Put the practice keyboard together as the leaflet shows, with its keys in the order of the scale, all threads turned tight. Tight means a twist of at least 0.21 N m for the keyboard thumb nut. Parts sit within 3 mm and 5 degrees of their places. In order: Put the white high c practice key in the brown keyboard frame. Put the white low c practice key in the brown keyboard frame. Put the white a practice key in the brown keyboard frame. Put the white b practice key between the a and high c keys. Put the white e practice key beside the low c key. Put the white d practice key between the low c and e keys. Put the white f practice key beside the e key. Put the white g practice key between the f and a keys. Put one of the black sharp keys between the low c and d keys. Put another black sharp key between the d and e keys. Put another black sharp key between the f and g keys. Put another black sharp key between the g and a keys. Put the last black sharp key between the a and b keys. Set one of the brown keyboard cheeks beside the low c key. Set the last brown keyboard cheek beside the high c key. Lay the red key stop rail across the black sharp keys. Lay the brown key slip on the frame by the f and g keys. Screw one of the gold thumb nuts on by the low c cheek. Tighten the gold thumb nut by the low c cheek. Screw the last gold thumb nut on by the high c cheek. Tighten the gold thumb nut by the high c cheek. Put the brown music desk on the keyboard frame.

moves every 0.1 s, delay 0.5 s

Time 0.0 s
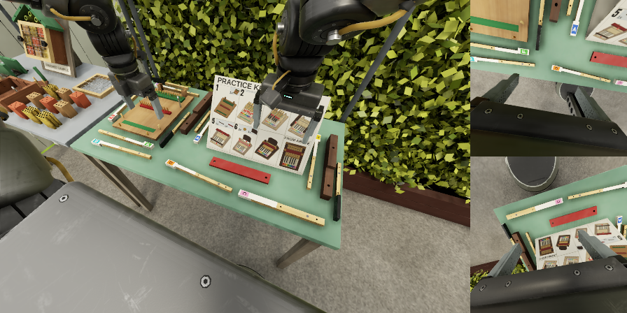C552 R527580328500600500409500542110e559484273 L428597369500600500591500458110e390504324

hold
R500498500 L500498500
R500493500e500493500 L500493500e500493500
R500486500e500486500 L500486500e500486500
R500479499e500479500 L500479499e500479500
R500474499e500476499 L500474499e500476499
R500470499e500474497 L500470499e500473498
R501472500e500475498 L501472500e500474499
R501476500e500476499 L501475500e500476500
R500477500e500477500 L500477500e500477500
R500479500e500478501 L500478500e500478500
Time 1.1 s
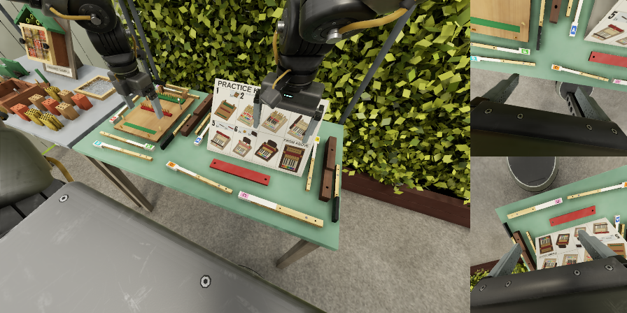C552 R527580328500600500409500542110e559484273 L428596369500600500591500458110e390503324

R500478500e500478501 L500478500e500478500
R500478500e500477501 L500478499e500477500
R500476500e500476500 L500476499e500476500
R500476499e500476500 L500476499e500476500
R501477499e500476500 L501476500e500477500
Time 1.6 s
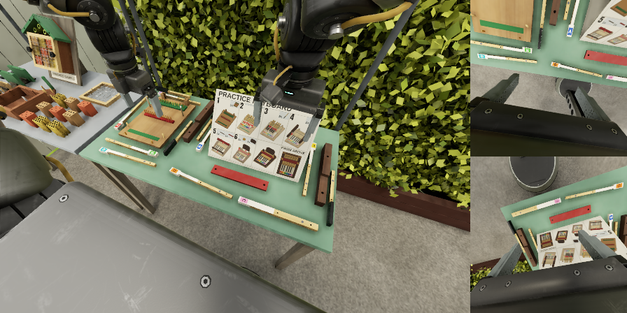C552 R527578328500600500409500542110e559483272 L428595369500600500591500458110e390503324

R500477500e500477500 L500477500e500477500
R500478500e500477501 L500478500e500477501
R500481500e500478503 L500481500e500479502
R500488499e501484503 L500488500e500485502
hold
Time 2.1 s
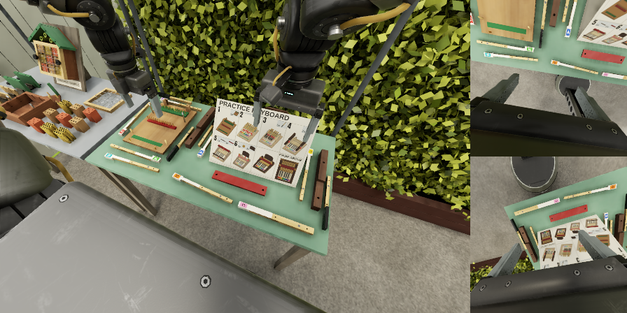C552 R527578328500600500409500542110e559484272 L428595369500600500591500458110e390503324

R500499500 L500499500
hold
hold
hold
R503509497500504500460
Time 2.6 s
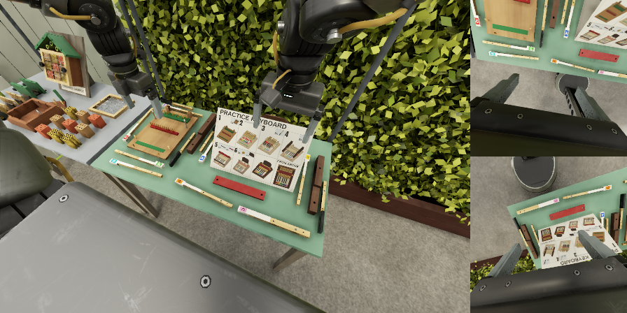C552 R527580328500600500409500542110e559484273 L428597369500600500591500458110e390504325

R505521495500510500460
R508538492500518500460
R509550490500524500460e522528524 L501500500
R512559488500528500460e529539530
R513563487500530500472e532548532
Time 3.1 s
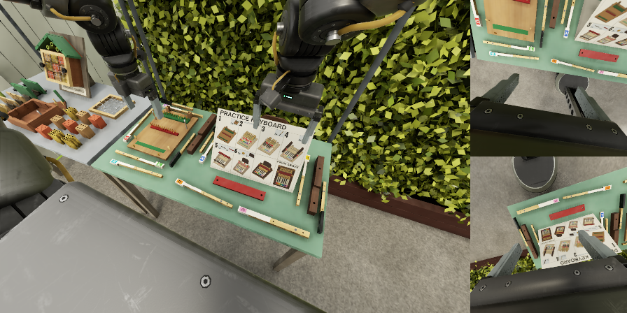C552 R527580328500600500409500543110e559484273 L428597369500600500591500458110e390504324

R513564486500531500500
R513565485501532500500
R512564485501532500500e521555523
R512563485500531500500e523559520
R513564486500531500500
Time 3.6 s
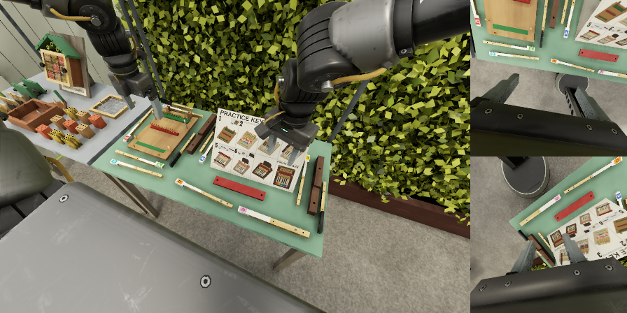C552 R531602323500600500430500571045e568495282 L428597369500600500591500458110e390504324

R513564487500531500500
R513565487501531500500e513562509
R511564486501531500500e517568504
R510561487500530500500e518571499
R510557488500527500500e517568494
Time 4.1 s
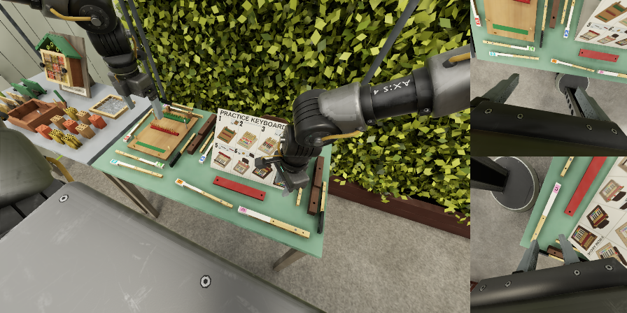C552 R537633317500600500476500597039e579521295 L428597369500600500591500458110e391504325

R508549492500517500500e510553493
R505541495e505543493
R501528498501502500500e502532494
R500519499e501524495
R500509500e501512497
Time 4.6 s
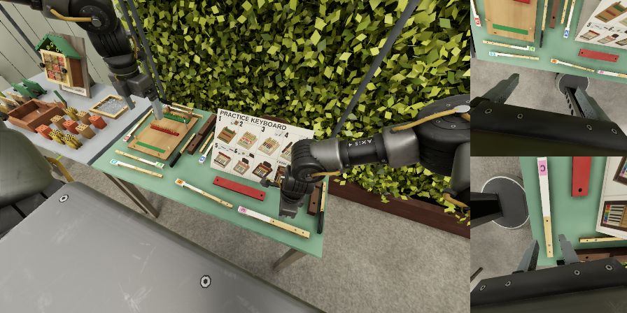C552 R543665310500600499527501596039e587552298 L428597369500600500591500458110e390504325

Re500505499
hold
hold
hold
R500507500
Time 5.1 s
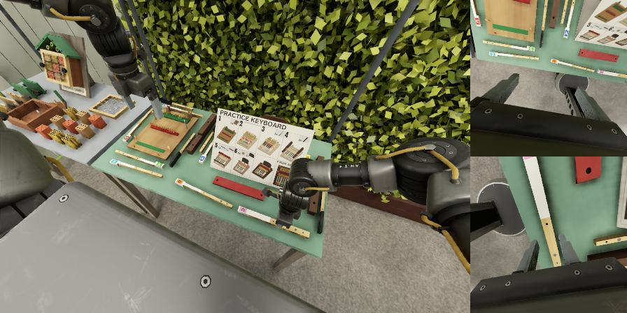C552 R544680309500600500538500593039e590572295 L428597369500600500591500458110e390504324

R500514500500499500500
R500521500
R500522501
R500521500500500499500
R500517500
R499512500
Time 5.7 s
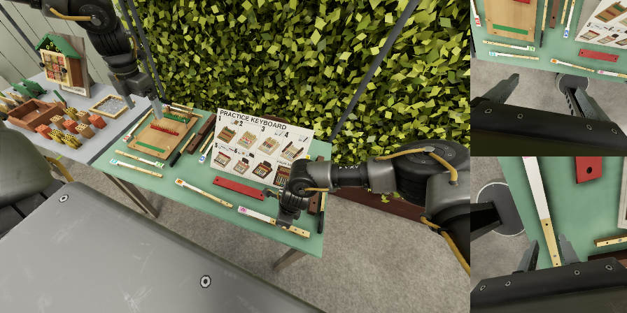C552 R544681309500600500538500593039e591573294 L428597369500600500591500458110e390503324

R500507500e501510496
R500504500e504510495
Re505509495
R500501500
hold
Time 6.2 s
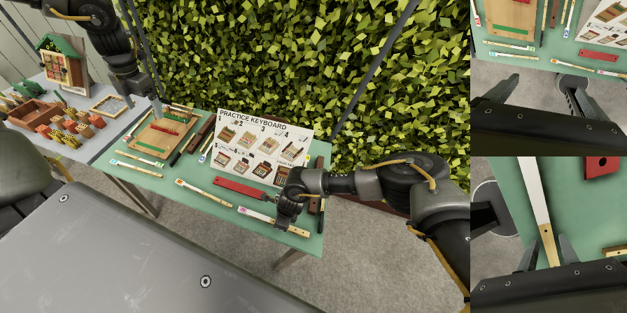C552 R544691309501600500537500593039e587581293 L428597369500600500591500458110e390503324

hold
R500500499500500500461
hold
hold
hold
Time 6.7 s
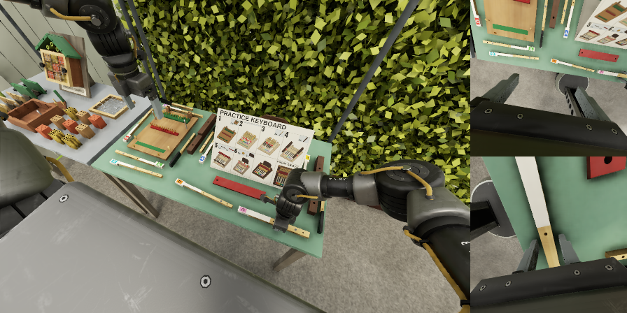C552 R544693309501600500537500593039e588585291 L428597369500600500591500458110e390504324

hold
hold
hold
hold
R500490500
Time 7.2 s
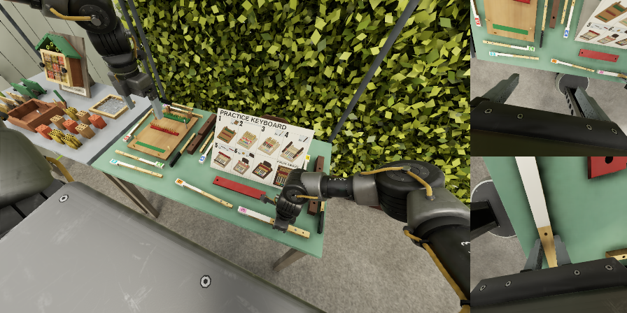C552 R544693309501600500537500593021e588585291 L428597369500600500591500458110e390503324

R501480500
R504473498
R507475494
R513481487
R519487483
R519492484
R515495488
R507498493
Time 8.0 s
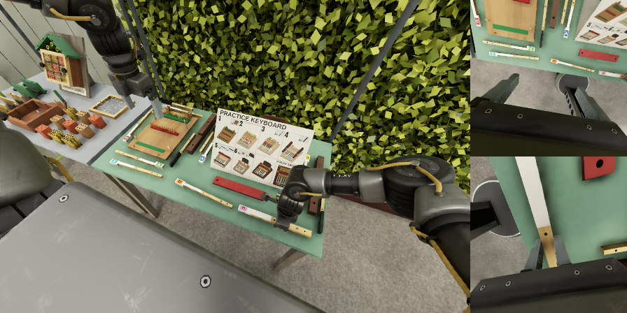C552 R545687309501600500537499593021e590581292 L428597369500600500591500458110e390503324

R502499497
hold
hold
hold
R500500500500500501500 B500500502
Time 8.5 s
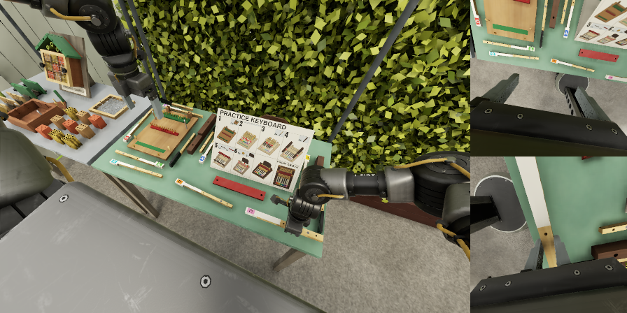C552 R552681302501600500537500593021e600576290 L428596369500600500591500458110e390504324

B500500506
B500500514
B500500522
L498500500 B500500530
B500500536
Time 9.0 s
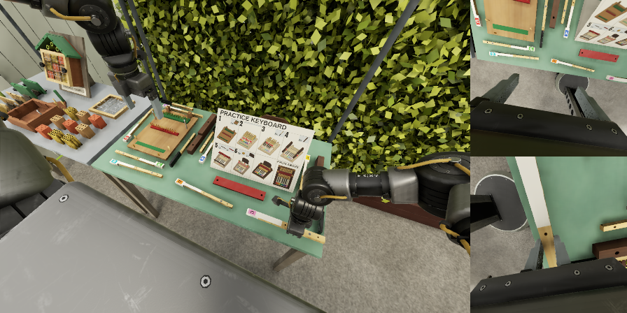C552 R553681301501600500537500593021e601576289 L428597369500600500591500458110e391504324

L498500499 B500500543
B500500549
B500500555
R499499500 B500500560
B500500567
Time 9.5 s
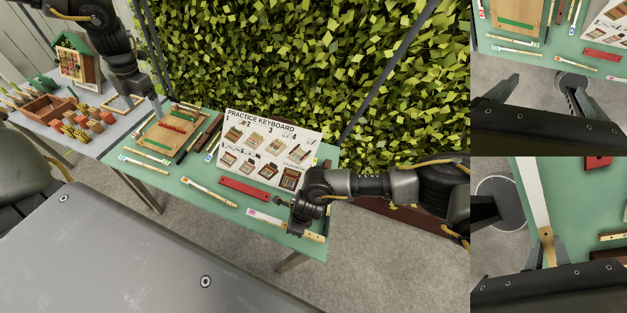C552 R552681302500600500537500593021e601576289 L427596369500600500591500458110e390503324

L499500499 B500500571
B500500575
R500500500 L499499499 B500500579
L499499499 B500500581
B500500584
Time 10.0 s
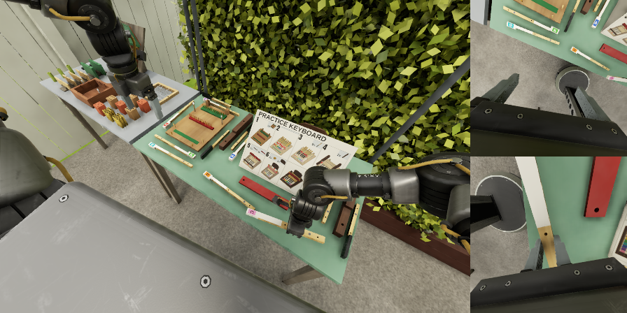C552 R552681302500600500537500593021e601576289 L427597369500600500591500458110e390504324

B500500584
B500500586
B500500587
B500500587
B500500585
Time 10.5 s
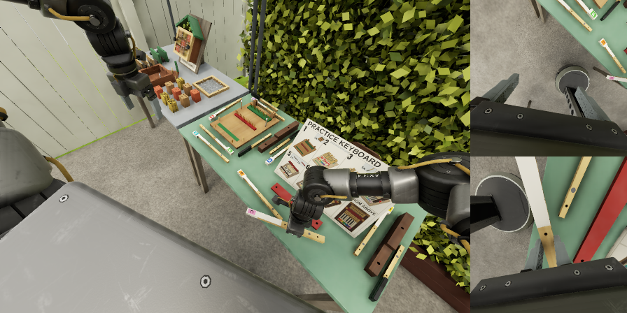C552 R552681302500600500537500593021e601576289 L427597369500600500591500458110e390504324

B500500583
B500500581
B500500578
B500500575
B500500571
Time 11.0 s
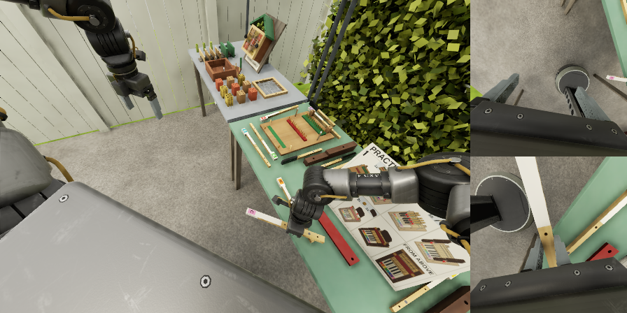C552 R552681302500600500537500593021e601576289 L427597369500600500591500458110e390504324

B500500566
B500500560
B500500556
L502499500 B500500549
B500500543
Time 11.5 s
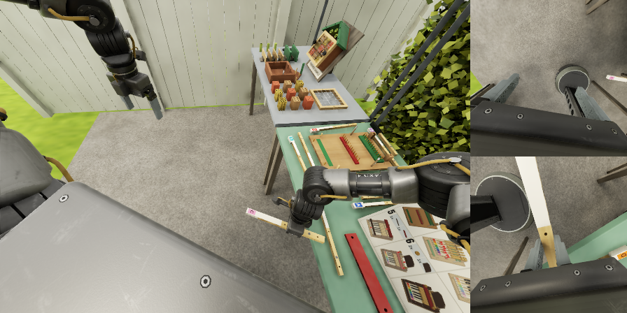C552 R552681302500600500537500593021e601576289 L427597369500600500591500458110e390504324

B500500536
R501500499 L501500500 B500500529
L501500500 B500500521
B500500514
L502500500
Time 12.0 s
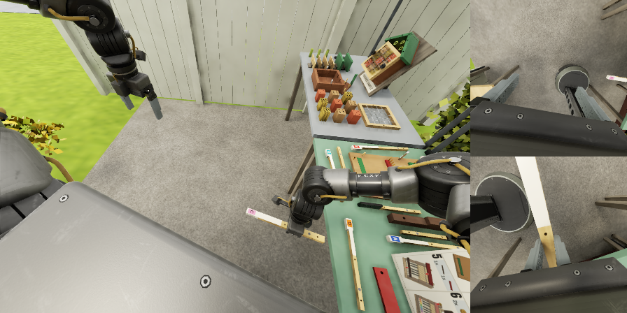C552 R552681302500600500537500593021e601576289 L427597369500600500591500458110e390504324

B504500500
B513500497
R502500501 B524500495
B534500492
B543500490
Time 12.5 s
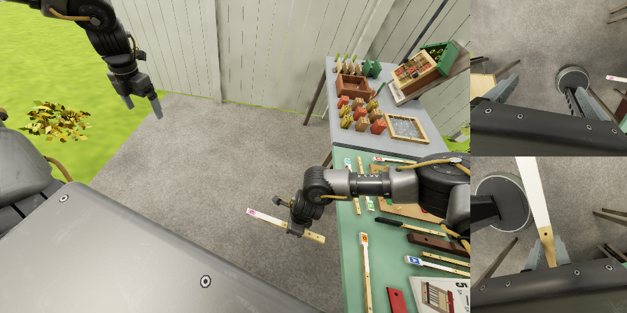C552 R552681302500600500537500593021e601576289 L427597369500600500591500458110e390504324

B552499488
B559499486
B564499486
B568499486
L501500501 B569499485
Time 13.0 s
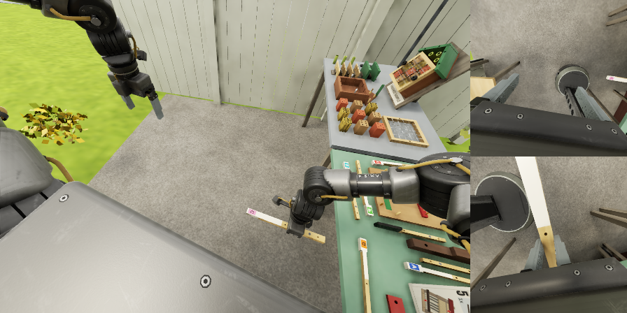C552 R553680302500600500537500593021e602576291 L428596369500600501591500458110e391504326

B569499486
B567499486
B562499486
B556499488
B550500490
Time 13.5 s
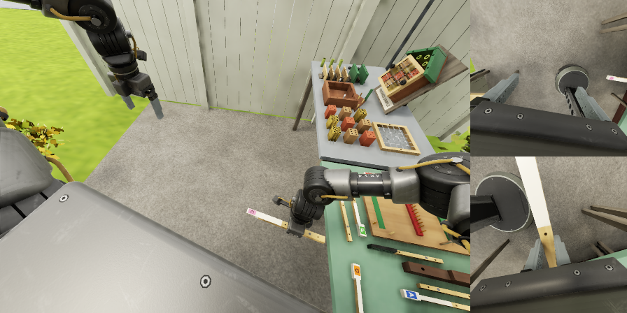C552 R553680302500600500537500593021e601576290 L428597369500600500591500458110e390504325

R499499498 B541500492
B531500493
B520500494
B510500498
hold
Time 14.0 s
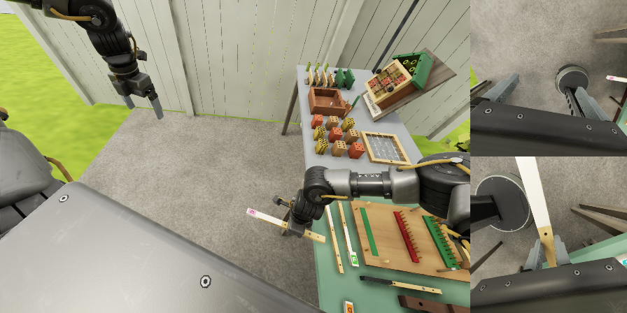C552 R552681301500600500537500593021e601576288 L427597369500600500591500458110e390503324

hold
hold
hold
hold
hold
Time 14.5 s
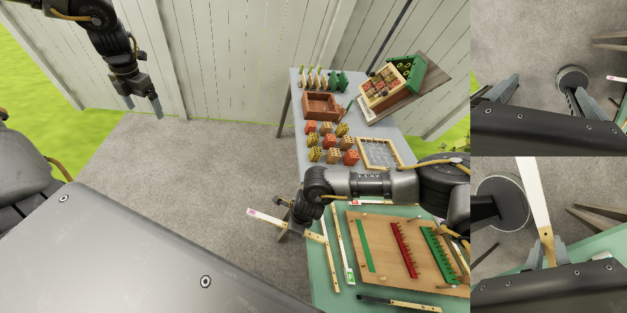C552 R552681301500600500537500593021e601576288 L427597369500600500591500458110e390503323

hold
hold
hold
hold
R508497493500497500500
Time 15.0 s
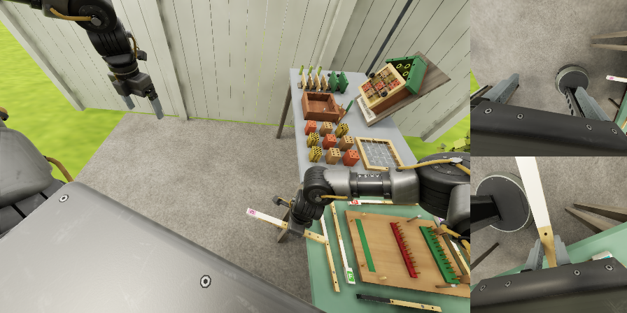C552 R553681302500600500537500593021e601576289 L428597369500600500591500458110e390503324

R517492484500494500500
R529486472500487500500
R537482463500481500500
R543481456500477500500
R545480454499476500500e551487464
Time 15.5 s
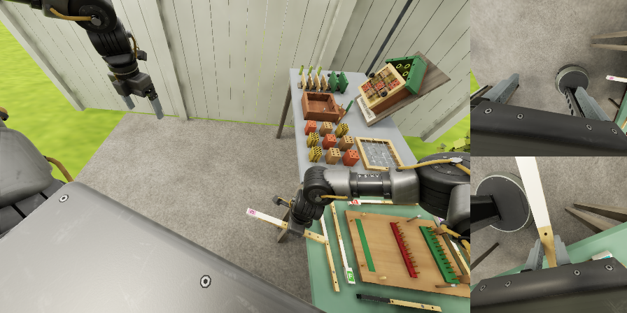C552 R553681302500600500537500593021e601576289 L428597369500600500591500458110e391504325

R544481455499476500500e551490458
R541482459499477500500e545490457
R535485464500481500500e539495456
R529488470500485500500e531497460
R521491479e522498469
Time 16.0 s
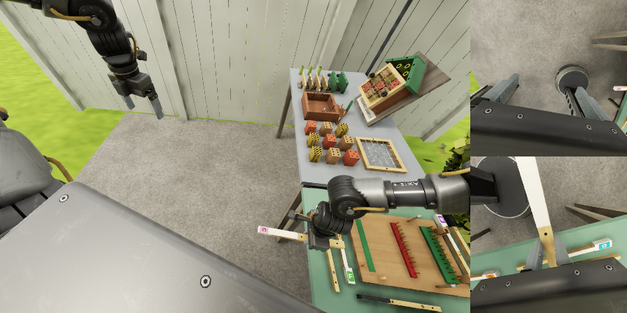C552 R566674288500600501514499599021e616569282 L428597369500600500591500458110e390503324

R514494487
R507497494
R502499498
hold
hold
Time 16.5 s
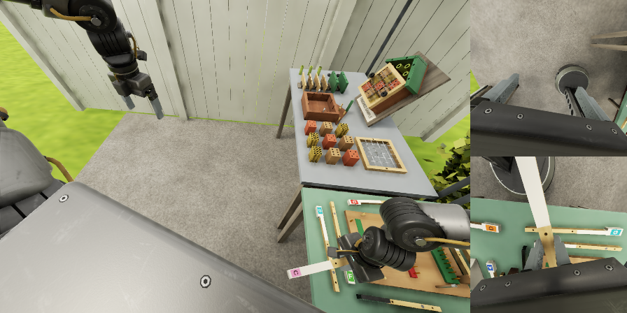C552 R584666269499600500479499598021e637566261 L428597369500600500591500458110e390504325

hold
B500500496
B500500485
B500500468
R502500499 L502500500 B500500452
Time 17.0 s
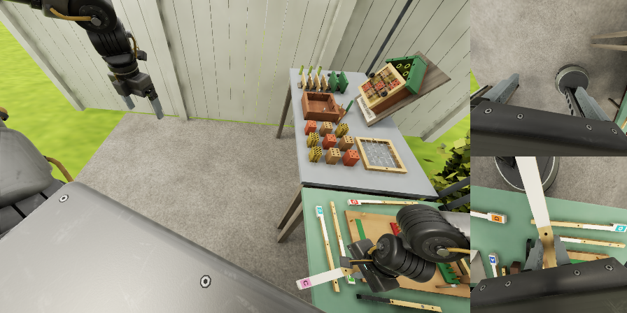C552 R588665266500600500477500597021e641565256 L428597369500600500591500458110e390504324

L504499500 B500500440
R502501498500500500500 B500500433
B500500429
R500500499 B500500432
L499500500 B500500438
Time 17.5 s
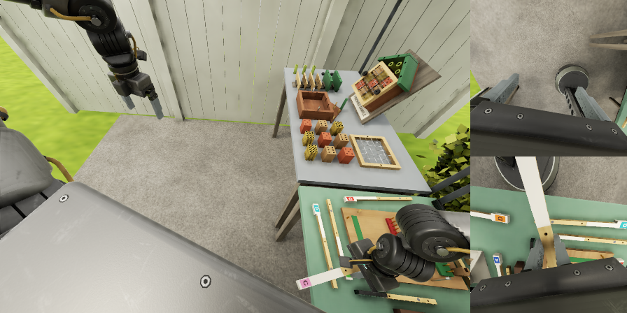C552 R588664266500600500477500597021e642565256 L428597369500600500591500458110e391504324

B500500448
R499499500 L499500500 B500500461
B500500478
R499499501 L498500499 B502500492
R498499501 L496501499 B511500500
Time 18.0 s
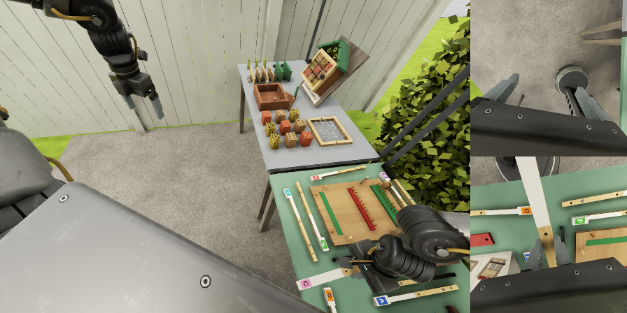C552 R588665265500600500477500597021e641565256 L428596369500600500591500458110e390503325

L497501500 B523500502
B536500501
B547500501
B556500501
B562500501
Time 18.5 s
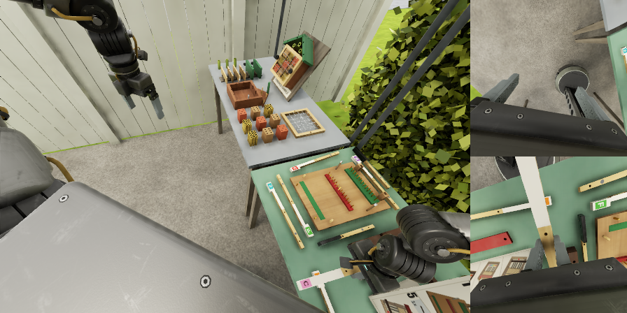C552 R588665266500600500477500597021e640565256 L428596369500600500591500458110e390503325

R500500501 B564500500
B565500500
B562500501
B557500501
B549500500
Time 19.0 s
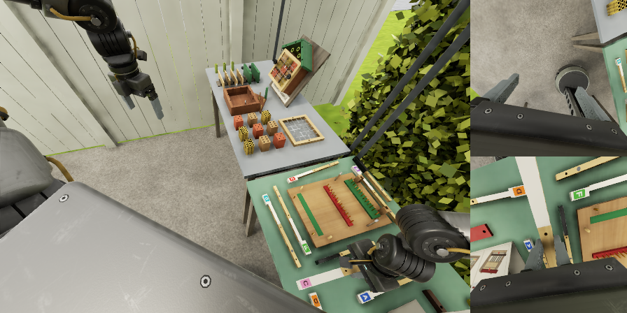C552 R588664266500600500477500597021e641565256 L428596369500600500591500458110e390504325

B539500500
B527500500
B513500500
hold
hold
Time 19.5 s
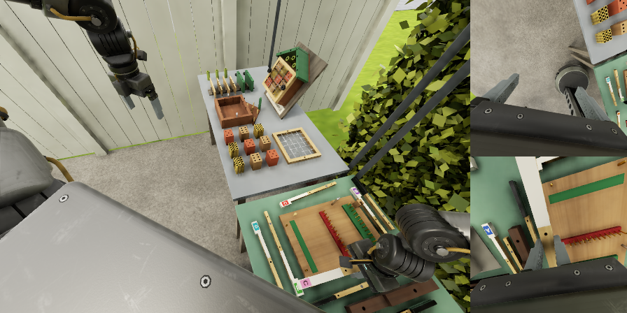C552 R588665265500600500477500597021e641565255 L428597369500600500591500458110e390503324

hold
hold
hold
R512503501
R523504500500499500500
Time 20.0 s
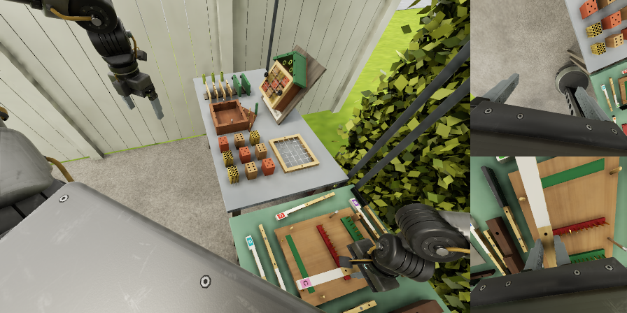C552 R588665265500600500477500597021e640565255 L428597369500600500591500458110e390503324

R531506499500498500500
R531509500
R523517501500498500500
R512524502
R503524501
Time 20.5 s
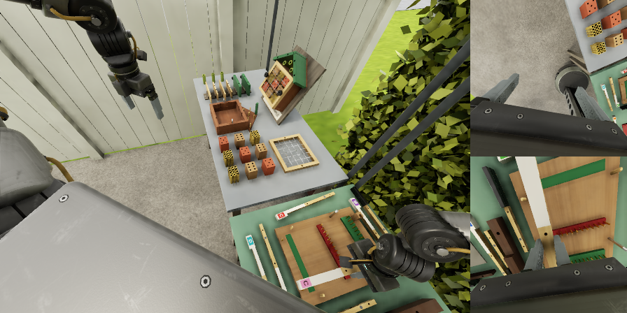C552 R589665265500600500477500597021e641565254 L428597369500600500591500458110e390503324

R499518501
R499510500
hold
hold
hold
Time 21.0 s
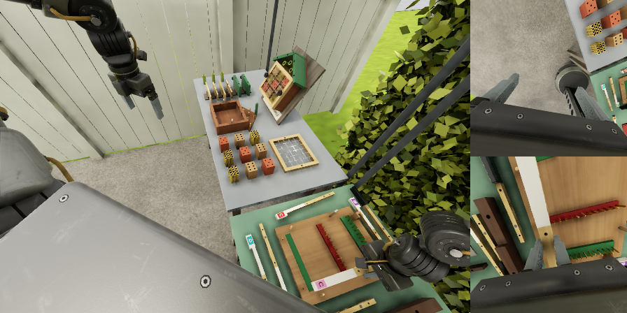C552 R601671266500600500474500597021e646567244 L428596369500600500591500458110e390504325

hold
R499500499
R499501498
R499502497
R500504498
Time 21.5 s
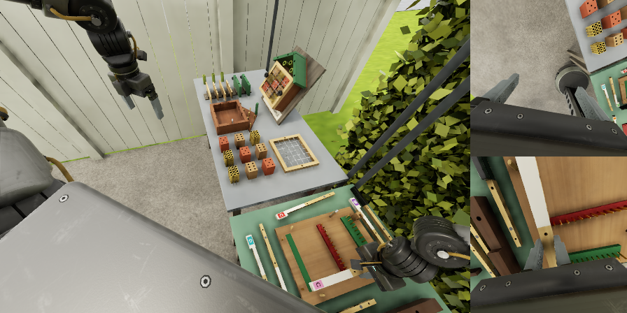C552 R601677266500600500474500597021e646571244 L428597369500600500591500458110e390504325

R500505499
R500506500
R499506500
R500506500
R500506500
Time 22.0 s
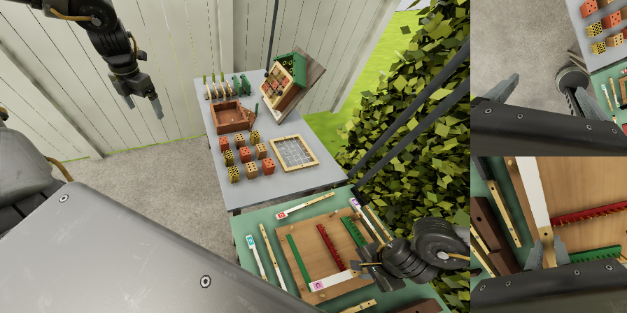C552 R601677266500600500474500597021e646571243 L428597369500600500591500458110e390503324

R500506500
R500505500
R500505500
R500506500
R500506500
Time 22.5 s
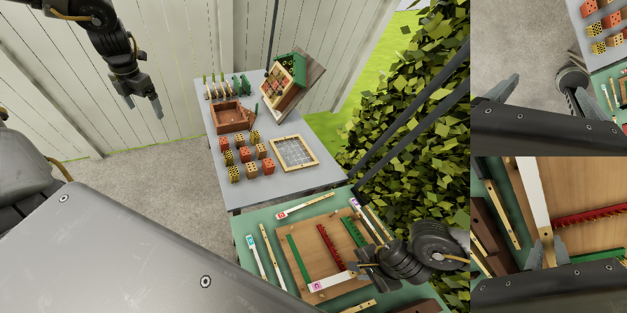C552 R601680266500600500474500597021e646573243 L428597369500600500591500458110e390503324

R500506500
R500505499
R500505499e498501503
R500506500
R500505500
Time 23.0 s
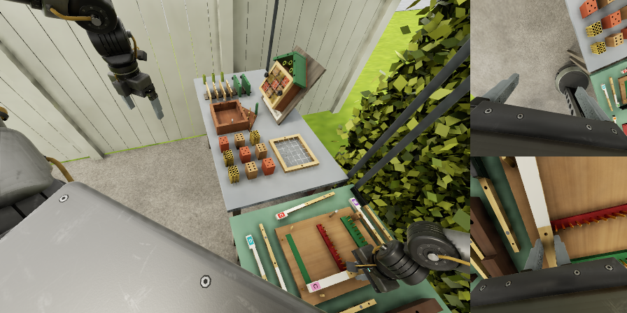C552 R601683266500600500474500597021e645576243 L428597369500600500591500458110e390503324

hold
hold
hold
R500500500500500500510
R500500500500500500505
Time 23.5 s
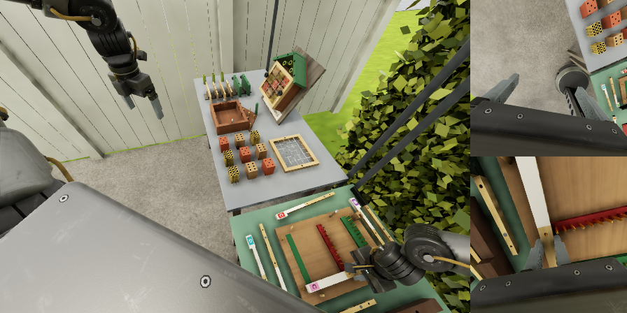C552 R601686266500600500474500597021e644577244 L428597369500600500591500458110e390504324

hold
hold
hold
hold
R500489500
R500478500500499500503
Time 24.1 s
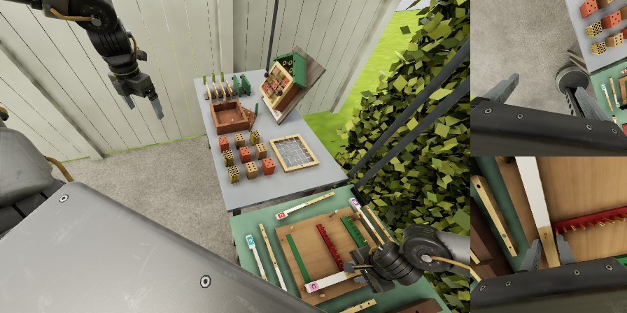C552 R601686266500600500474500597029e644577244 L428597369500600500591500458110e390504324

R497470505
R493469512
R485474528500499500500
R478480544499497500500
R473487557499497500500
R471491564500497500500
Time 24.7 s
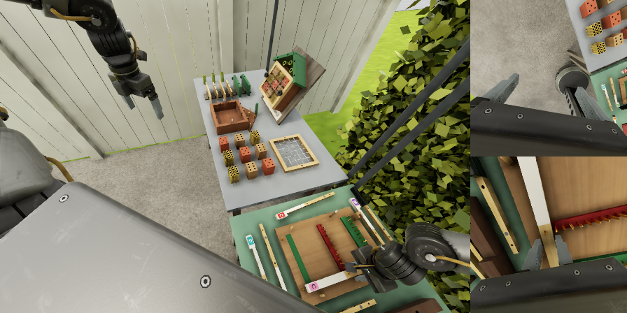C552 R601682266500600500474500597026e645575244 L428597369500600500591500458110e390504324

R470495566500497500500e461494551
R471496566500497500500
R472498564500497500500
R472500563501497500500
R474505559501497500500
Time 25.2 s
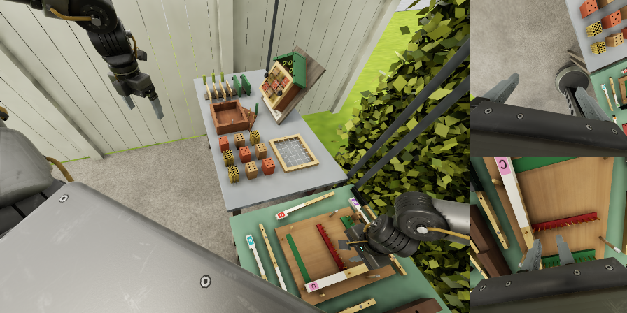C552 R593671281500600500471500596029e639568258 L428597369500600500591500458110e390504325

R478510550501497500500
R486518534
R493524519
R498524507
R500519502
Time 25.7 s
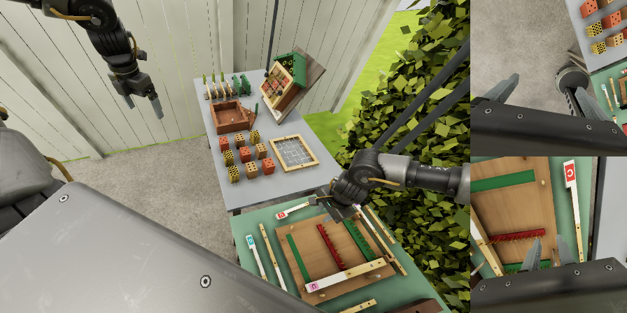C552 R580669312500600499466501594029e619566281 L428596369500600500591500458110e390503324

R501511500
hold
hold
hold
hold
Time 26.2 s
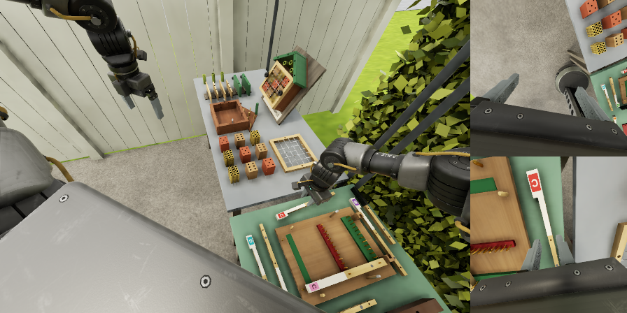C552 R573679328500600500464500593029e603574289 L428596369500600500591500458110e390503324

R500506499
R499514499500501500500
R499521498
R499522499
R499520499
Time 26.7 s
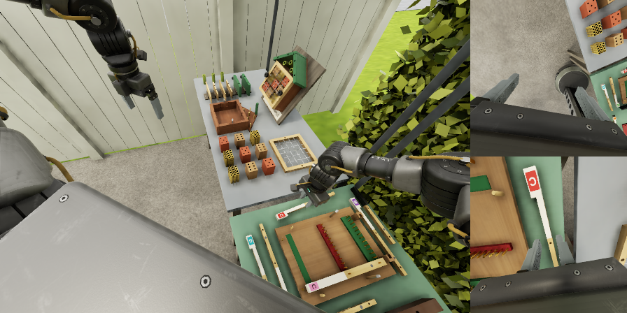C552 R573681328500600500464500593029e603575289 L428596369500600500591500458110e391503324

R499516499
R501511500
R500508500
R500505500
hold
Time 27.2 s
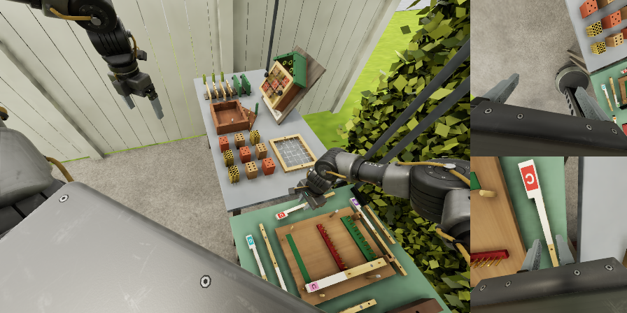C552 R573688328500600500464500593029e601580288 L428596369500600500591500458110e390503324

hold
R500500500500501500471
hold
hold
hold
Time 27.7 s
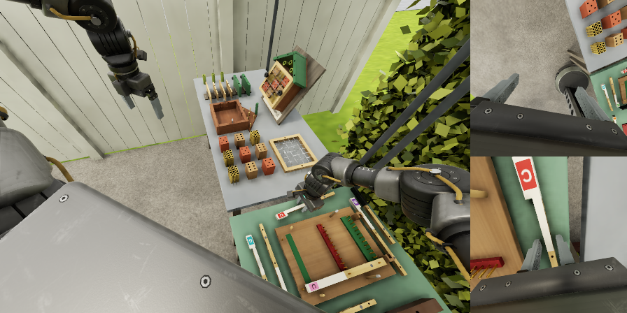C552 R573693327500600500464500593029e598584288 L428596369500600500591500458110e390503324

hold
hold
hold
hold
R500490500
R500479499
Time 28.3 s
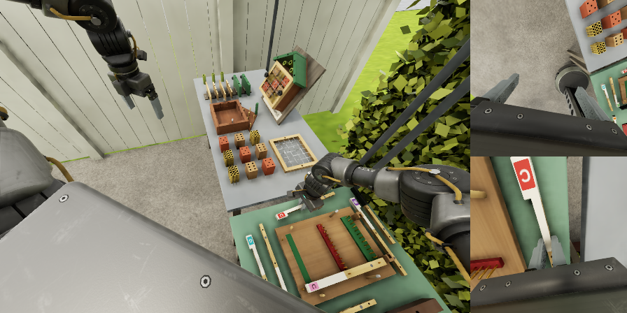C552 R573693327500600500465500594011e598584288 L428596369500600500591500458110e390503324

R501464496
R501457489500501500500
R503450479500503500500
R505451468499504500500
R508461459499504500500
R510474455499504500500
R511493459499504500500
R511508468499504500500
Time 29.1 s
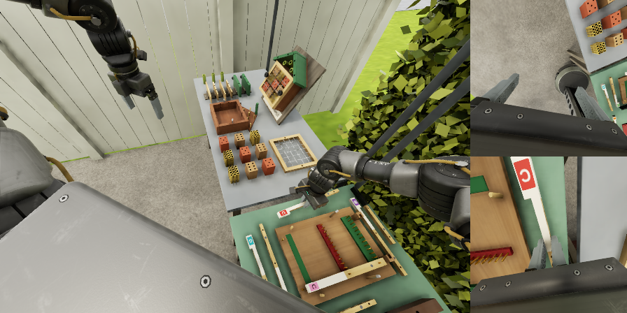C552 R573681326500600501466499594011e604575288 L428597369500600500591500458110e390503324

R507523480
R503528491
R500525498
R500518500
R500509500
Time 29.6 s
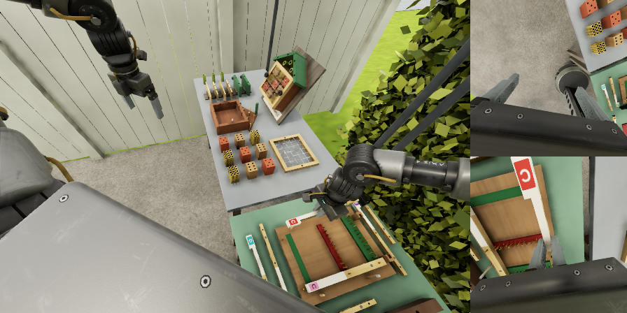C552 R576665308500600501472499596011e620565280 L428596369500600500591500458110e390503325

hold
hold
hold
hold
R500500500
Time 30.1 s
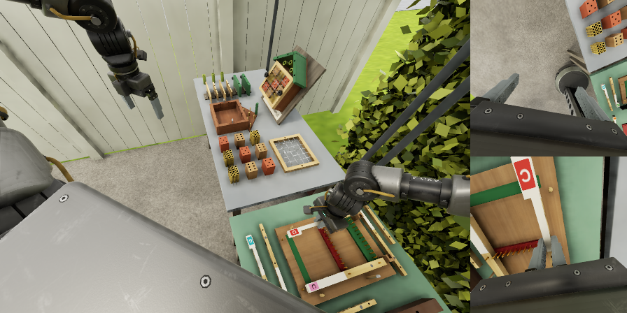C552 R578676303500600500474500597011e621573277 L428596369500600500591500458110e390503324

R500501500
R501503500
R501504500
R500505500
R500506500
R500506500
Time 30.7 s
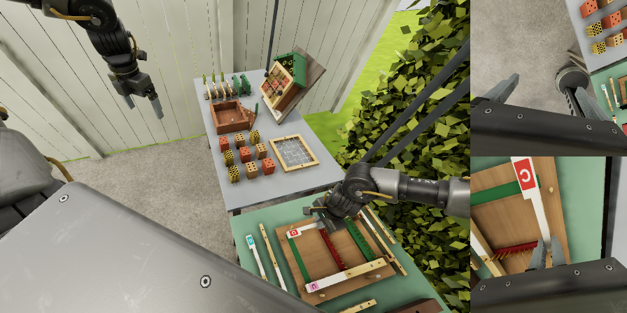C552 R578677303500600500474500597011e621573277 L428596369500600500591500458110e390503324

R500506500
R500506500
R500506500
R500506500
R500505500
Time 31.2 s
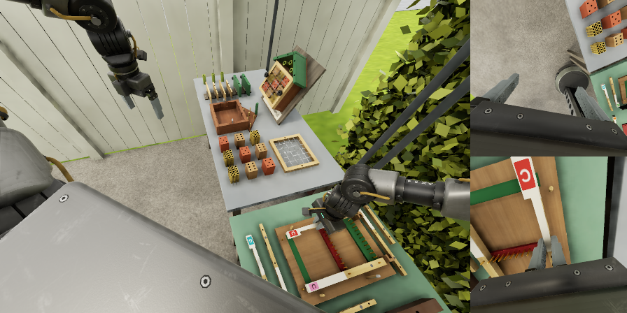C552 R578679303500600500474500597011e620575277 L428596369500600500591500458110e390503324

R500506500
R500506500
R500506499
R500506499
R500504500
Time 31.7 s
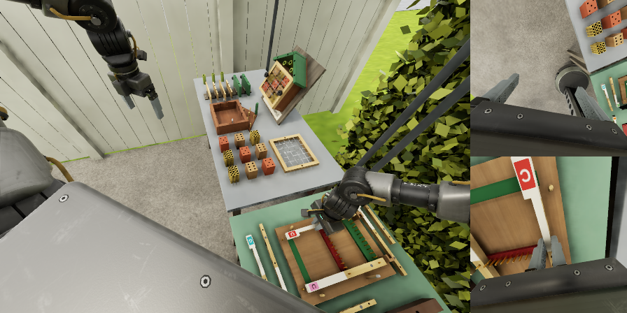C552 R578682303500600500474500597011e620577277 L428596369500600500591500458110e390503324

R500502500
hold
hold
R500500500500500500510
R500500500500500500505
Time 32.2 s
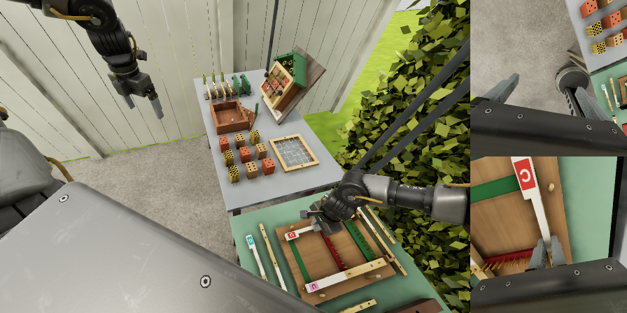C552 R578685303500600500474500597011e619579277 L428596369500600500591500458110e390503324

hold
hold
hold
hold
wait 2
R500489500
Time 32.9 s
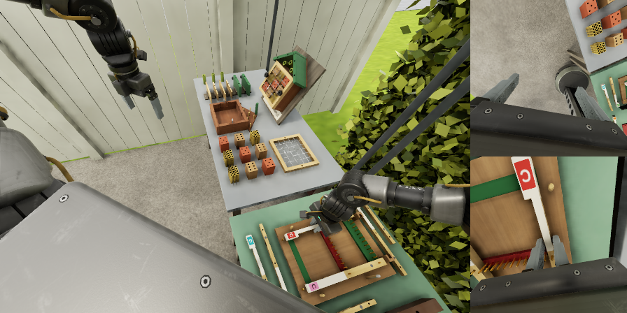C552 R578686303500600500474500597016e619579277 L428596369500600500591500458110e390503324

R501478499501501500506
R502467497501508500500
R505465491500517500500
R508467485500525500500
R513472478500530500500
R519480471499534500500
R523486466499537500500e529491471
R526492463500537500500e528495467
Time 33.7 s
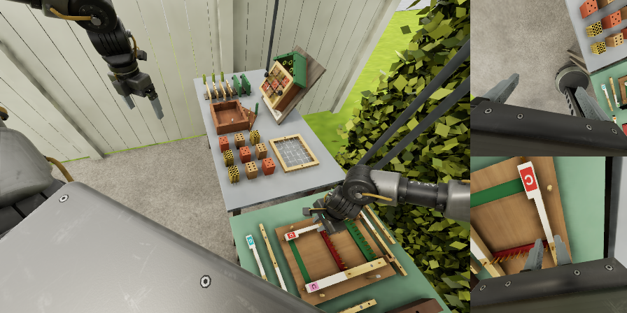C552 R579677303500600501480499598022e621575276 L428596369500600500591500458110e390503324

R526495463500537500500e528496464
R527497463500537500500
R527498463499537500500
R526499463500537500500
R527499463500537500500
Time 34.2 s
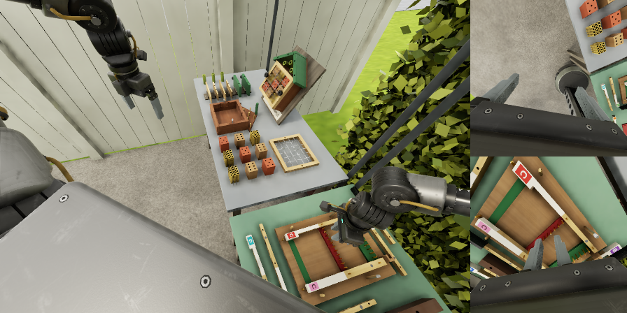C552 R587666290500600500533500594022e632568267 L428597369500600500591500458110e390503324

R527499463500537500500
R527500463500537500500
R526500463500537500500
R526501464500537500500e513493450
R527501463500537500500
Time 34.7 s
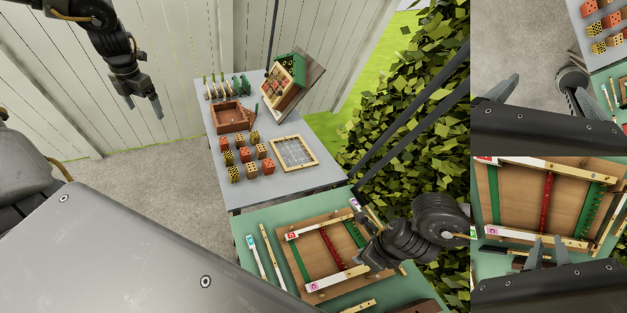C552 R599665272500600500582499557022e645568248 L428597369500600500591500458110e390504324

R527501464500537500500
R527501463500536500500
R526502463500536500500
R526503462500537500500
R526503463500537500500
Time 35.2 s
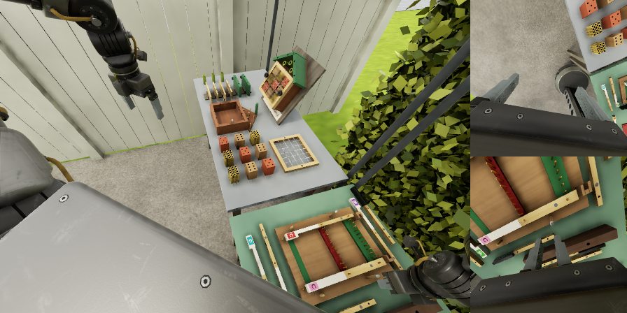C552 R612665255500600500600500499022e653566223 L428597369500600500591500458110e390504325

R525504463500537500500
R524506464500536500500
R520512466500534500500
R515517470500531500500
R510524478500523500500
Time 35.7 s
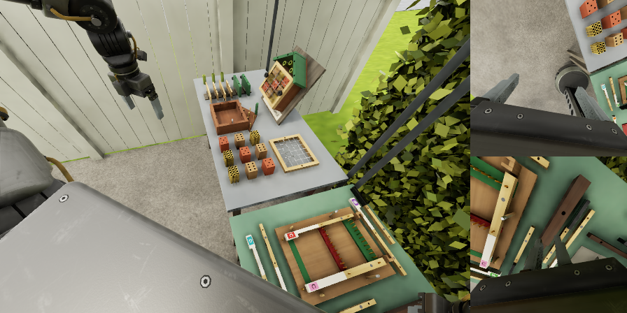C552 R625666237500600500580500441022e654563197 L428597369500600500591500458110e390504325

R506528486500514500500
R502526493500506500500
R501519498
R500510500
R500504500500500500500
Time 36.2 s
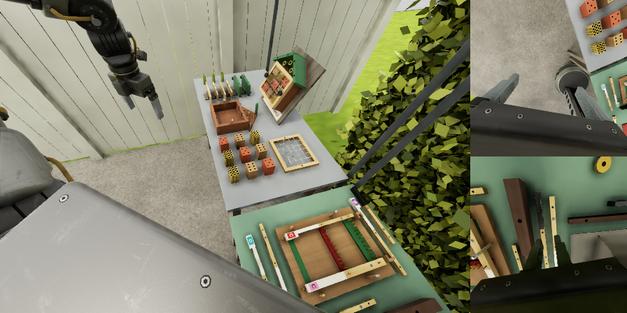C552 R634671221500600500536500407022e651560178 L428597369500600500591500458110e390504325

hold
hold
hold
R499506501
R499513501
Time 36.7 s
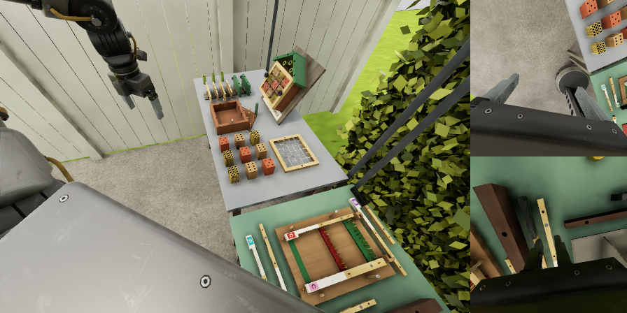C552 R635681218500600500528500404022e651563180 L428597369500600500591500458110e390504324

R499520500e503509516
R500522500500501499500
R500520501
R500516500
R500511499
R500508500e499506499
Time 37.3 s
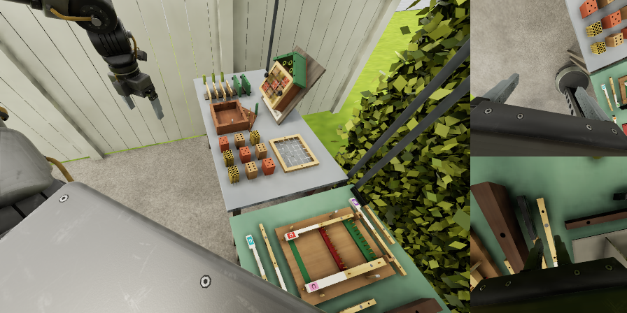C552 R635683218500600500528500404022e651565182 L428597369500600500591500458110e390504325

hold
R500502500
hold
R500500500500500500477
hold
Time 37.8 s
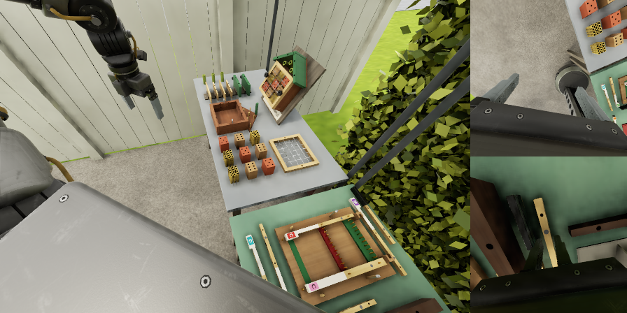C552 R635692218501600500527500404022e652570189 L428596369500600500591500458110e390503324

hold
hold
hold
hold
R500489500
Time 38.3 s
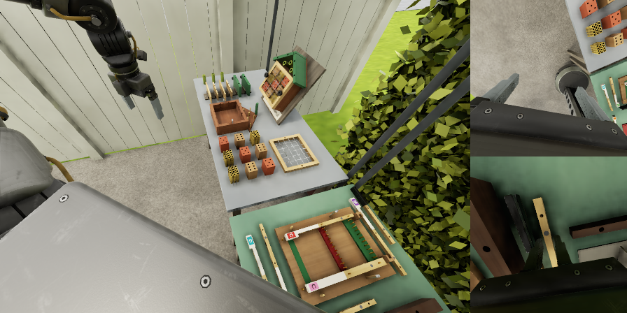C552 R635693218501600500527500404012e652571188 L428597369500600500591500458110e390503324

R499478501
R496468507
R492465516
R486464531
R480466546
R477470558
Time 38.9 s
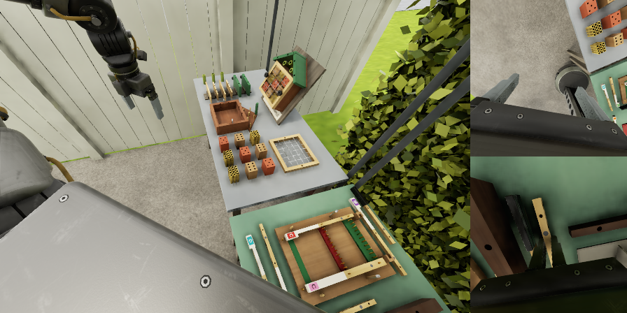C552 R635691218501600500527500404011e652570187 L428597369500600500591500458110e390503324

R475476563e507505562
R475481565e504504569
R474485565e499503573
R474489566e493505573
R474494563e488505570
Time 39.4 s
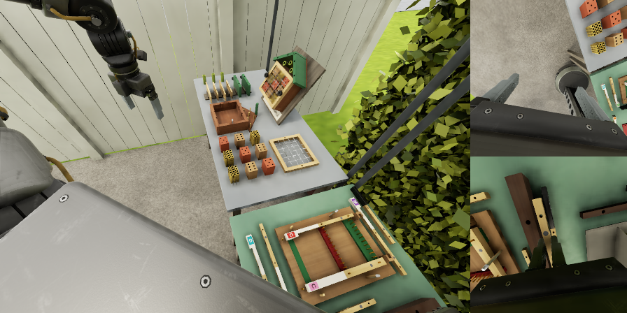C552 R629674232501600500527500404011e653565188 L428596369500600500591500458110e390504325

R476502556e484506563
R478510548
R484519531
R491523517
R497522506
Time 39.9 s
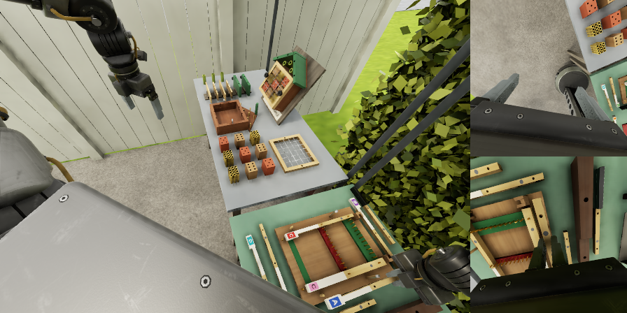C552 R617666263500600500527500404011e653567220 L428597369500600500591500458110e390503325

R500518501
R500510500
R500504500
hold
hold
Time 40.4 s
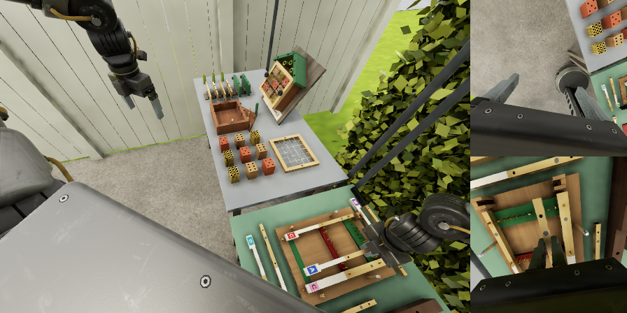C552 R609674280501600499527499404011e646574243 L428597369500600500591500458110e391503324

hold
R501500499500501501500
R501501499
R501503500
R500505500
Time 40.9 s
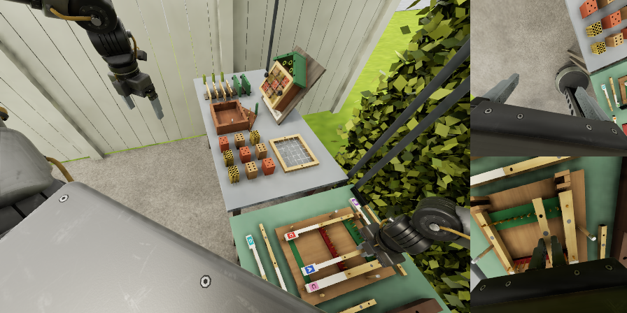C552 R609677280501600500527500404011e645576243 L428597369500600500591500458110e390503324

R500506500501500500500
R500506500
R500506500
R500506500
R500506500
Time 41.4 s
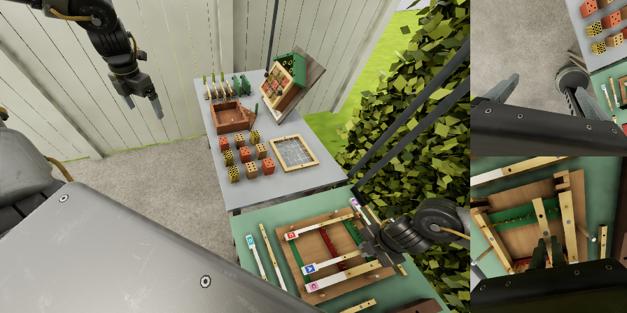C552 R610678280500600500526500403011e645576242 L428597369500600500591500458110e390504325

R500506500
R500506500
R500506499
R500506499
R500506500
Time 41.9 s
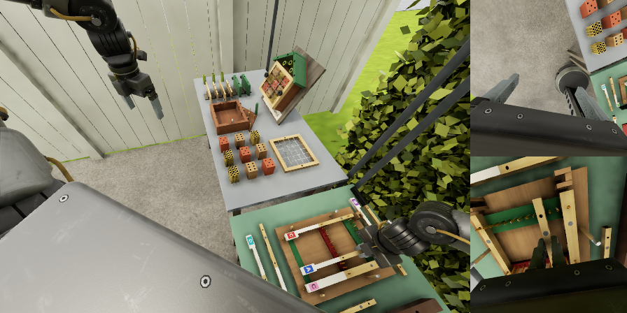C552 R610681280500600501526501403011e645578242 L428597369500600500591500458110e390504325

R500506500
R500506500
R500505500
hold
hold
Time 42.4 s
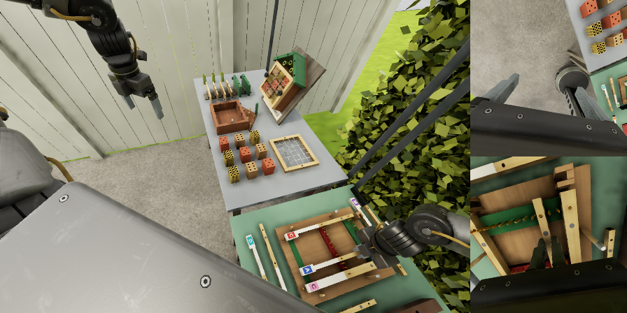C552 R610684280500600501526501403011e644580242 L428597369500600500591500458110e390504324

hold
R500501500500500500510
R500501500500500500505
hold
hold
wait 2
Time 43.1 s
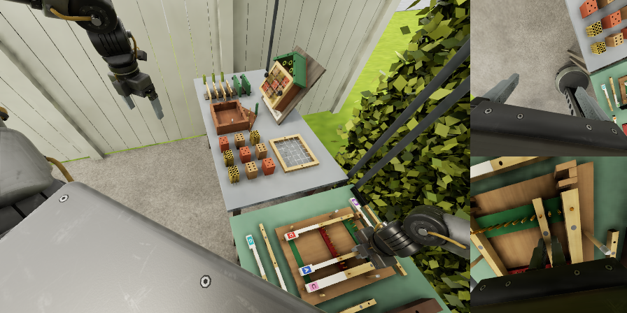C552 R610686280500600501526501403011e644581242 L428597369500600500591500458110e390504325

R499488499
R500477500500502500507
R504470502500510500500
R508471503499520500500
R515477506499529500500e506485496
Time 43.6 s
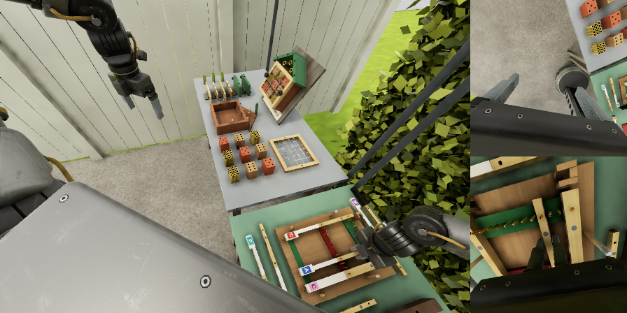C552 R610686280500600501526501403016e643582242 L428597369500600500591500458110e390504324

R523483510500534500500e505488495
R528490513500537500500e504492495
R529493513500538500500e503495496
R529495513500538500500e502497497
R530495513500538500500e501498498
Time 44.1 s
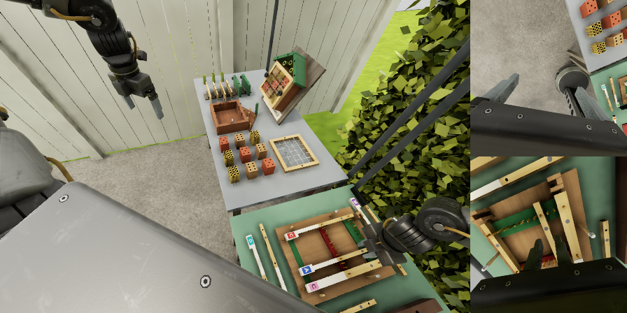C552 R612675281500600500509500400023e646576241 L428597369500600500591500458110e390504325

R530496514500538500500e500499500
R529498514500537500500e499500502
R528500514500537500500
R526504513500536500500
R520514510500530500500
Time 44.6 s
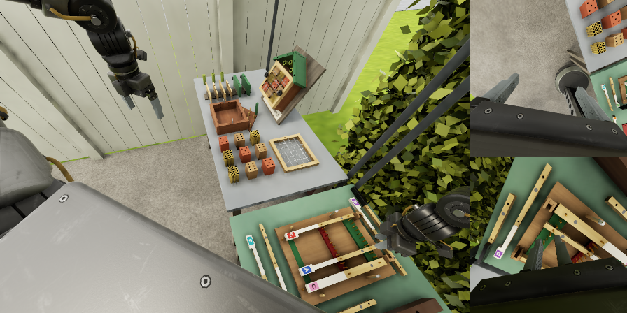C552 R625671287500600500449500414023e648572239 L428596369500600500591500458110e390503324

R512523506500522499500
R505524503500513499500
R502519501
R500511500
hold
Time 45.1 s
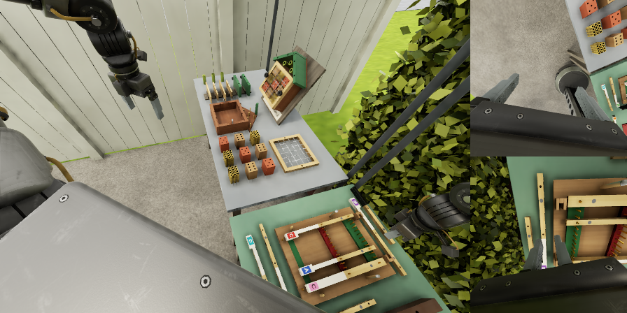C552 R638671293499600500409499460023e647573240 L428597369500600500591500458110e390504324

hold
hold
R500506500
R501513501
R501521501
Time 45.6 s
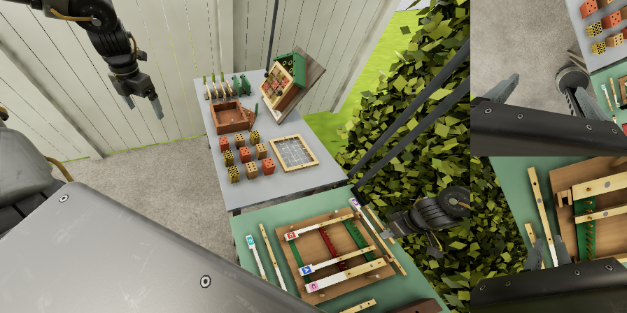C552 R640680294500600500403500474023e644579243 L428597369500600500591500458110e390504324

R501522501
R500520500
R500517500501499500500
R500512500
R500508500
R500504500
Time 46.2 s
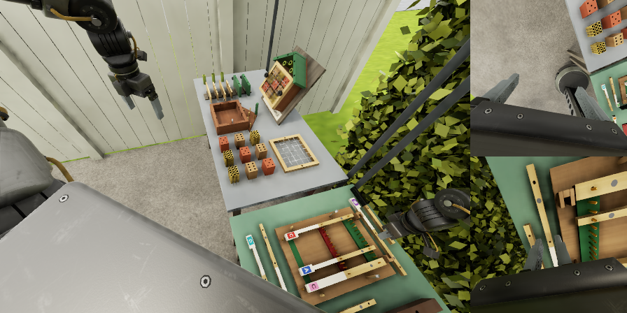C552 R641684295500600500403500474023e643582244 L428597369500600500591500458110e390504325

R500502500
hold
hold
R500500500500500500477
hold
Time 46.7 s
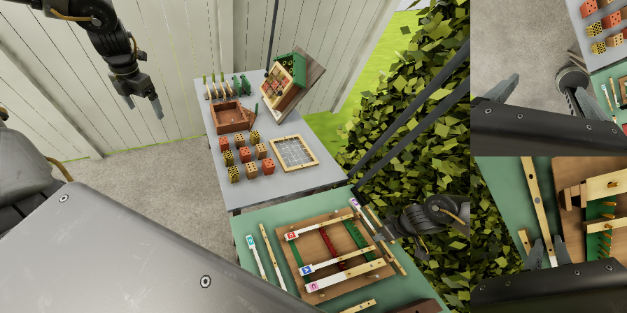C552 R641692295500600500404500473023e640587245 L428597369500600500591500458110e390504325

hold
hold
hold
hold
hold
hold
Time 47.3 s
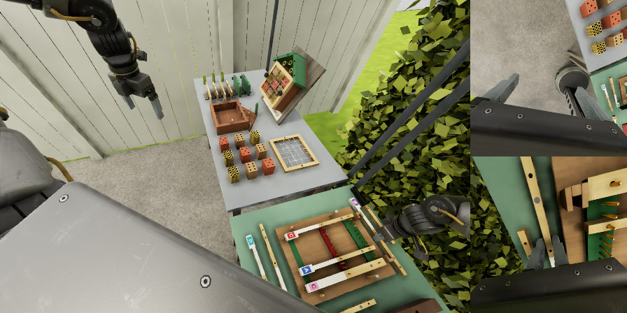C552 R641692295500600501404500473012e640587245 L428597369500600500591500458110e390504325

R500489500
R500476500
R500461500e513474494
R499452499499497500500
R494451496499486500500
R486456492499473500500
R475467487500465500500
R467476482500463501500
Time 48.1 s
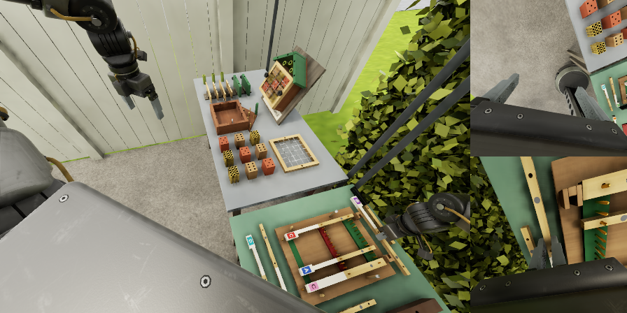C552 R641687295500600501404500473011e641585244 L428597369500600500591500458110e390504324

R462486478499464501500
R460492477499464501500
R458496477499463500500
R458496477500463500500e500498502
R459496476500464500500e498498506
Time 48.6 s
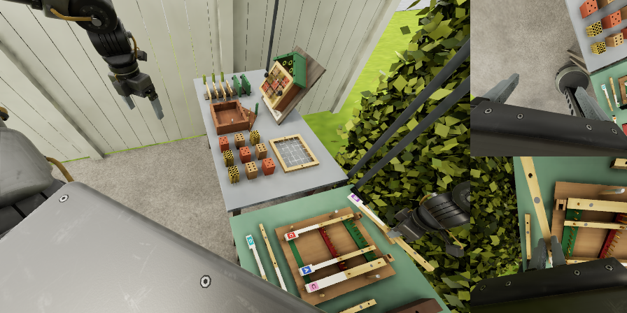C552 R634667291501600501419501442011e648571239 L428597369500600500591500458110e390504324

R460497475500464501500
R463505476499464501500
R467516477499465500500
R477527484500473500500
R487531491500482500500
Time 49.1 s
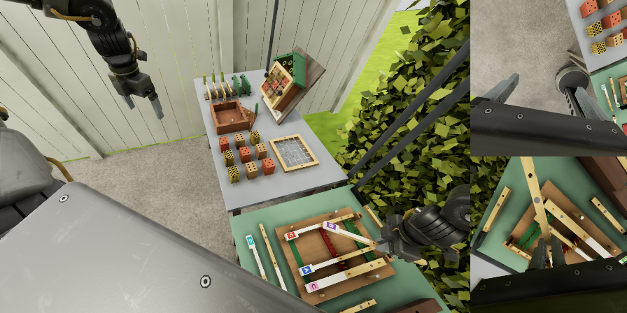C552 R615663281501600501467501405011e649569237 L428597369500600500591500458110e390503324

R495528496500491500500
R499519498
R500510499
hold
hold
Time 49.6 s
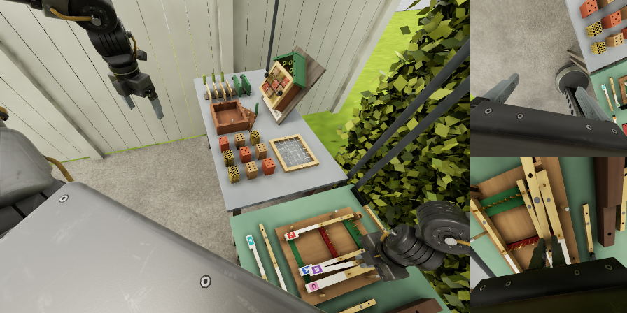C552 R600669271500600500521500402011e647574241 L428597369500600500591500458110e391504324

hold
R500500501
R500501501500499501500
R499503501
R499504500
R500505500
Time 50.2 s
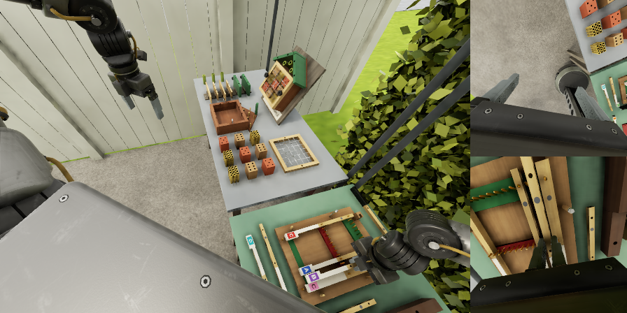C552 R599676270500600500526500403011e645580240 L428597369500600500591500458110e390504325

R500505500
R500505500
R500505500
R500505500
R500505500
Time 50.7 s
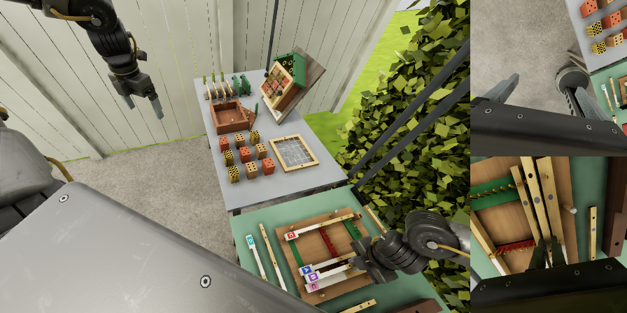C552 R599678270499600500527500404011e645581240 L428597369500600500591500458110e390504325

R500505500
R500505500
R500505500
R500505500
R500504500
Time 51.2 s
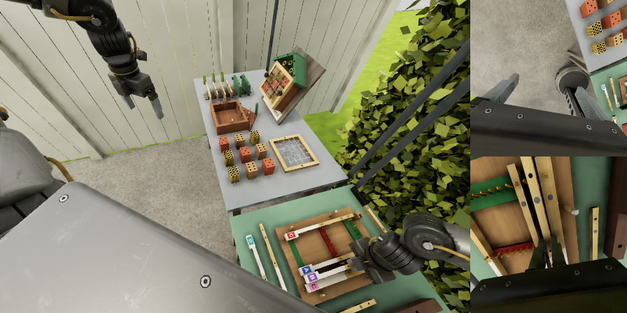C552 R599680270499600500527500404011e644582240 L428597369500600500591500458110e390504325

hold
hold
hold
R499500500500500500510
R499500500500500500505
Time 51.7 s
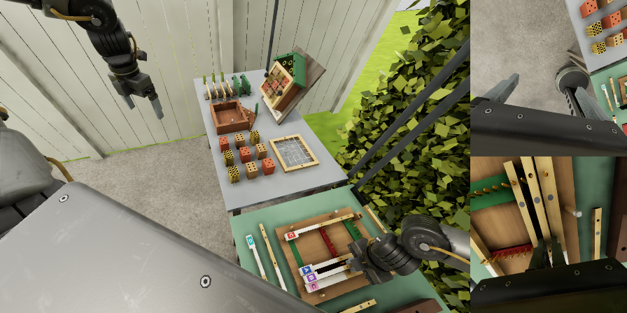C552 R599683270499600500527500404011e644584240 L428597369500600500591500458110e390504324

hold
R500500500
hold
hold
hold
hold
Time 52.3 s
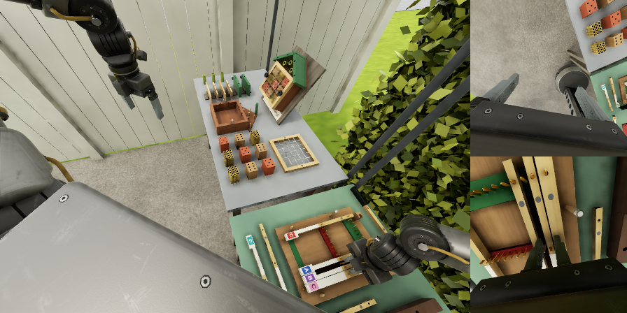C552 R599683270500600500527500404019e644584240 L428597369500600500591500458110e390504324

R500491500e502492503
R501480500
R501471500
R500470499500500499507
R500474500
R500481500
hold
R500497500
hold
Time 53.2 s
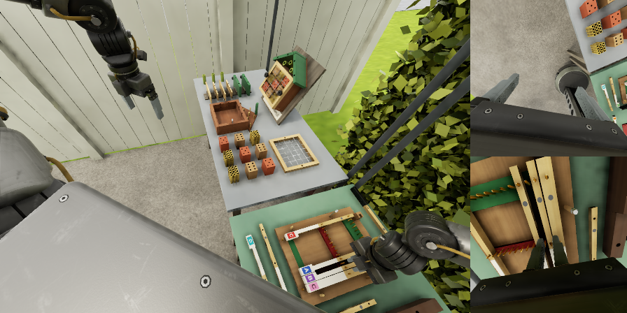C552 R599677270499600500527500404016e645580240 L428597369500600500591500458110e390503324

hold
hold
hold
B498500500
B492500499
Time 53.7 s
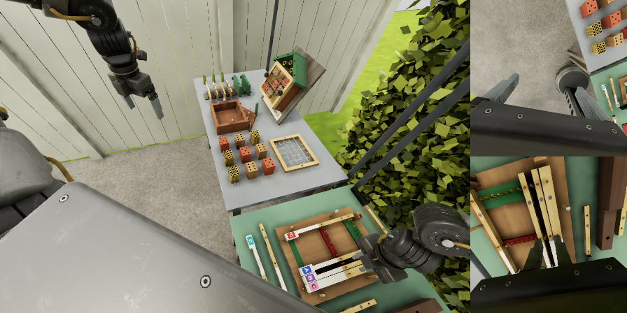C552 R599669270500600500526500404023e646575241 L428597369500600500591500458110e390503324

B484500498
B474500497
B465500495
B458500494
B451500493
B444500492
B439501492
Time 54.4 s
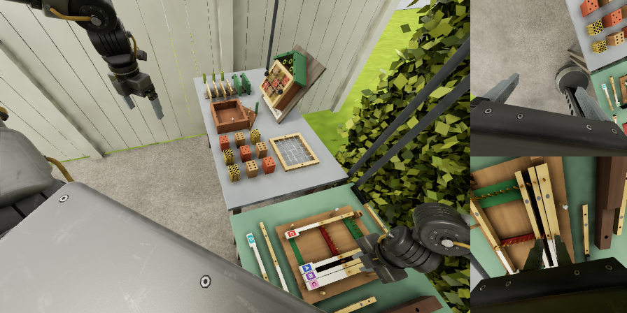C552 R599669270500600500527500404023e645575240 L427597369500600500591500458110e390503323

B434501491
B432501492
B429500492
B428501492
B428501491
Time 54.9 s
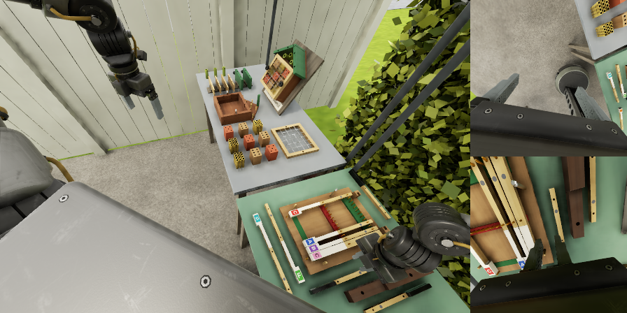C552 R599669270500600500527500404023e646575241 L428597369500600500591500458110e390503324

B430501491
B433500493
B436500492
B440500492
B446501492
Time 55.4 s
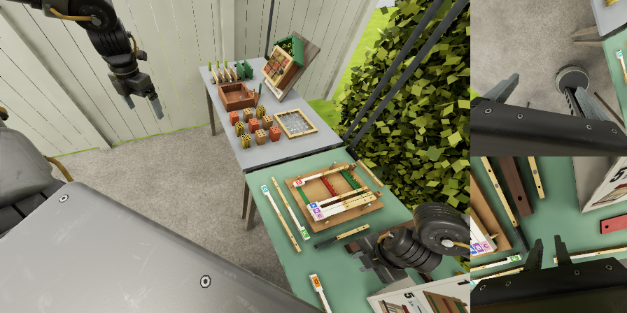C552 R599669271500600500527500404023e646575242 L428596369500600500591500458110e390503325

B453500494
B460500496
B468500497
B477500496
B486500498
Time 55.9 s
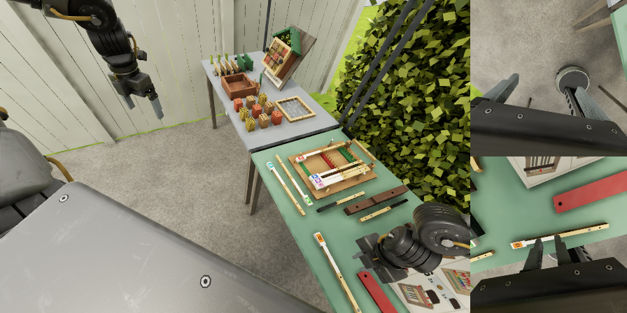C552 R599669271500600500527500404023e646575242 L428596369500600500591500458110e391503325

B494500498
B500500493
B501500487
B500500487
hold
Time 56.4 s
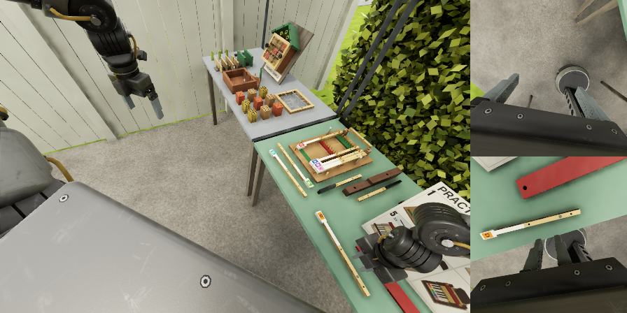C552 R599669271500600500527500404023e646575242 L428596369500600500591500458110e391504325

hold
hold
hold
hold
hold
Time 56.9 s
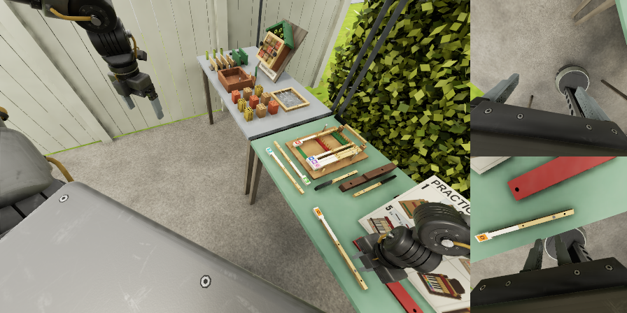C552 R599669270500600500527500404023e646575241 L428597369500600500591500458110e390503324

hold
hold
hold
hold
R500500500
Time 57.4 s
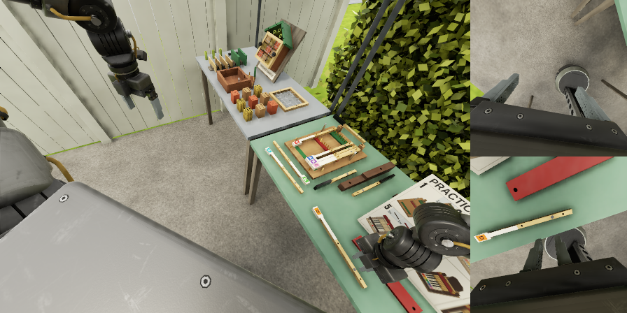C552 R599669270500600500526500404023e646575241 L428597369500600500591500458110e391503324

R504500497
R512501490
R524501480500499500500
R536502469500498500500
R546502461500497500500
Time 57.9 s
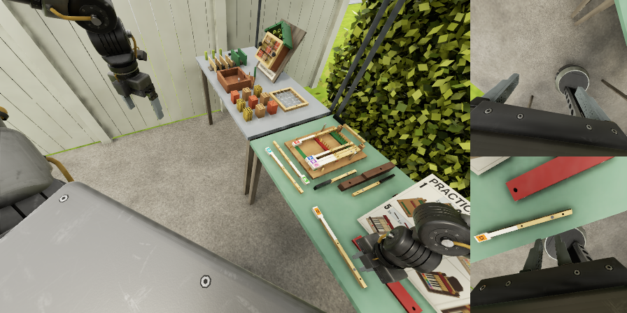C552 R599669270500600500527500404023e646575241 L428596369500600500591500458110e391503325

R552503457
R554502456500497500500
R554502454500497500500
R553502455500497500500
R554502455500497500500
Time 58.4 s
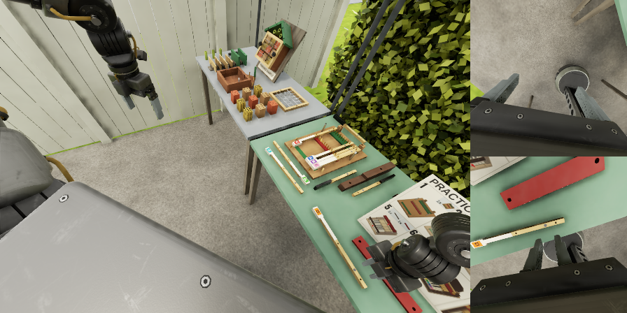C552 R607669264500600500528500404023e650574230 L428597369500600500591500458110e391503324

R555502455500497500500
R555502456500497500500
R554502456500497500500
R552502458500497500500
R549503460
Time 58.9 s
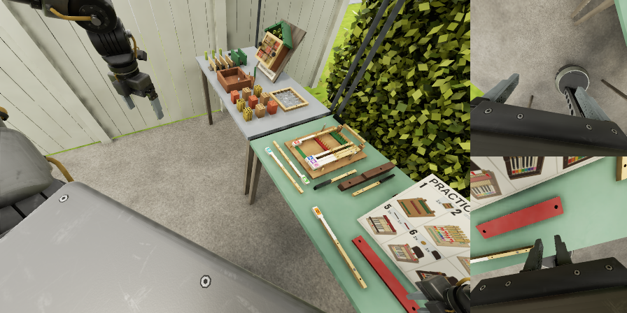C552 R632670243500600500532500405023e654567197 L428596369500600500591500458110e390503324

R542505466500498499500
R532509475
R520515485
R511519493
R504519497500500500500
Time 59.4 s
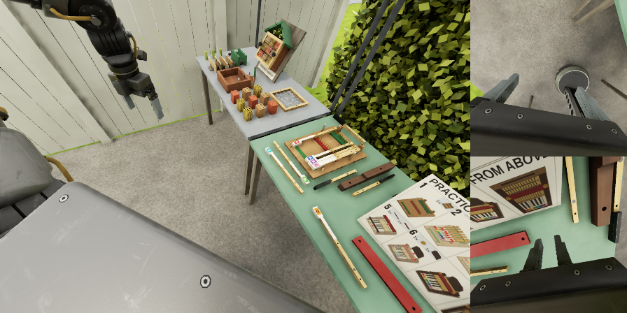C552 R660672219499600499537500407023e650559176 L428596369500600500591500458110e390503325

R501514499
hold
R499502500
hold
hold
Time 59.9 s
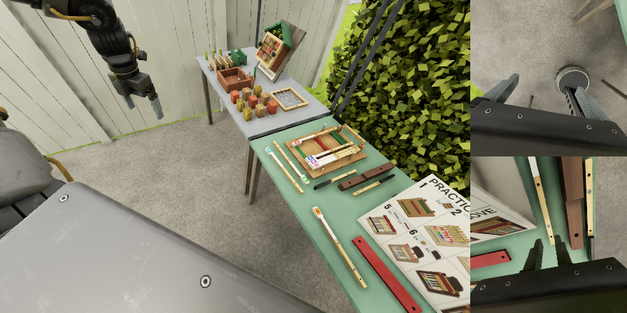C552 R672677210500600500539500408023e650560176 L428596369500600500591500458110e390503325

R500506500
R501514500
R501520500
R501522501
R500520500
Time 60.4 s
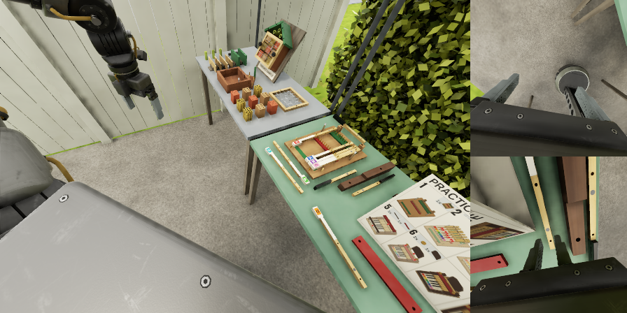C552 R672681210500600500539500408023e651562178 L428596369500600500591500458110e390503325

R500517500
R500511500
R500507500
R500504500
hold
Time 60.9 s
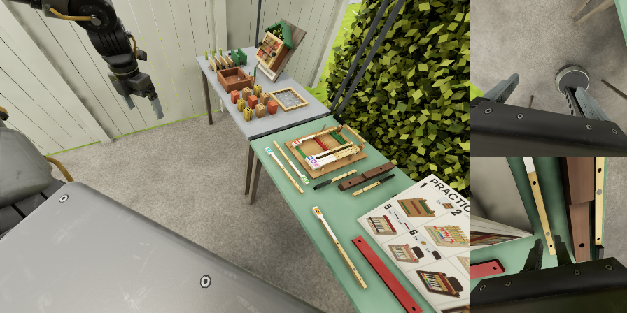C552 R673687210500600500539500408023e651566182 L428596369500600500591500458110e390503324

R500501500
hold
R500500500500499500477
hold
hold
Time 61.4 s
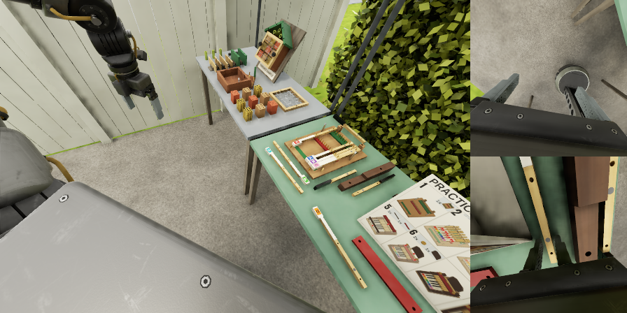C552 R673693210500600500539500408023e651570185 L428596369500600500591500458110e390503324

hold
hold
hold
hold
hold
R500488500
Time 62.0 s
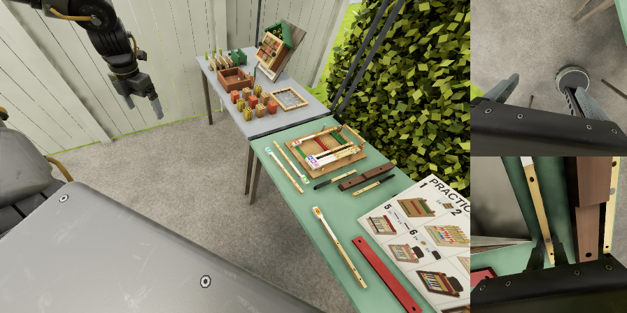C552 R673693210500600500539500408012e651570185 L428596369500600500591500458110e390503324

R499475500500502500500
R498460500501508500500
R493453499500515500500
R481452499500525500500
R468459501500532500500
R458469505500537500500
R454478511500538501500
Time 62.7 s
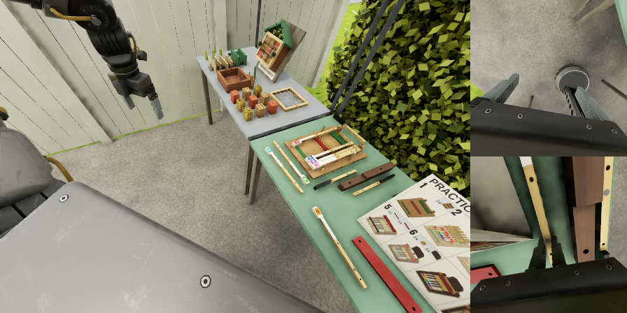C552 R672689210500600500539500408011e651567183 L428596369500600500591500458110e390503324

R452485520500538501500
R454490528500537501500
R456494533500537500500
R457494535500538500500
R458492534500538500500
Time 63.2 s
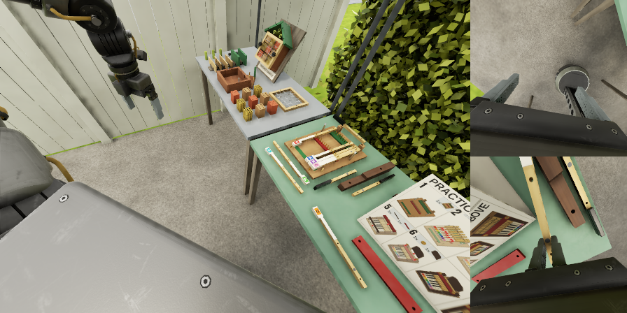C552 R662669211501600500498500400011e648556170 L428596369500600500591500458110e390503325

R458489533500538501500e510512537
R457488533500538501500e509514543
R459486532500537500500e508514547
R462488528500534500500e506513547
R469489524500528500500
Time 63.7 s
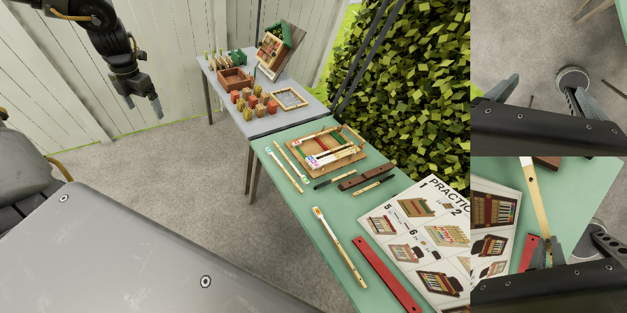C552 R640664223501600500439501421011e650558175 L428596369500600500591500458110e390503324

R477493517500519501500
R485495511499510501500
R492498505500504500500
hold
R499500500500501500500
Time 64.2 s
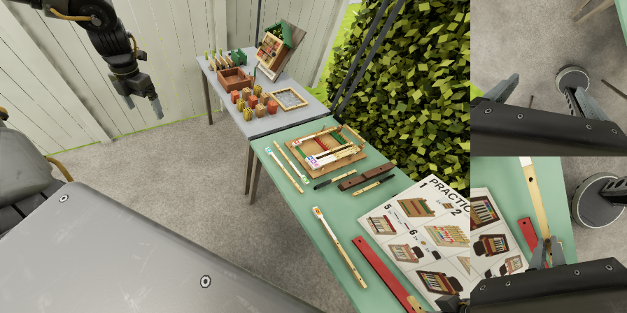C552 R621658239501600500405501470011e654565194 L428597369500600500591500458110e390503324

hold
hold
hold
B503500503
B511500512
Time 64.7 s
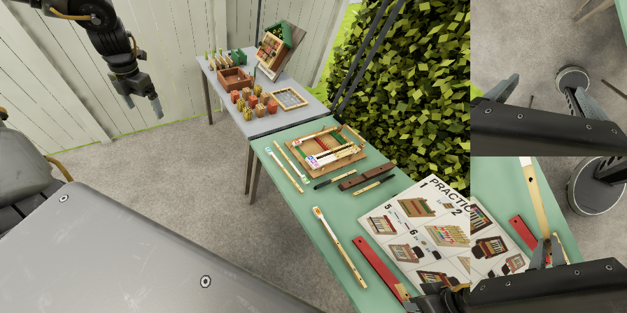C552 R614655244500600500401500488011e654566205 L428596369500600500591500458110e390503324

B523500525
L500502503 B535501538
L500503506 B545502550
R501500506 B554503559
R500499504499499500500 L498502503 B560504564
B564504568
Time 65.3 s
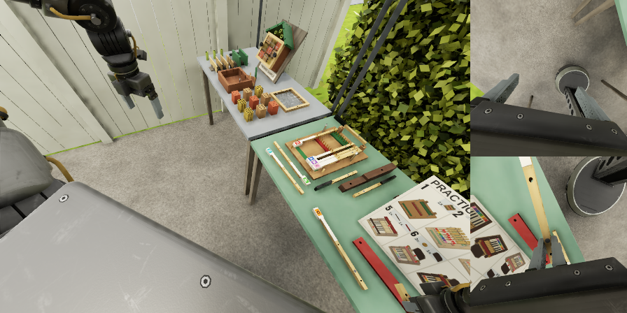C552 R614655245500600500401500489011e655566206 L428596369500600500591500458110e391503326

L498500499 B567504570
R499500500 B566504570
B563504568
B558504563
B550503553
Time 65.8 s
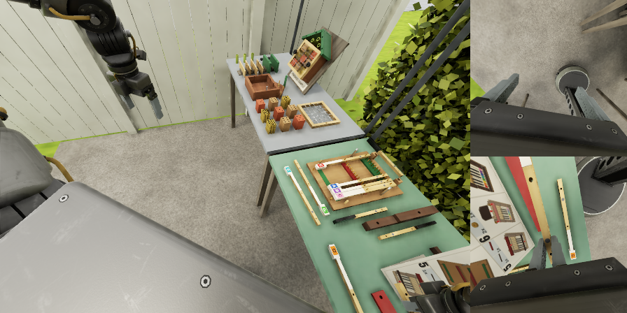C552 R614655244500600500401500488011e654566205 L427596369500600500591500458110e390503324

L498499498 B540502541
B529501529
R499499495 B517501518
R500499495 L501498496
R500499495501501500500 L501498497
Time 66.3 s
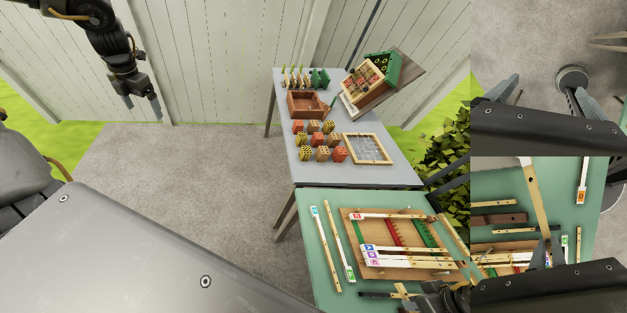C552 R614656244500600499401500488011e654566205 L427596369500600500591500458110e389503323

hold
hold
hold
hold
hold
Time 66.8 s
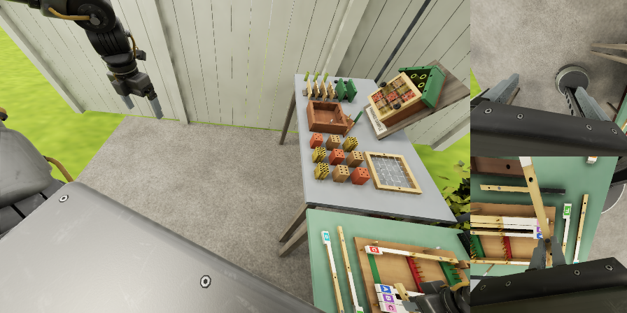C552 R614655244500600499401500488011e654566204 L427597369500600500591500458110e390503323

hold
L500499498
hold
hold
R510502504500504500500 B500500500
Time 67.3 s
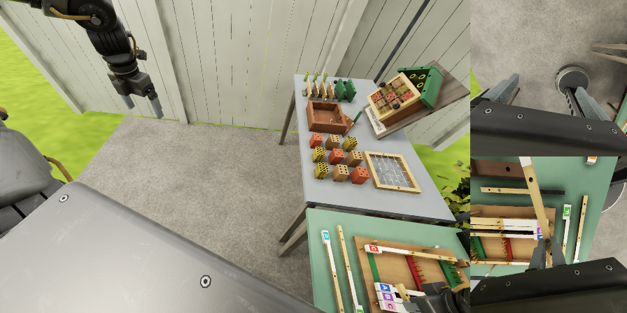C552 R614655244500600500401500489011e654566204 L428596369500600500591500458110e390503324

R520504507500510500500
R532506511500520500500
R540507514500529500500
R545508515500535500500
R547508516500536500500
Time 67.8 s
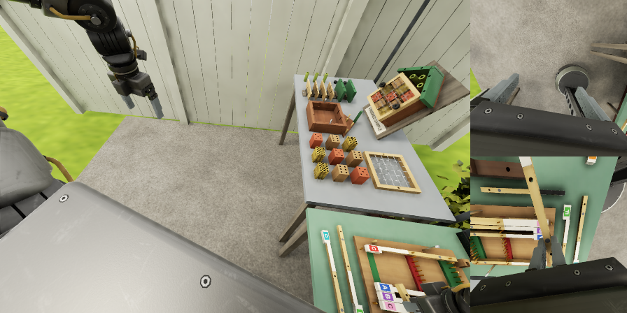C552 R614655244500600500401500489011e654566205 L428596369500600500591500458110e390503324

R546508516500536500500
R546507516500536499500
R547504514500536499500
R547501512500536499500
R548498510500536500500e501496509
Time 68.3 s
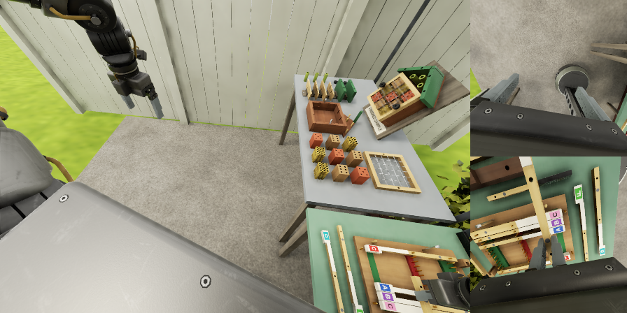C552 R629658249500600500403500524011e654565200 L428596369500600500591500458110e390503325

R548497508500536500500
R548499508500535499500
R546504508500535499500
R542515509500535499500
R536525509500534500500
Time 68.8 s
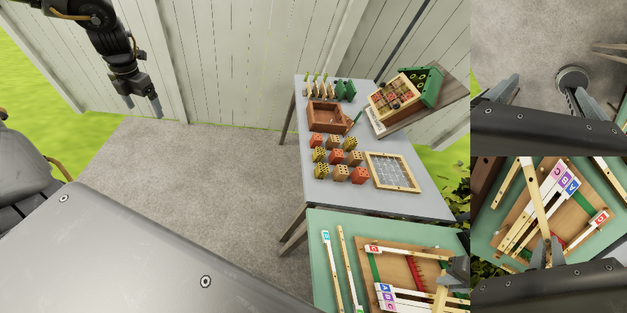C552 R652661256500600500434500575011e654566202 L428596369500600500591500458110e390503324

R524532507500526499500
R513533504500516499500
R504527502500507499500
R501519500
R500509500
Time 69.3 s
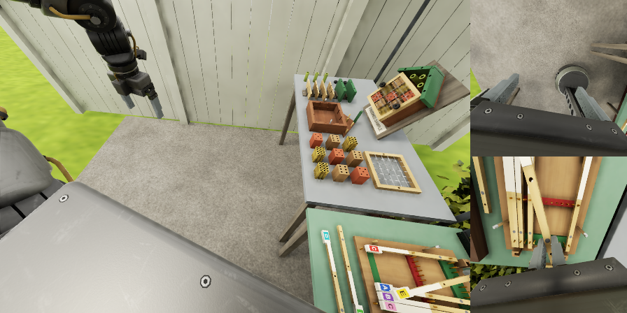C552 R674662260499600500489500599011e654567210 L428596369500600500591500458110e390503324

R499504499500500500500
hold
hold
hold
R500500501
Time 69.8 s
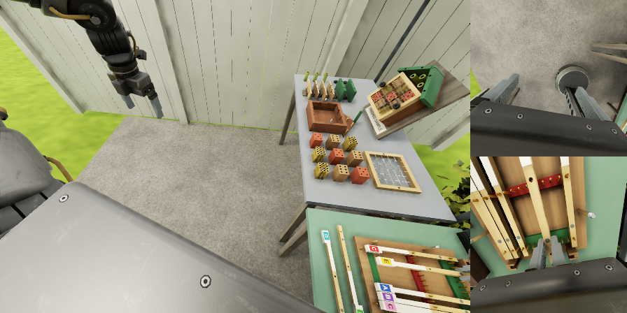C552 R681676262500600500515500599011e652576219 L428596369500600500591500458110e390503324

R499501501
R499503501
R499504500
R500505500
R500506500
R500506499
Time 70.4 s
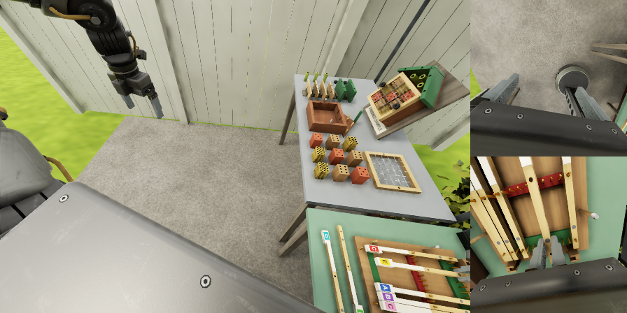C552 R681677262500600500515500599011e652576219 L428596369500600500591500458110e390503324

R500506499
R500506500
R500506500
R499506501
R499505500
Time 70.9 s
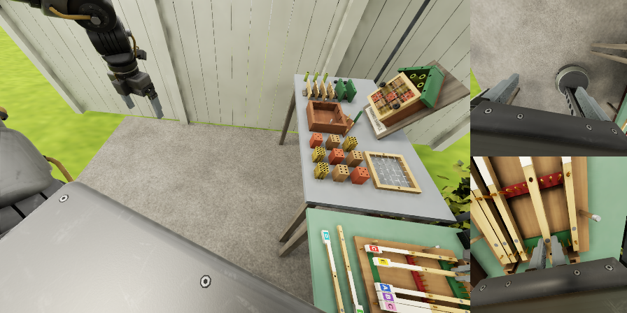C552 R681679263500600500515500599011e651577220 L428596369500600500591500458110e390503324

R500505500
R500506500
R500506500
R500506500
R500504500
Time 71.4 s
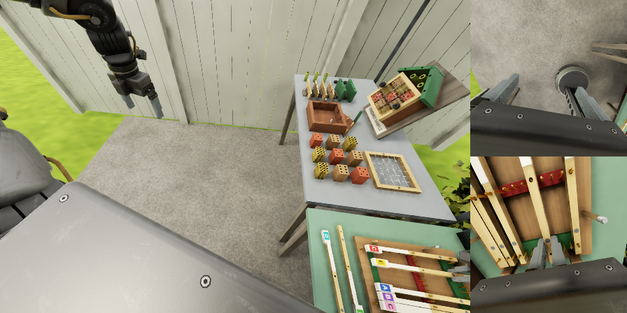C552 R681682262500600500515500599011e650579221 L428596369500600500591500458110e390503324

hold
hold
R500500500
hold
R500500500500500500510
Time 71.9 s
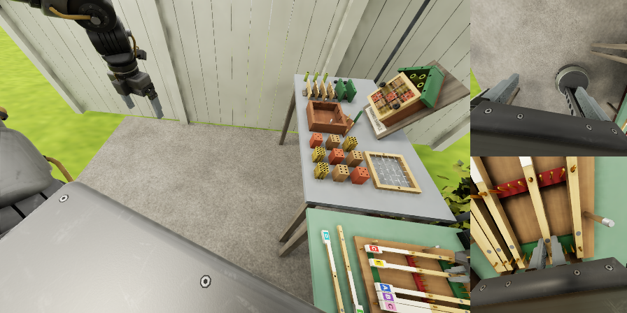C552 R681685262500600500515500599011e650581222 L428596369500600500591500458110e390503324

R500500500500500500505
hold
hold
hold
hold
hold
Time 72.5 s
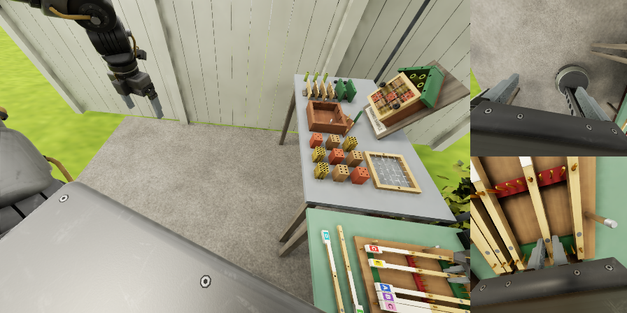C552 R681686263500600500515500599021e649582223 L428596369500600500591500458110e390503324

hold
R499489500
R499479499
R498474498e508481488
R494476493500500501513
R483481484500498501500
R472486473500495501500
R461491462500488500500
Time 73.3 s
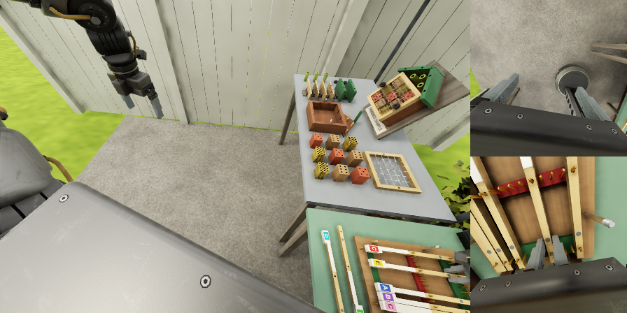C552 R681682263500600500515500599016e650579221 L428596369500600500591500458110e390503324

R455492456500483500500
R450494452500480500500
R449495452500479501500
R449497453500479501500
R450499453500479501500
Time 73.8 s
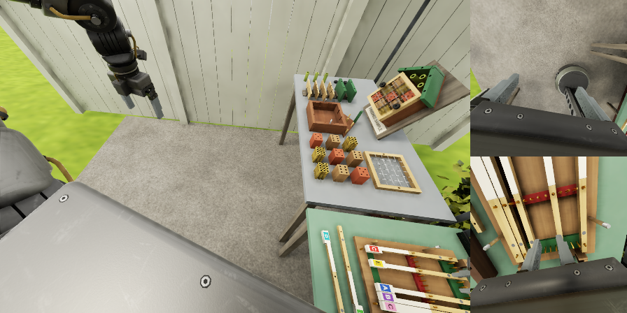C552 R673674255500600500511500599029e653573210 L428596369500600500591500458110e390503324

R450501452500479501500
R450503452499479501500
R451506452500480501500
R451508452500480501500
R451511452500479500500
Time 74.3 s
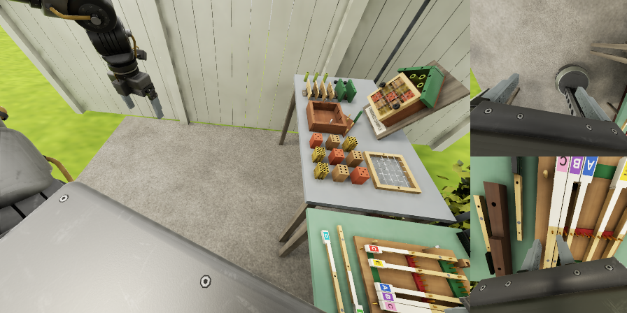C552 R650671233501600500478500597029e652566186 L428596369500600500591500458110e390503324

R452513453500479500500
R453516453500479500500
R454518453500480501500
R453518454500480501500
R452515454501479501500e496529502
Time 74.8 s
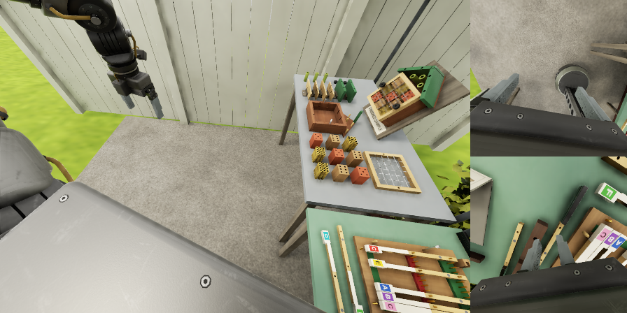C552 R626674210500600500446500584029e649560173 L428596369500600500591500458110e390503324

R450508455501479500500
R450501457501479499500
R450490462500480500500
R455480468501481500500
R462477475501484499500e469536470
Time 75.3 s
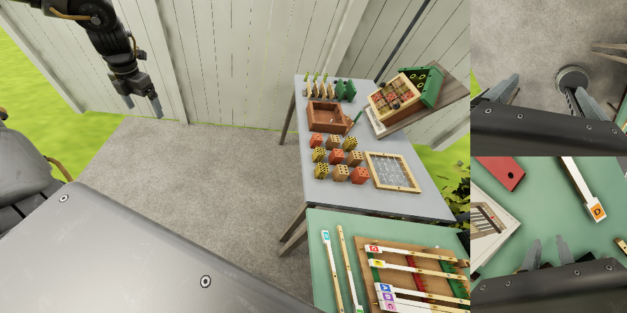C552 R603682188499600499421500561029e647564169 L428596369500600500591500458110e390503324

R470481481501488499500e468525467
R479494488e475516474
R488507494501497499500e483510483
R495515499e491507493
R499515501e497503498
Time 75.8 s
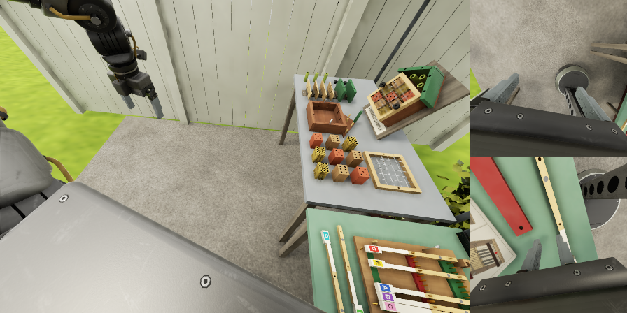C552 R579678169499600499405499531029e640584166 L428596369500600500591500458110e390503324

R501509501
R500504500
hold
hold
hold
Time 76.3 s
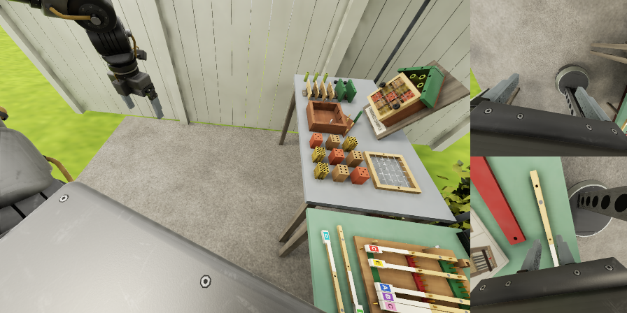C552 R572679165500600500403500523029e630592156 L428596369500600500591500458110e390503324

R500506500
R501514500
R501520501500501500500
R500522500
R500520500
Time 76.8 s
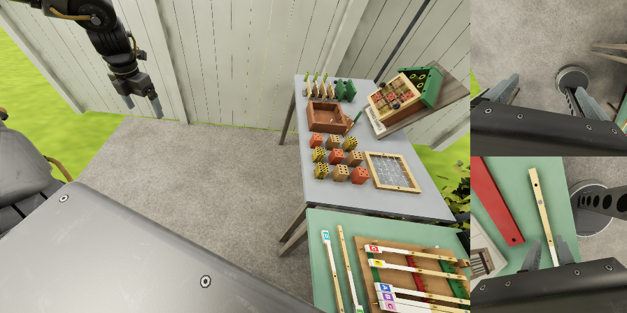C552 R572680165500600500403500523029e630592156 L428596369500600500591500458110e390503324

R500516500
R500511500
R499508500
hold
R500502500
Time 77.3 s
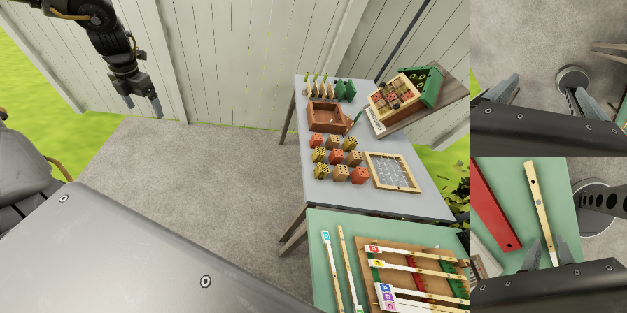C552 R572688165500600500403500524029e630595158 L428596369500600500591500458110e390503324

hold
hold
hold
R500500500500500500471
hold
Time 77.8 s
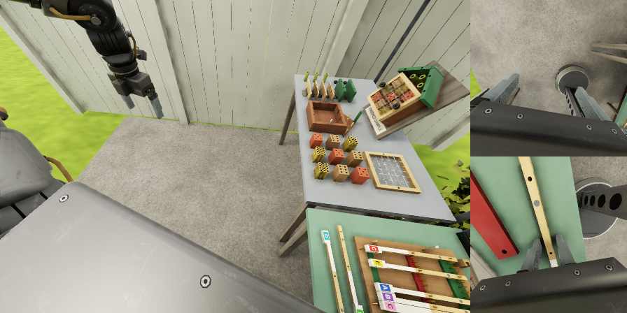C552 R572693165500600500403500524029e630597159 L428596369500600500591500458110e390503324

hold
hold
hold
hold
hold
hold
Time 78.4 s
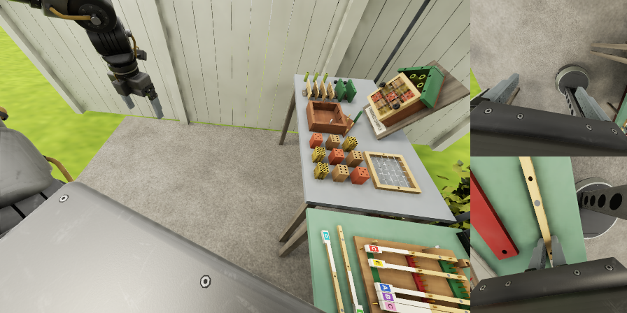C552 R572693165500600500403500524012e630597159 L428596369500600500591500458110e390503324

R500490500
R501480501
R506475503
R514476506
R530478514
R544478522
R552479531
R553481537
R549484544
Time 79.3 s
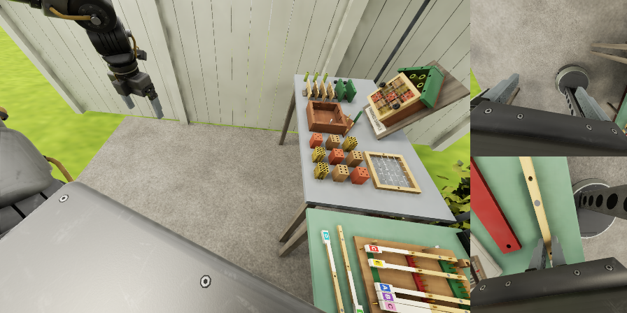C552 R572687165500600500403500524011e631594158 L428596369500600500591500458110e390503324

R545487549500499501500
R540489554499496500500
R538491558499490500500
R537493561499480499500
R535494563499471500500
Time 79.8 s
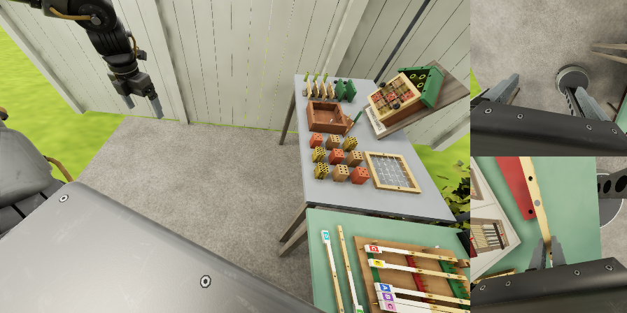C552 R591677176500600500403500524011e644569164 L428596369500600500591500458110e390503324

R532495564499466499500
R531495563500464499500
R531496563500463499500e508523536
R533497562500463500500
R535497561500464500500
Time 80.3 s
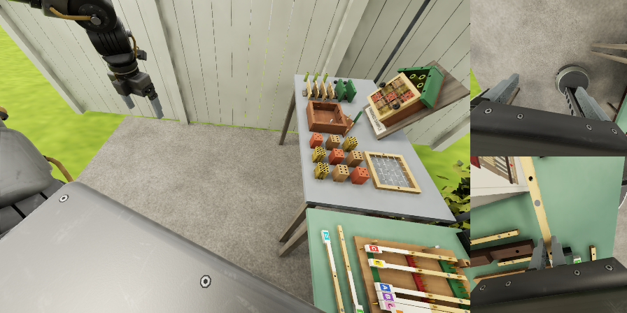C552 R611672202500600500401500511011e648559170 L428596369500600500591500458110e391503324

R537497559500464500500
R541497558500464499500
R543498554500464499500
R546499549500465499500
R547500544501467500500
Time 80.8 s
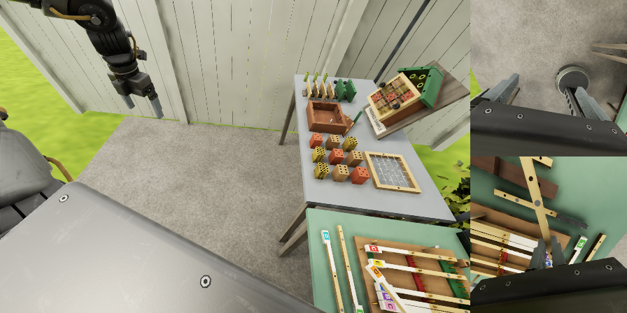C552 R627670232500600500412500453011e651571185 L428596369500600500591500458110e390503324

R544502537501472500500e499501535
R537505530501478499500
R525511520500487498500
R515517511
R507519504500499499500
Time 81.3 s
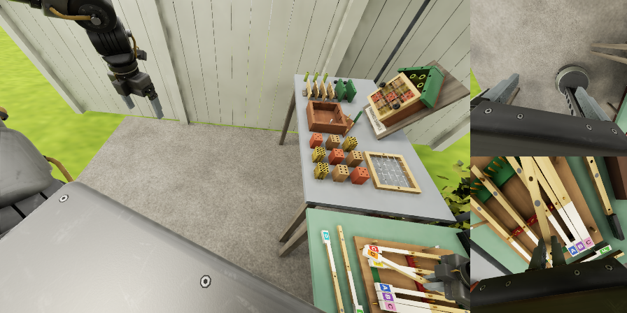C552 R647669259500600499454499411011e652577204 L428596369500600500591500458110e390503324

R502517500
R500510499
R500505499
R500501500
hold
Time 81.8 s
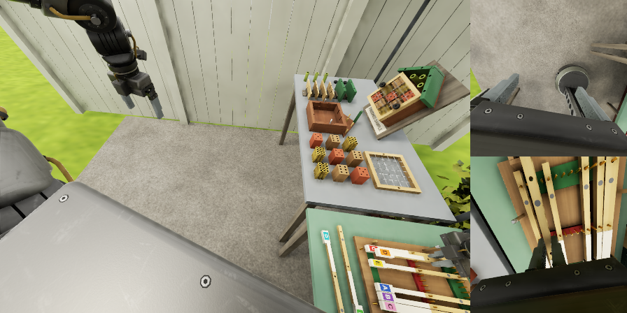C552 R662672272500600500484500401011e651579218 L428596369500600500591500458110e390503324

hold
R500500500
R501501499
R501503499
R500504499
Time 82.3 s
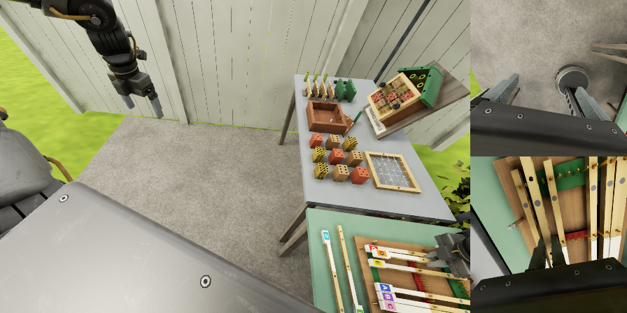C552 R663677272500600500484500401011e650581220 L428596369500600500591500458110e390503324

R500505500
R500506500
R500506500
R500506500
R500506500
R500506500
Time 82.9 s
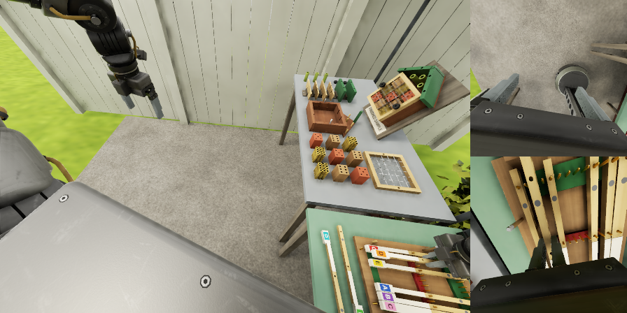C552 R663678272500600500484500401011e650582220 L428596369500600500591500458110e390503324

R500506500
R500506500
R499506500
R499506500
R500506500
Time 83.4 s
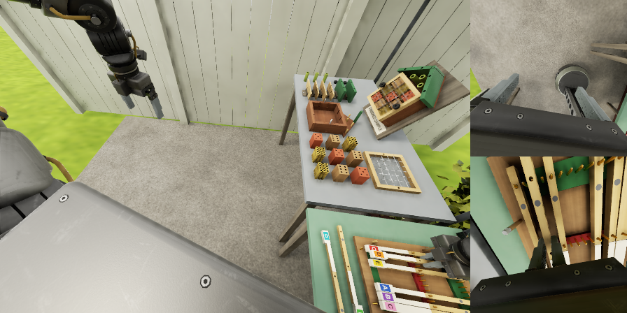C552 R663681272500600500484500401011e649584221 L428596369500600500591500458110e390503324

R500507500
R500506500
R500500500500500500500
hold
hold
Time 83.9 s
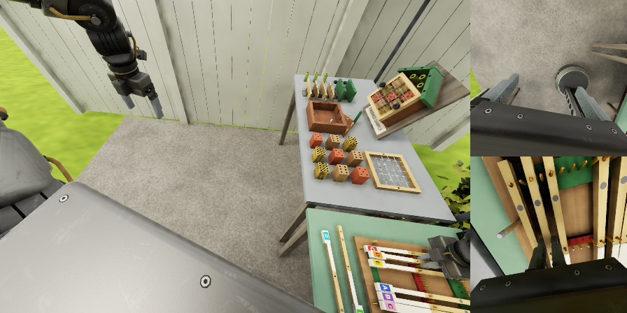C552 R663684272500600500484500401011e648585221 L428596369500600500591500458110e390503324

hold
hold
hold
hold
hold
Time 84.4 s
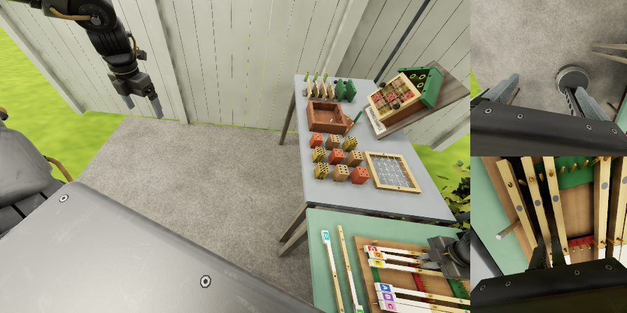C552 R663684272500600500484500401011e648585221 L428596369500600500591500458110e390503324

R500501499500499500500
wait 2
R500500500
R500500500
hold
R500501500
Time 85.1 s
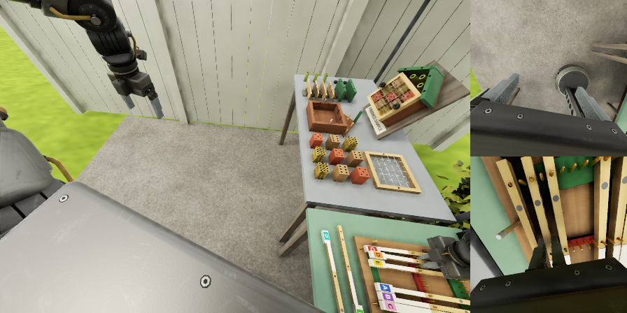C552 R663684272500600500485500401011e648585221 L428596369500600500591500458110e390503324

hold
hold
hold
hold
hold
R500501500
R500501501500501501500
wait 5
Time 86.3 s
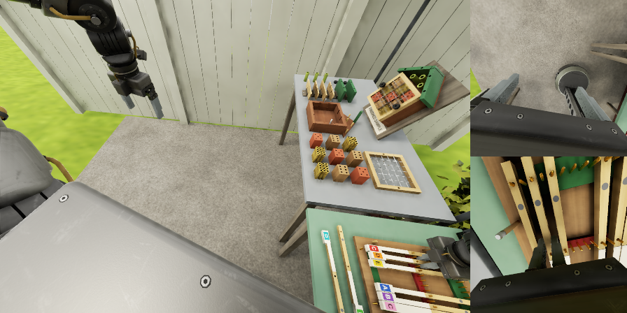C552 R663685272501600500485500401011e648586221 L428596369500600500591500458110e390503324

hold
R500501500
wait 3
R500503500
R500505500
hold
hold
R500501500500500501510
R500501500500500501505
hold
hold
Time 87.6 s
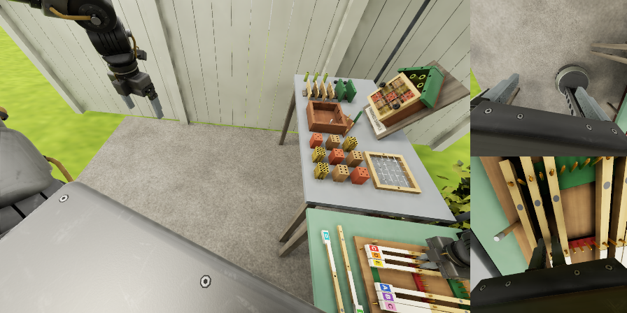C552 R663686272501600500484500401011e648586222 L428596369500600500591500458110e391503324

hold
R499500500
hold
hold
hold
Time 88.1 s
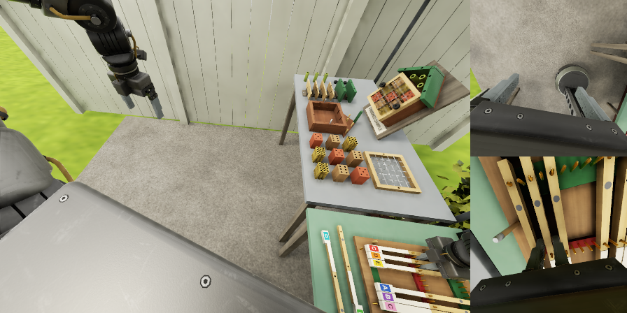C552 R663686272500600500484500401016e648586222 L428596369500600500591500458110e390503324

R500490500
R500479500500499500513
R496469500501493500500
R490466500501486500500
R477469500500478500500
R466473501499471500500
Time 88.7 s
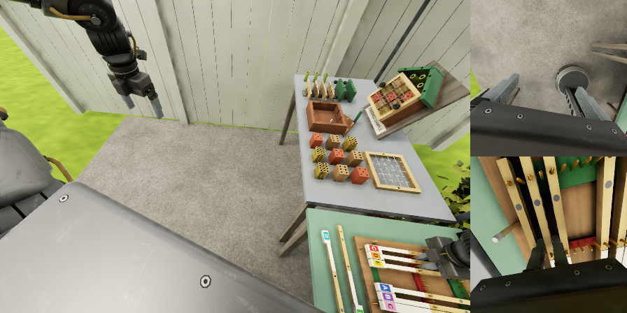C552 R663686272500600500484500401016e648586222 L428596369500600500591500458110e390503324

R455482501499466500500
R450488502500464500500e502491504
R447494502500464500500e501492510
R447496502500464501500e500491517
R446498503500464501500e498496520
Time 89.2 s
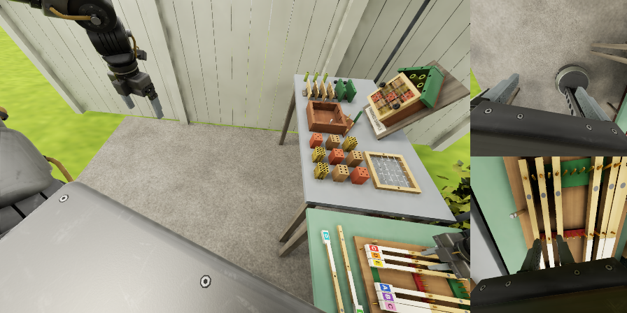C552 R659673273500600501501501400029e651580218 L428596369500600500591500458110e390503324

R446499503500464501500e496495527
R447501503499464500500e494499530
R448503502499465500500e491501534
R450508502500466500500e489503535
R456514501500468501500
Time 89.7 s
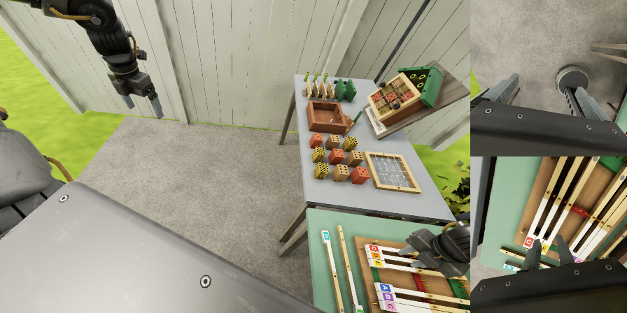C552 R636667273501600500556500417029e652576220 L428596369500600500591500458110e390503324

R470522500500477501500
R483526499500486501500
R494524499500494500500
R498518499
R500510500
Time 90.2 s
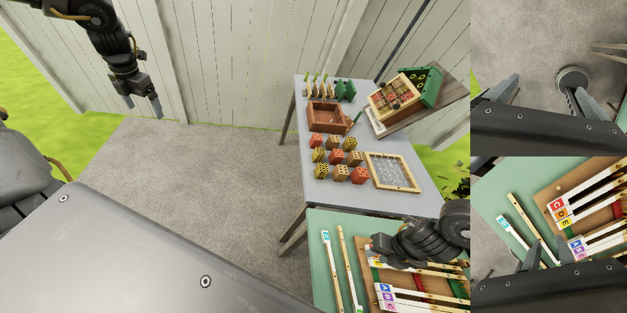C552 R610669275501600500593500463029e648575235 L428596369500600500591500458110e390503324

hold
hold
hold
hold
R500506500
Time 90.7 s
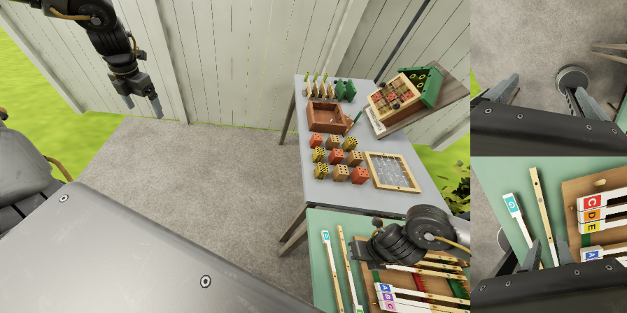C552 R602679275500600500599500486029e644582240 L428596369500600500591500458110e390503324

R500513500
R500519500
R500521500
R500520500
R500517499
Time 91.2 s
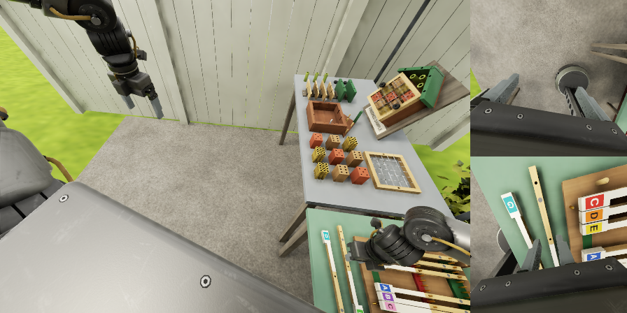C552 R602680275500600500599500486029e644583240 L428596369500600500591500458110e390503324

R500511500
R500507500
R500504500
hold
R500501500
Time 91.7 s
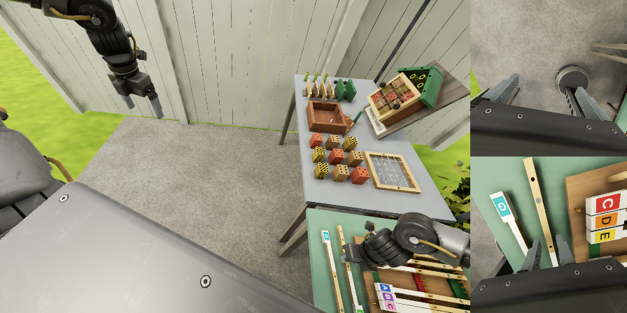C552 R602689275500600500599500486029e642588240 L428596369500600500591500458110e390503324

hold
R500500500500500500471
hold
hold
hold
hold
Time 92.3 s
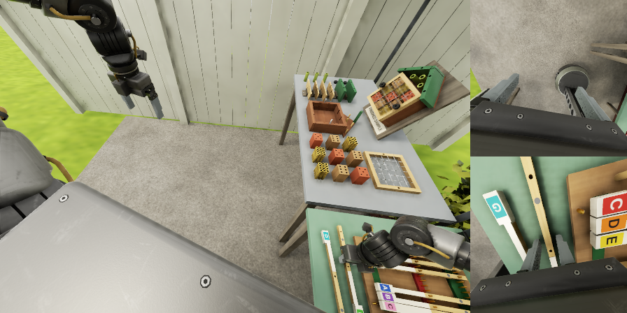C552 R602692275500600500599500485029e641590240 L428596369500600500591500458110e390503324

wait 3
R500489500
R500477500500501500500
R502462500500507500500
R506454498499514500500
R518451496499523500500e516467489
R529456493499530500500e519466479
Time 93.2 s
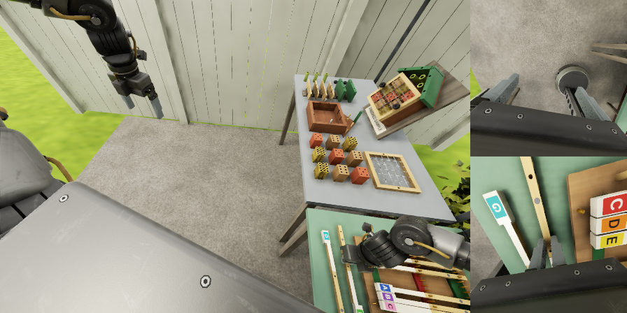C552 R602692275500600500599500486011e641590240 L428596369500600500591500458110e390503324

R541465491500535500500
R547473489500536500500
R551480487500536500500
R553485487500536500500
R554491486500536500500
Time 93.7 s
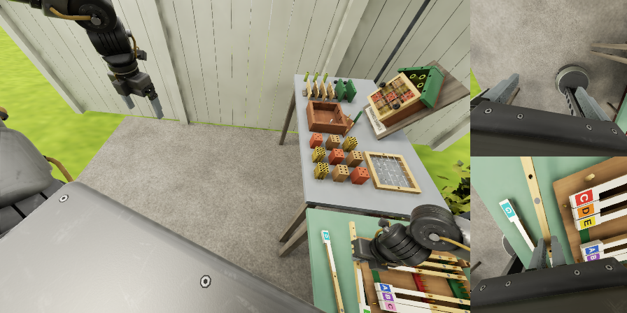C552 R604675274500600500595500469011e646580238 L428596369500600500591500458110e391503324

R555495486500536500500
R555501486500536500500
R554506488500535500500
R550514490500534500500
R543521494500531499500e499506499
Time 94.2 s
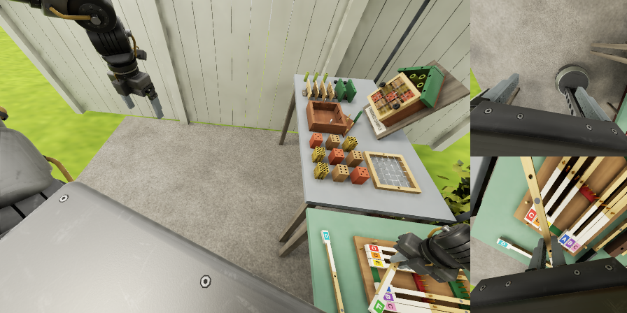C552 R626662269500600500562500421011e653569221 L428596369500600500591500458110e390503324

R529527496500522499500e498510505
R516529498500513499500e498511509
R505525500
R501518500
hold
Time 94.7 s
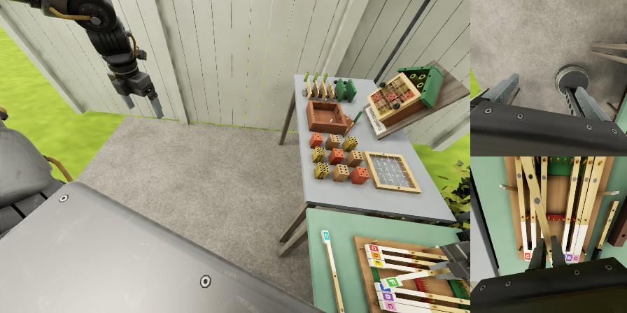C552 R654664263499600500501500400011e654568209 L428596369500600500591500458110e390503324

R499503500
hold
hold
R500500500
hold
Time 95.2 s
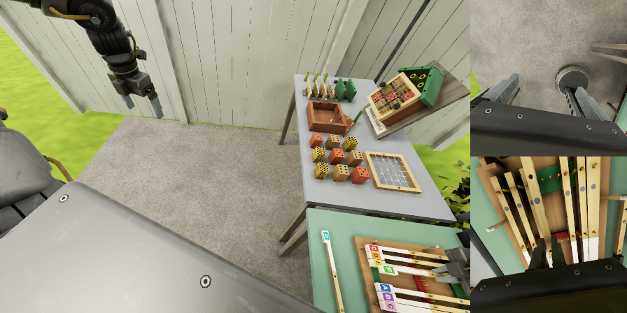C552 R660675262500600500485500401011e653571211 L428596369500600500591500458110e390503324

R500501500
R500503500499500500500
R500504500
R500505500
R500505500
R500505500
R500505500
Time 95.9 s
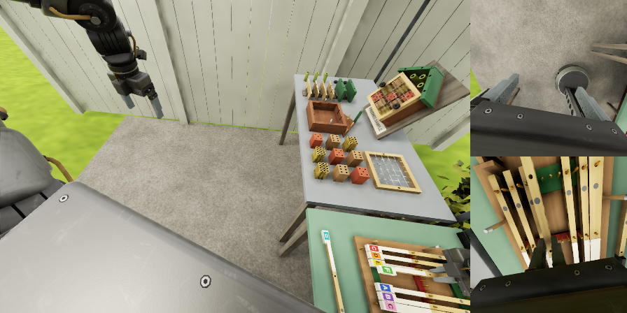C552 R660676262500600500485500401011e653572212 L428596369500600500591500458110e390503324

R500505500
R500505500
R500505500
R500506500
R500506500
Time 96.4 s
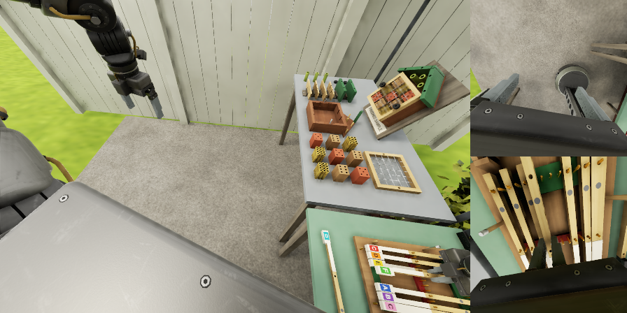C552 R660678262500600499485499401011e653573213 L428596369500600500591500458110e390503324

R500505500
R500503500
R500502500
hold
hold
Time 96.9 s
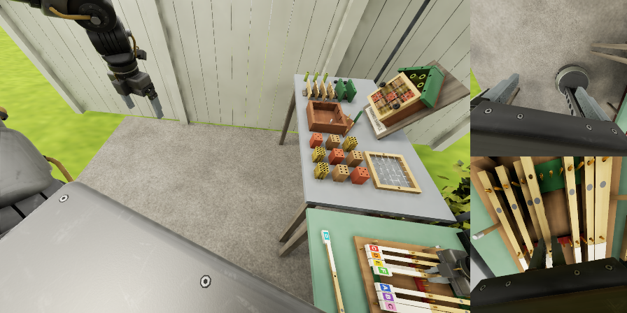C552 R660681262500600499485499401011e652575214 L428596369500600500591500458110e390503324

hold
R500500500500500500510
R500500500500500500505
hold
hold
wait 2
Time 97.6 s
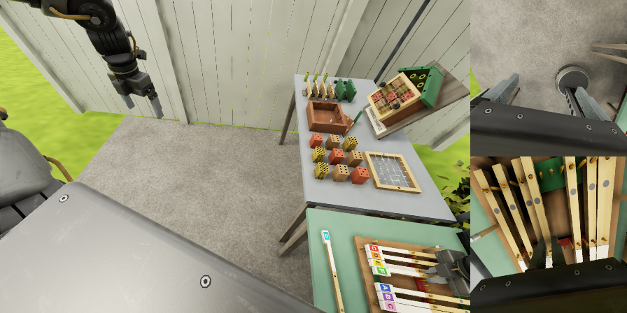C552 R661683262500600499485499401011e652576215 L428596369500600500591500458110e390503324

R500489500
R499478500501501500513
R496469500501505500500
R489469498500510500500
R473470498500519500500
R457473498500527500500
R442479498500533501500
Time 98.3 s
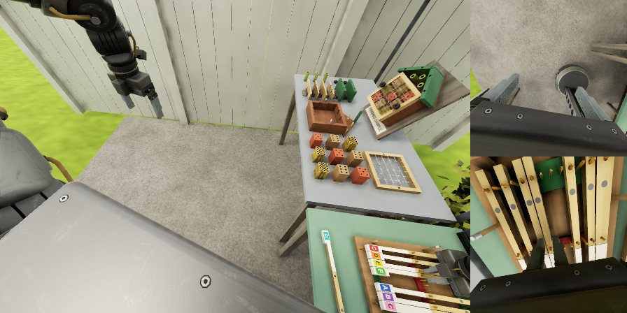C552 R660680262500600500485500401016e652575214 L428596369500600500591500458110e390503324

R435486499499536501500
R431492499499537501500e498506517
R431495500500537500500e497508526
R431498500500538500500e496504537
R430501499500538501500e493499551
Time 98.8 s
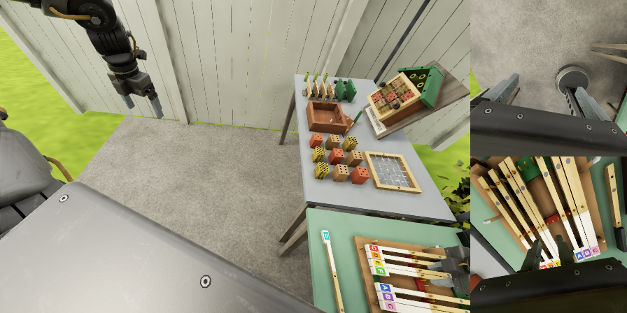C552 R646665262500600501452501412029e654569208 L428596369500600500591500458110e390503324

R431505497500538501500e488502559
R434511495499537501500e482509563
R443519493499534501500e478518555
R455525493500529501500
R472529493500520500500
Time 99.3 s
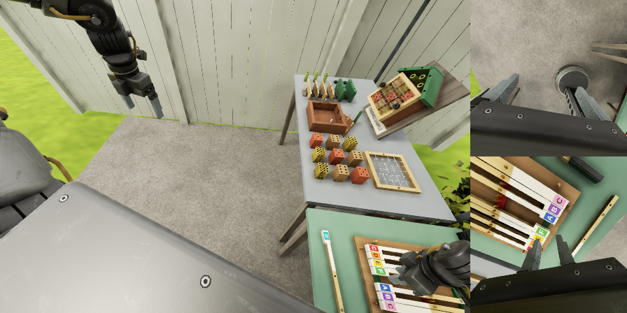C552 R616663261501600501413501451029e653572217 L428596369500600500591500458110e390503324

R484529495500512501500
R494524497
R498518499
R500510500500500500500
hold
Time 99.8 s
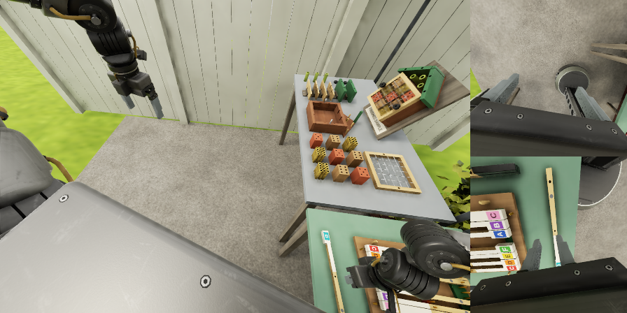C552 R589671259500600500400500503029e645578243 L428596369500600500591500458110e391503324

hold
hold
hold
R500507500
R500514500
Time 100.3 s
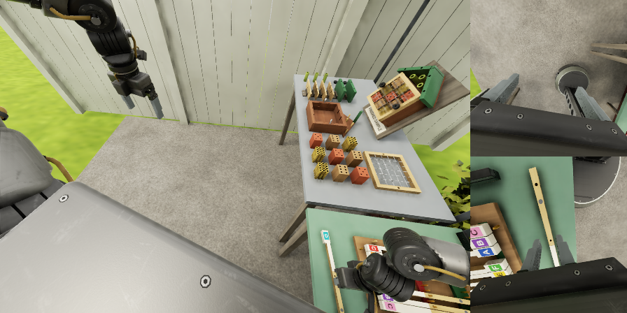C552 R586680258500600500401500510029e641587243 L428596369500600500591500458110e390503324

R500520499
R500522499
R500520499
R500516500
R500511500
R500508500
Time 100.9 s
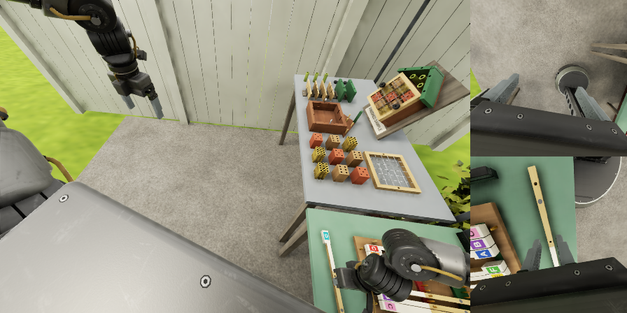C552 R586683258500600500401500510029e641588243 L428596369500600500591500458110e390503324

R499504500
R500502500
hold
hold
hold
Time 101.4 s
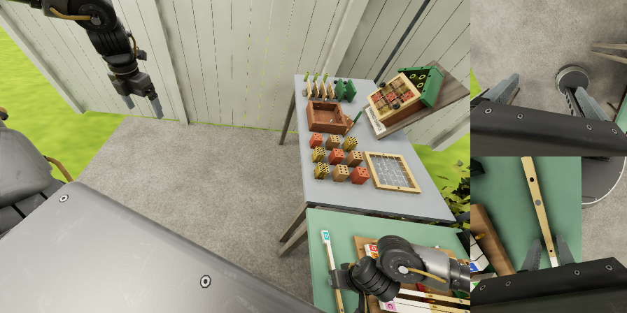C552 R586692258500600500401500510029e639594240 L428596369500600500591500458110e390503324

R500500500500500500471
hold
hold
hold
hold
hold
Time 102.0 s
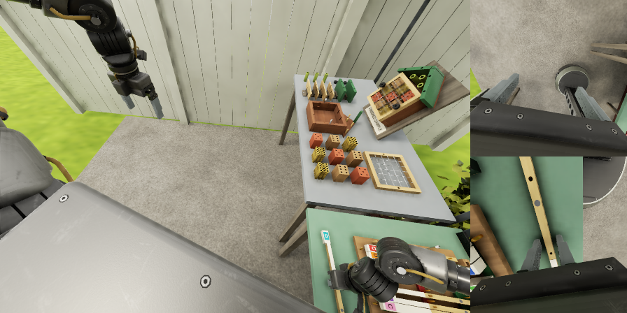C552 R586693258500600500401500510029e639594240 L428596369500600500591500458110e390503324

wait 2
R500490500e502492505
R501479500500499500500e504486507
R506470500501493500500e509478504
R514467498500486500500e513474497
R528463497500477500500
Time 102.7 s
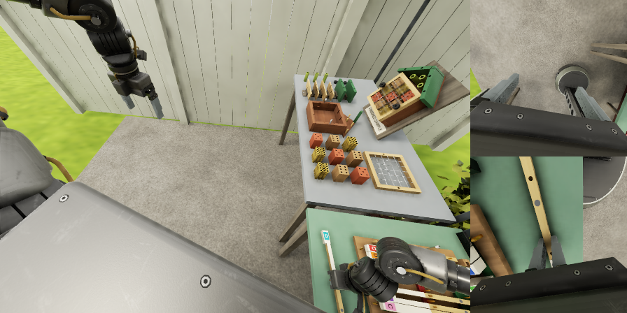C552 R586693258500600500401500510011e639594240 L428596369500600500591500458110e390503324

R542462497499470500500
R555468497500466500500
R562475497500464500500
R566483497500464500500
R568488498500463499500e511474455
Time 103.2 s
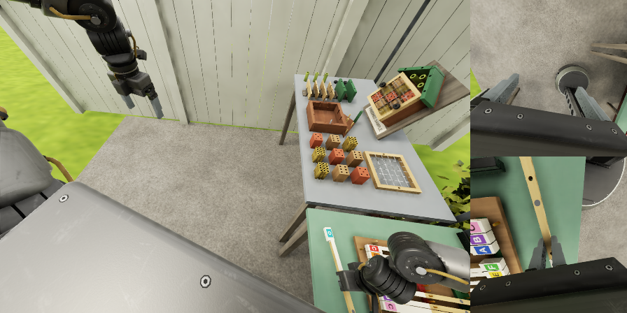C552 R590681257500600500400500498011e642587240 L428596369500600500591500458110e391503324

R568492499500463499500e507478463
R568494499500463499500e504484470
R567496498500463500500e502489477
R564499498500465500500e501493487
R557504499501469500500e501494495
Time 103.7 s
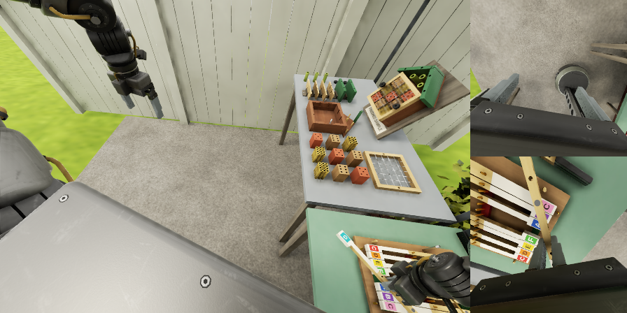C552 R620668256499600500421499439011e654567216 L428596369500600500591500458110e390503324

R547511499500474499500e500499503
R532517500500482499500
R517521500500490499500
R505521500
R501517499
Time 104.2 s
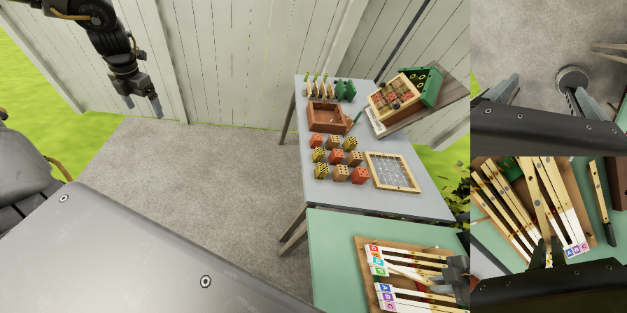C552 R649666256499600500464499407011e655562206 L428596369500600500591500458110e390503324

R499510500
hold
hold
hold
R500500500
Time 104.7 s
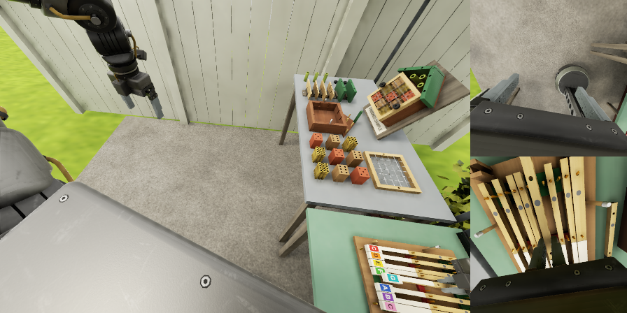C552 R660675255500600500485500401011e655564209 L428596369500600500591500458110e390503324

R500501500
R499503500
R499505500
R500506499
R500506499
R500505500
R500505501
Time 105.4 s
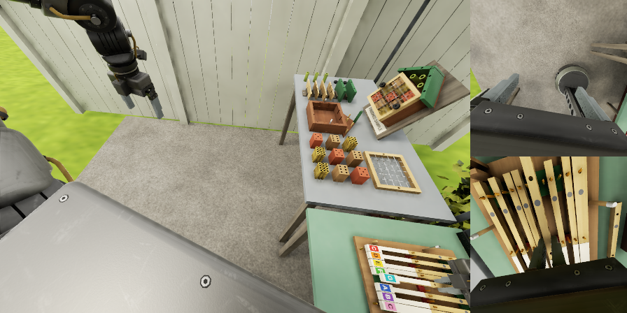C552 R660677255500600500484500401011e654566210 L428596369500600500591500458110e390503324

R500506500
R500506500
R500506500
R500506500
R499506500
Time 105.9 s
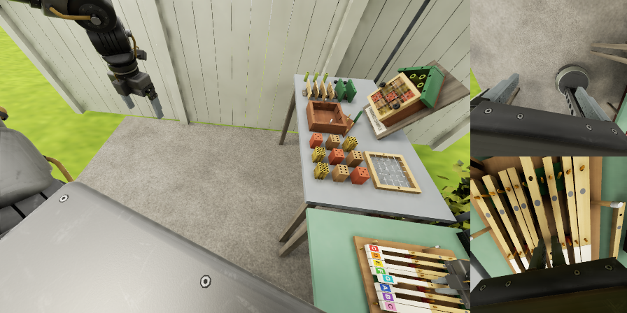C552 R660680255500600500484500401011e654567211 L428596369500600500591500458110e390503324

R499506500
R500506500
R500506500
R500504500
R500502500
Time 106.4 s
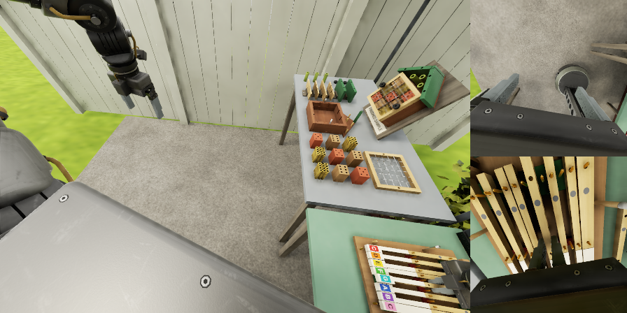C552 R660683255500600500485500401011e654569212 L428596369500600500591500458110e390503324

hold
hold
hold
R500500500500499500510
R500500500500499500505
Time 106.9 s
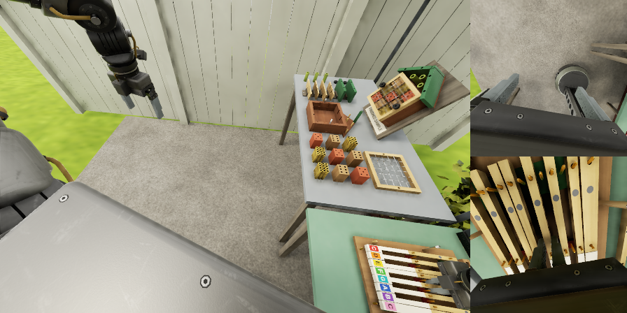C552 R660686255500600500484500401011e653571213 L428596369500600500591500458110e390503324

hold
hold
hold
hold
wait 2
R500490500
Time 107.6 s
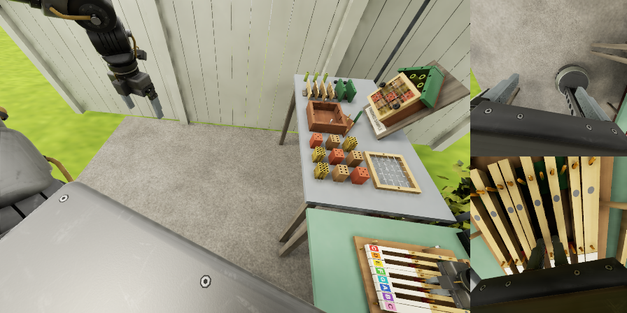C552 R660686255500600500485500401016e653571213 L428596369500600500591500458110e390503324

R499480499
R498471498
R494471493500501500512
R483473484
R470478474
R459487465
R453494461
R450498459e497495473
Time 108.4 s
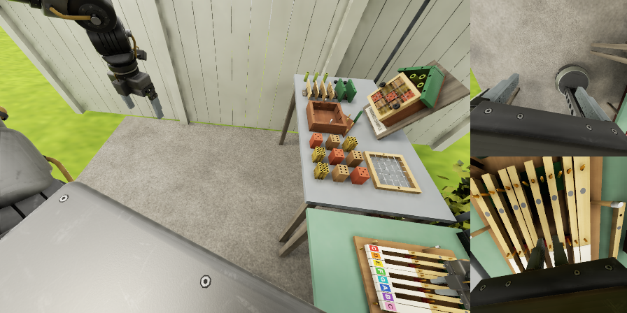C552 R660678255500600500485500401016e654568210 L428596369500600500591500458110e390503324

R450498459e496496476
R453497462e496497478
R456497464e496500478
R463499470e496502486
R470502475e497503492
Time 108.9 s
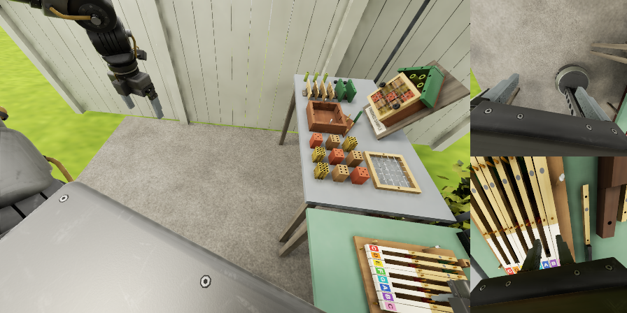C552 R643670241500600500485500401028e654563196 L428596369500600500591500458110e390503324

R481510484e498507498
R490517491
R497519497
R500515500
R500508500
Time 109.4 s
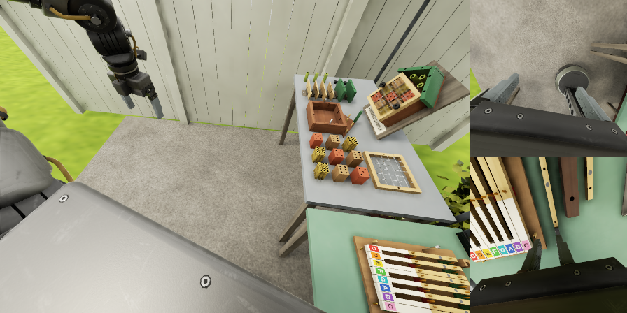C552 R622669224500600500485500401028e653562185 L428596369500600500591500458110e391503324

hold
hold
R500500500
hold
R501504500
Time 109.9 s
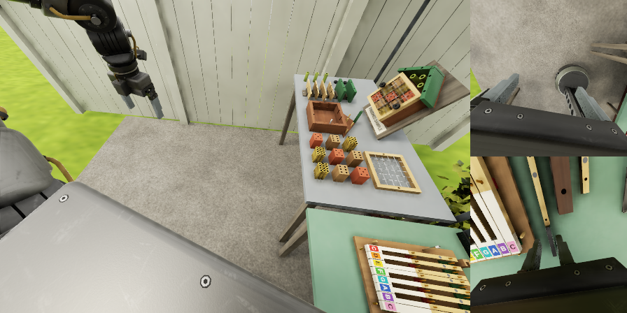C552 R618676220500600500484500401028e652565186 L428596369500600500591500458110e390503324

R501510500
R500517500
R500522499
R500522500
R500519500
R500514500500500499500
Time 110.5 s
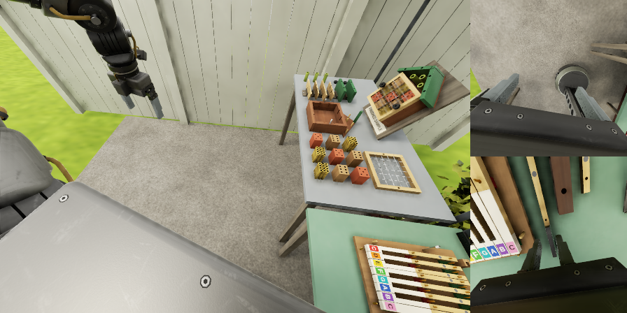C552 R618677221500600500485500401028e652566186 L428596369500600500591500458110e390503324

R500509500
R500506500
R500503500
hold
hold
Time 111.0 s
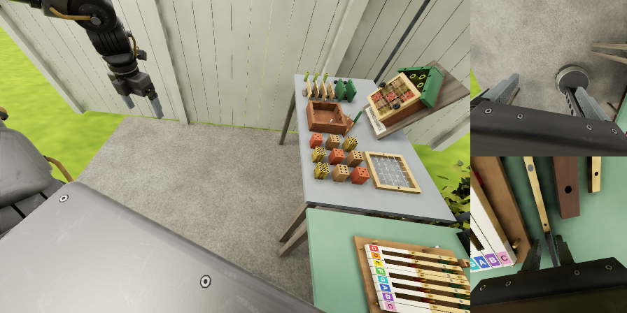C552 R618687221500600500485500401028e652571191 L428596369500600500591500458110e390503324

hold
R500500500500500500472
hold
hold
hold
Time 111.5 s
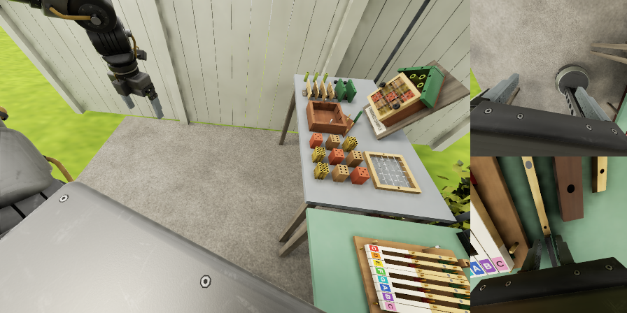C552 R618689221501600500484500401028e652573192 L428596369500600500591500458110e390503324

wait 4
R500490500
R500478500
R502464503
R505455508499500501500
R512449518
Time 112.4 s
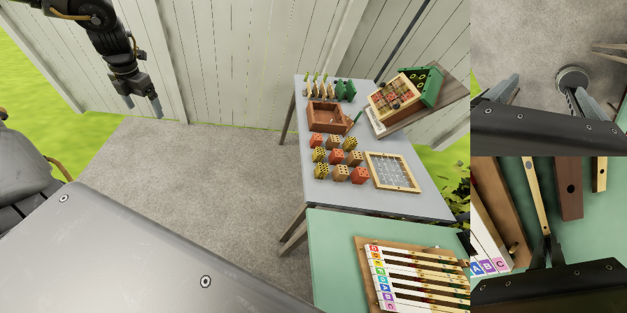C552 R618689221501600500484500401010e652573192 L428596369500600500591500458110e390503324

R519450527499500500500
R526460539
R530472548
R533488554
R534498557
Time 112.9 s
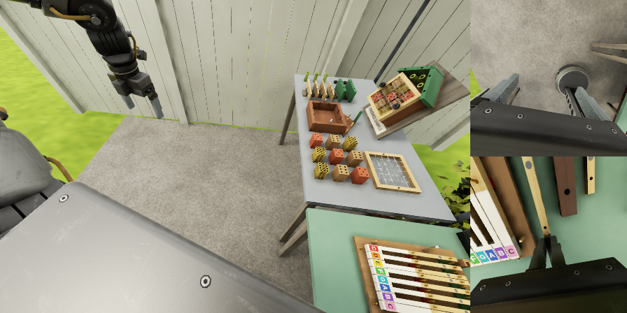C552 R619677222500600500485500401010e652566187 L428596369500600500591500458110e390503324

R533505557
R531506557
R529506555e499503547
R526507552e496504547
R523508545e495504540
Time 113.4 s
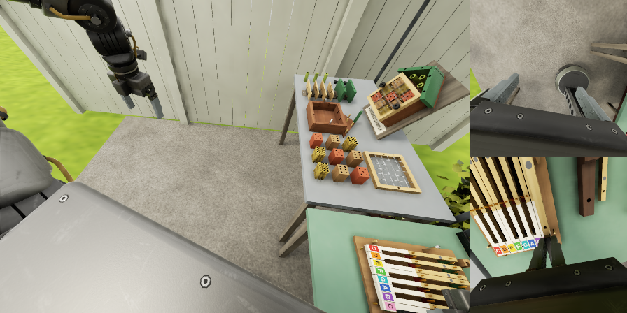C552 R631661240500600499485499401010e654561193 L428596369500600500591500458110e390503324

R518511536
R512516523
R506519512
R502519504
R501515500
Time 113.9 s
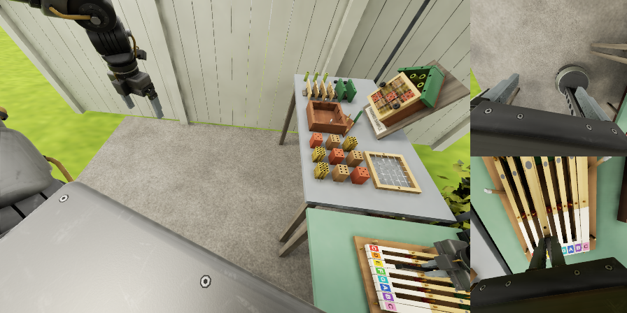C552 R646663267499600499485499401010e654563216 L428596369500600500591500458110e390503324

R500509499
hold
hold
hold
R500500500
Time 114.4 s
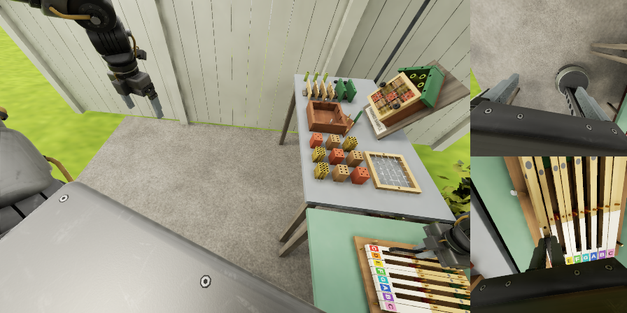C552 R651671278500600499485499401010e652568228 L428596369500600500591500458110e390503324

R500501500501500500500
R500503500
R500505499
R500505500
R500505500
R500505500
R500506499
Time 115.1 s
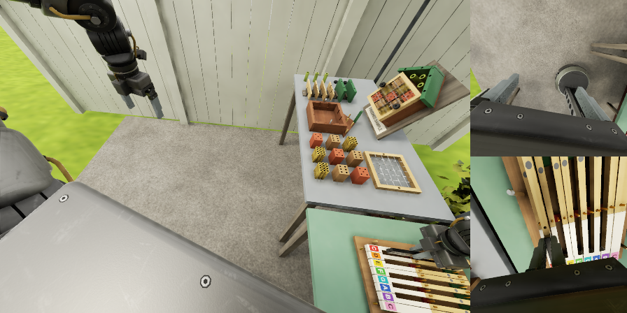C552 R651673278500600500485500401010e652569228 L428596369500600500591500458110e390503324

R500506500
R500506500
R500506500
R500506500
R500506500
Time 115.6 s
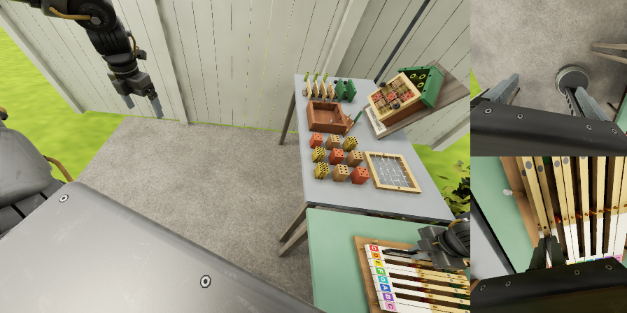C552 R651676277500600500485500401010e651570228 L428596369500600500591500458110e390503324

R500506500
R500506500
R500506500
R500504500
hold
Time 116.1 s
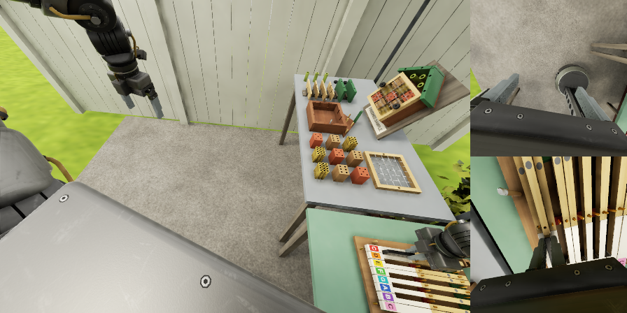C552 R651679277500600500485500401010e651572229 L428596369500600500591500458110e390503324

hold
R500500500500500500510
R500500500500500500507
hold
hold
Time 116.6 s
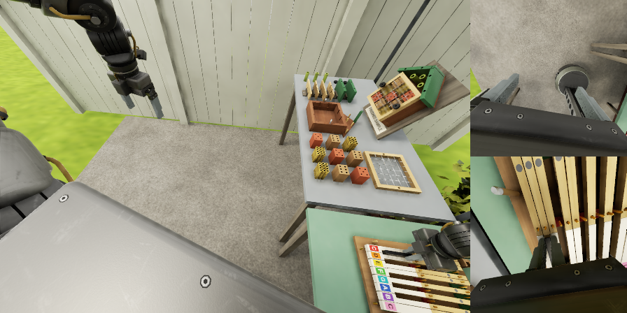C552 R651682277500600500485500401010e650574230 L428596369500600500591500458110e390503324

hold
hold
hold
hold
R500489500
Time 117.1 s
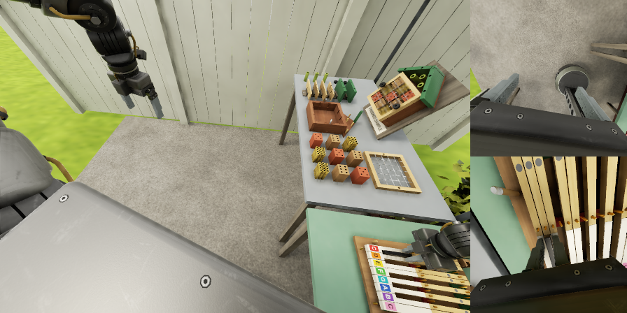C552 R652682278500600500485500401017e650574230 L428596369500600500591500458110e390503324

R500477499500502500503
R501467496500509500500
R502465491500517500500
R505470482500526500500e508481476
R507479473500532500500
R508488465499536500500
R510493462500537501500
R510496461500537501500
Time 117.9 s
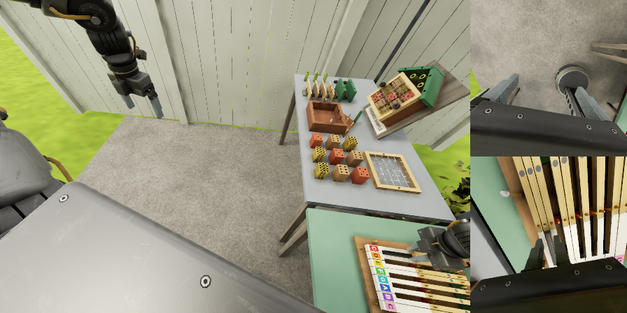C552 R652675277500600500481500402020e652570227 L428596369500600500591500458110e390503324

R510498461500537500500
R509498462500537500500
R509498461500537500500
R510498461500536500500
R510499461500536500500
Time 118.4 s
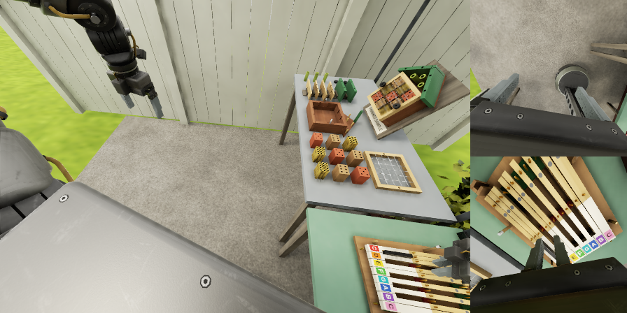C552 R655665264500600500434500425020e655564212 L428596369500600500591500458110e390503324

R510500461500537500500
R510500461500537501500
R510499462500537501500
R510499462500537500500
R509500461500536500500
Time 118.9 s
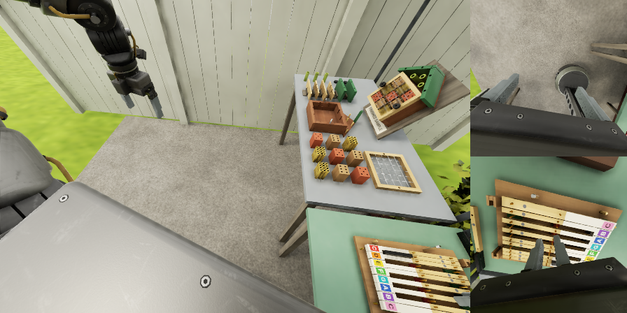C552 R659664245500600500403500477020e654562194 L428596369500600500591500458110e390503324

R509500461500536500500
R510500461500537500500
R510500462500537500500
R510501461500537500500
R509501461500537500500
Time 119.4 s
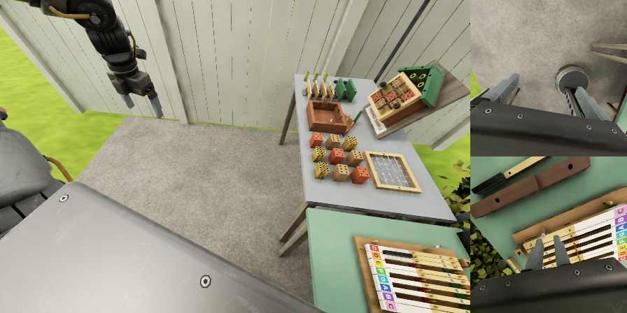C552 R664663227500600500407500538020e651559179 L428596369500600500591500458110e390503324

R509502461500536500500
R509503462500536500500
R508506465500534500500
R506511471500530500500
R504519480500522500500
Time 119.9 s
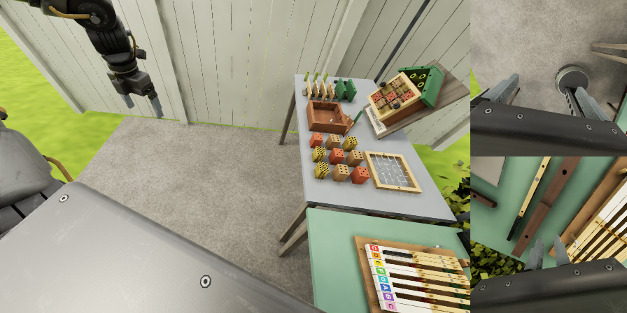C552 R669664208500600500447500585020e647554167 L428596369500600500591500458110e390503324

R502526487500515500500
R501525494500508500500
R500520498
R500510499
hold
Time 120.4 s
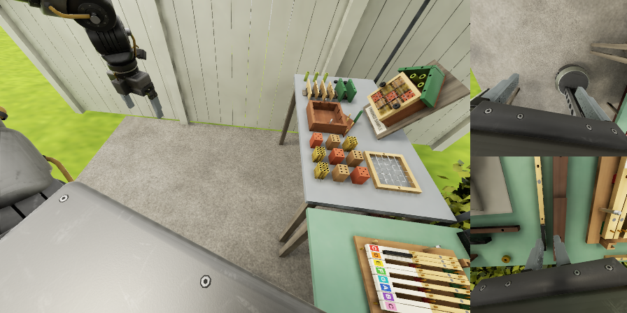C552 R673666191500600500501500600020e644551161 L428596369500600500591500458110e390503324

hold
hold
hold
R500507501
R500515501
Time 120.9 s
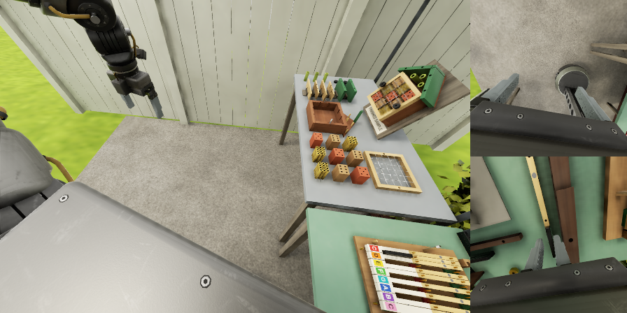C552 R673676188499600500516500599020e646555165 L428596369500600500591500458110e390503324

R500521501
R501522501500500499500
R500520501
R500517501
R499512500
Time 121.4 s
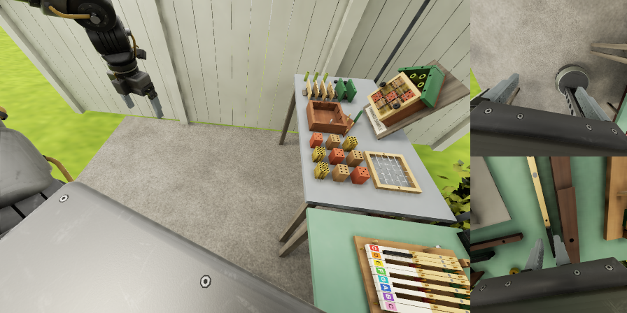C552 R673677187500600500516500599020e646555166 L428596369500600500591500458110e390503324

R500508499
hold
R500502500
hold
R500500501500500500479
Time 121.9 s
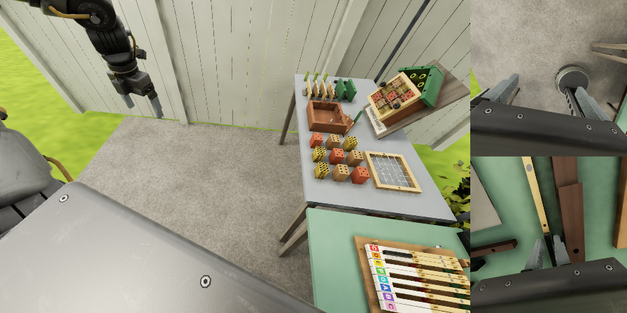C552 R673687188500600500516500599020e648561172 L428596369500600500591500458110e390503324

hold
hold
hold
hold
hold
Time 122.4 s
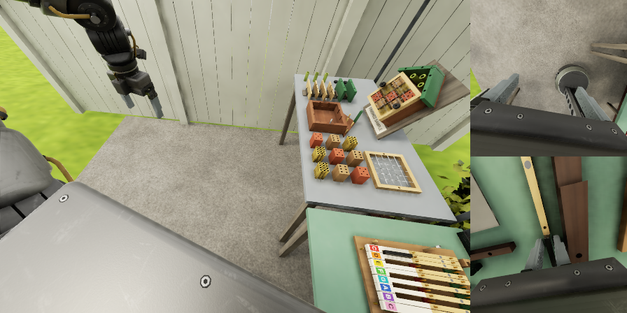C552 R673689188500600500516500599020e649563174 L428596369500600500591500458110e390503324

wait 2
R499489499
R499476499500499500500
R500463500500497500500
R499458502500493501500
R498460509500483501500
R496467517500472500500
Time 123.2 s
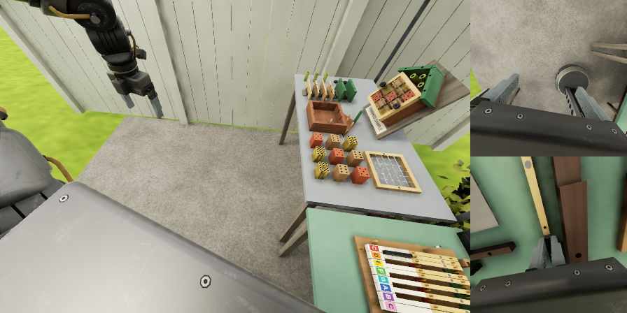C552 R673689188500600500516500599010e649563174 L428596369500600500591500458110e390503324

R494475527500464500500
R493481531500462500500
R492485534500463501500
R492488536500463501500
R492490537500463500500
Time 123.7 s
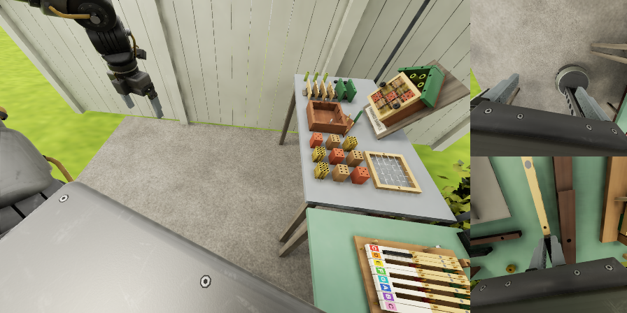C552 R673671190500600500500500600010e645552163 L428596369500600500591500458110e391503324

R492492537500463500500
R491494537500463500500
R491494537499463500500
R491495537500462500500
R491495537500463500500
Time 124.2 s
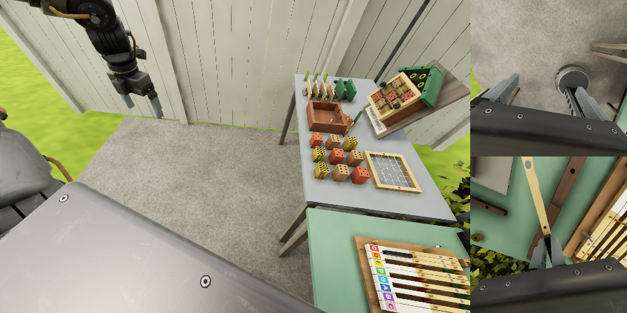C552 R670663203500600500447500585010e646552165 L428596369500600500591500458110e390503324

R490495537500463500500
R490495537500463500500
R490496538500463500500e508507530
R489497537500463500500
R489498537500463500500
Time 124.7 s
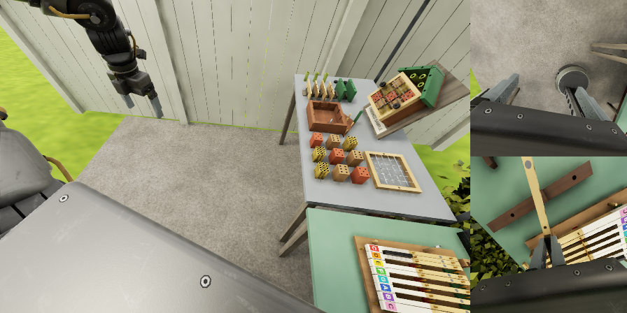C552 R666660221500600500407500537010e649556173 L428596369500600500591500458110e390503324

R488499536500463500500
R487501536500463500500
R486503535500463500500
R486505535500463500500
R486507535500463499500
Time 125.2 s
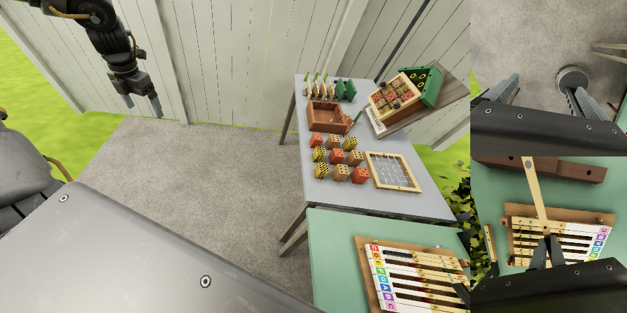C552 R661658239500600500403500476010e653560186 L428596369500600500591500458110e390503324

R488510534500463499500
R489515532500464500500
R493522524500472500500e496511529
R496527514500482500500e496511521
R499525506500491500500
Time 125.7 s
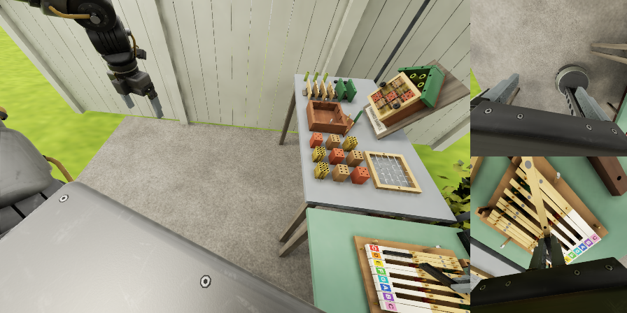C552 R655659257499600500436500423010e655565202 L428596369500600500591500458110e390503324

R499519501
R499510500
hold
hold
hold
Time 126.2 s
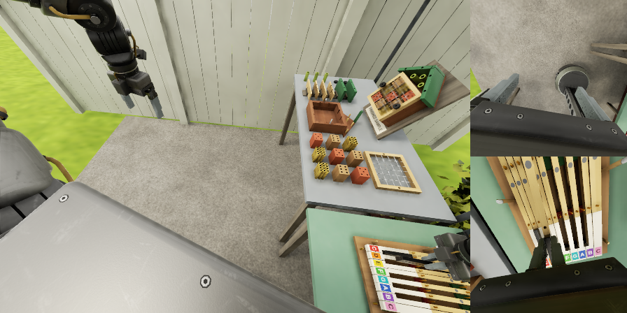C552 R651668270500600500482499402010e653570217 L428596369500600500591500458110e390503324

R501500500501500499500
R501501501
R501503501500501499500
R500504501500501499500
R500505500
R499506500
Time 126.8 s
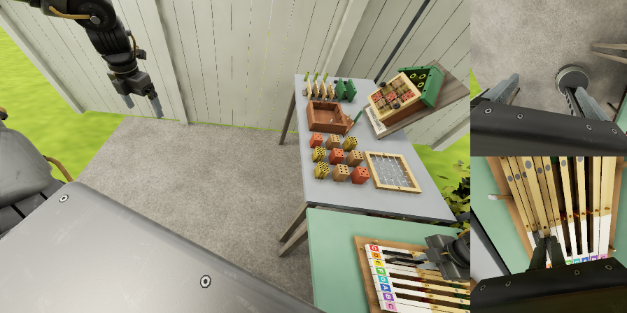C552 R650673270499600500485500401010e653573218 L428596369500600500591500458110e390503324

R500506500
R500506500
R500500500
hold
hold
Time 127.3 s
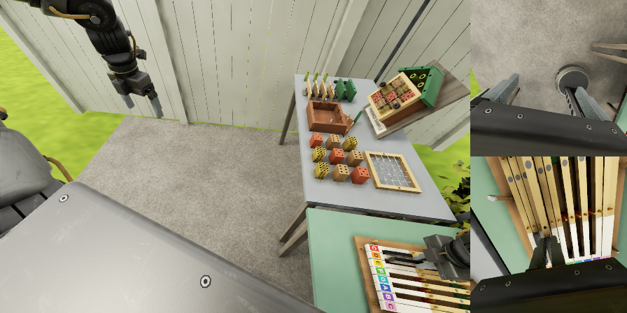C552 R651674271501600500484501401010e652574219 L428596369500600500591500458110e390503324

hold
hold
hold
R500499500
R500497500
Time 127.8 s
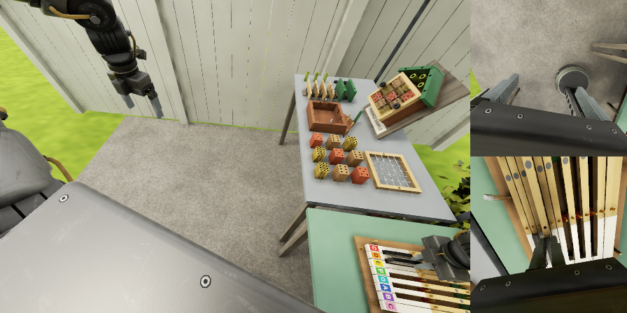C552 R650676271501600500484501401010e652574219 L428596369500600500591500458110e390503324

R500494500
R500492500
R500492500
R500495499
hold
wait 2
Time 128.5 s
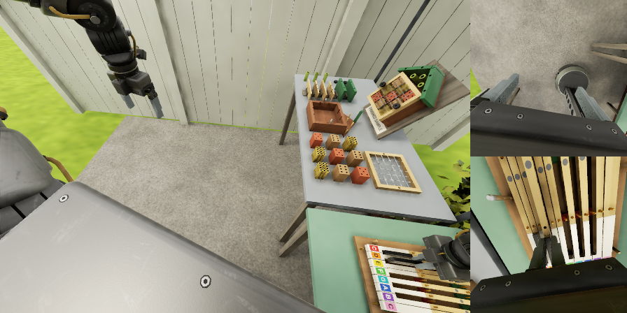C552 R650674271501600501484501401010e652574219 L428596369500600500591500458110e390503324

hold
R500501500499499500500
R500503500
R500504500
R500505500
R500506500
R500506499
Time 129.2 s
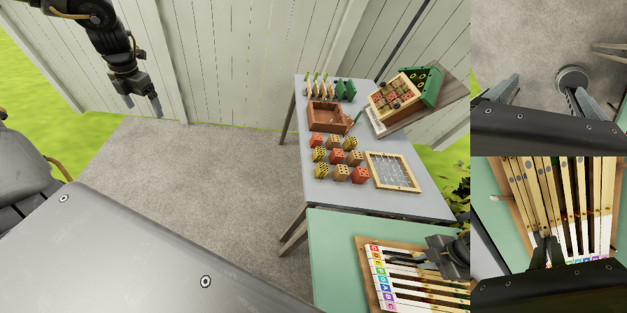C552 R651673271501600500484501401010e652573218 L428596369500600500591500458110e390503324

R500506499
R500506500
R500507500
R500507500
R500506500
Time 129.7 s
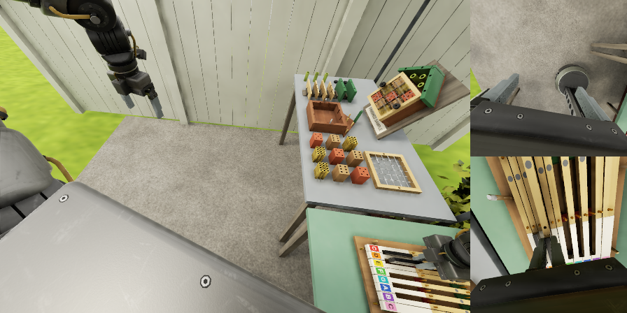C552 R651675271501600500485500401010e652574219 L428596369500600500591500458110e390503324

R500506500
R500505500
R500506500
R500506500
R500505500
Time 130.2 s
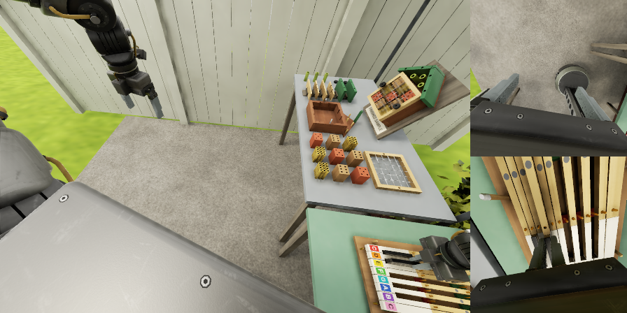C552 R650678271501600500485500401010e652576220 L428596369500600500591500458110e390503324

hold
hold
hold
R500500500500500500510
R500500500500500500507
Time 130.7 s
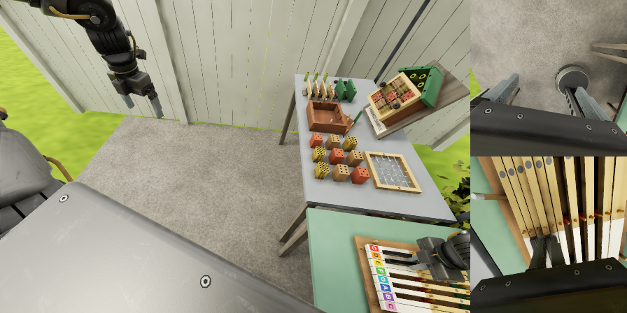C552 R651681271501600500485500401010e651577221 L428596369500600500591500458110e390503324

hold
hold
hold
hold
hold
hold
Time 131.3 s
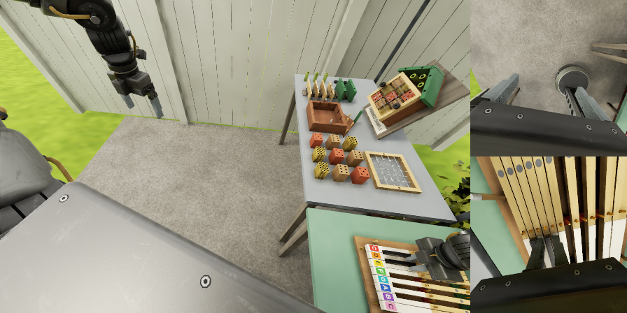C552 R651682271501600500485500401020e651578221 L428596369500600500591500458110e390503324

R500489500
R500476499500500501504
R497458498
R492448494
R484444488
R479447482500500500500e506474478
R478456480e505473480
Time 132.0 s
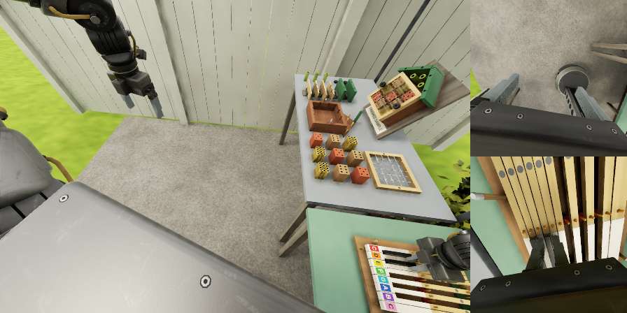C552 R650679271501600500485500401017e651577220 L428596369500600500591500458110e390503324

R480465483e504473486
R485476487e502480493
R490484492e501487495
R494492496
hold
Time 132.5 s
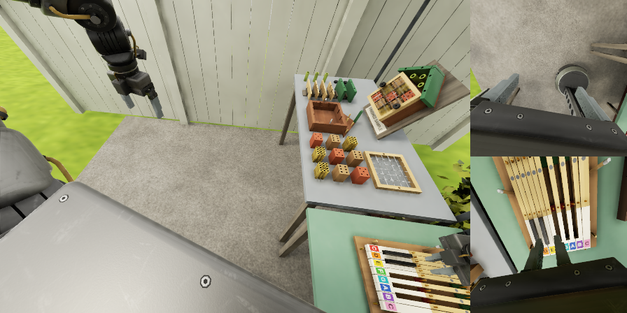C552 R644655266501600500485500401021e654566212 L428596369500600500591500458110e390503324

hold
hold
B498500497
B491500489
B481500476
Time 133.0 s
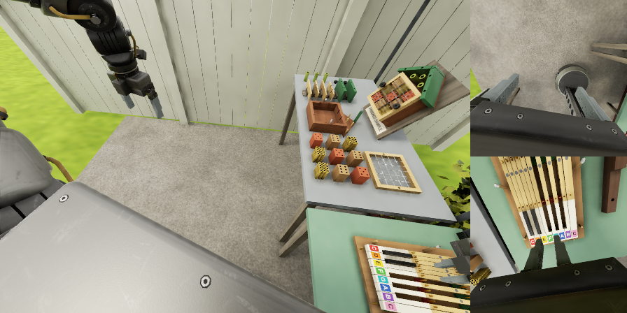C552 R639646261500600500485500401021e655558207 L428596369500600500591500458110e390503324

R500499496 L500498497 B470501462
B461502449
R500499493 L501497495 B453503439
R500499496 B447503432
L500500499 B443504428
B439504424
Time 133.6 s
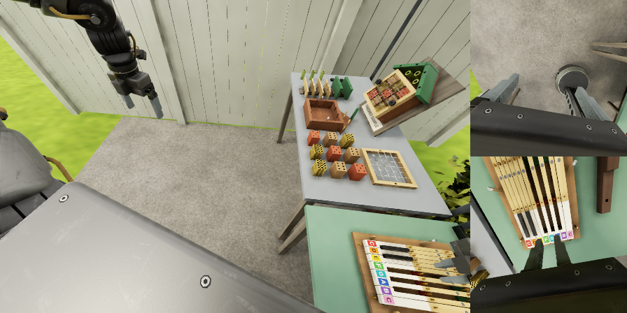C552 R638646261500600499485499401021e655557206 L427596368500600500591500458110e390503322

B438505422
R499499499 B438505423
R500500499500501500500 B440504426
B444504433
B451503439
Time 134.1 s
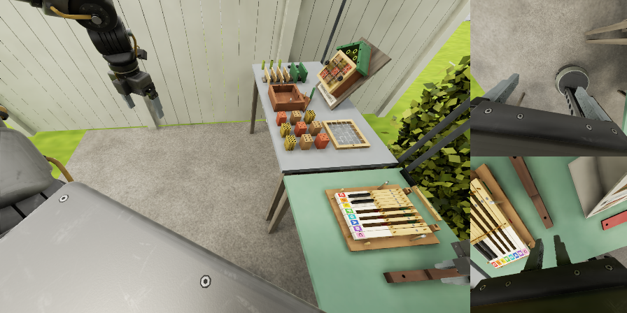C552 R639646261500600500485500401021e653557199 L428596369500600500591500458110e392503324

B458503447
B467502459
R500500503 L499501503 B476501472
R500500504 B487501486
L498501502
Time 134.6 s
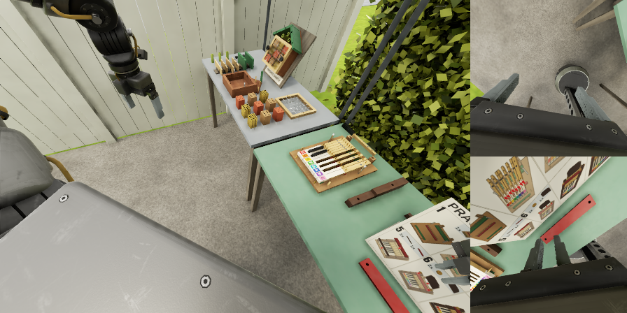C552 R639647261500600500484500401021e655558208 L428595369500600500591500458110e390503326

hold
R500501503
R500500501500499500500
R500500498
hold
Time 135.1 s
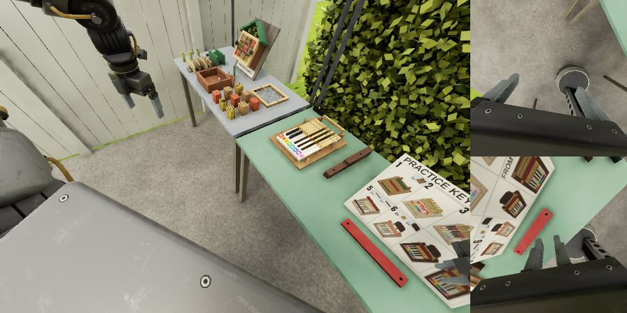C552 R639646261500600500484500401021e655558208 L428595370500600500591500458110e391503326

hold
hold
hold
hold
hold
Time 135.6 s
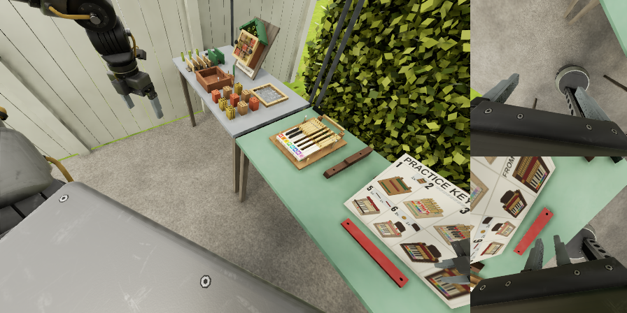C552 R639646261500600500485500401021e655558207 L427596369500600500591500458110e390503324

R506502490500499500500
R513506480500497500500
R522511466500492500500
R529514455500486500500
R534516447500482500500
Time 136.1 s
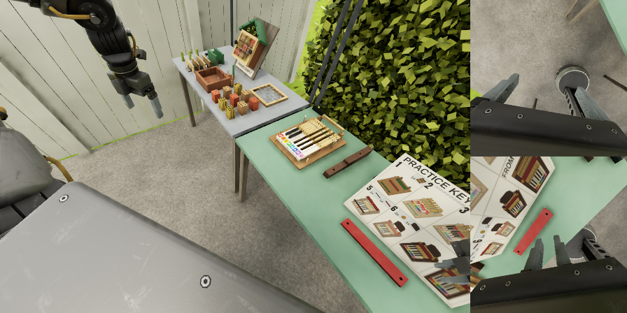C552 R639646261500600500485500401021e655558207 L428596369500600500591500458110e390503324

R536517444500480500500
R538517444500479500500
R538517444500479500500
R538518445500479500500
R537520446501479500500
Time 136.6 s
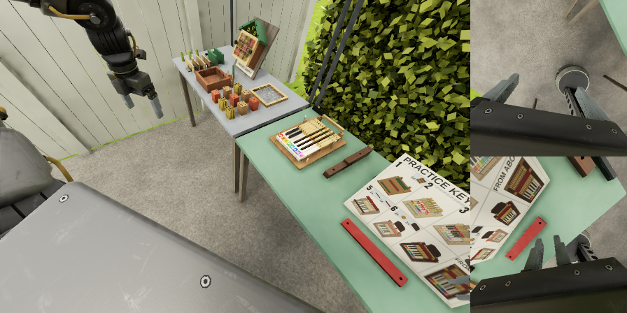C552 R646650250500600500495500400021e655558195 L428596369500600500591500458110e390503324

R535523450501480499500
R530526457500483499500
R521529470500489499500
R512530484
R505526494
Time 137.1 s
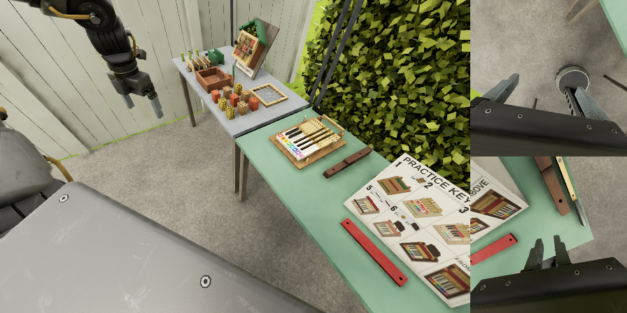C552 R664658223499600500529500404021e650556174 L428596369500600500591500458110e390503324

R501519499
R500510500
R499504500500500500500
hold
hold
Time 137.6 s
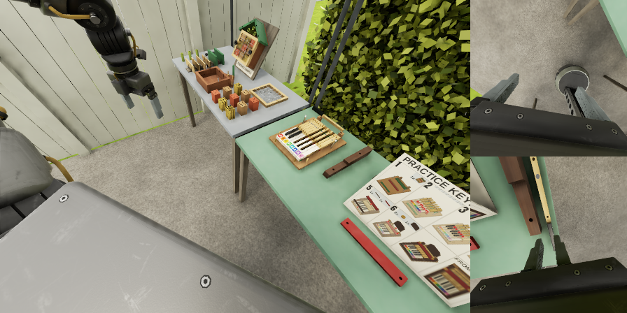C552 R676671205500600500550500413021e649557172 L427596369500600500591500458110e390503324

hold
hold
R500506501
R501513501
R501520501
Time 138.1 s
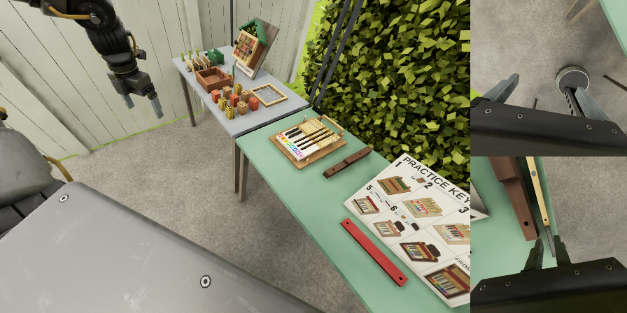C552 R677677205500600500550500413021e650560175 L427596369500600500591500458110e390503324

R501522500
R500520500
R500516500e503507513
R500511500
R500507501500500499500
R500504500
R500502500
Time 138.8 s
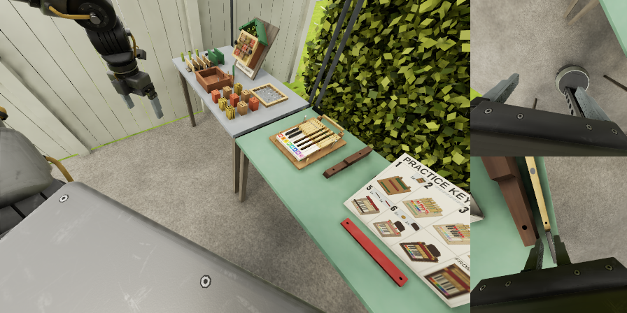C552 R677683205500600500550500413021e651563179 L428596369500600500591500458110e390503324

hold
hold
R500500500500500500478
hold
hold
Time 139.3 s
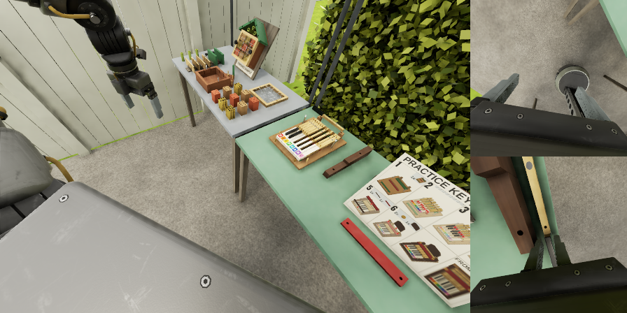C552 R677688205500600500550500413021e652566183 L428596369500600500591500458110e390503324

hold
hold
hold
hold
hold
R499489500
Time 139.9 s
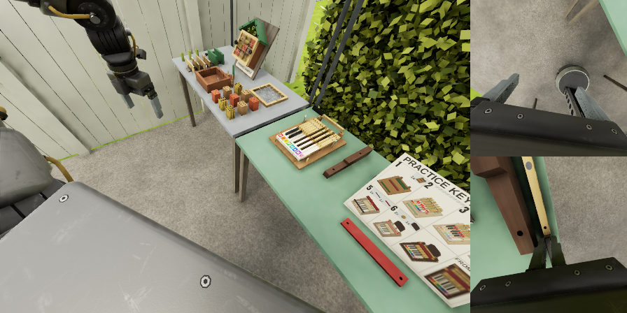C552 R677689205500600500550500413010e652566183 L428596369500600500591500458110e390503324

R499477500
R498463501
R493456503
R479454509
R465456516
R453460523
R448464527
R446470532
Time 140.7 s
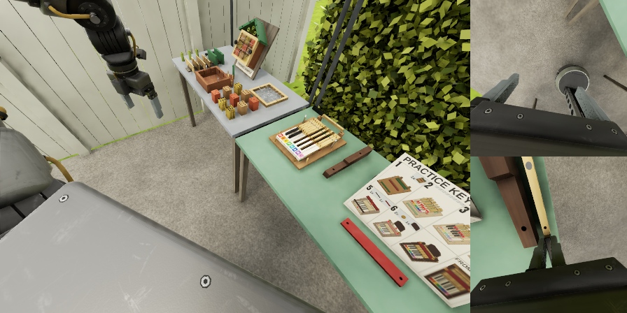C552 R677681205501600500550500413010e650561178 L427596369500600500591500458110e390503324

R446474537
R448477542
R450479545
R452481548
R453483550e517505562
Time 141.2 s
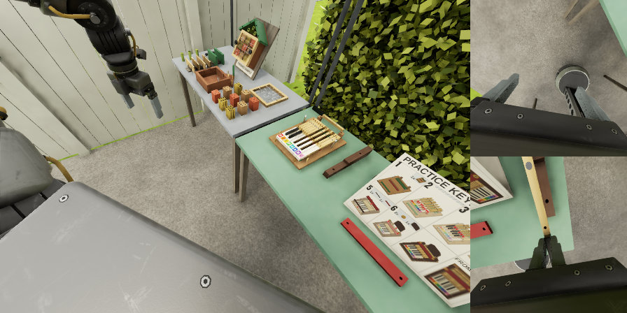C552 R660661213501600500550500413010e646554166 L428596369500600500591500458110e390503324

R455484551e514500572
R455484552e510491581
R455485551e502481586 Le500500500
R455484549e494470589 Le500500500
R457482544e487471581
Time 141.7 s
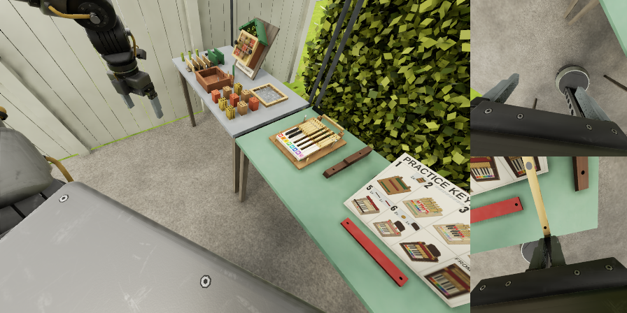C552 R636649233501600500550500413010e652557180 L427596369500600500591500458110e390503324

R456481538e482473573
R456480532e477473565
R457478527e473470559
R461480522e475475548
R468483518e479482536
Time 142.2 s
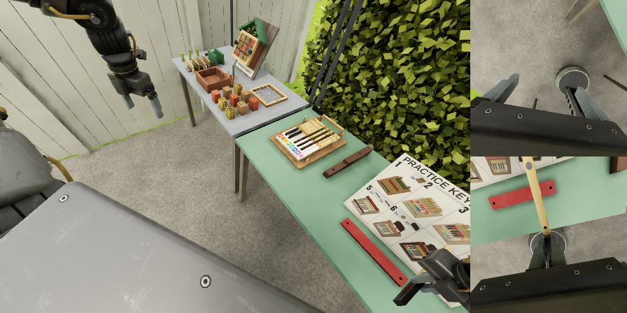C552 R615642257501600500550500413010e655551219 L427596369500600500591500458110e390503324

R476488513e483489526
R484492508e488492517
R493496504
R498499501
hold
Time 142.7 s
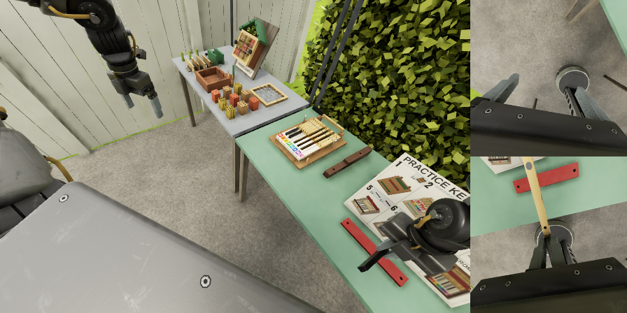C552 R594632273501600500550500413010e644538250 L428596369500600500591500458110e390503324

hold
hold
B502500501
B508500503
B517500505
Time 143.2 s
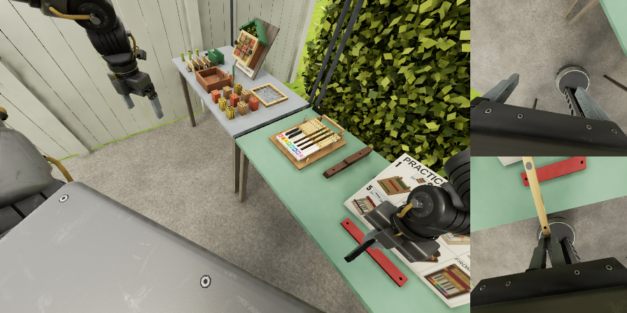C552 R587629277500600500550500413010e638534258 L428596369500600500591500458110e390503324

R500500502 B526500504
B534500502
B541499503
B548499506
B555499510
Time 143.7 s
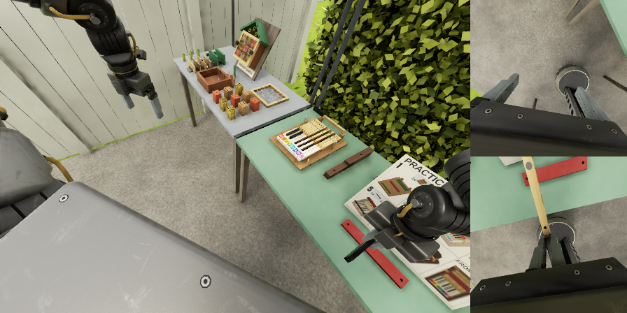C552 R587629277500600500550500413010e639535259 L428596369500600500591500458110e391503325

B561499515
B565499517
B568499521
B571500524
L500500500 B572500526
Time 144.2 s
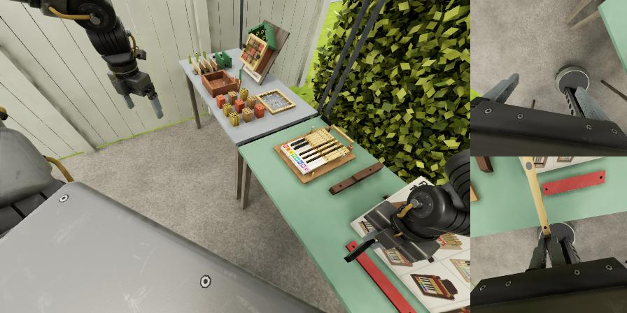C552 R587629277500600500550500413010e639534258 L428596369500600500591500458110e390503324

B572500525
B571500526
L499500500 B569500527
R499500500 B566500526
B562500524
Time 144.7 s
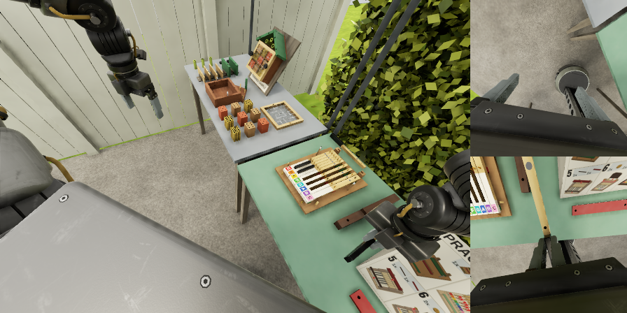C552 R587629277500600500550500413010e638534258 L427596369500600500591500458110e390503324

B555500522
B550500520
B544500518
L500499498 B536500515
R500499498 B528500511
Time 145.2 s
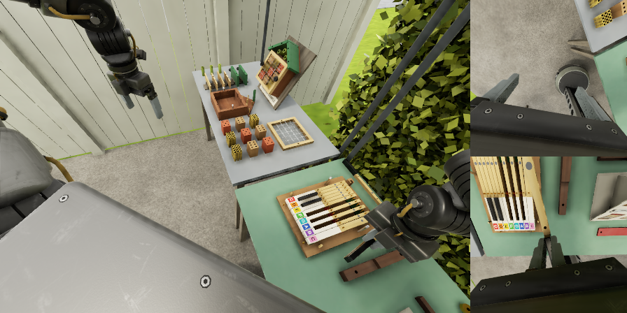C552 R587629277500600500550500413010e638534258 L427596369500600500591500458110e390503324

B520500508
B510500504
hold
hold
hold
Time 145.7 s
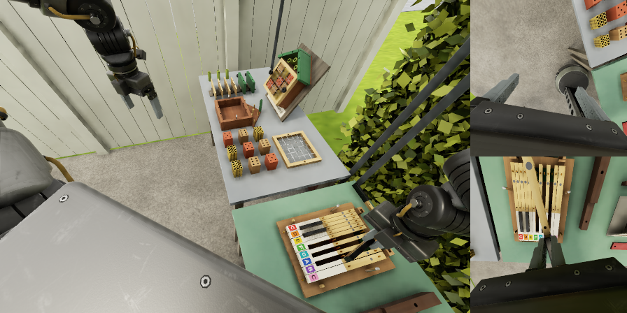C552 R587629277500600500550499413010e638534258 L427596369500600500591500458110e390503323

hold
hold
hold
hold
hold
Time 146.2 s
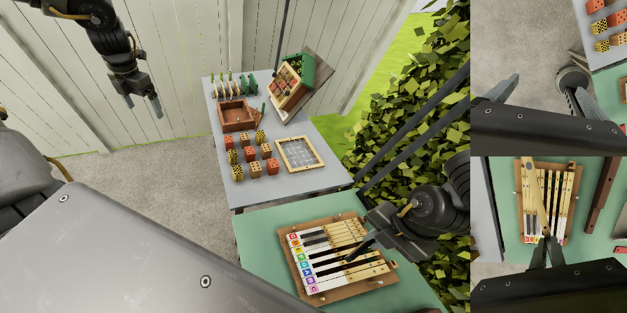C552 R587629277500600500550500413010e639535258 L428596369500600500591500458110e391503324

hold
hold
hold
R500509502500502500500
R498520502500504500500
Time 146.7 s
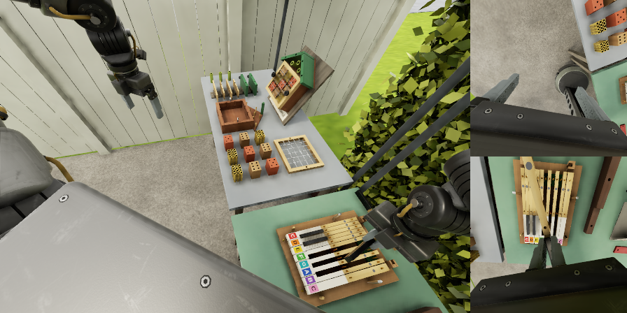C552 R587629277500600500550500413010e638534258 L427596369500600500591500458110e390503324

R497534504500507500500
R496545505501510500500
R496554507501513500500
R496558507501514500500e494546510
R496555507500513500500
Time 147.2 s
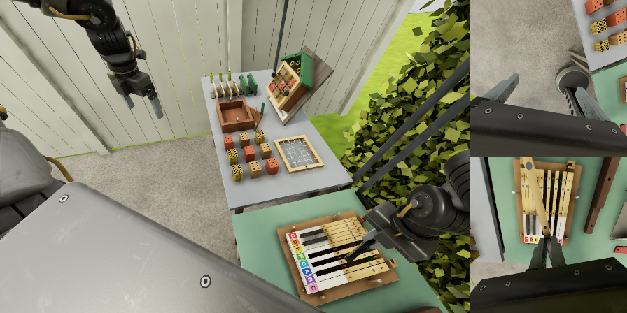C552 R587630277500600500549500413010e638535258 L427596369500600500591500458110e390503324

R496550506501511500500
R497542504501508500500
R499533502501505500500
R500524501
R500516500
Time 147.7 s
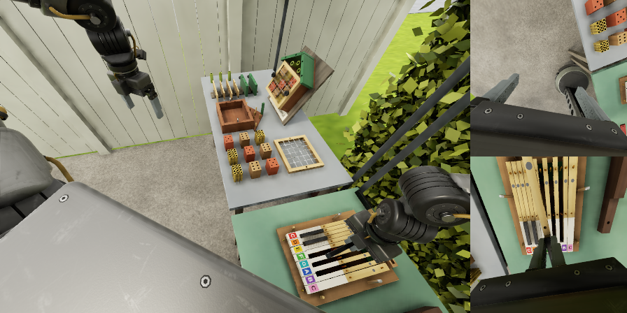C552 R585652280500600500534500406010e636554264 L427596369500600500591500458110e390503324

R500508500
hold
hold
hold
R500501500
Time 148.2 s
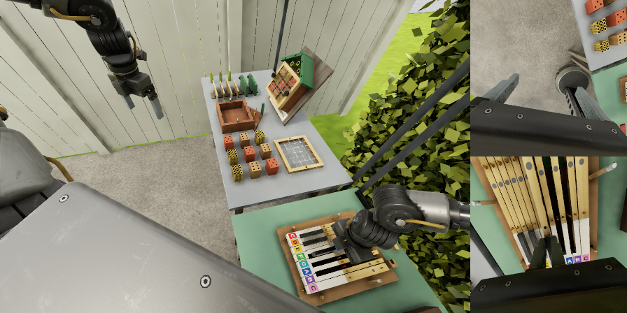C552 R584672282500600500522500402010e634570265 L427596369500600500591500458110e390503324

hold
R500503500
R500504499
R500506499
R500506500500500499500
R500506500
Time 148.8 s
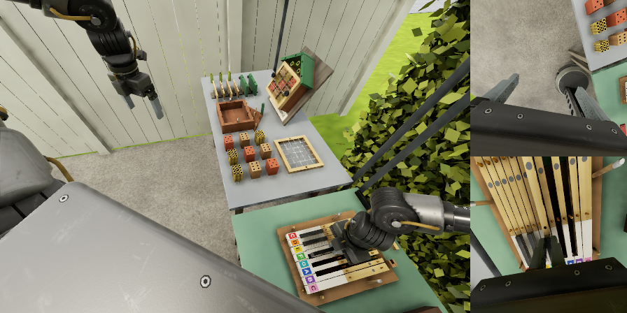C552 R584674282500600500522500402010e634572264 L428596369500600500591500458110e390503324

R500505500
R500506500
R500506500
R500506500
R500505500
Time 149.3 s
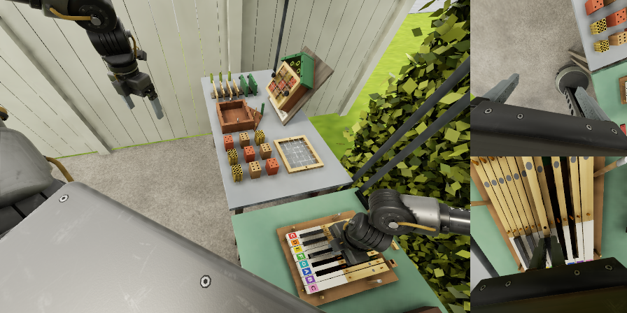C552 R584676282500600500522500402010e633574264 L427596369500600500591500458110e390503324

R500506500
R500506500
R500506499
R500505499
R500504500
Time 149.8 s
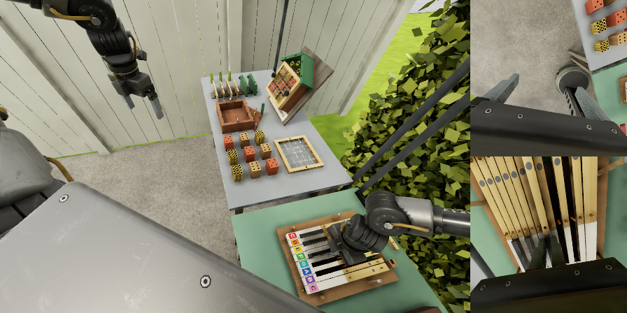C552 R584679282501600500522500402010e632576264 L427596369500600500591500458110e390503324

hold
R500501500
hold
hold
R500500500500500501510
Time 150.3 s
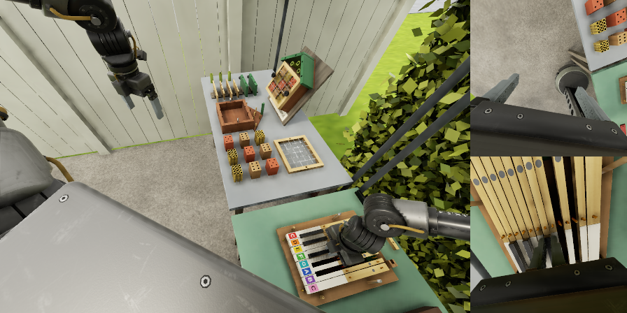C552 R584682281501600500522500402010e632578264 L428596369500600500591500458110e390503324

R500500500500500501507
hold
hold
hold
hold
hold
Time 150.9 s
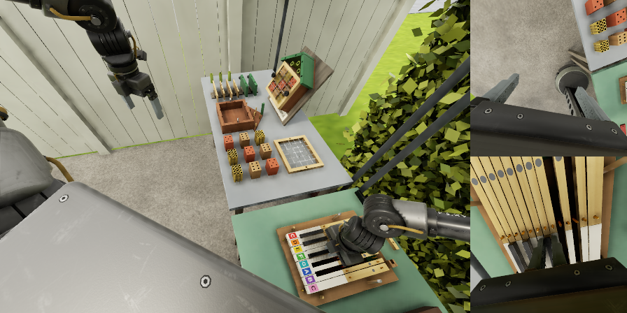C552 R584682282500600500522500402019e632578264 L428596369500600500591500458110e390503324

hold
R501489499e500490504
R501478500499501500511
R504469503500506500500
R509468507500513500500
R523471514500522500500
R536476522499529500500
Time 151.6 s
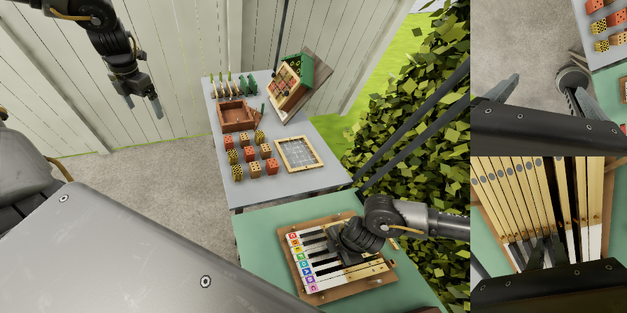C552 R584682282500600500522500402017e632578263 L428596369500600500591500458110e390503324

R548483526500534500500
R553488527500536500500
R556491527500537500500e511489485
R556493528500537500500
R556495527500537500500
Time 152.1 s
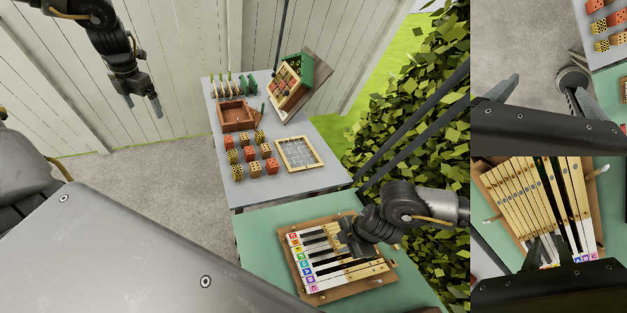C552 R590668285500600500501500400028e636568263 L428596369500600500591500458110e391503324

R556498527500537499500
R555503527500537499500
R554509528500537499500
R548518525500535500500
R539525521501531500500
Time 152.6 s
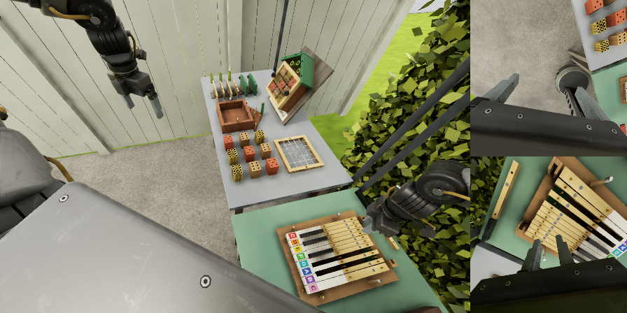C552 R616663298499600500444499417028e642561255 L427596369500600500591500458110e390503324

R526531513501522499500
R514530508501512499500
R505525503500505499500
R501519501
R500511500
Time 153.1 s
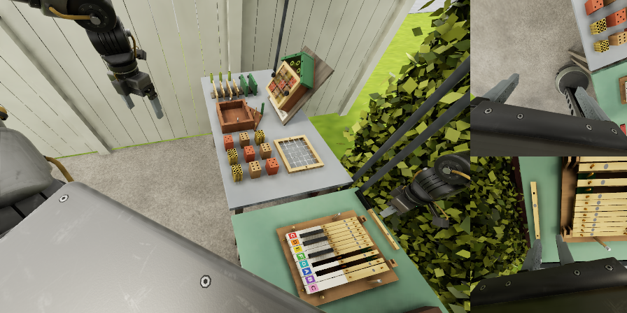C552 R641667311499600499407499464028e639565258 L427596369500600500591500458110e390503324

hold
hold
hold
R501506501
R501513501
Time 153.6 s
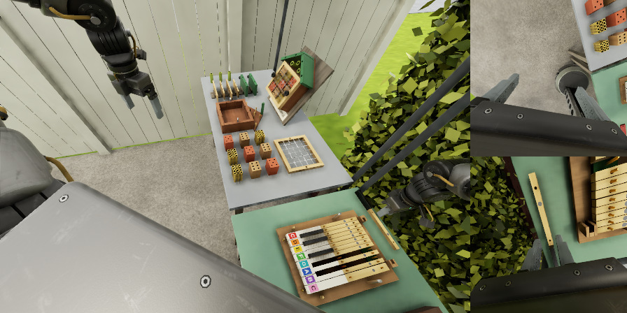C552 R647679314499600500402499480028e632576264 L427596369500600500591500458110e390503324

R501521501500499499500
R501523500
R501520500
R500516500
R500511500
R500508500
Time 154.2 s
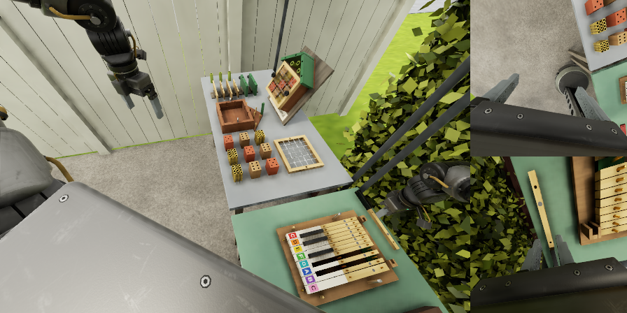C552 R647682314500600500402500480028e629580266 L427596369500600500591500458110e390503324

R500504500
R500502500
R500501500
R500501500500500500471
R500500500
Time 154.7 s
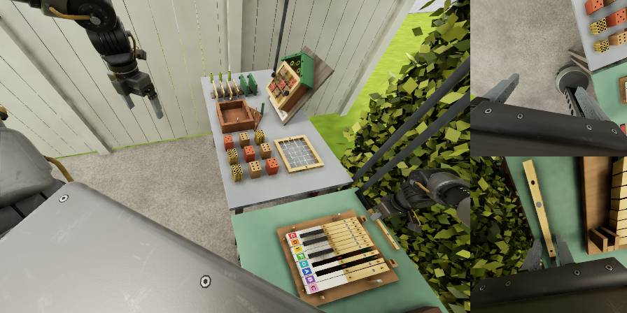C552 R647690314500600500402500479028e625586268 L427596369500600500591500458110e390503324

hold
hold
hold
hold
R500489500
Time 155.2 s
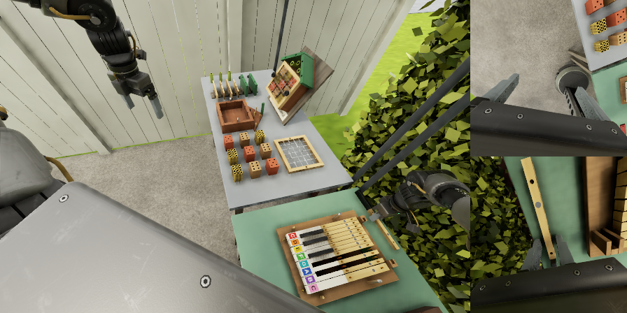C552 R647692314500600500402500479026e623587269 L427596369500600500591500458110e390503324

R499478499500498500500e519478491
R497467497501491500500e529467486
R492462492500482501500
R484457487500473501500
R477457481500468501500
R469463474500465500500
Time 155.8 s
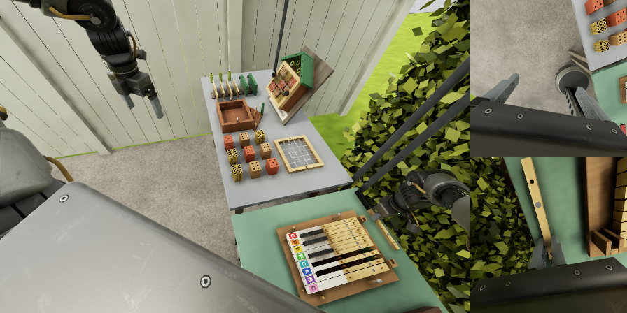C552 R647691314501600500402500479011e624586268 L427596369500600500591500458110e390503324

R463471470499464500500
R458480467499464500500e513478483
R455486466499464501500e509483487
R454491465499464501500e506487491
R454494466499464501500
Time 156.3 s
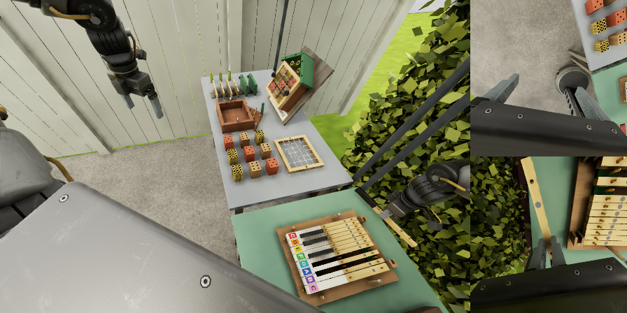C552 R642673310500600501414501449011e638569259 L427596369500600500591500458110e390503324

R454498466499465500500
R455503466499465500500
R459511470500467501500
R465519476500471501500
R476525485500480500500
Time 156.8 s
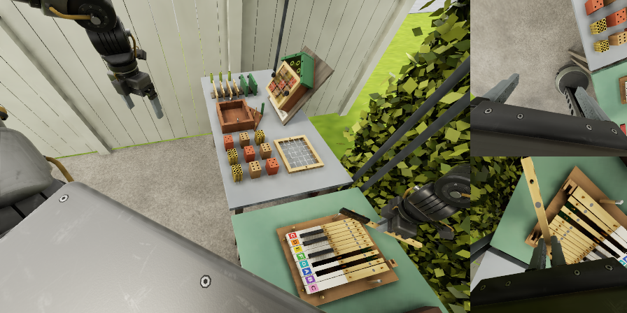C552 R622663295500600501457501410011e645558250 L427596369500600500591500458110e390503324

R487527492500489500500
R495524497500495500500
R499517499
R500509499
hold
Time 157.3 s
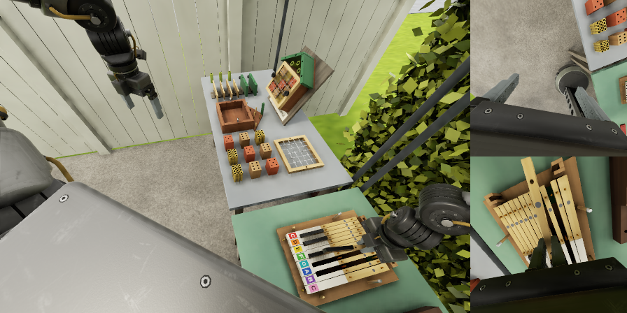C552 R602666280500600501512501401011e644561252 L428596369500600500591500458110e391503324

hold
hold
R500500501
R500501500499501500500
R499503500
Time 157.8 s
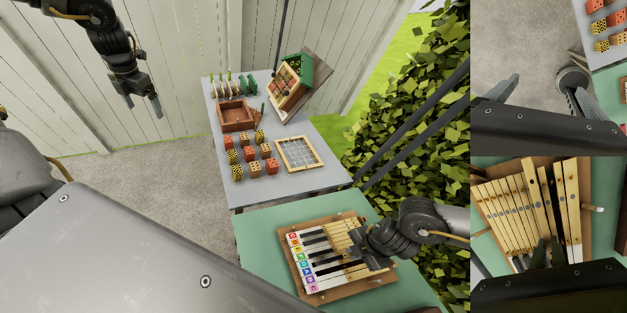C552 R598676278500600500523500403011e641569253 L427596369500600500591500458110e390503324

R499504500e498500504
R499505500
R500505500
R500506500
R500505500
R500505499
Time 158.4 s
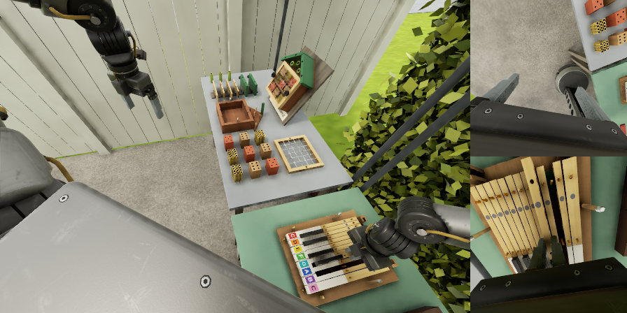C552 R598676278500600500522500402011e641570254 L427596369500600500591500458110e390503324

R500506500
R500506500
R500505500
R500505500
R500505500
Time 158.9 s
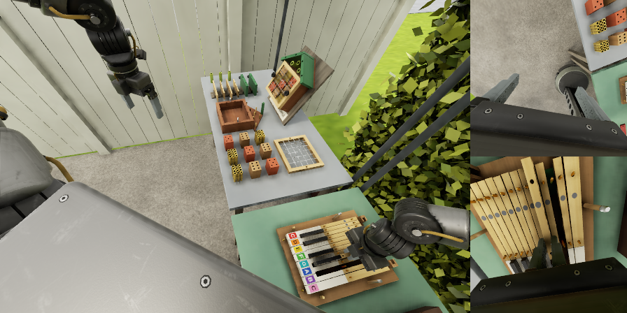C552 R598679278500600499522499402011e640571255 L427596369500600500591500458110e390503324

R500504500
R500502500
hold
hold
R500500500500500500510
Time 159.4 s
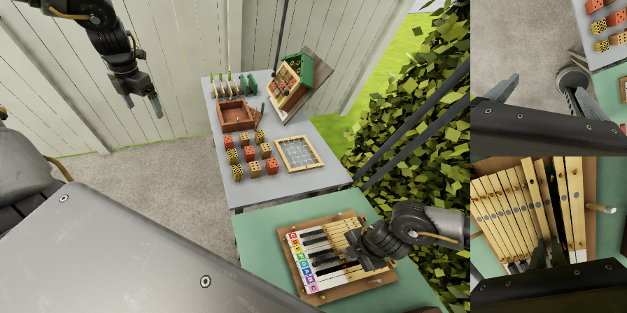C552 R598681278500600499522499402011e640573255 L428596369500600500591500458110e390503324

R500500500500500500506
hold
hold
hold
hold
R500489500
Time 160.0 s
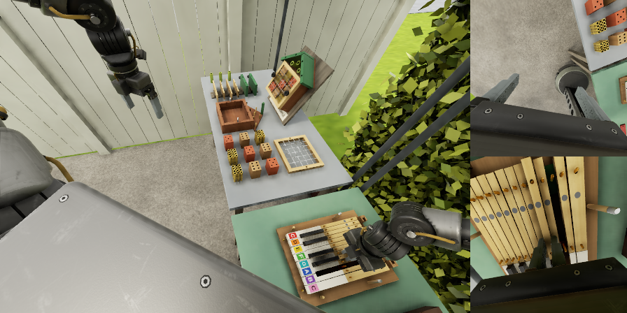C552 R598682278500600500522500402011e640574255 L427596369500600500591500458110e390503324

R501479499
R502472497501500500500
R504473491500502500508
R512473477500509500500
R521475463500518500500e522479461
R530477452500525500500e528486438
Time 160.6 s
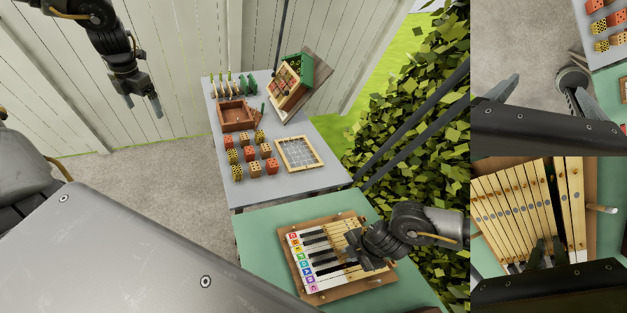C552 R598680278500600500522500402017e640573255 L427596369500600500591500458110e390503324

R536479446500528500500e528489422
R542482445500529500500
R545484447500529500500
R545488446499530500500
R543492445499529500500
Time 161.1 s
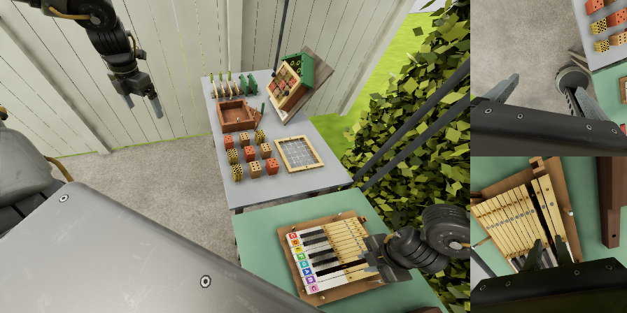C552 R604667268500600500507500400025e647564245 L428596369500600500591500458110e391503324

R539497443500529500500
R536501440500529500500
R533505437500530500500
R530508436500529500500
R527510436500529500500e469497439
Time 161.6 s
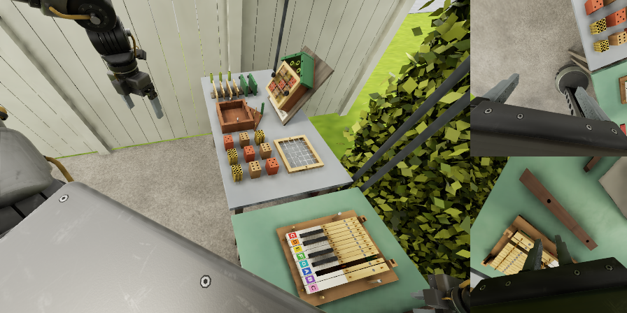C552 R624659242500600500459500409025e655558205 L427596369500600500591500458110e390503324

R525512436499529500500e468500444
R523513437499529499500e470499454
R522515439500527499500e472498462
R519515445500519500500e478497472
R516515455500511500500e484500481
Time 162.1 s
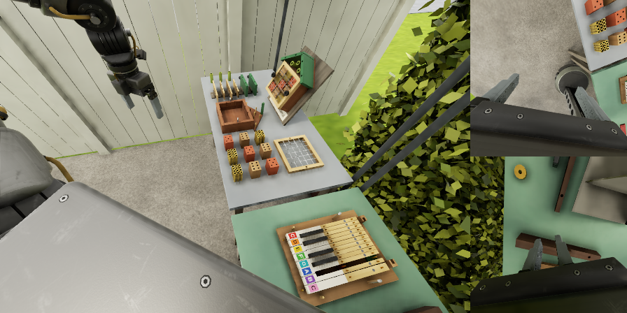C552 R640661213500600501421500439025e646556166 L427596369500600500591500458110e390503324

R511517469e493502492
R507519482e500504500
R504519493
R502516498
R500510501
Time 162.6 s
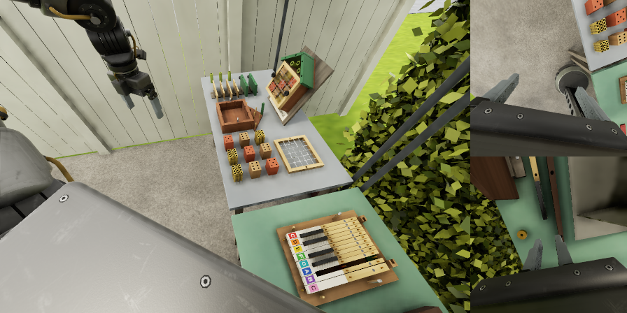C552 R651668184500600501403500476025e632555145 L428596369500600500591500458110e390503324

hold
hold
R500499499
hold
R500503499
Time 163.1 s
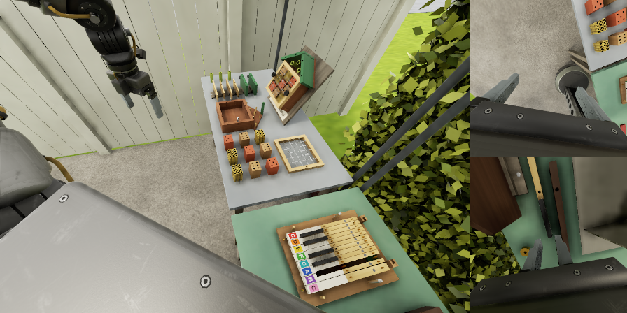C552 R653676177500600500402500478025e632557145 L427595369500600500591500458110e390503324

R500510500500501500500
R501517500e514500518
R501520499e524495532
R501520499e528493540
R499518500e523499536
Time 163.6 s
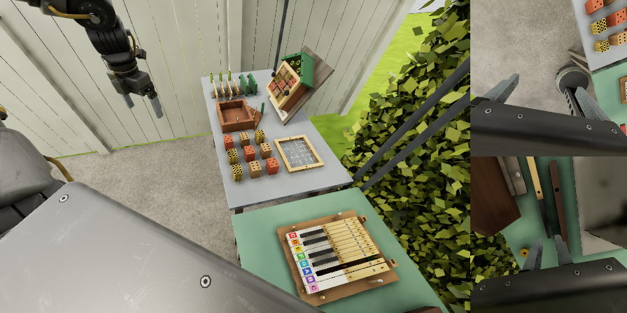C552 R653677177500600500402500478025e633557146 L428596369500600500591500458110e390503324

R499514501e514503525
R499509500e508505515
R499506499e505503510
Re503502505
hold
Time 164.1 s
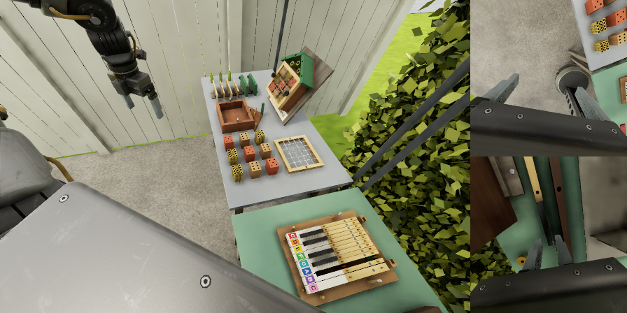C552 R653685177500600500402500479025e641557156 L427596369500600500591500458110e390503324

R501500501
hold
R500500500500500500475
hold
hold
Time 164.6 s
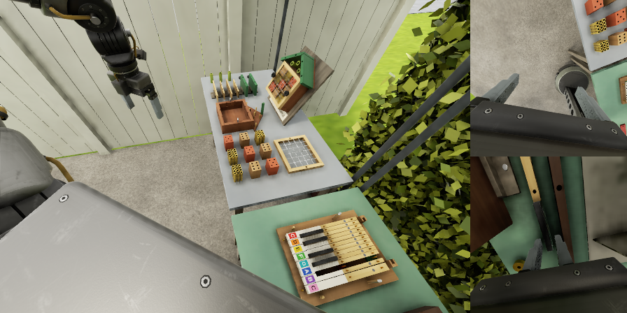C552 R653689177500600500402500479025e645558165 L428596369500600500591500458110e390503324

hold
hold
hold
hold
hold
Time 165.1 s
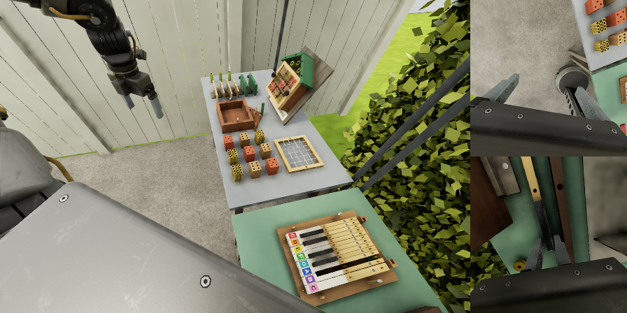C552 R653689177500600500402500479014e645558165 L427596369500600500591500458110e390503324

R499490500
R499481500e491487482 Le500500500
R497477503e491485481
R493479510e495487488
R485482525e498491497 Le500500500
R477484536e503497503
R470487547e506503510
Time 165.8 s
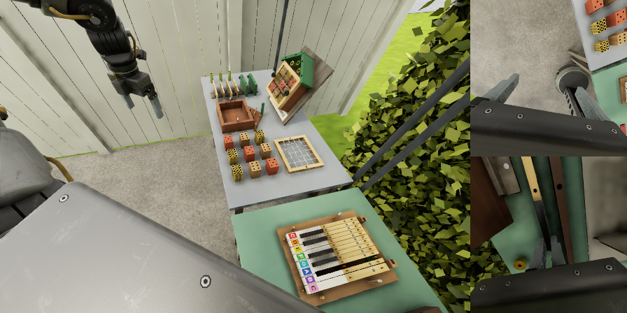C552 R653687177500600500402500479010e645557163 L427596369500600500591500458110e390503324

R466488552500498500500
R464489555500488500500
R463489555500478500500
R464490555500470500500
R463490555500467500500
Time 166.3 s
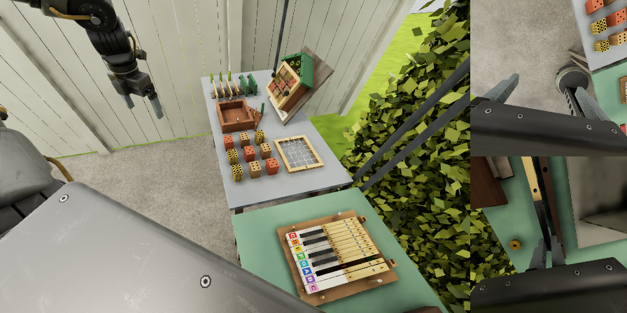C552 R646678187500600500402500479010e642552159 L427596369500600500591500458110e390503324

R462489553500467500500
R460488552500467500500
R459488550499467500500
R457488549499467500500e507519582
R454487547500467500500e500513591
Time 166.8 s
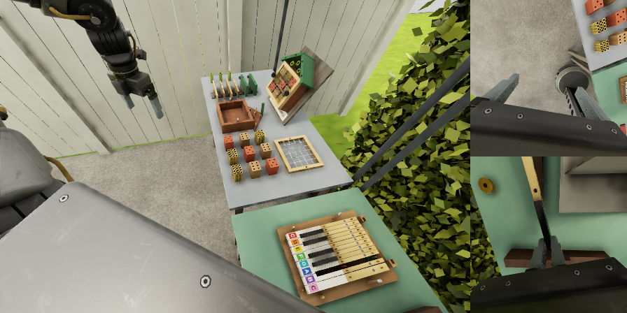C552 R629672213500600500413501451010e648558170 L428596369500600500591500458110e390503324

R452486544500467500500e492507597
R449486541500467500500
R448489539499467500500e469501603
R447496537500467500500e460500598
R450502533500470500500e455505582
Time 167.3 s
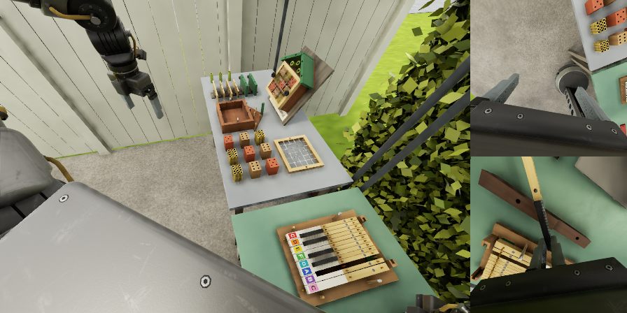C552 R610667238500600500452500412010e654568201 L427596369500600500591500458110e390503324

R456508527500479500500
R465513521500488500500
R478518513500494500500
R489521507
R496520502
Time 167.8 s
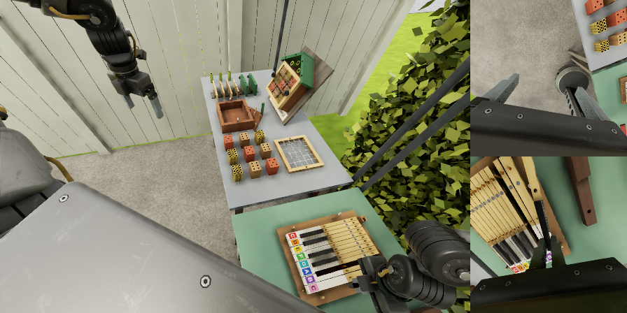C552 R585662257500600500506500400010e644570248 L428596369500600500591500458110e390503324

R499516500
R500509500
hold
R500500500
hold
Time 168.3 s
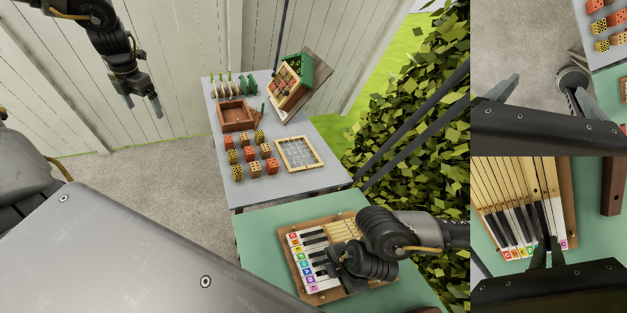C552 R573670265500600500522500402010e630578266 L428596369500600500591500458110e391503324

hold
R500501500
R500502501
R500503501
R500504500
R500505500500501500500
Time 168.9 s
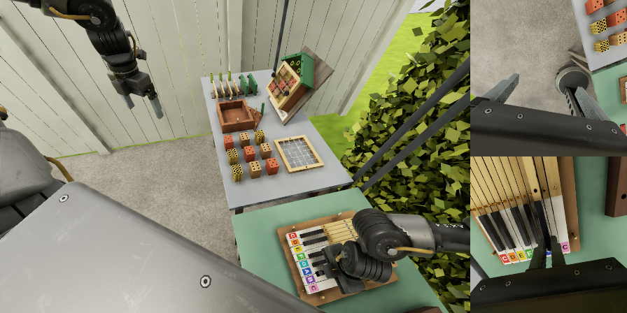C552 R573673265500600500522500402010e630582265 L428596369500600500591500458110e390503324

R500506500
R500506500
R500506500
R500506500
R500506500
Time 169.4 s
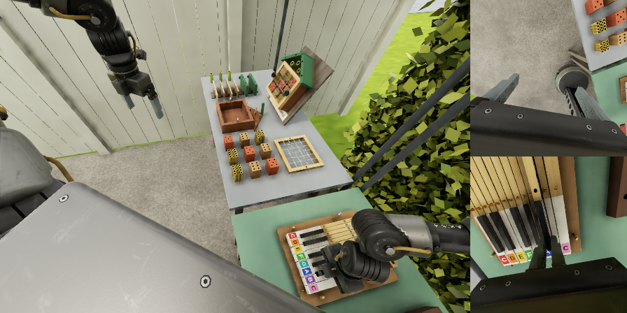C552 R573675265500600500522500402010e629583265 L428596369500600500591500458110e390503324

R500506500
R500506500
R500506500
R501506500
R501506499
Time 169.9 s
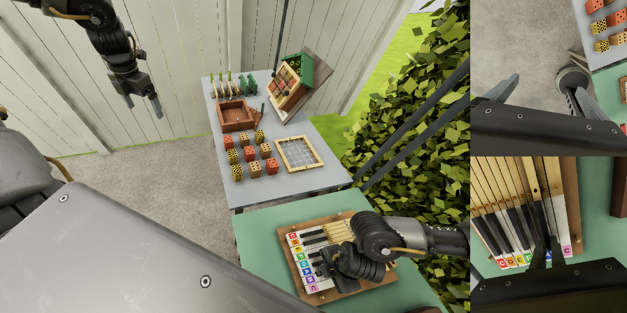C552 R573678265500600500521500402010e629585264 L427596369500600500591500458110e390503324

R500506499
R500504500
R500502500
hold
hold
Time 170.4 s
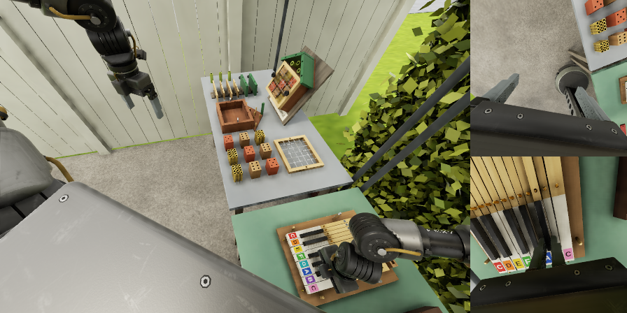C552 R573681265500600500521500402010e629587262 L427596369500600500591500458110e390503324

R500500500500500500510
R500500500500500500507
hold
hold
hold
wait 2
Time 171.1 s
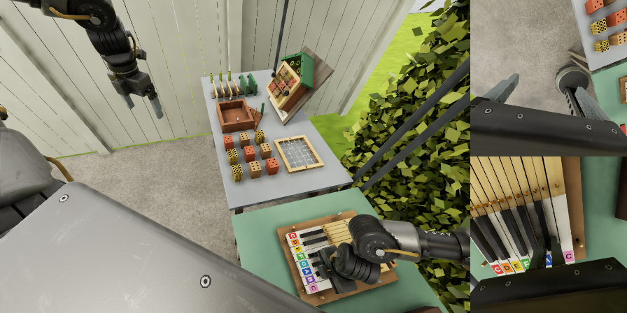C552 R573682265500600500521500402010e629588261 L427596369500600500591500458110e390503324

hold
R500489500
R500479499e501483510
R503471498
R509471493500500500529
R523473485
R538479474
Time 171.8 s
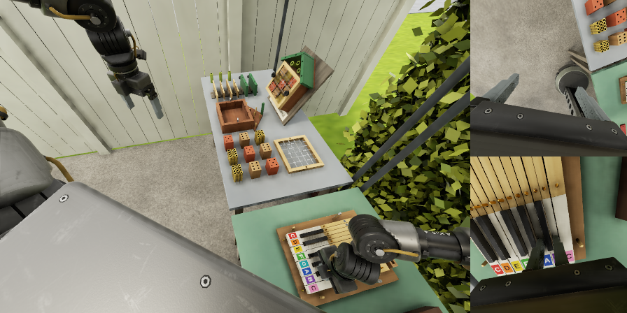C552 R573682265500600500521500402017e629588261 L428596369500600500591500458110e390503324

R550489466
R556496463500501500500
R557499462
R557499463e528479407
R555498465
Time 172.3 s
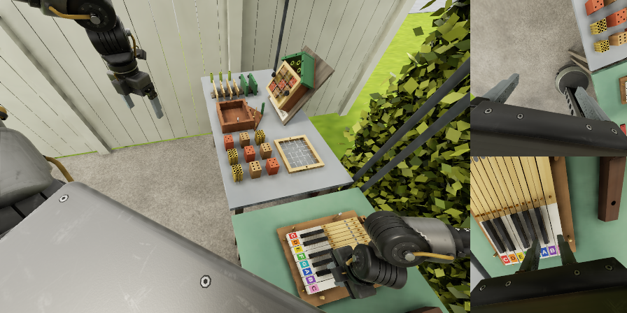C552 R579669261500600500521500402040e634578261 L428596369500600500591500458110e391503324

R552497468
R546498472
R537502478
R525510485
R514516492
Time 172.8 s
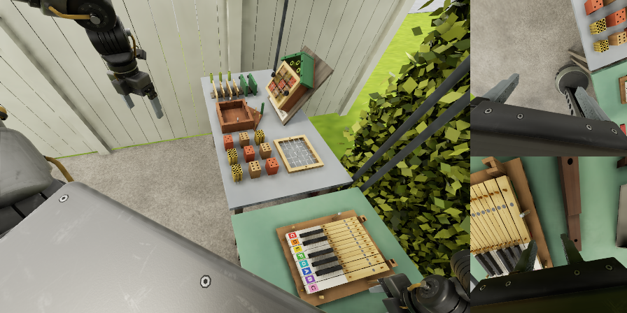C552 R604667244500600500520500402046e652570223 L427596369500600500591500458110e390503324

R506518497
R502516499
hold
hold
R500500500
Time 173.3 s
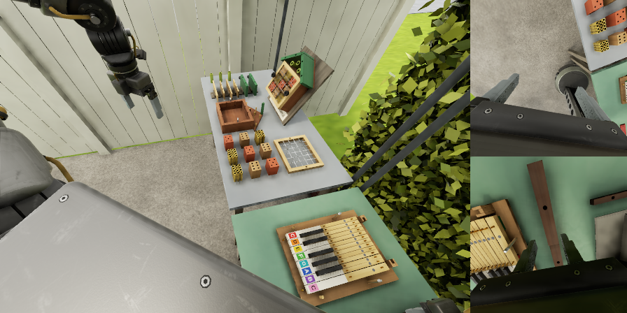C552 R623669233500600501520501402046e654564193 L427596369500600500591500458110e390503325

hold
hold
hold
R500507500499501500500
R500514500
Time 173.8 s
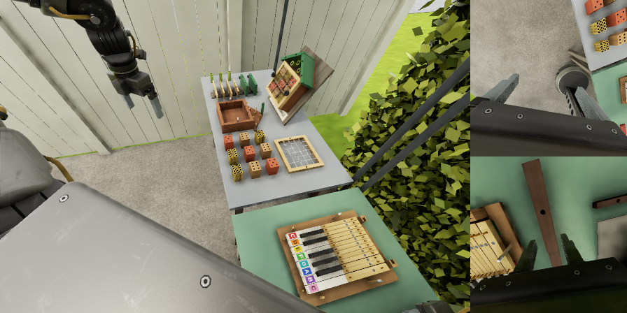C552 R624673232500600500520500402046e654565193 L427596369500600500591500458110e390503324

R501521501
R501522501
R500520501
R500516500e499507509
R500511500
R500508499
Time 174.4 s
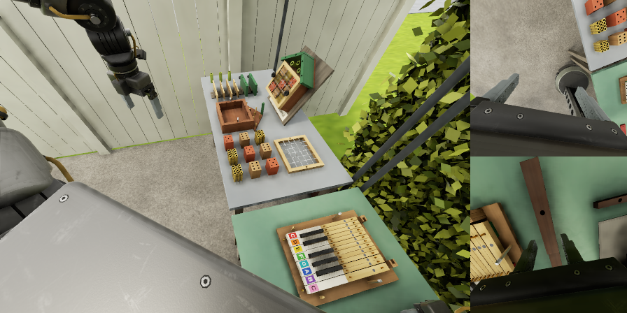C552 R624676233500600500520500402046e654567195 L428596369500600500591500458110e390503324

hold
R500502500
hold
R500500500500500500460
R500500500500500500460
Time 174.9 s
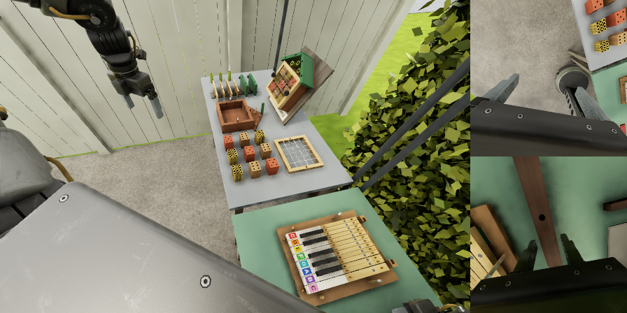C552 R624685233500600499520500402046e653571199 L427596369500600500591500458110e390503324

R500500500500500500460
R500500500500500500465
hold
hold
hold
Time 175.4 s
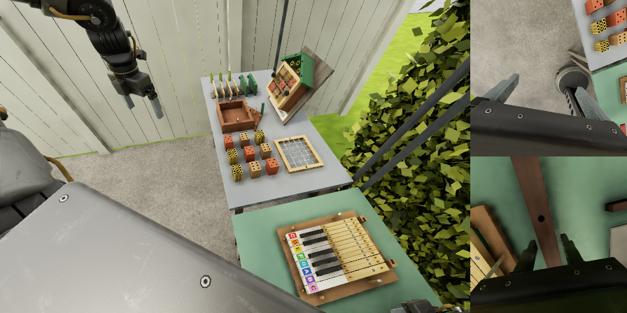C552 R624686233500600500520500402042e653572200 L427596369500600500591500458110e390503324

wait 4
R500490500
R499479501
R497468505
R494463511
R488458523
R483456535
R479462547e503489552
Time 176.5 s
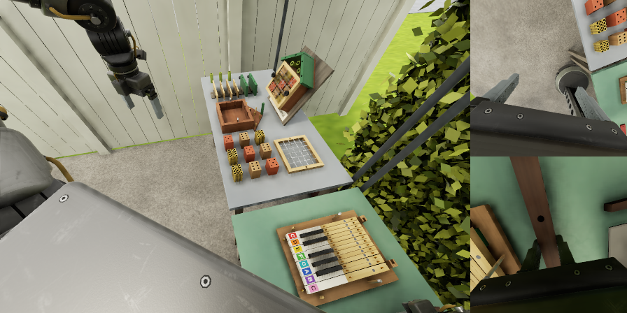C552 R624683233500600500520500402029e653570198 L427596369500600500591500458110e390503324

R476471555500499500500e497491568
R474480560e492493575
R472486562
R472491563500499500500
R472493562
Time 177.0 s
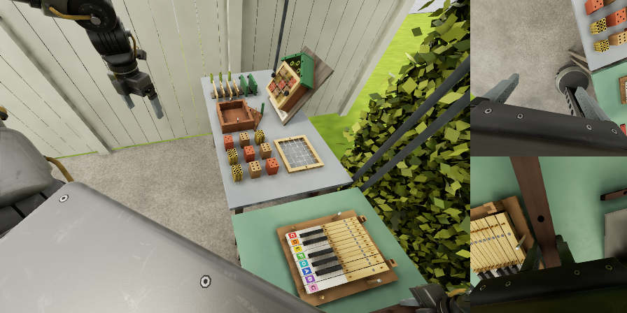C552 R619666243500600500519500402029e654565202 L427596369500600500591500458110e390503325

R472493563
R472492562
R472493561501499500500e468493555
R473494556e468495548
R477496548e470497540
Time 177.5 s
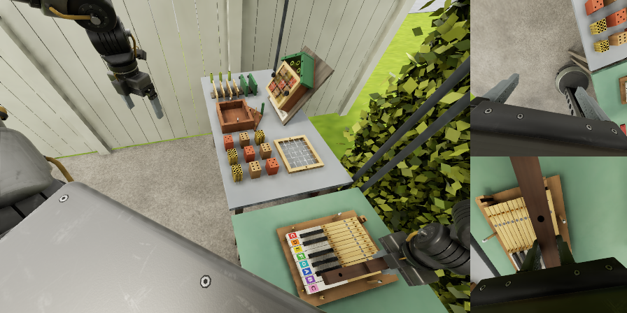C552 R607658271500600499521499402029e651562235 L427596369500600500591500458110e390503324

R481500539
R488508526
R494515515
R498518505
R500515501
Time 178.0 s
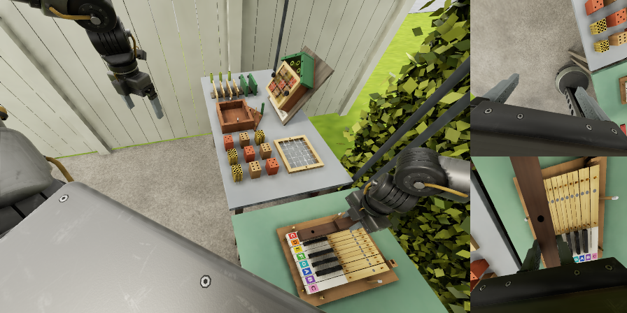C552 R594655300500600500522499402029e637561263 L428596369500600500591500458110e390503324

R500508499
hold
R499500499
hold
hold
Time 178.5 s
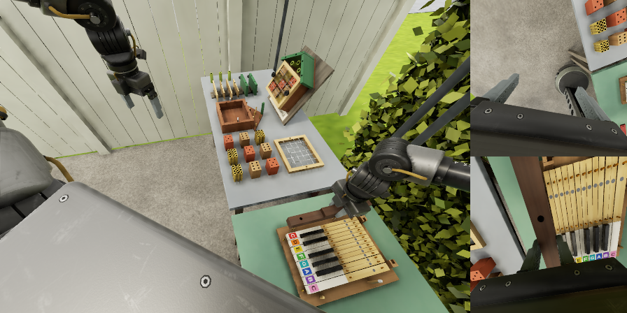C552 R589660310500600500522500402029e628564272 L427596369500600500591500458110e390503324

hold
R500500500
R500502499
R499504499
R500505499
R500505500
R500506500
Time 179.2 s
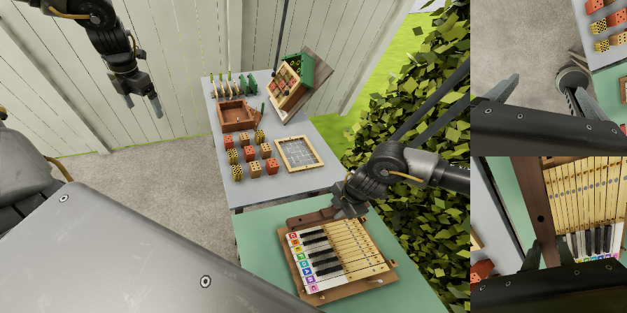C552 R589662310500600500522500402029e628566272 L427596369500600500591500458110e390503324

R500506500
R500506500
R500505500
R500505499
R500505499
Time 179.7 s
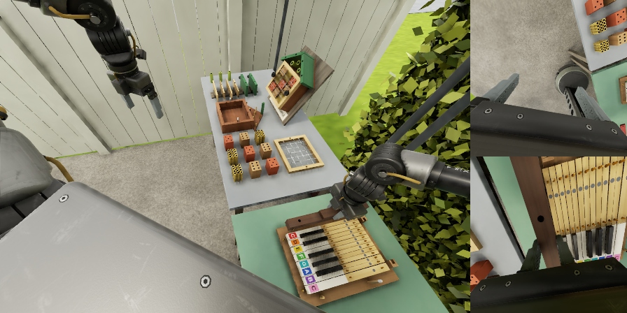C552 R589664310500600500522500402029e628567272 L427596369500600500591500458110e390503324

R500505500
R500505500
R500506500
R500506500
R500506500
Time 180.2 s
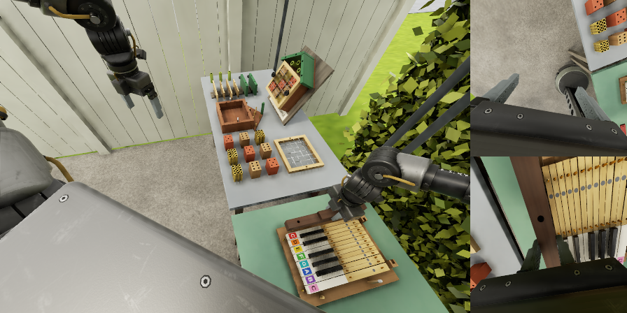C552 R589667310500600500522500402029e627569272 L427596369500600500591500458110e390503324

R500505500
R500505499
R499505500
R499505500
R500505500
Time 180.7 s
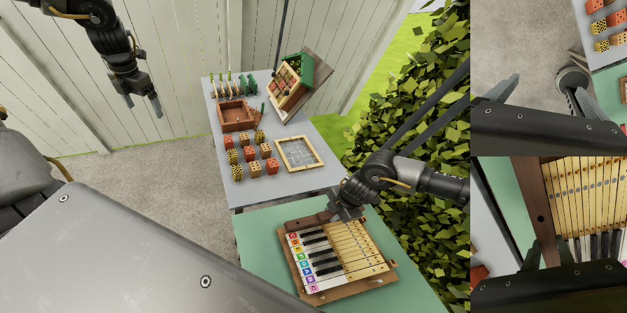C552 R589671310500600500522500402029e626571272 L427596369500600500591500458110e390503324

R500506499
R500506499
R500506500
R500505500
R500505500
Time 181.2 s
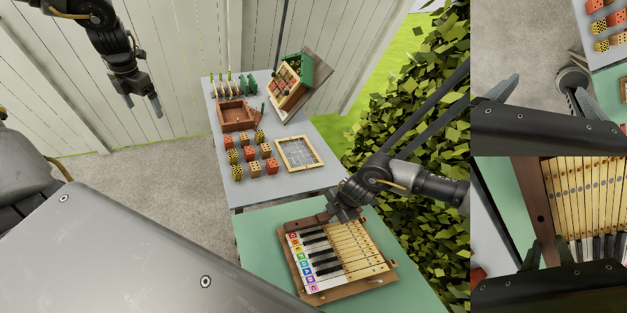C552 R589674310500600500522500402029e625574272 L427596369500600500591500458110e390503324

R500505500
R500506500
R500506499
R500505499
R500505499
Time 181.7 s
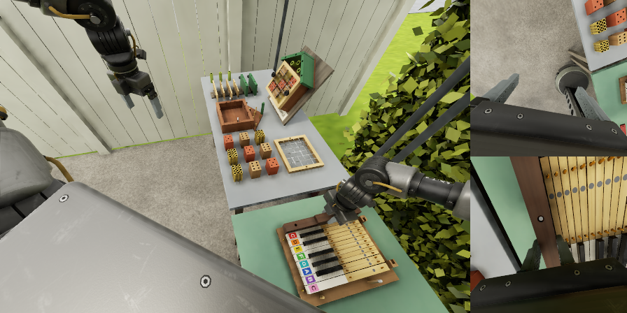C552 R589677310500600500522500402029e625576272 L427596369500600500591500458110e390503324

R500504500
hold
hold
hold
R500500500499500500510
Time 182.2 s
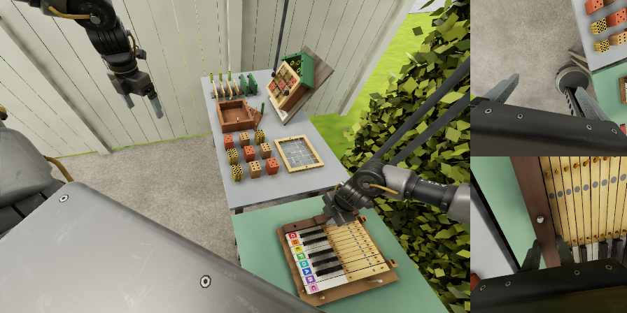C552 R589680310500600500522500402029e624578272 L427596369500600500591500458110e390503324

R500500500499500500506
hold
hold
hold
hold
hold
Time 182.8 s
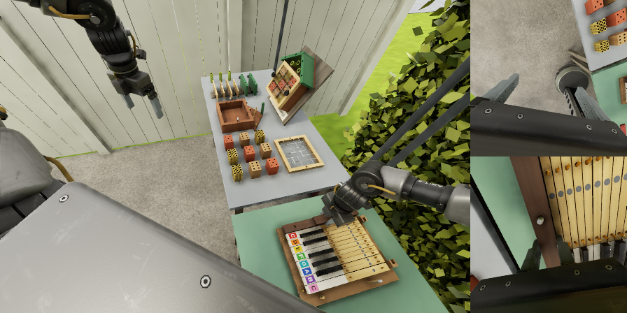C552 R589681310500600499522499402029e624579273 L427596369500600500591500458110e390503324

hold
R500488499
R500476499501500500511e507482500
R505463498
R510457493
R521453486
R531453479
R539453474
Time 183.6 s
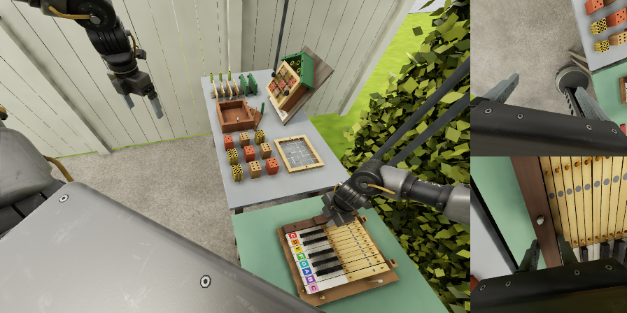C552 R589679310500600499522499402035e625576273 L427596369500600500591500458110e390503324

R543454471e532464460
R545454470e529457457 Le500498500
R546454469e526456453
R545454469e521459452
R545455469e517460450
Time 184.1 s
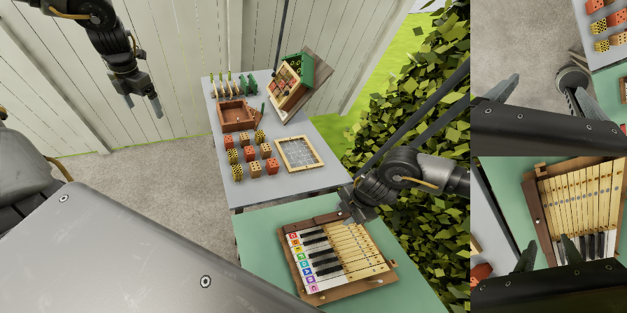C552 R596660305500600500522500402046e634564266 L428596369500600500591500458110e391503324

R545454470e513464450
R545455470e509467451
R542455472e506472453
R539457474e502474459
R532462479499500500500e499478469
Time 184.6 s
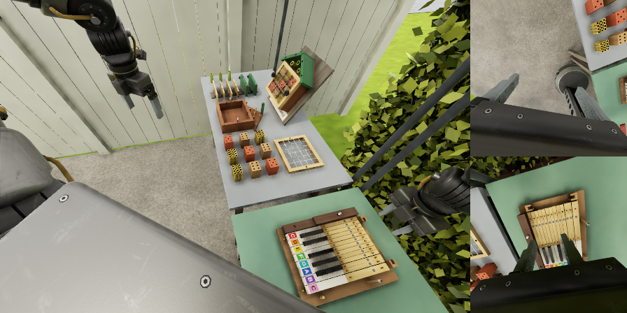C552 R619636289500600501522501402046e649541239 L427596369500600500591500458110e391503324

R526469483e498483477
R519478489
R513485493
R507492496
hold
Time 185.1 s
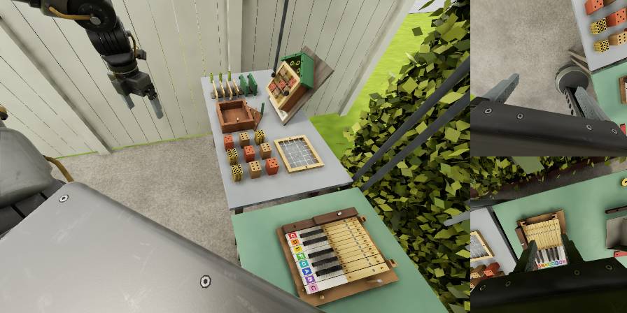C552 R638616277500600501522501402046e652529221 L427596369500600500591500458110e390503324

hold
hold
B500500499
B500500489
B500500471
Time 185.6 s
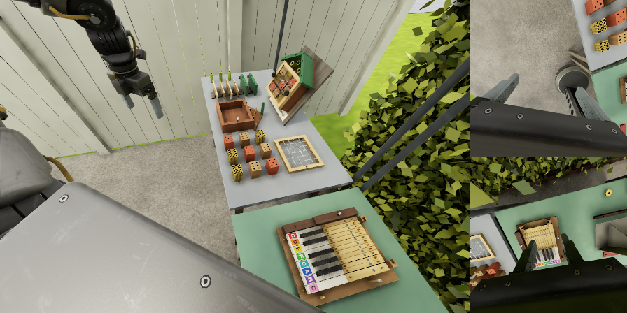C552 R646606272500600500522500402046e651525213 L427596369500600500591500458110e391503324

L502499500 B500500454
R503501498 B500500447
R503501497 L504499499 B500500450
B500500462
R498499500 B500500481
R496498502 L495501500 B498500490
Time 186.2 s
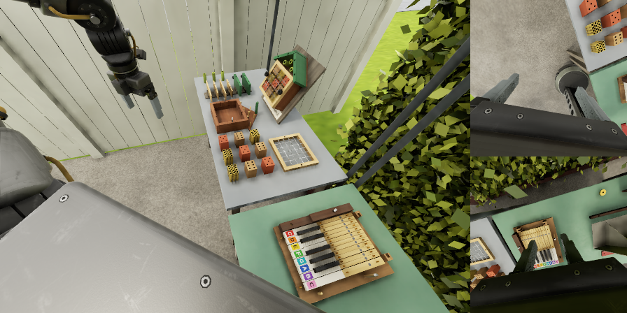C552 R647605271500600500522500402046e652524215 L428596369500600500591500458110e389503322

R496498503 B494500483
B489500468
L502498498 B485501454
R504501494 B481501443
L504497497 B478501434
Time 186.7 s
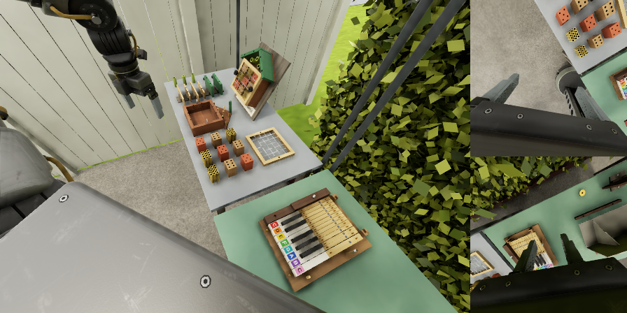C552 R646606271500600500522500402046e650525213 L428596369500600500591500458110e390503325

B476502428
L498501500 B474502423
R497499500 L498501501 B474502424
B475502428
R500500500500501500500 B477502431
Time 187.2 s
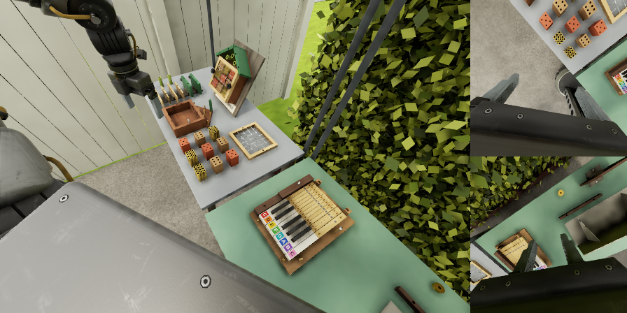C552 R646606271500600500522500402046e651525217 L428596369500600500591500458110e388503323

B479501439
B483501450
L498501501 B487501461
R498499502 L497501501 B492500474
R499500503 B496500489
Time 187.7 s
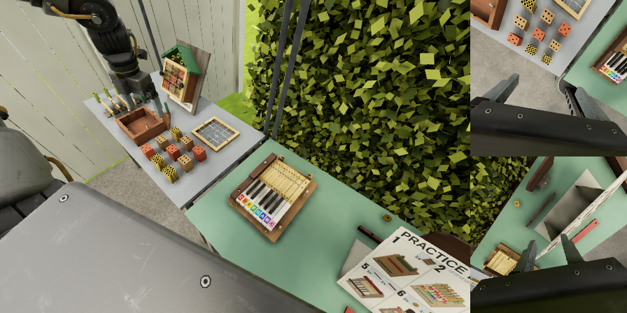C552 R646606271500600500522500402046e652525218 L428596369500600500591500458110e389503323

R499500504500499500500 L498502501
hold
hold
hold
hold
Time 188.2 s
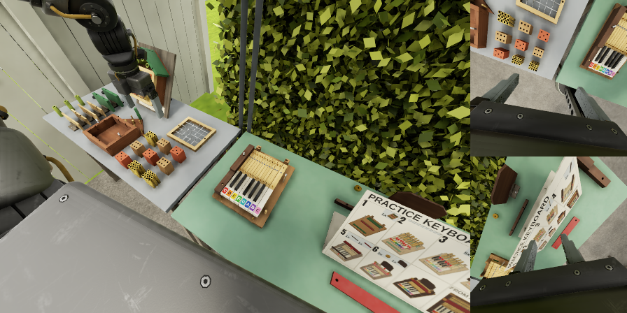C552 R646606271500600500521500402046e651525213 L428596369500600500591500458110e391503325

hold
hold
L500500501
hold
hold
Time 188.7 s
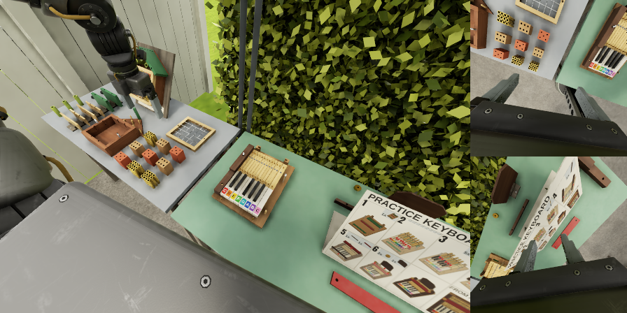C552 R646606272500600500522500402046e651525212 L428596369500600500591500458110e391503324

hold
R500504499e500505500 L500504499e500505500
R500512500e500512500 L500512500e500512500
R500520500e500520500 L500521500e500520500
R500523501e500523500 L500523501e500523500
R500519500e500520500 L500519500e500520499
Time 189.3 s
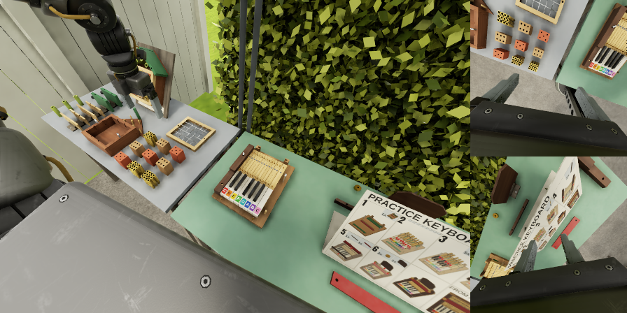C552 R646606271500600500522500402046e651525212 L428596369500600500591500458110e391503324

R500511500 L500510500
hold
hold
hold
hold
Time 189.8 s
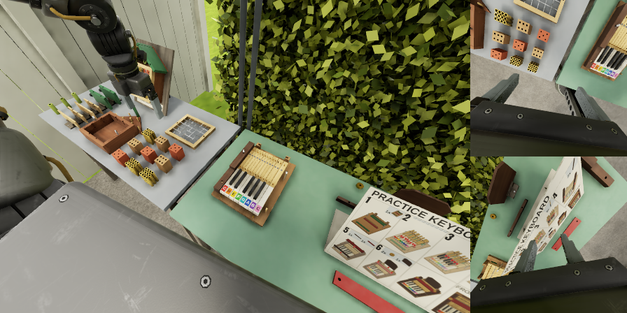C552 R646606271500600500522500402046e651525212 L428596369500600500591500458110e391503324

R506504493500497500500
R513508484500494500500
R523513472500490500500
R531518464500487500500
R537522458500484500500
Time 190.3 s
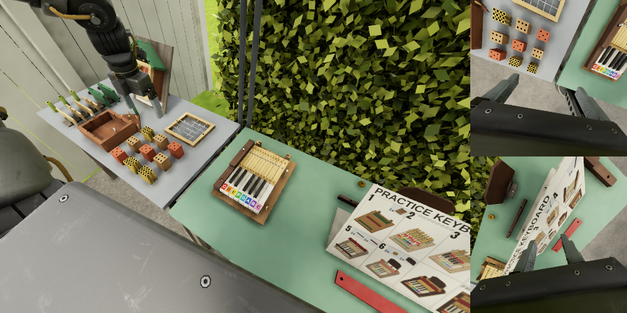C552 R646606272500600500522500402046e651525213 L428596369500600500591500458110e391503324

R540524455499483500500
R542526458499482500500
R545527463500482499500
R547529467500482499500
R549531471500482499500
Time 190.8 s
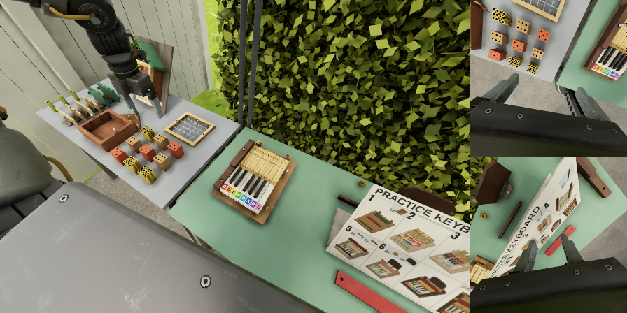C552 R654610263500600500533500406046e653530203 L428596369500600500591500458110e391503324

R551535476500482499500
R550538481500482499500e504515515
R549542488500482499500e505518528
R545546494500483499500e506523536
R535549499500488499500e503529538
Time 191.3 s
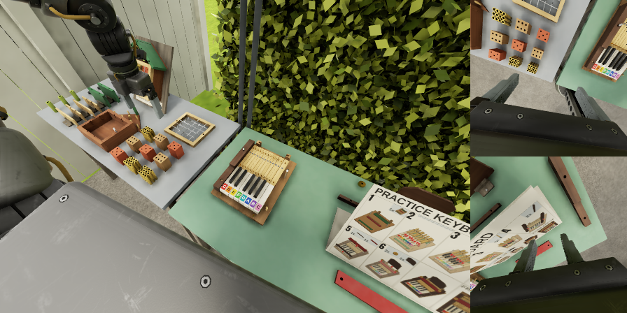C552 R677624242499600500562500421046e653543189 L428596369500600500591500458110e391503324

R523550501500494499500e501532534
R511546502e498528524
R504538502
R500529501
R499519501
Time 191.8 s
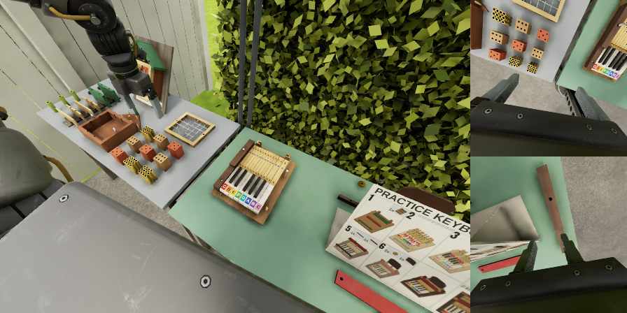C552 R699644235499600499582500442046e655552202 L427596369500600500591500458110e390503324

R499510502
hold
hold
hold
hold
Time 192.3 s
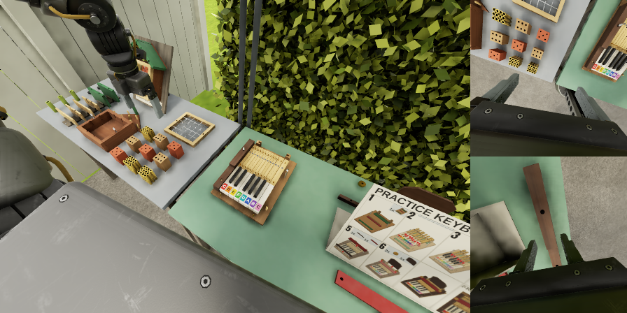C552 R704662234500600499583500445046e655561210 L427596369500600500591500458110e390503324

R500506500
R500514500501500500500
R500520499
R499522500
R500520500
R500517500
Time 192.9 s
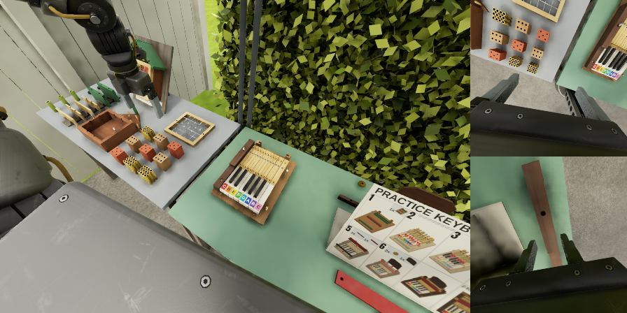C552 R703664235500600499583500445046e655563211 L428596369500600500591500458110e391503324

R500511500
R500507500
R500504500
hold
R500501500
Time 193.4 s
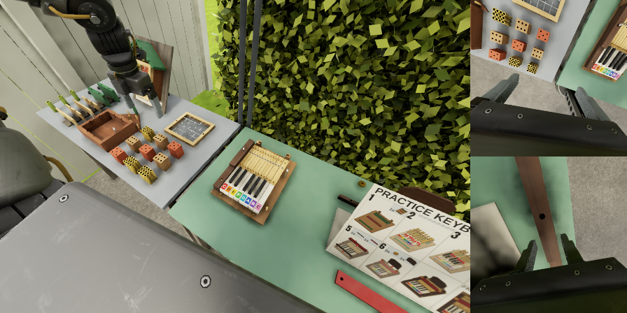C552 R703673235500600500583500444046e654569214 L427596369500600500591500458110e390503324

hold
R500500500500500500460
R500500500500500500460
R499500500500500500460
hold
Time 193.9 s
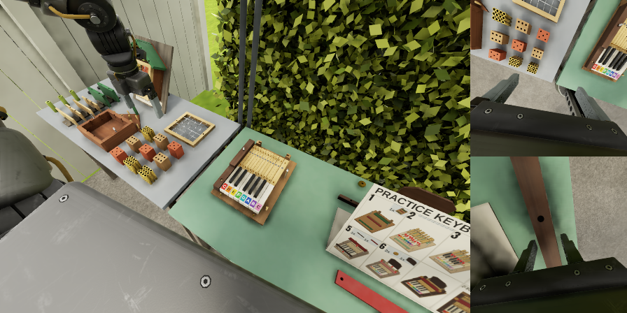C552 R703676235500600500583500444046e653572216 L428596369500600500591500458110e391503324

R500499500500500500469
hold
hold
hold
hold
hold
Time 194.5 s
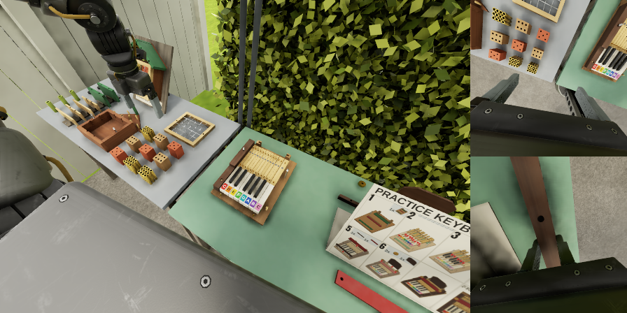C552 R703677235500600500583500445029e653572215 L427596369500600500591500458110e390503324

hold
hold
hold
R499498500
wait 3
R500488499
R500475499
R500457499
R499444500
R498434501500500500500
R497431502
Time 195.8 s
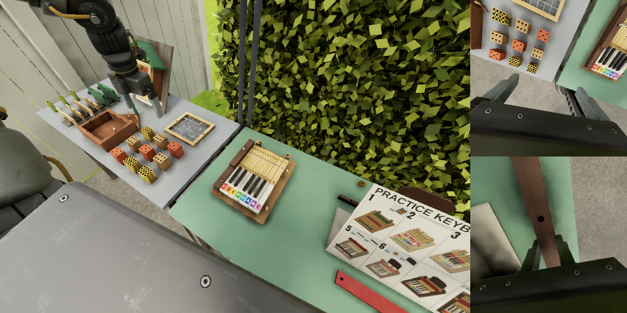C552 R703676235500600500583500445029e653572215 L427596369500600500591500458110e390503324

R495431506
R492431509
R488432514
R485434518e497468497
R482437522e496461505
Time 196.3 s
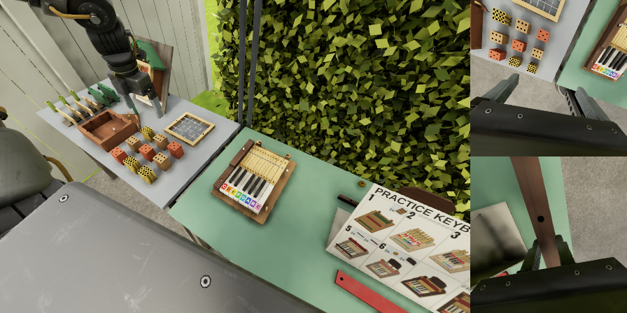C552 R703656235501600500583500445029e655558206 L427596369500600500591500458110e390503324

R479439525e493452508
R472446529e491453510
R464453533e490458510
R455464537e491467511
R450472539e492474513
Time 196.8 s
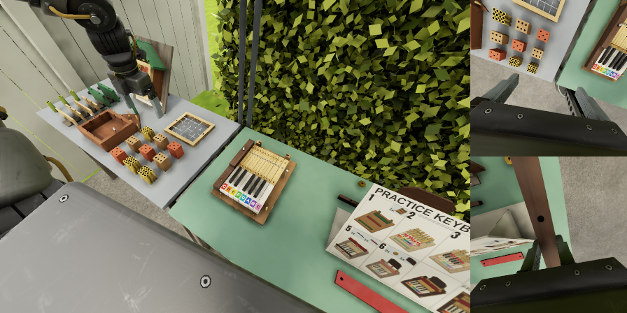C552 R699624240501600501583500445029e655544200 L427596369500600500591500458110e390503324

R447482540e494482517
R444488541e494485521
R443493542e494487525
R443497542e493488530
R442499542e492490534
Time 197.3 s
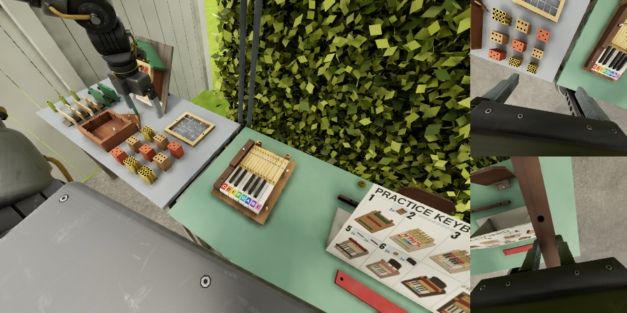C552 R685600254501600500583500444029e651524204 L427596369500600500591500458110e391503324

R442502541e491491537
R441504541e489492541
R442505540e486493544
R441507540e484496547
R441508540e481497549
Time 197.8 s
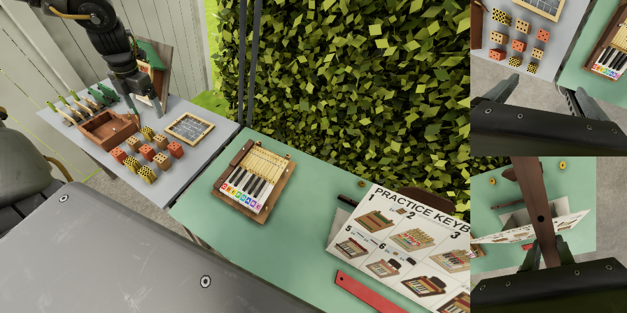C552 R659595273501600500583499444029e648516214 L427596369500600500591500458110e390503324

R441510540e477498551
R442510539e474500551
R442511539e471503551
R442512539e468505551
R443515538e465508550
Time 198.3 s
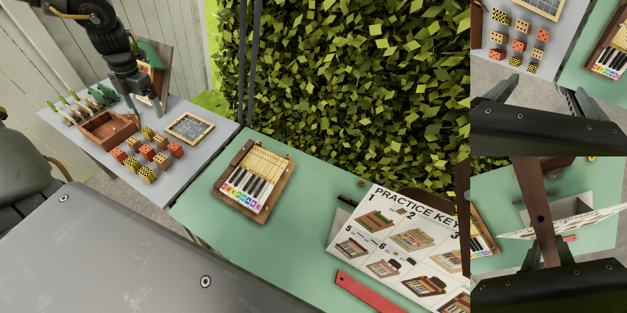C552 R632597292501600500583499444029e642512234 L427596369500600500591500458110e391503324

R444516537e462510548
R445519537e460515547
R444521536e457517545
R446525535e455520542
R448529533e454523538
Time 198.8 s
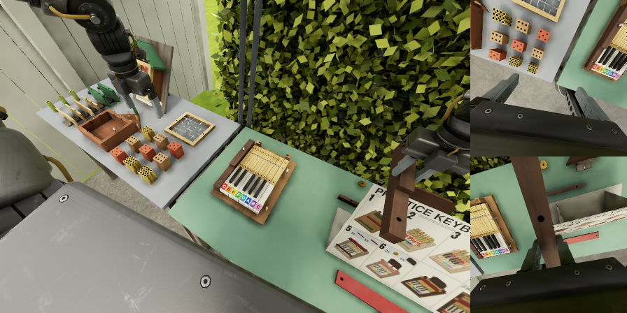C552 R605602311501600500583499444029e630513259 L427596369500600500591500458110e391503324

R452536531e455529535
R455542527e456533531
R461548523
R465551521
R471547518
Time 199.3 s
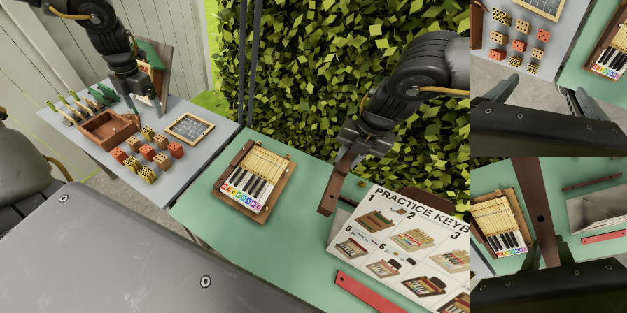C552 R578612329500600500583500445029e610520281 L428596369500600500591500458110e391503324

R476542514
R484534509
R492530505
R498523502
R501517500
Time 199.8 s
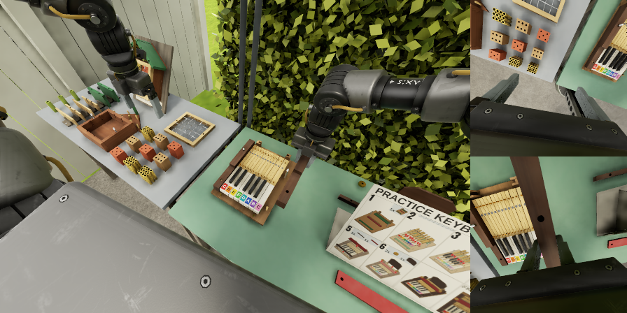C552 R557633342500600500583500444029e589536296 L428596369500600500591500458110e391503324

R501510499
hold
hold
hold
hold
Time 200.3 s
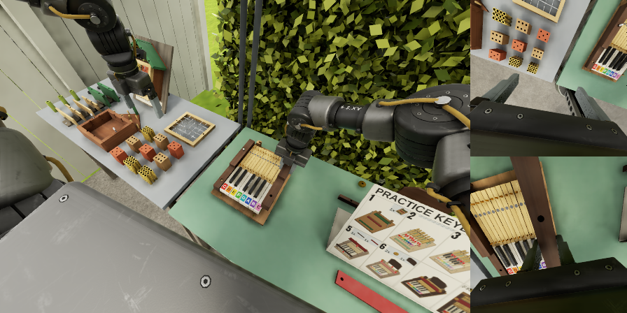C552 R550650347500600500583500445029e578551300 L428596369500600500591500458110e391503324

R501500500
R501502500
R500504500
R500505499
R500505499
R500505499
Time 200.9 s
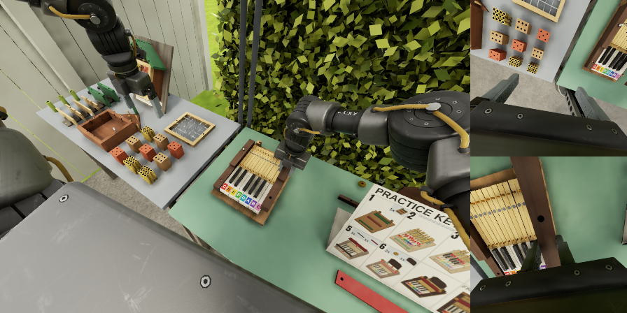C552 R550652347500600500583500445029e578553300 L428596369500600500591500458110e391503324

R500505500
R500505500
R500505500e501509498
R501505499
R501505499
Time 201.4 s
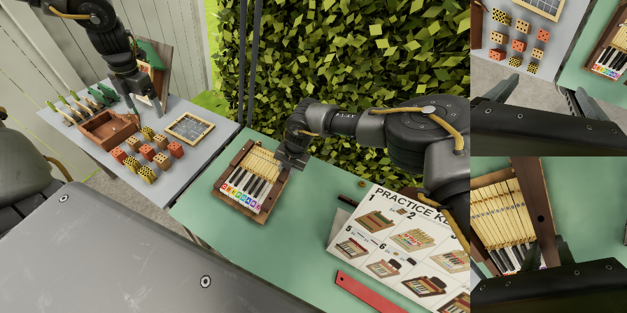C552 R550655347500600500583500445029e577554300 L428596369500600500591500458110e391503324

R501505500
R500505500
R499505500
R500505499
R500505499
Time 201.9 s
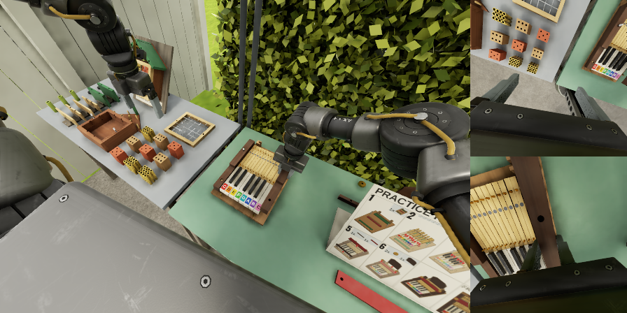C552 R550658347500600500583500445029e577558300 L428596369500600500591500458110e391503324

R501505500
R500505500
R500505500
R499505499
R500505500
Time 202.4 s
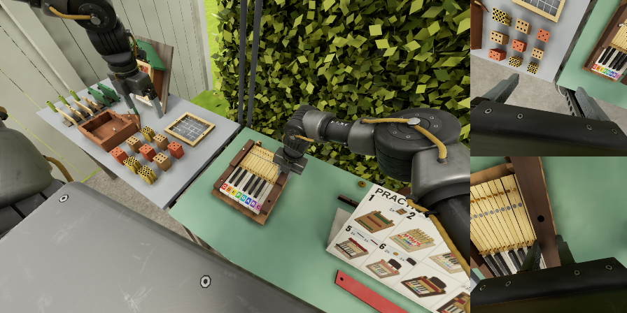C552 R550661347500600500583500445029e576560300 L428596369500600500591500458110e391503324

R500505500
R500505500
R500505499
R500505499
R500505499
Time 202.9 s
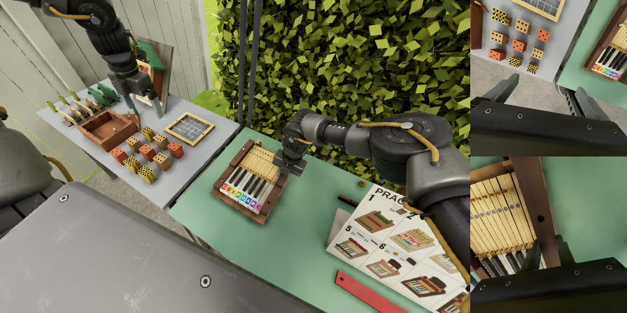C552 R550664347500600500583500444029e575563300 L428596369500600500591500458110e391503324

R500505500e500510498
R500505500
R501505500
R500505499
R500505499
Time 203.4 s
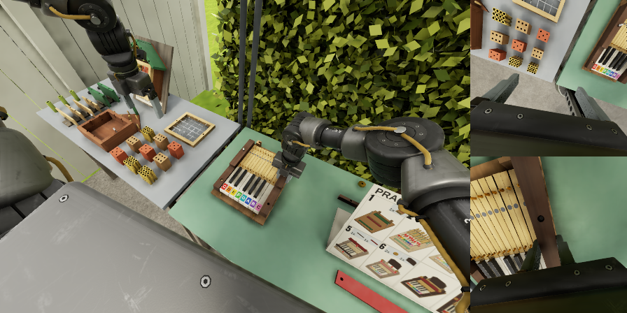C552 R550667347500600500583500445029e575565300 L428596369500600500591500458110e391503324

R500505500
R500505500
R500504500
hold
hold
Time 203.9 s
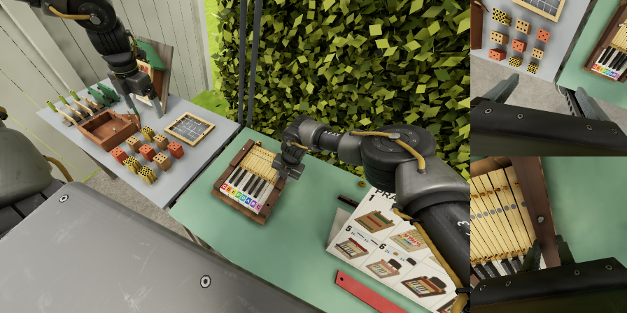C552 R550669347500600500583500445029e574569299 L428596369500600500591500458110e391503324

hold
R500499499500500500510
R500499499500500500506
hold
R500500500
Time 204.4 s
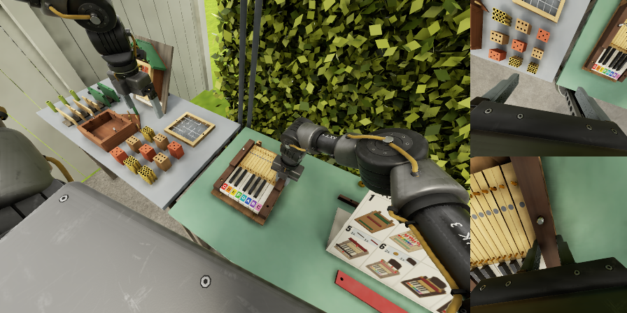C552 R550672347500600500583500445029e573571299 L428596369500600500591500458110e391503324

hold
hold
hold
hold
hold
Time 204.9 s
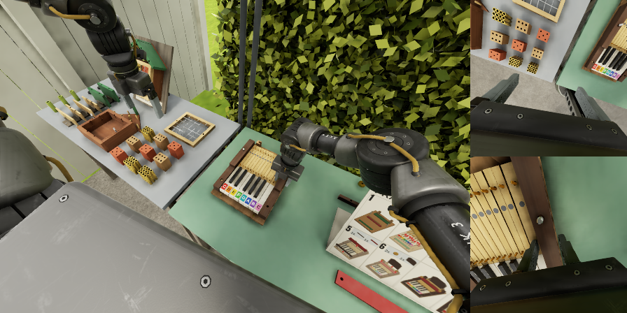C552 R550672347500600500583500445035e573570299 L428596369500600500591500458110e391503324

hold
hold
R501501500
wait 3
R500490499
R500480499
R502474497500498500500
R504476491500495500526
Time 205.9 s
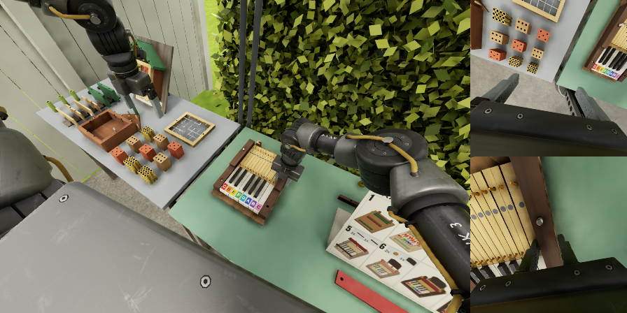C552 R550672347500600500583500445035e573571299 L428596369500600500591500458110e391503324

R509481477500489500500
R515484463500483500500
R520487449500477500500
R524488442499474501500
R525490438499472501500
R526491437499471500500e545480480
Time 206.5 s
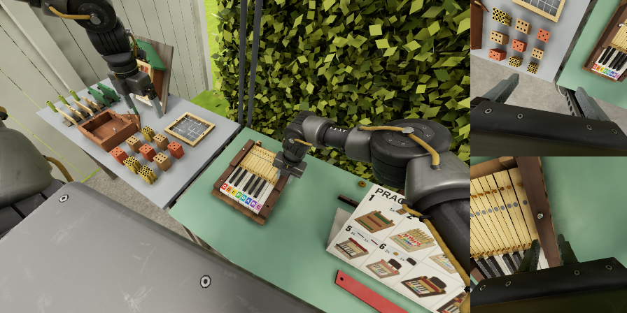C552 R551664345500600500585500447036e578564299 L428596369500600500591500458110e391503324

R526492436499471500500
R526492437499472500500
R528494437499472500500
R530495438499472500500
R533497440499472500500e542504465
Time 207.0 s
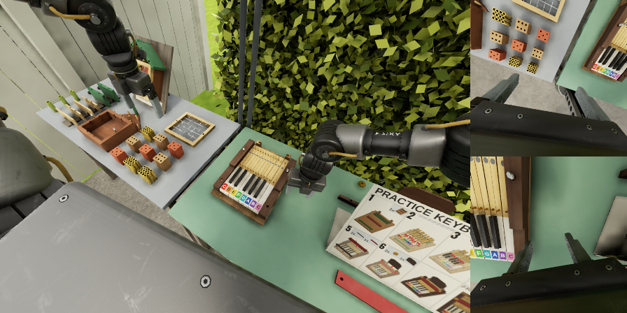C552 R561657319500600501599500486061e605553290 L427596369500600500591500458110e390503324

R535498441499472500500e545510459
R538502442499471500500e549519447
R540504445500472500500e547518439
R542508447500472500500e546518431
R542511450500473500500e540520423
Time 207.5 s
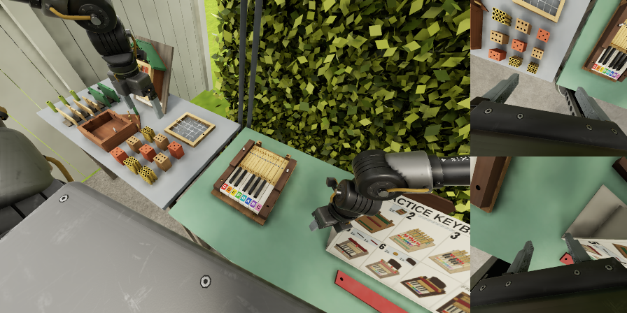C552 R572654292500600501596500528061e621549280 L428596369500600500591500458110e391503324

R538518455499478500500e531524425
R532520465499484499500
R522526476499491499500
R512528488
R504524496
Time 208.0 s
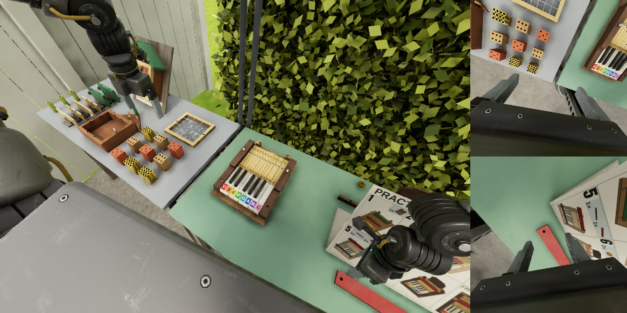C552 R591655265500600501573500568061e643556254 L428596369500600500591500458110e391503324

R501518499
R500509500
hold
R500500500501500500500
hold
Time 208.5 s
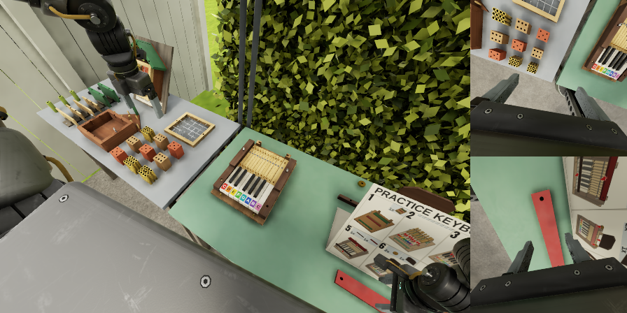C552 R604665250500600500554500584061e652565228 L427596369500600500591500458110e390503325

hold
R500507501
R499515501
R499522501
R500524501
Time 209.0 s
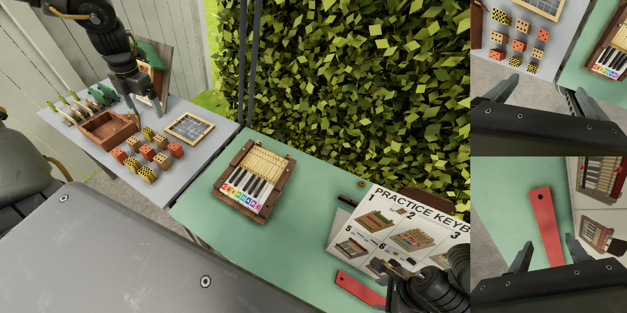C552 R604670250500600500554500584061e652568227 L428596369500600500591500458110e391503324

R501522500
R500518500
R499513500
R499509500
R500505500
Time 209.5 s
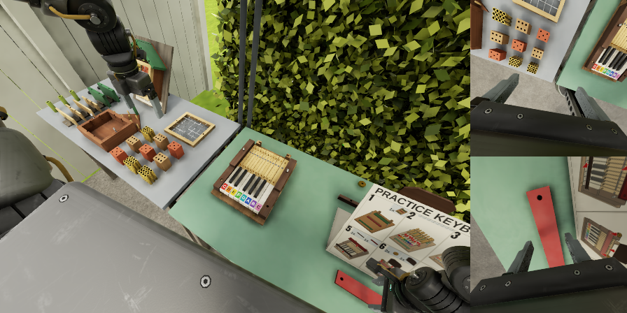C552 R604675250500600500555500584061e651571227 L428596369500600500591500458110e391503324

hold
hold
R500500500
R500500500500500500460
R500500500500500500460
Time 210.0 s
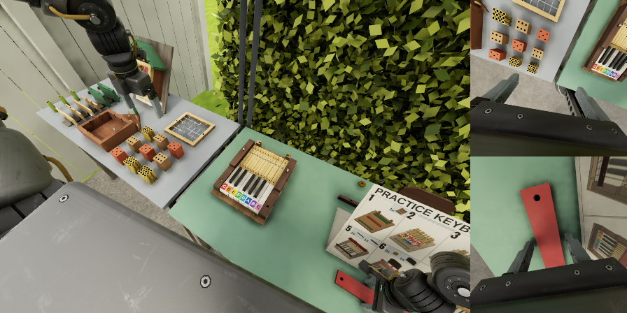C552 R604683250500600500554500584061e650577227 L428596369500600500591500458110e391503324

R500500500500500500460
R500500500500500500460
R500500500500500500490
R500500500500500500490
R500500500500500500490
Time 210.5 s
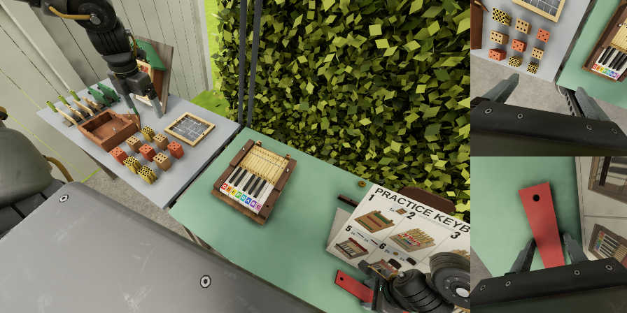C552 R604684250500600500555500584049e650577227 L428596369500600500591500458110e391503324

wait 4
R500490499
R499479500
R494470504e503481509
R486468509e498482523
R474469520500503500500e490486543
R463472530499506500500e480488563
R456477539499508500500e469490575
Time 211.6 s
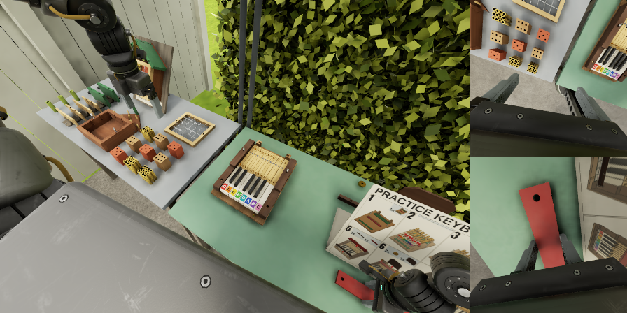C552 R604682250500600500555500584043e650577227 L427596369500600500591500458110e390503324

R453481544499509500500e461490576
R452484545500510500500e457491569
R452486546500511500500e454490562
R453486546500511500500
R454487547500511500500
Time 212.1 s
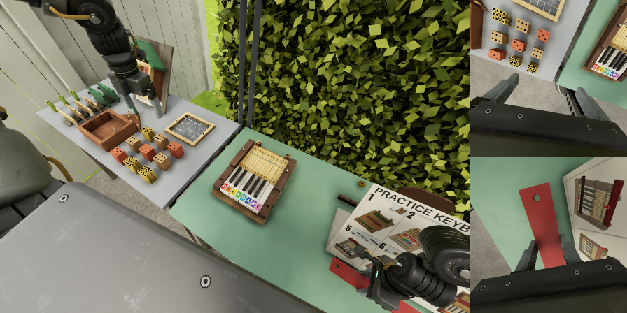C552 R593667259500600500559500581043e647569241 L427596369500600500591500458110e390503324

R457488546501510500500
R461489543501509500500
R468491537501507500500
R475492529500504500500
R482495521500502500500
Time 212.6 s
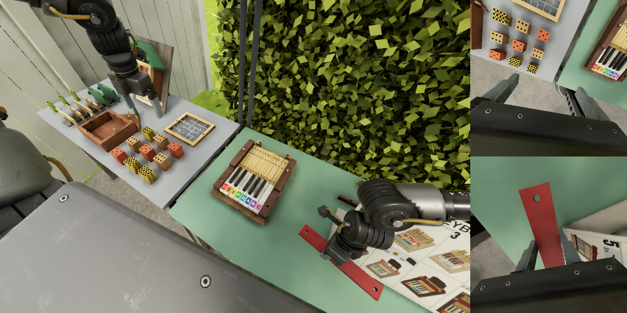C552 R571660281500600500572500570043e627565273 L428596369500600500591500458110e391503324

R488496514
R495498507
hold
hold
R500500499
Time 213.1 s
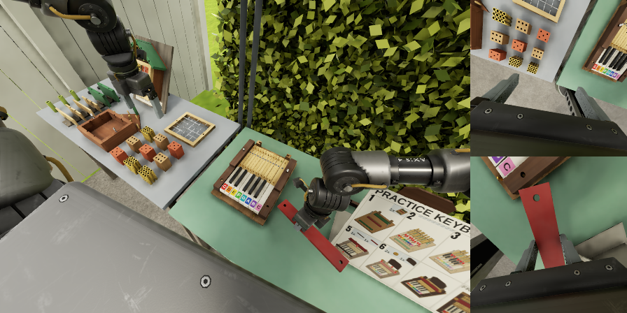C552 R555656299500600500579500561043e610561288 L428596369500600500591500458110e391503324

hold
B503500504
B513500517
B526501535
L499502503 B538502551
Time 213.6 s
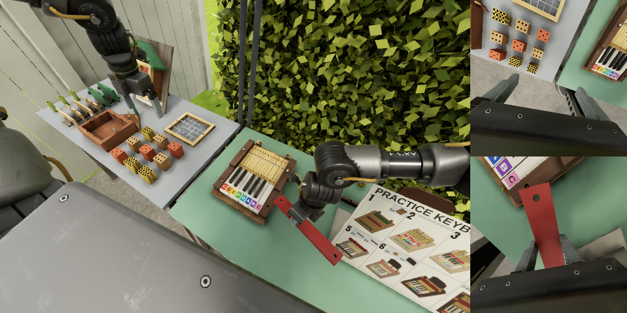C552 R552655302500600500580500560043e606561290 L428596369500600500591500458110e391503324

R499502505 B547503562
B551503565
B550503564
B545502558
R500498497 B536502547
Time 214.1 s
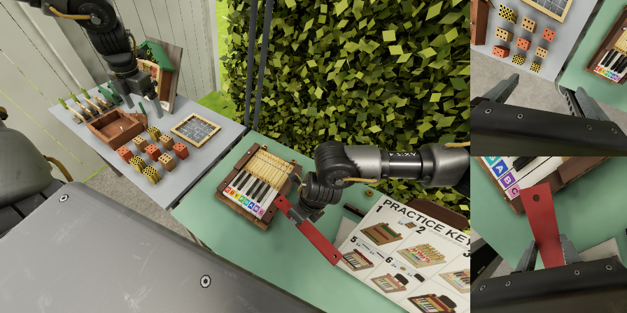C552 R552655302500600501580500560043e606561288 L428595370500600501591500458110e392503326

B523501530
B510500513
L502498497
R501498496
hold
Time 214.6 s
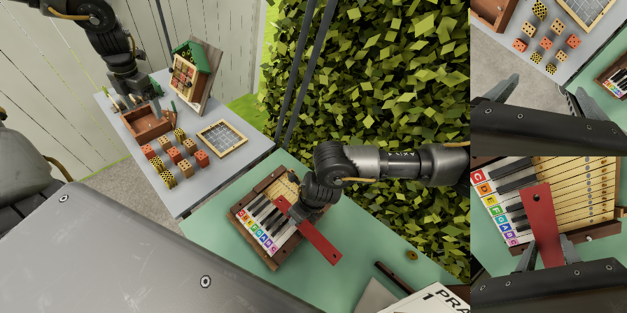C552 R552655301500600500580500560043e606561285 L427596369500600500591500458110e391503323

hold
hold
hold
hold
hold
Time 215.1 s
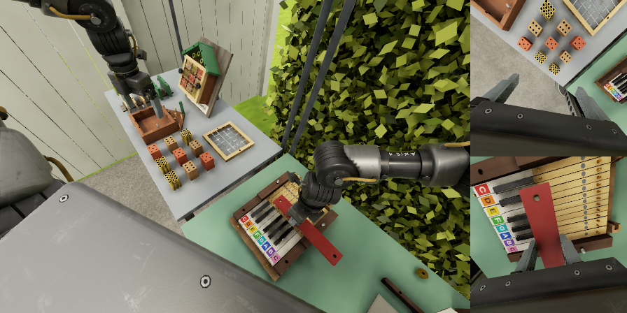C552 R552655302500600501580500560043e606561291 L428596369500600500591500458110e391503325

hold
L500500500
R500500503
R499500511
R499499520
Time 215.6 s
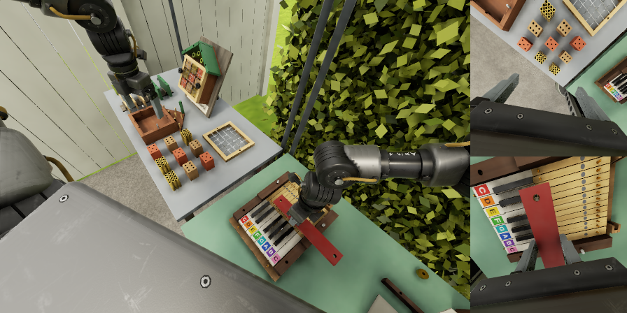C552 R552655302500600500580500560043e606561290 L428596369500600500591500458110e391503324

R499498533
R500497542
R504495545
R508493542
R511493533
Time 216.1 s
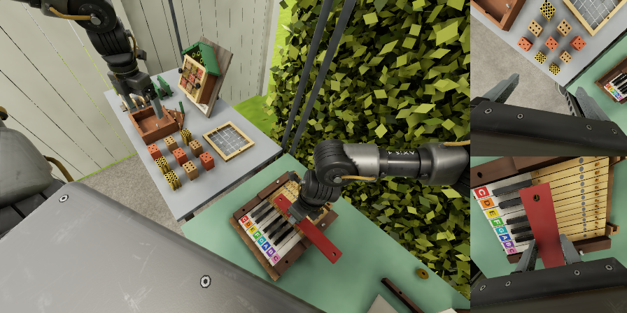C552 R552655304500600500580500560043e606561290 L428596369500600500591500458110e391503324

R510497524
R506509512 L501499499
R502519504
R500521500
R500515500
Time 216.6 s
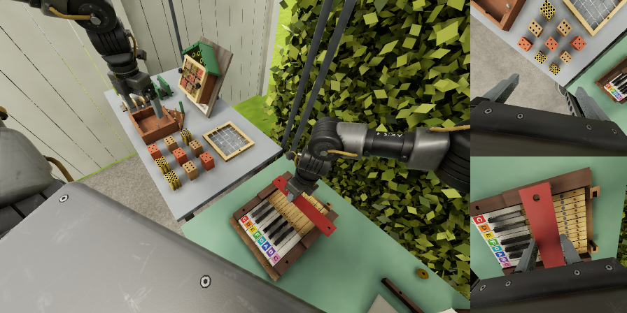C552 R554653323500600500580500560043e600558293 L428596369500600500591500458110e391503324

R500508499
hold
hold
hold
hold
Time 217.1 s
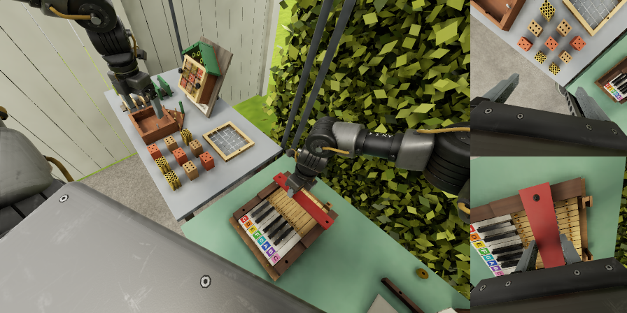C552 R556659328500600500580500560043e598561294 L428596369500600500591500458110e391503324

R500500500
R500501500500499500500
R500503500
R500505500
R500506500
R500506499
R500506499
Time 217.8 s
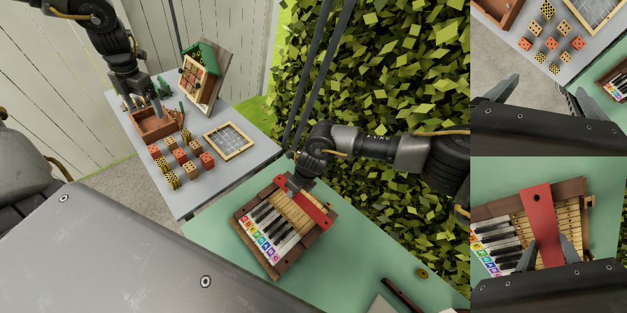C552 R556660328500600500580500560043e598563293 L428596369500600500591500458110e391503324

R500506500
R500505500
R500505500
R500506500
R500506500
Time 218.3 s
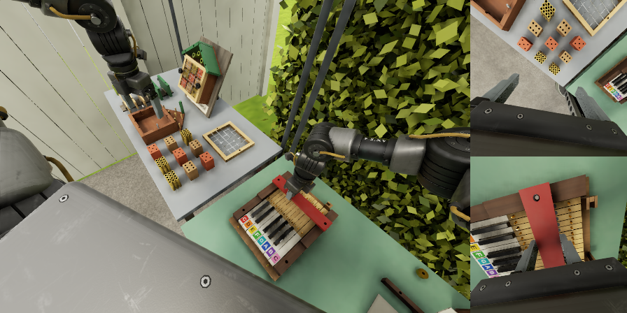C552 R556663328500600500579500561043e597564293 L428596369500600500591500458110e391503324

R500505499
hold
hold
hold
R500499500500500500510
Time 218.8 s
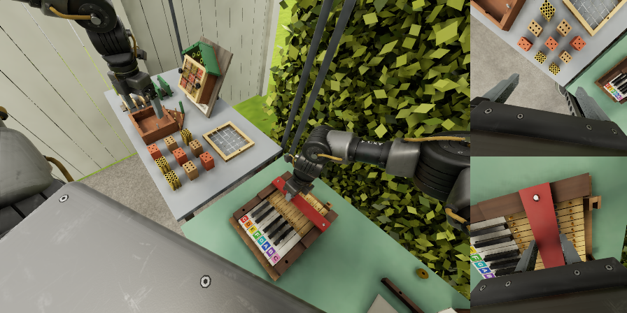C552 R556666328500600500579500561043e597566293 L428596369500600500591500458110e391503324

R500499500500500500507
hold
hold
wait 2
R500490500
R501480499
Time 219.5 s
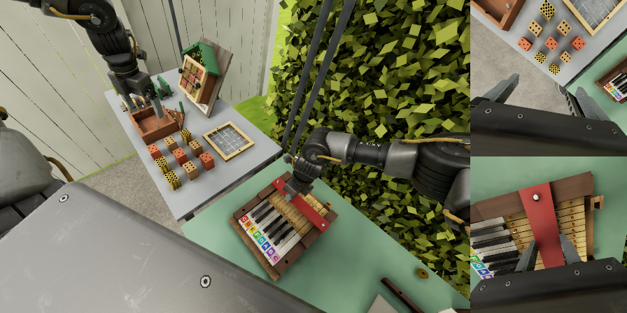C552 R556667328500600500579500561048e596567293 L428596369500600500591500458110e391503324

R503473498
R507474494499500500481
R518479484
R531485472
R542492462e548490474
R548496458e551492468
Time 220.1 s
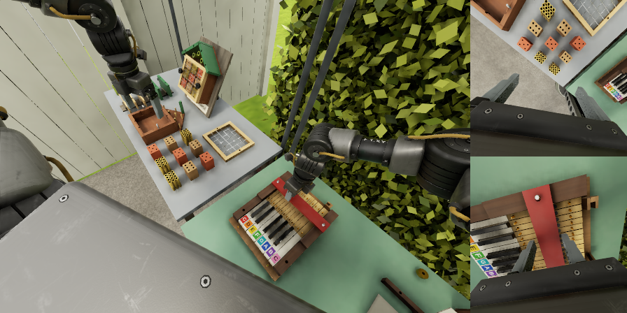C552 R556662327500600500579500561050e597565293 L428596369500600500591500458110e391503324

R550500455e552494462
R551500455e549495459
R550501455
R550502455
R550502454
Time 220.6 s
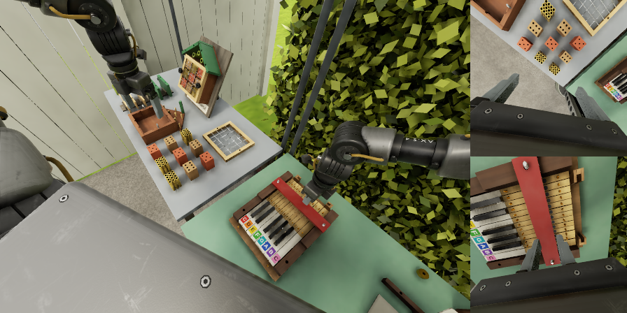C552 R569653316500600500579500561031e611557287 L428596369500600500591500458110e391502324

R550502454
R549502454
R548503453e529497440
R546504451e527496435
R545504450
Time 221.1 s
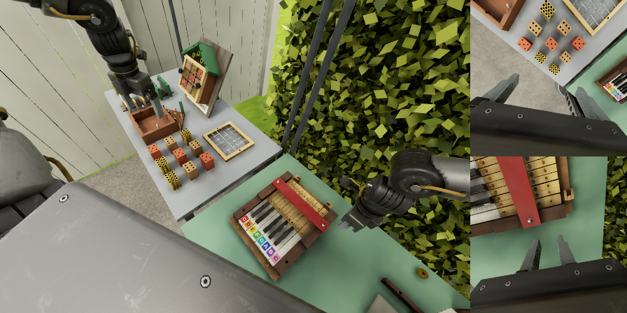C552 R593655294500600500579500561031e634556267 L428596369500600500591500458110e391503324

R544504449
R541505447
R537507447
R533508448
R527509455
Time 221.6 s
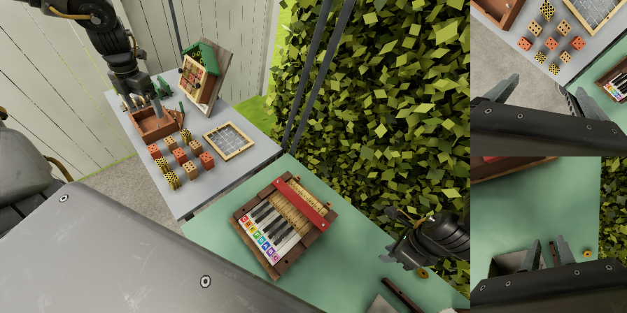C552 R616656272500600500579500561031e650555237 L428596369500600500591500458110e391503324

R521511463
R514515476
R509519486
R504519495
R501516499
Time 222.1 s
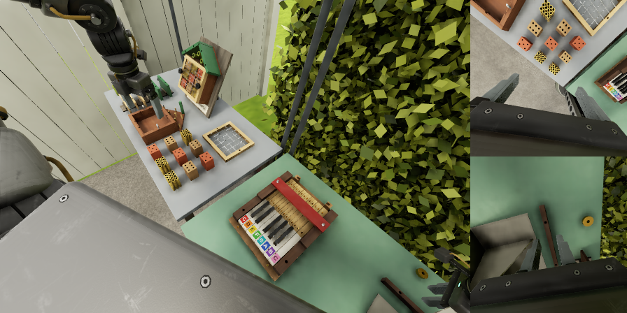C552 R634659247500600500579501561031e655556204 L428596369500600500591500458110e390503324

R500509501
hold
hold
hold
R499506501500501500500
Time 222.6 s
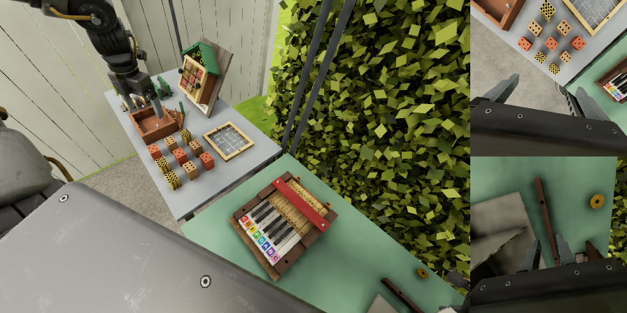C552 R639667238500600499579501561031e654558192 L428596369500600500591500458110e391503324

R499514501
R499521501501501500500
R500522501
R500520500
R499516500
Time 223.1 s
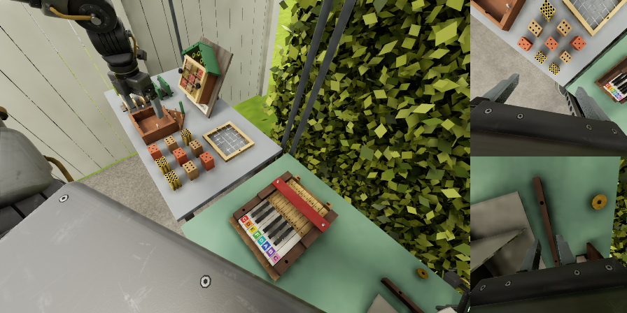C552 R639668238500600500579500561031e654559194 L428596369500600500591500458110e391503324

R499511501
R500508500
R500504500e499506498
R500502499e499505496
Re499504497
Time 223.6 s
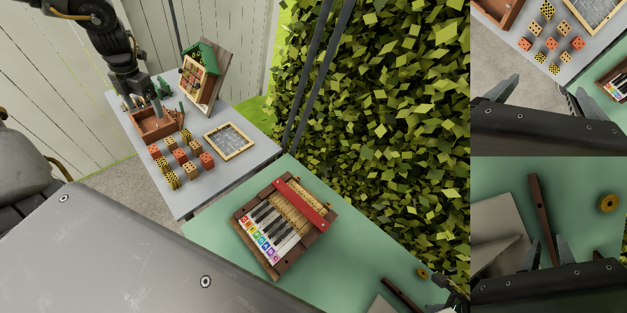C552 R639678238500600500580500560031e654563198 L428596369500600500591500458110e391503324

R500500500
hold
R500500500500500500469
hold
hold
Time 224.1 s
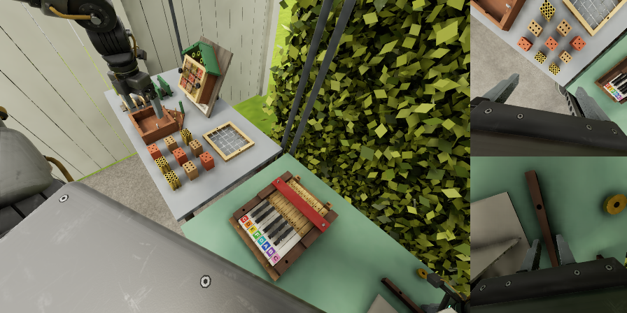C552 R639681238500600500580500560031e654566198 L428596369500600500591500458110e391503324

R500500500
hold
hold
hold
hold
R500490500
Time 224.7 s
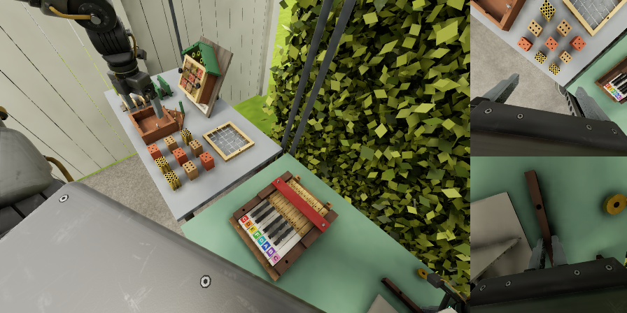C552 R639680238500600500580500560013e654566198 L428596369500600500591500458110e391503324

R500480501
R497475505
R492476513
R483477527
R475478541
R467480550
R461481551
R452482545e493498566
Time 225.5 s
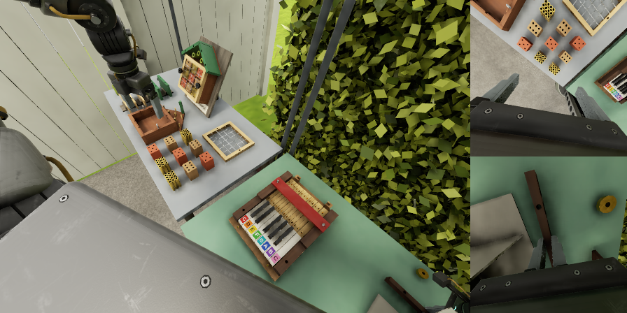C552 R639675239500600501580500560013e654563196 L428596369500600500591500458110e391503324

R444482537
R439484527
R436485520
R433487514
R432488511e462495575
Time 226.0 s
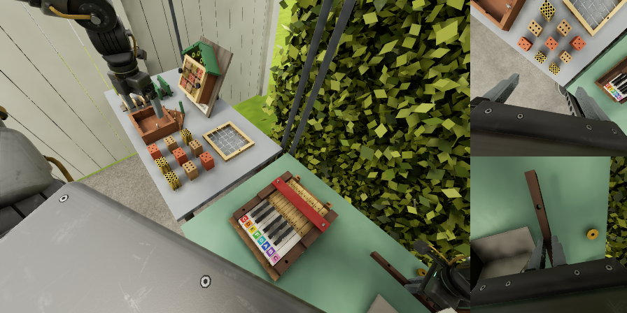C552 R626664257500600500580500560013e655563214 L428596369500600500591500458110e391503324

R431491510e452490579
R432492511e444491576
R432495511e435490571
R432497512e427491564
R433500513e426495554
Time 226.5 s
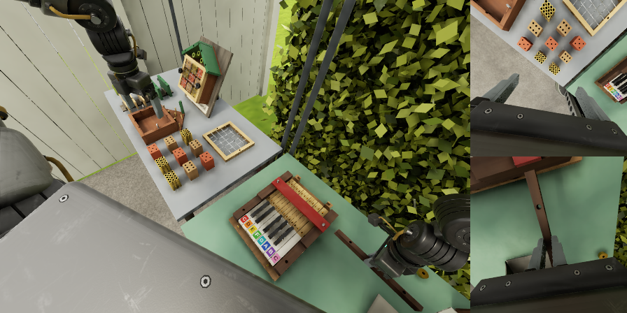C552 R597657271500600501580500560013e647563246 L428596369500600500591500458110e391503324

R433501514500500500500e428503543
R432504515
R433505516
R435506516
R437507515
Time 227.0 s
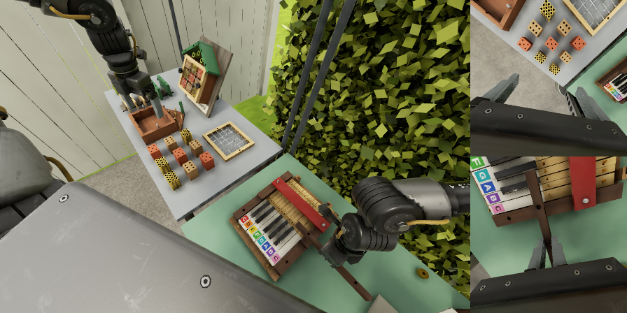C552 R565654276500600500580500560013e619558282 L428596369500600500591500458110e391503324

R445508513
R455509511
R470513507
R483517504
R493518502
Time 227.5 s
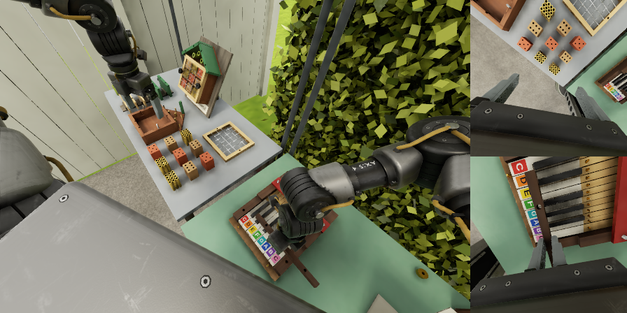C552 R532656284501600500580499560013e585562298 L428596369500600500591500458110e391503324

R498516501
R501510500
hold
hold
hold
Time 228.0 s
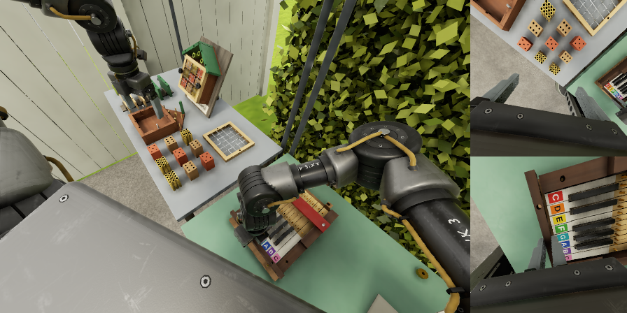C552 R513662289501600500580499560013e566568300 L428596369500600500591500458110e391503324

R500500500
R500501500
R500503500
R501504500
R501505500
R501506500
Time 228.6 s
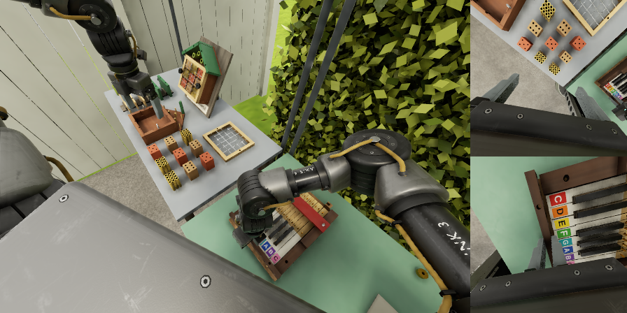C552 R512666289500600500580499560013e566571300 L428596369500600500591500458110e391503324

R500506500
R500506500
R500505500
R500505499
R500505499
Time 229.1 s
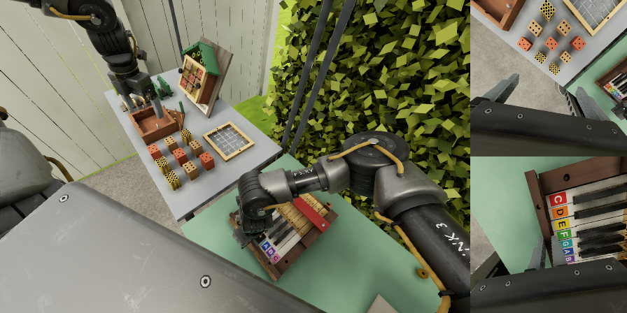C552 R512668289500600500580500560013e566572299 L428596369500600500591500458110e391503324

R500506500
R500506500
R500506500
R500506500
R500506500
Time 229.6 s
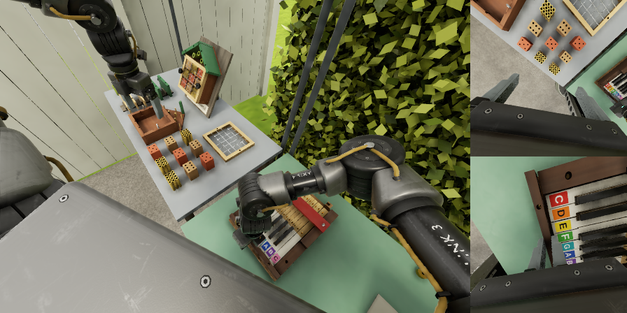C552 R512671289500600500580500560013e566575299 L428596369500600500591500458110e391503324

hold
R500502499
hold
hold
R500500500499500501500
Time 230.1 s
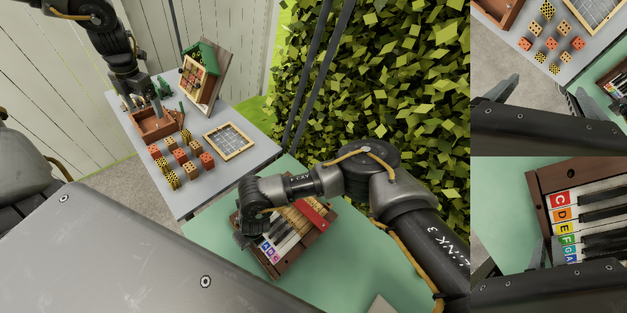C552 R512674289500600500580499560013e565577298 L428596369500600500591500458110e391503324

hold
hold
R500500500500500500510
R500500500500500500507
hold
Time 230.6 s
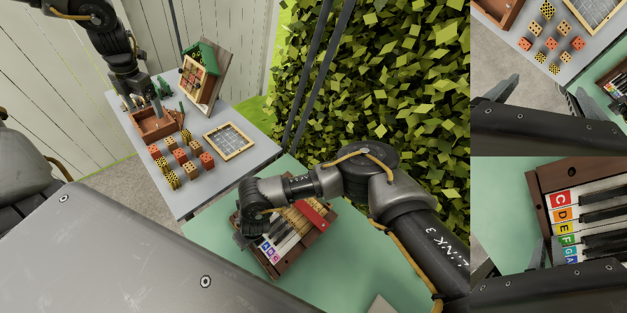C552 R512675289500600500580499560013e565578298 L428596369500600500591500458110e391503324

hold
hold
hold
R501489499e498489503
R501478499
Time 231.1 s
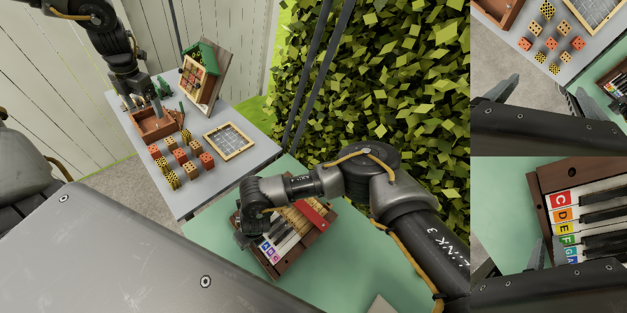C552 R512675289500600500580501560020e566578298 L428596369500600500591500458110e391503324

R504471499
R511472498500500499530
R527476496500499499500
R545481493500497500500
R560488491500495500500
R567493490500494500500
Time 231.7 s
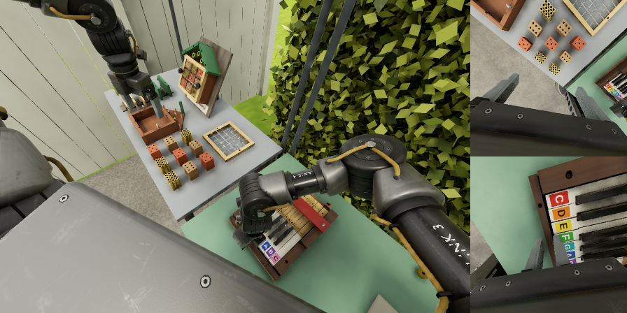C552 R513669289500600500580501560020e566574299 L428596369500600500591500458110e391503324

R570497489500493500500
R570499489500493500500
R570501489499492500500e570491466
R571502489499492500500
R570502489500493500500
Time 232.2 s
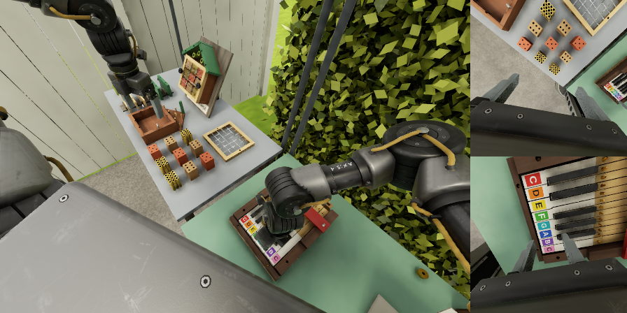C552 R531660286500600500577500564050e581565298 L428596369500600500591500458110e391503324

R571502488500493499500
R570502489500493499500
R570502489500492500500
R570502489500492500500
R570502488500492500500
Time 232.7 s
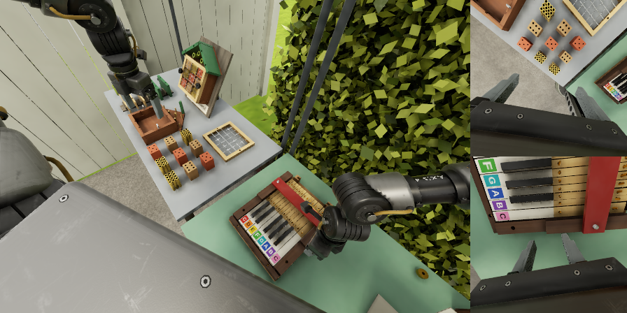C552 R565660281500600500568500573050e615561284 L428596369500600500591500458110e391503324

R569502488500493500500e531499435
R570502487500493500500e524498439
R570501487500493500500e518496445
R570500487500492499500
R568500487500492499500e509501457
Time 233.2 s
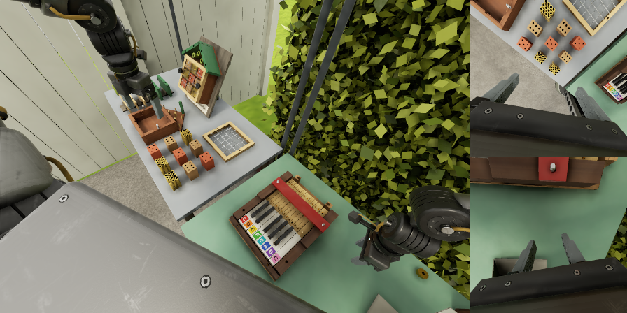C552 R598661275500600500559500581050e642558255 L428596369500600500591500458110e391503324

R565500486500493499500
R558502486500496500500
R548505490
R532511493
R519516496
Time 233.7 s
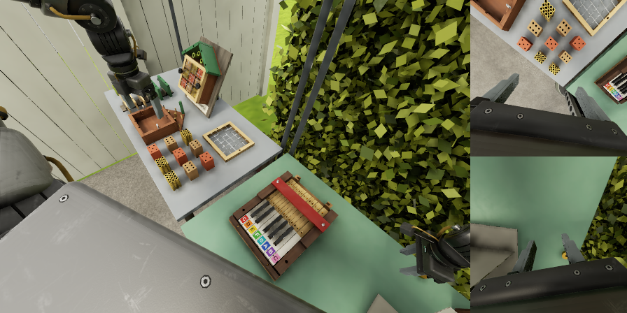C552 R632662269500600500548500588050e653556227 L428596369500600500591500458110e391503324

R508518498
R503516500
R500510500
R499504500
hold
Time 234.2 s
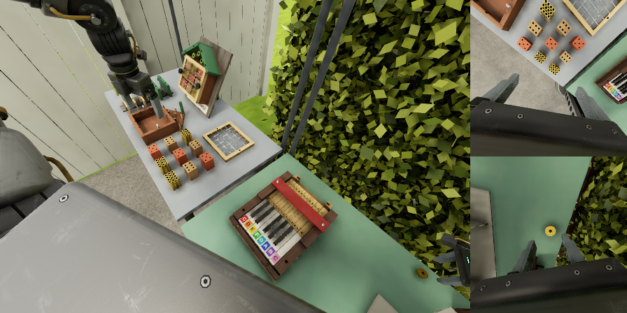C552 R655665264499600500544500590050e655557216 L428596369500600500591500458110e390503324

hold
hold
R500507501
R500515501
R500523501500499500500
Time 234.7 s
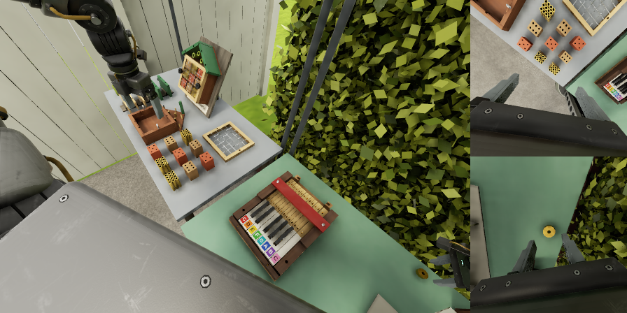C552 R656670264500600500544500590050e655561217 L428596369500600500591500458110e391503324

R500525501
R500523501
R500518500
R499512500
R499508500
R500505500
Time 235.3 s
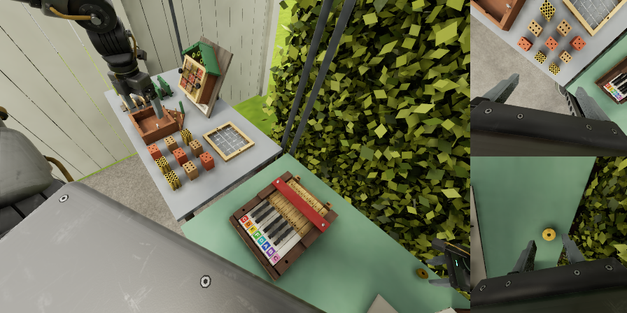C552 R656676264500600500543500590050e654565220 L428596369500600500591500458110e391503324

hold
R500501500
hold
R500500500500500499460
R500499500500500499460
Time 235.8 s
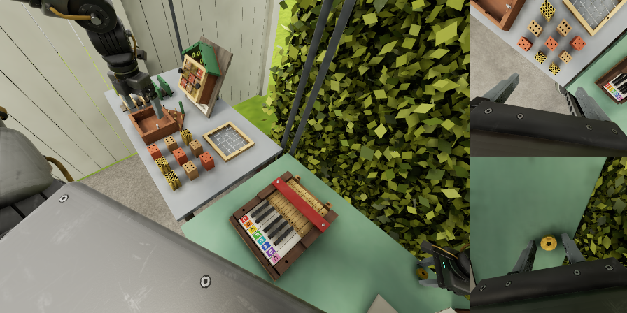C552 R656683264500600500543500590050e653568222 L428596369500600500591500458110e391503324

R500499500500500500460
R500500500500500500460
R500500500500500500467
hold
hold
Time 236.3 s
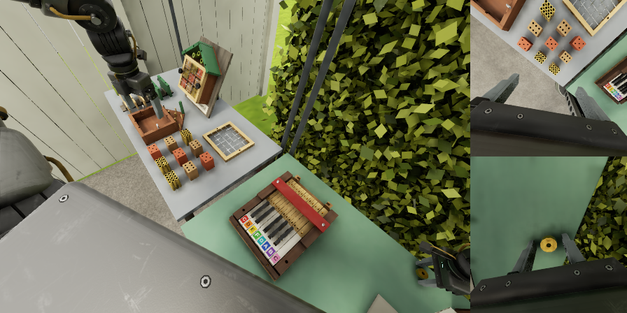C552 R656684264500600500543500590050e653569222 L428596369500600500591500458110e391503324

hold
R500490500
R499480500
R494471504501499500500
R486471507500498501500
R474475515500496501500e500486510
R464481523499495500500
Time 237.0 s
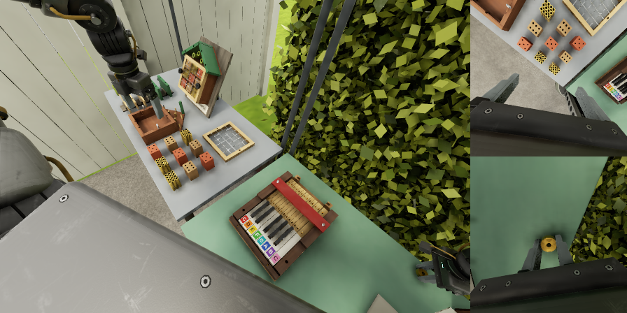C552 R656684264501600500543500590027e653569222 L428596369500600500591500458110e391503324

R454485531500493500500
R448488536500492500500
R445488538500492500500
R445489538500492500500e484498550
R445489538500492500500e480496553
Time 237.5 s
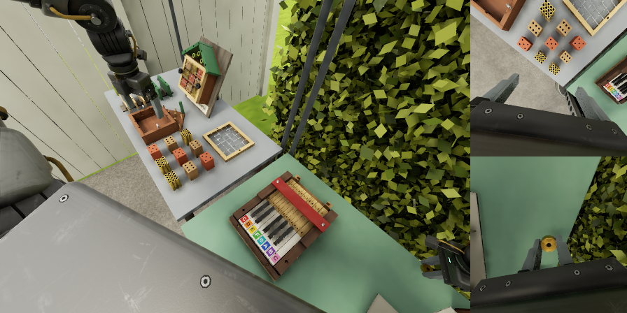C552 R651672267500600501541499591027e654563221 L428596369500600500591500458110e391503325

R445489538500492500500
R445489539500492501500
R446491538500492501500
R445491539500492500500
R445490538500491500500
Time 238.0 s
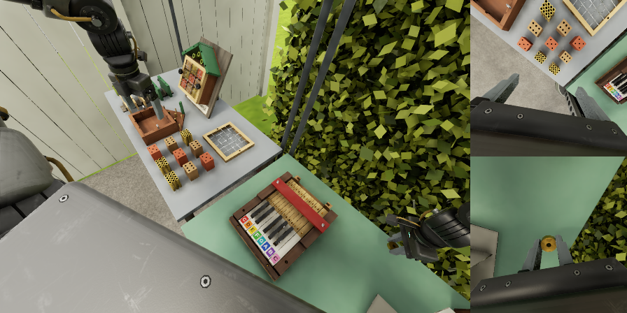C552 R627667284500600501529499596027e649561239 L428597369500600500591500458110e391503324

R445489539500491500500
R445490538500492500500
R444490539500492500500
R445490539500492500500
R445489539501492500500
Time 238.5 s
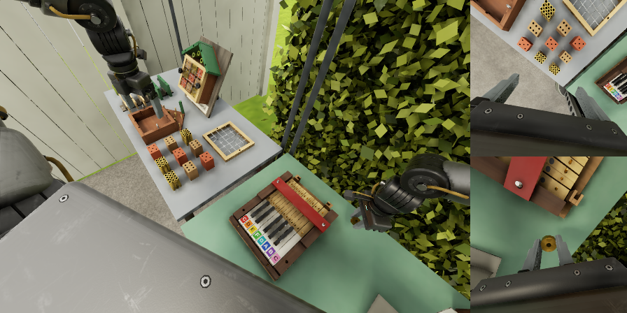C552 R601661302500600500516500599027e636560264 L428596369500600500591500458110e391503324

R446490538501492500500
R448490537501492500500
R451491535501493500500
R458494530501494500500
R466499524500495500500
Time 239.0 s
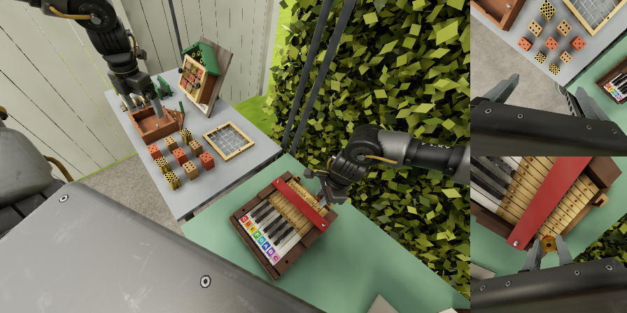C552 R575656321500600500502500600027e614559285 L428596369500600500591500458110e391503324

R478508516
R488515509
R496517503
R499515501
R501510500
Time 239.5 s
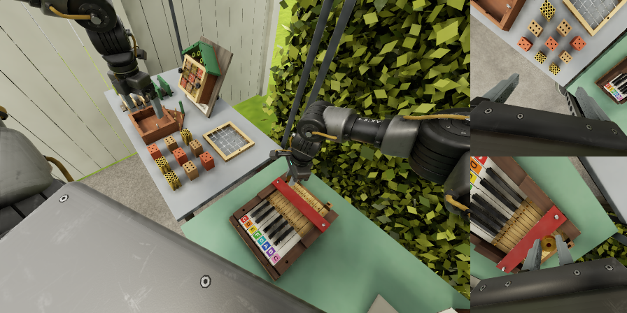C552 R551652339500600500490500599027e588557297 L428596369500600500591500458110e391503324

R500504500
hold
hold
hold
R500500499
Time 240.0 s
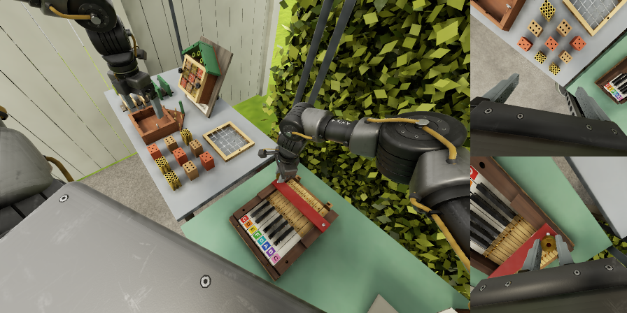C552 R544658343500600500488500599027e577562300 L428596369500600500591500458110e391503324

R499501499
R499502499
R499504499
R499505500
R500506500
R500505500
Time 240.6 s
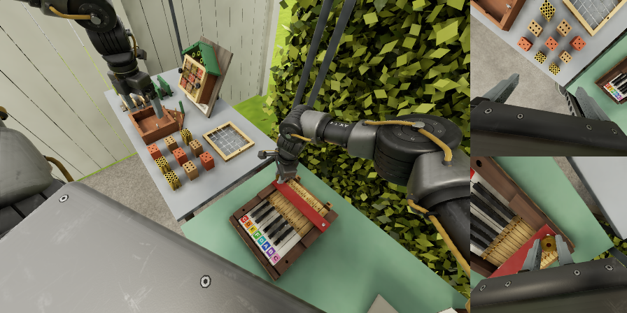C552 R544659343500600500488500599027e577563300 L428596369500600500591500458110e391503324

R501505499
R500504499
hold
R500500500500500500500
hold
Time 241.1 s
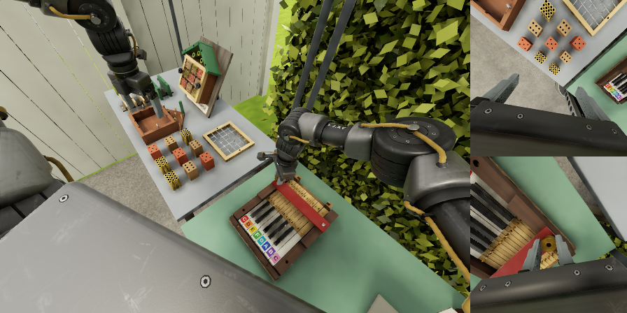C552 R544661343500600500488500599027e577564300 L428596369500600500591500458110e391503324

hold
hold
hold
hold
R499500500500524500500
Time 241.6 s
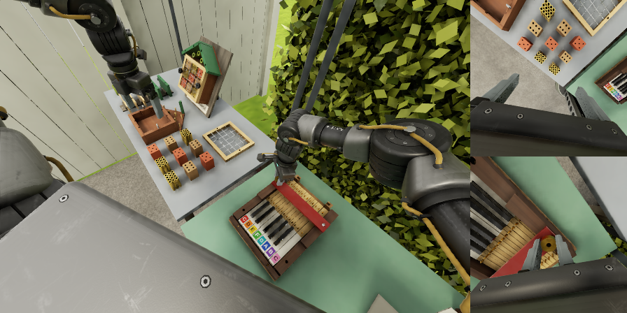C552 R544663343500600500487500599027e576565300 L428596369500600500591500458110e391503324

R499500500500549500500
R499500500500564501500
R499500499500566501500
R499500499500567500500
R499500499500567500500e500508498
R499500499500567500500e501502498
R499500499501567500500e501499500
R499500499500566500500
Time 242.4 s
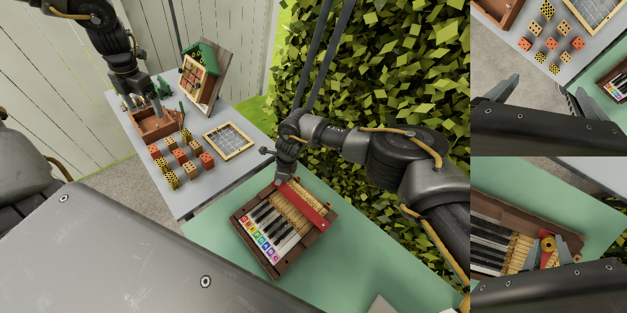C552 R544663343500600500537500593027e576569299 L428596369500600500591500458110e391503324

R499500498500566500500e500502500
R498500498500567500500e500498500
R498500499500567500500e500496500
R498500499500566500500e499500500
R498500499500566500500e499502500
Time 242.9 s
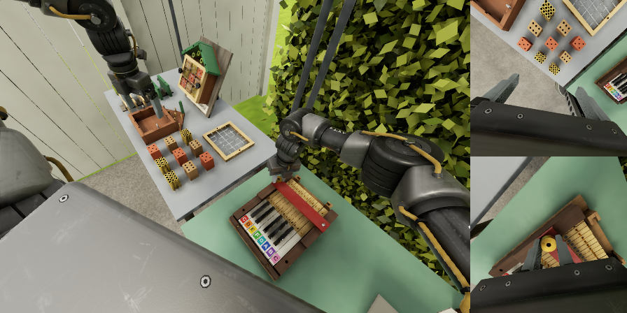C552 R544663343500600500600500507027e577572298 L428596369500600500591500458110e391503324

R498500499500567500500e499502500
R498500499500567500500e501501499
R497500499500567500500e501500499
R497500500500567500500e500500499
R497500500500567500500e499499500
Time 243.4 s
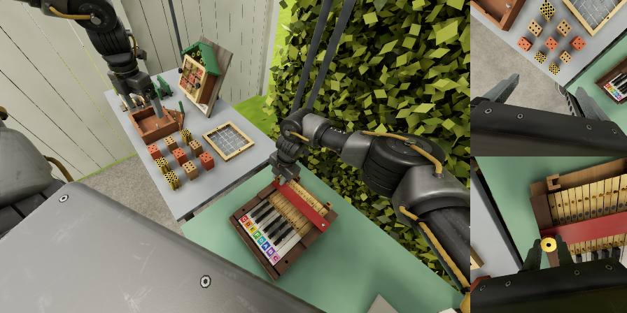C552 R544663343500600500552500414027e577572298 L428596369500600500591500458110e391503324

R498500500501566500500e501499500
R498500500501566500500e501500500
R498500500500567500500e499500500
R498500500500567500500
R498500501500563500500
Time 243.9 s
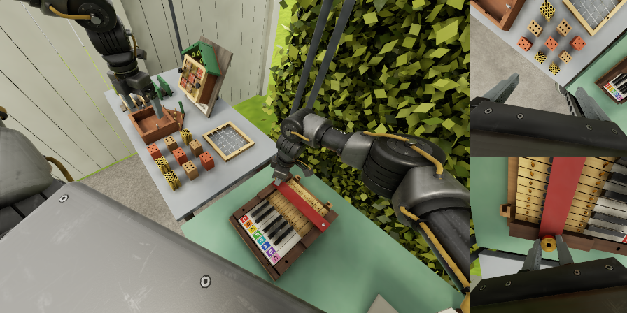C552 R544663343500600500446500416027e577572298 L428596369500600500591500458110e391503324

R499500500500542500500
hold
R499500500500504500500
hold
hold
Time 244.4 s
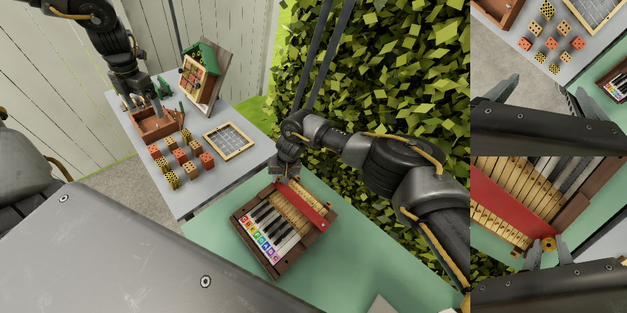C552 R544663343500600500401500511027e578573298 L428596369500600500591500458110e391503324

R499500500500500500510
hold
hold
hold
R500500500500487500500
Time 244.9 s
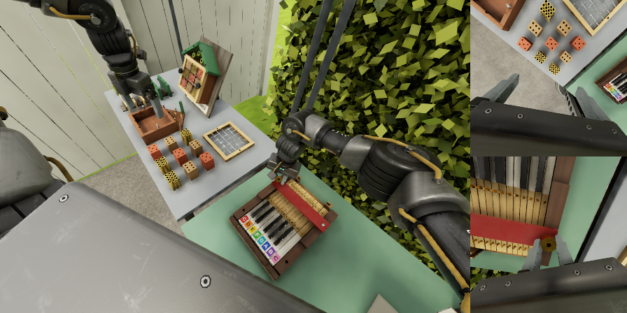C552 R544663343500600500412500547027e577576297 L428596369500600500591500458110e391503324

R500500500500465500500e500489502
R500499500500446500500
R501499500500438500500
R500500500500437500500
R501500500500437500500
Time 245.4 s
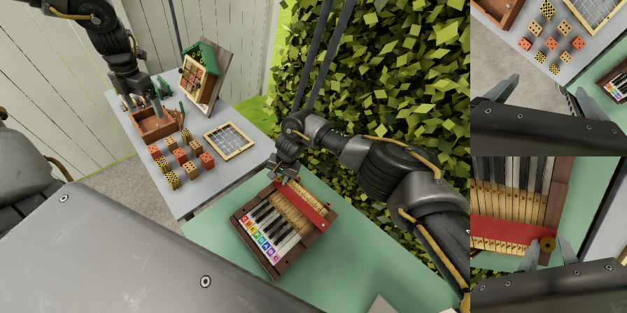C552 R544663343500600500410500543037e577576297 L428596369500600500591500458110e391503324

R500500500500436500500e497483503
R500499500500437500500
R500499499500437500500
R500500499500437500500
R501500500500437500500
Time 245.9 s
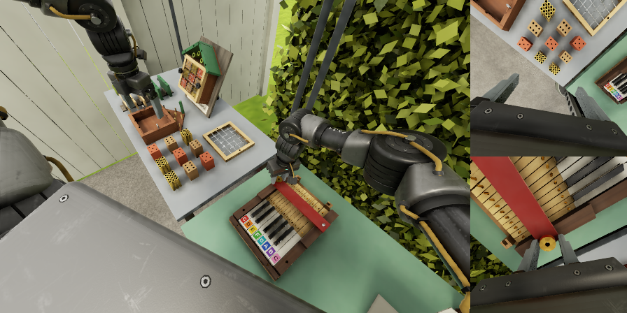C552 R544663343500600500409500458037e577570298 L428596369500600500591500458110e391503324

R500500500500437500500e497494501
R500499500500437500500e500500500
R500500500500437500500e500501500
R501500500500436500500e500499500
R500500500500436500500e499498500
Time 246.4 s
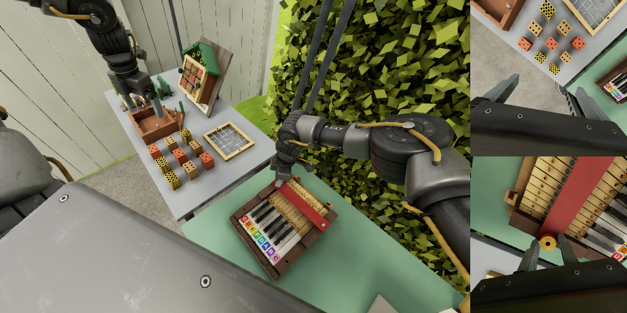C552 R544663343500600500492500400037e575563300 L428596369500600500591500458110e391503324

R500499500500436500500e500500500
R500500500500437500500e500501500
R500500499500437500500e501502500
R500500499500437500500e501501500
R500499500500437500500e500499500
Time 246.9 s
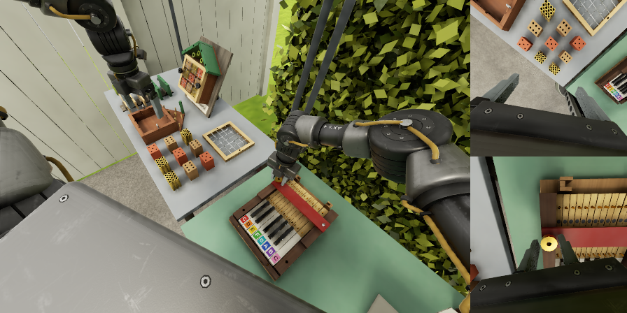C552 R544663343500600500583500444037e574561300 L428596369500600500591500458110e391503324

R500500500500437500500e499497500
R500500500500436500500e500499500
R500500500500436500500e501500499
R501500500500436500500e501503501
R501500500500437500500e500498500
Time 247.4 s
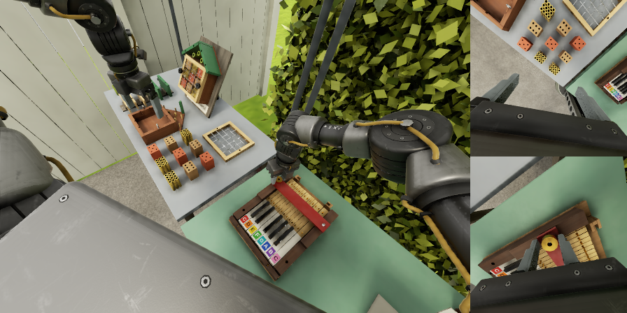C552 R544663343500600500590500544037e574561300 L428596369500600500591500458110e391503324

R500500499500449500463e500500501
R500499500500471500500
R500500500
hold
hold
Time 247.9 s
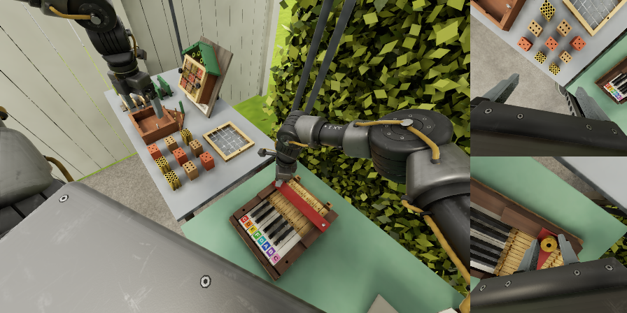C552 R544663343500600500506500600037e574561300 L428596369500600500591500458110e391503324

hold
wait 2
R500500500500524500500
R500500500500547500500
R500500500500562500500
R500500500500563500500
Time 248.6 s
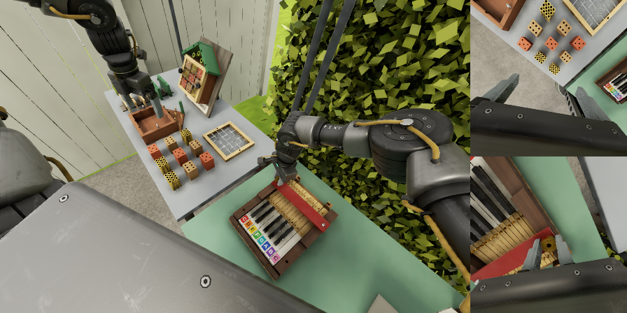C552 R544663343500600500470500595027e574561300 L428596369500600500591500458110e391503324

R500500499500563500500
R500500499500563500500
R500500498500563500500
R500500498500563500500
R499500498500564500500e500509498
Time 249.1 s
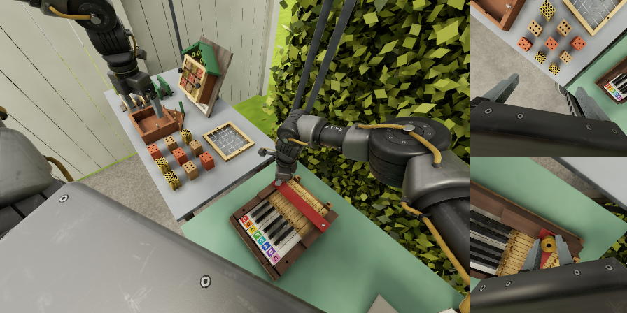C552 R544663343500600500529500596027e575564299 L428596369500600500591500458110e391503324

R499500498500563500500e501503498
R499500498500563500500e500500500
R498500498500563500500e501500499
R498500498500564500500e501499499
R498500498500563500500e499501500
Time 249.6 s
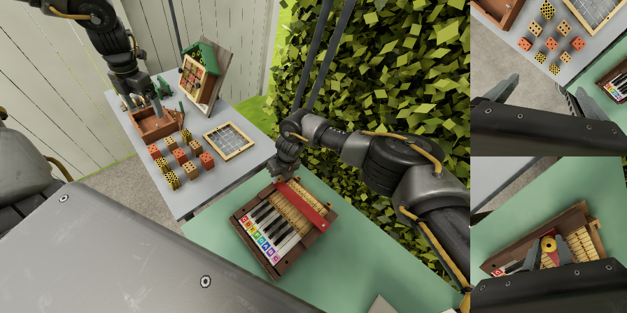C552 R544663343500600500598500522027e577572298 L428596369500600500591500458110e391503324

R497500498500563500500e500501499
R497500498500563500500e499502500
R497500499500563500500e499499500
R497500499500563500500e500500499
R497500499500563500500e499501500
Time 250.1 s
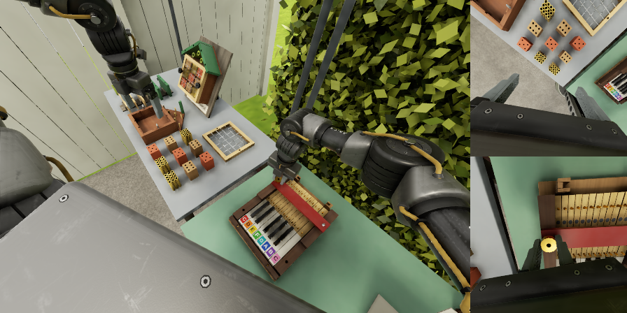C552 R544663343500600500567500425027e577572298 L428596369500600500591500458110e390503324

R497500500500563500500e500499499
R497500500501563500500
R497500501501563500500e499502500
R497500501501564500500e500498500
R497500501501563500500
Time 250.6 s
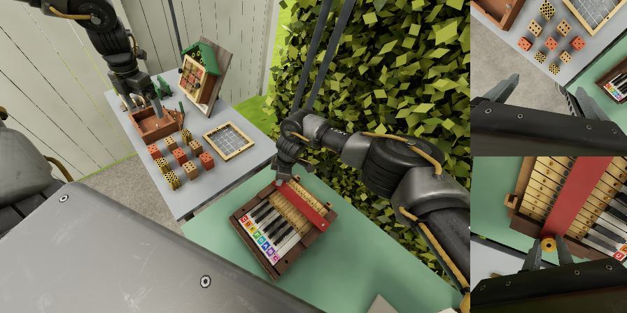C552 R544663343500600500468500405027e577573298 L428596369500600500591500458110e391503324

R498500501501563500500
R498500501501560500500
R499500501500540500500e498505499
R499500501500518500500
hold
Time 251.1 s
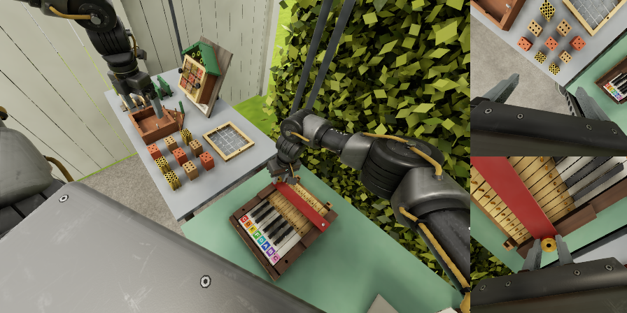C552 R544663343500600500402500481027e577573298 L428596369500600500591500458110e391503324

hold
hold
R499500501501499500510
hold
hold
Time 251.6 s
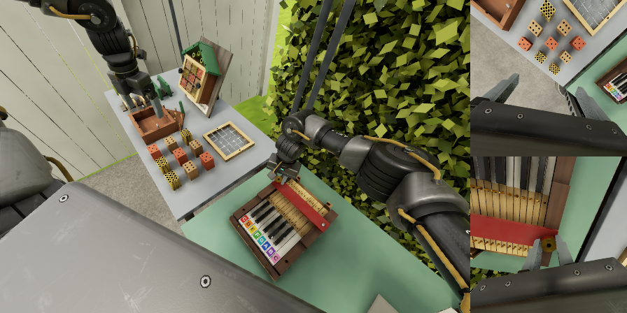C552 R544663343500600500412500547027e577576297 L428596369500600500591500458110e391503324

R500500500500500500500
R500500500500487500500
R500500500500465500500
R500500500500446500500
R500500500500438500500
R500499500500437500500e499484504
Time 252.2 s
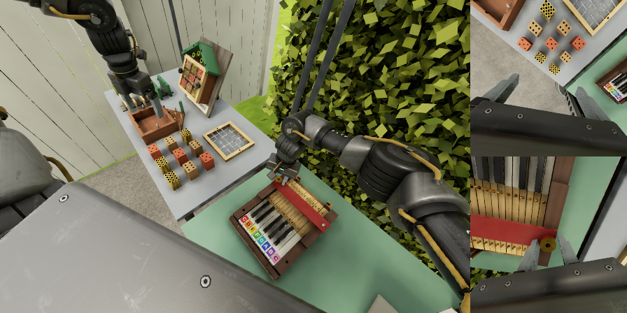C552 R544663343500600500411500546037e578576297 L428596369500600500591500458110e391503324

R500499500500436500500
R501500500500437500500
R500500499500437500500
R500500499500437500500
R500499499500437500500e494482505
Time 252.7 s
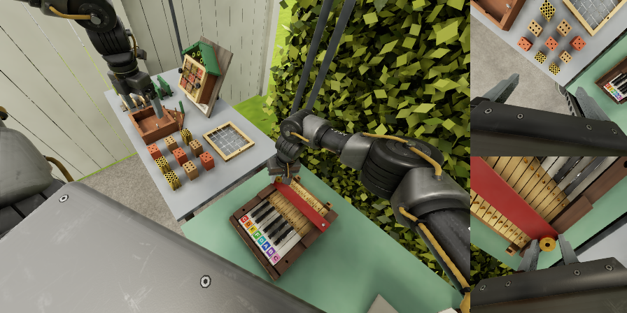C552 R544663343500600500402500479037e577573298 L428596369500600500591500458110e391503324

R500500500500437500500
R501499500500437500500e495488503
R500500500500437500500e497496501
R500500500500437500500e499498499
R500500500500437500500e499501500
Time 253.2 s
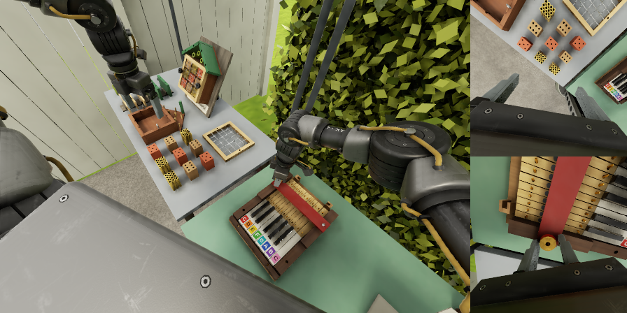C552 R544663343500600500471500404037e576566299 L428596369500600500591500458110e391503324

R501499500500437500500e500499500
R500500500500437500500e500500499
R500500500500436500500e500500499
R500500499500436500500e501502500
R500500500500437500500e501501499
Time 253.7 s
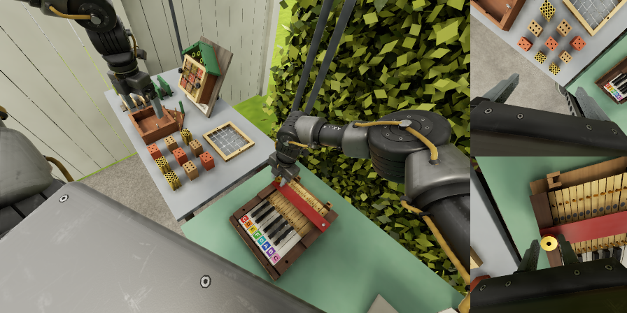C552 R544663343500600500569500428037e574561300 L428596369500600500591500458110e391503324

R500500500500436500500e500500500
R500500500500436500500e499497500
R500500500500437500500e500499500
R500499500500437500500e501500500
R501500500500437500500e502500499
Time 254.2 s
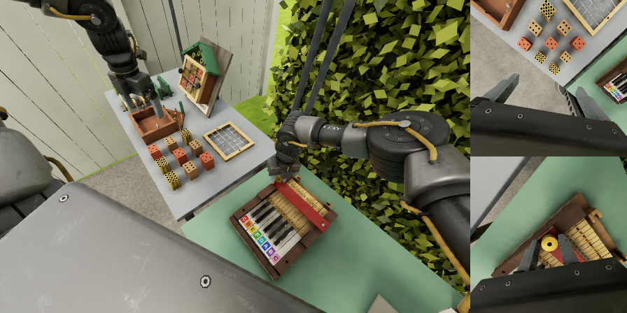C552 R544663343500600500597500524037e574561300 L428596369500600500591500458110e391503324

R500500499500437500500e502502500
R500500499500450500463
R500500499499472500500
hold
R500500500500499500500
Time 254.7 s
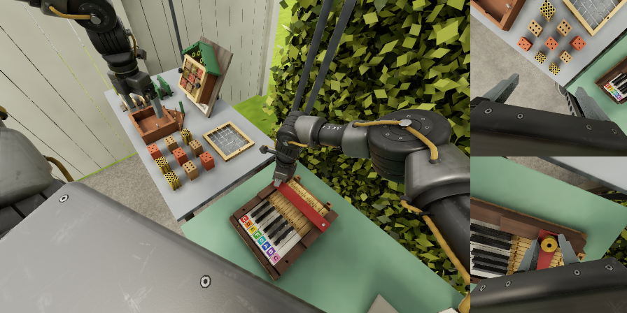C552 R544663343501600500526500597037e574561300 L428596369500600500591500458110e391503324

hold
hold
hold
hold
R500500500500523500500
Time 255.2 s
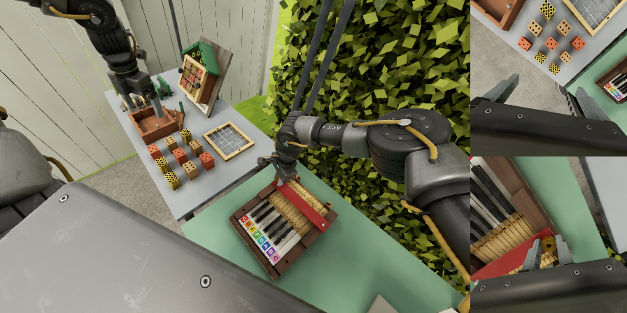C552 R544663343500600500470500595027e574561300 L428596369500600500591500458110e391503324

R500500500500547500500
R500500500500562500500
R500500500500563500500
R500500499501563500500
R500500499501564500500
R500500499500563500500
R500500498500563500500
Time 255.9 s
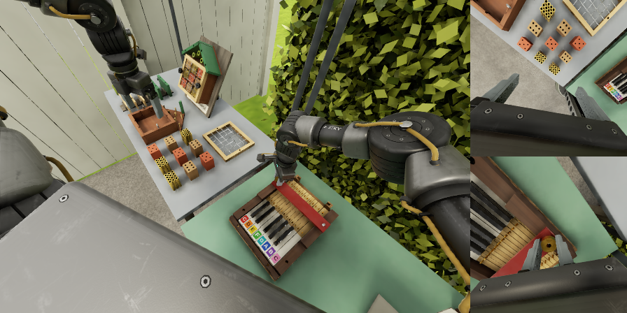C552 R544663343500600500498500600027e575563300 L428596369500600500591500458110e391503324

R499500498500563500500e500509498
R499500498500563500500e500503499
R499500498500563500500e500501500
R498500498500563500500e501500499
R498500498500563500500e500500500
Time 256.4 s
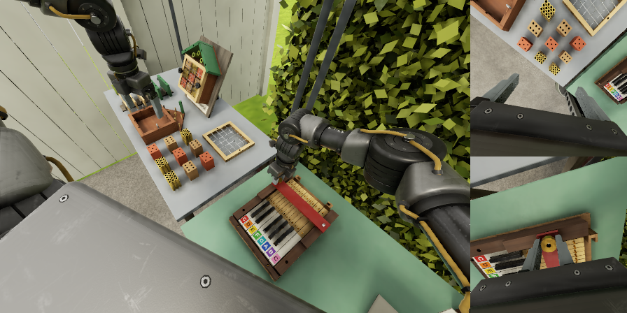C552 R544663343500600500586500551027e577570298 L428596369500600500591500458110e391503324

R498500498500563500500e499501500
R497500498500563500500e500501499
R497500498500563500500e499501500
R497500499500564500500e500501499
R497500499500563500500e500501499
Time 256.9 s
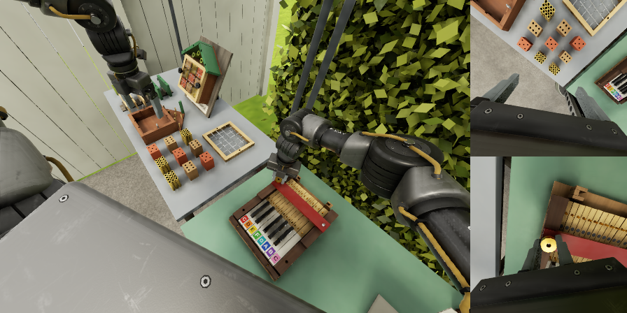C552 R544663343500600500587500450027e577573298 L428596369500600500591500458110e391503324

R497500499500563500500e500501499
R497500500500563500500e499501499
R497500500500563500500e498501500
R497500500501563500500e499500501
R497500501501563500500e500499500
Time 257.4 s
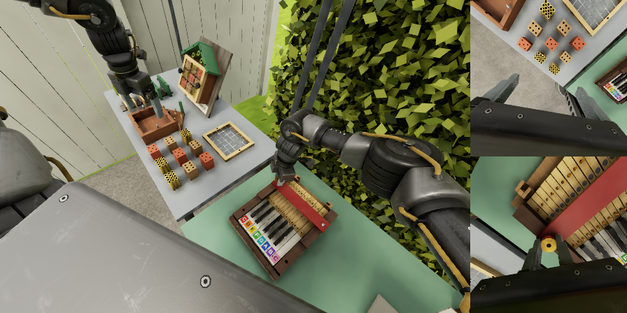C552 R544663343500600500499500400027e577573298 L428596369500600500591500458110e390503324

R498500501501563500500e499501501
R498500501501564500500
R498500501501560500500
R499500501500540500500
R499500501
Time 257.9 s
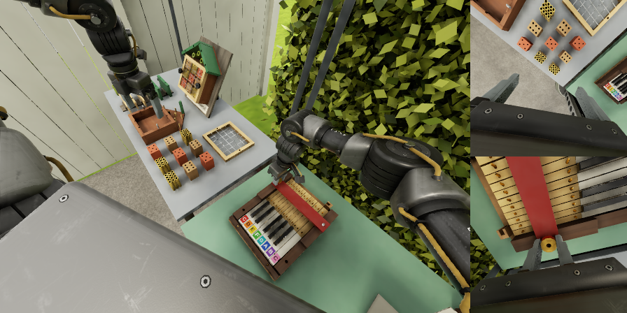C552 R544663343500600500408500461027e577574298 L428596369500600500591500458110e391503324

hold
hold
hold
R499500501500500500510
hold
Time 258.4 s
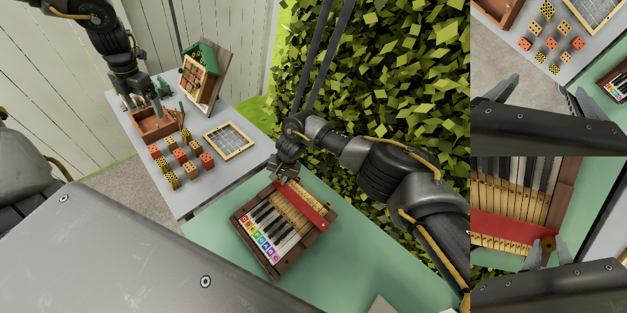C552 R544663343500600500410500544027e577577297 L428596369500600500591500458110e391503324

hold
hold
R500500500500487500500
R501499500500465500500
R501499500500446500500e501485503
R500499500500438500500
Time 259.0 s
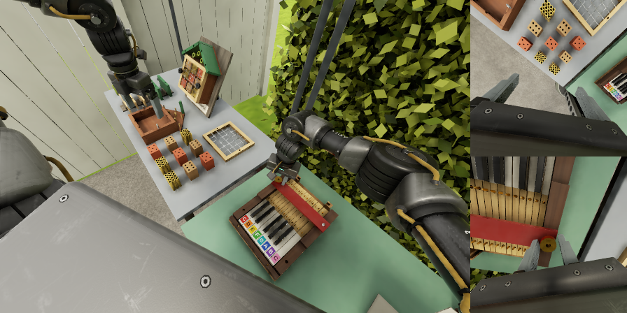C552 R544664343500600500412500547037e577577297 L428596369500600500591500458110e391503324

R500500499500436500500
R500500499500437500500
R500500500500436500500
R500500500500437500500e496483503
R500499500500437500500
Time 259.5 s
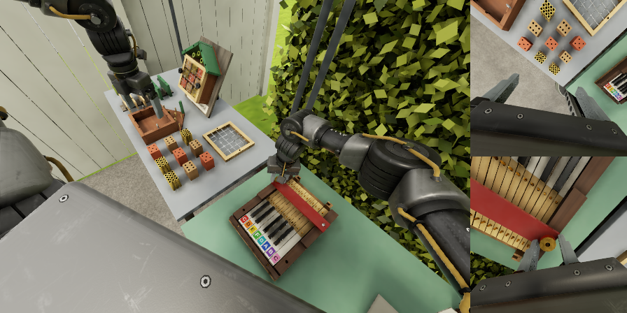C552 R544663343500600500400500499037e577574298 L428596369500600500591500458110e391503324

R500499499500437500500
R500500499500437500500
R500500500500437500500e496490502
R500500500500436500500e497496502
R500500500500436500500e499500501
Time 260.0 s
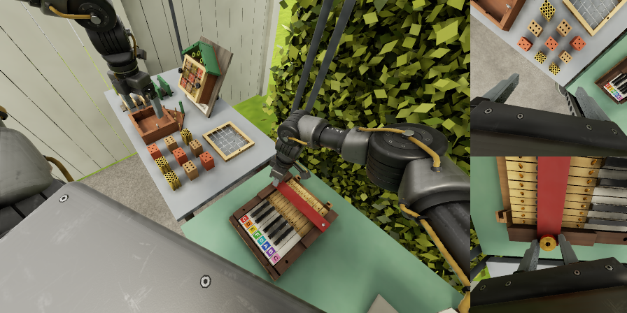C552 R544664343500600500451500413037e576567299 L428596369500600500591500458110e391503324

R500500500500436500500e500501500
R501500500500437500500e500502501
R500500500500437500500e500501500
R500500500500437500500e500500500
R500500500500436500500e500500500
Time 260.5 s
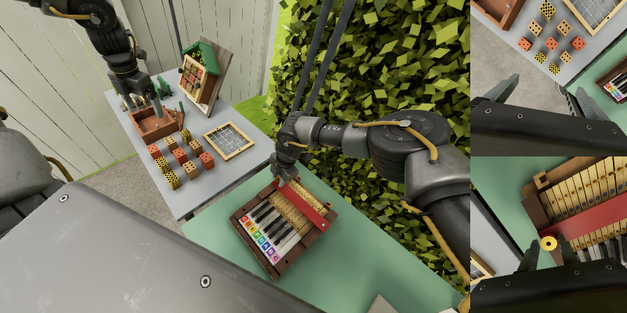C552 R544663343500600500552500415037e574561300 L428596369500600500591500458110e391503324

R500499500500436500500e500499500
R500499500500437500500e501499499
R500500500500437500500e500500500
R500501499500437500500e501501500
R500500500500436500500e501501500
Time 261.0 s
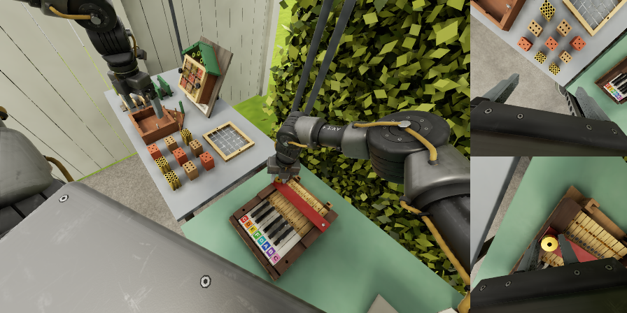C552 R544664343500600500600500504037e574562300 L428596369500600500591500458110e391503324

R501499500500436500500e501501501
R500500500500436500500e500499500
R500500499500450500463
R500500499500472500500
hold
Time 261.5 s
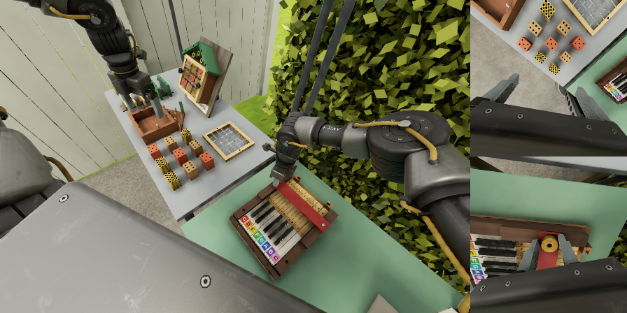C552 R544664343500600500546500589037e574562300 L428596369500600500591500458110e391503324

hold
hold
hold
hold
hold
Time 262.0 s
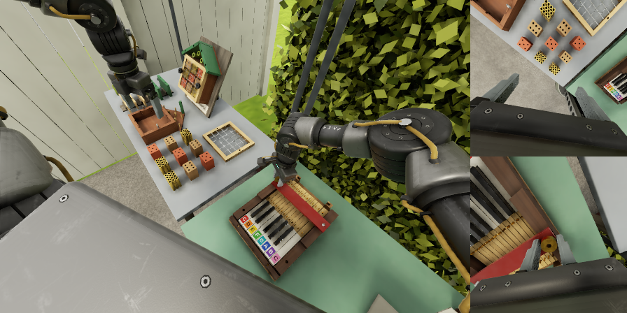C552 R544664343500600501470500595027e574560300 L428596369500600500591500458110e391503324

R500499500500524500500
R500499500500547500500
R500499500500561500500
R500499500500563500500
R500499499500564500500
R500500499500563500500
R500500498500563500500
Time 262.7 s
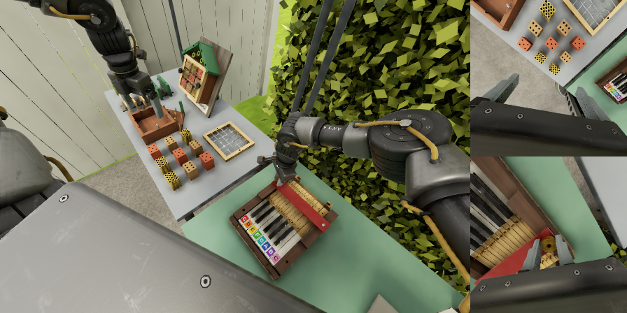C552 R544664343500600500488500599027e574561300 L428596369500600500591500458110e391503324

R500500498500563500500
R499500498500563500500
R499500498500563500500e501508497
R499500498500563500500e501502498
R498500498500563500500e501499499
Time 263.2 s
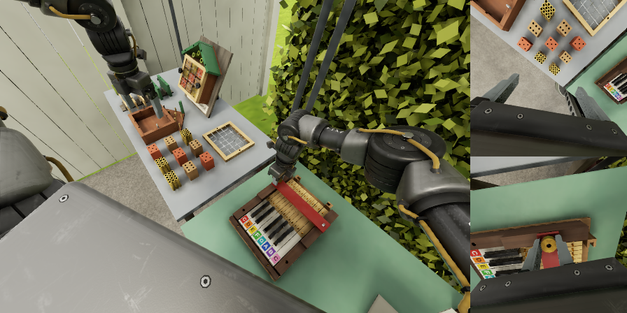C552 R544664343501600500580500560027e576569299 L428596369500600500591500458110e391503324

R498500498501563500500e502500500
R497500498501563500500e501501500
R497500498500563500500e500500499
R497500498500563501500e501499500
R497500499500563501500
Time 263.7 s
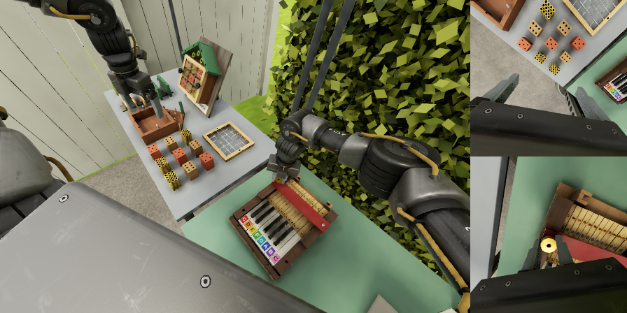C552 R544664343500600499586499450027e576573298 L428596369500600500591500458110e391503324

R497500499500563501500e501500500
R497500499501563501500e501499501
R497500500501563500500e500499500
R497500500501563500500e500501500
R497500501501563500500e500500500
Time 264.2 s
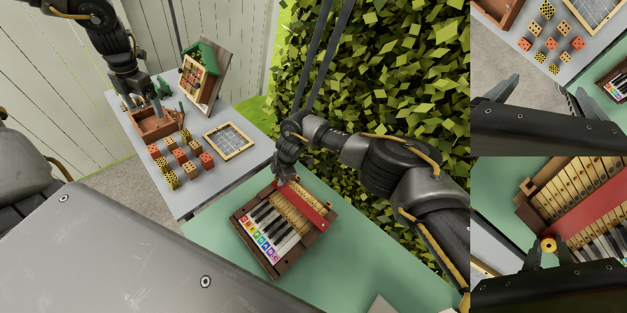C552 R544664343500600500510500400027e577573298 L428596369500600500591500458110e390503324

R497500501501563500500e499501500
R497500501501563500500e499501500
R498500501501563500500
R498500501501560500500
R499500501501540500500
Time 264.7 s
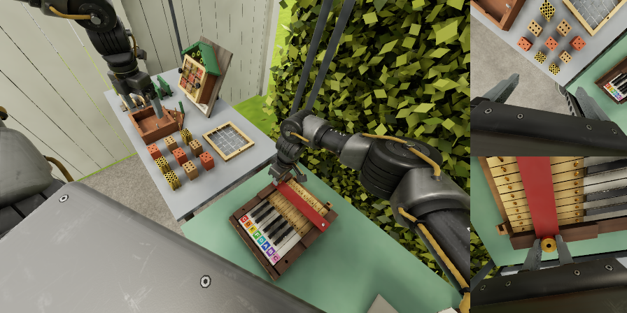C552 R544664343500600499418500443027e577574298 L428596369500600500591500458110e390503324

hold
hold
hold
R499500501501500500510
hold
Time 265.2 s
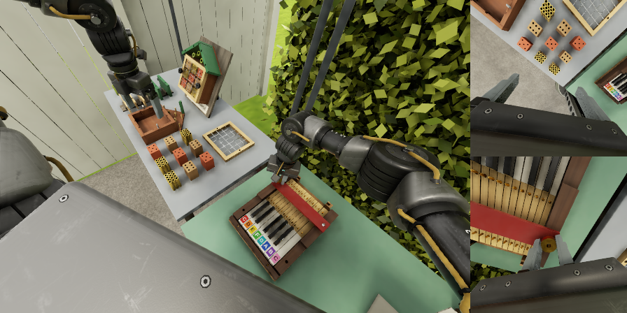C552 R544664343500600500408500540027e577576297 L428596369500600500591500458110e391503324

hold
R500500500500500500500
R501500500500496500500
R500500500500476500500e500491502
R500499500500454500500
R500499500500440500500
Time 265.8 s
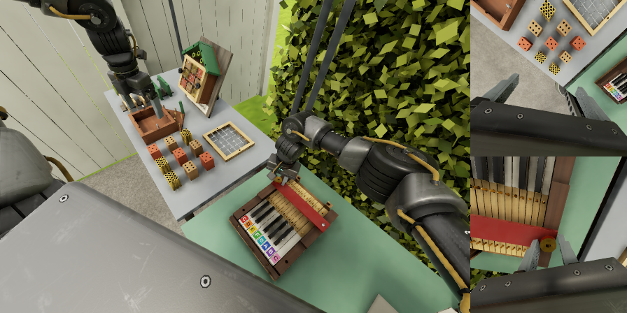C552 R544664343500600500411500547037e577577297 L428596369500600500591500458110e391503324

R500500500500436500500
R500500499500436500500
R500499500500436500500e497483504
R501499500500436500500
R500499500500436500500
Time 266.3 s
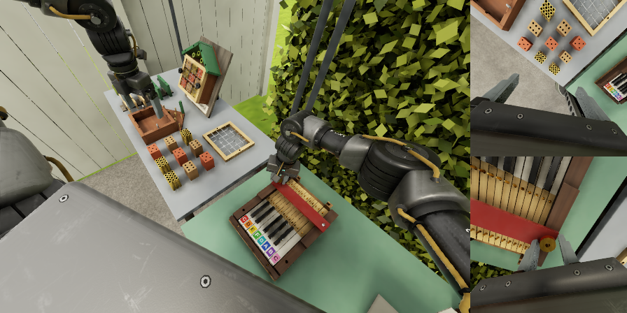C552 R544664343500600500402500519037e577574298 L428596369500600500591500458110e391503324

R500500499500436500500
R500500499500436500500
R501500500500436500500
R500500500500436500500e497496501
R500500500500436500500e499500500
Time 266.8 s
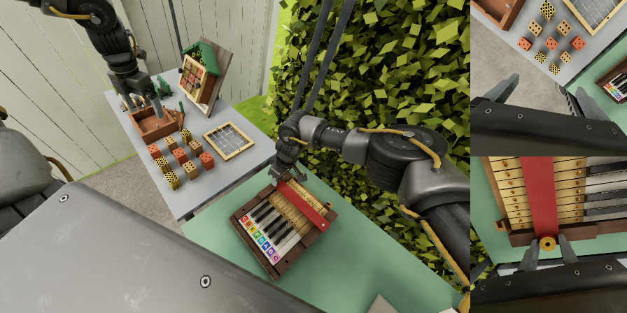C552 R544664343500600500435500424037e576567299 L428596369500600500591500458110e391503324

R500500500500436500500e500503500
R501500500500436500500e500501500
R500500500500436500500e500501499
R500500500500436500500e500500499
R500499500500436500500e500497499
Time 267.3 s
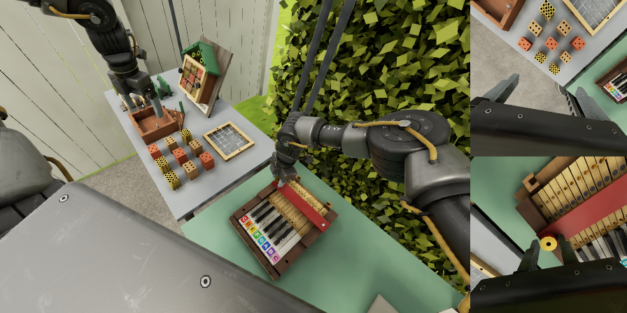C552 R544664343500600500537500407037e574561300 L428596369500600500591500458110e391503324

R500500500500436500500e499497500
R500500500500435500500e500499500
R500500500500435500500e501502500
R501500499500440500463
R501500500500460500500e500499500
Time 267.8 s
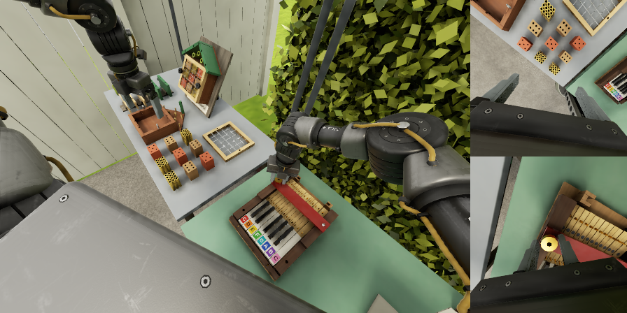C552 R544664343500600500599500487037e574562300 L428596369500600500591500458110e391503324

R500499500500482500500
hold
hold
hold
R499500499500522501500
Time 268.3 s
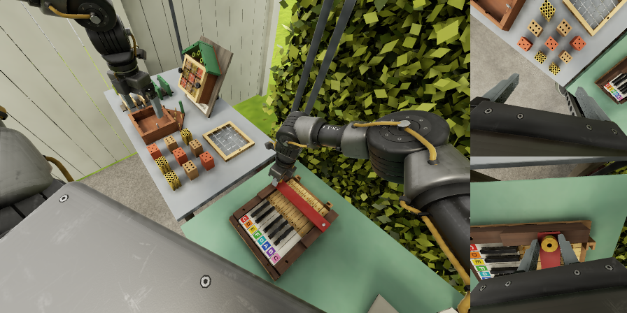C552 R544664343500600500560500580037e574561300 L428596369500600500591500458110e391503324

R499500499500545501500
R499500499500559501500
R499500499500561501500
R499500499500561500500
R499500499500561500500
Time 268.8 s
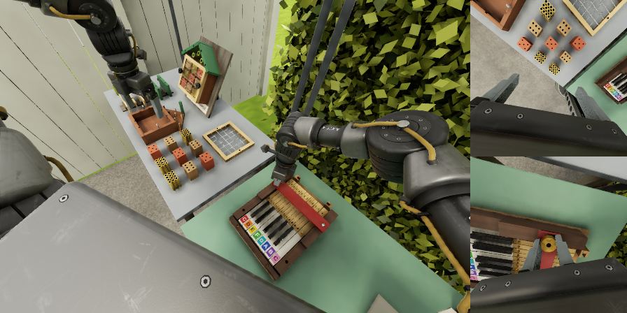C552 R544664343501600500548500588027e574562300 L428596369500600500591500458110e391503324

R499500499500561500500
R498500499501561500500
R498500499501561500500
R498500499500561500500e501506497
R498500499500560501500e501500500
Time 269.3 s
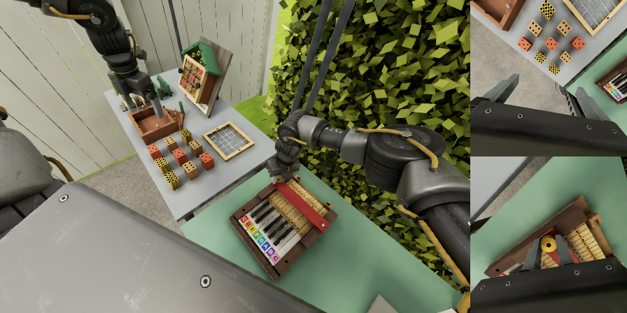C552 R544664343501600500599500513027e575568299 L428596369500600500591500458110e390503324

R498500499500560501500
R498500499500561501500e502501499
R498500499501562501500e502499501
R498500499501561500500
R498500499501559500500e501501500
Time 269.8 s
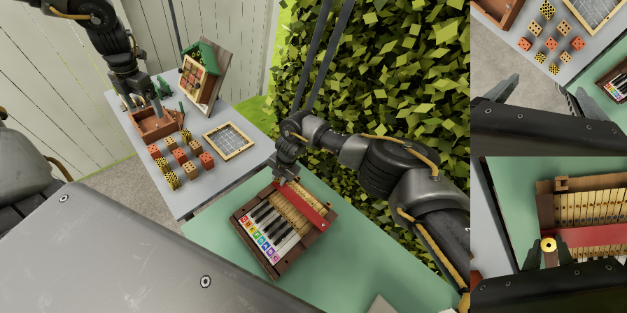C552 R544664343501600500564499423027e576574298 L428596369500600500591500458110e390503324

R498500500500548500500
R498500500500535501500e501497500
R498500500501527501500
R498500500500524500500
R498500500500524500500
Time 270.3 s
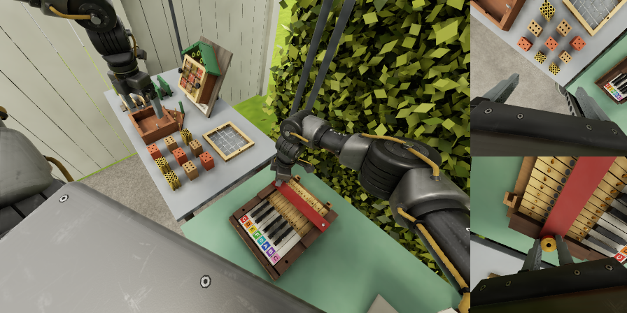C552 R544664343500600500470500405027e577574298 L428596369500600500591500458110e390503324

R498500500500525500500e500499499
R498500500501525500500
R498500500501523500500e502496500
R498500500500516501500
hold
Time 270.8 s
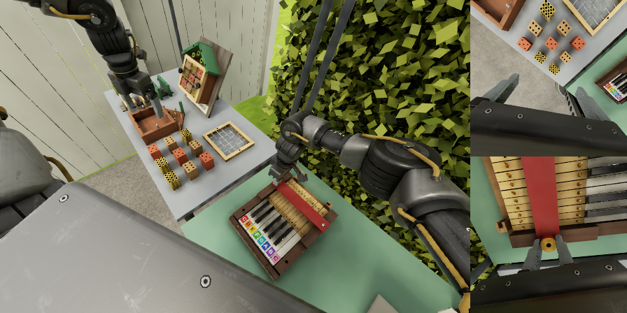C552 R544664343500600500425500433027e577574298 L428596369500600500591500458110e390503324

R498500500500504501500
hold
hold
R500500500500500500500
hold
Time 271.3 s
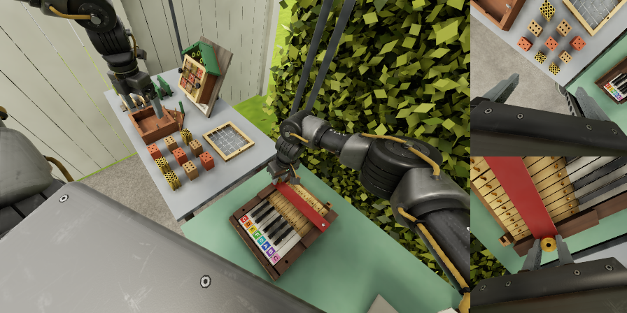C552 R544664343500600500409500459027e577573298 L428596369500600500591500458110e391503324

hold
hold
R500500500500500500515
hold
hold
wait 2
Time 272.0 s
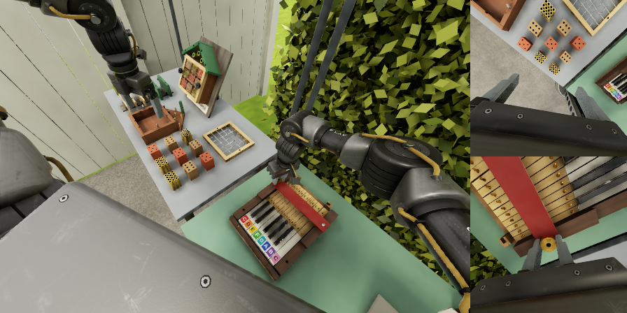C552 R544664343500600500408500460027e577574298 L428596369500600500591500458110e391503324

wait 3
R499489500500502500500e504490500
R499479499e507480502
R503474497e513474501
R509478492500500500508e519475499
R521484481500499500500e534476494
R533490469500497501500
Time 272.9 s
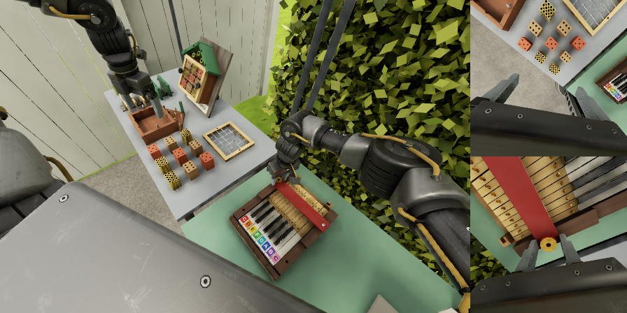C552 R544664343500600500408500460042e577574298 L428596369500600500591500458110e391503324

R545495459500488500500
R550496455500480501500
R553497453499474500500
R553499452499473500500
R551500451499473500500e554490463
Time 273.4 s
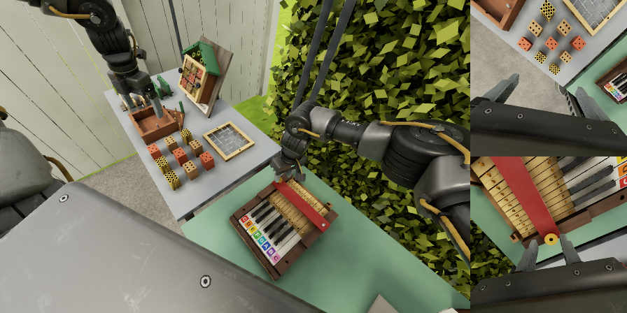C552 R547654340500600501408500461043e585563298 L428596369500600500591500458110e391503324

R551501451499473500500
R550501451500473500500
R550502449500473500500
R549502448499474500500
R548503448499473500500
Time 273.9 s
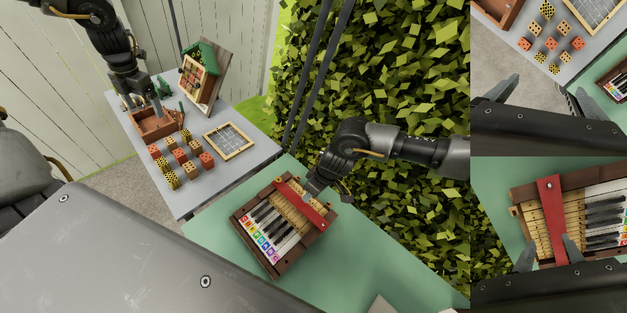C552 R570653319500600501424500435050e614559285 L428596369500600500591500458110e390503324

R547504448499473500500e534495443
R545504448500473500500
R546504447500473500500
R545504446500473500500
R545505445500473500500
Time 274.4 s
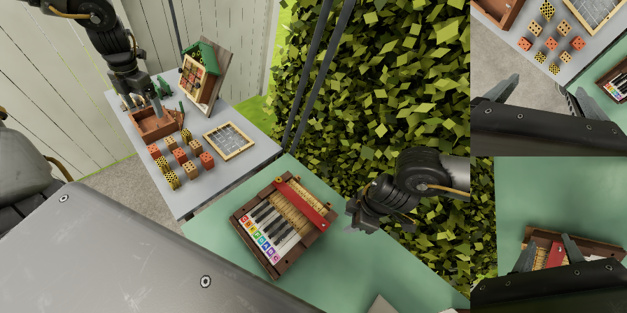C552 R594653295499600500460500408050e638556262 L428596369500600500591500458110e391503324

R545505445500474500500
R544505445500473499500
R543505446500473499500
R543505446500473499500
R544506446499473500500
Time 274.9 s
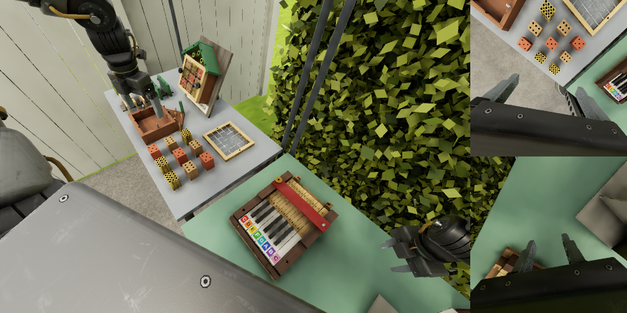C552 R617655269499600500504500400050e653555230 L428596369500600500591500458110e391503324

R545506445499473500500
R546506446500473500500
R547505447500473500500
R548504449500473499500
R549504450500472499500
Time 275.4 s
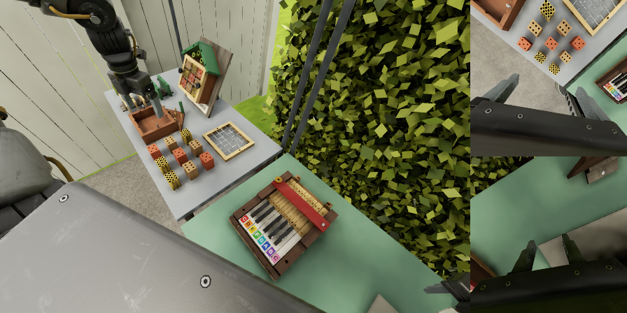C552 R638658243500600500547500412050e655556194 L428596369500600500591500458110e391503324

R551504452500472499500
R553504455500473500500
R556503458500473500500
R559501467500473499500
R561499476500474499500
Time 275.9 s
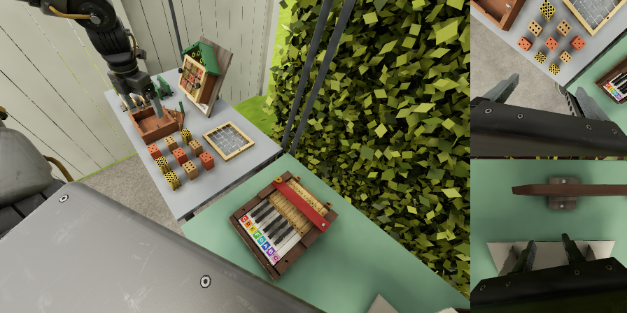C552 R660660217499600500580500440050e648556169 L428596369500600500591500458110e391503324

R556500486500479499500
R547504491499484499500
R532511495499490499500
R518516497
R508518499
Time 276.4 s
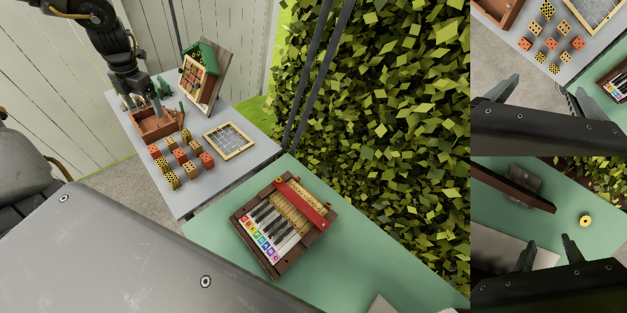C552 R686662196499600500598501482050e646556166 L428596369500600500591500458110e391503324

R502517500
R500511500
hold
hold
hold
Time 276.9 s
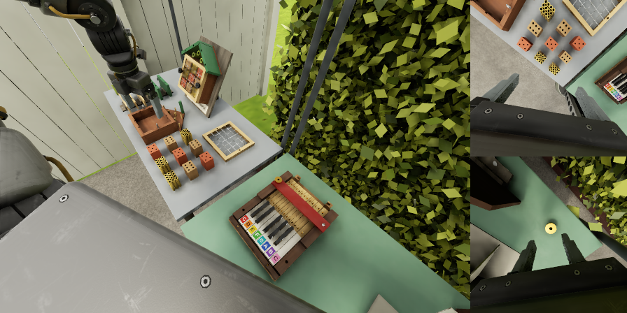C552 R705665190500600500600500505050e652561183 L428596369500600500591500458110e390503324

hold
R500507501
R500515501500499500500
R501523502
R501525501501499500500
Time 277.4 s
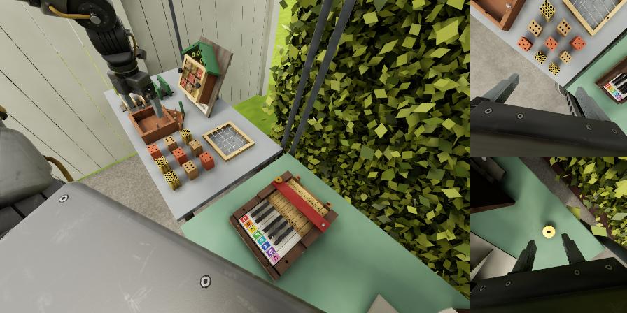C552 R706670190500600500600500505050e652564186 L428596369500600500591500458110e391503324

R500523501501499500500
R500518500
R500512500
R500508500
R500504500
R500502500
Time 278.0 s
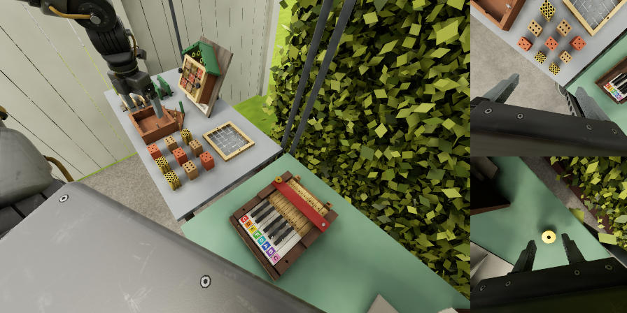C552 R706677191500600500600500506050e652570190 L428596369500600500591500458110e391503324

hold
hold
R500500500500500500460
R500500500500500500460
R500500500500500500460
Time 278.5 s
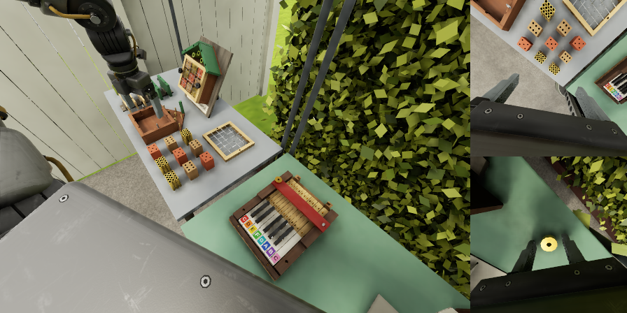C552 R706683191500600500600500507050e651576193 L428596369500600500591500458110e391503324

R500500500500500500464
hold
hold
hold
hold
R500490500
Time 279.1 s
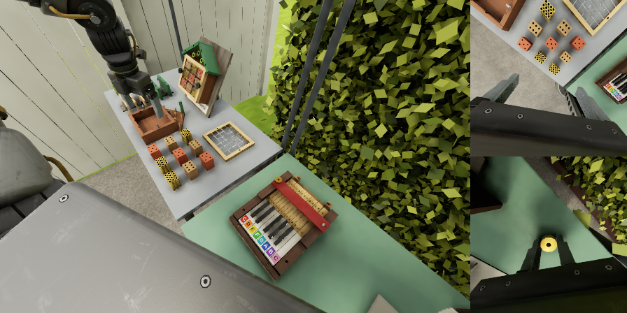C552 R706683191500600500600500507029e651576193 L428596369500600500591500458110e391503324

R499480500
R493473500
R483473501
R467472503500498501500
R453471506500495501500
R443472513500489501500
R439476520500483501500
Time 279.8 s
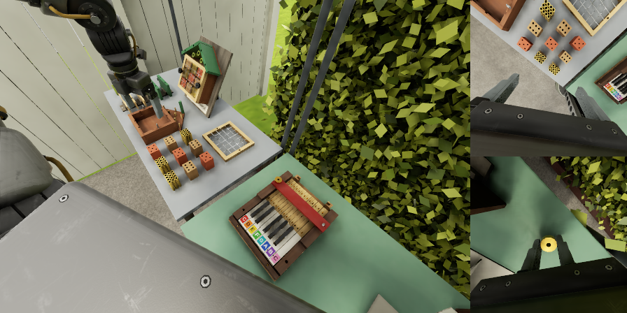C552 R706679191500600500600500507028e652572191 L428596369500600500591500458110e390503324

R440481531500480501500
R443486540500479501500
R447490547500479501500
R449493550500479501500
R451495552500479501500
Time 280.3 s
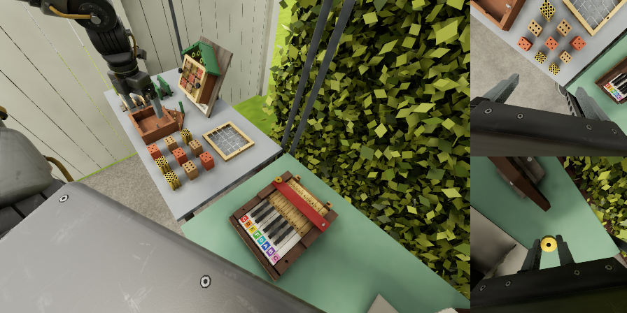C552 R687665195501600500599499516028e648557171 L428596369500600500591500458110e391503324

R452496553500479500500
R454497553500479500500
R454497555500479500500e516509552
R456498555500479501500e514507560
R456497556500479501500e511506568
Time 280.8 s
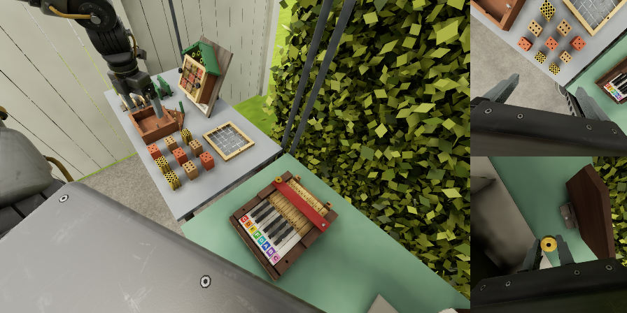C552 R661659215500600500587500549028e646554166 L428596369500600500591500458110e391503324

R455498555500480501500
R455497555500480500500
R454497554500479500500
R453497553500479500500
R453496552500479500500e485503575
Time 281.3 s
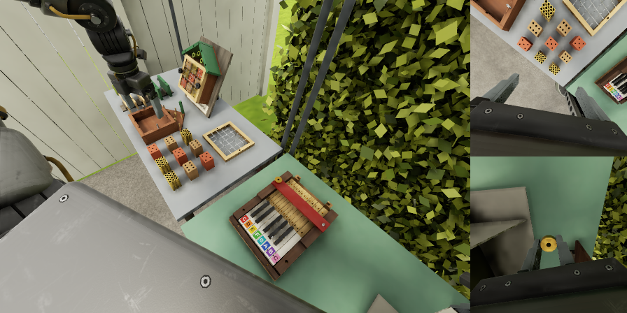C552 R639658241500600500565500576028e653559187 L428596369500600500591500458110e391503324

R451495551500480500500e480500574
R449493549500479500500e473493575
R447493547500479500500e467491573
R447491543501480500500e464488566
R446491537500481501500e461486560
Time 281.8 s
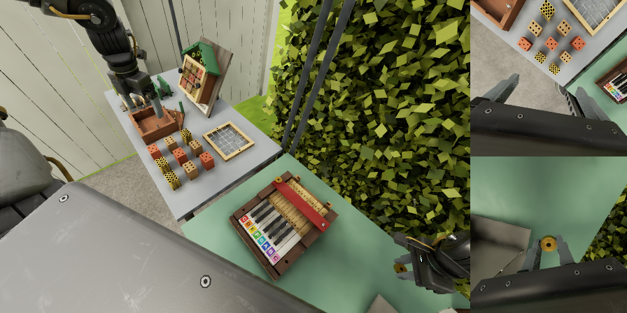C552 R617657267500600500535500594028e654562222 L428596369500600500591500458110e391503324

R451491531500484501500e463485550
R459496524500488500500e465491541
R473505516
R484513509
R494517504
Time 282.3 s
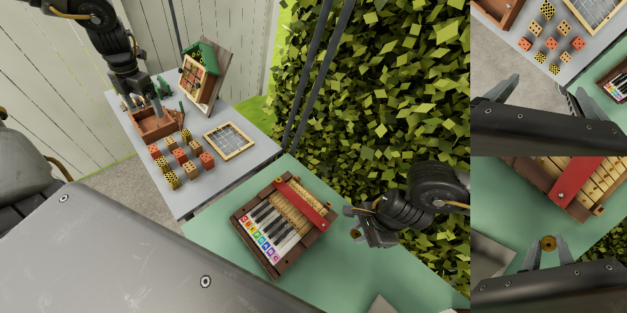C552 R593654290500600500502500600028e640560258 L428596369500600500591500458110e391503324

R498516501
R500510500
R500504499500499500500
hold
hold
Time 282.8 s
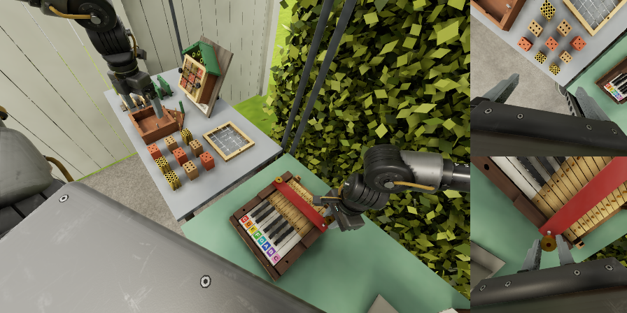C552 R578655299500600500488500599028e626558275 L428596369500600500591500458110e391503324

hold
R501500500
R501501500
R501503500
R500504500
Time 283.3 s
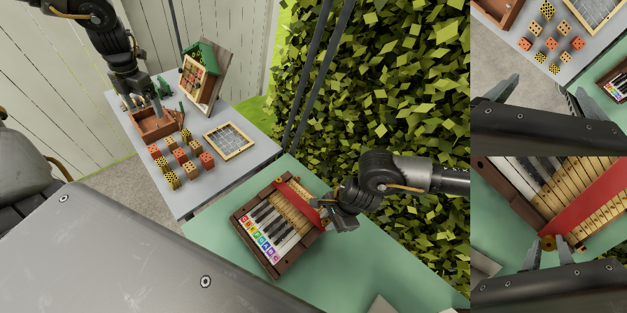C552 R577659299500600500487500599028e625561276 L428596369500600500591500458110e391503324

R500504500
R500505500
R500505500
R500505500
R499504500
hold
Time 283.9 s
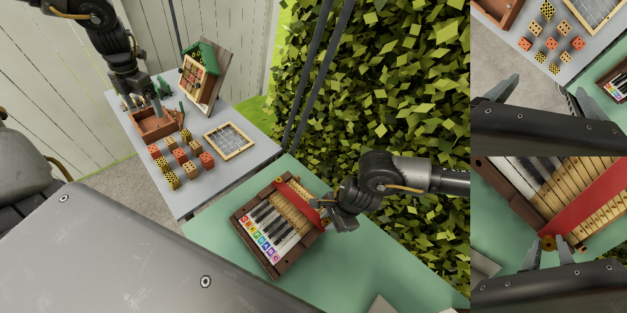C552 R578660299500600500487500599028e625562276 L428596369500600500591500458110e391503324

hold
R500500500
hold
hold
hold
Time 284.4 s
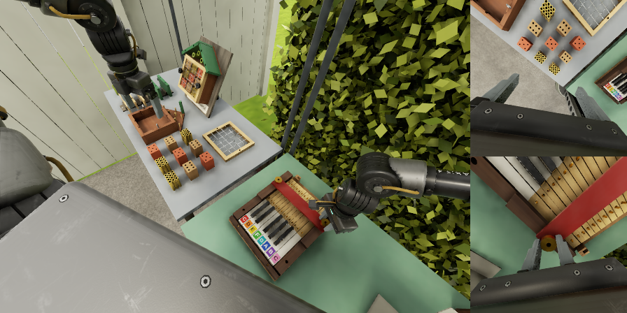C552 R577662299500600500487500599028e625564276 L428596369500600500591500458110e391503324

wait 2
R500500500501523500500
R500500500501546500500
R500500500501560500500
R500500500500562500500
R500500500500562500500
R500500500501562500500e499498501
R500500500501562500500
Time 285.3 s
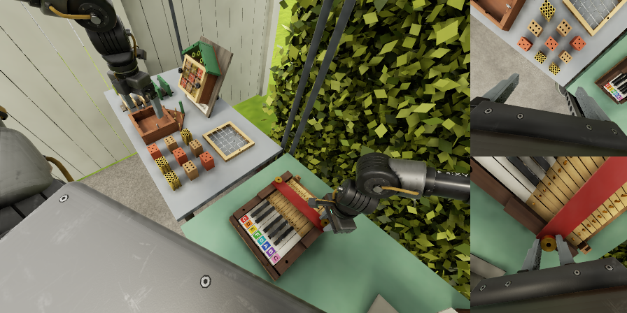C552 R578662299500600500505500600028e625564275 L428596369500600500591500458110e391503324

R499500500500562500500e499500501
R499500499500562500500e499503500
R499500499500562500500e498495503
R499500499500562500500
R499500499500562500500
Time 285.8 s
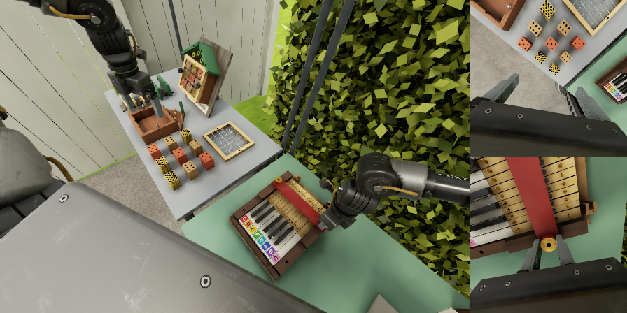C552 R578663299500600500588500547028e626568274 L428596369500600500591500458110e391503324

R499500499500562500500e500501500
R499500499500562500500e499496502
R499500500500562500500
R499500500500562501500
R498500500500562501500e500499500
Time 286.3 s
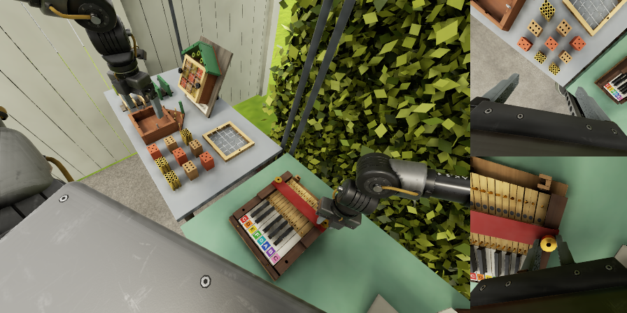C552 R578663299500600500586500448028e626567274 L428596369500600500591500458110e391503324

R498500500500562500500e499497502
R498500500500562500500
R498500500500562500500e502503498
R499500500501563500500e500496501
R499500500501562500500
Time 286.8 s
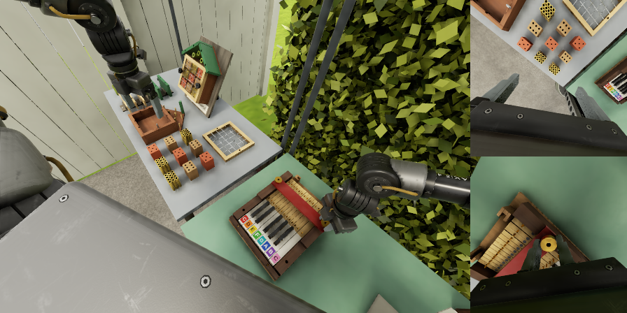C552 R578663299500600500499500400028e626568274 L428596369500600500591500458110e391503324

R499500500501562500500e502502498
R499500501500558500500
R499500501500539500500
R499500501500518500500
hold
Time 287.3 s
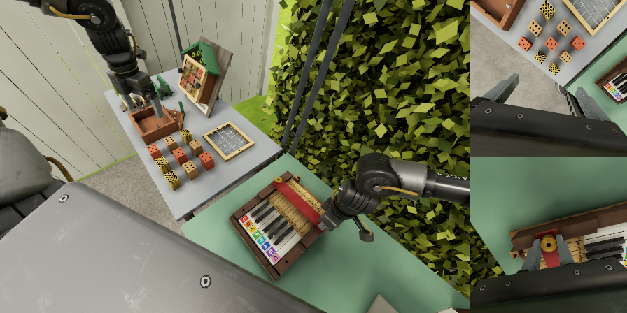C552 R578663299500600500413500450028e626568274 L428596369500600500591500458110e391503324

hold
hold
R499500501501499500510
R499500501501499500508
hold
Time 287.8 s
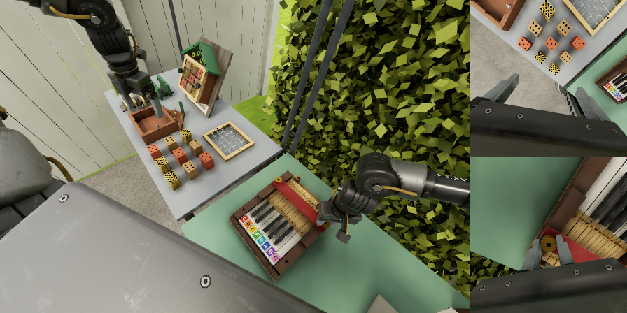C552 R578663299500600500401500514028e626569274 L428596369500600500591500458110e391503324

hold
R500500500
hold
R501500499500488500500
R501500500499465500500
R500500500499446500500e500491503
R500500500500438500500
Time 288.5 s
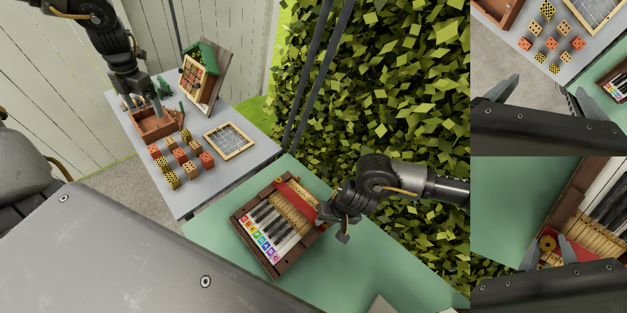C552 R577663299500600500401500513036e626569273 L428596369500600500591500458110e391503324

R500500499500437500500
R500499500500437500500e498489504
R500499500500437500500
R500500500500437500500
R500500500500436500500e496490505
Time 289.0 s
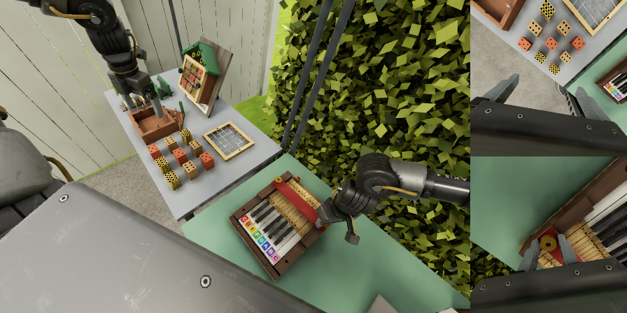C552 R577663299500600500403500475036e626568274 L428596369500600500591500458110e391503324

R500500500500437500500
R500499500500436500500
R500500499500437500500
R500500499500437500500e496488505
R500500500500437500500
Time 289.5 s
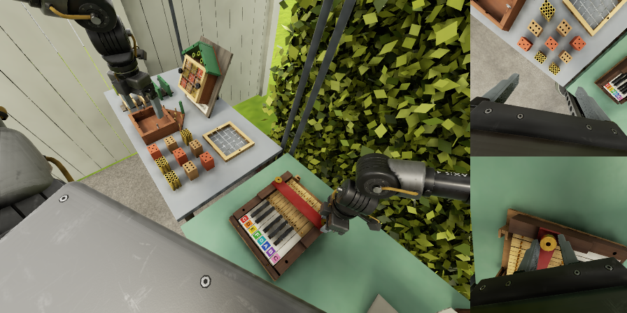C552 R577663299500600500484500401036e624563276 L428596369500600500591500458110e391503324

R500499500500436500500
R500500500500436500500
R500500500500437500500e500500500
R501500500500437500500
R501500499500437500500
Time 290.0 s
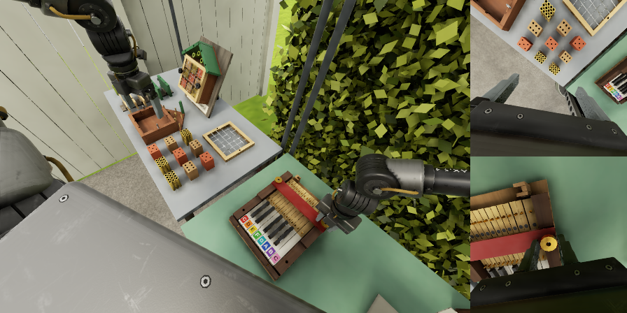C552 R577663299500600500571500430036e623559278 L428596369500600500591500458110e391503324

R501500500500437500500e501500499
R500500500500436500500
R500500500500436500500
R500500500500437500500e501502499
R499500500500437500500
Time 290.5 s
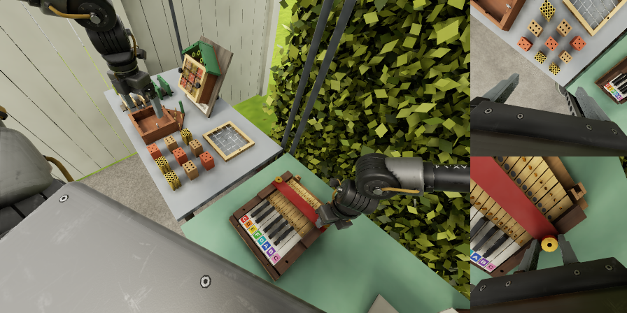C552 R577662299500600500596500528036e622556279 L428595369500600500591500458110e391503324

R500500500500437500500
R501499499500436500500
R500499500500449500464
R500500500500472500500
hold
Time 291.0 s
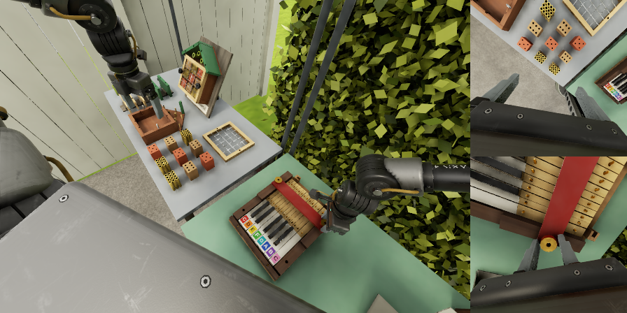C552 R578663299500600500523500597036e622556280 L428596369500600500591500458110e391503324

R499500500500499500500
hold
hold
hold
hold
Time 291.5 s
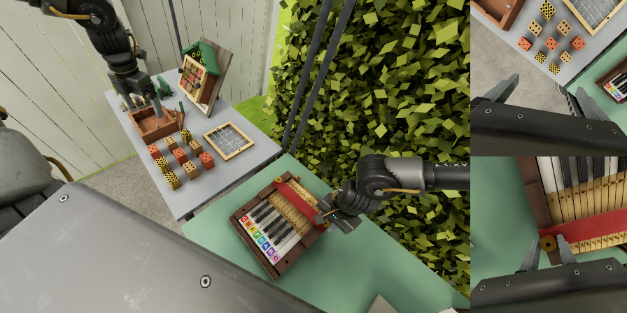C552 R578663299500600500440500580029e621554280 L428596369500600500591500458110e391503324

R499500500500523500500
R499500500500547500500
R499500500500562500500
R500500500500564501500e505509495
R500500500500565501500
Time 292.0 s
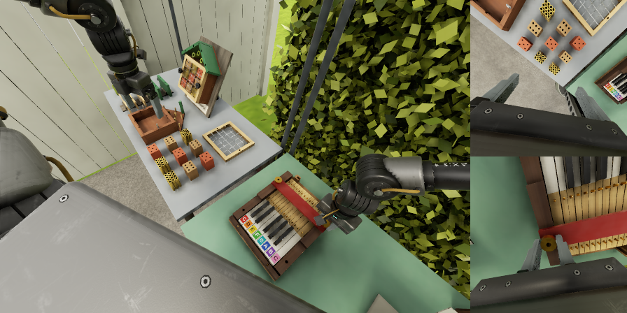C552 R577663299500600500439500580028e620554280 L428596369500600500591500458110e391503324

R500500500500564500500
R500500500500563500500
R499500500500563500500
R499500500500563500500e503510496
R499500500500563500500
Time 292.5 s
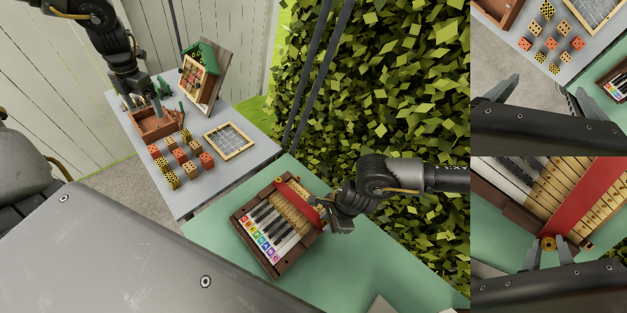C552 R577663299500600500516500599028e622557279 L428596369500600500591500458110e391503324

R499500500500564500500
R499500500500564500500e502508497
R499500500500563500500
R499500500500563500500
R499501500500563500500
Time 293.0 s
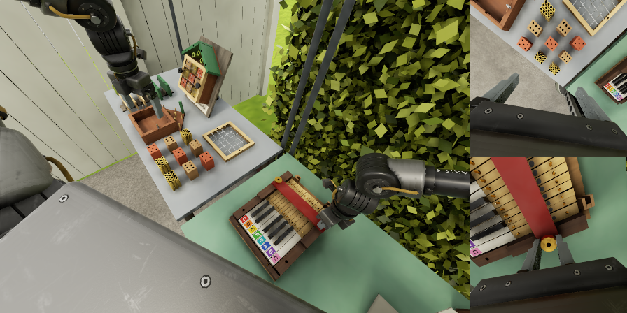C552 R577663299500600500594500535028e624562277 L428596369500600500591500458110e390503324

R499501500500564500500
R499501500500564500500e499499501
R499501500500563500500
R499501500500563500500e499499501
R499501500500563500500
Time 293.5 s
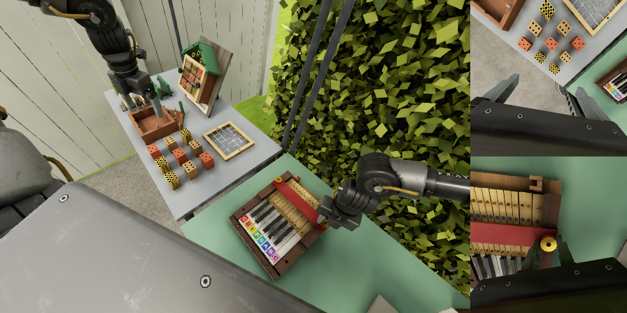C552 R578663299500600500577500436028e625566275 L428596369500600500591500458110e391503324

R499501500500564500500e498498502
R499501500500564500500
R499501500500564500500e500501500
R499501500500564500500e501502499
R499501500500563500500e500497501
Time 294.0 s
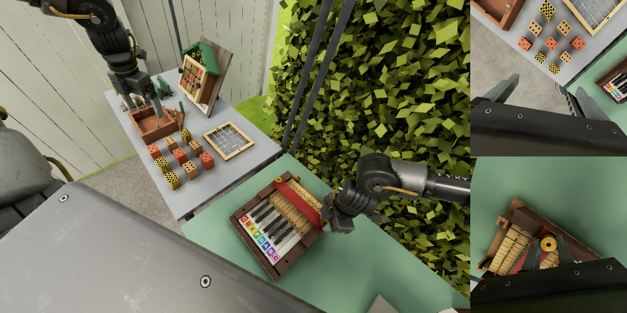C552 R578663299500600500482500402028e626568274 L428596369500600500591500458110e391503324

R499501500500559500500
R499501500500540500500
R499501500500519500500
hold
hold
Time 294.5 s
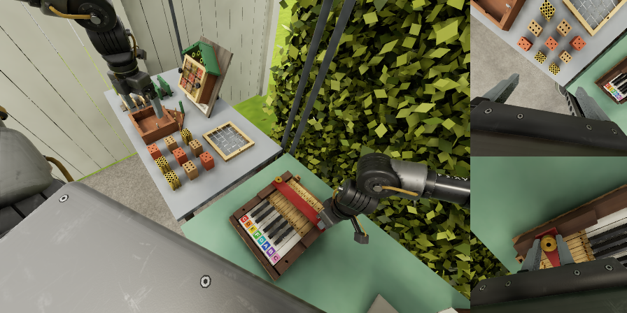C552 R578663299500600500405500468028e626568274 L428596369500600500591500458110e391503324

hold
R500500500500500500500
hold
hold
hold
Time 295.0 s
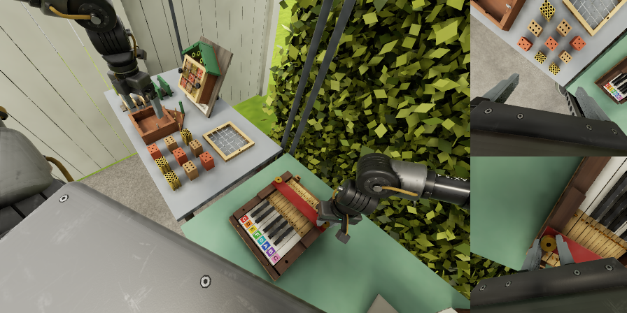C552 R578663299500600500401500514028e626569274 L428596369500600500591500458110e391503324

R500500500500500500510
R500500500500500500508
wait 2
R500500500500490500500
R500500500500469500500
R499500500500449500500
R499500500500439500500e497490505
R500500500500437500500
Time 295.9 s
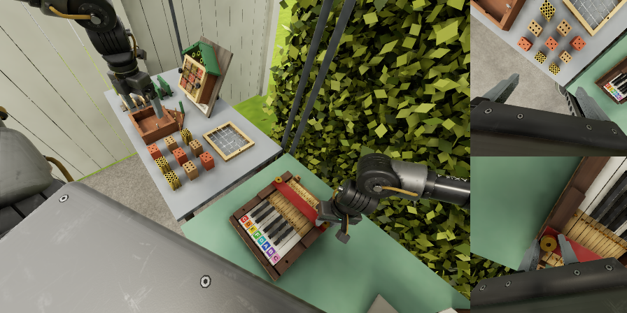C552 R578663299500600500401500514036e626569273 L428596369500600500591500458110e391503324

R501500500500436500500
R500500500500436500500e498490504
R500500499500437500500
R500499500500436500500
R500500500500437500500e496490505
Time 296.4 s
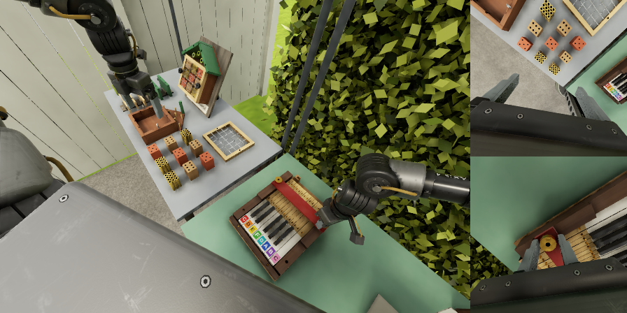C552 R577663299500600500408500460036e625567275 L428596369500600500591500458110e391503324

R500500500500436500500
R500500500500437500500
R500500499500436500500e497489504
R500500500500437500500
R500499500500436500500
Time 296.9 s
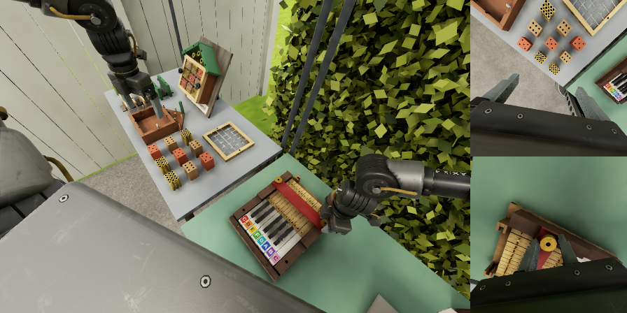C552 R577663299500600500490500400036e624563277 L428596369500600500591500458110e391503324

R500499500500436500500e499496501
R500500500500437500500
R500501500500437500500
R501500500500437500500e502503498
R500499500500437500500
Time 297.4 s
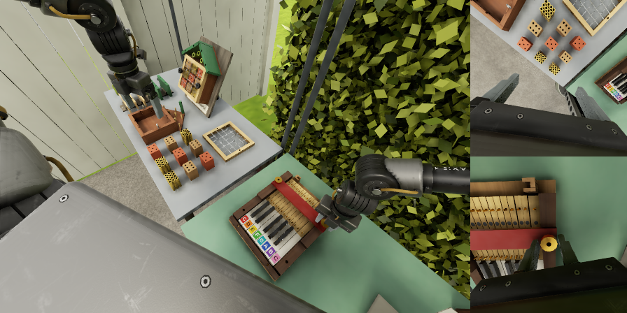C552 R577663299500600500588500452036e621557279 L428596369500600500591500458110e391503324

R500500499500437500500
R500500500500437500500e500500500
R500500500499437500500
R500500500499437500500
R501499500500437500500e502501498
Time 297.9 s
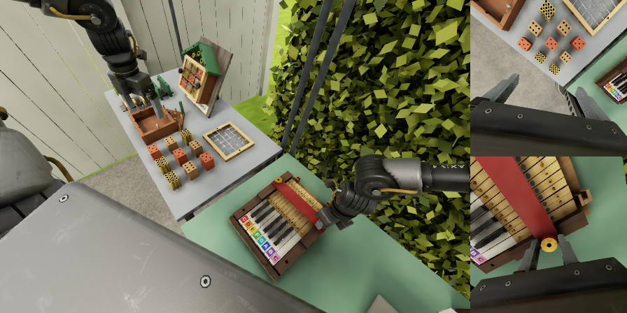C552 R577663299500600500590500544036e621556280 L428596369500600500591500458110e391503324

R500500500500437500500
R500500499500446500464
R500501499500467500500
R500500500
R500500500
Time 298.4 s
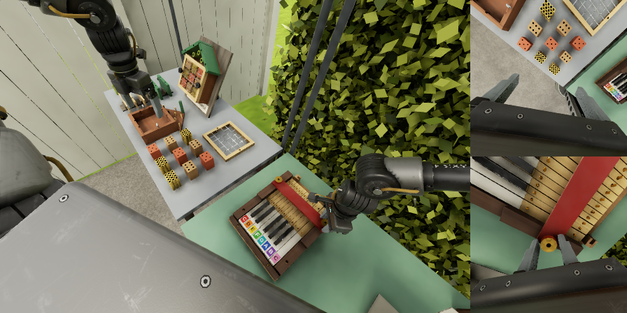C552 R577663299500600500506500600036e621555280 L428595369500600500591500458110e391503324

R500500501500500500500
hold
hold
hold
R500500500500524500500
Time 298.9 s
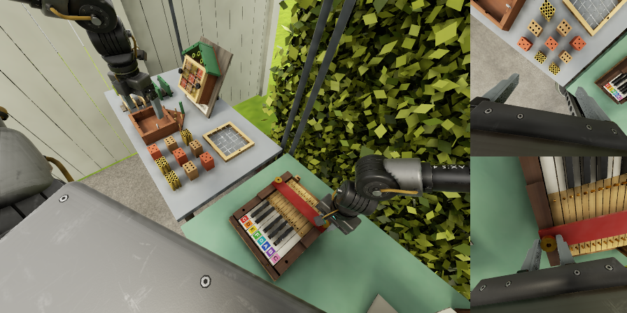C552 R578664299500600500439500580029e621556280 L428596369500600500591500458110e391503324

R500500500500547500500
R500500500500562500500
R500500500500563500500
R500500500500563500500
R500500500500564500500
R500500500500564500500
R500500500500563500500e504507496
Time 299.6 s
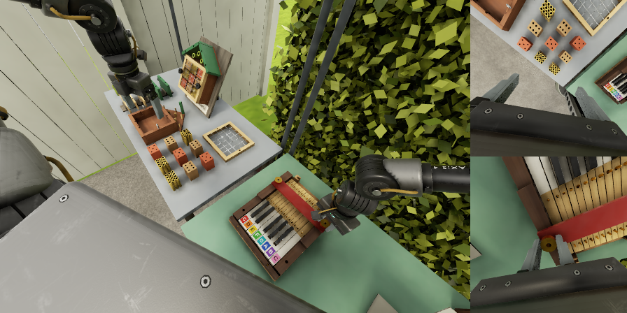C552 R578664299500600500464500593028e622557279 L428596369500600500591500458110e391503324

R500500500500563500500
R500500500500564500500
R499500499500564500500
R499500499500563500500
R499500499500563500500e501508497
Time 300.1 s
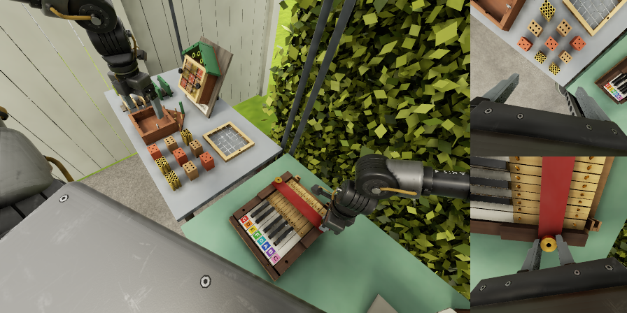C552 R578664299500600500563500577028e624563276 L428596369500600500591500458110e391503324

R499500499500563500500
R499500499500563500500e499499501
R499500499500563500500
R499500499500563500500e499500501
R498500500500564500500
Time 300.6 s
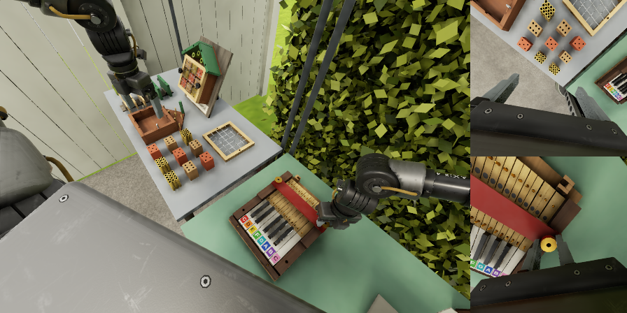C552 R577663299500600500599500483028e625567274 L428596369500600500591500458110e390503324

R498500500500564500500e499497502
R498500500500564500500
R499500500500564500500e501501499
R499500500500564500500e500500500
R499500500500563500500e500496501
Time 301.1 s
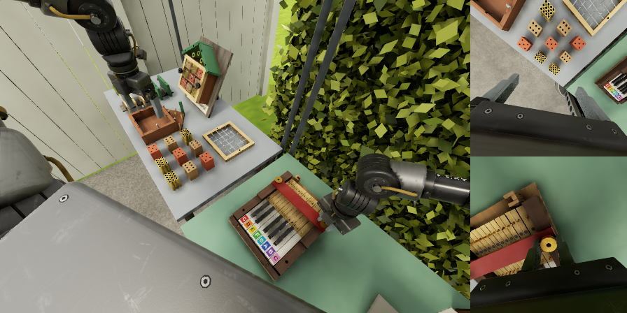C552 R578663299500600500534500406028e626568274 L428596369500600500591500458110e391503324

R499500500500563500500
R499500499500564500500e502505497
R499500499500560500500
R499500499500540500500
R499500499500518500500
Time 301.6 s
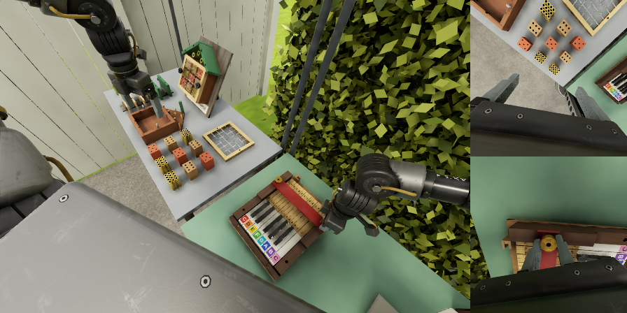C552 R578663299500600500434500425028e626569274 L428596369500600500591500458110e391503324

hold
hold
hold
R499500499500500500510
hold
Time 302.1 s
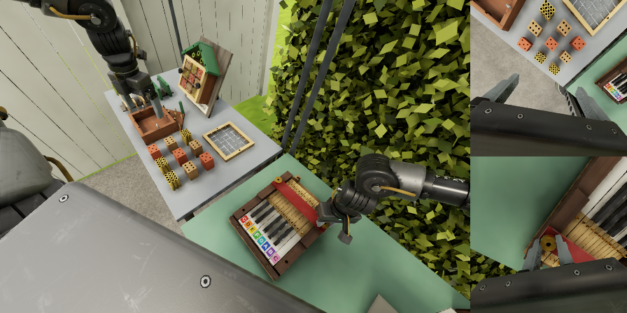C552 R577664299500600500400500510027e626571273 L428596369500600500591500458110e390503324

hold
hold
R500500500501487500500
R500500500500464500500
R501500500500446500500e499490504
R500500500500438500500
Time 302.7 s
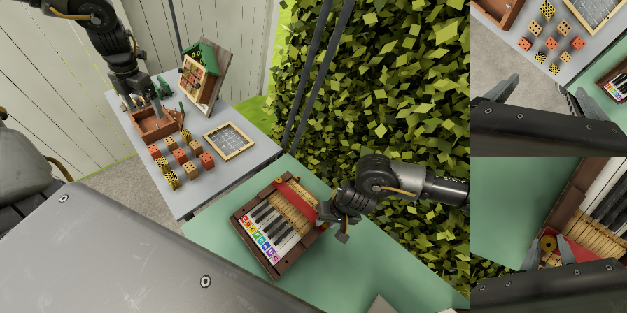C552 R577664299500600500401500514037e626571273 L428596369500600500591500458110e391503324

R500499500500437500500
R500499500500437500500
R501499500500436500500e498489504
R501500500500436500500
R500500500500437500500
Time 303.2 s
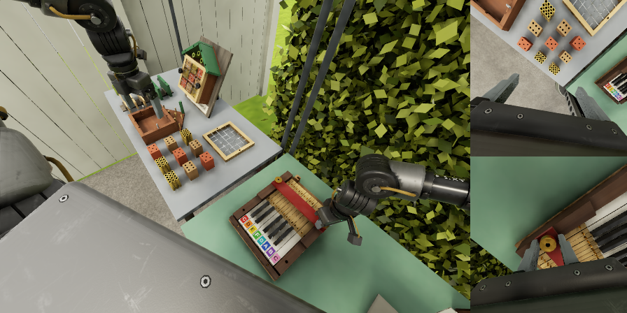C552 R577664299500600500406500465037e626569274 L428596369500600500591500458110e391503324

R500500500500437500500e496490505
R500500500500436500500
R500500500500436500500
R500500500500436500500e496489505
R500500499500437500500
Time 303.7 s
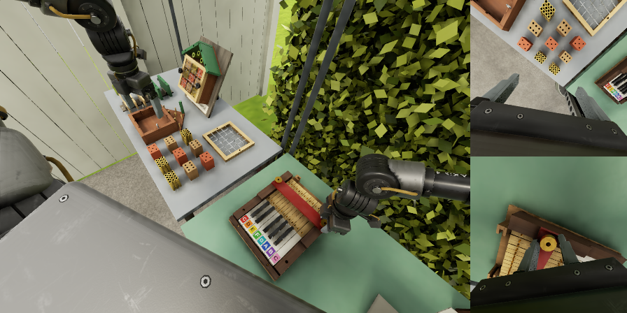C552 R577663299500600500484500401037e625564276 L428596369500600500591500458110e391503324

R500499500500437500500
R500499500500437500500e495489505
R500500500500436500500e498496502
R500500500500437500500
R500500499500437500500
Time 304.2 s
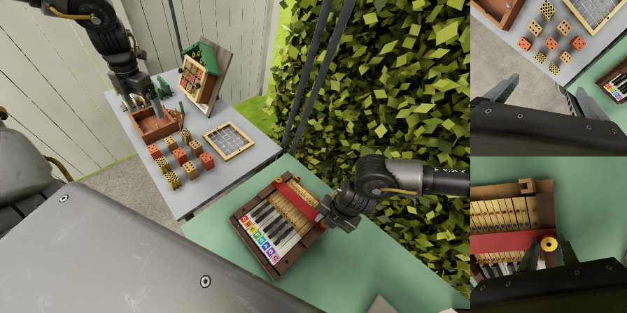C552 R578664299500600500585500447037e623559278 L428596369500600500591500458110e391503324

R501500500500437500500e501501499
R500500500500437500500
R500500500500437500500
R500500500500436500500e501501499
R500500500500436500500
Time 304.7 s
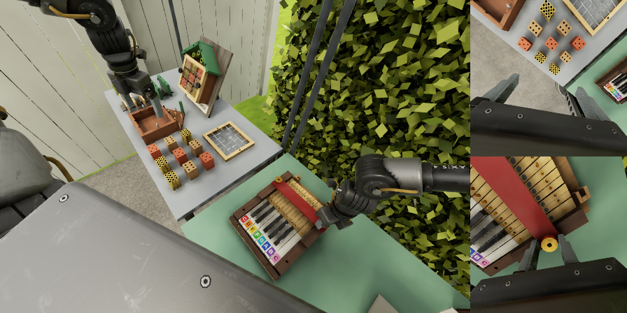C552 R577663299500600500593500538037e621556280 L428596369500600500591500458110e391503324

R500500499500436500500
R500500500500437500500
R500500500499449500463
R500499500500471500500
hold
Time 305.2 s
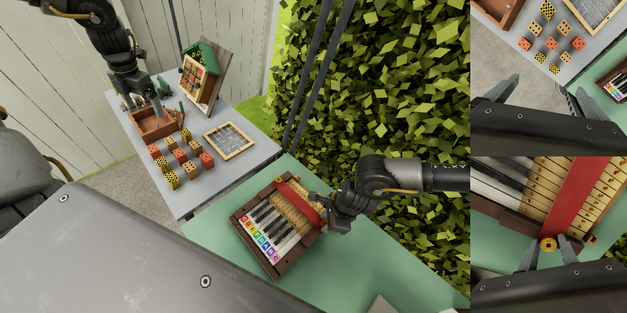C552 R577663299500600500513500599037e621556280 L428596369500600500591500458110e391503324

R500500499500499500500
hold
hold
hold
hold
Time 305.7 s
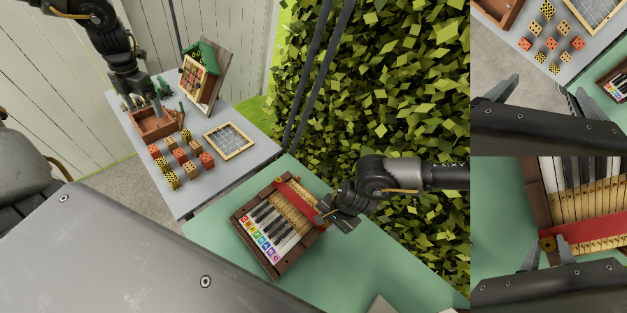C552 R578663299500600500439500579027e620554281 L428596369500600500591500458110e391503324

R500500500500524500500
R500500500500547500500
R500500500500562500500
R500500500500563500500
R500500500500563500500
R500500500500563500500
R500500500500564500500e505509495
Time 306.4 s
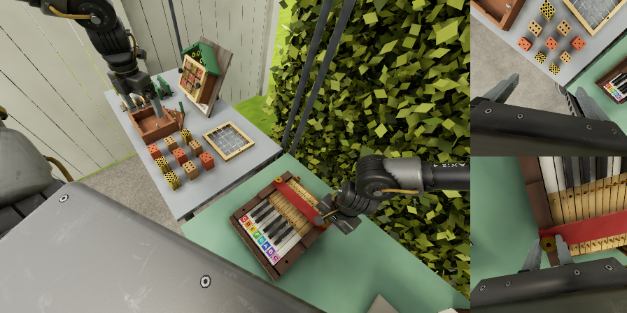C552 R577663299500600500446500584027e620554280 L428596369500600500591500458110e391503324

R500500500500564500500
R500500500500564500500
R499500500500563500500
R499500500500563500500e503509496
R499500499501563500500
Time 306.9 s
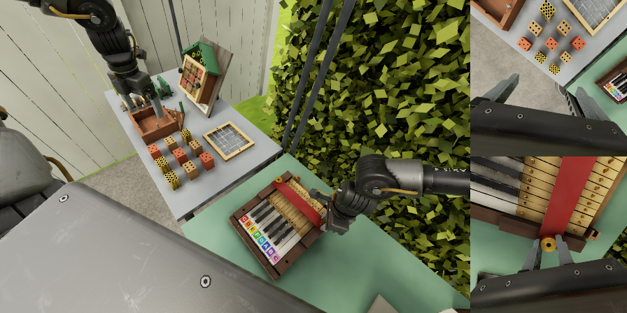C552 R578663299500600500545500589027e623560278 L428596369500600500591500458110e391503324

R499500499501564500500
R499500499500564500500e503507496
R499500499500564500500
R499500499500563500500
R499500500500563500500e500500500
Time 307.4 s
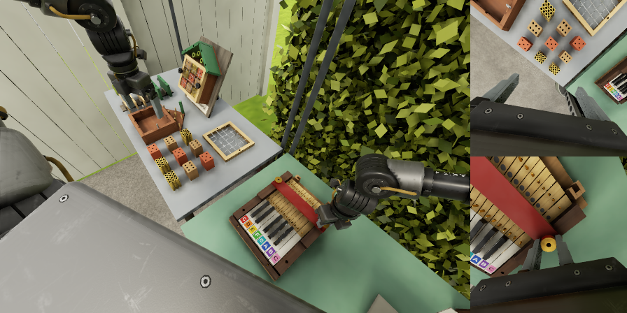C552 R578664299500600500600500504027e625565276 L428596369500600500591500458110e391503324

R499500500500563500500e499496502
R498500500500564500500
R498500500500564500500e502503498
R498500500500563500500e499500501
R498500500500563500500e499500501
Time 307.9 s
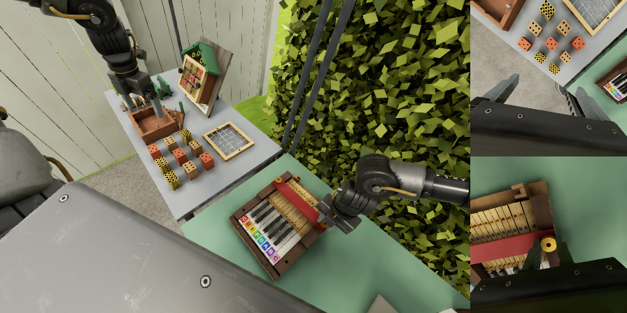C552 R578664299500600500552500415027e626569274 L428596369500600500591500458110e391503324

R499500500500563500500
R499500500501564500500e499498501
R499500500501564500500
R499500501500559500500e499500501
R499500501500540500500
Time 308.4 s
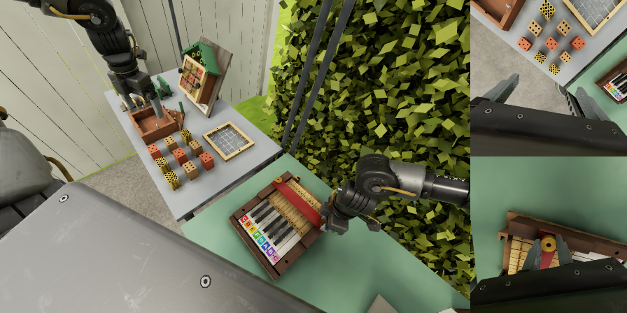C552 R578664299500600500452500413027e625569274 L428596369500600500591500458110e390503324

R499500501500518500500
hold
hold
hold
R499500501500499500510
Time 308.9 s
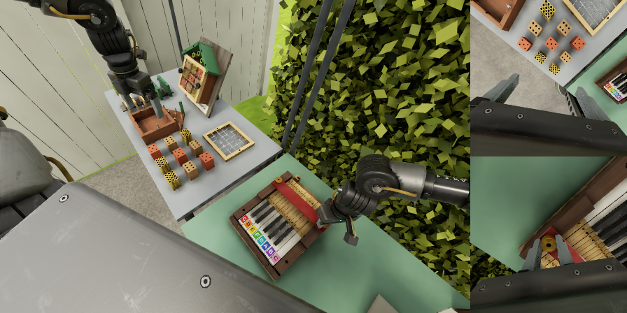C552 R578664299500600500400500498027e626569274 L428596369500600500591500458110e391503324

hold
hold
hold
R500500499500487500500
R500500499500464500500
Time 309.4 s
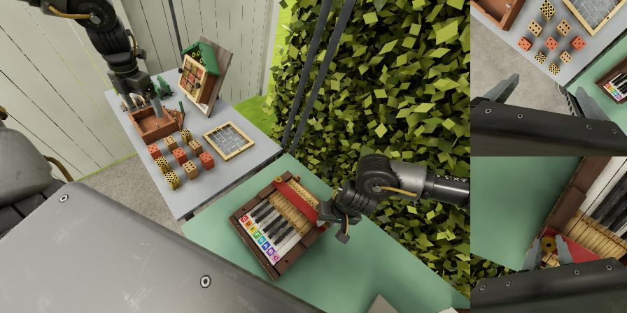C552 R578664299500600500401500514027e626569274 L428596369500600500591500458110e391503324

R500500499500446500500e498491504
R500500500500438500500
R501500500500436500500
R501500500500436500500e498489504
R501500500500436500500
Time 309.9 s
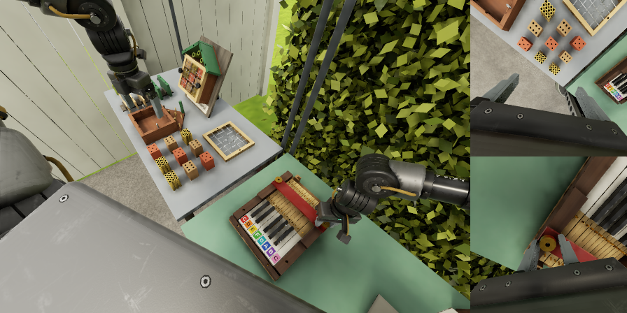C552 R577664299500600500400500503037e626569274 L428596369500600500591500458110e391503324

R500500500500435500500
R500499500500436500500
R500499499500436500500e496489505
R500500499500436500500
R500500500500436500500
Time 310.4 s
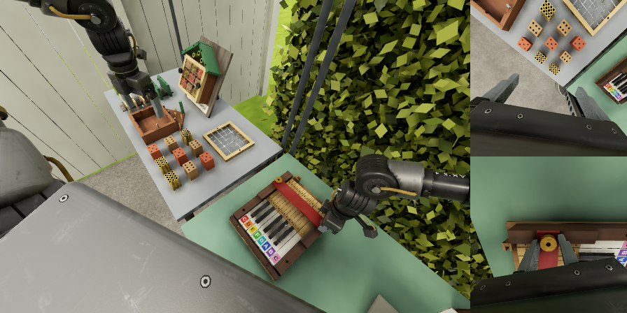C552 R578664299500600500446500416037e625565275 L428596369500600500591500458110e391503324

R500500500500435500500e496488505
R500499500500436500500
R500500500500436500500e497494503
R500500500500436500500e500499500
R500500500500436500500
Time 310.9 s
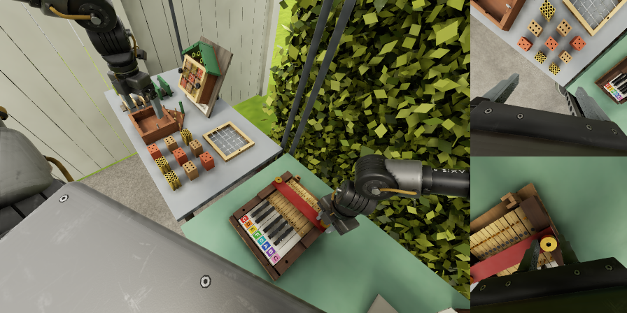C552 R577664299500600500548500412037e623560278 L428596369500600500591500458110e391503324

R500499500500435500500e501501499
R500500500500436500500
R500500500500436500500
R501500500500436500500e501500499
R500500499500436500500
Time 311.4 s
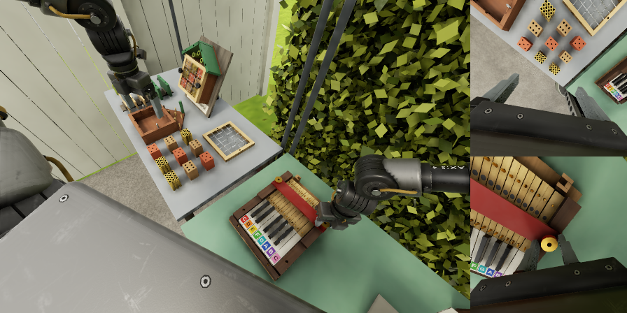C552 R577664299500600500600500501037e622557279 L428596369500600500591500458110e391503324

R500500499500449500463
R500500500500471500500
R500500500
hold
hold
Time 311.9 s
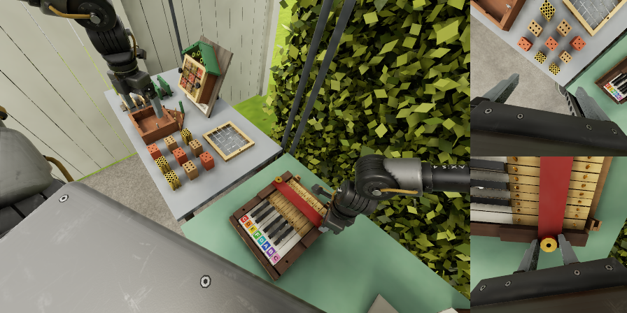C552 R578664299500600500547500588037e621556280 L428596369500600500591500458110e391503324

hold
R500500500500525500500
R500500500500550500500
R500500500500565500500
R500500500500566500500
R500500499500567500500
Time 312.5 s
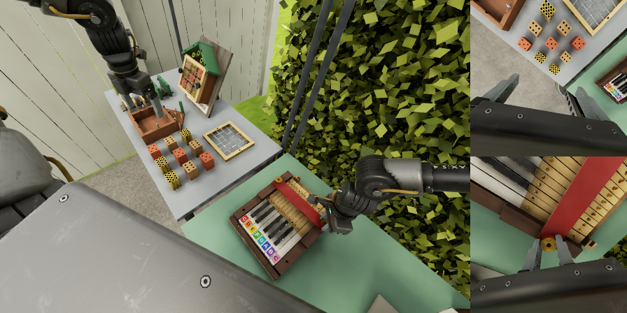C552 R577664299500600501513499599027e621556280 L428596369500600500591500458110e391503324

R500500499500566500500
R500500499500567500500
R499500499500566500500e503509496
R499500499500566500500
R499500499500567500500
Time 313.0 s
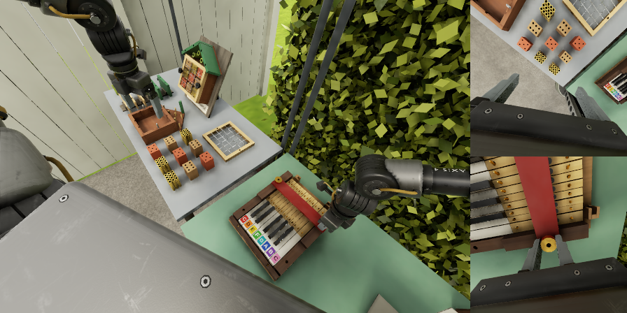C552 R577664299500600500583499555027e623560278 L428596369500600500591500458110e391503324

R499500499500567500500
R499500499501567500500e502509496
R498500499501567500500
R498500500500567500500e501501499
R498500500500566500500e500498501
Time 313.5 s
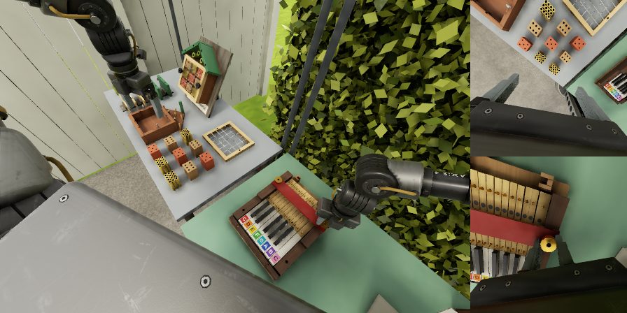C552 R578664299500600500587499450027e624565276 L428596369500600500591500458110e391503324

R498500500500564500500
R498500500501551500500
R498500500501536500500
R498500500501526500500e501500499
R498500500501524500500e499495502
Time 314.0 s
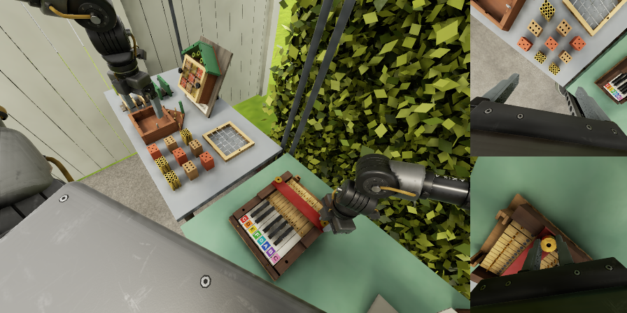C552 R578664299500600500493500400027e625569274 L428596369500600500591500458110e390503324

R498500501500524500500e498492504
R499500501500523500500
R499500501500519501500
R499500501501514501500
R499500500500510500500
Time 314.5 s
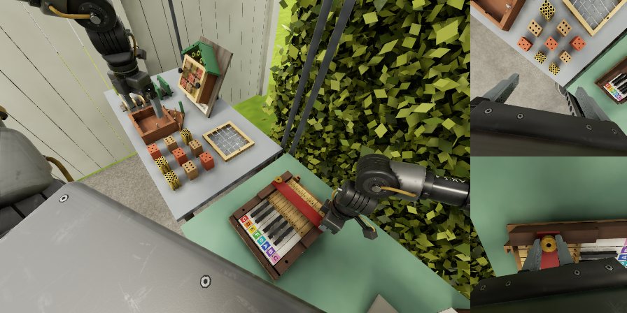C552 R578664299500600500431500428027e626570273 L428596369500600500591500458110e390503324

R499500500500509500500
R499500500500509500500
R499500499500509500500e501498500
hold
hold
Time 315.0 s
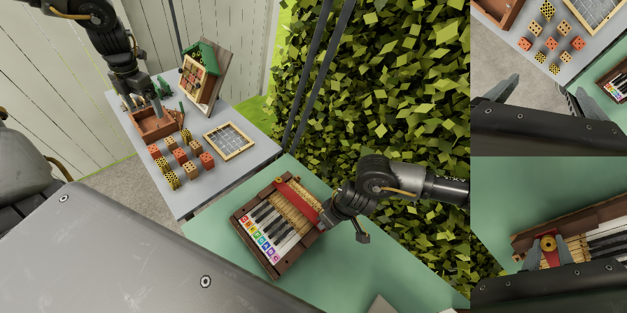C552 R578664299500600500413500451028e626569273 L428596369500600500591500458110e391503324

hold
R499500499500501500513
hold
hold
hold
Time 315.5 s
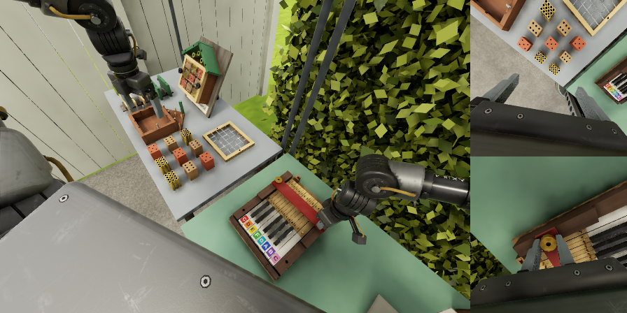C552 R578664299500600500408500461028e626569274 L428596369500600500591500458110e391503324

R501500500
hold
hold
hold
R500489500
R501478499e503478502
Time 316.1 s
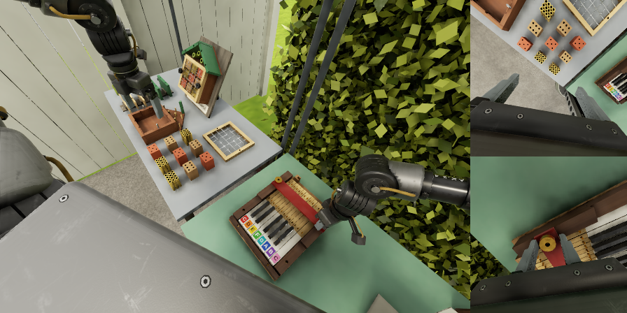C552 R577664299500600500408500462041e626569274 L428596369500600500591500458110e391503324

R504470498e504467502
R509471493500499500490e509467496
R521474485500498500500
R535480475499497500500
R547486467499496500500
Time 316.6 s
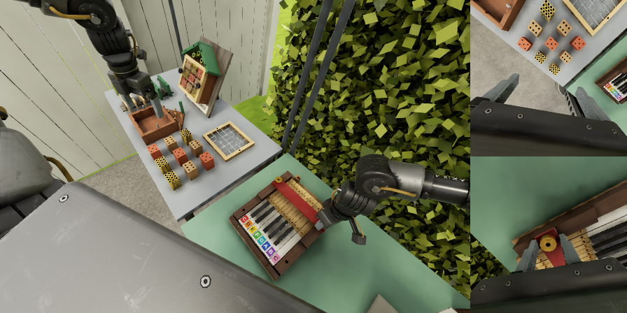C552 R577663299500600500408500462041e626568274 L428596369500600500591500458110e391503324

R553490462500496500500
R556492460500496500500
R557493459500496500500e535492431
R556494460499495500500e530490430
R556495459499495500500
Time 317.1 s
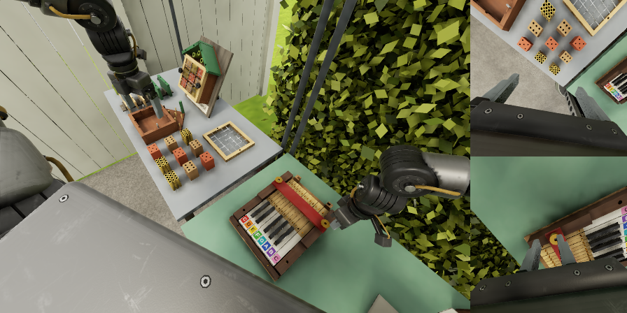C552 R585650294500600500408500460031e633555268 L428596369500600500591500458110e391503324

R556495460500496500500
R557496459500496500500
R557495460500496500500
R556495459500496499500
R556494459500496499500
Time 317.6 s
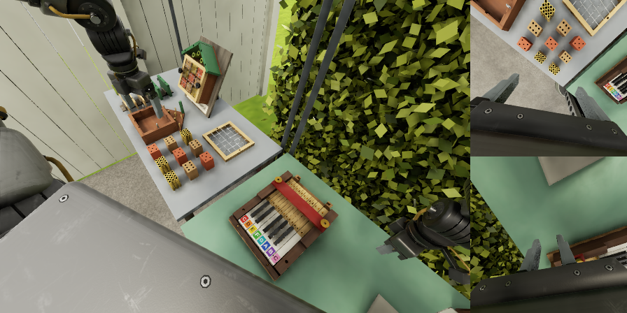C552 R611646275500600500412500453031e650551238 L428596369500600500591500458110e391503324

R556493459500495499500
R555493459499495500500
R555493459499496500500
R554491460500496499500
R551491461500497499500
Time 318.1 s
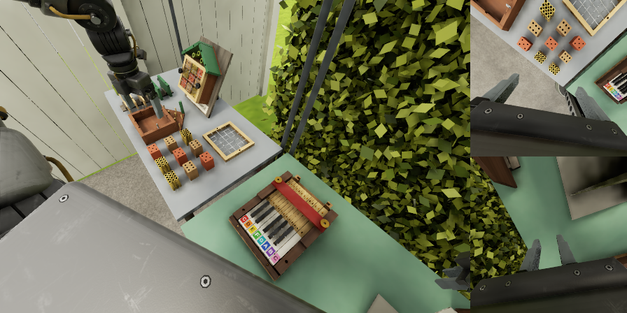C552 R638644256499600500415500447031e655551203 L428596369500600500591500458110e390503324

R543492466
R536497472
R524505482
R515514489
R506518495
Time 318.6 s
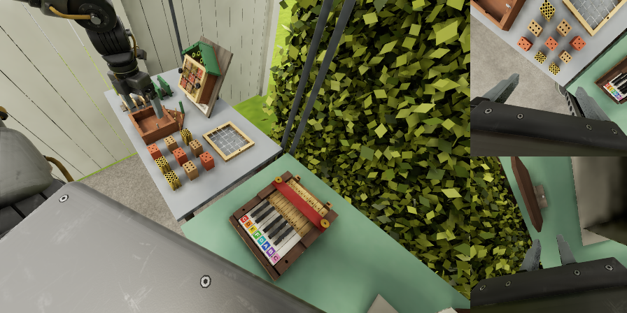C552 R665640236499600500419500441031e652553181 L428596369500600500591500458110e391503324

R502516499
R500509500
R500503500
hold
hold
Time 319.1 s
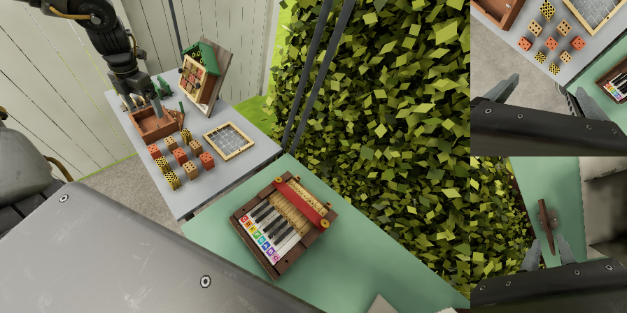C552 R680641223499600500420500440031e650553175 L428596369500600500591500458110e391503324

hold
hold
R500500501
hold
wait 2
R498505502500499500500
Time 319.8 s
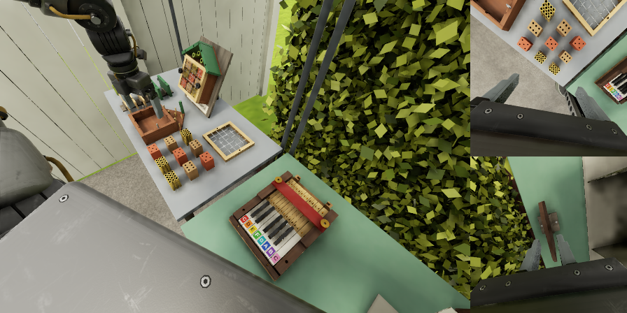C552 R681645223500600500420500440031e650554176 L428596369500600500591500458110e391503324

R496511504
R496516505
R497518505
R498517503
R499513502
R500508501
R500506500
hold
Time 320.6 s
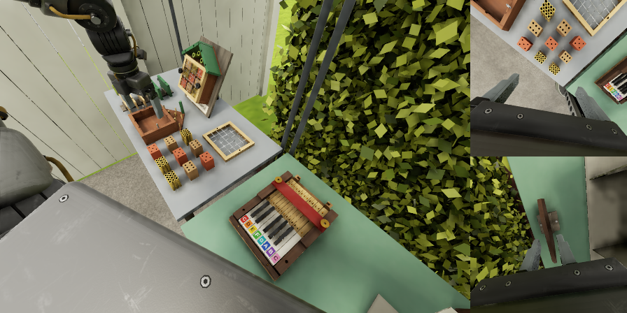C552 R680649225500600500421500439031e651554178 L428596369500600500591500458110e391503324

R500502500
hold
R500500500500499500468
hold
hold
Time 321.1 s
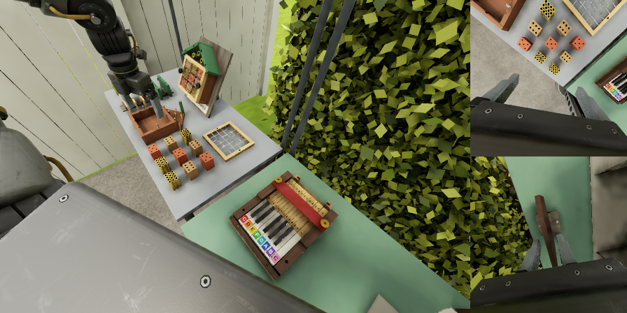C552 R679655225500600500420500439031e652555180 L428596369500600500591500458110e391503324

hold
hold
hold
hold
hold
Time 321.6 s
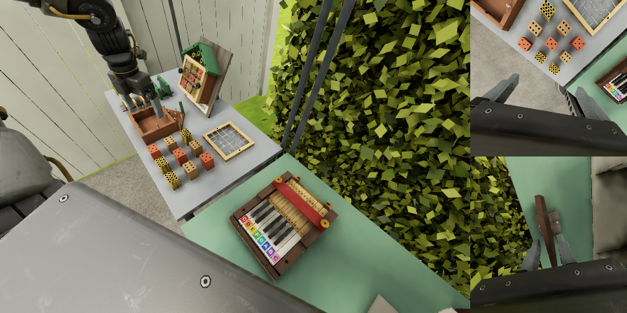C552 R679655226500600500421500439031e652555181 L428596369500600500591500458110e391503324

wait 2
R500489500
R499478500
R499468500
R497466502
R490468511
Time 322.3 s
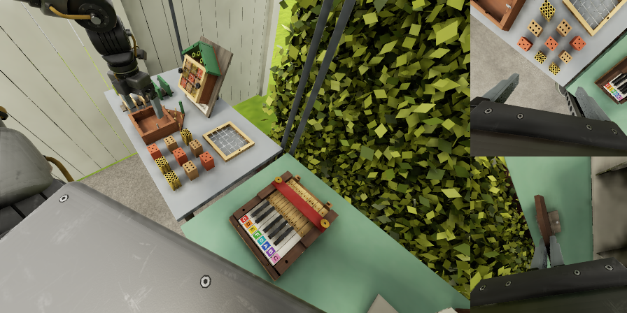C552 R679655226500600500421500439007e652555181 L428596369500600500591500458110e391503324

R481473521
R471481534
R463488542
R457493548
R454494550e508493540
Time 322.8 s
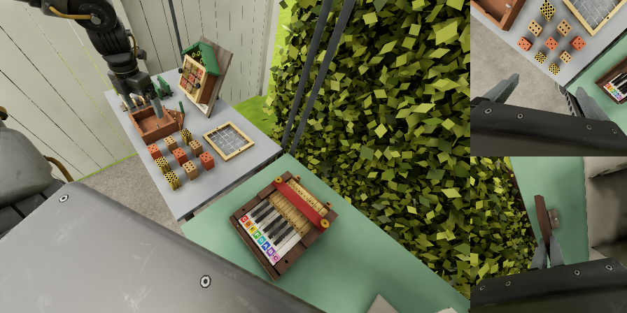C552 R679643226500600500421500439007e651554177 L428596369500600500591500458110e391503324

R453495551e507488547
R452496552e505483555
R452496551e502482559
R453496551e498485562
R453497551e495490562
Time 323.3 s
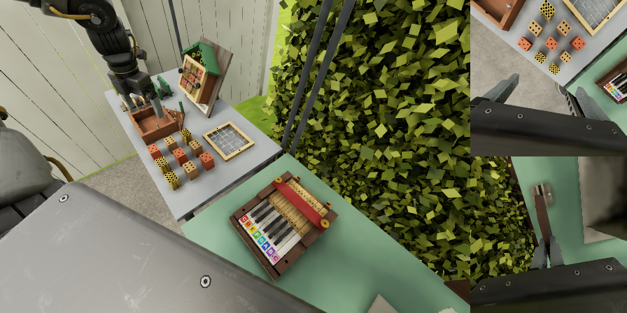C552 R661636246500600500421500439007e654552189 L428596369500600500591500458110e391503324

R453498551e489489566
R452497551e484486567
R453497551e480487565
R453497551e475493564
R453497551e472497561
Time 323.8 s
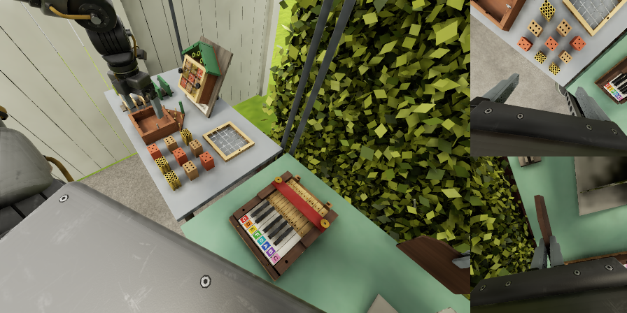C552 R640634269500600500421500439007e655545212 L428596369500600500591500458110e391503324

R453497551e468499559
R453497551e464499556
R453498551e460500554
R453498551e458501550
R454497550e456501546
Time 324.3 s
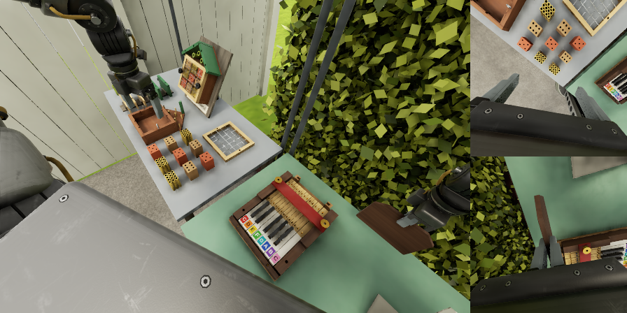C552 R618634294500600499421500439007e647540243 L428596369500600500591500458110e391503324

R456498548e453503543
R462501541e457503535
R469505533
R480511522
R489517512
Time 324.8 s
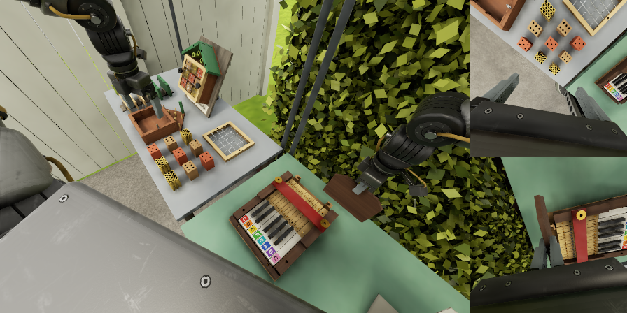C552 R595632318500600499421499439007e630540271 L428596369500600500591500458110e391503324

R497519504
R499516501
R501509500
hold
hold
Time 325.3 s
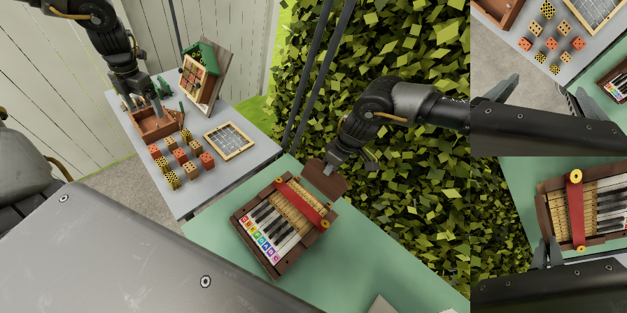C552 R580635335500600499421500439007e611542287 L428596369500600500591500458110e391503324

hold
hold
hold
hold
hold
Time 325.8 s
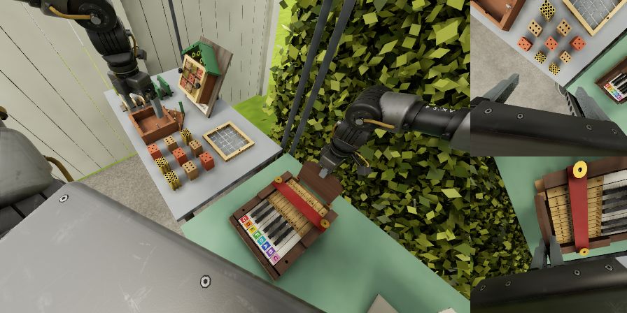C552 R579641336500600500421500439007e609547288 L428596369500600500591500458110e391503324

hold
R501500499
R502501499500501499500
R502503499
R501504500
R500505500
R500505500
R500506500
R500506500
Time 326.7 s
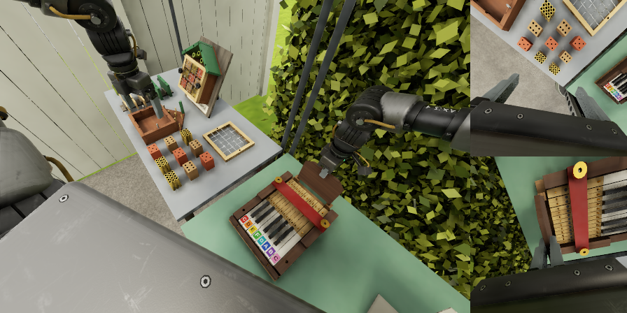C552 R580641336500600500421500439007e609547288 L428596369500600500591500458110e391503324

R500506499
R500505499
R500505500
R500505500
R500505500
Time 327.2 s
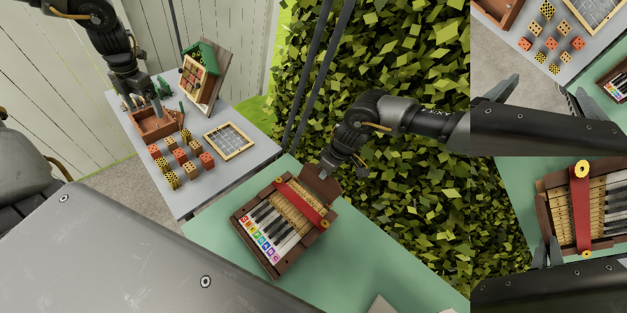C552 R580643336501600500421500439007e609549289 L428596369500600500591500458110e391503324

R500505500
R500505499
R500506499
R500506499
R501506500
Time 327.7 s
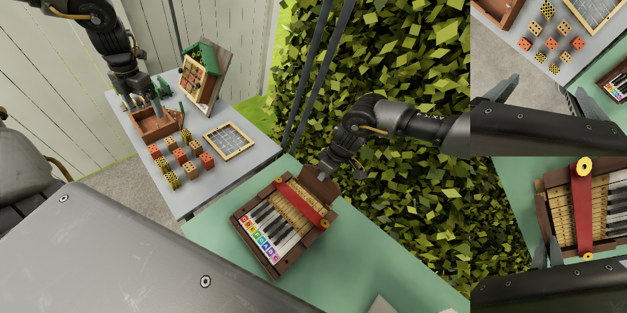C552 R580646336501600500420500439007e608551289 L428596369500600500591500458110e391503324

R501505500
R500505500
R500505500
R500505500
R500504500
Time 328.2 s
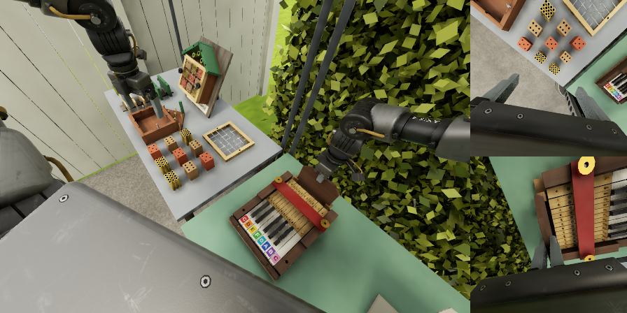C552 R580649336501600500420500439007e608553289 L428596369500600500591500458110e391503324

hold
hold
hold
R500500499500500500513
hold
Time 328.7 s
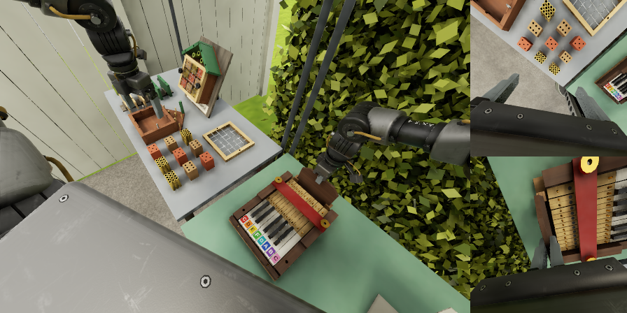C552 R580652336501600500421500439007e608555289 L428596369500600500591500458110e391503324

hold
hold
hold
hold
hold
hold
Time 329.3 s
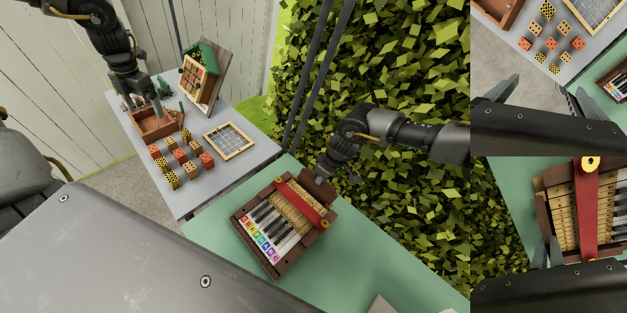C552 R580652336501600500421500439014e607555289 L428596369500600500591500458110e391503324

hold
R500489500
R500477499501500501540
R499466495501501501540e510475494
R499463487500501500540e512472492
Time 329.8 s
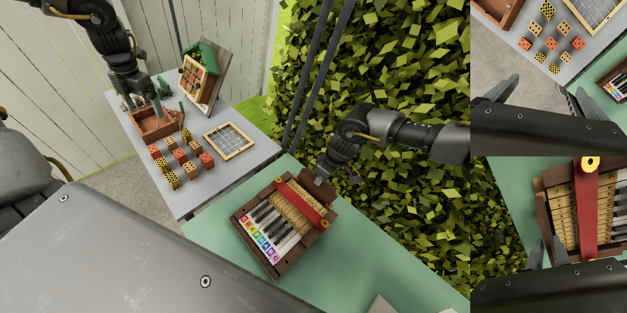C552 R580652336501600500421500439020e607555289 L428596369500600500591500458110e391503324

R496460472500500500540e518466486
R494463457e523463480
R493469445e523466478
R493477441e521477479
R493484447
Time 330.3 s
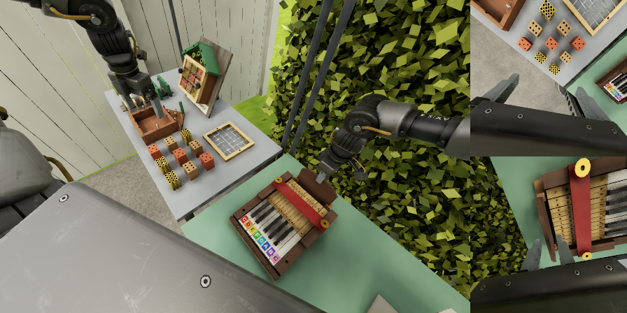C552 R580644334500600501420500440037e610551288 L428597369500600500591500458110e391503324

R494487458
R496490470
R497493480
R499497489
hold
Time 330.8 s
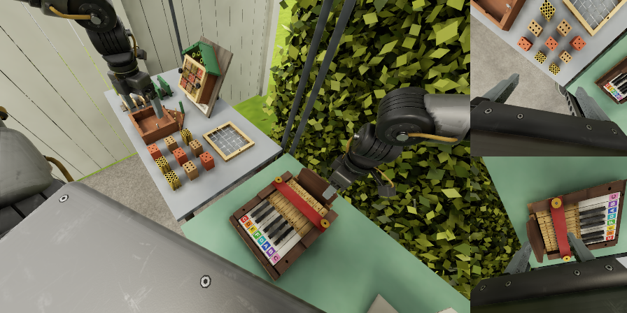C552 R576628313500600501420501440069e620535280 L428596369500600500591500458110e391503324

R500500499
hold
hold
hold
hold
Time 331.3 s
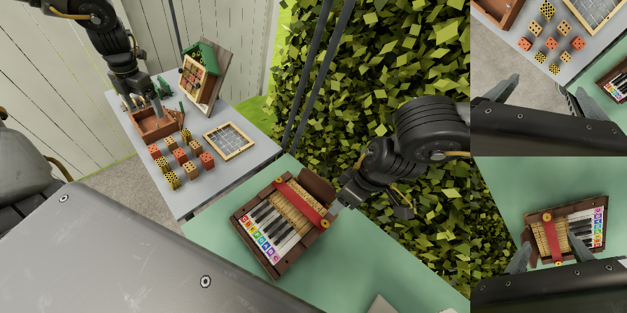C552 R575624301500600501420501440069e624532274 L428596369500600500591500458110e391503324

R499500500
hold
hold
hold
hold
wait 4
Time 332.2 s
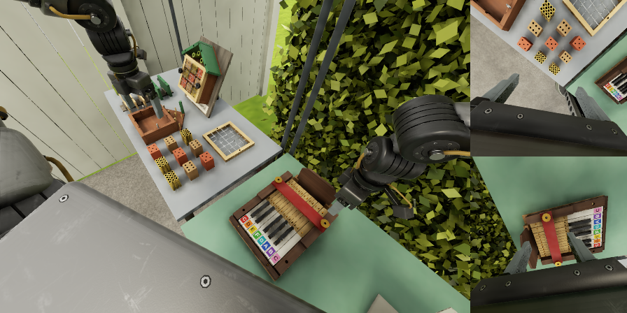C552 R575625301500600500420500440069e624532275 L428596369500600500591500458110e391503324

hold
hold
hold
hold
hold
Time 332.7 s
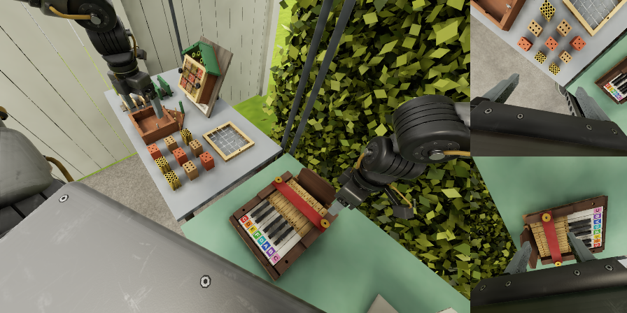C552 R575625301500600500420500440069e624532275 L428596369500600500591500458110e391503324

done
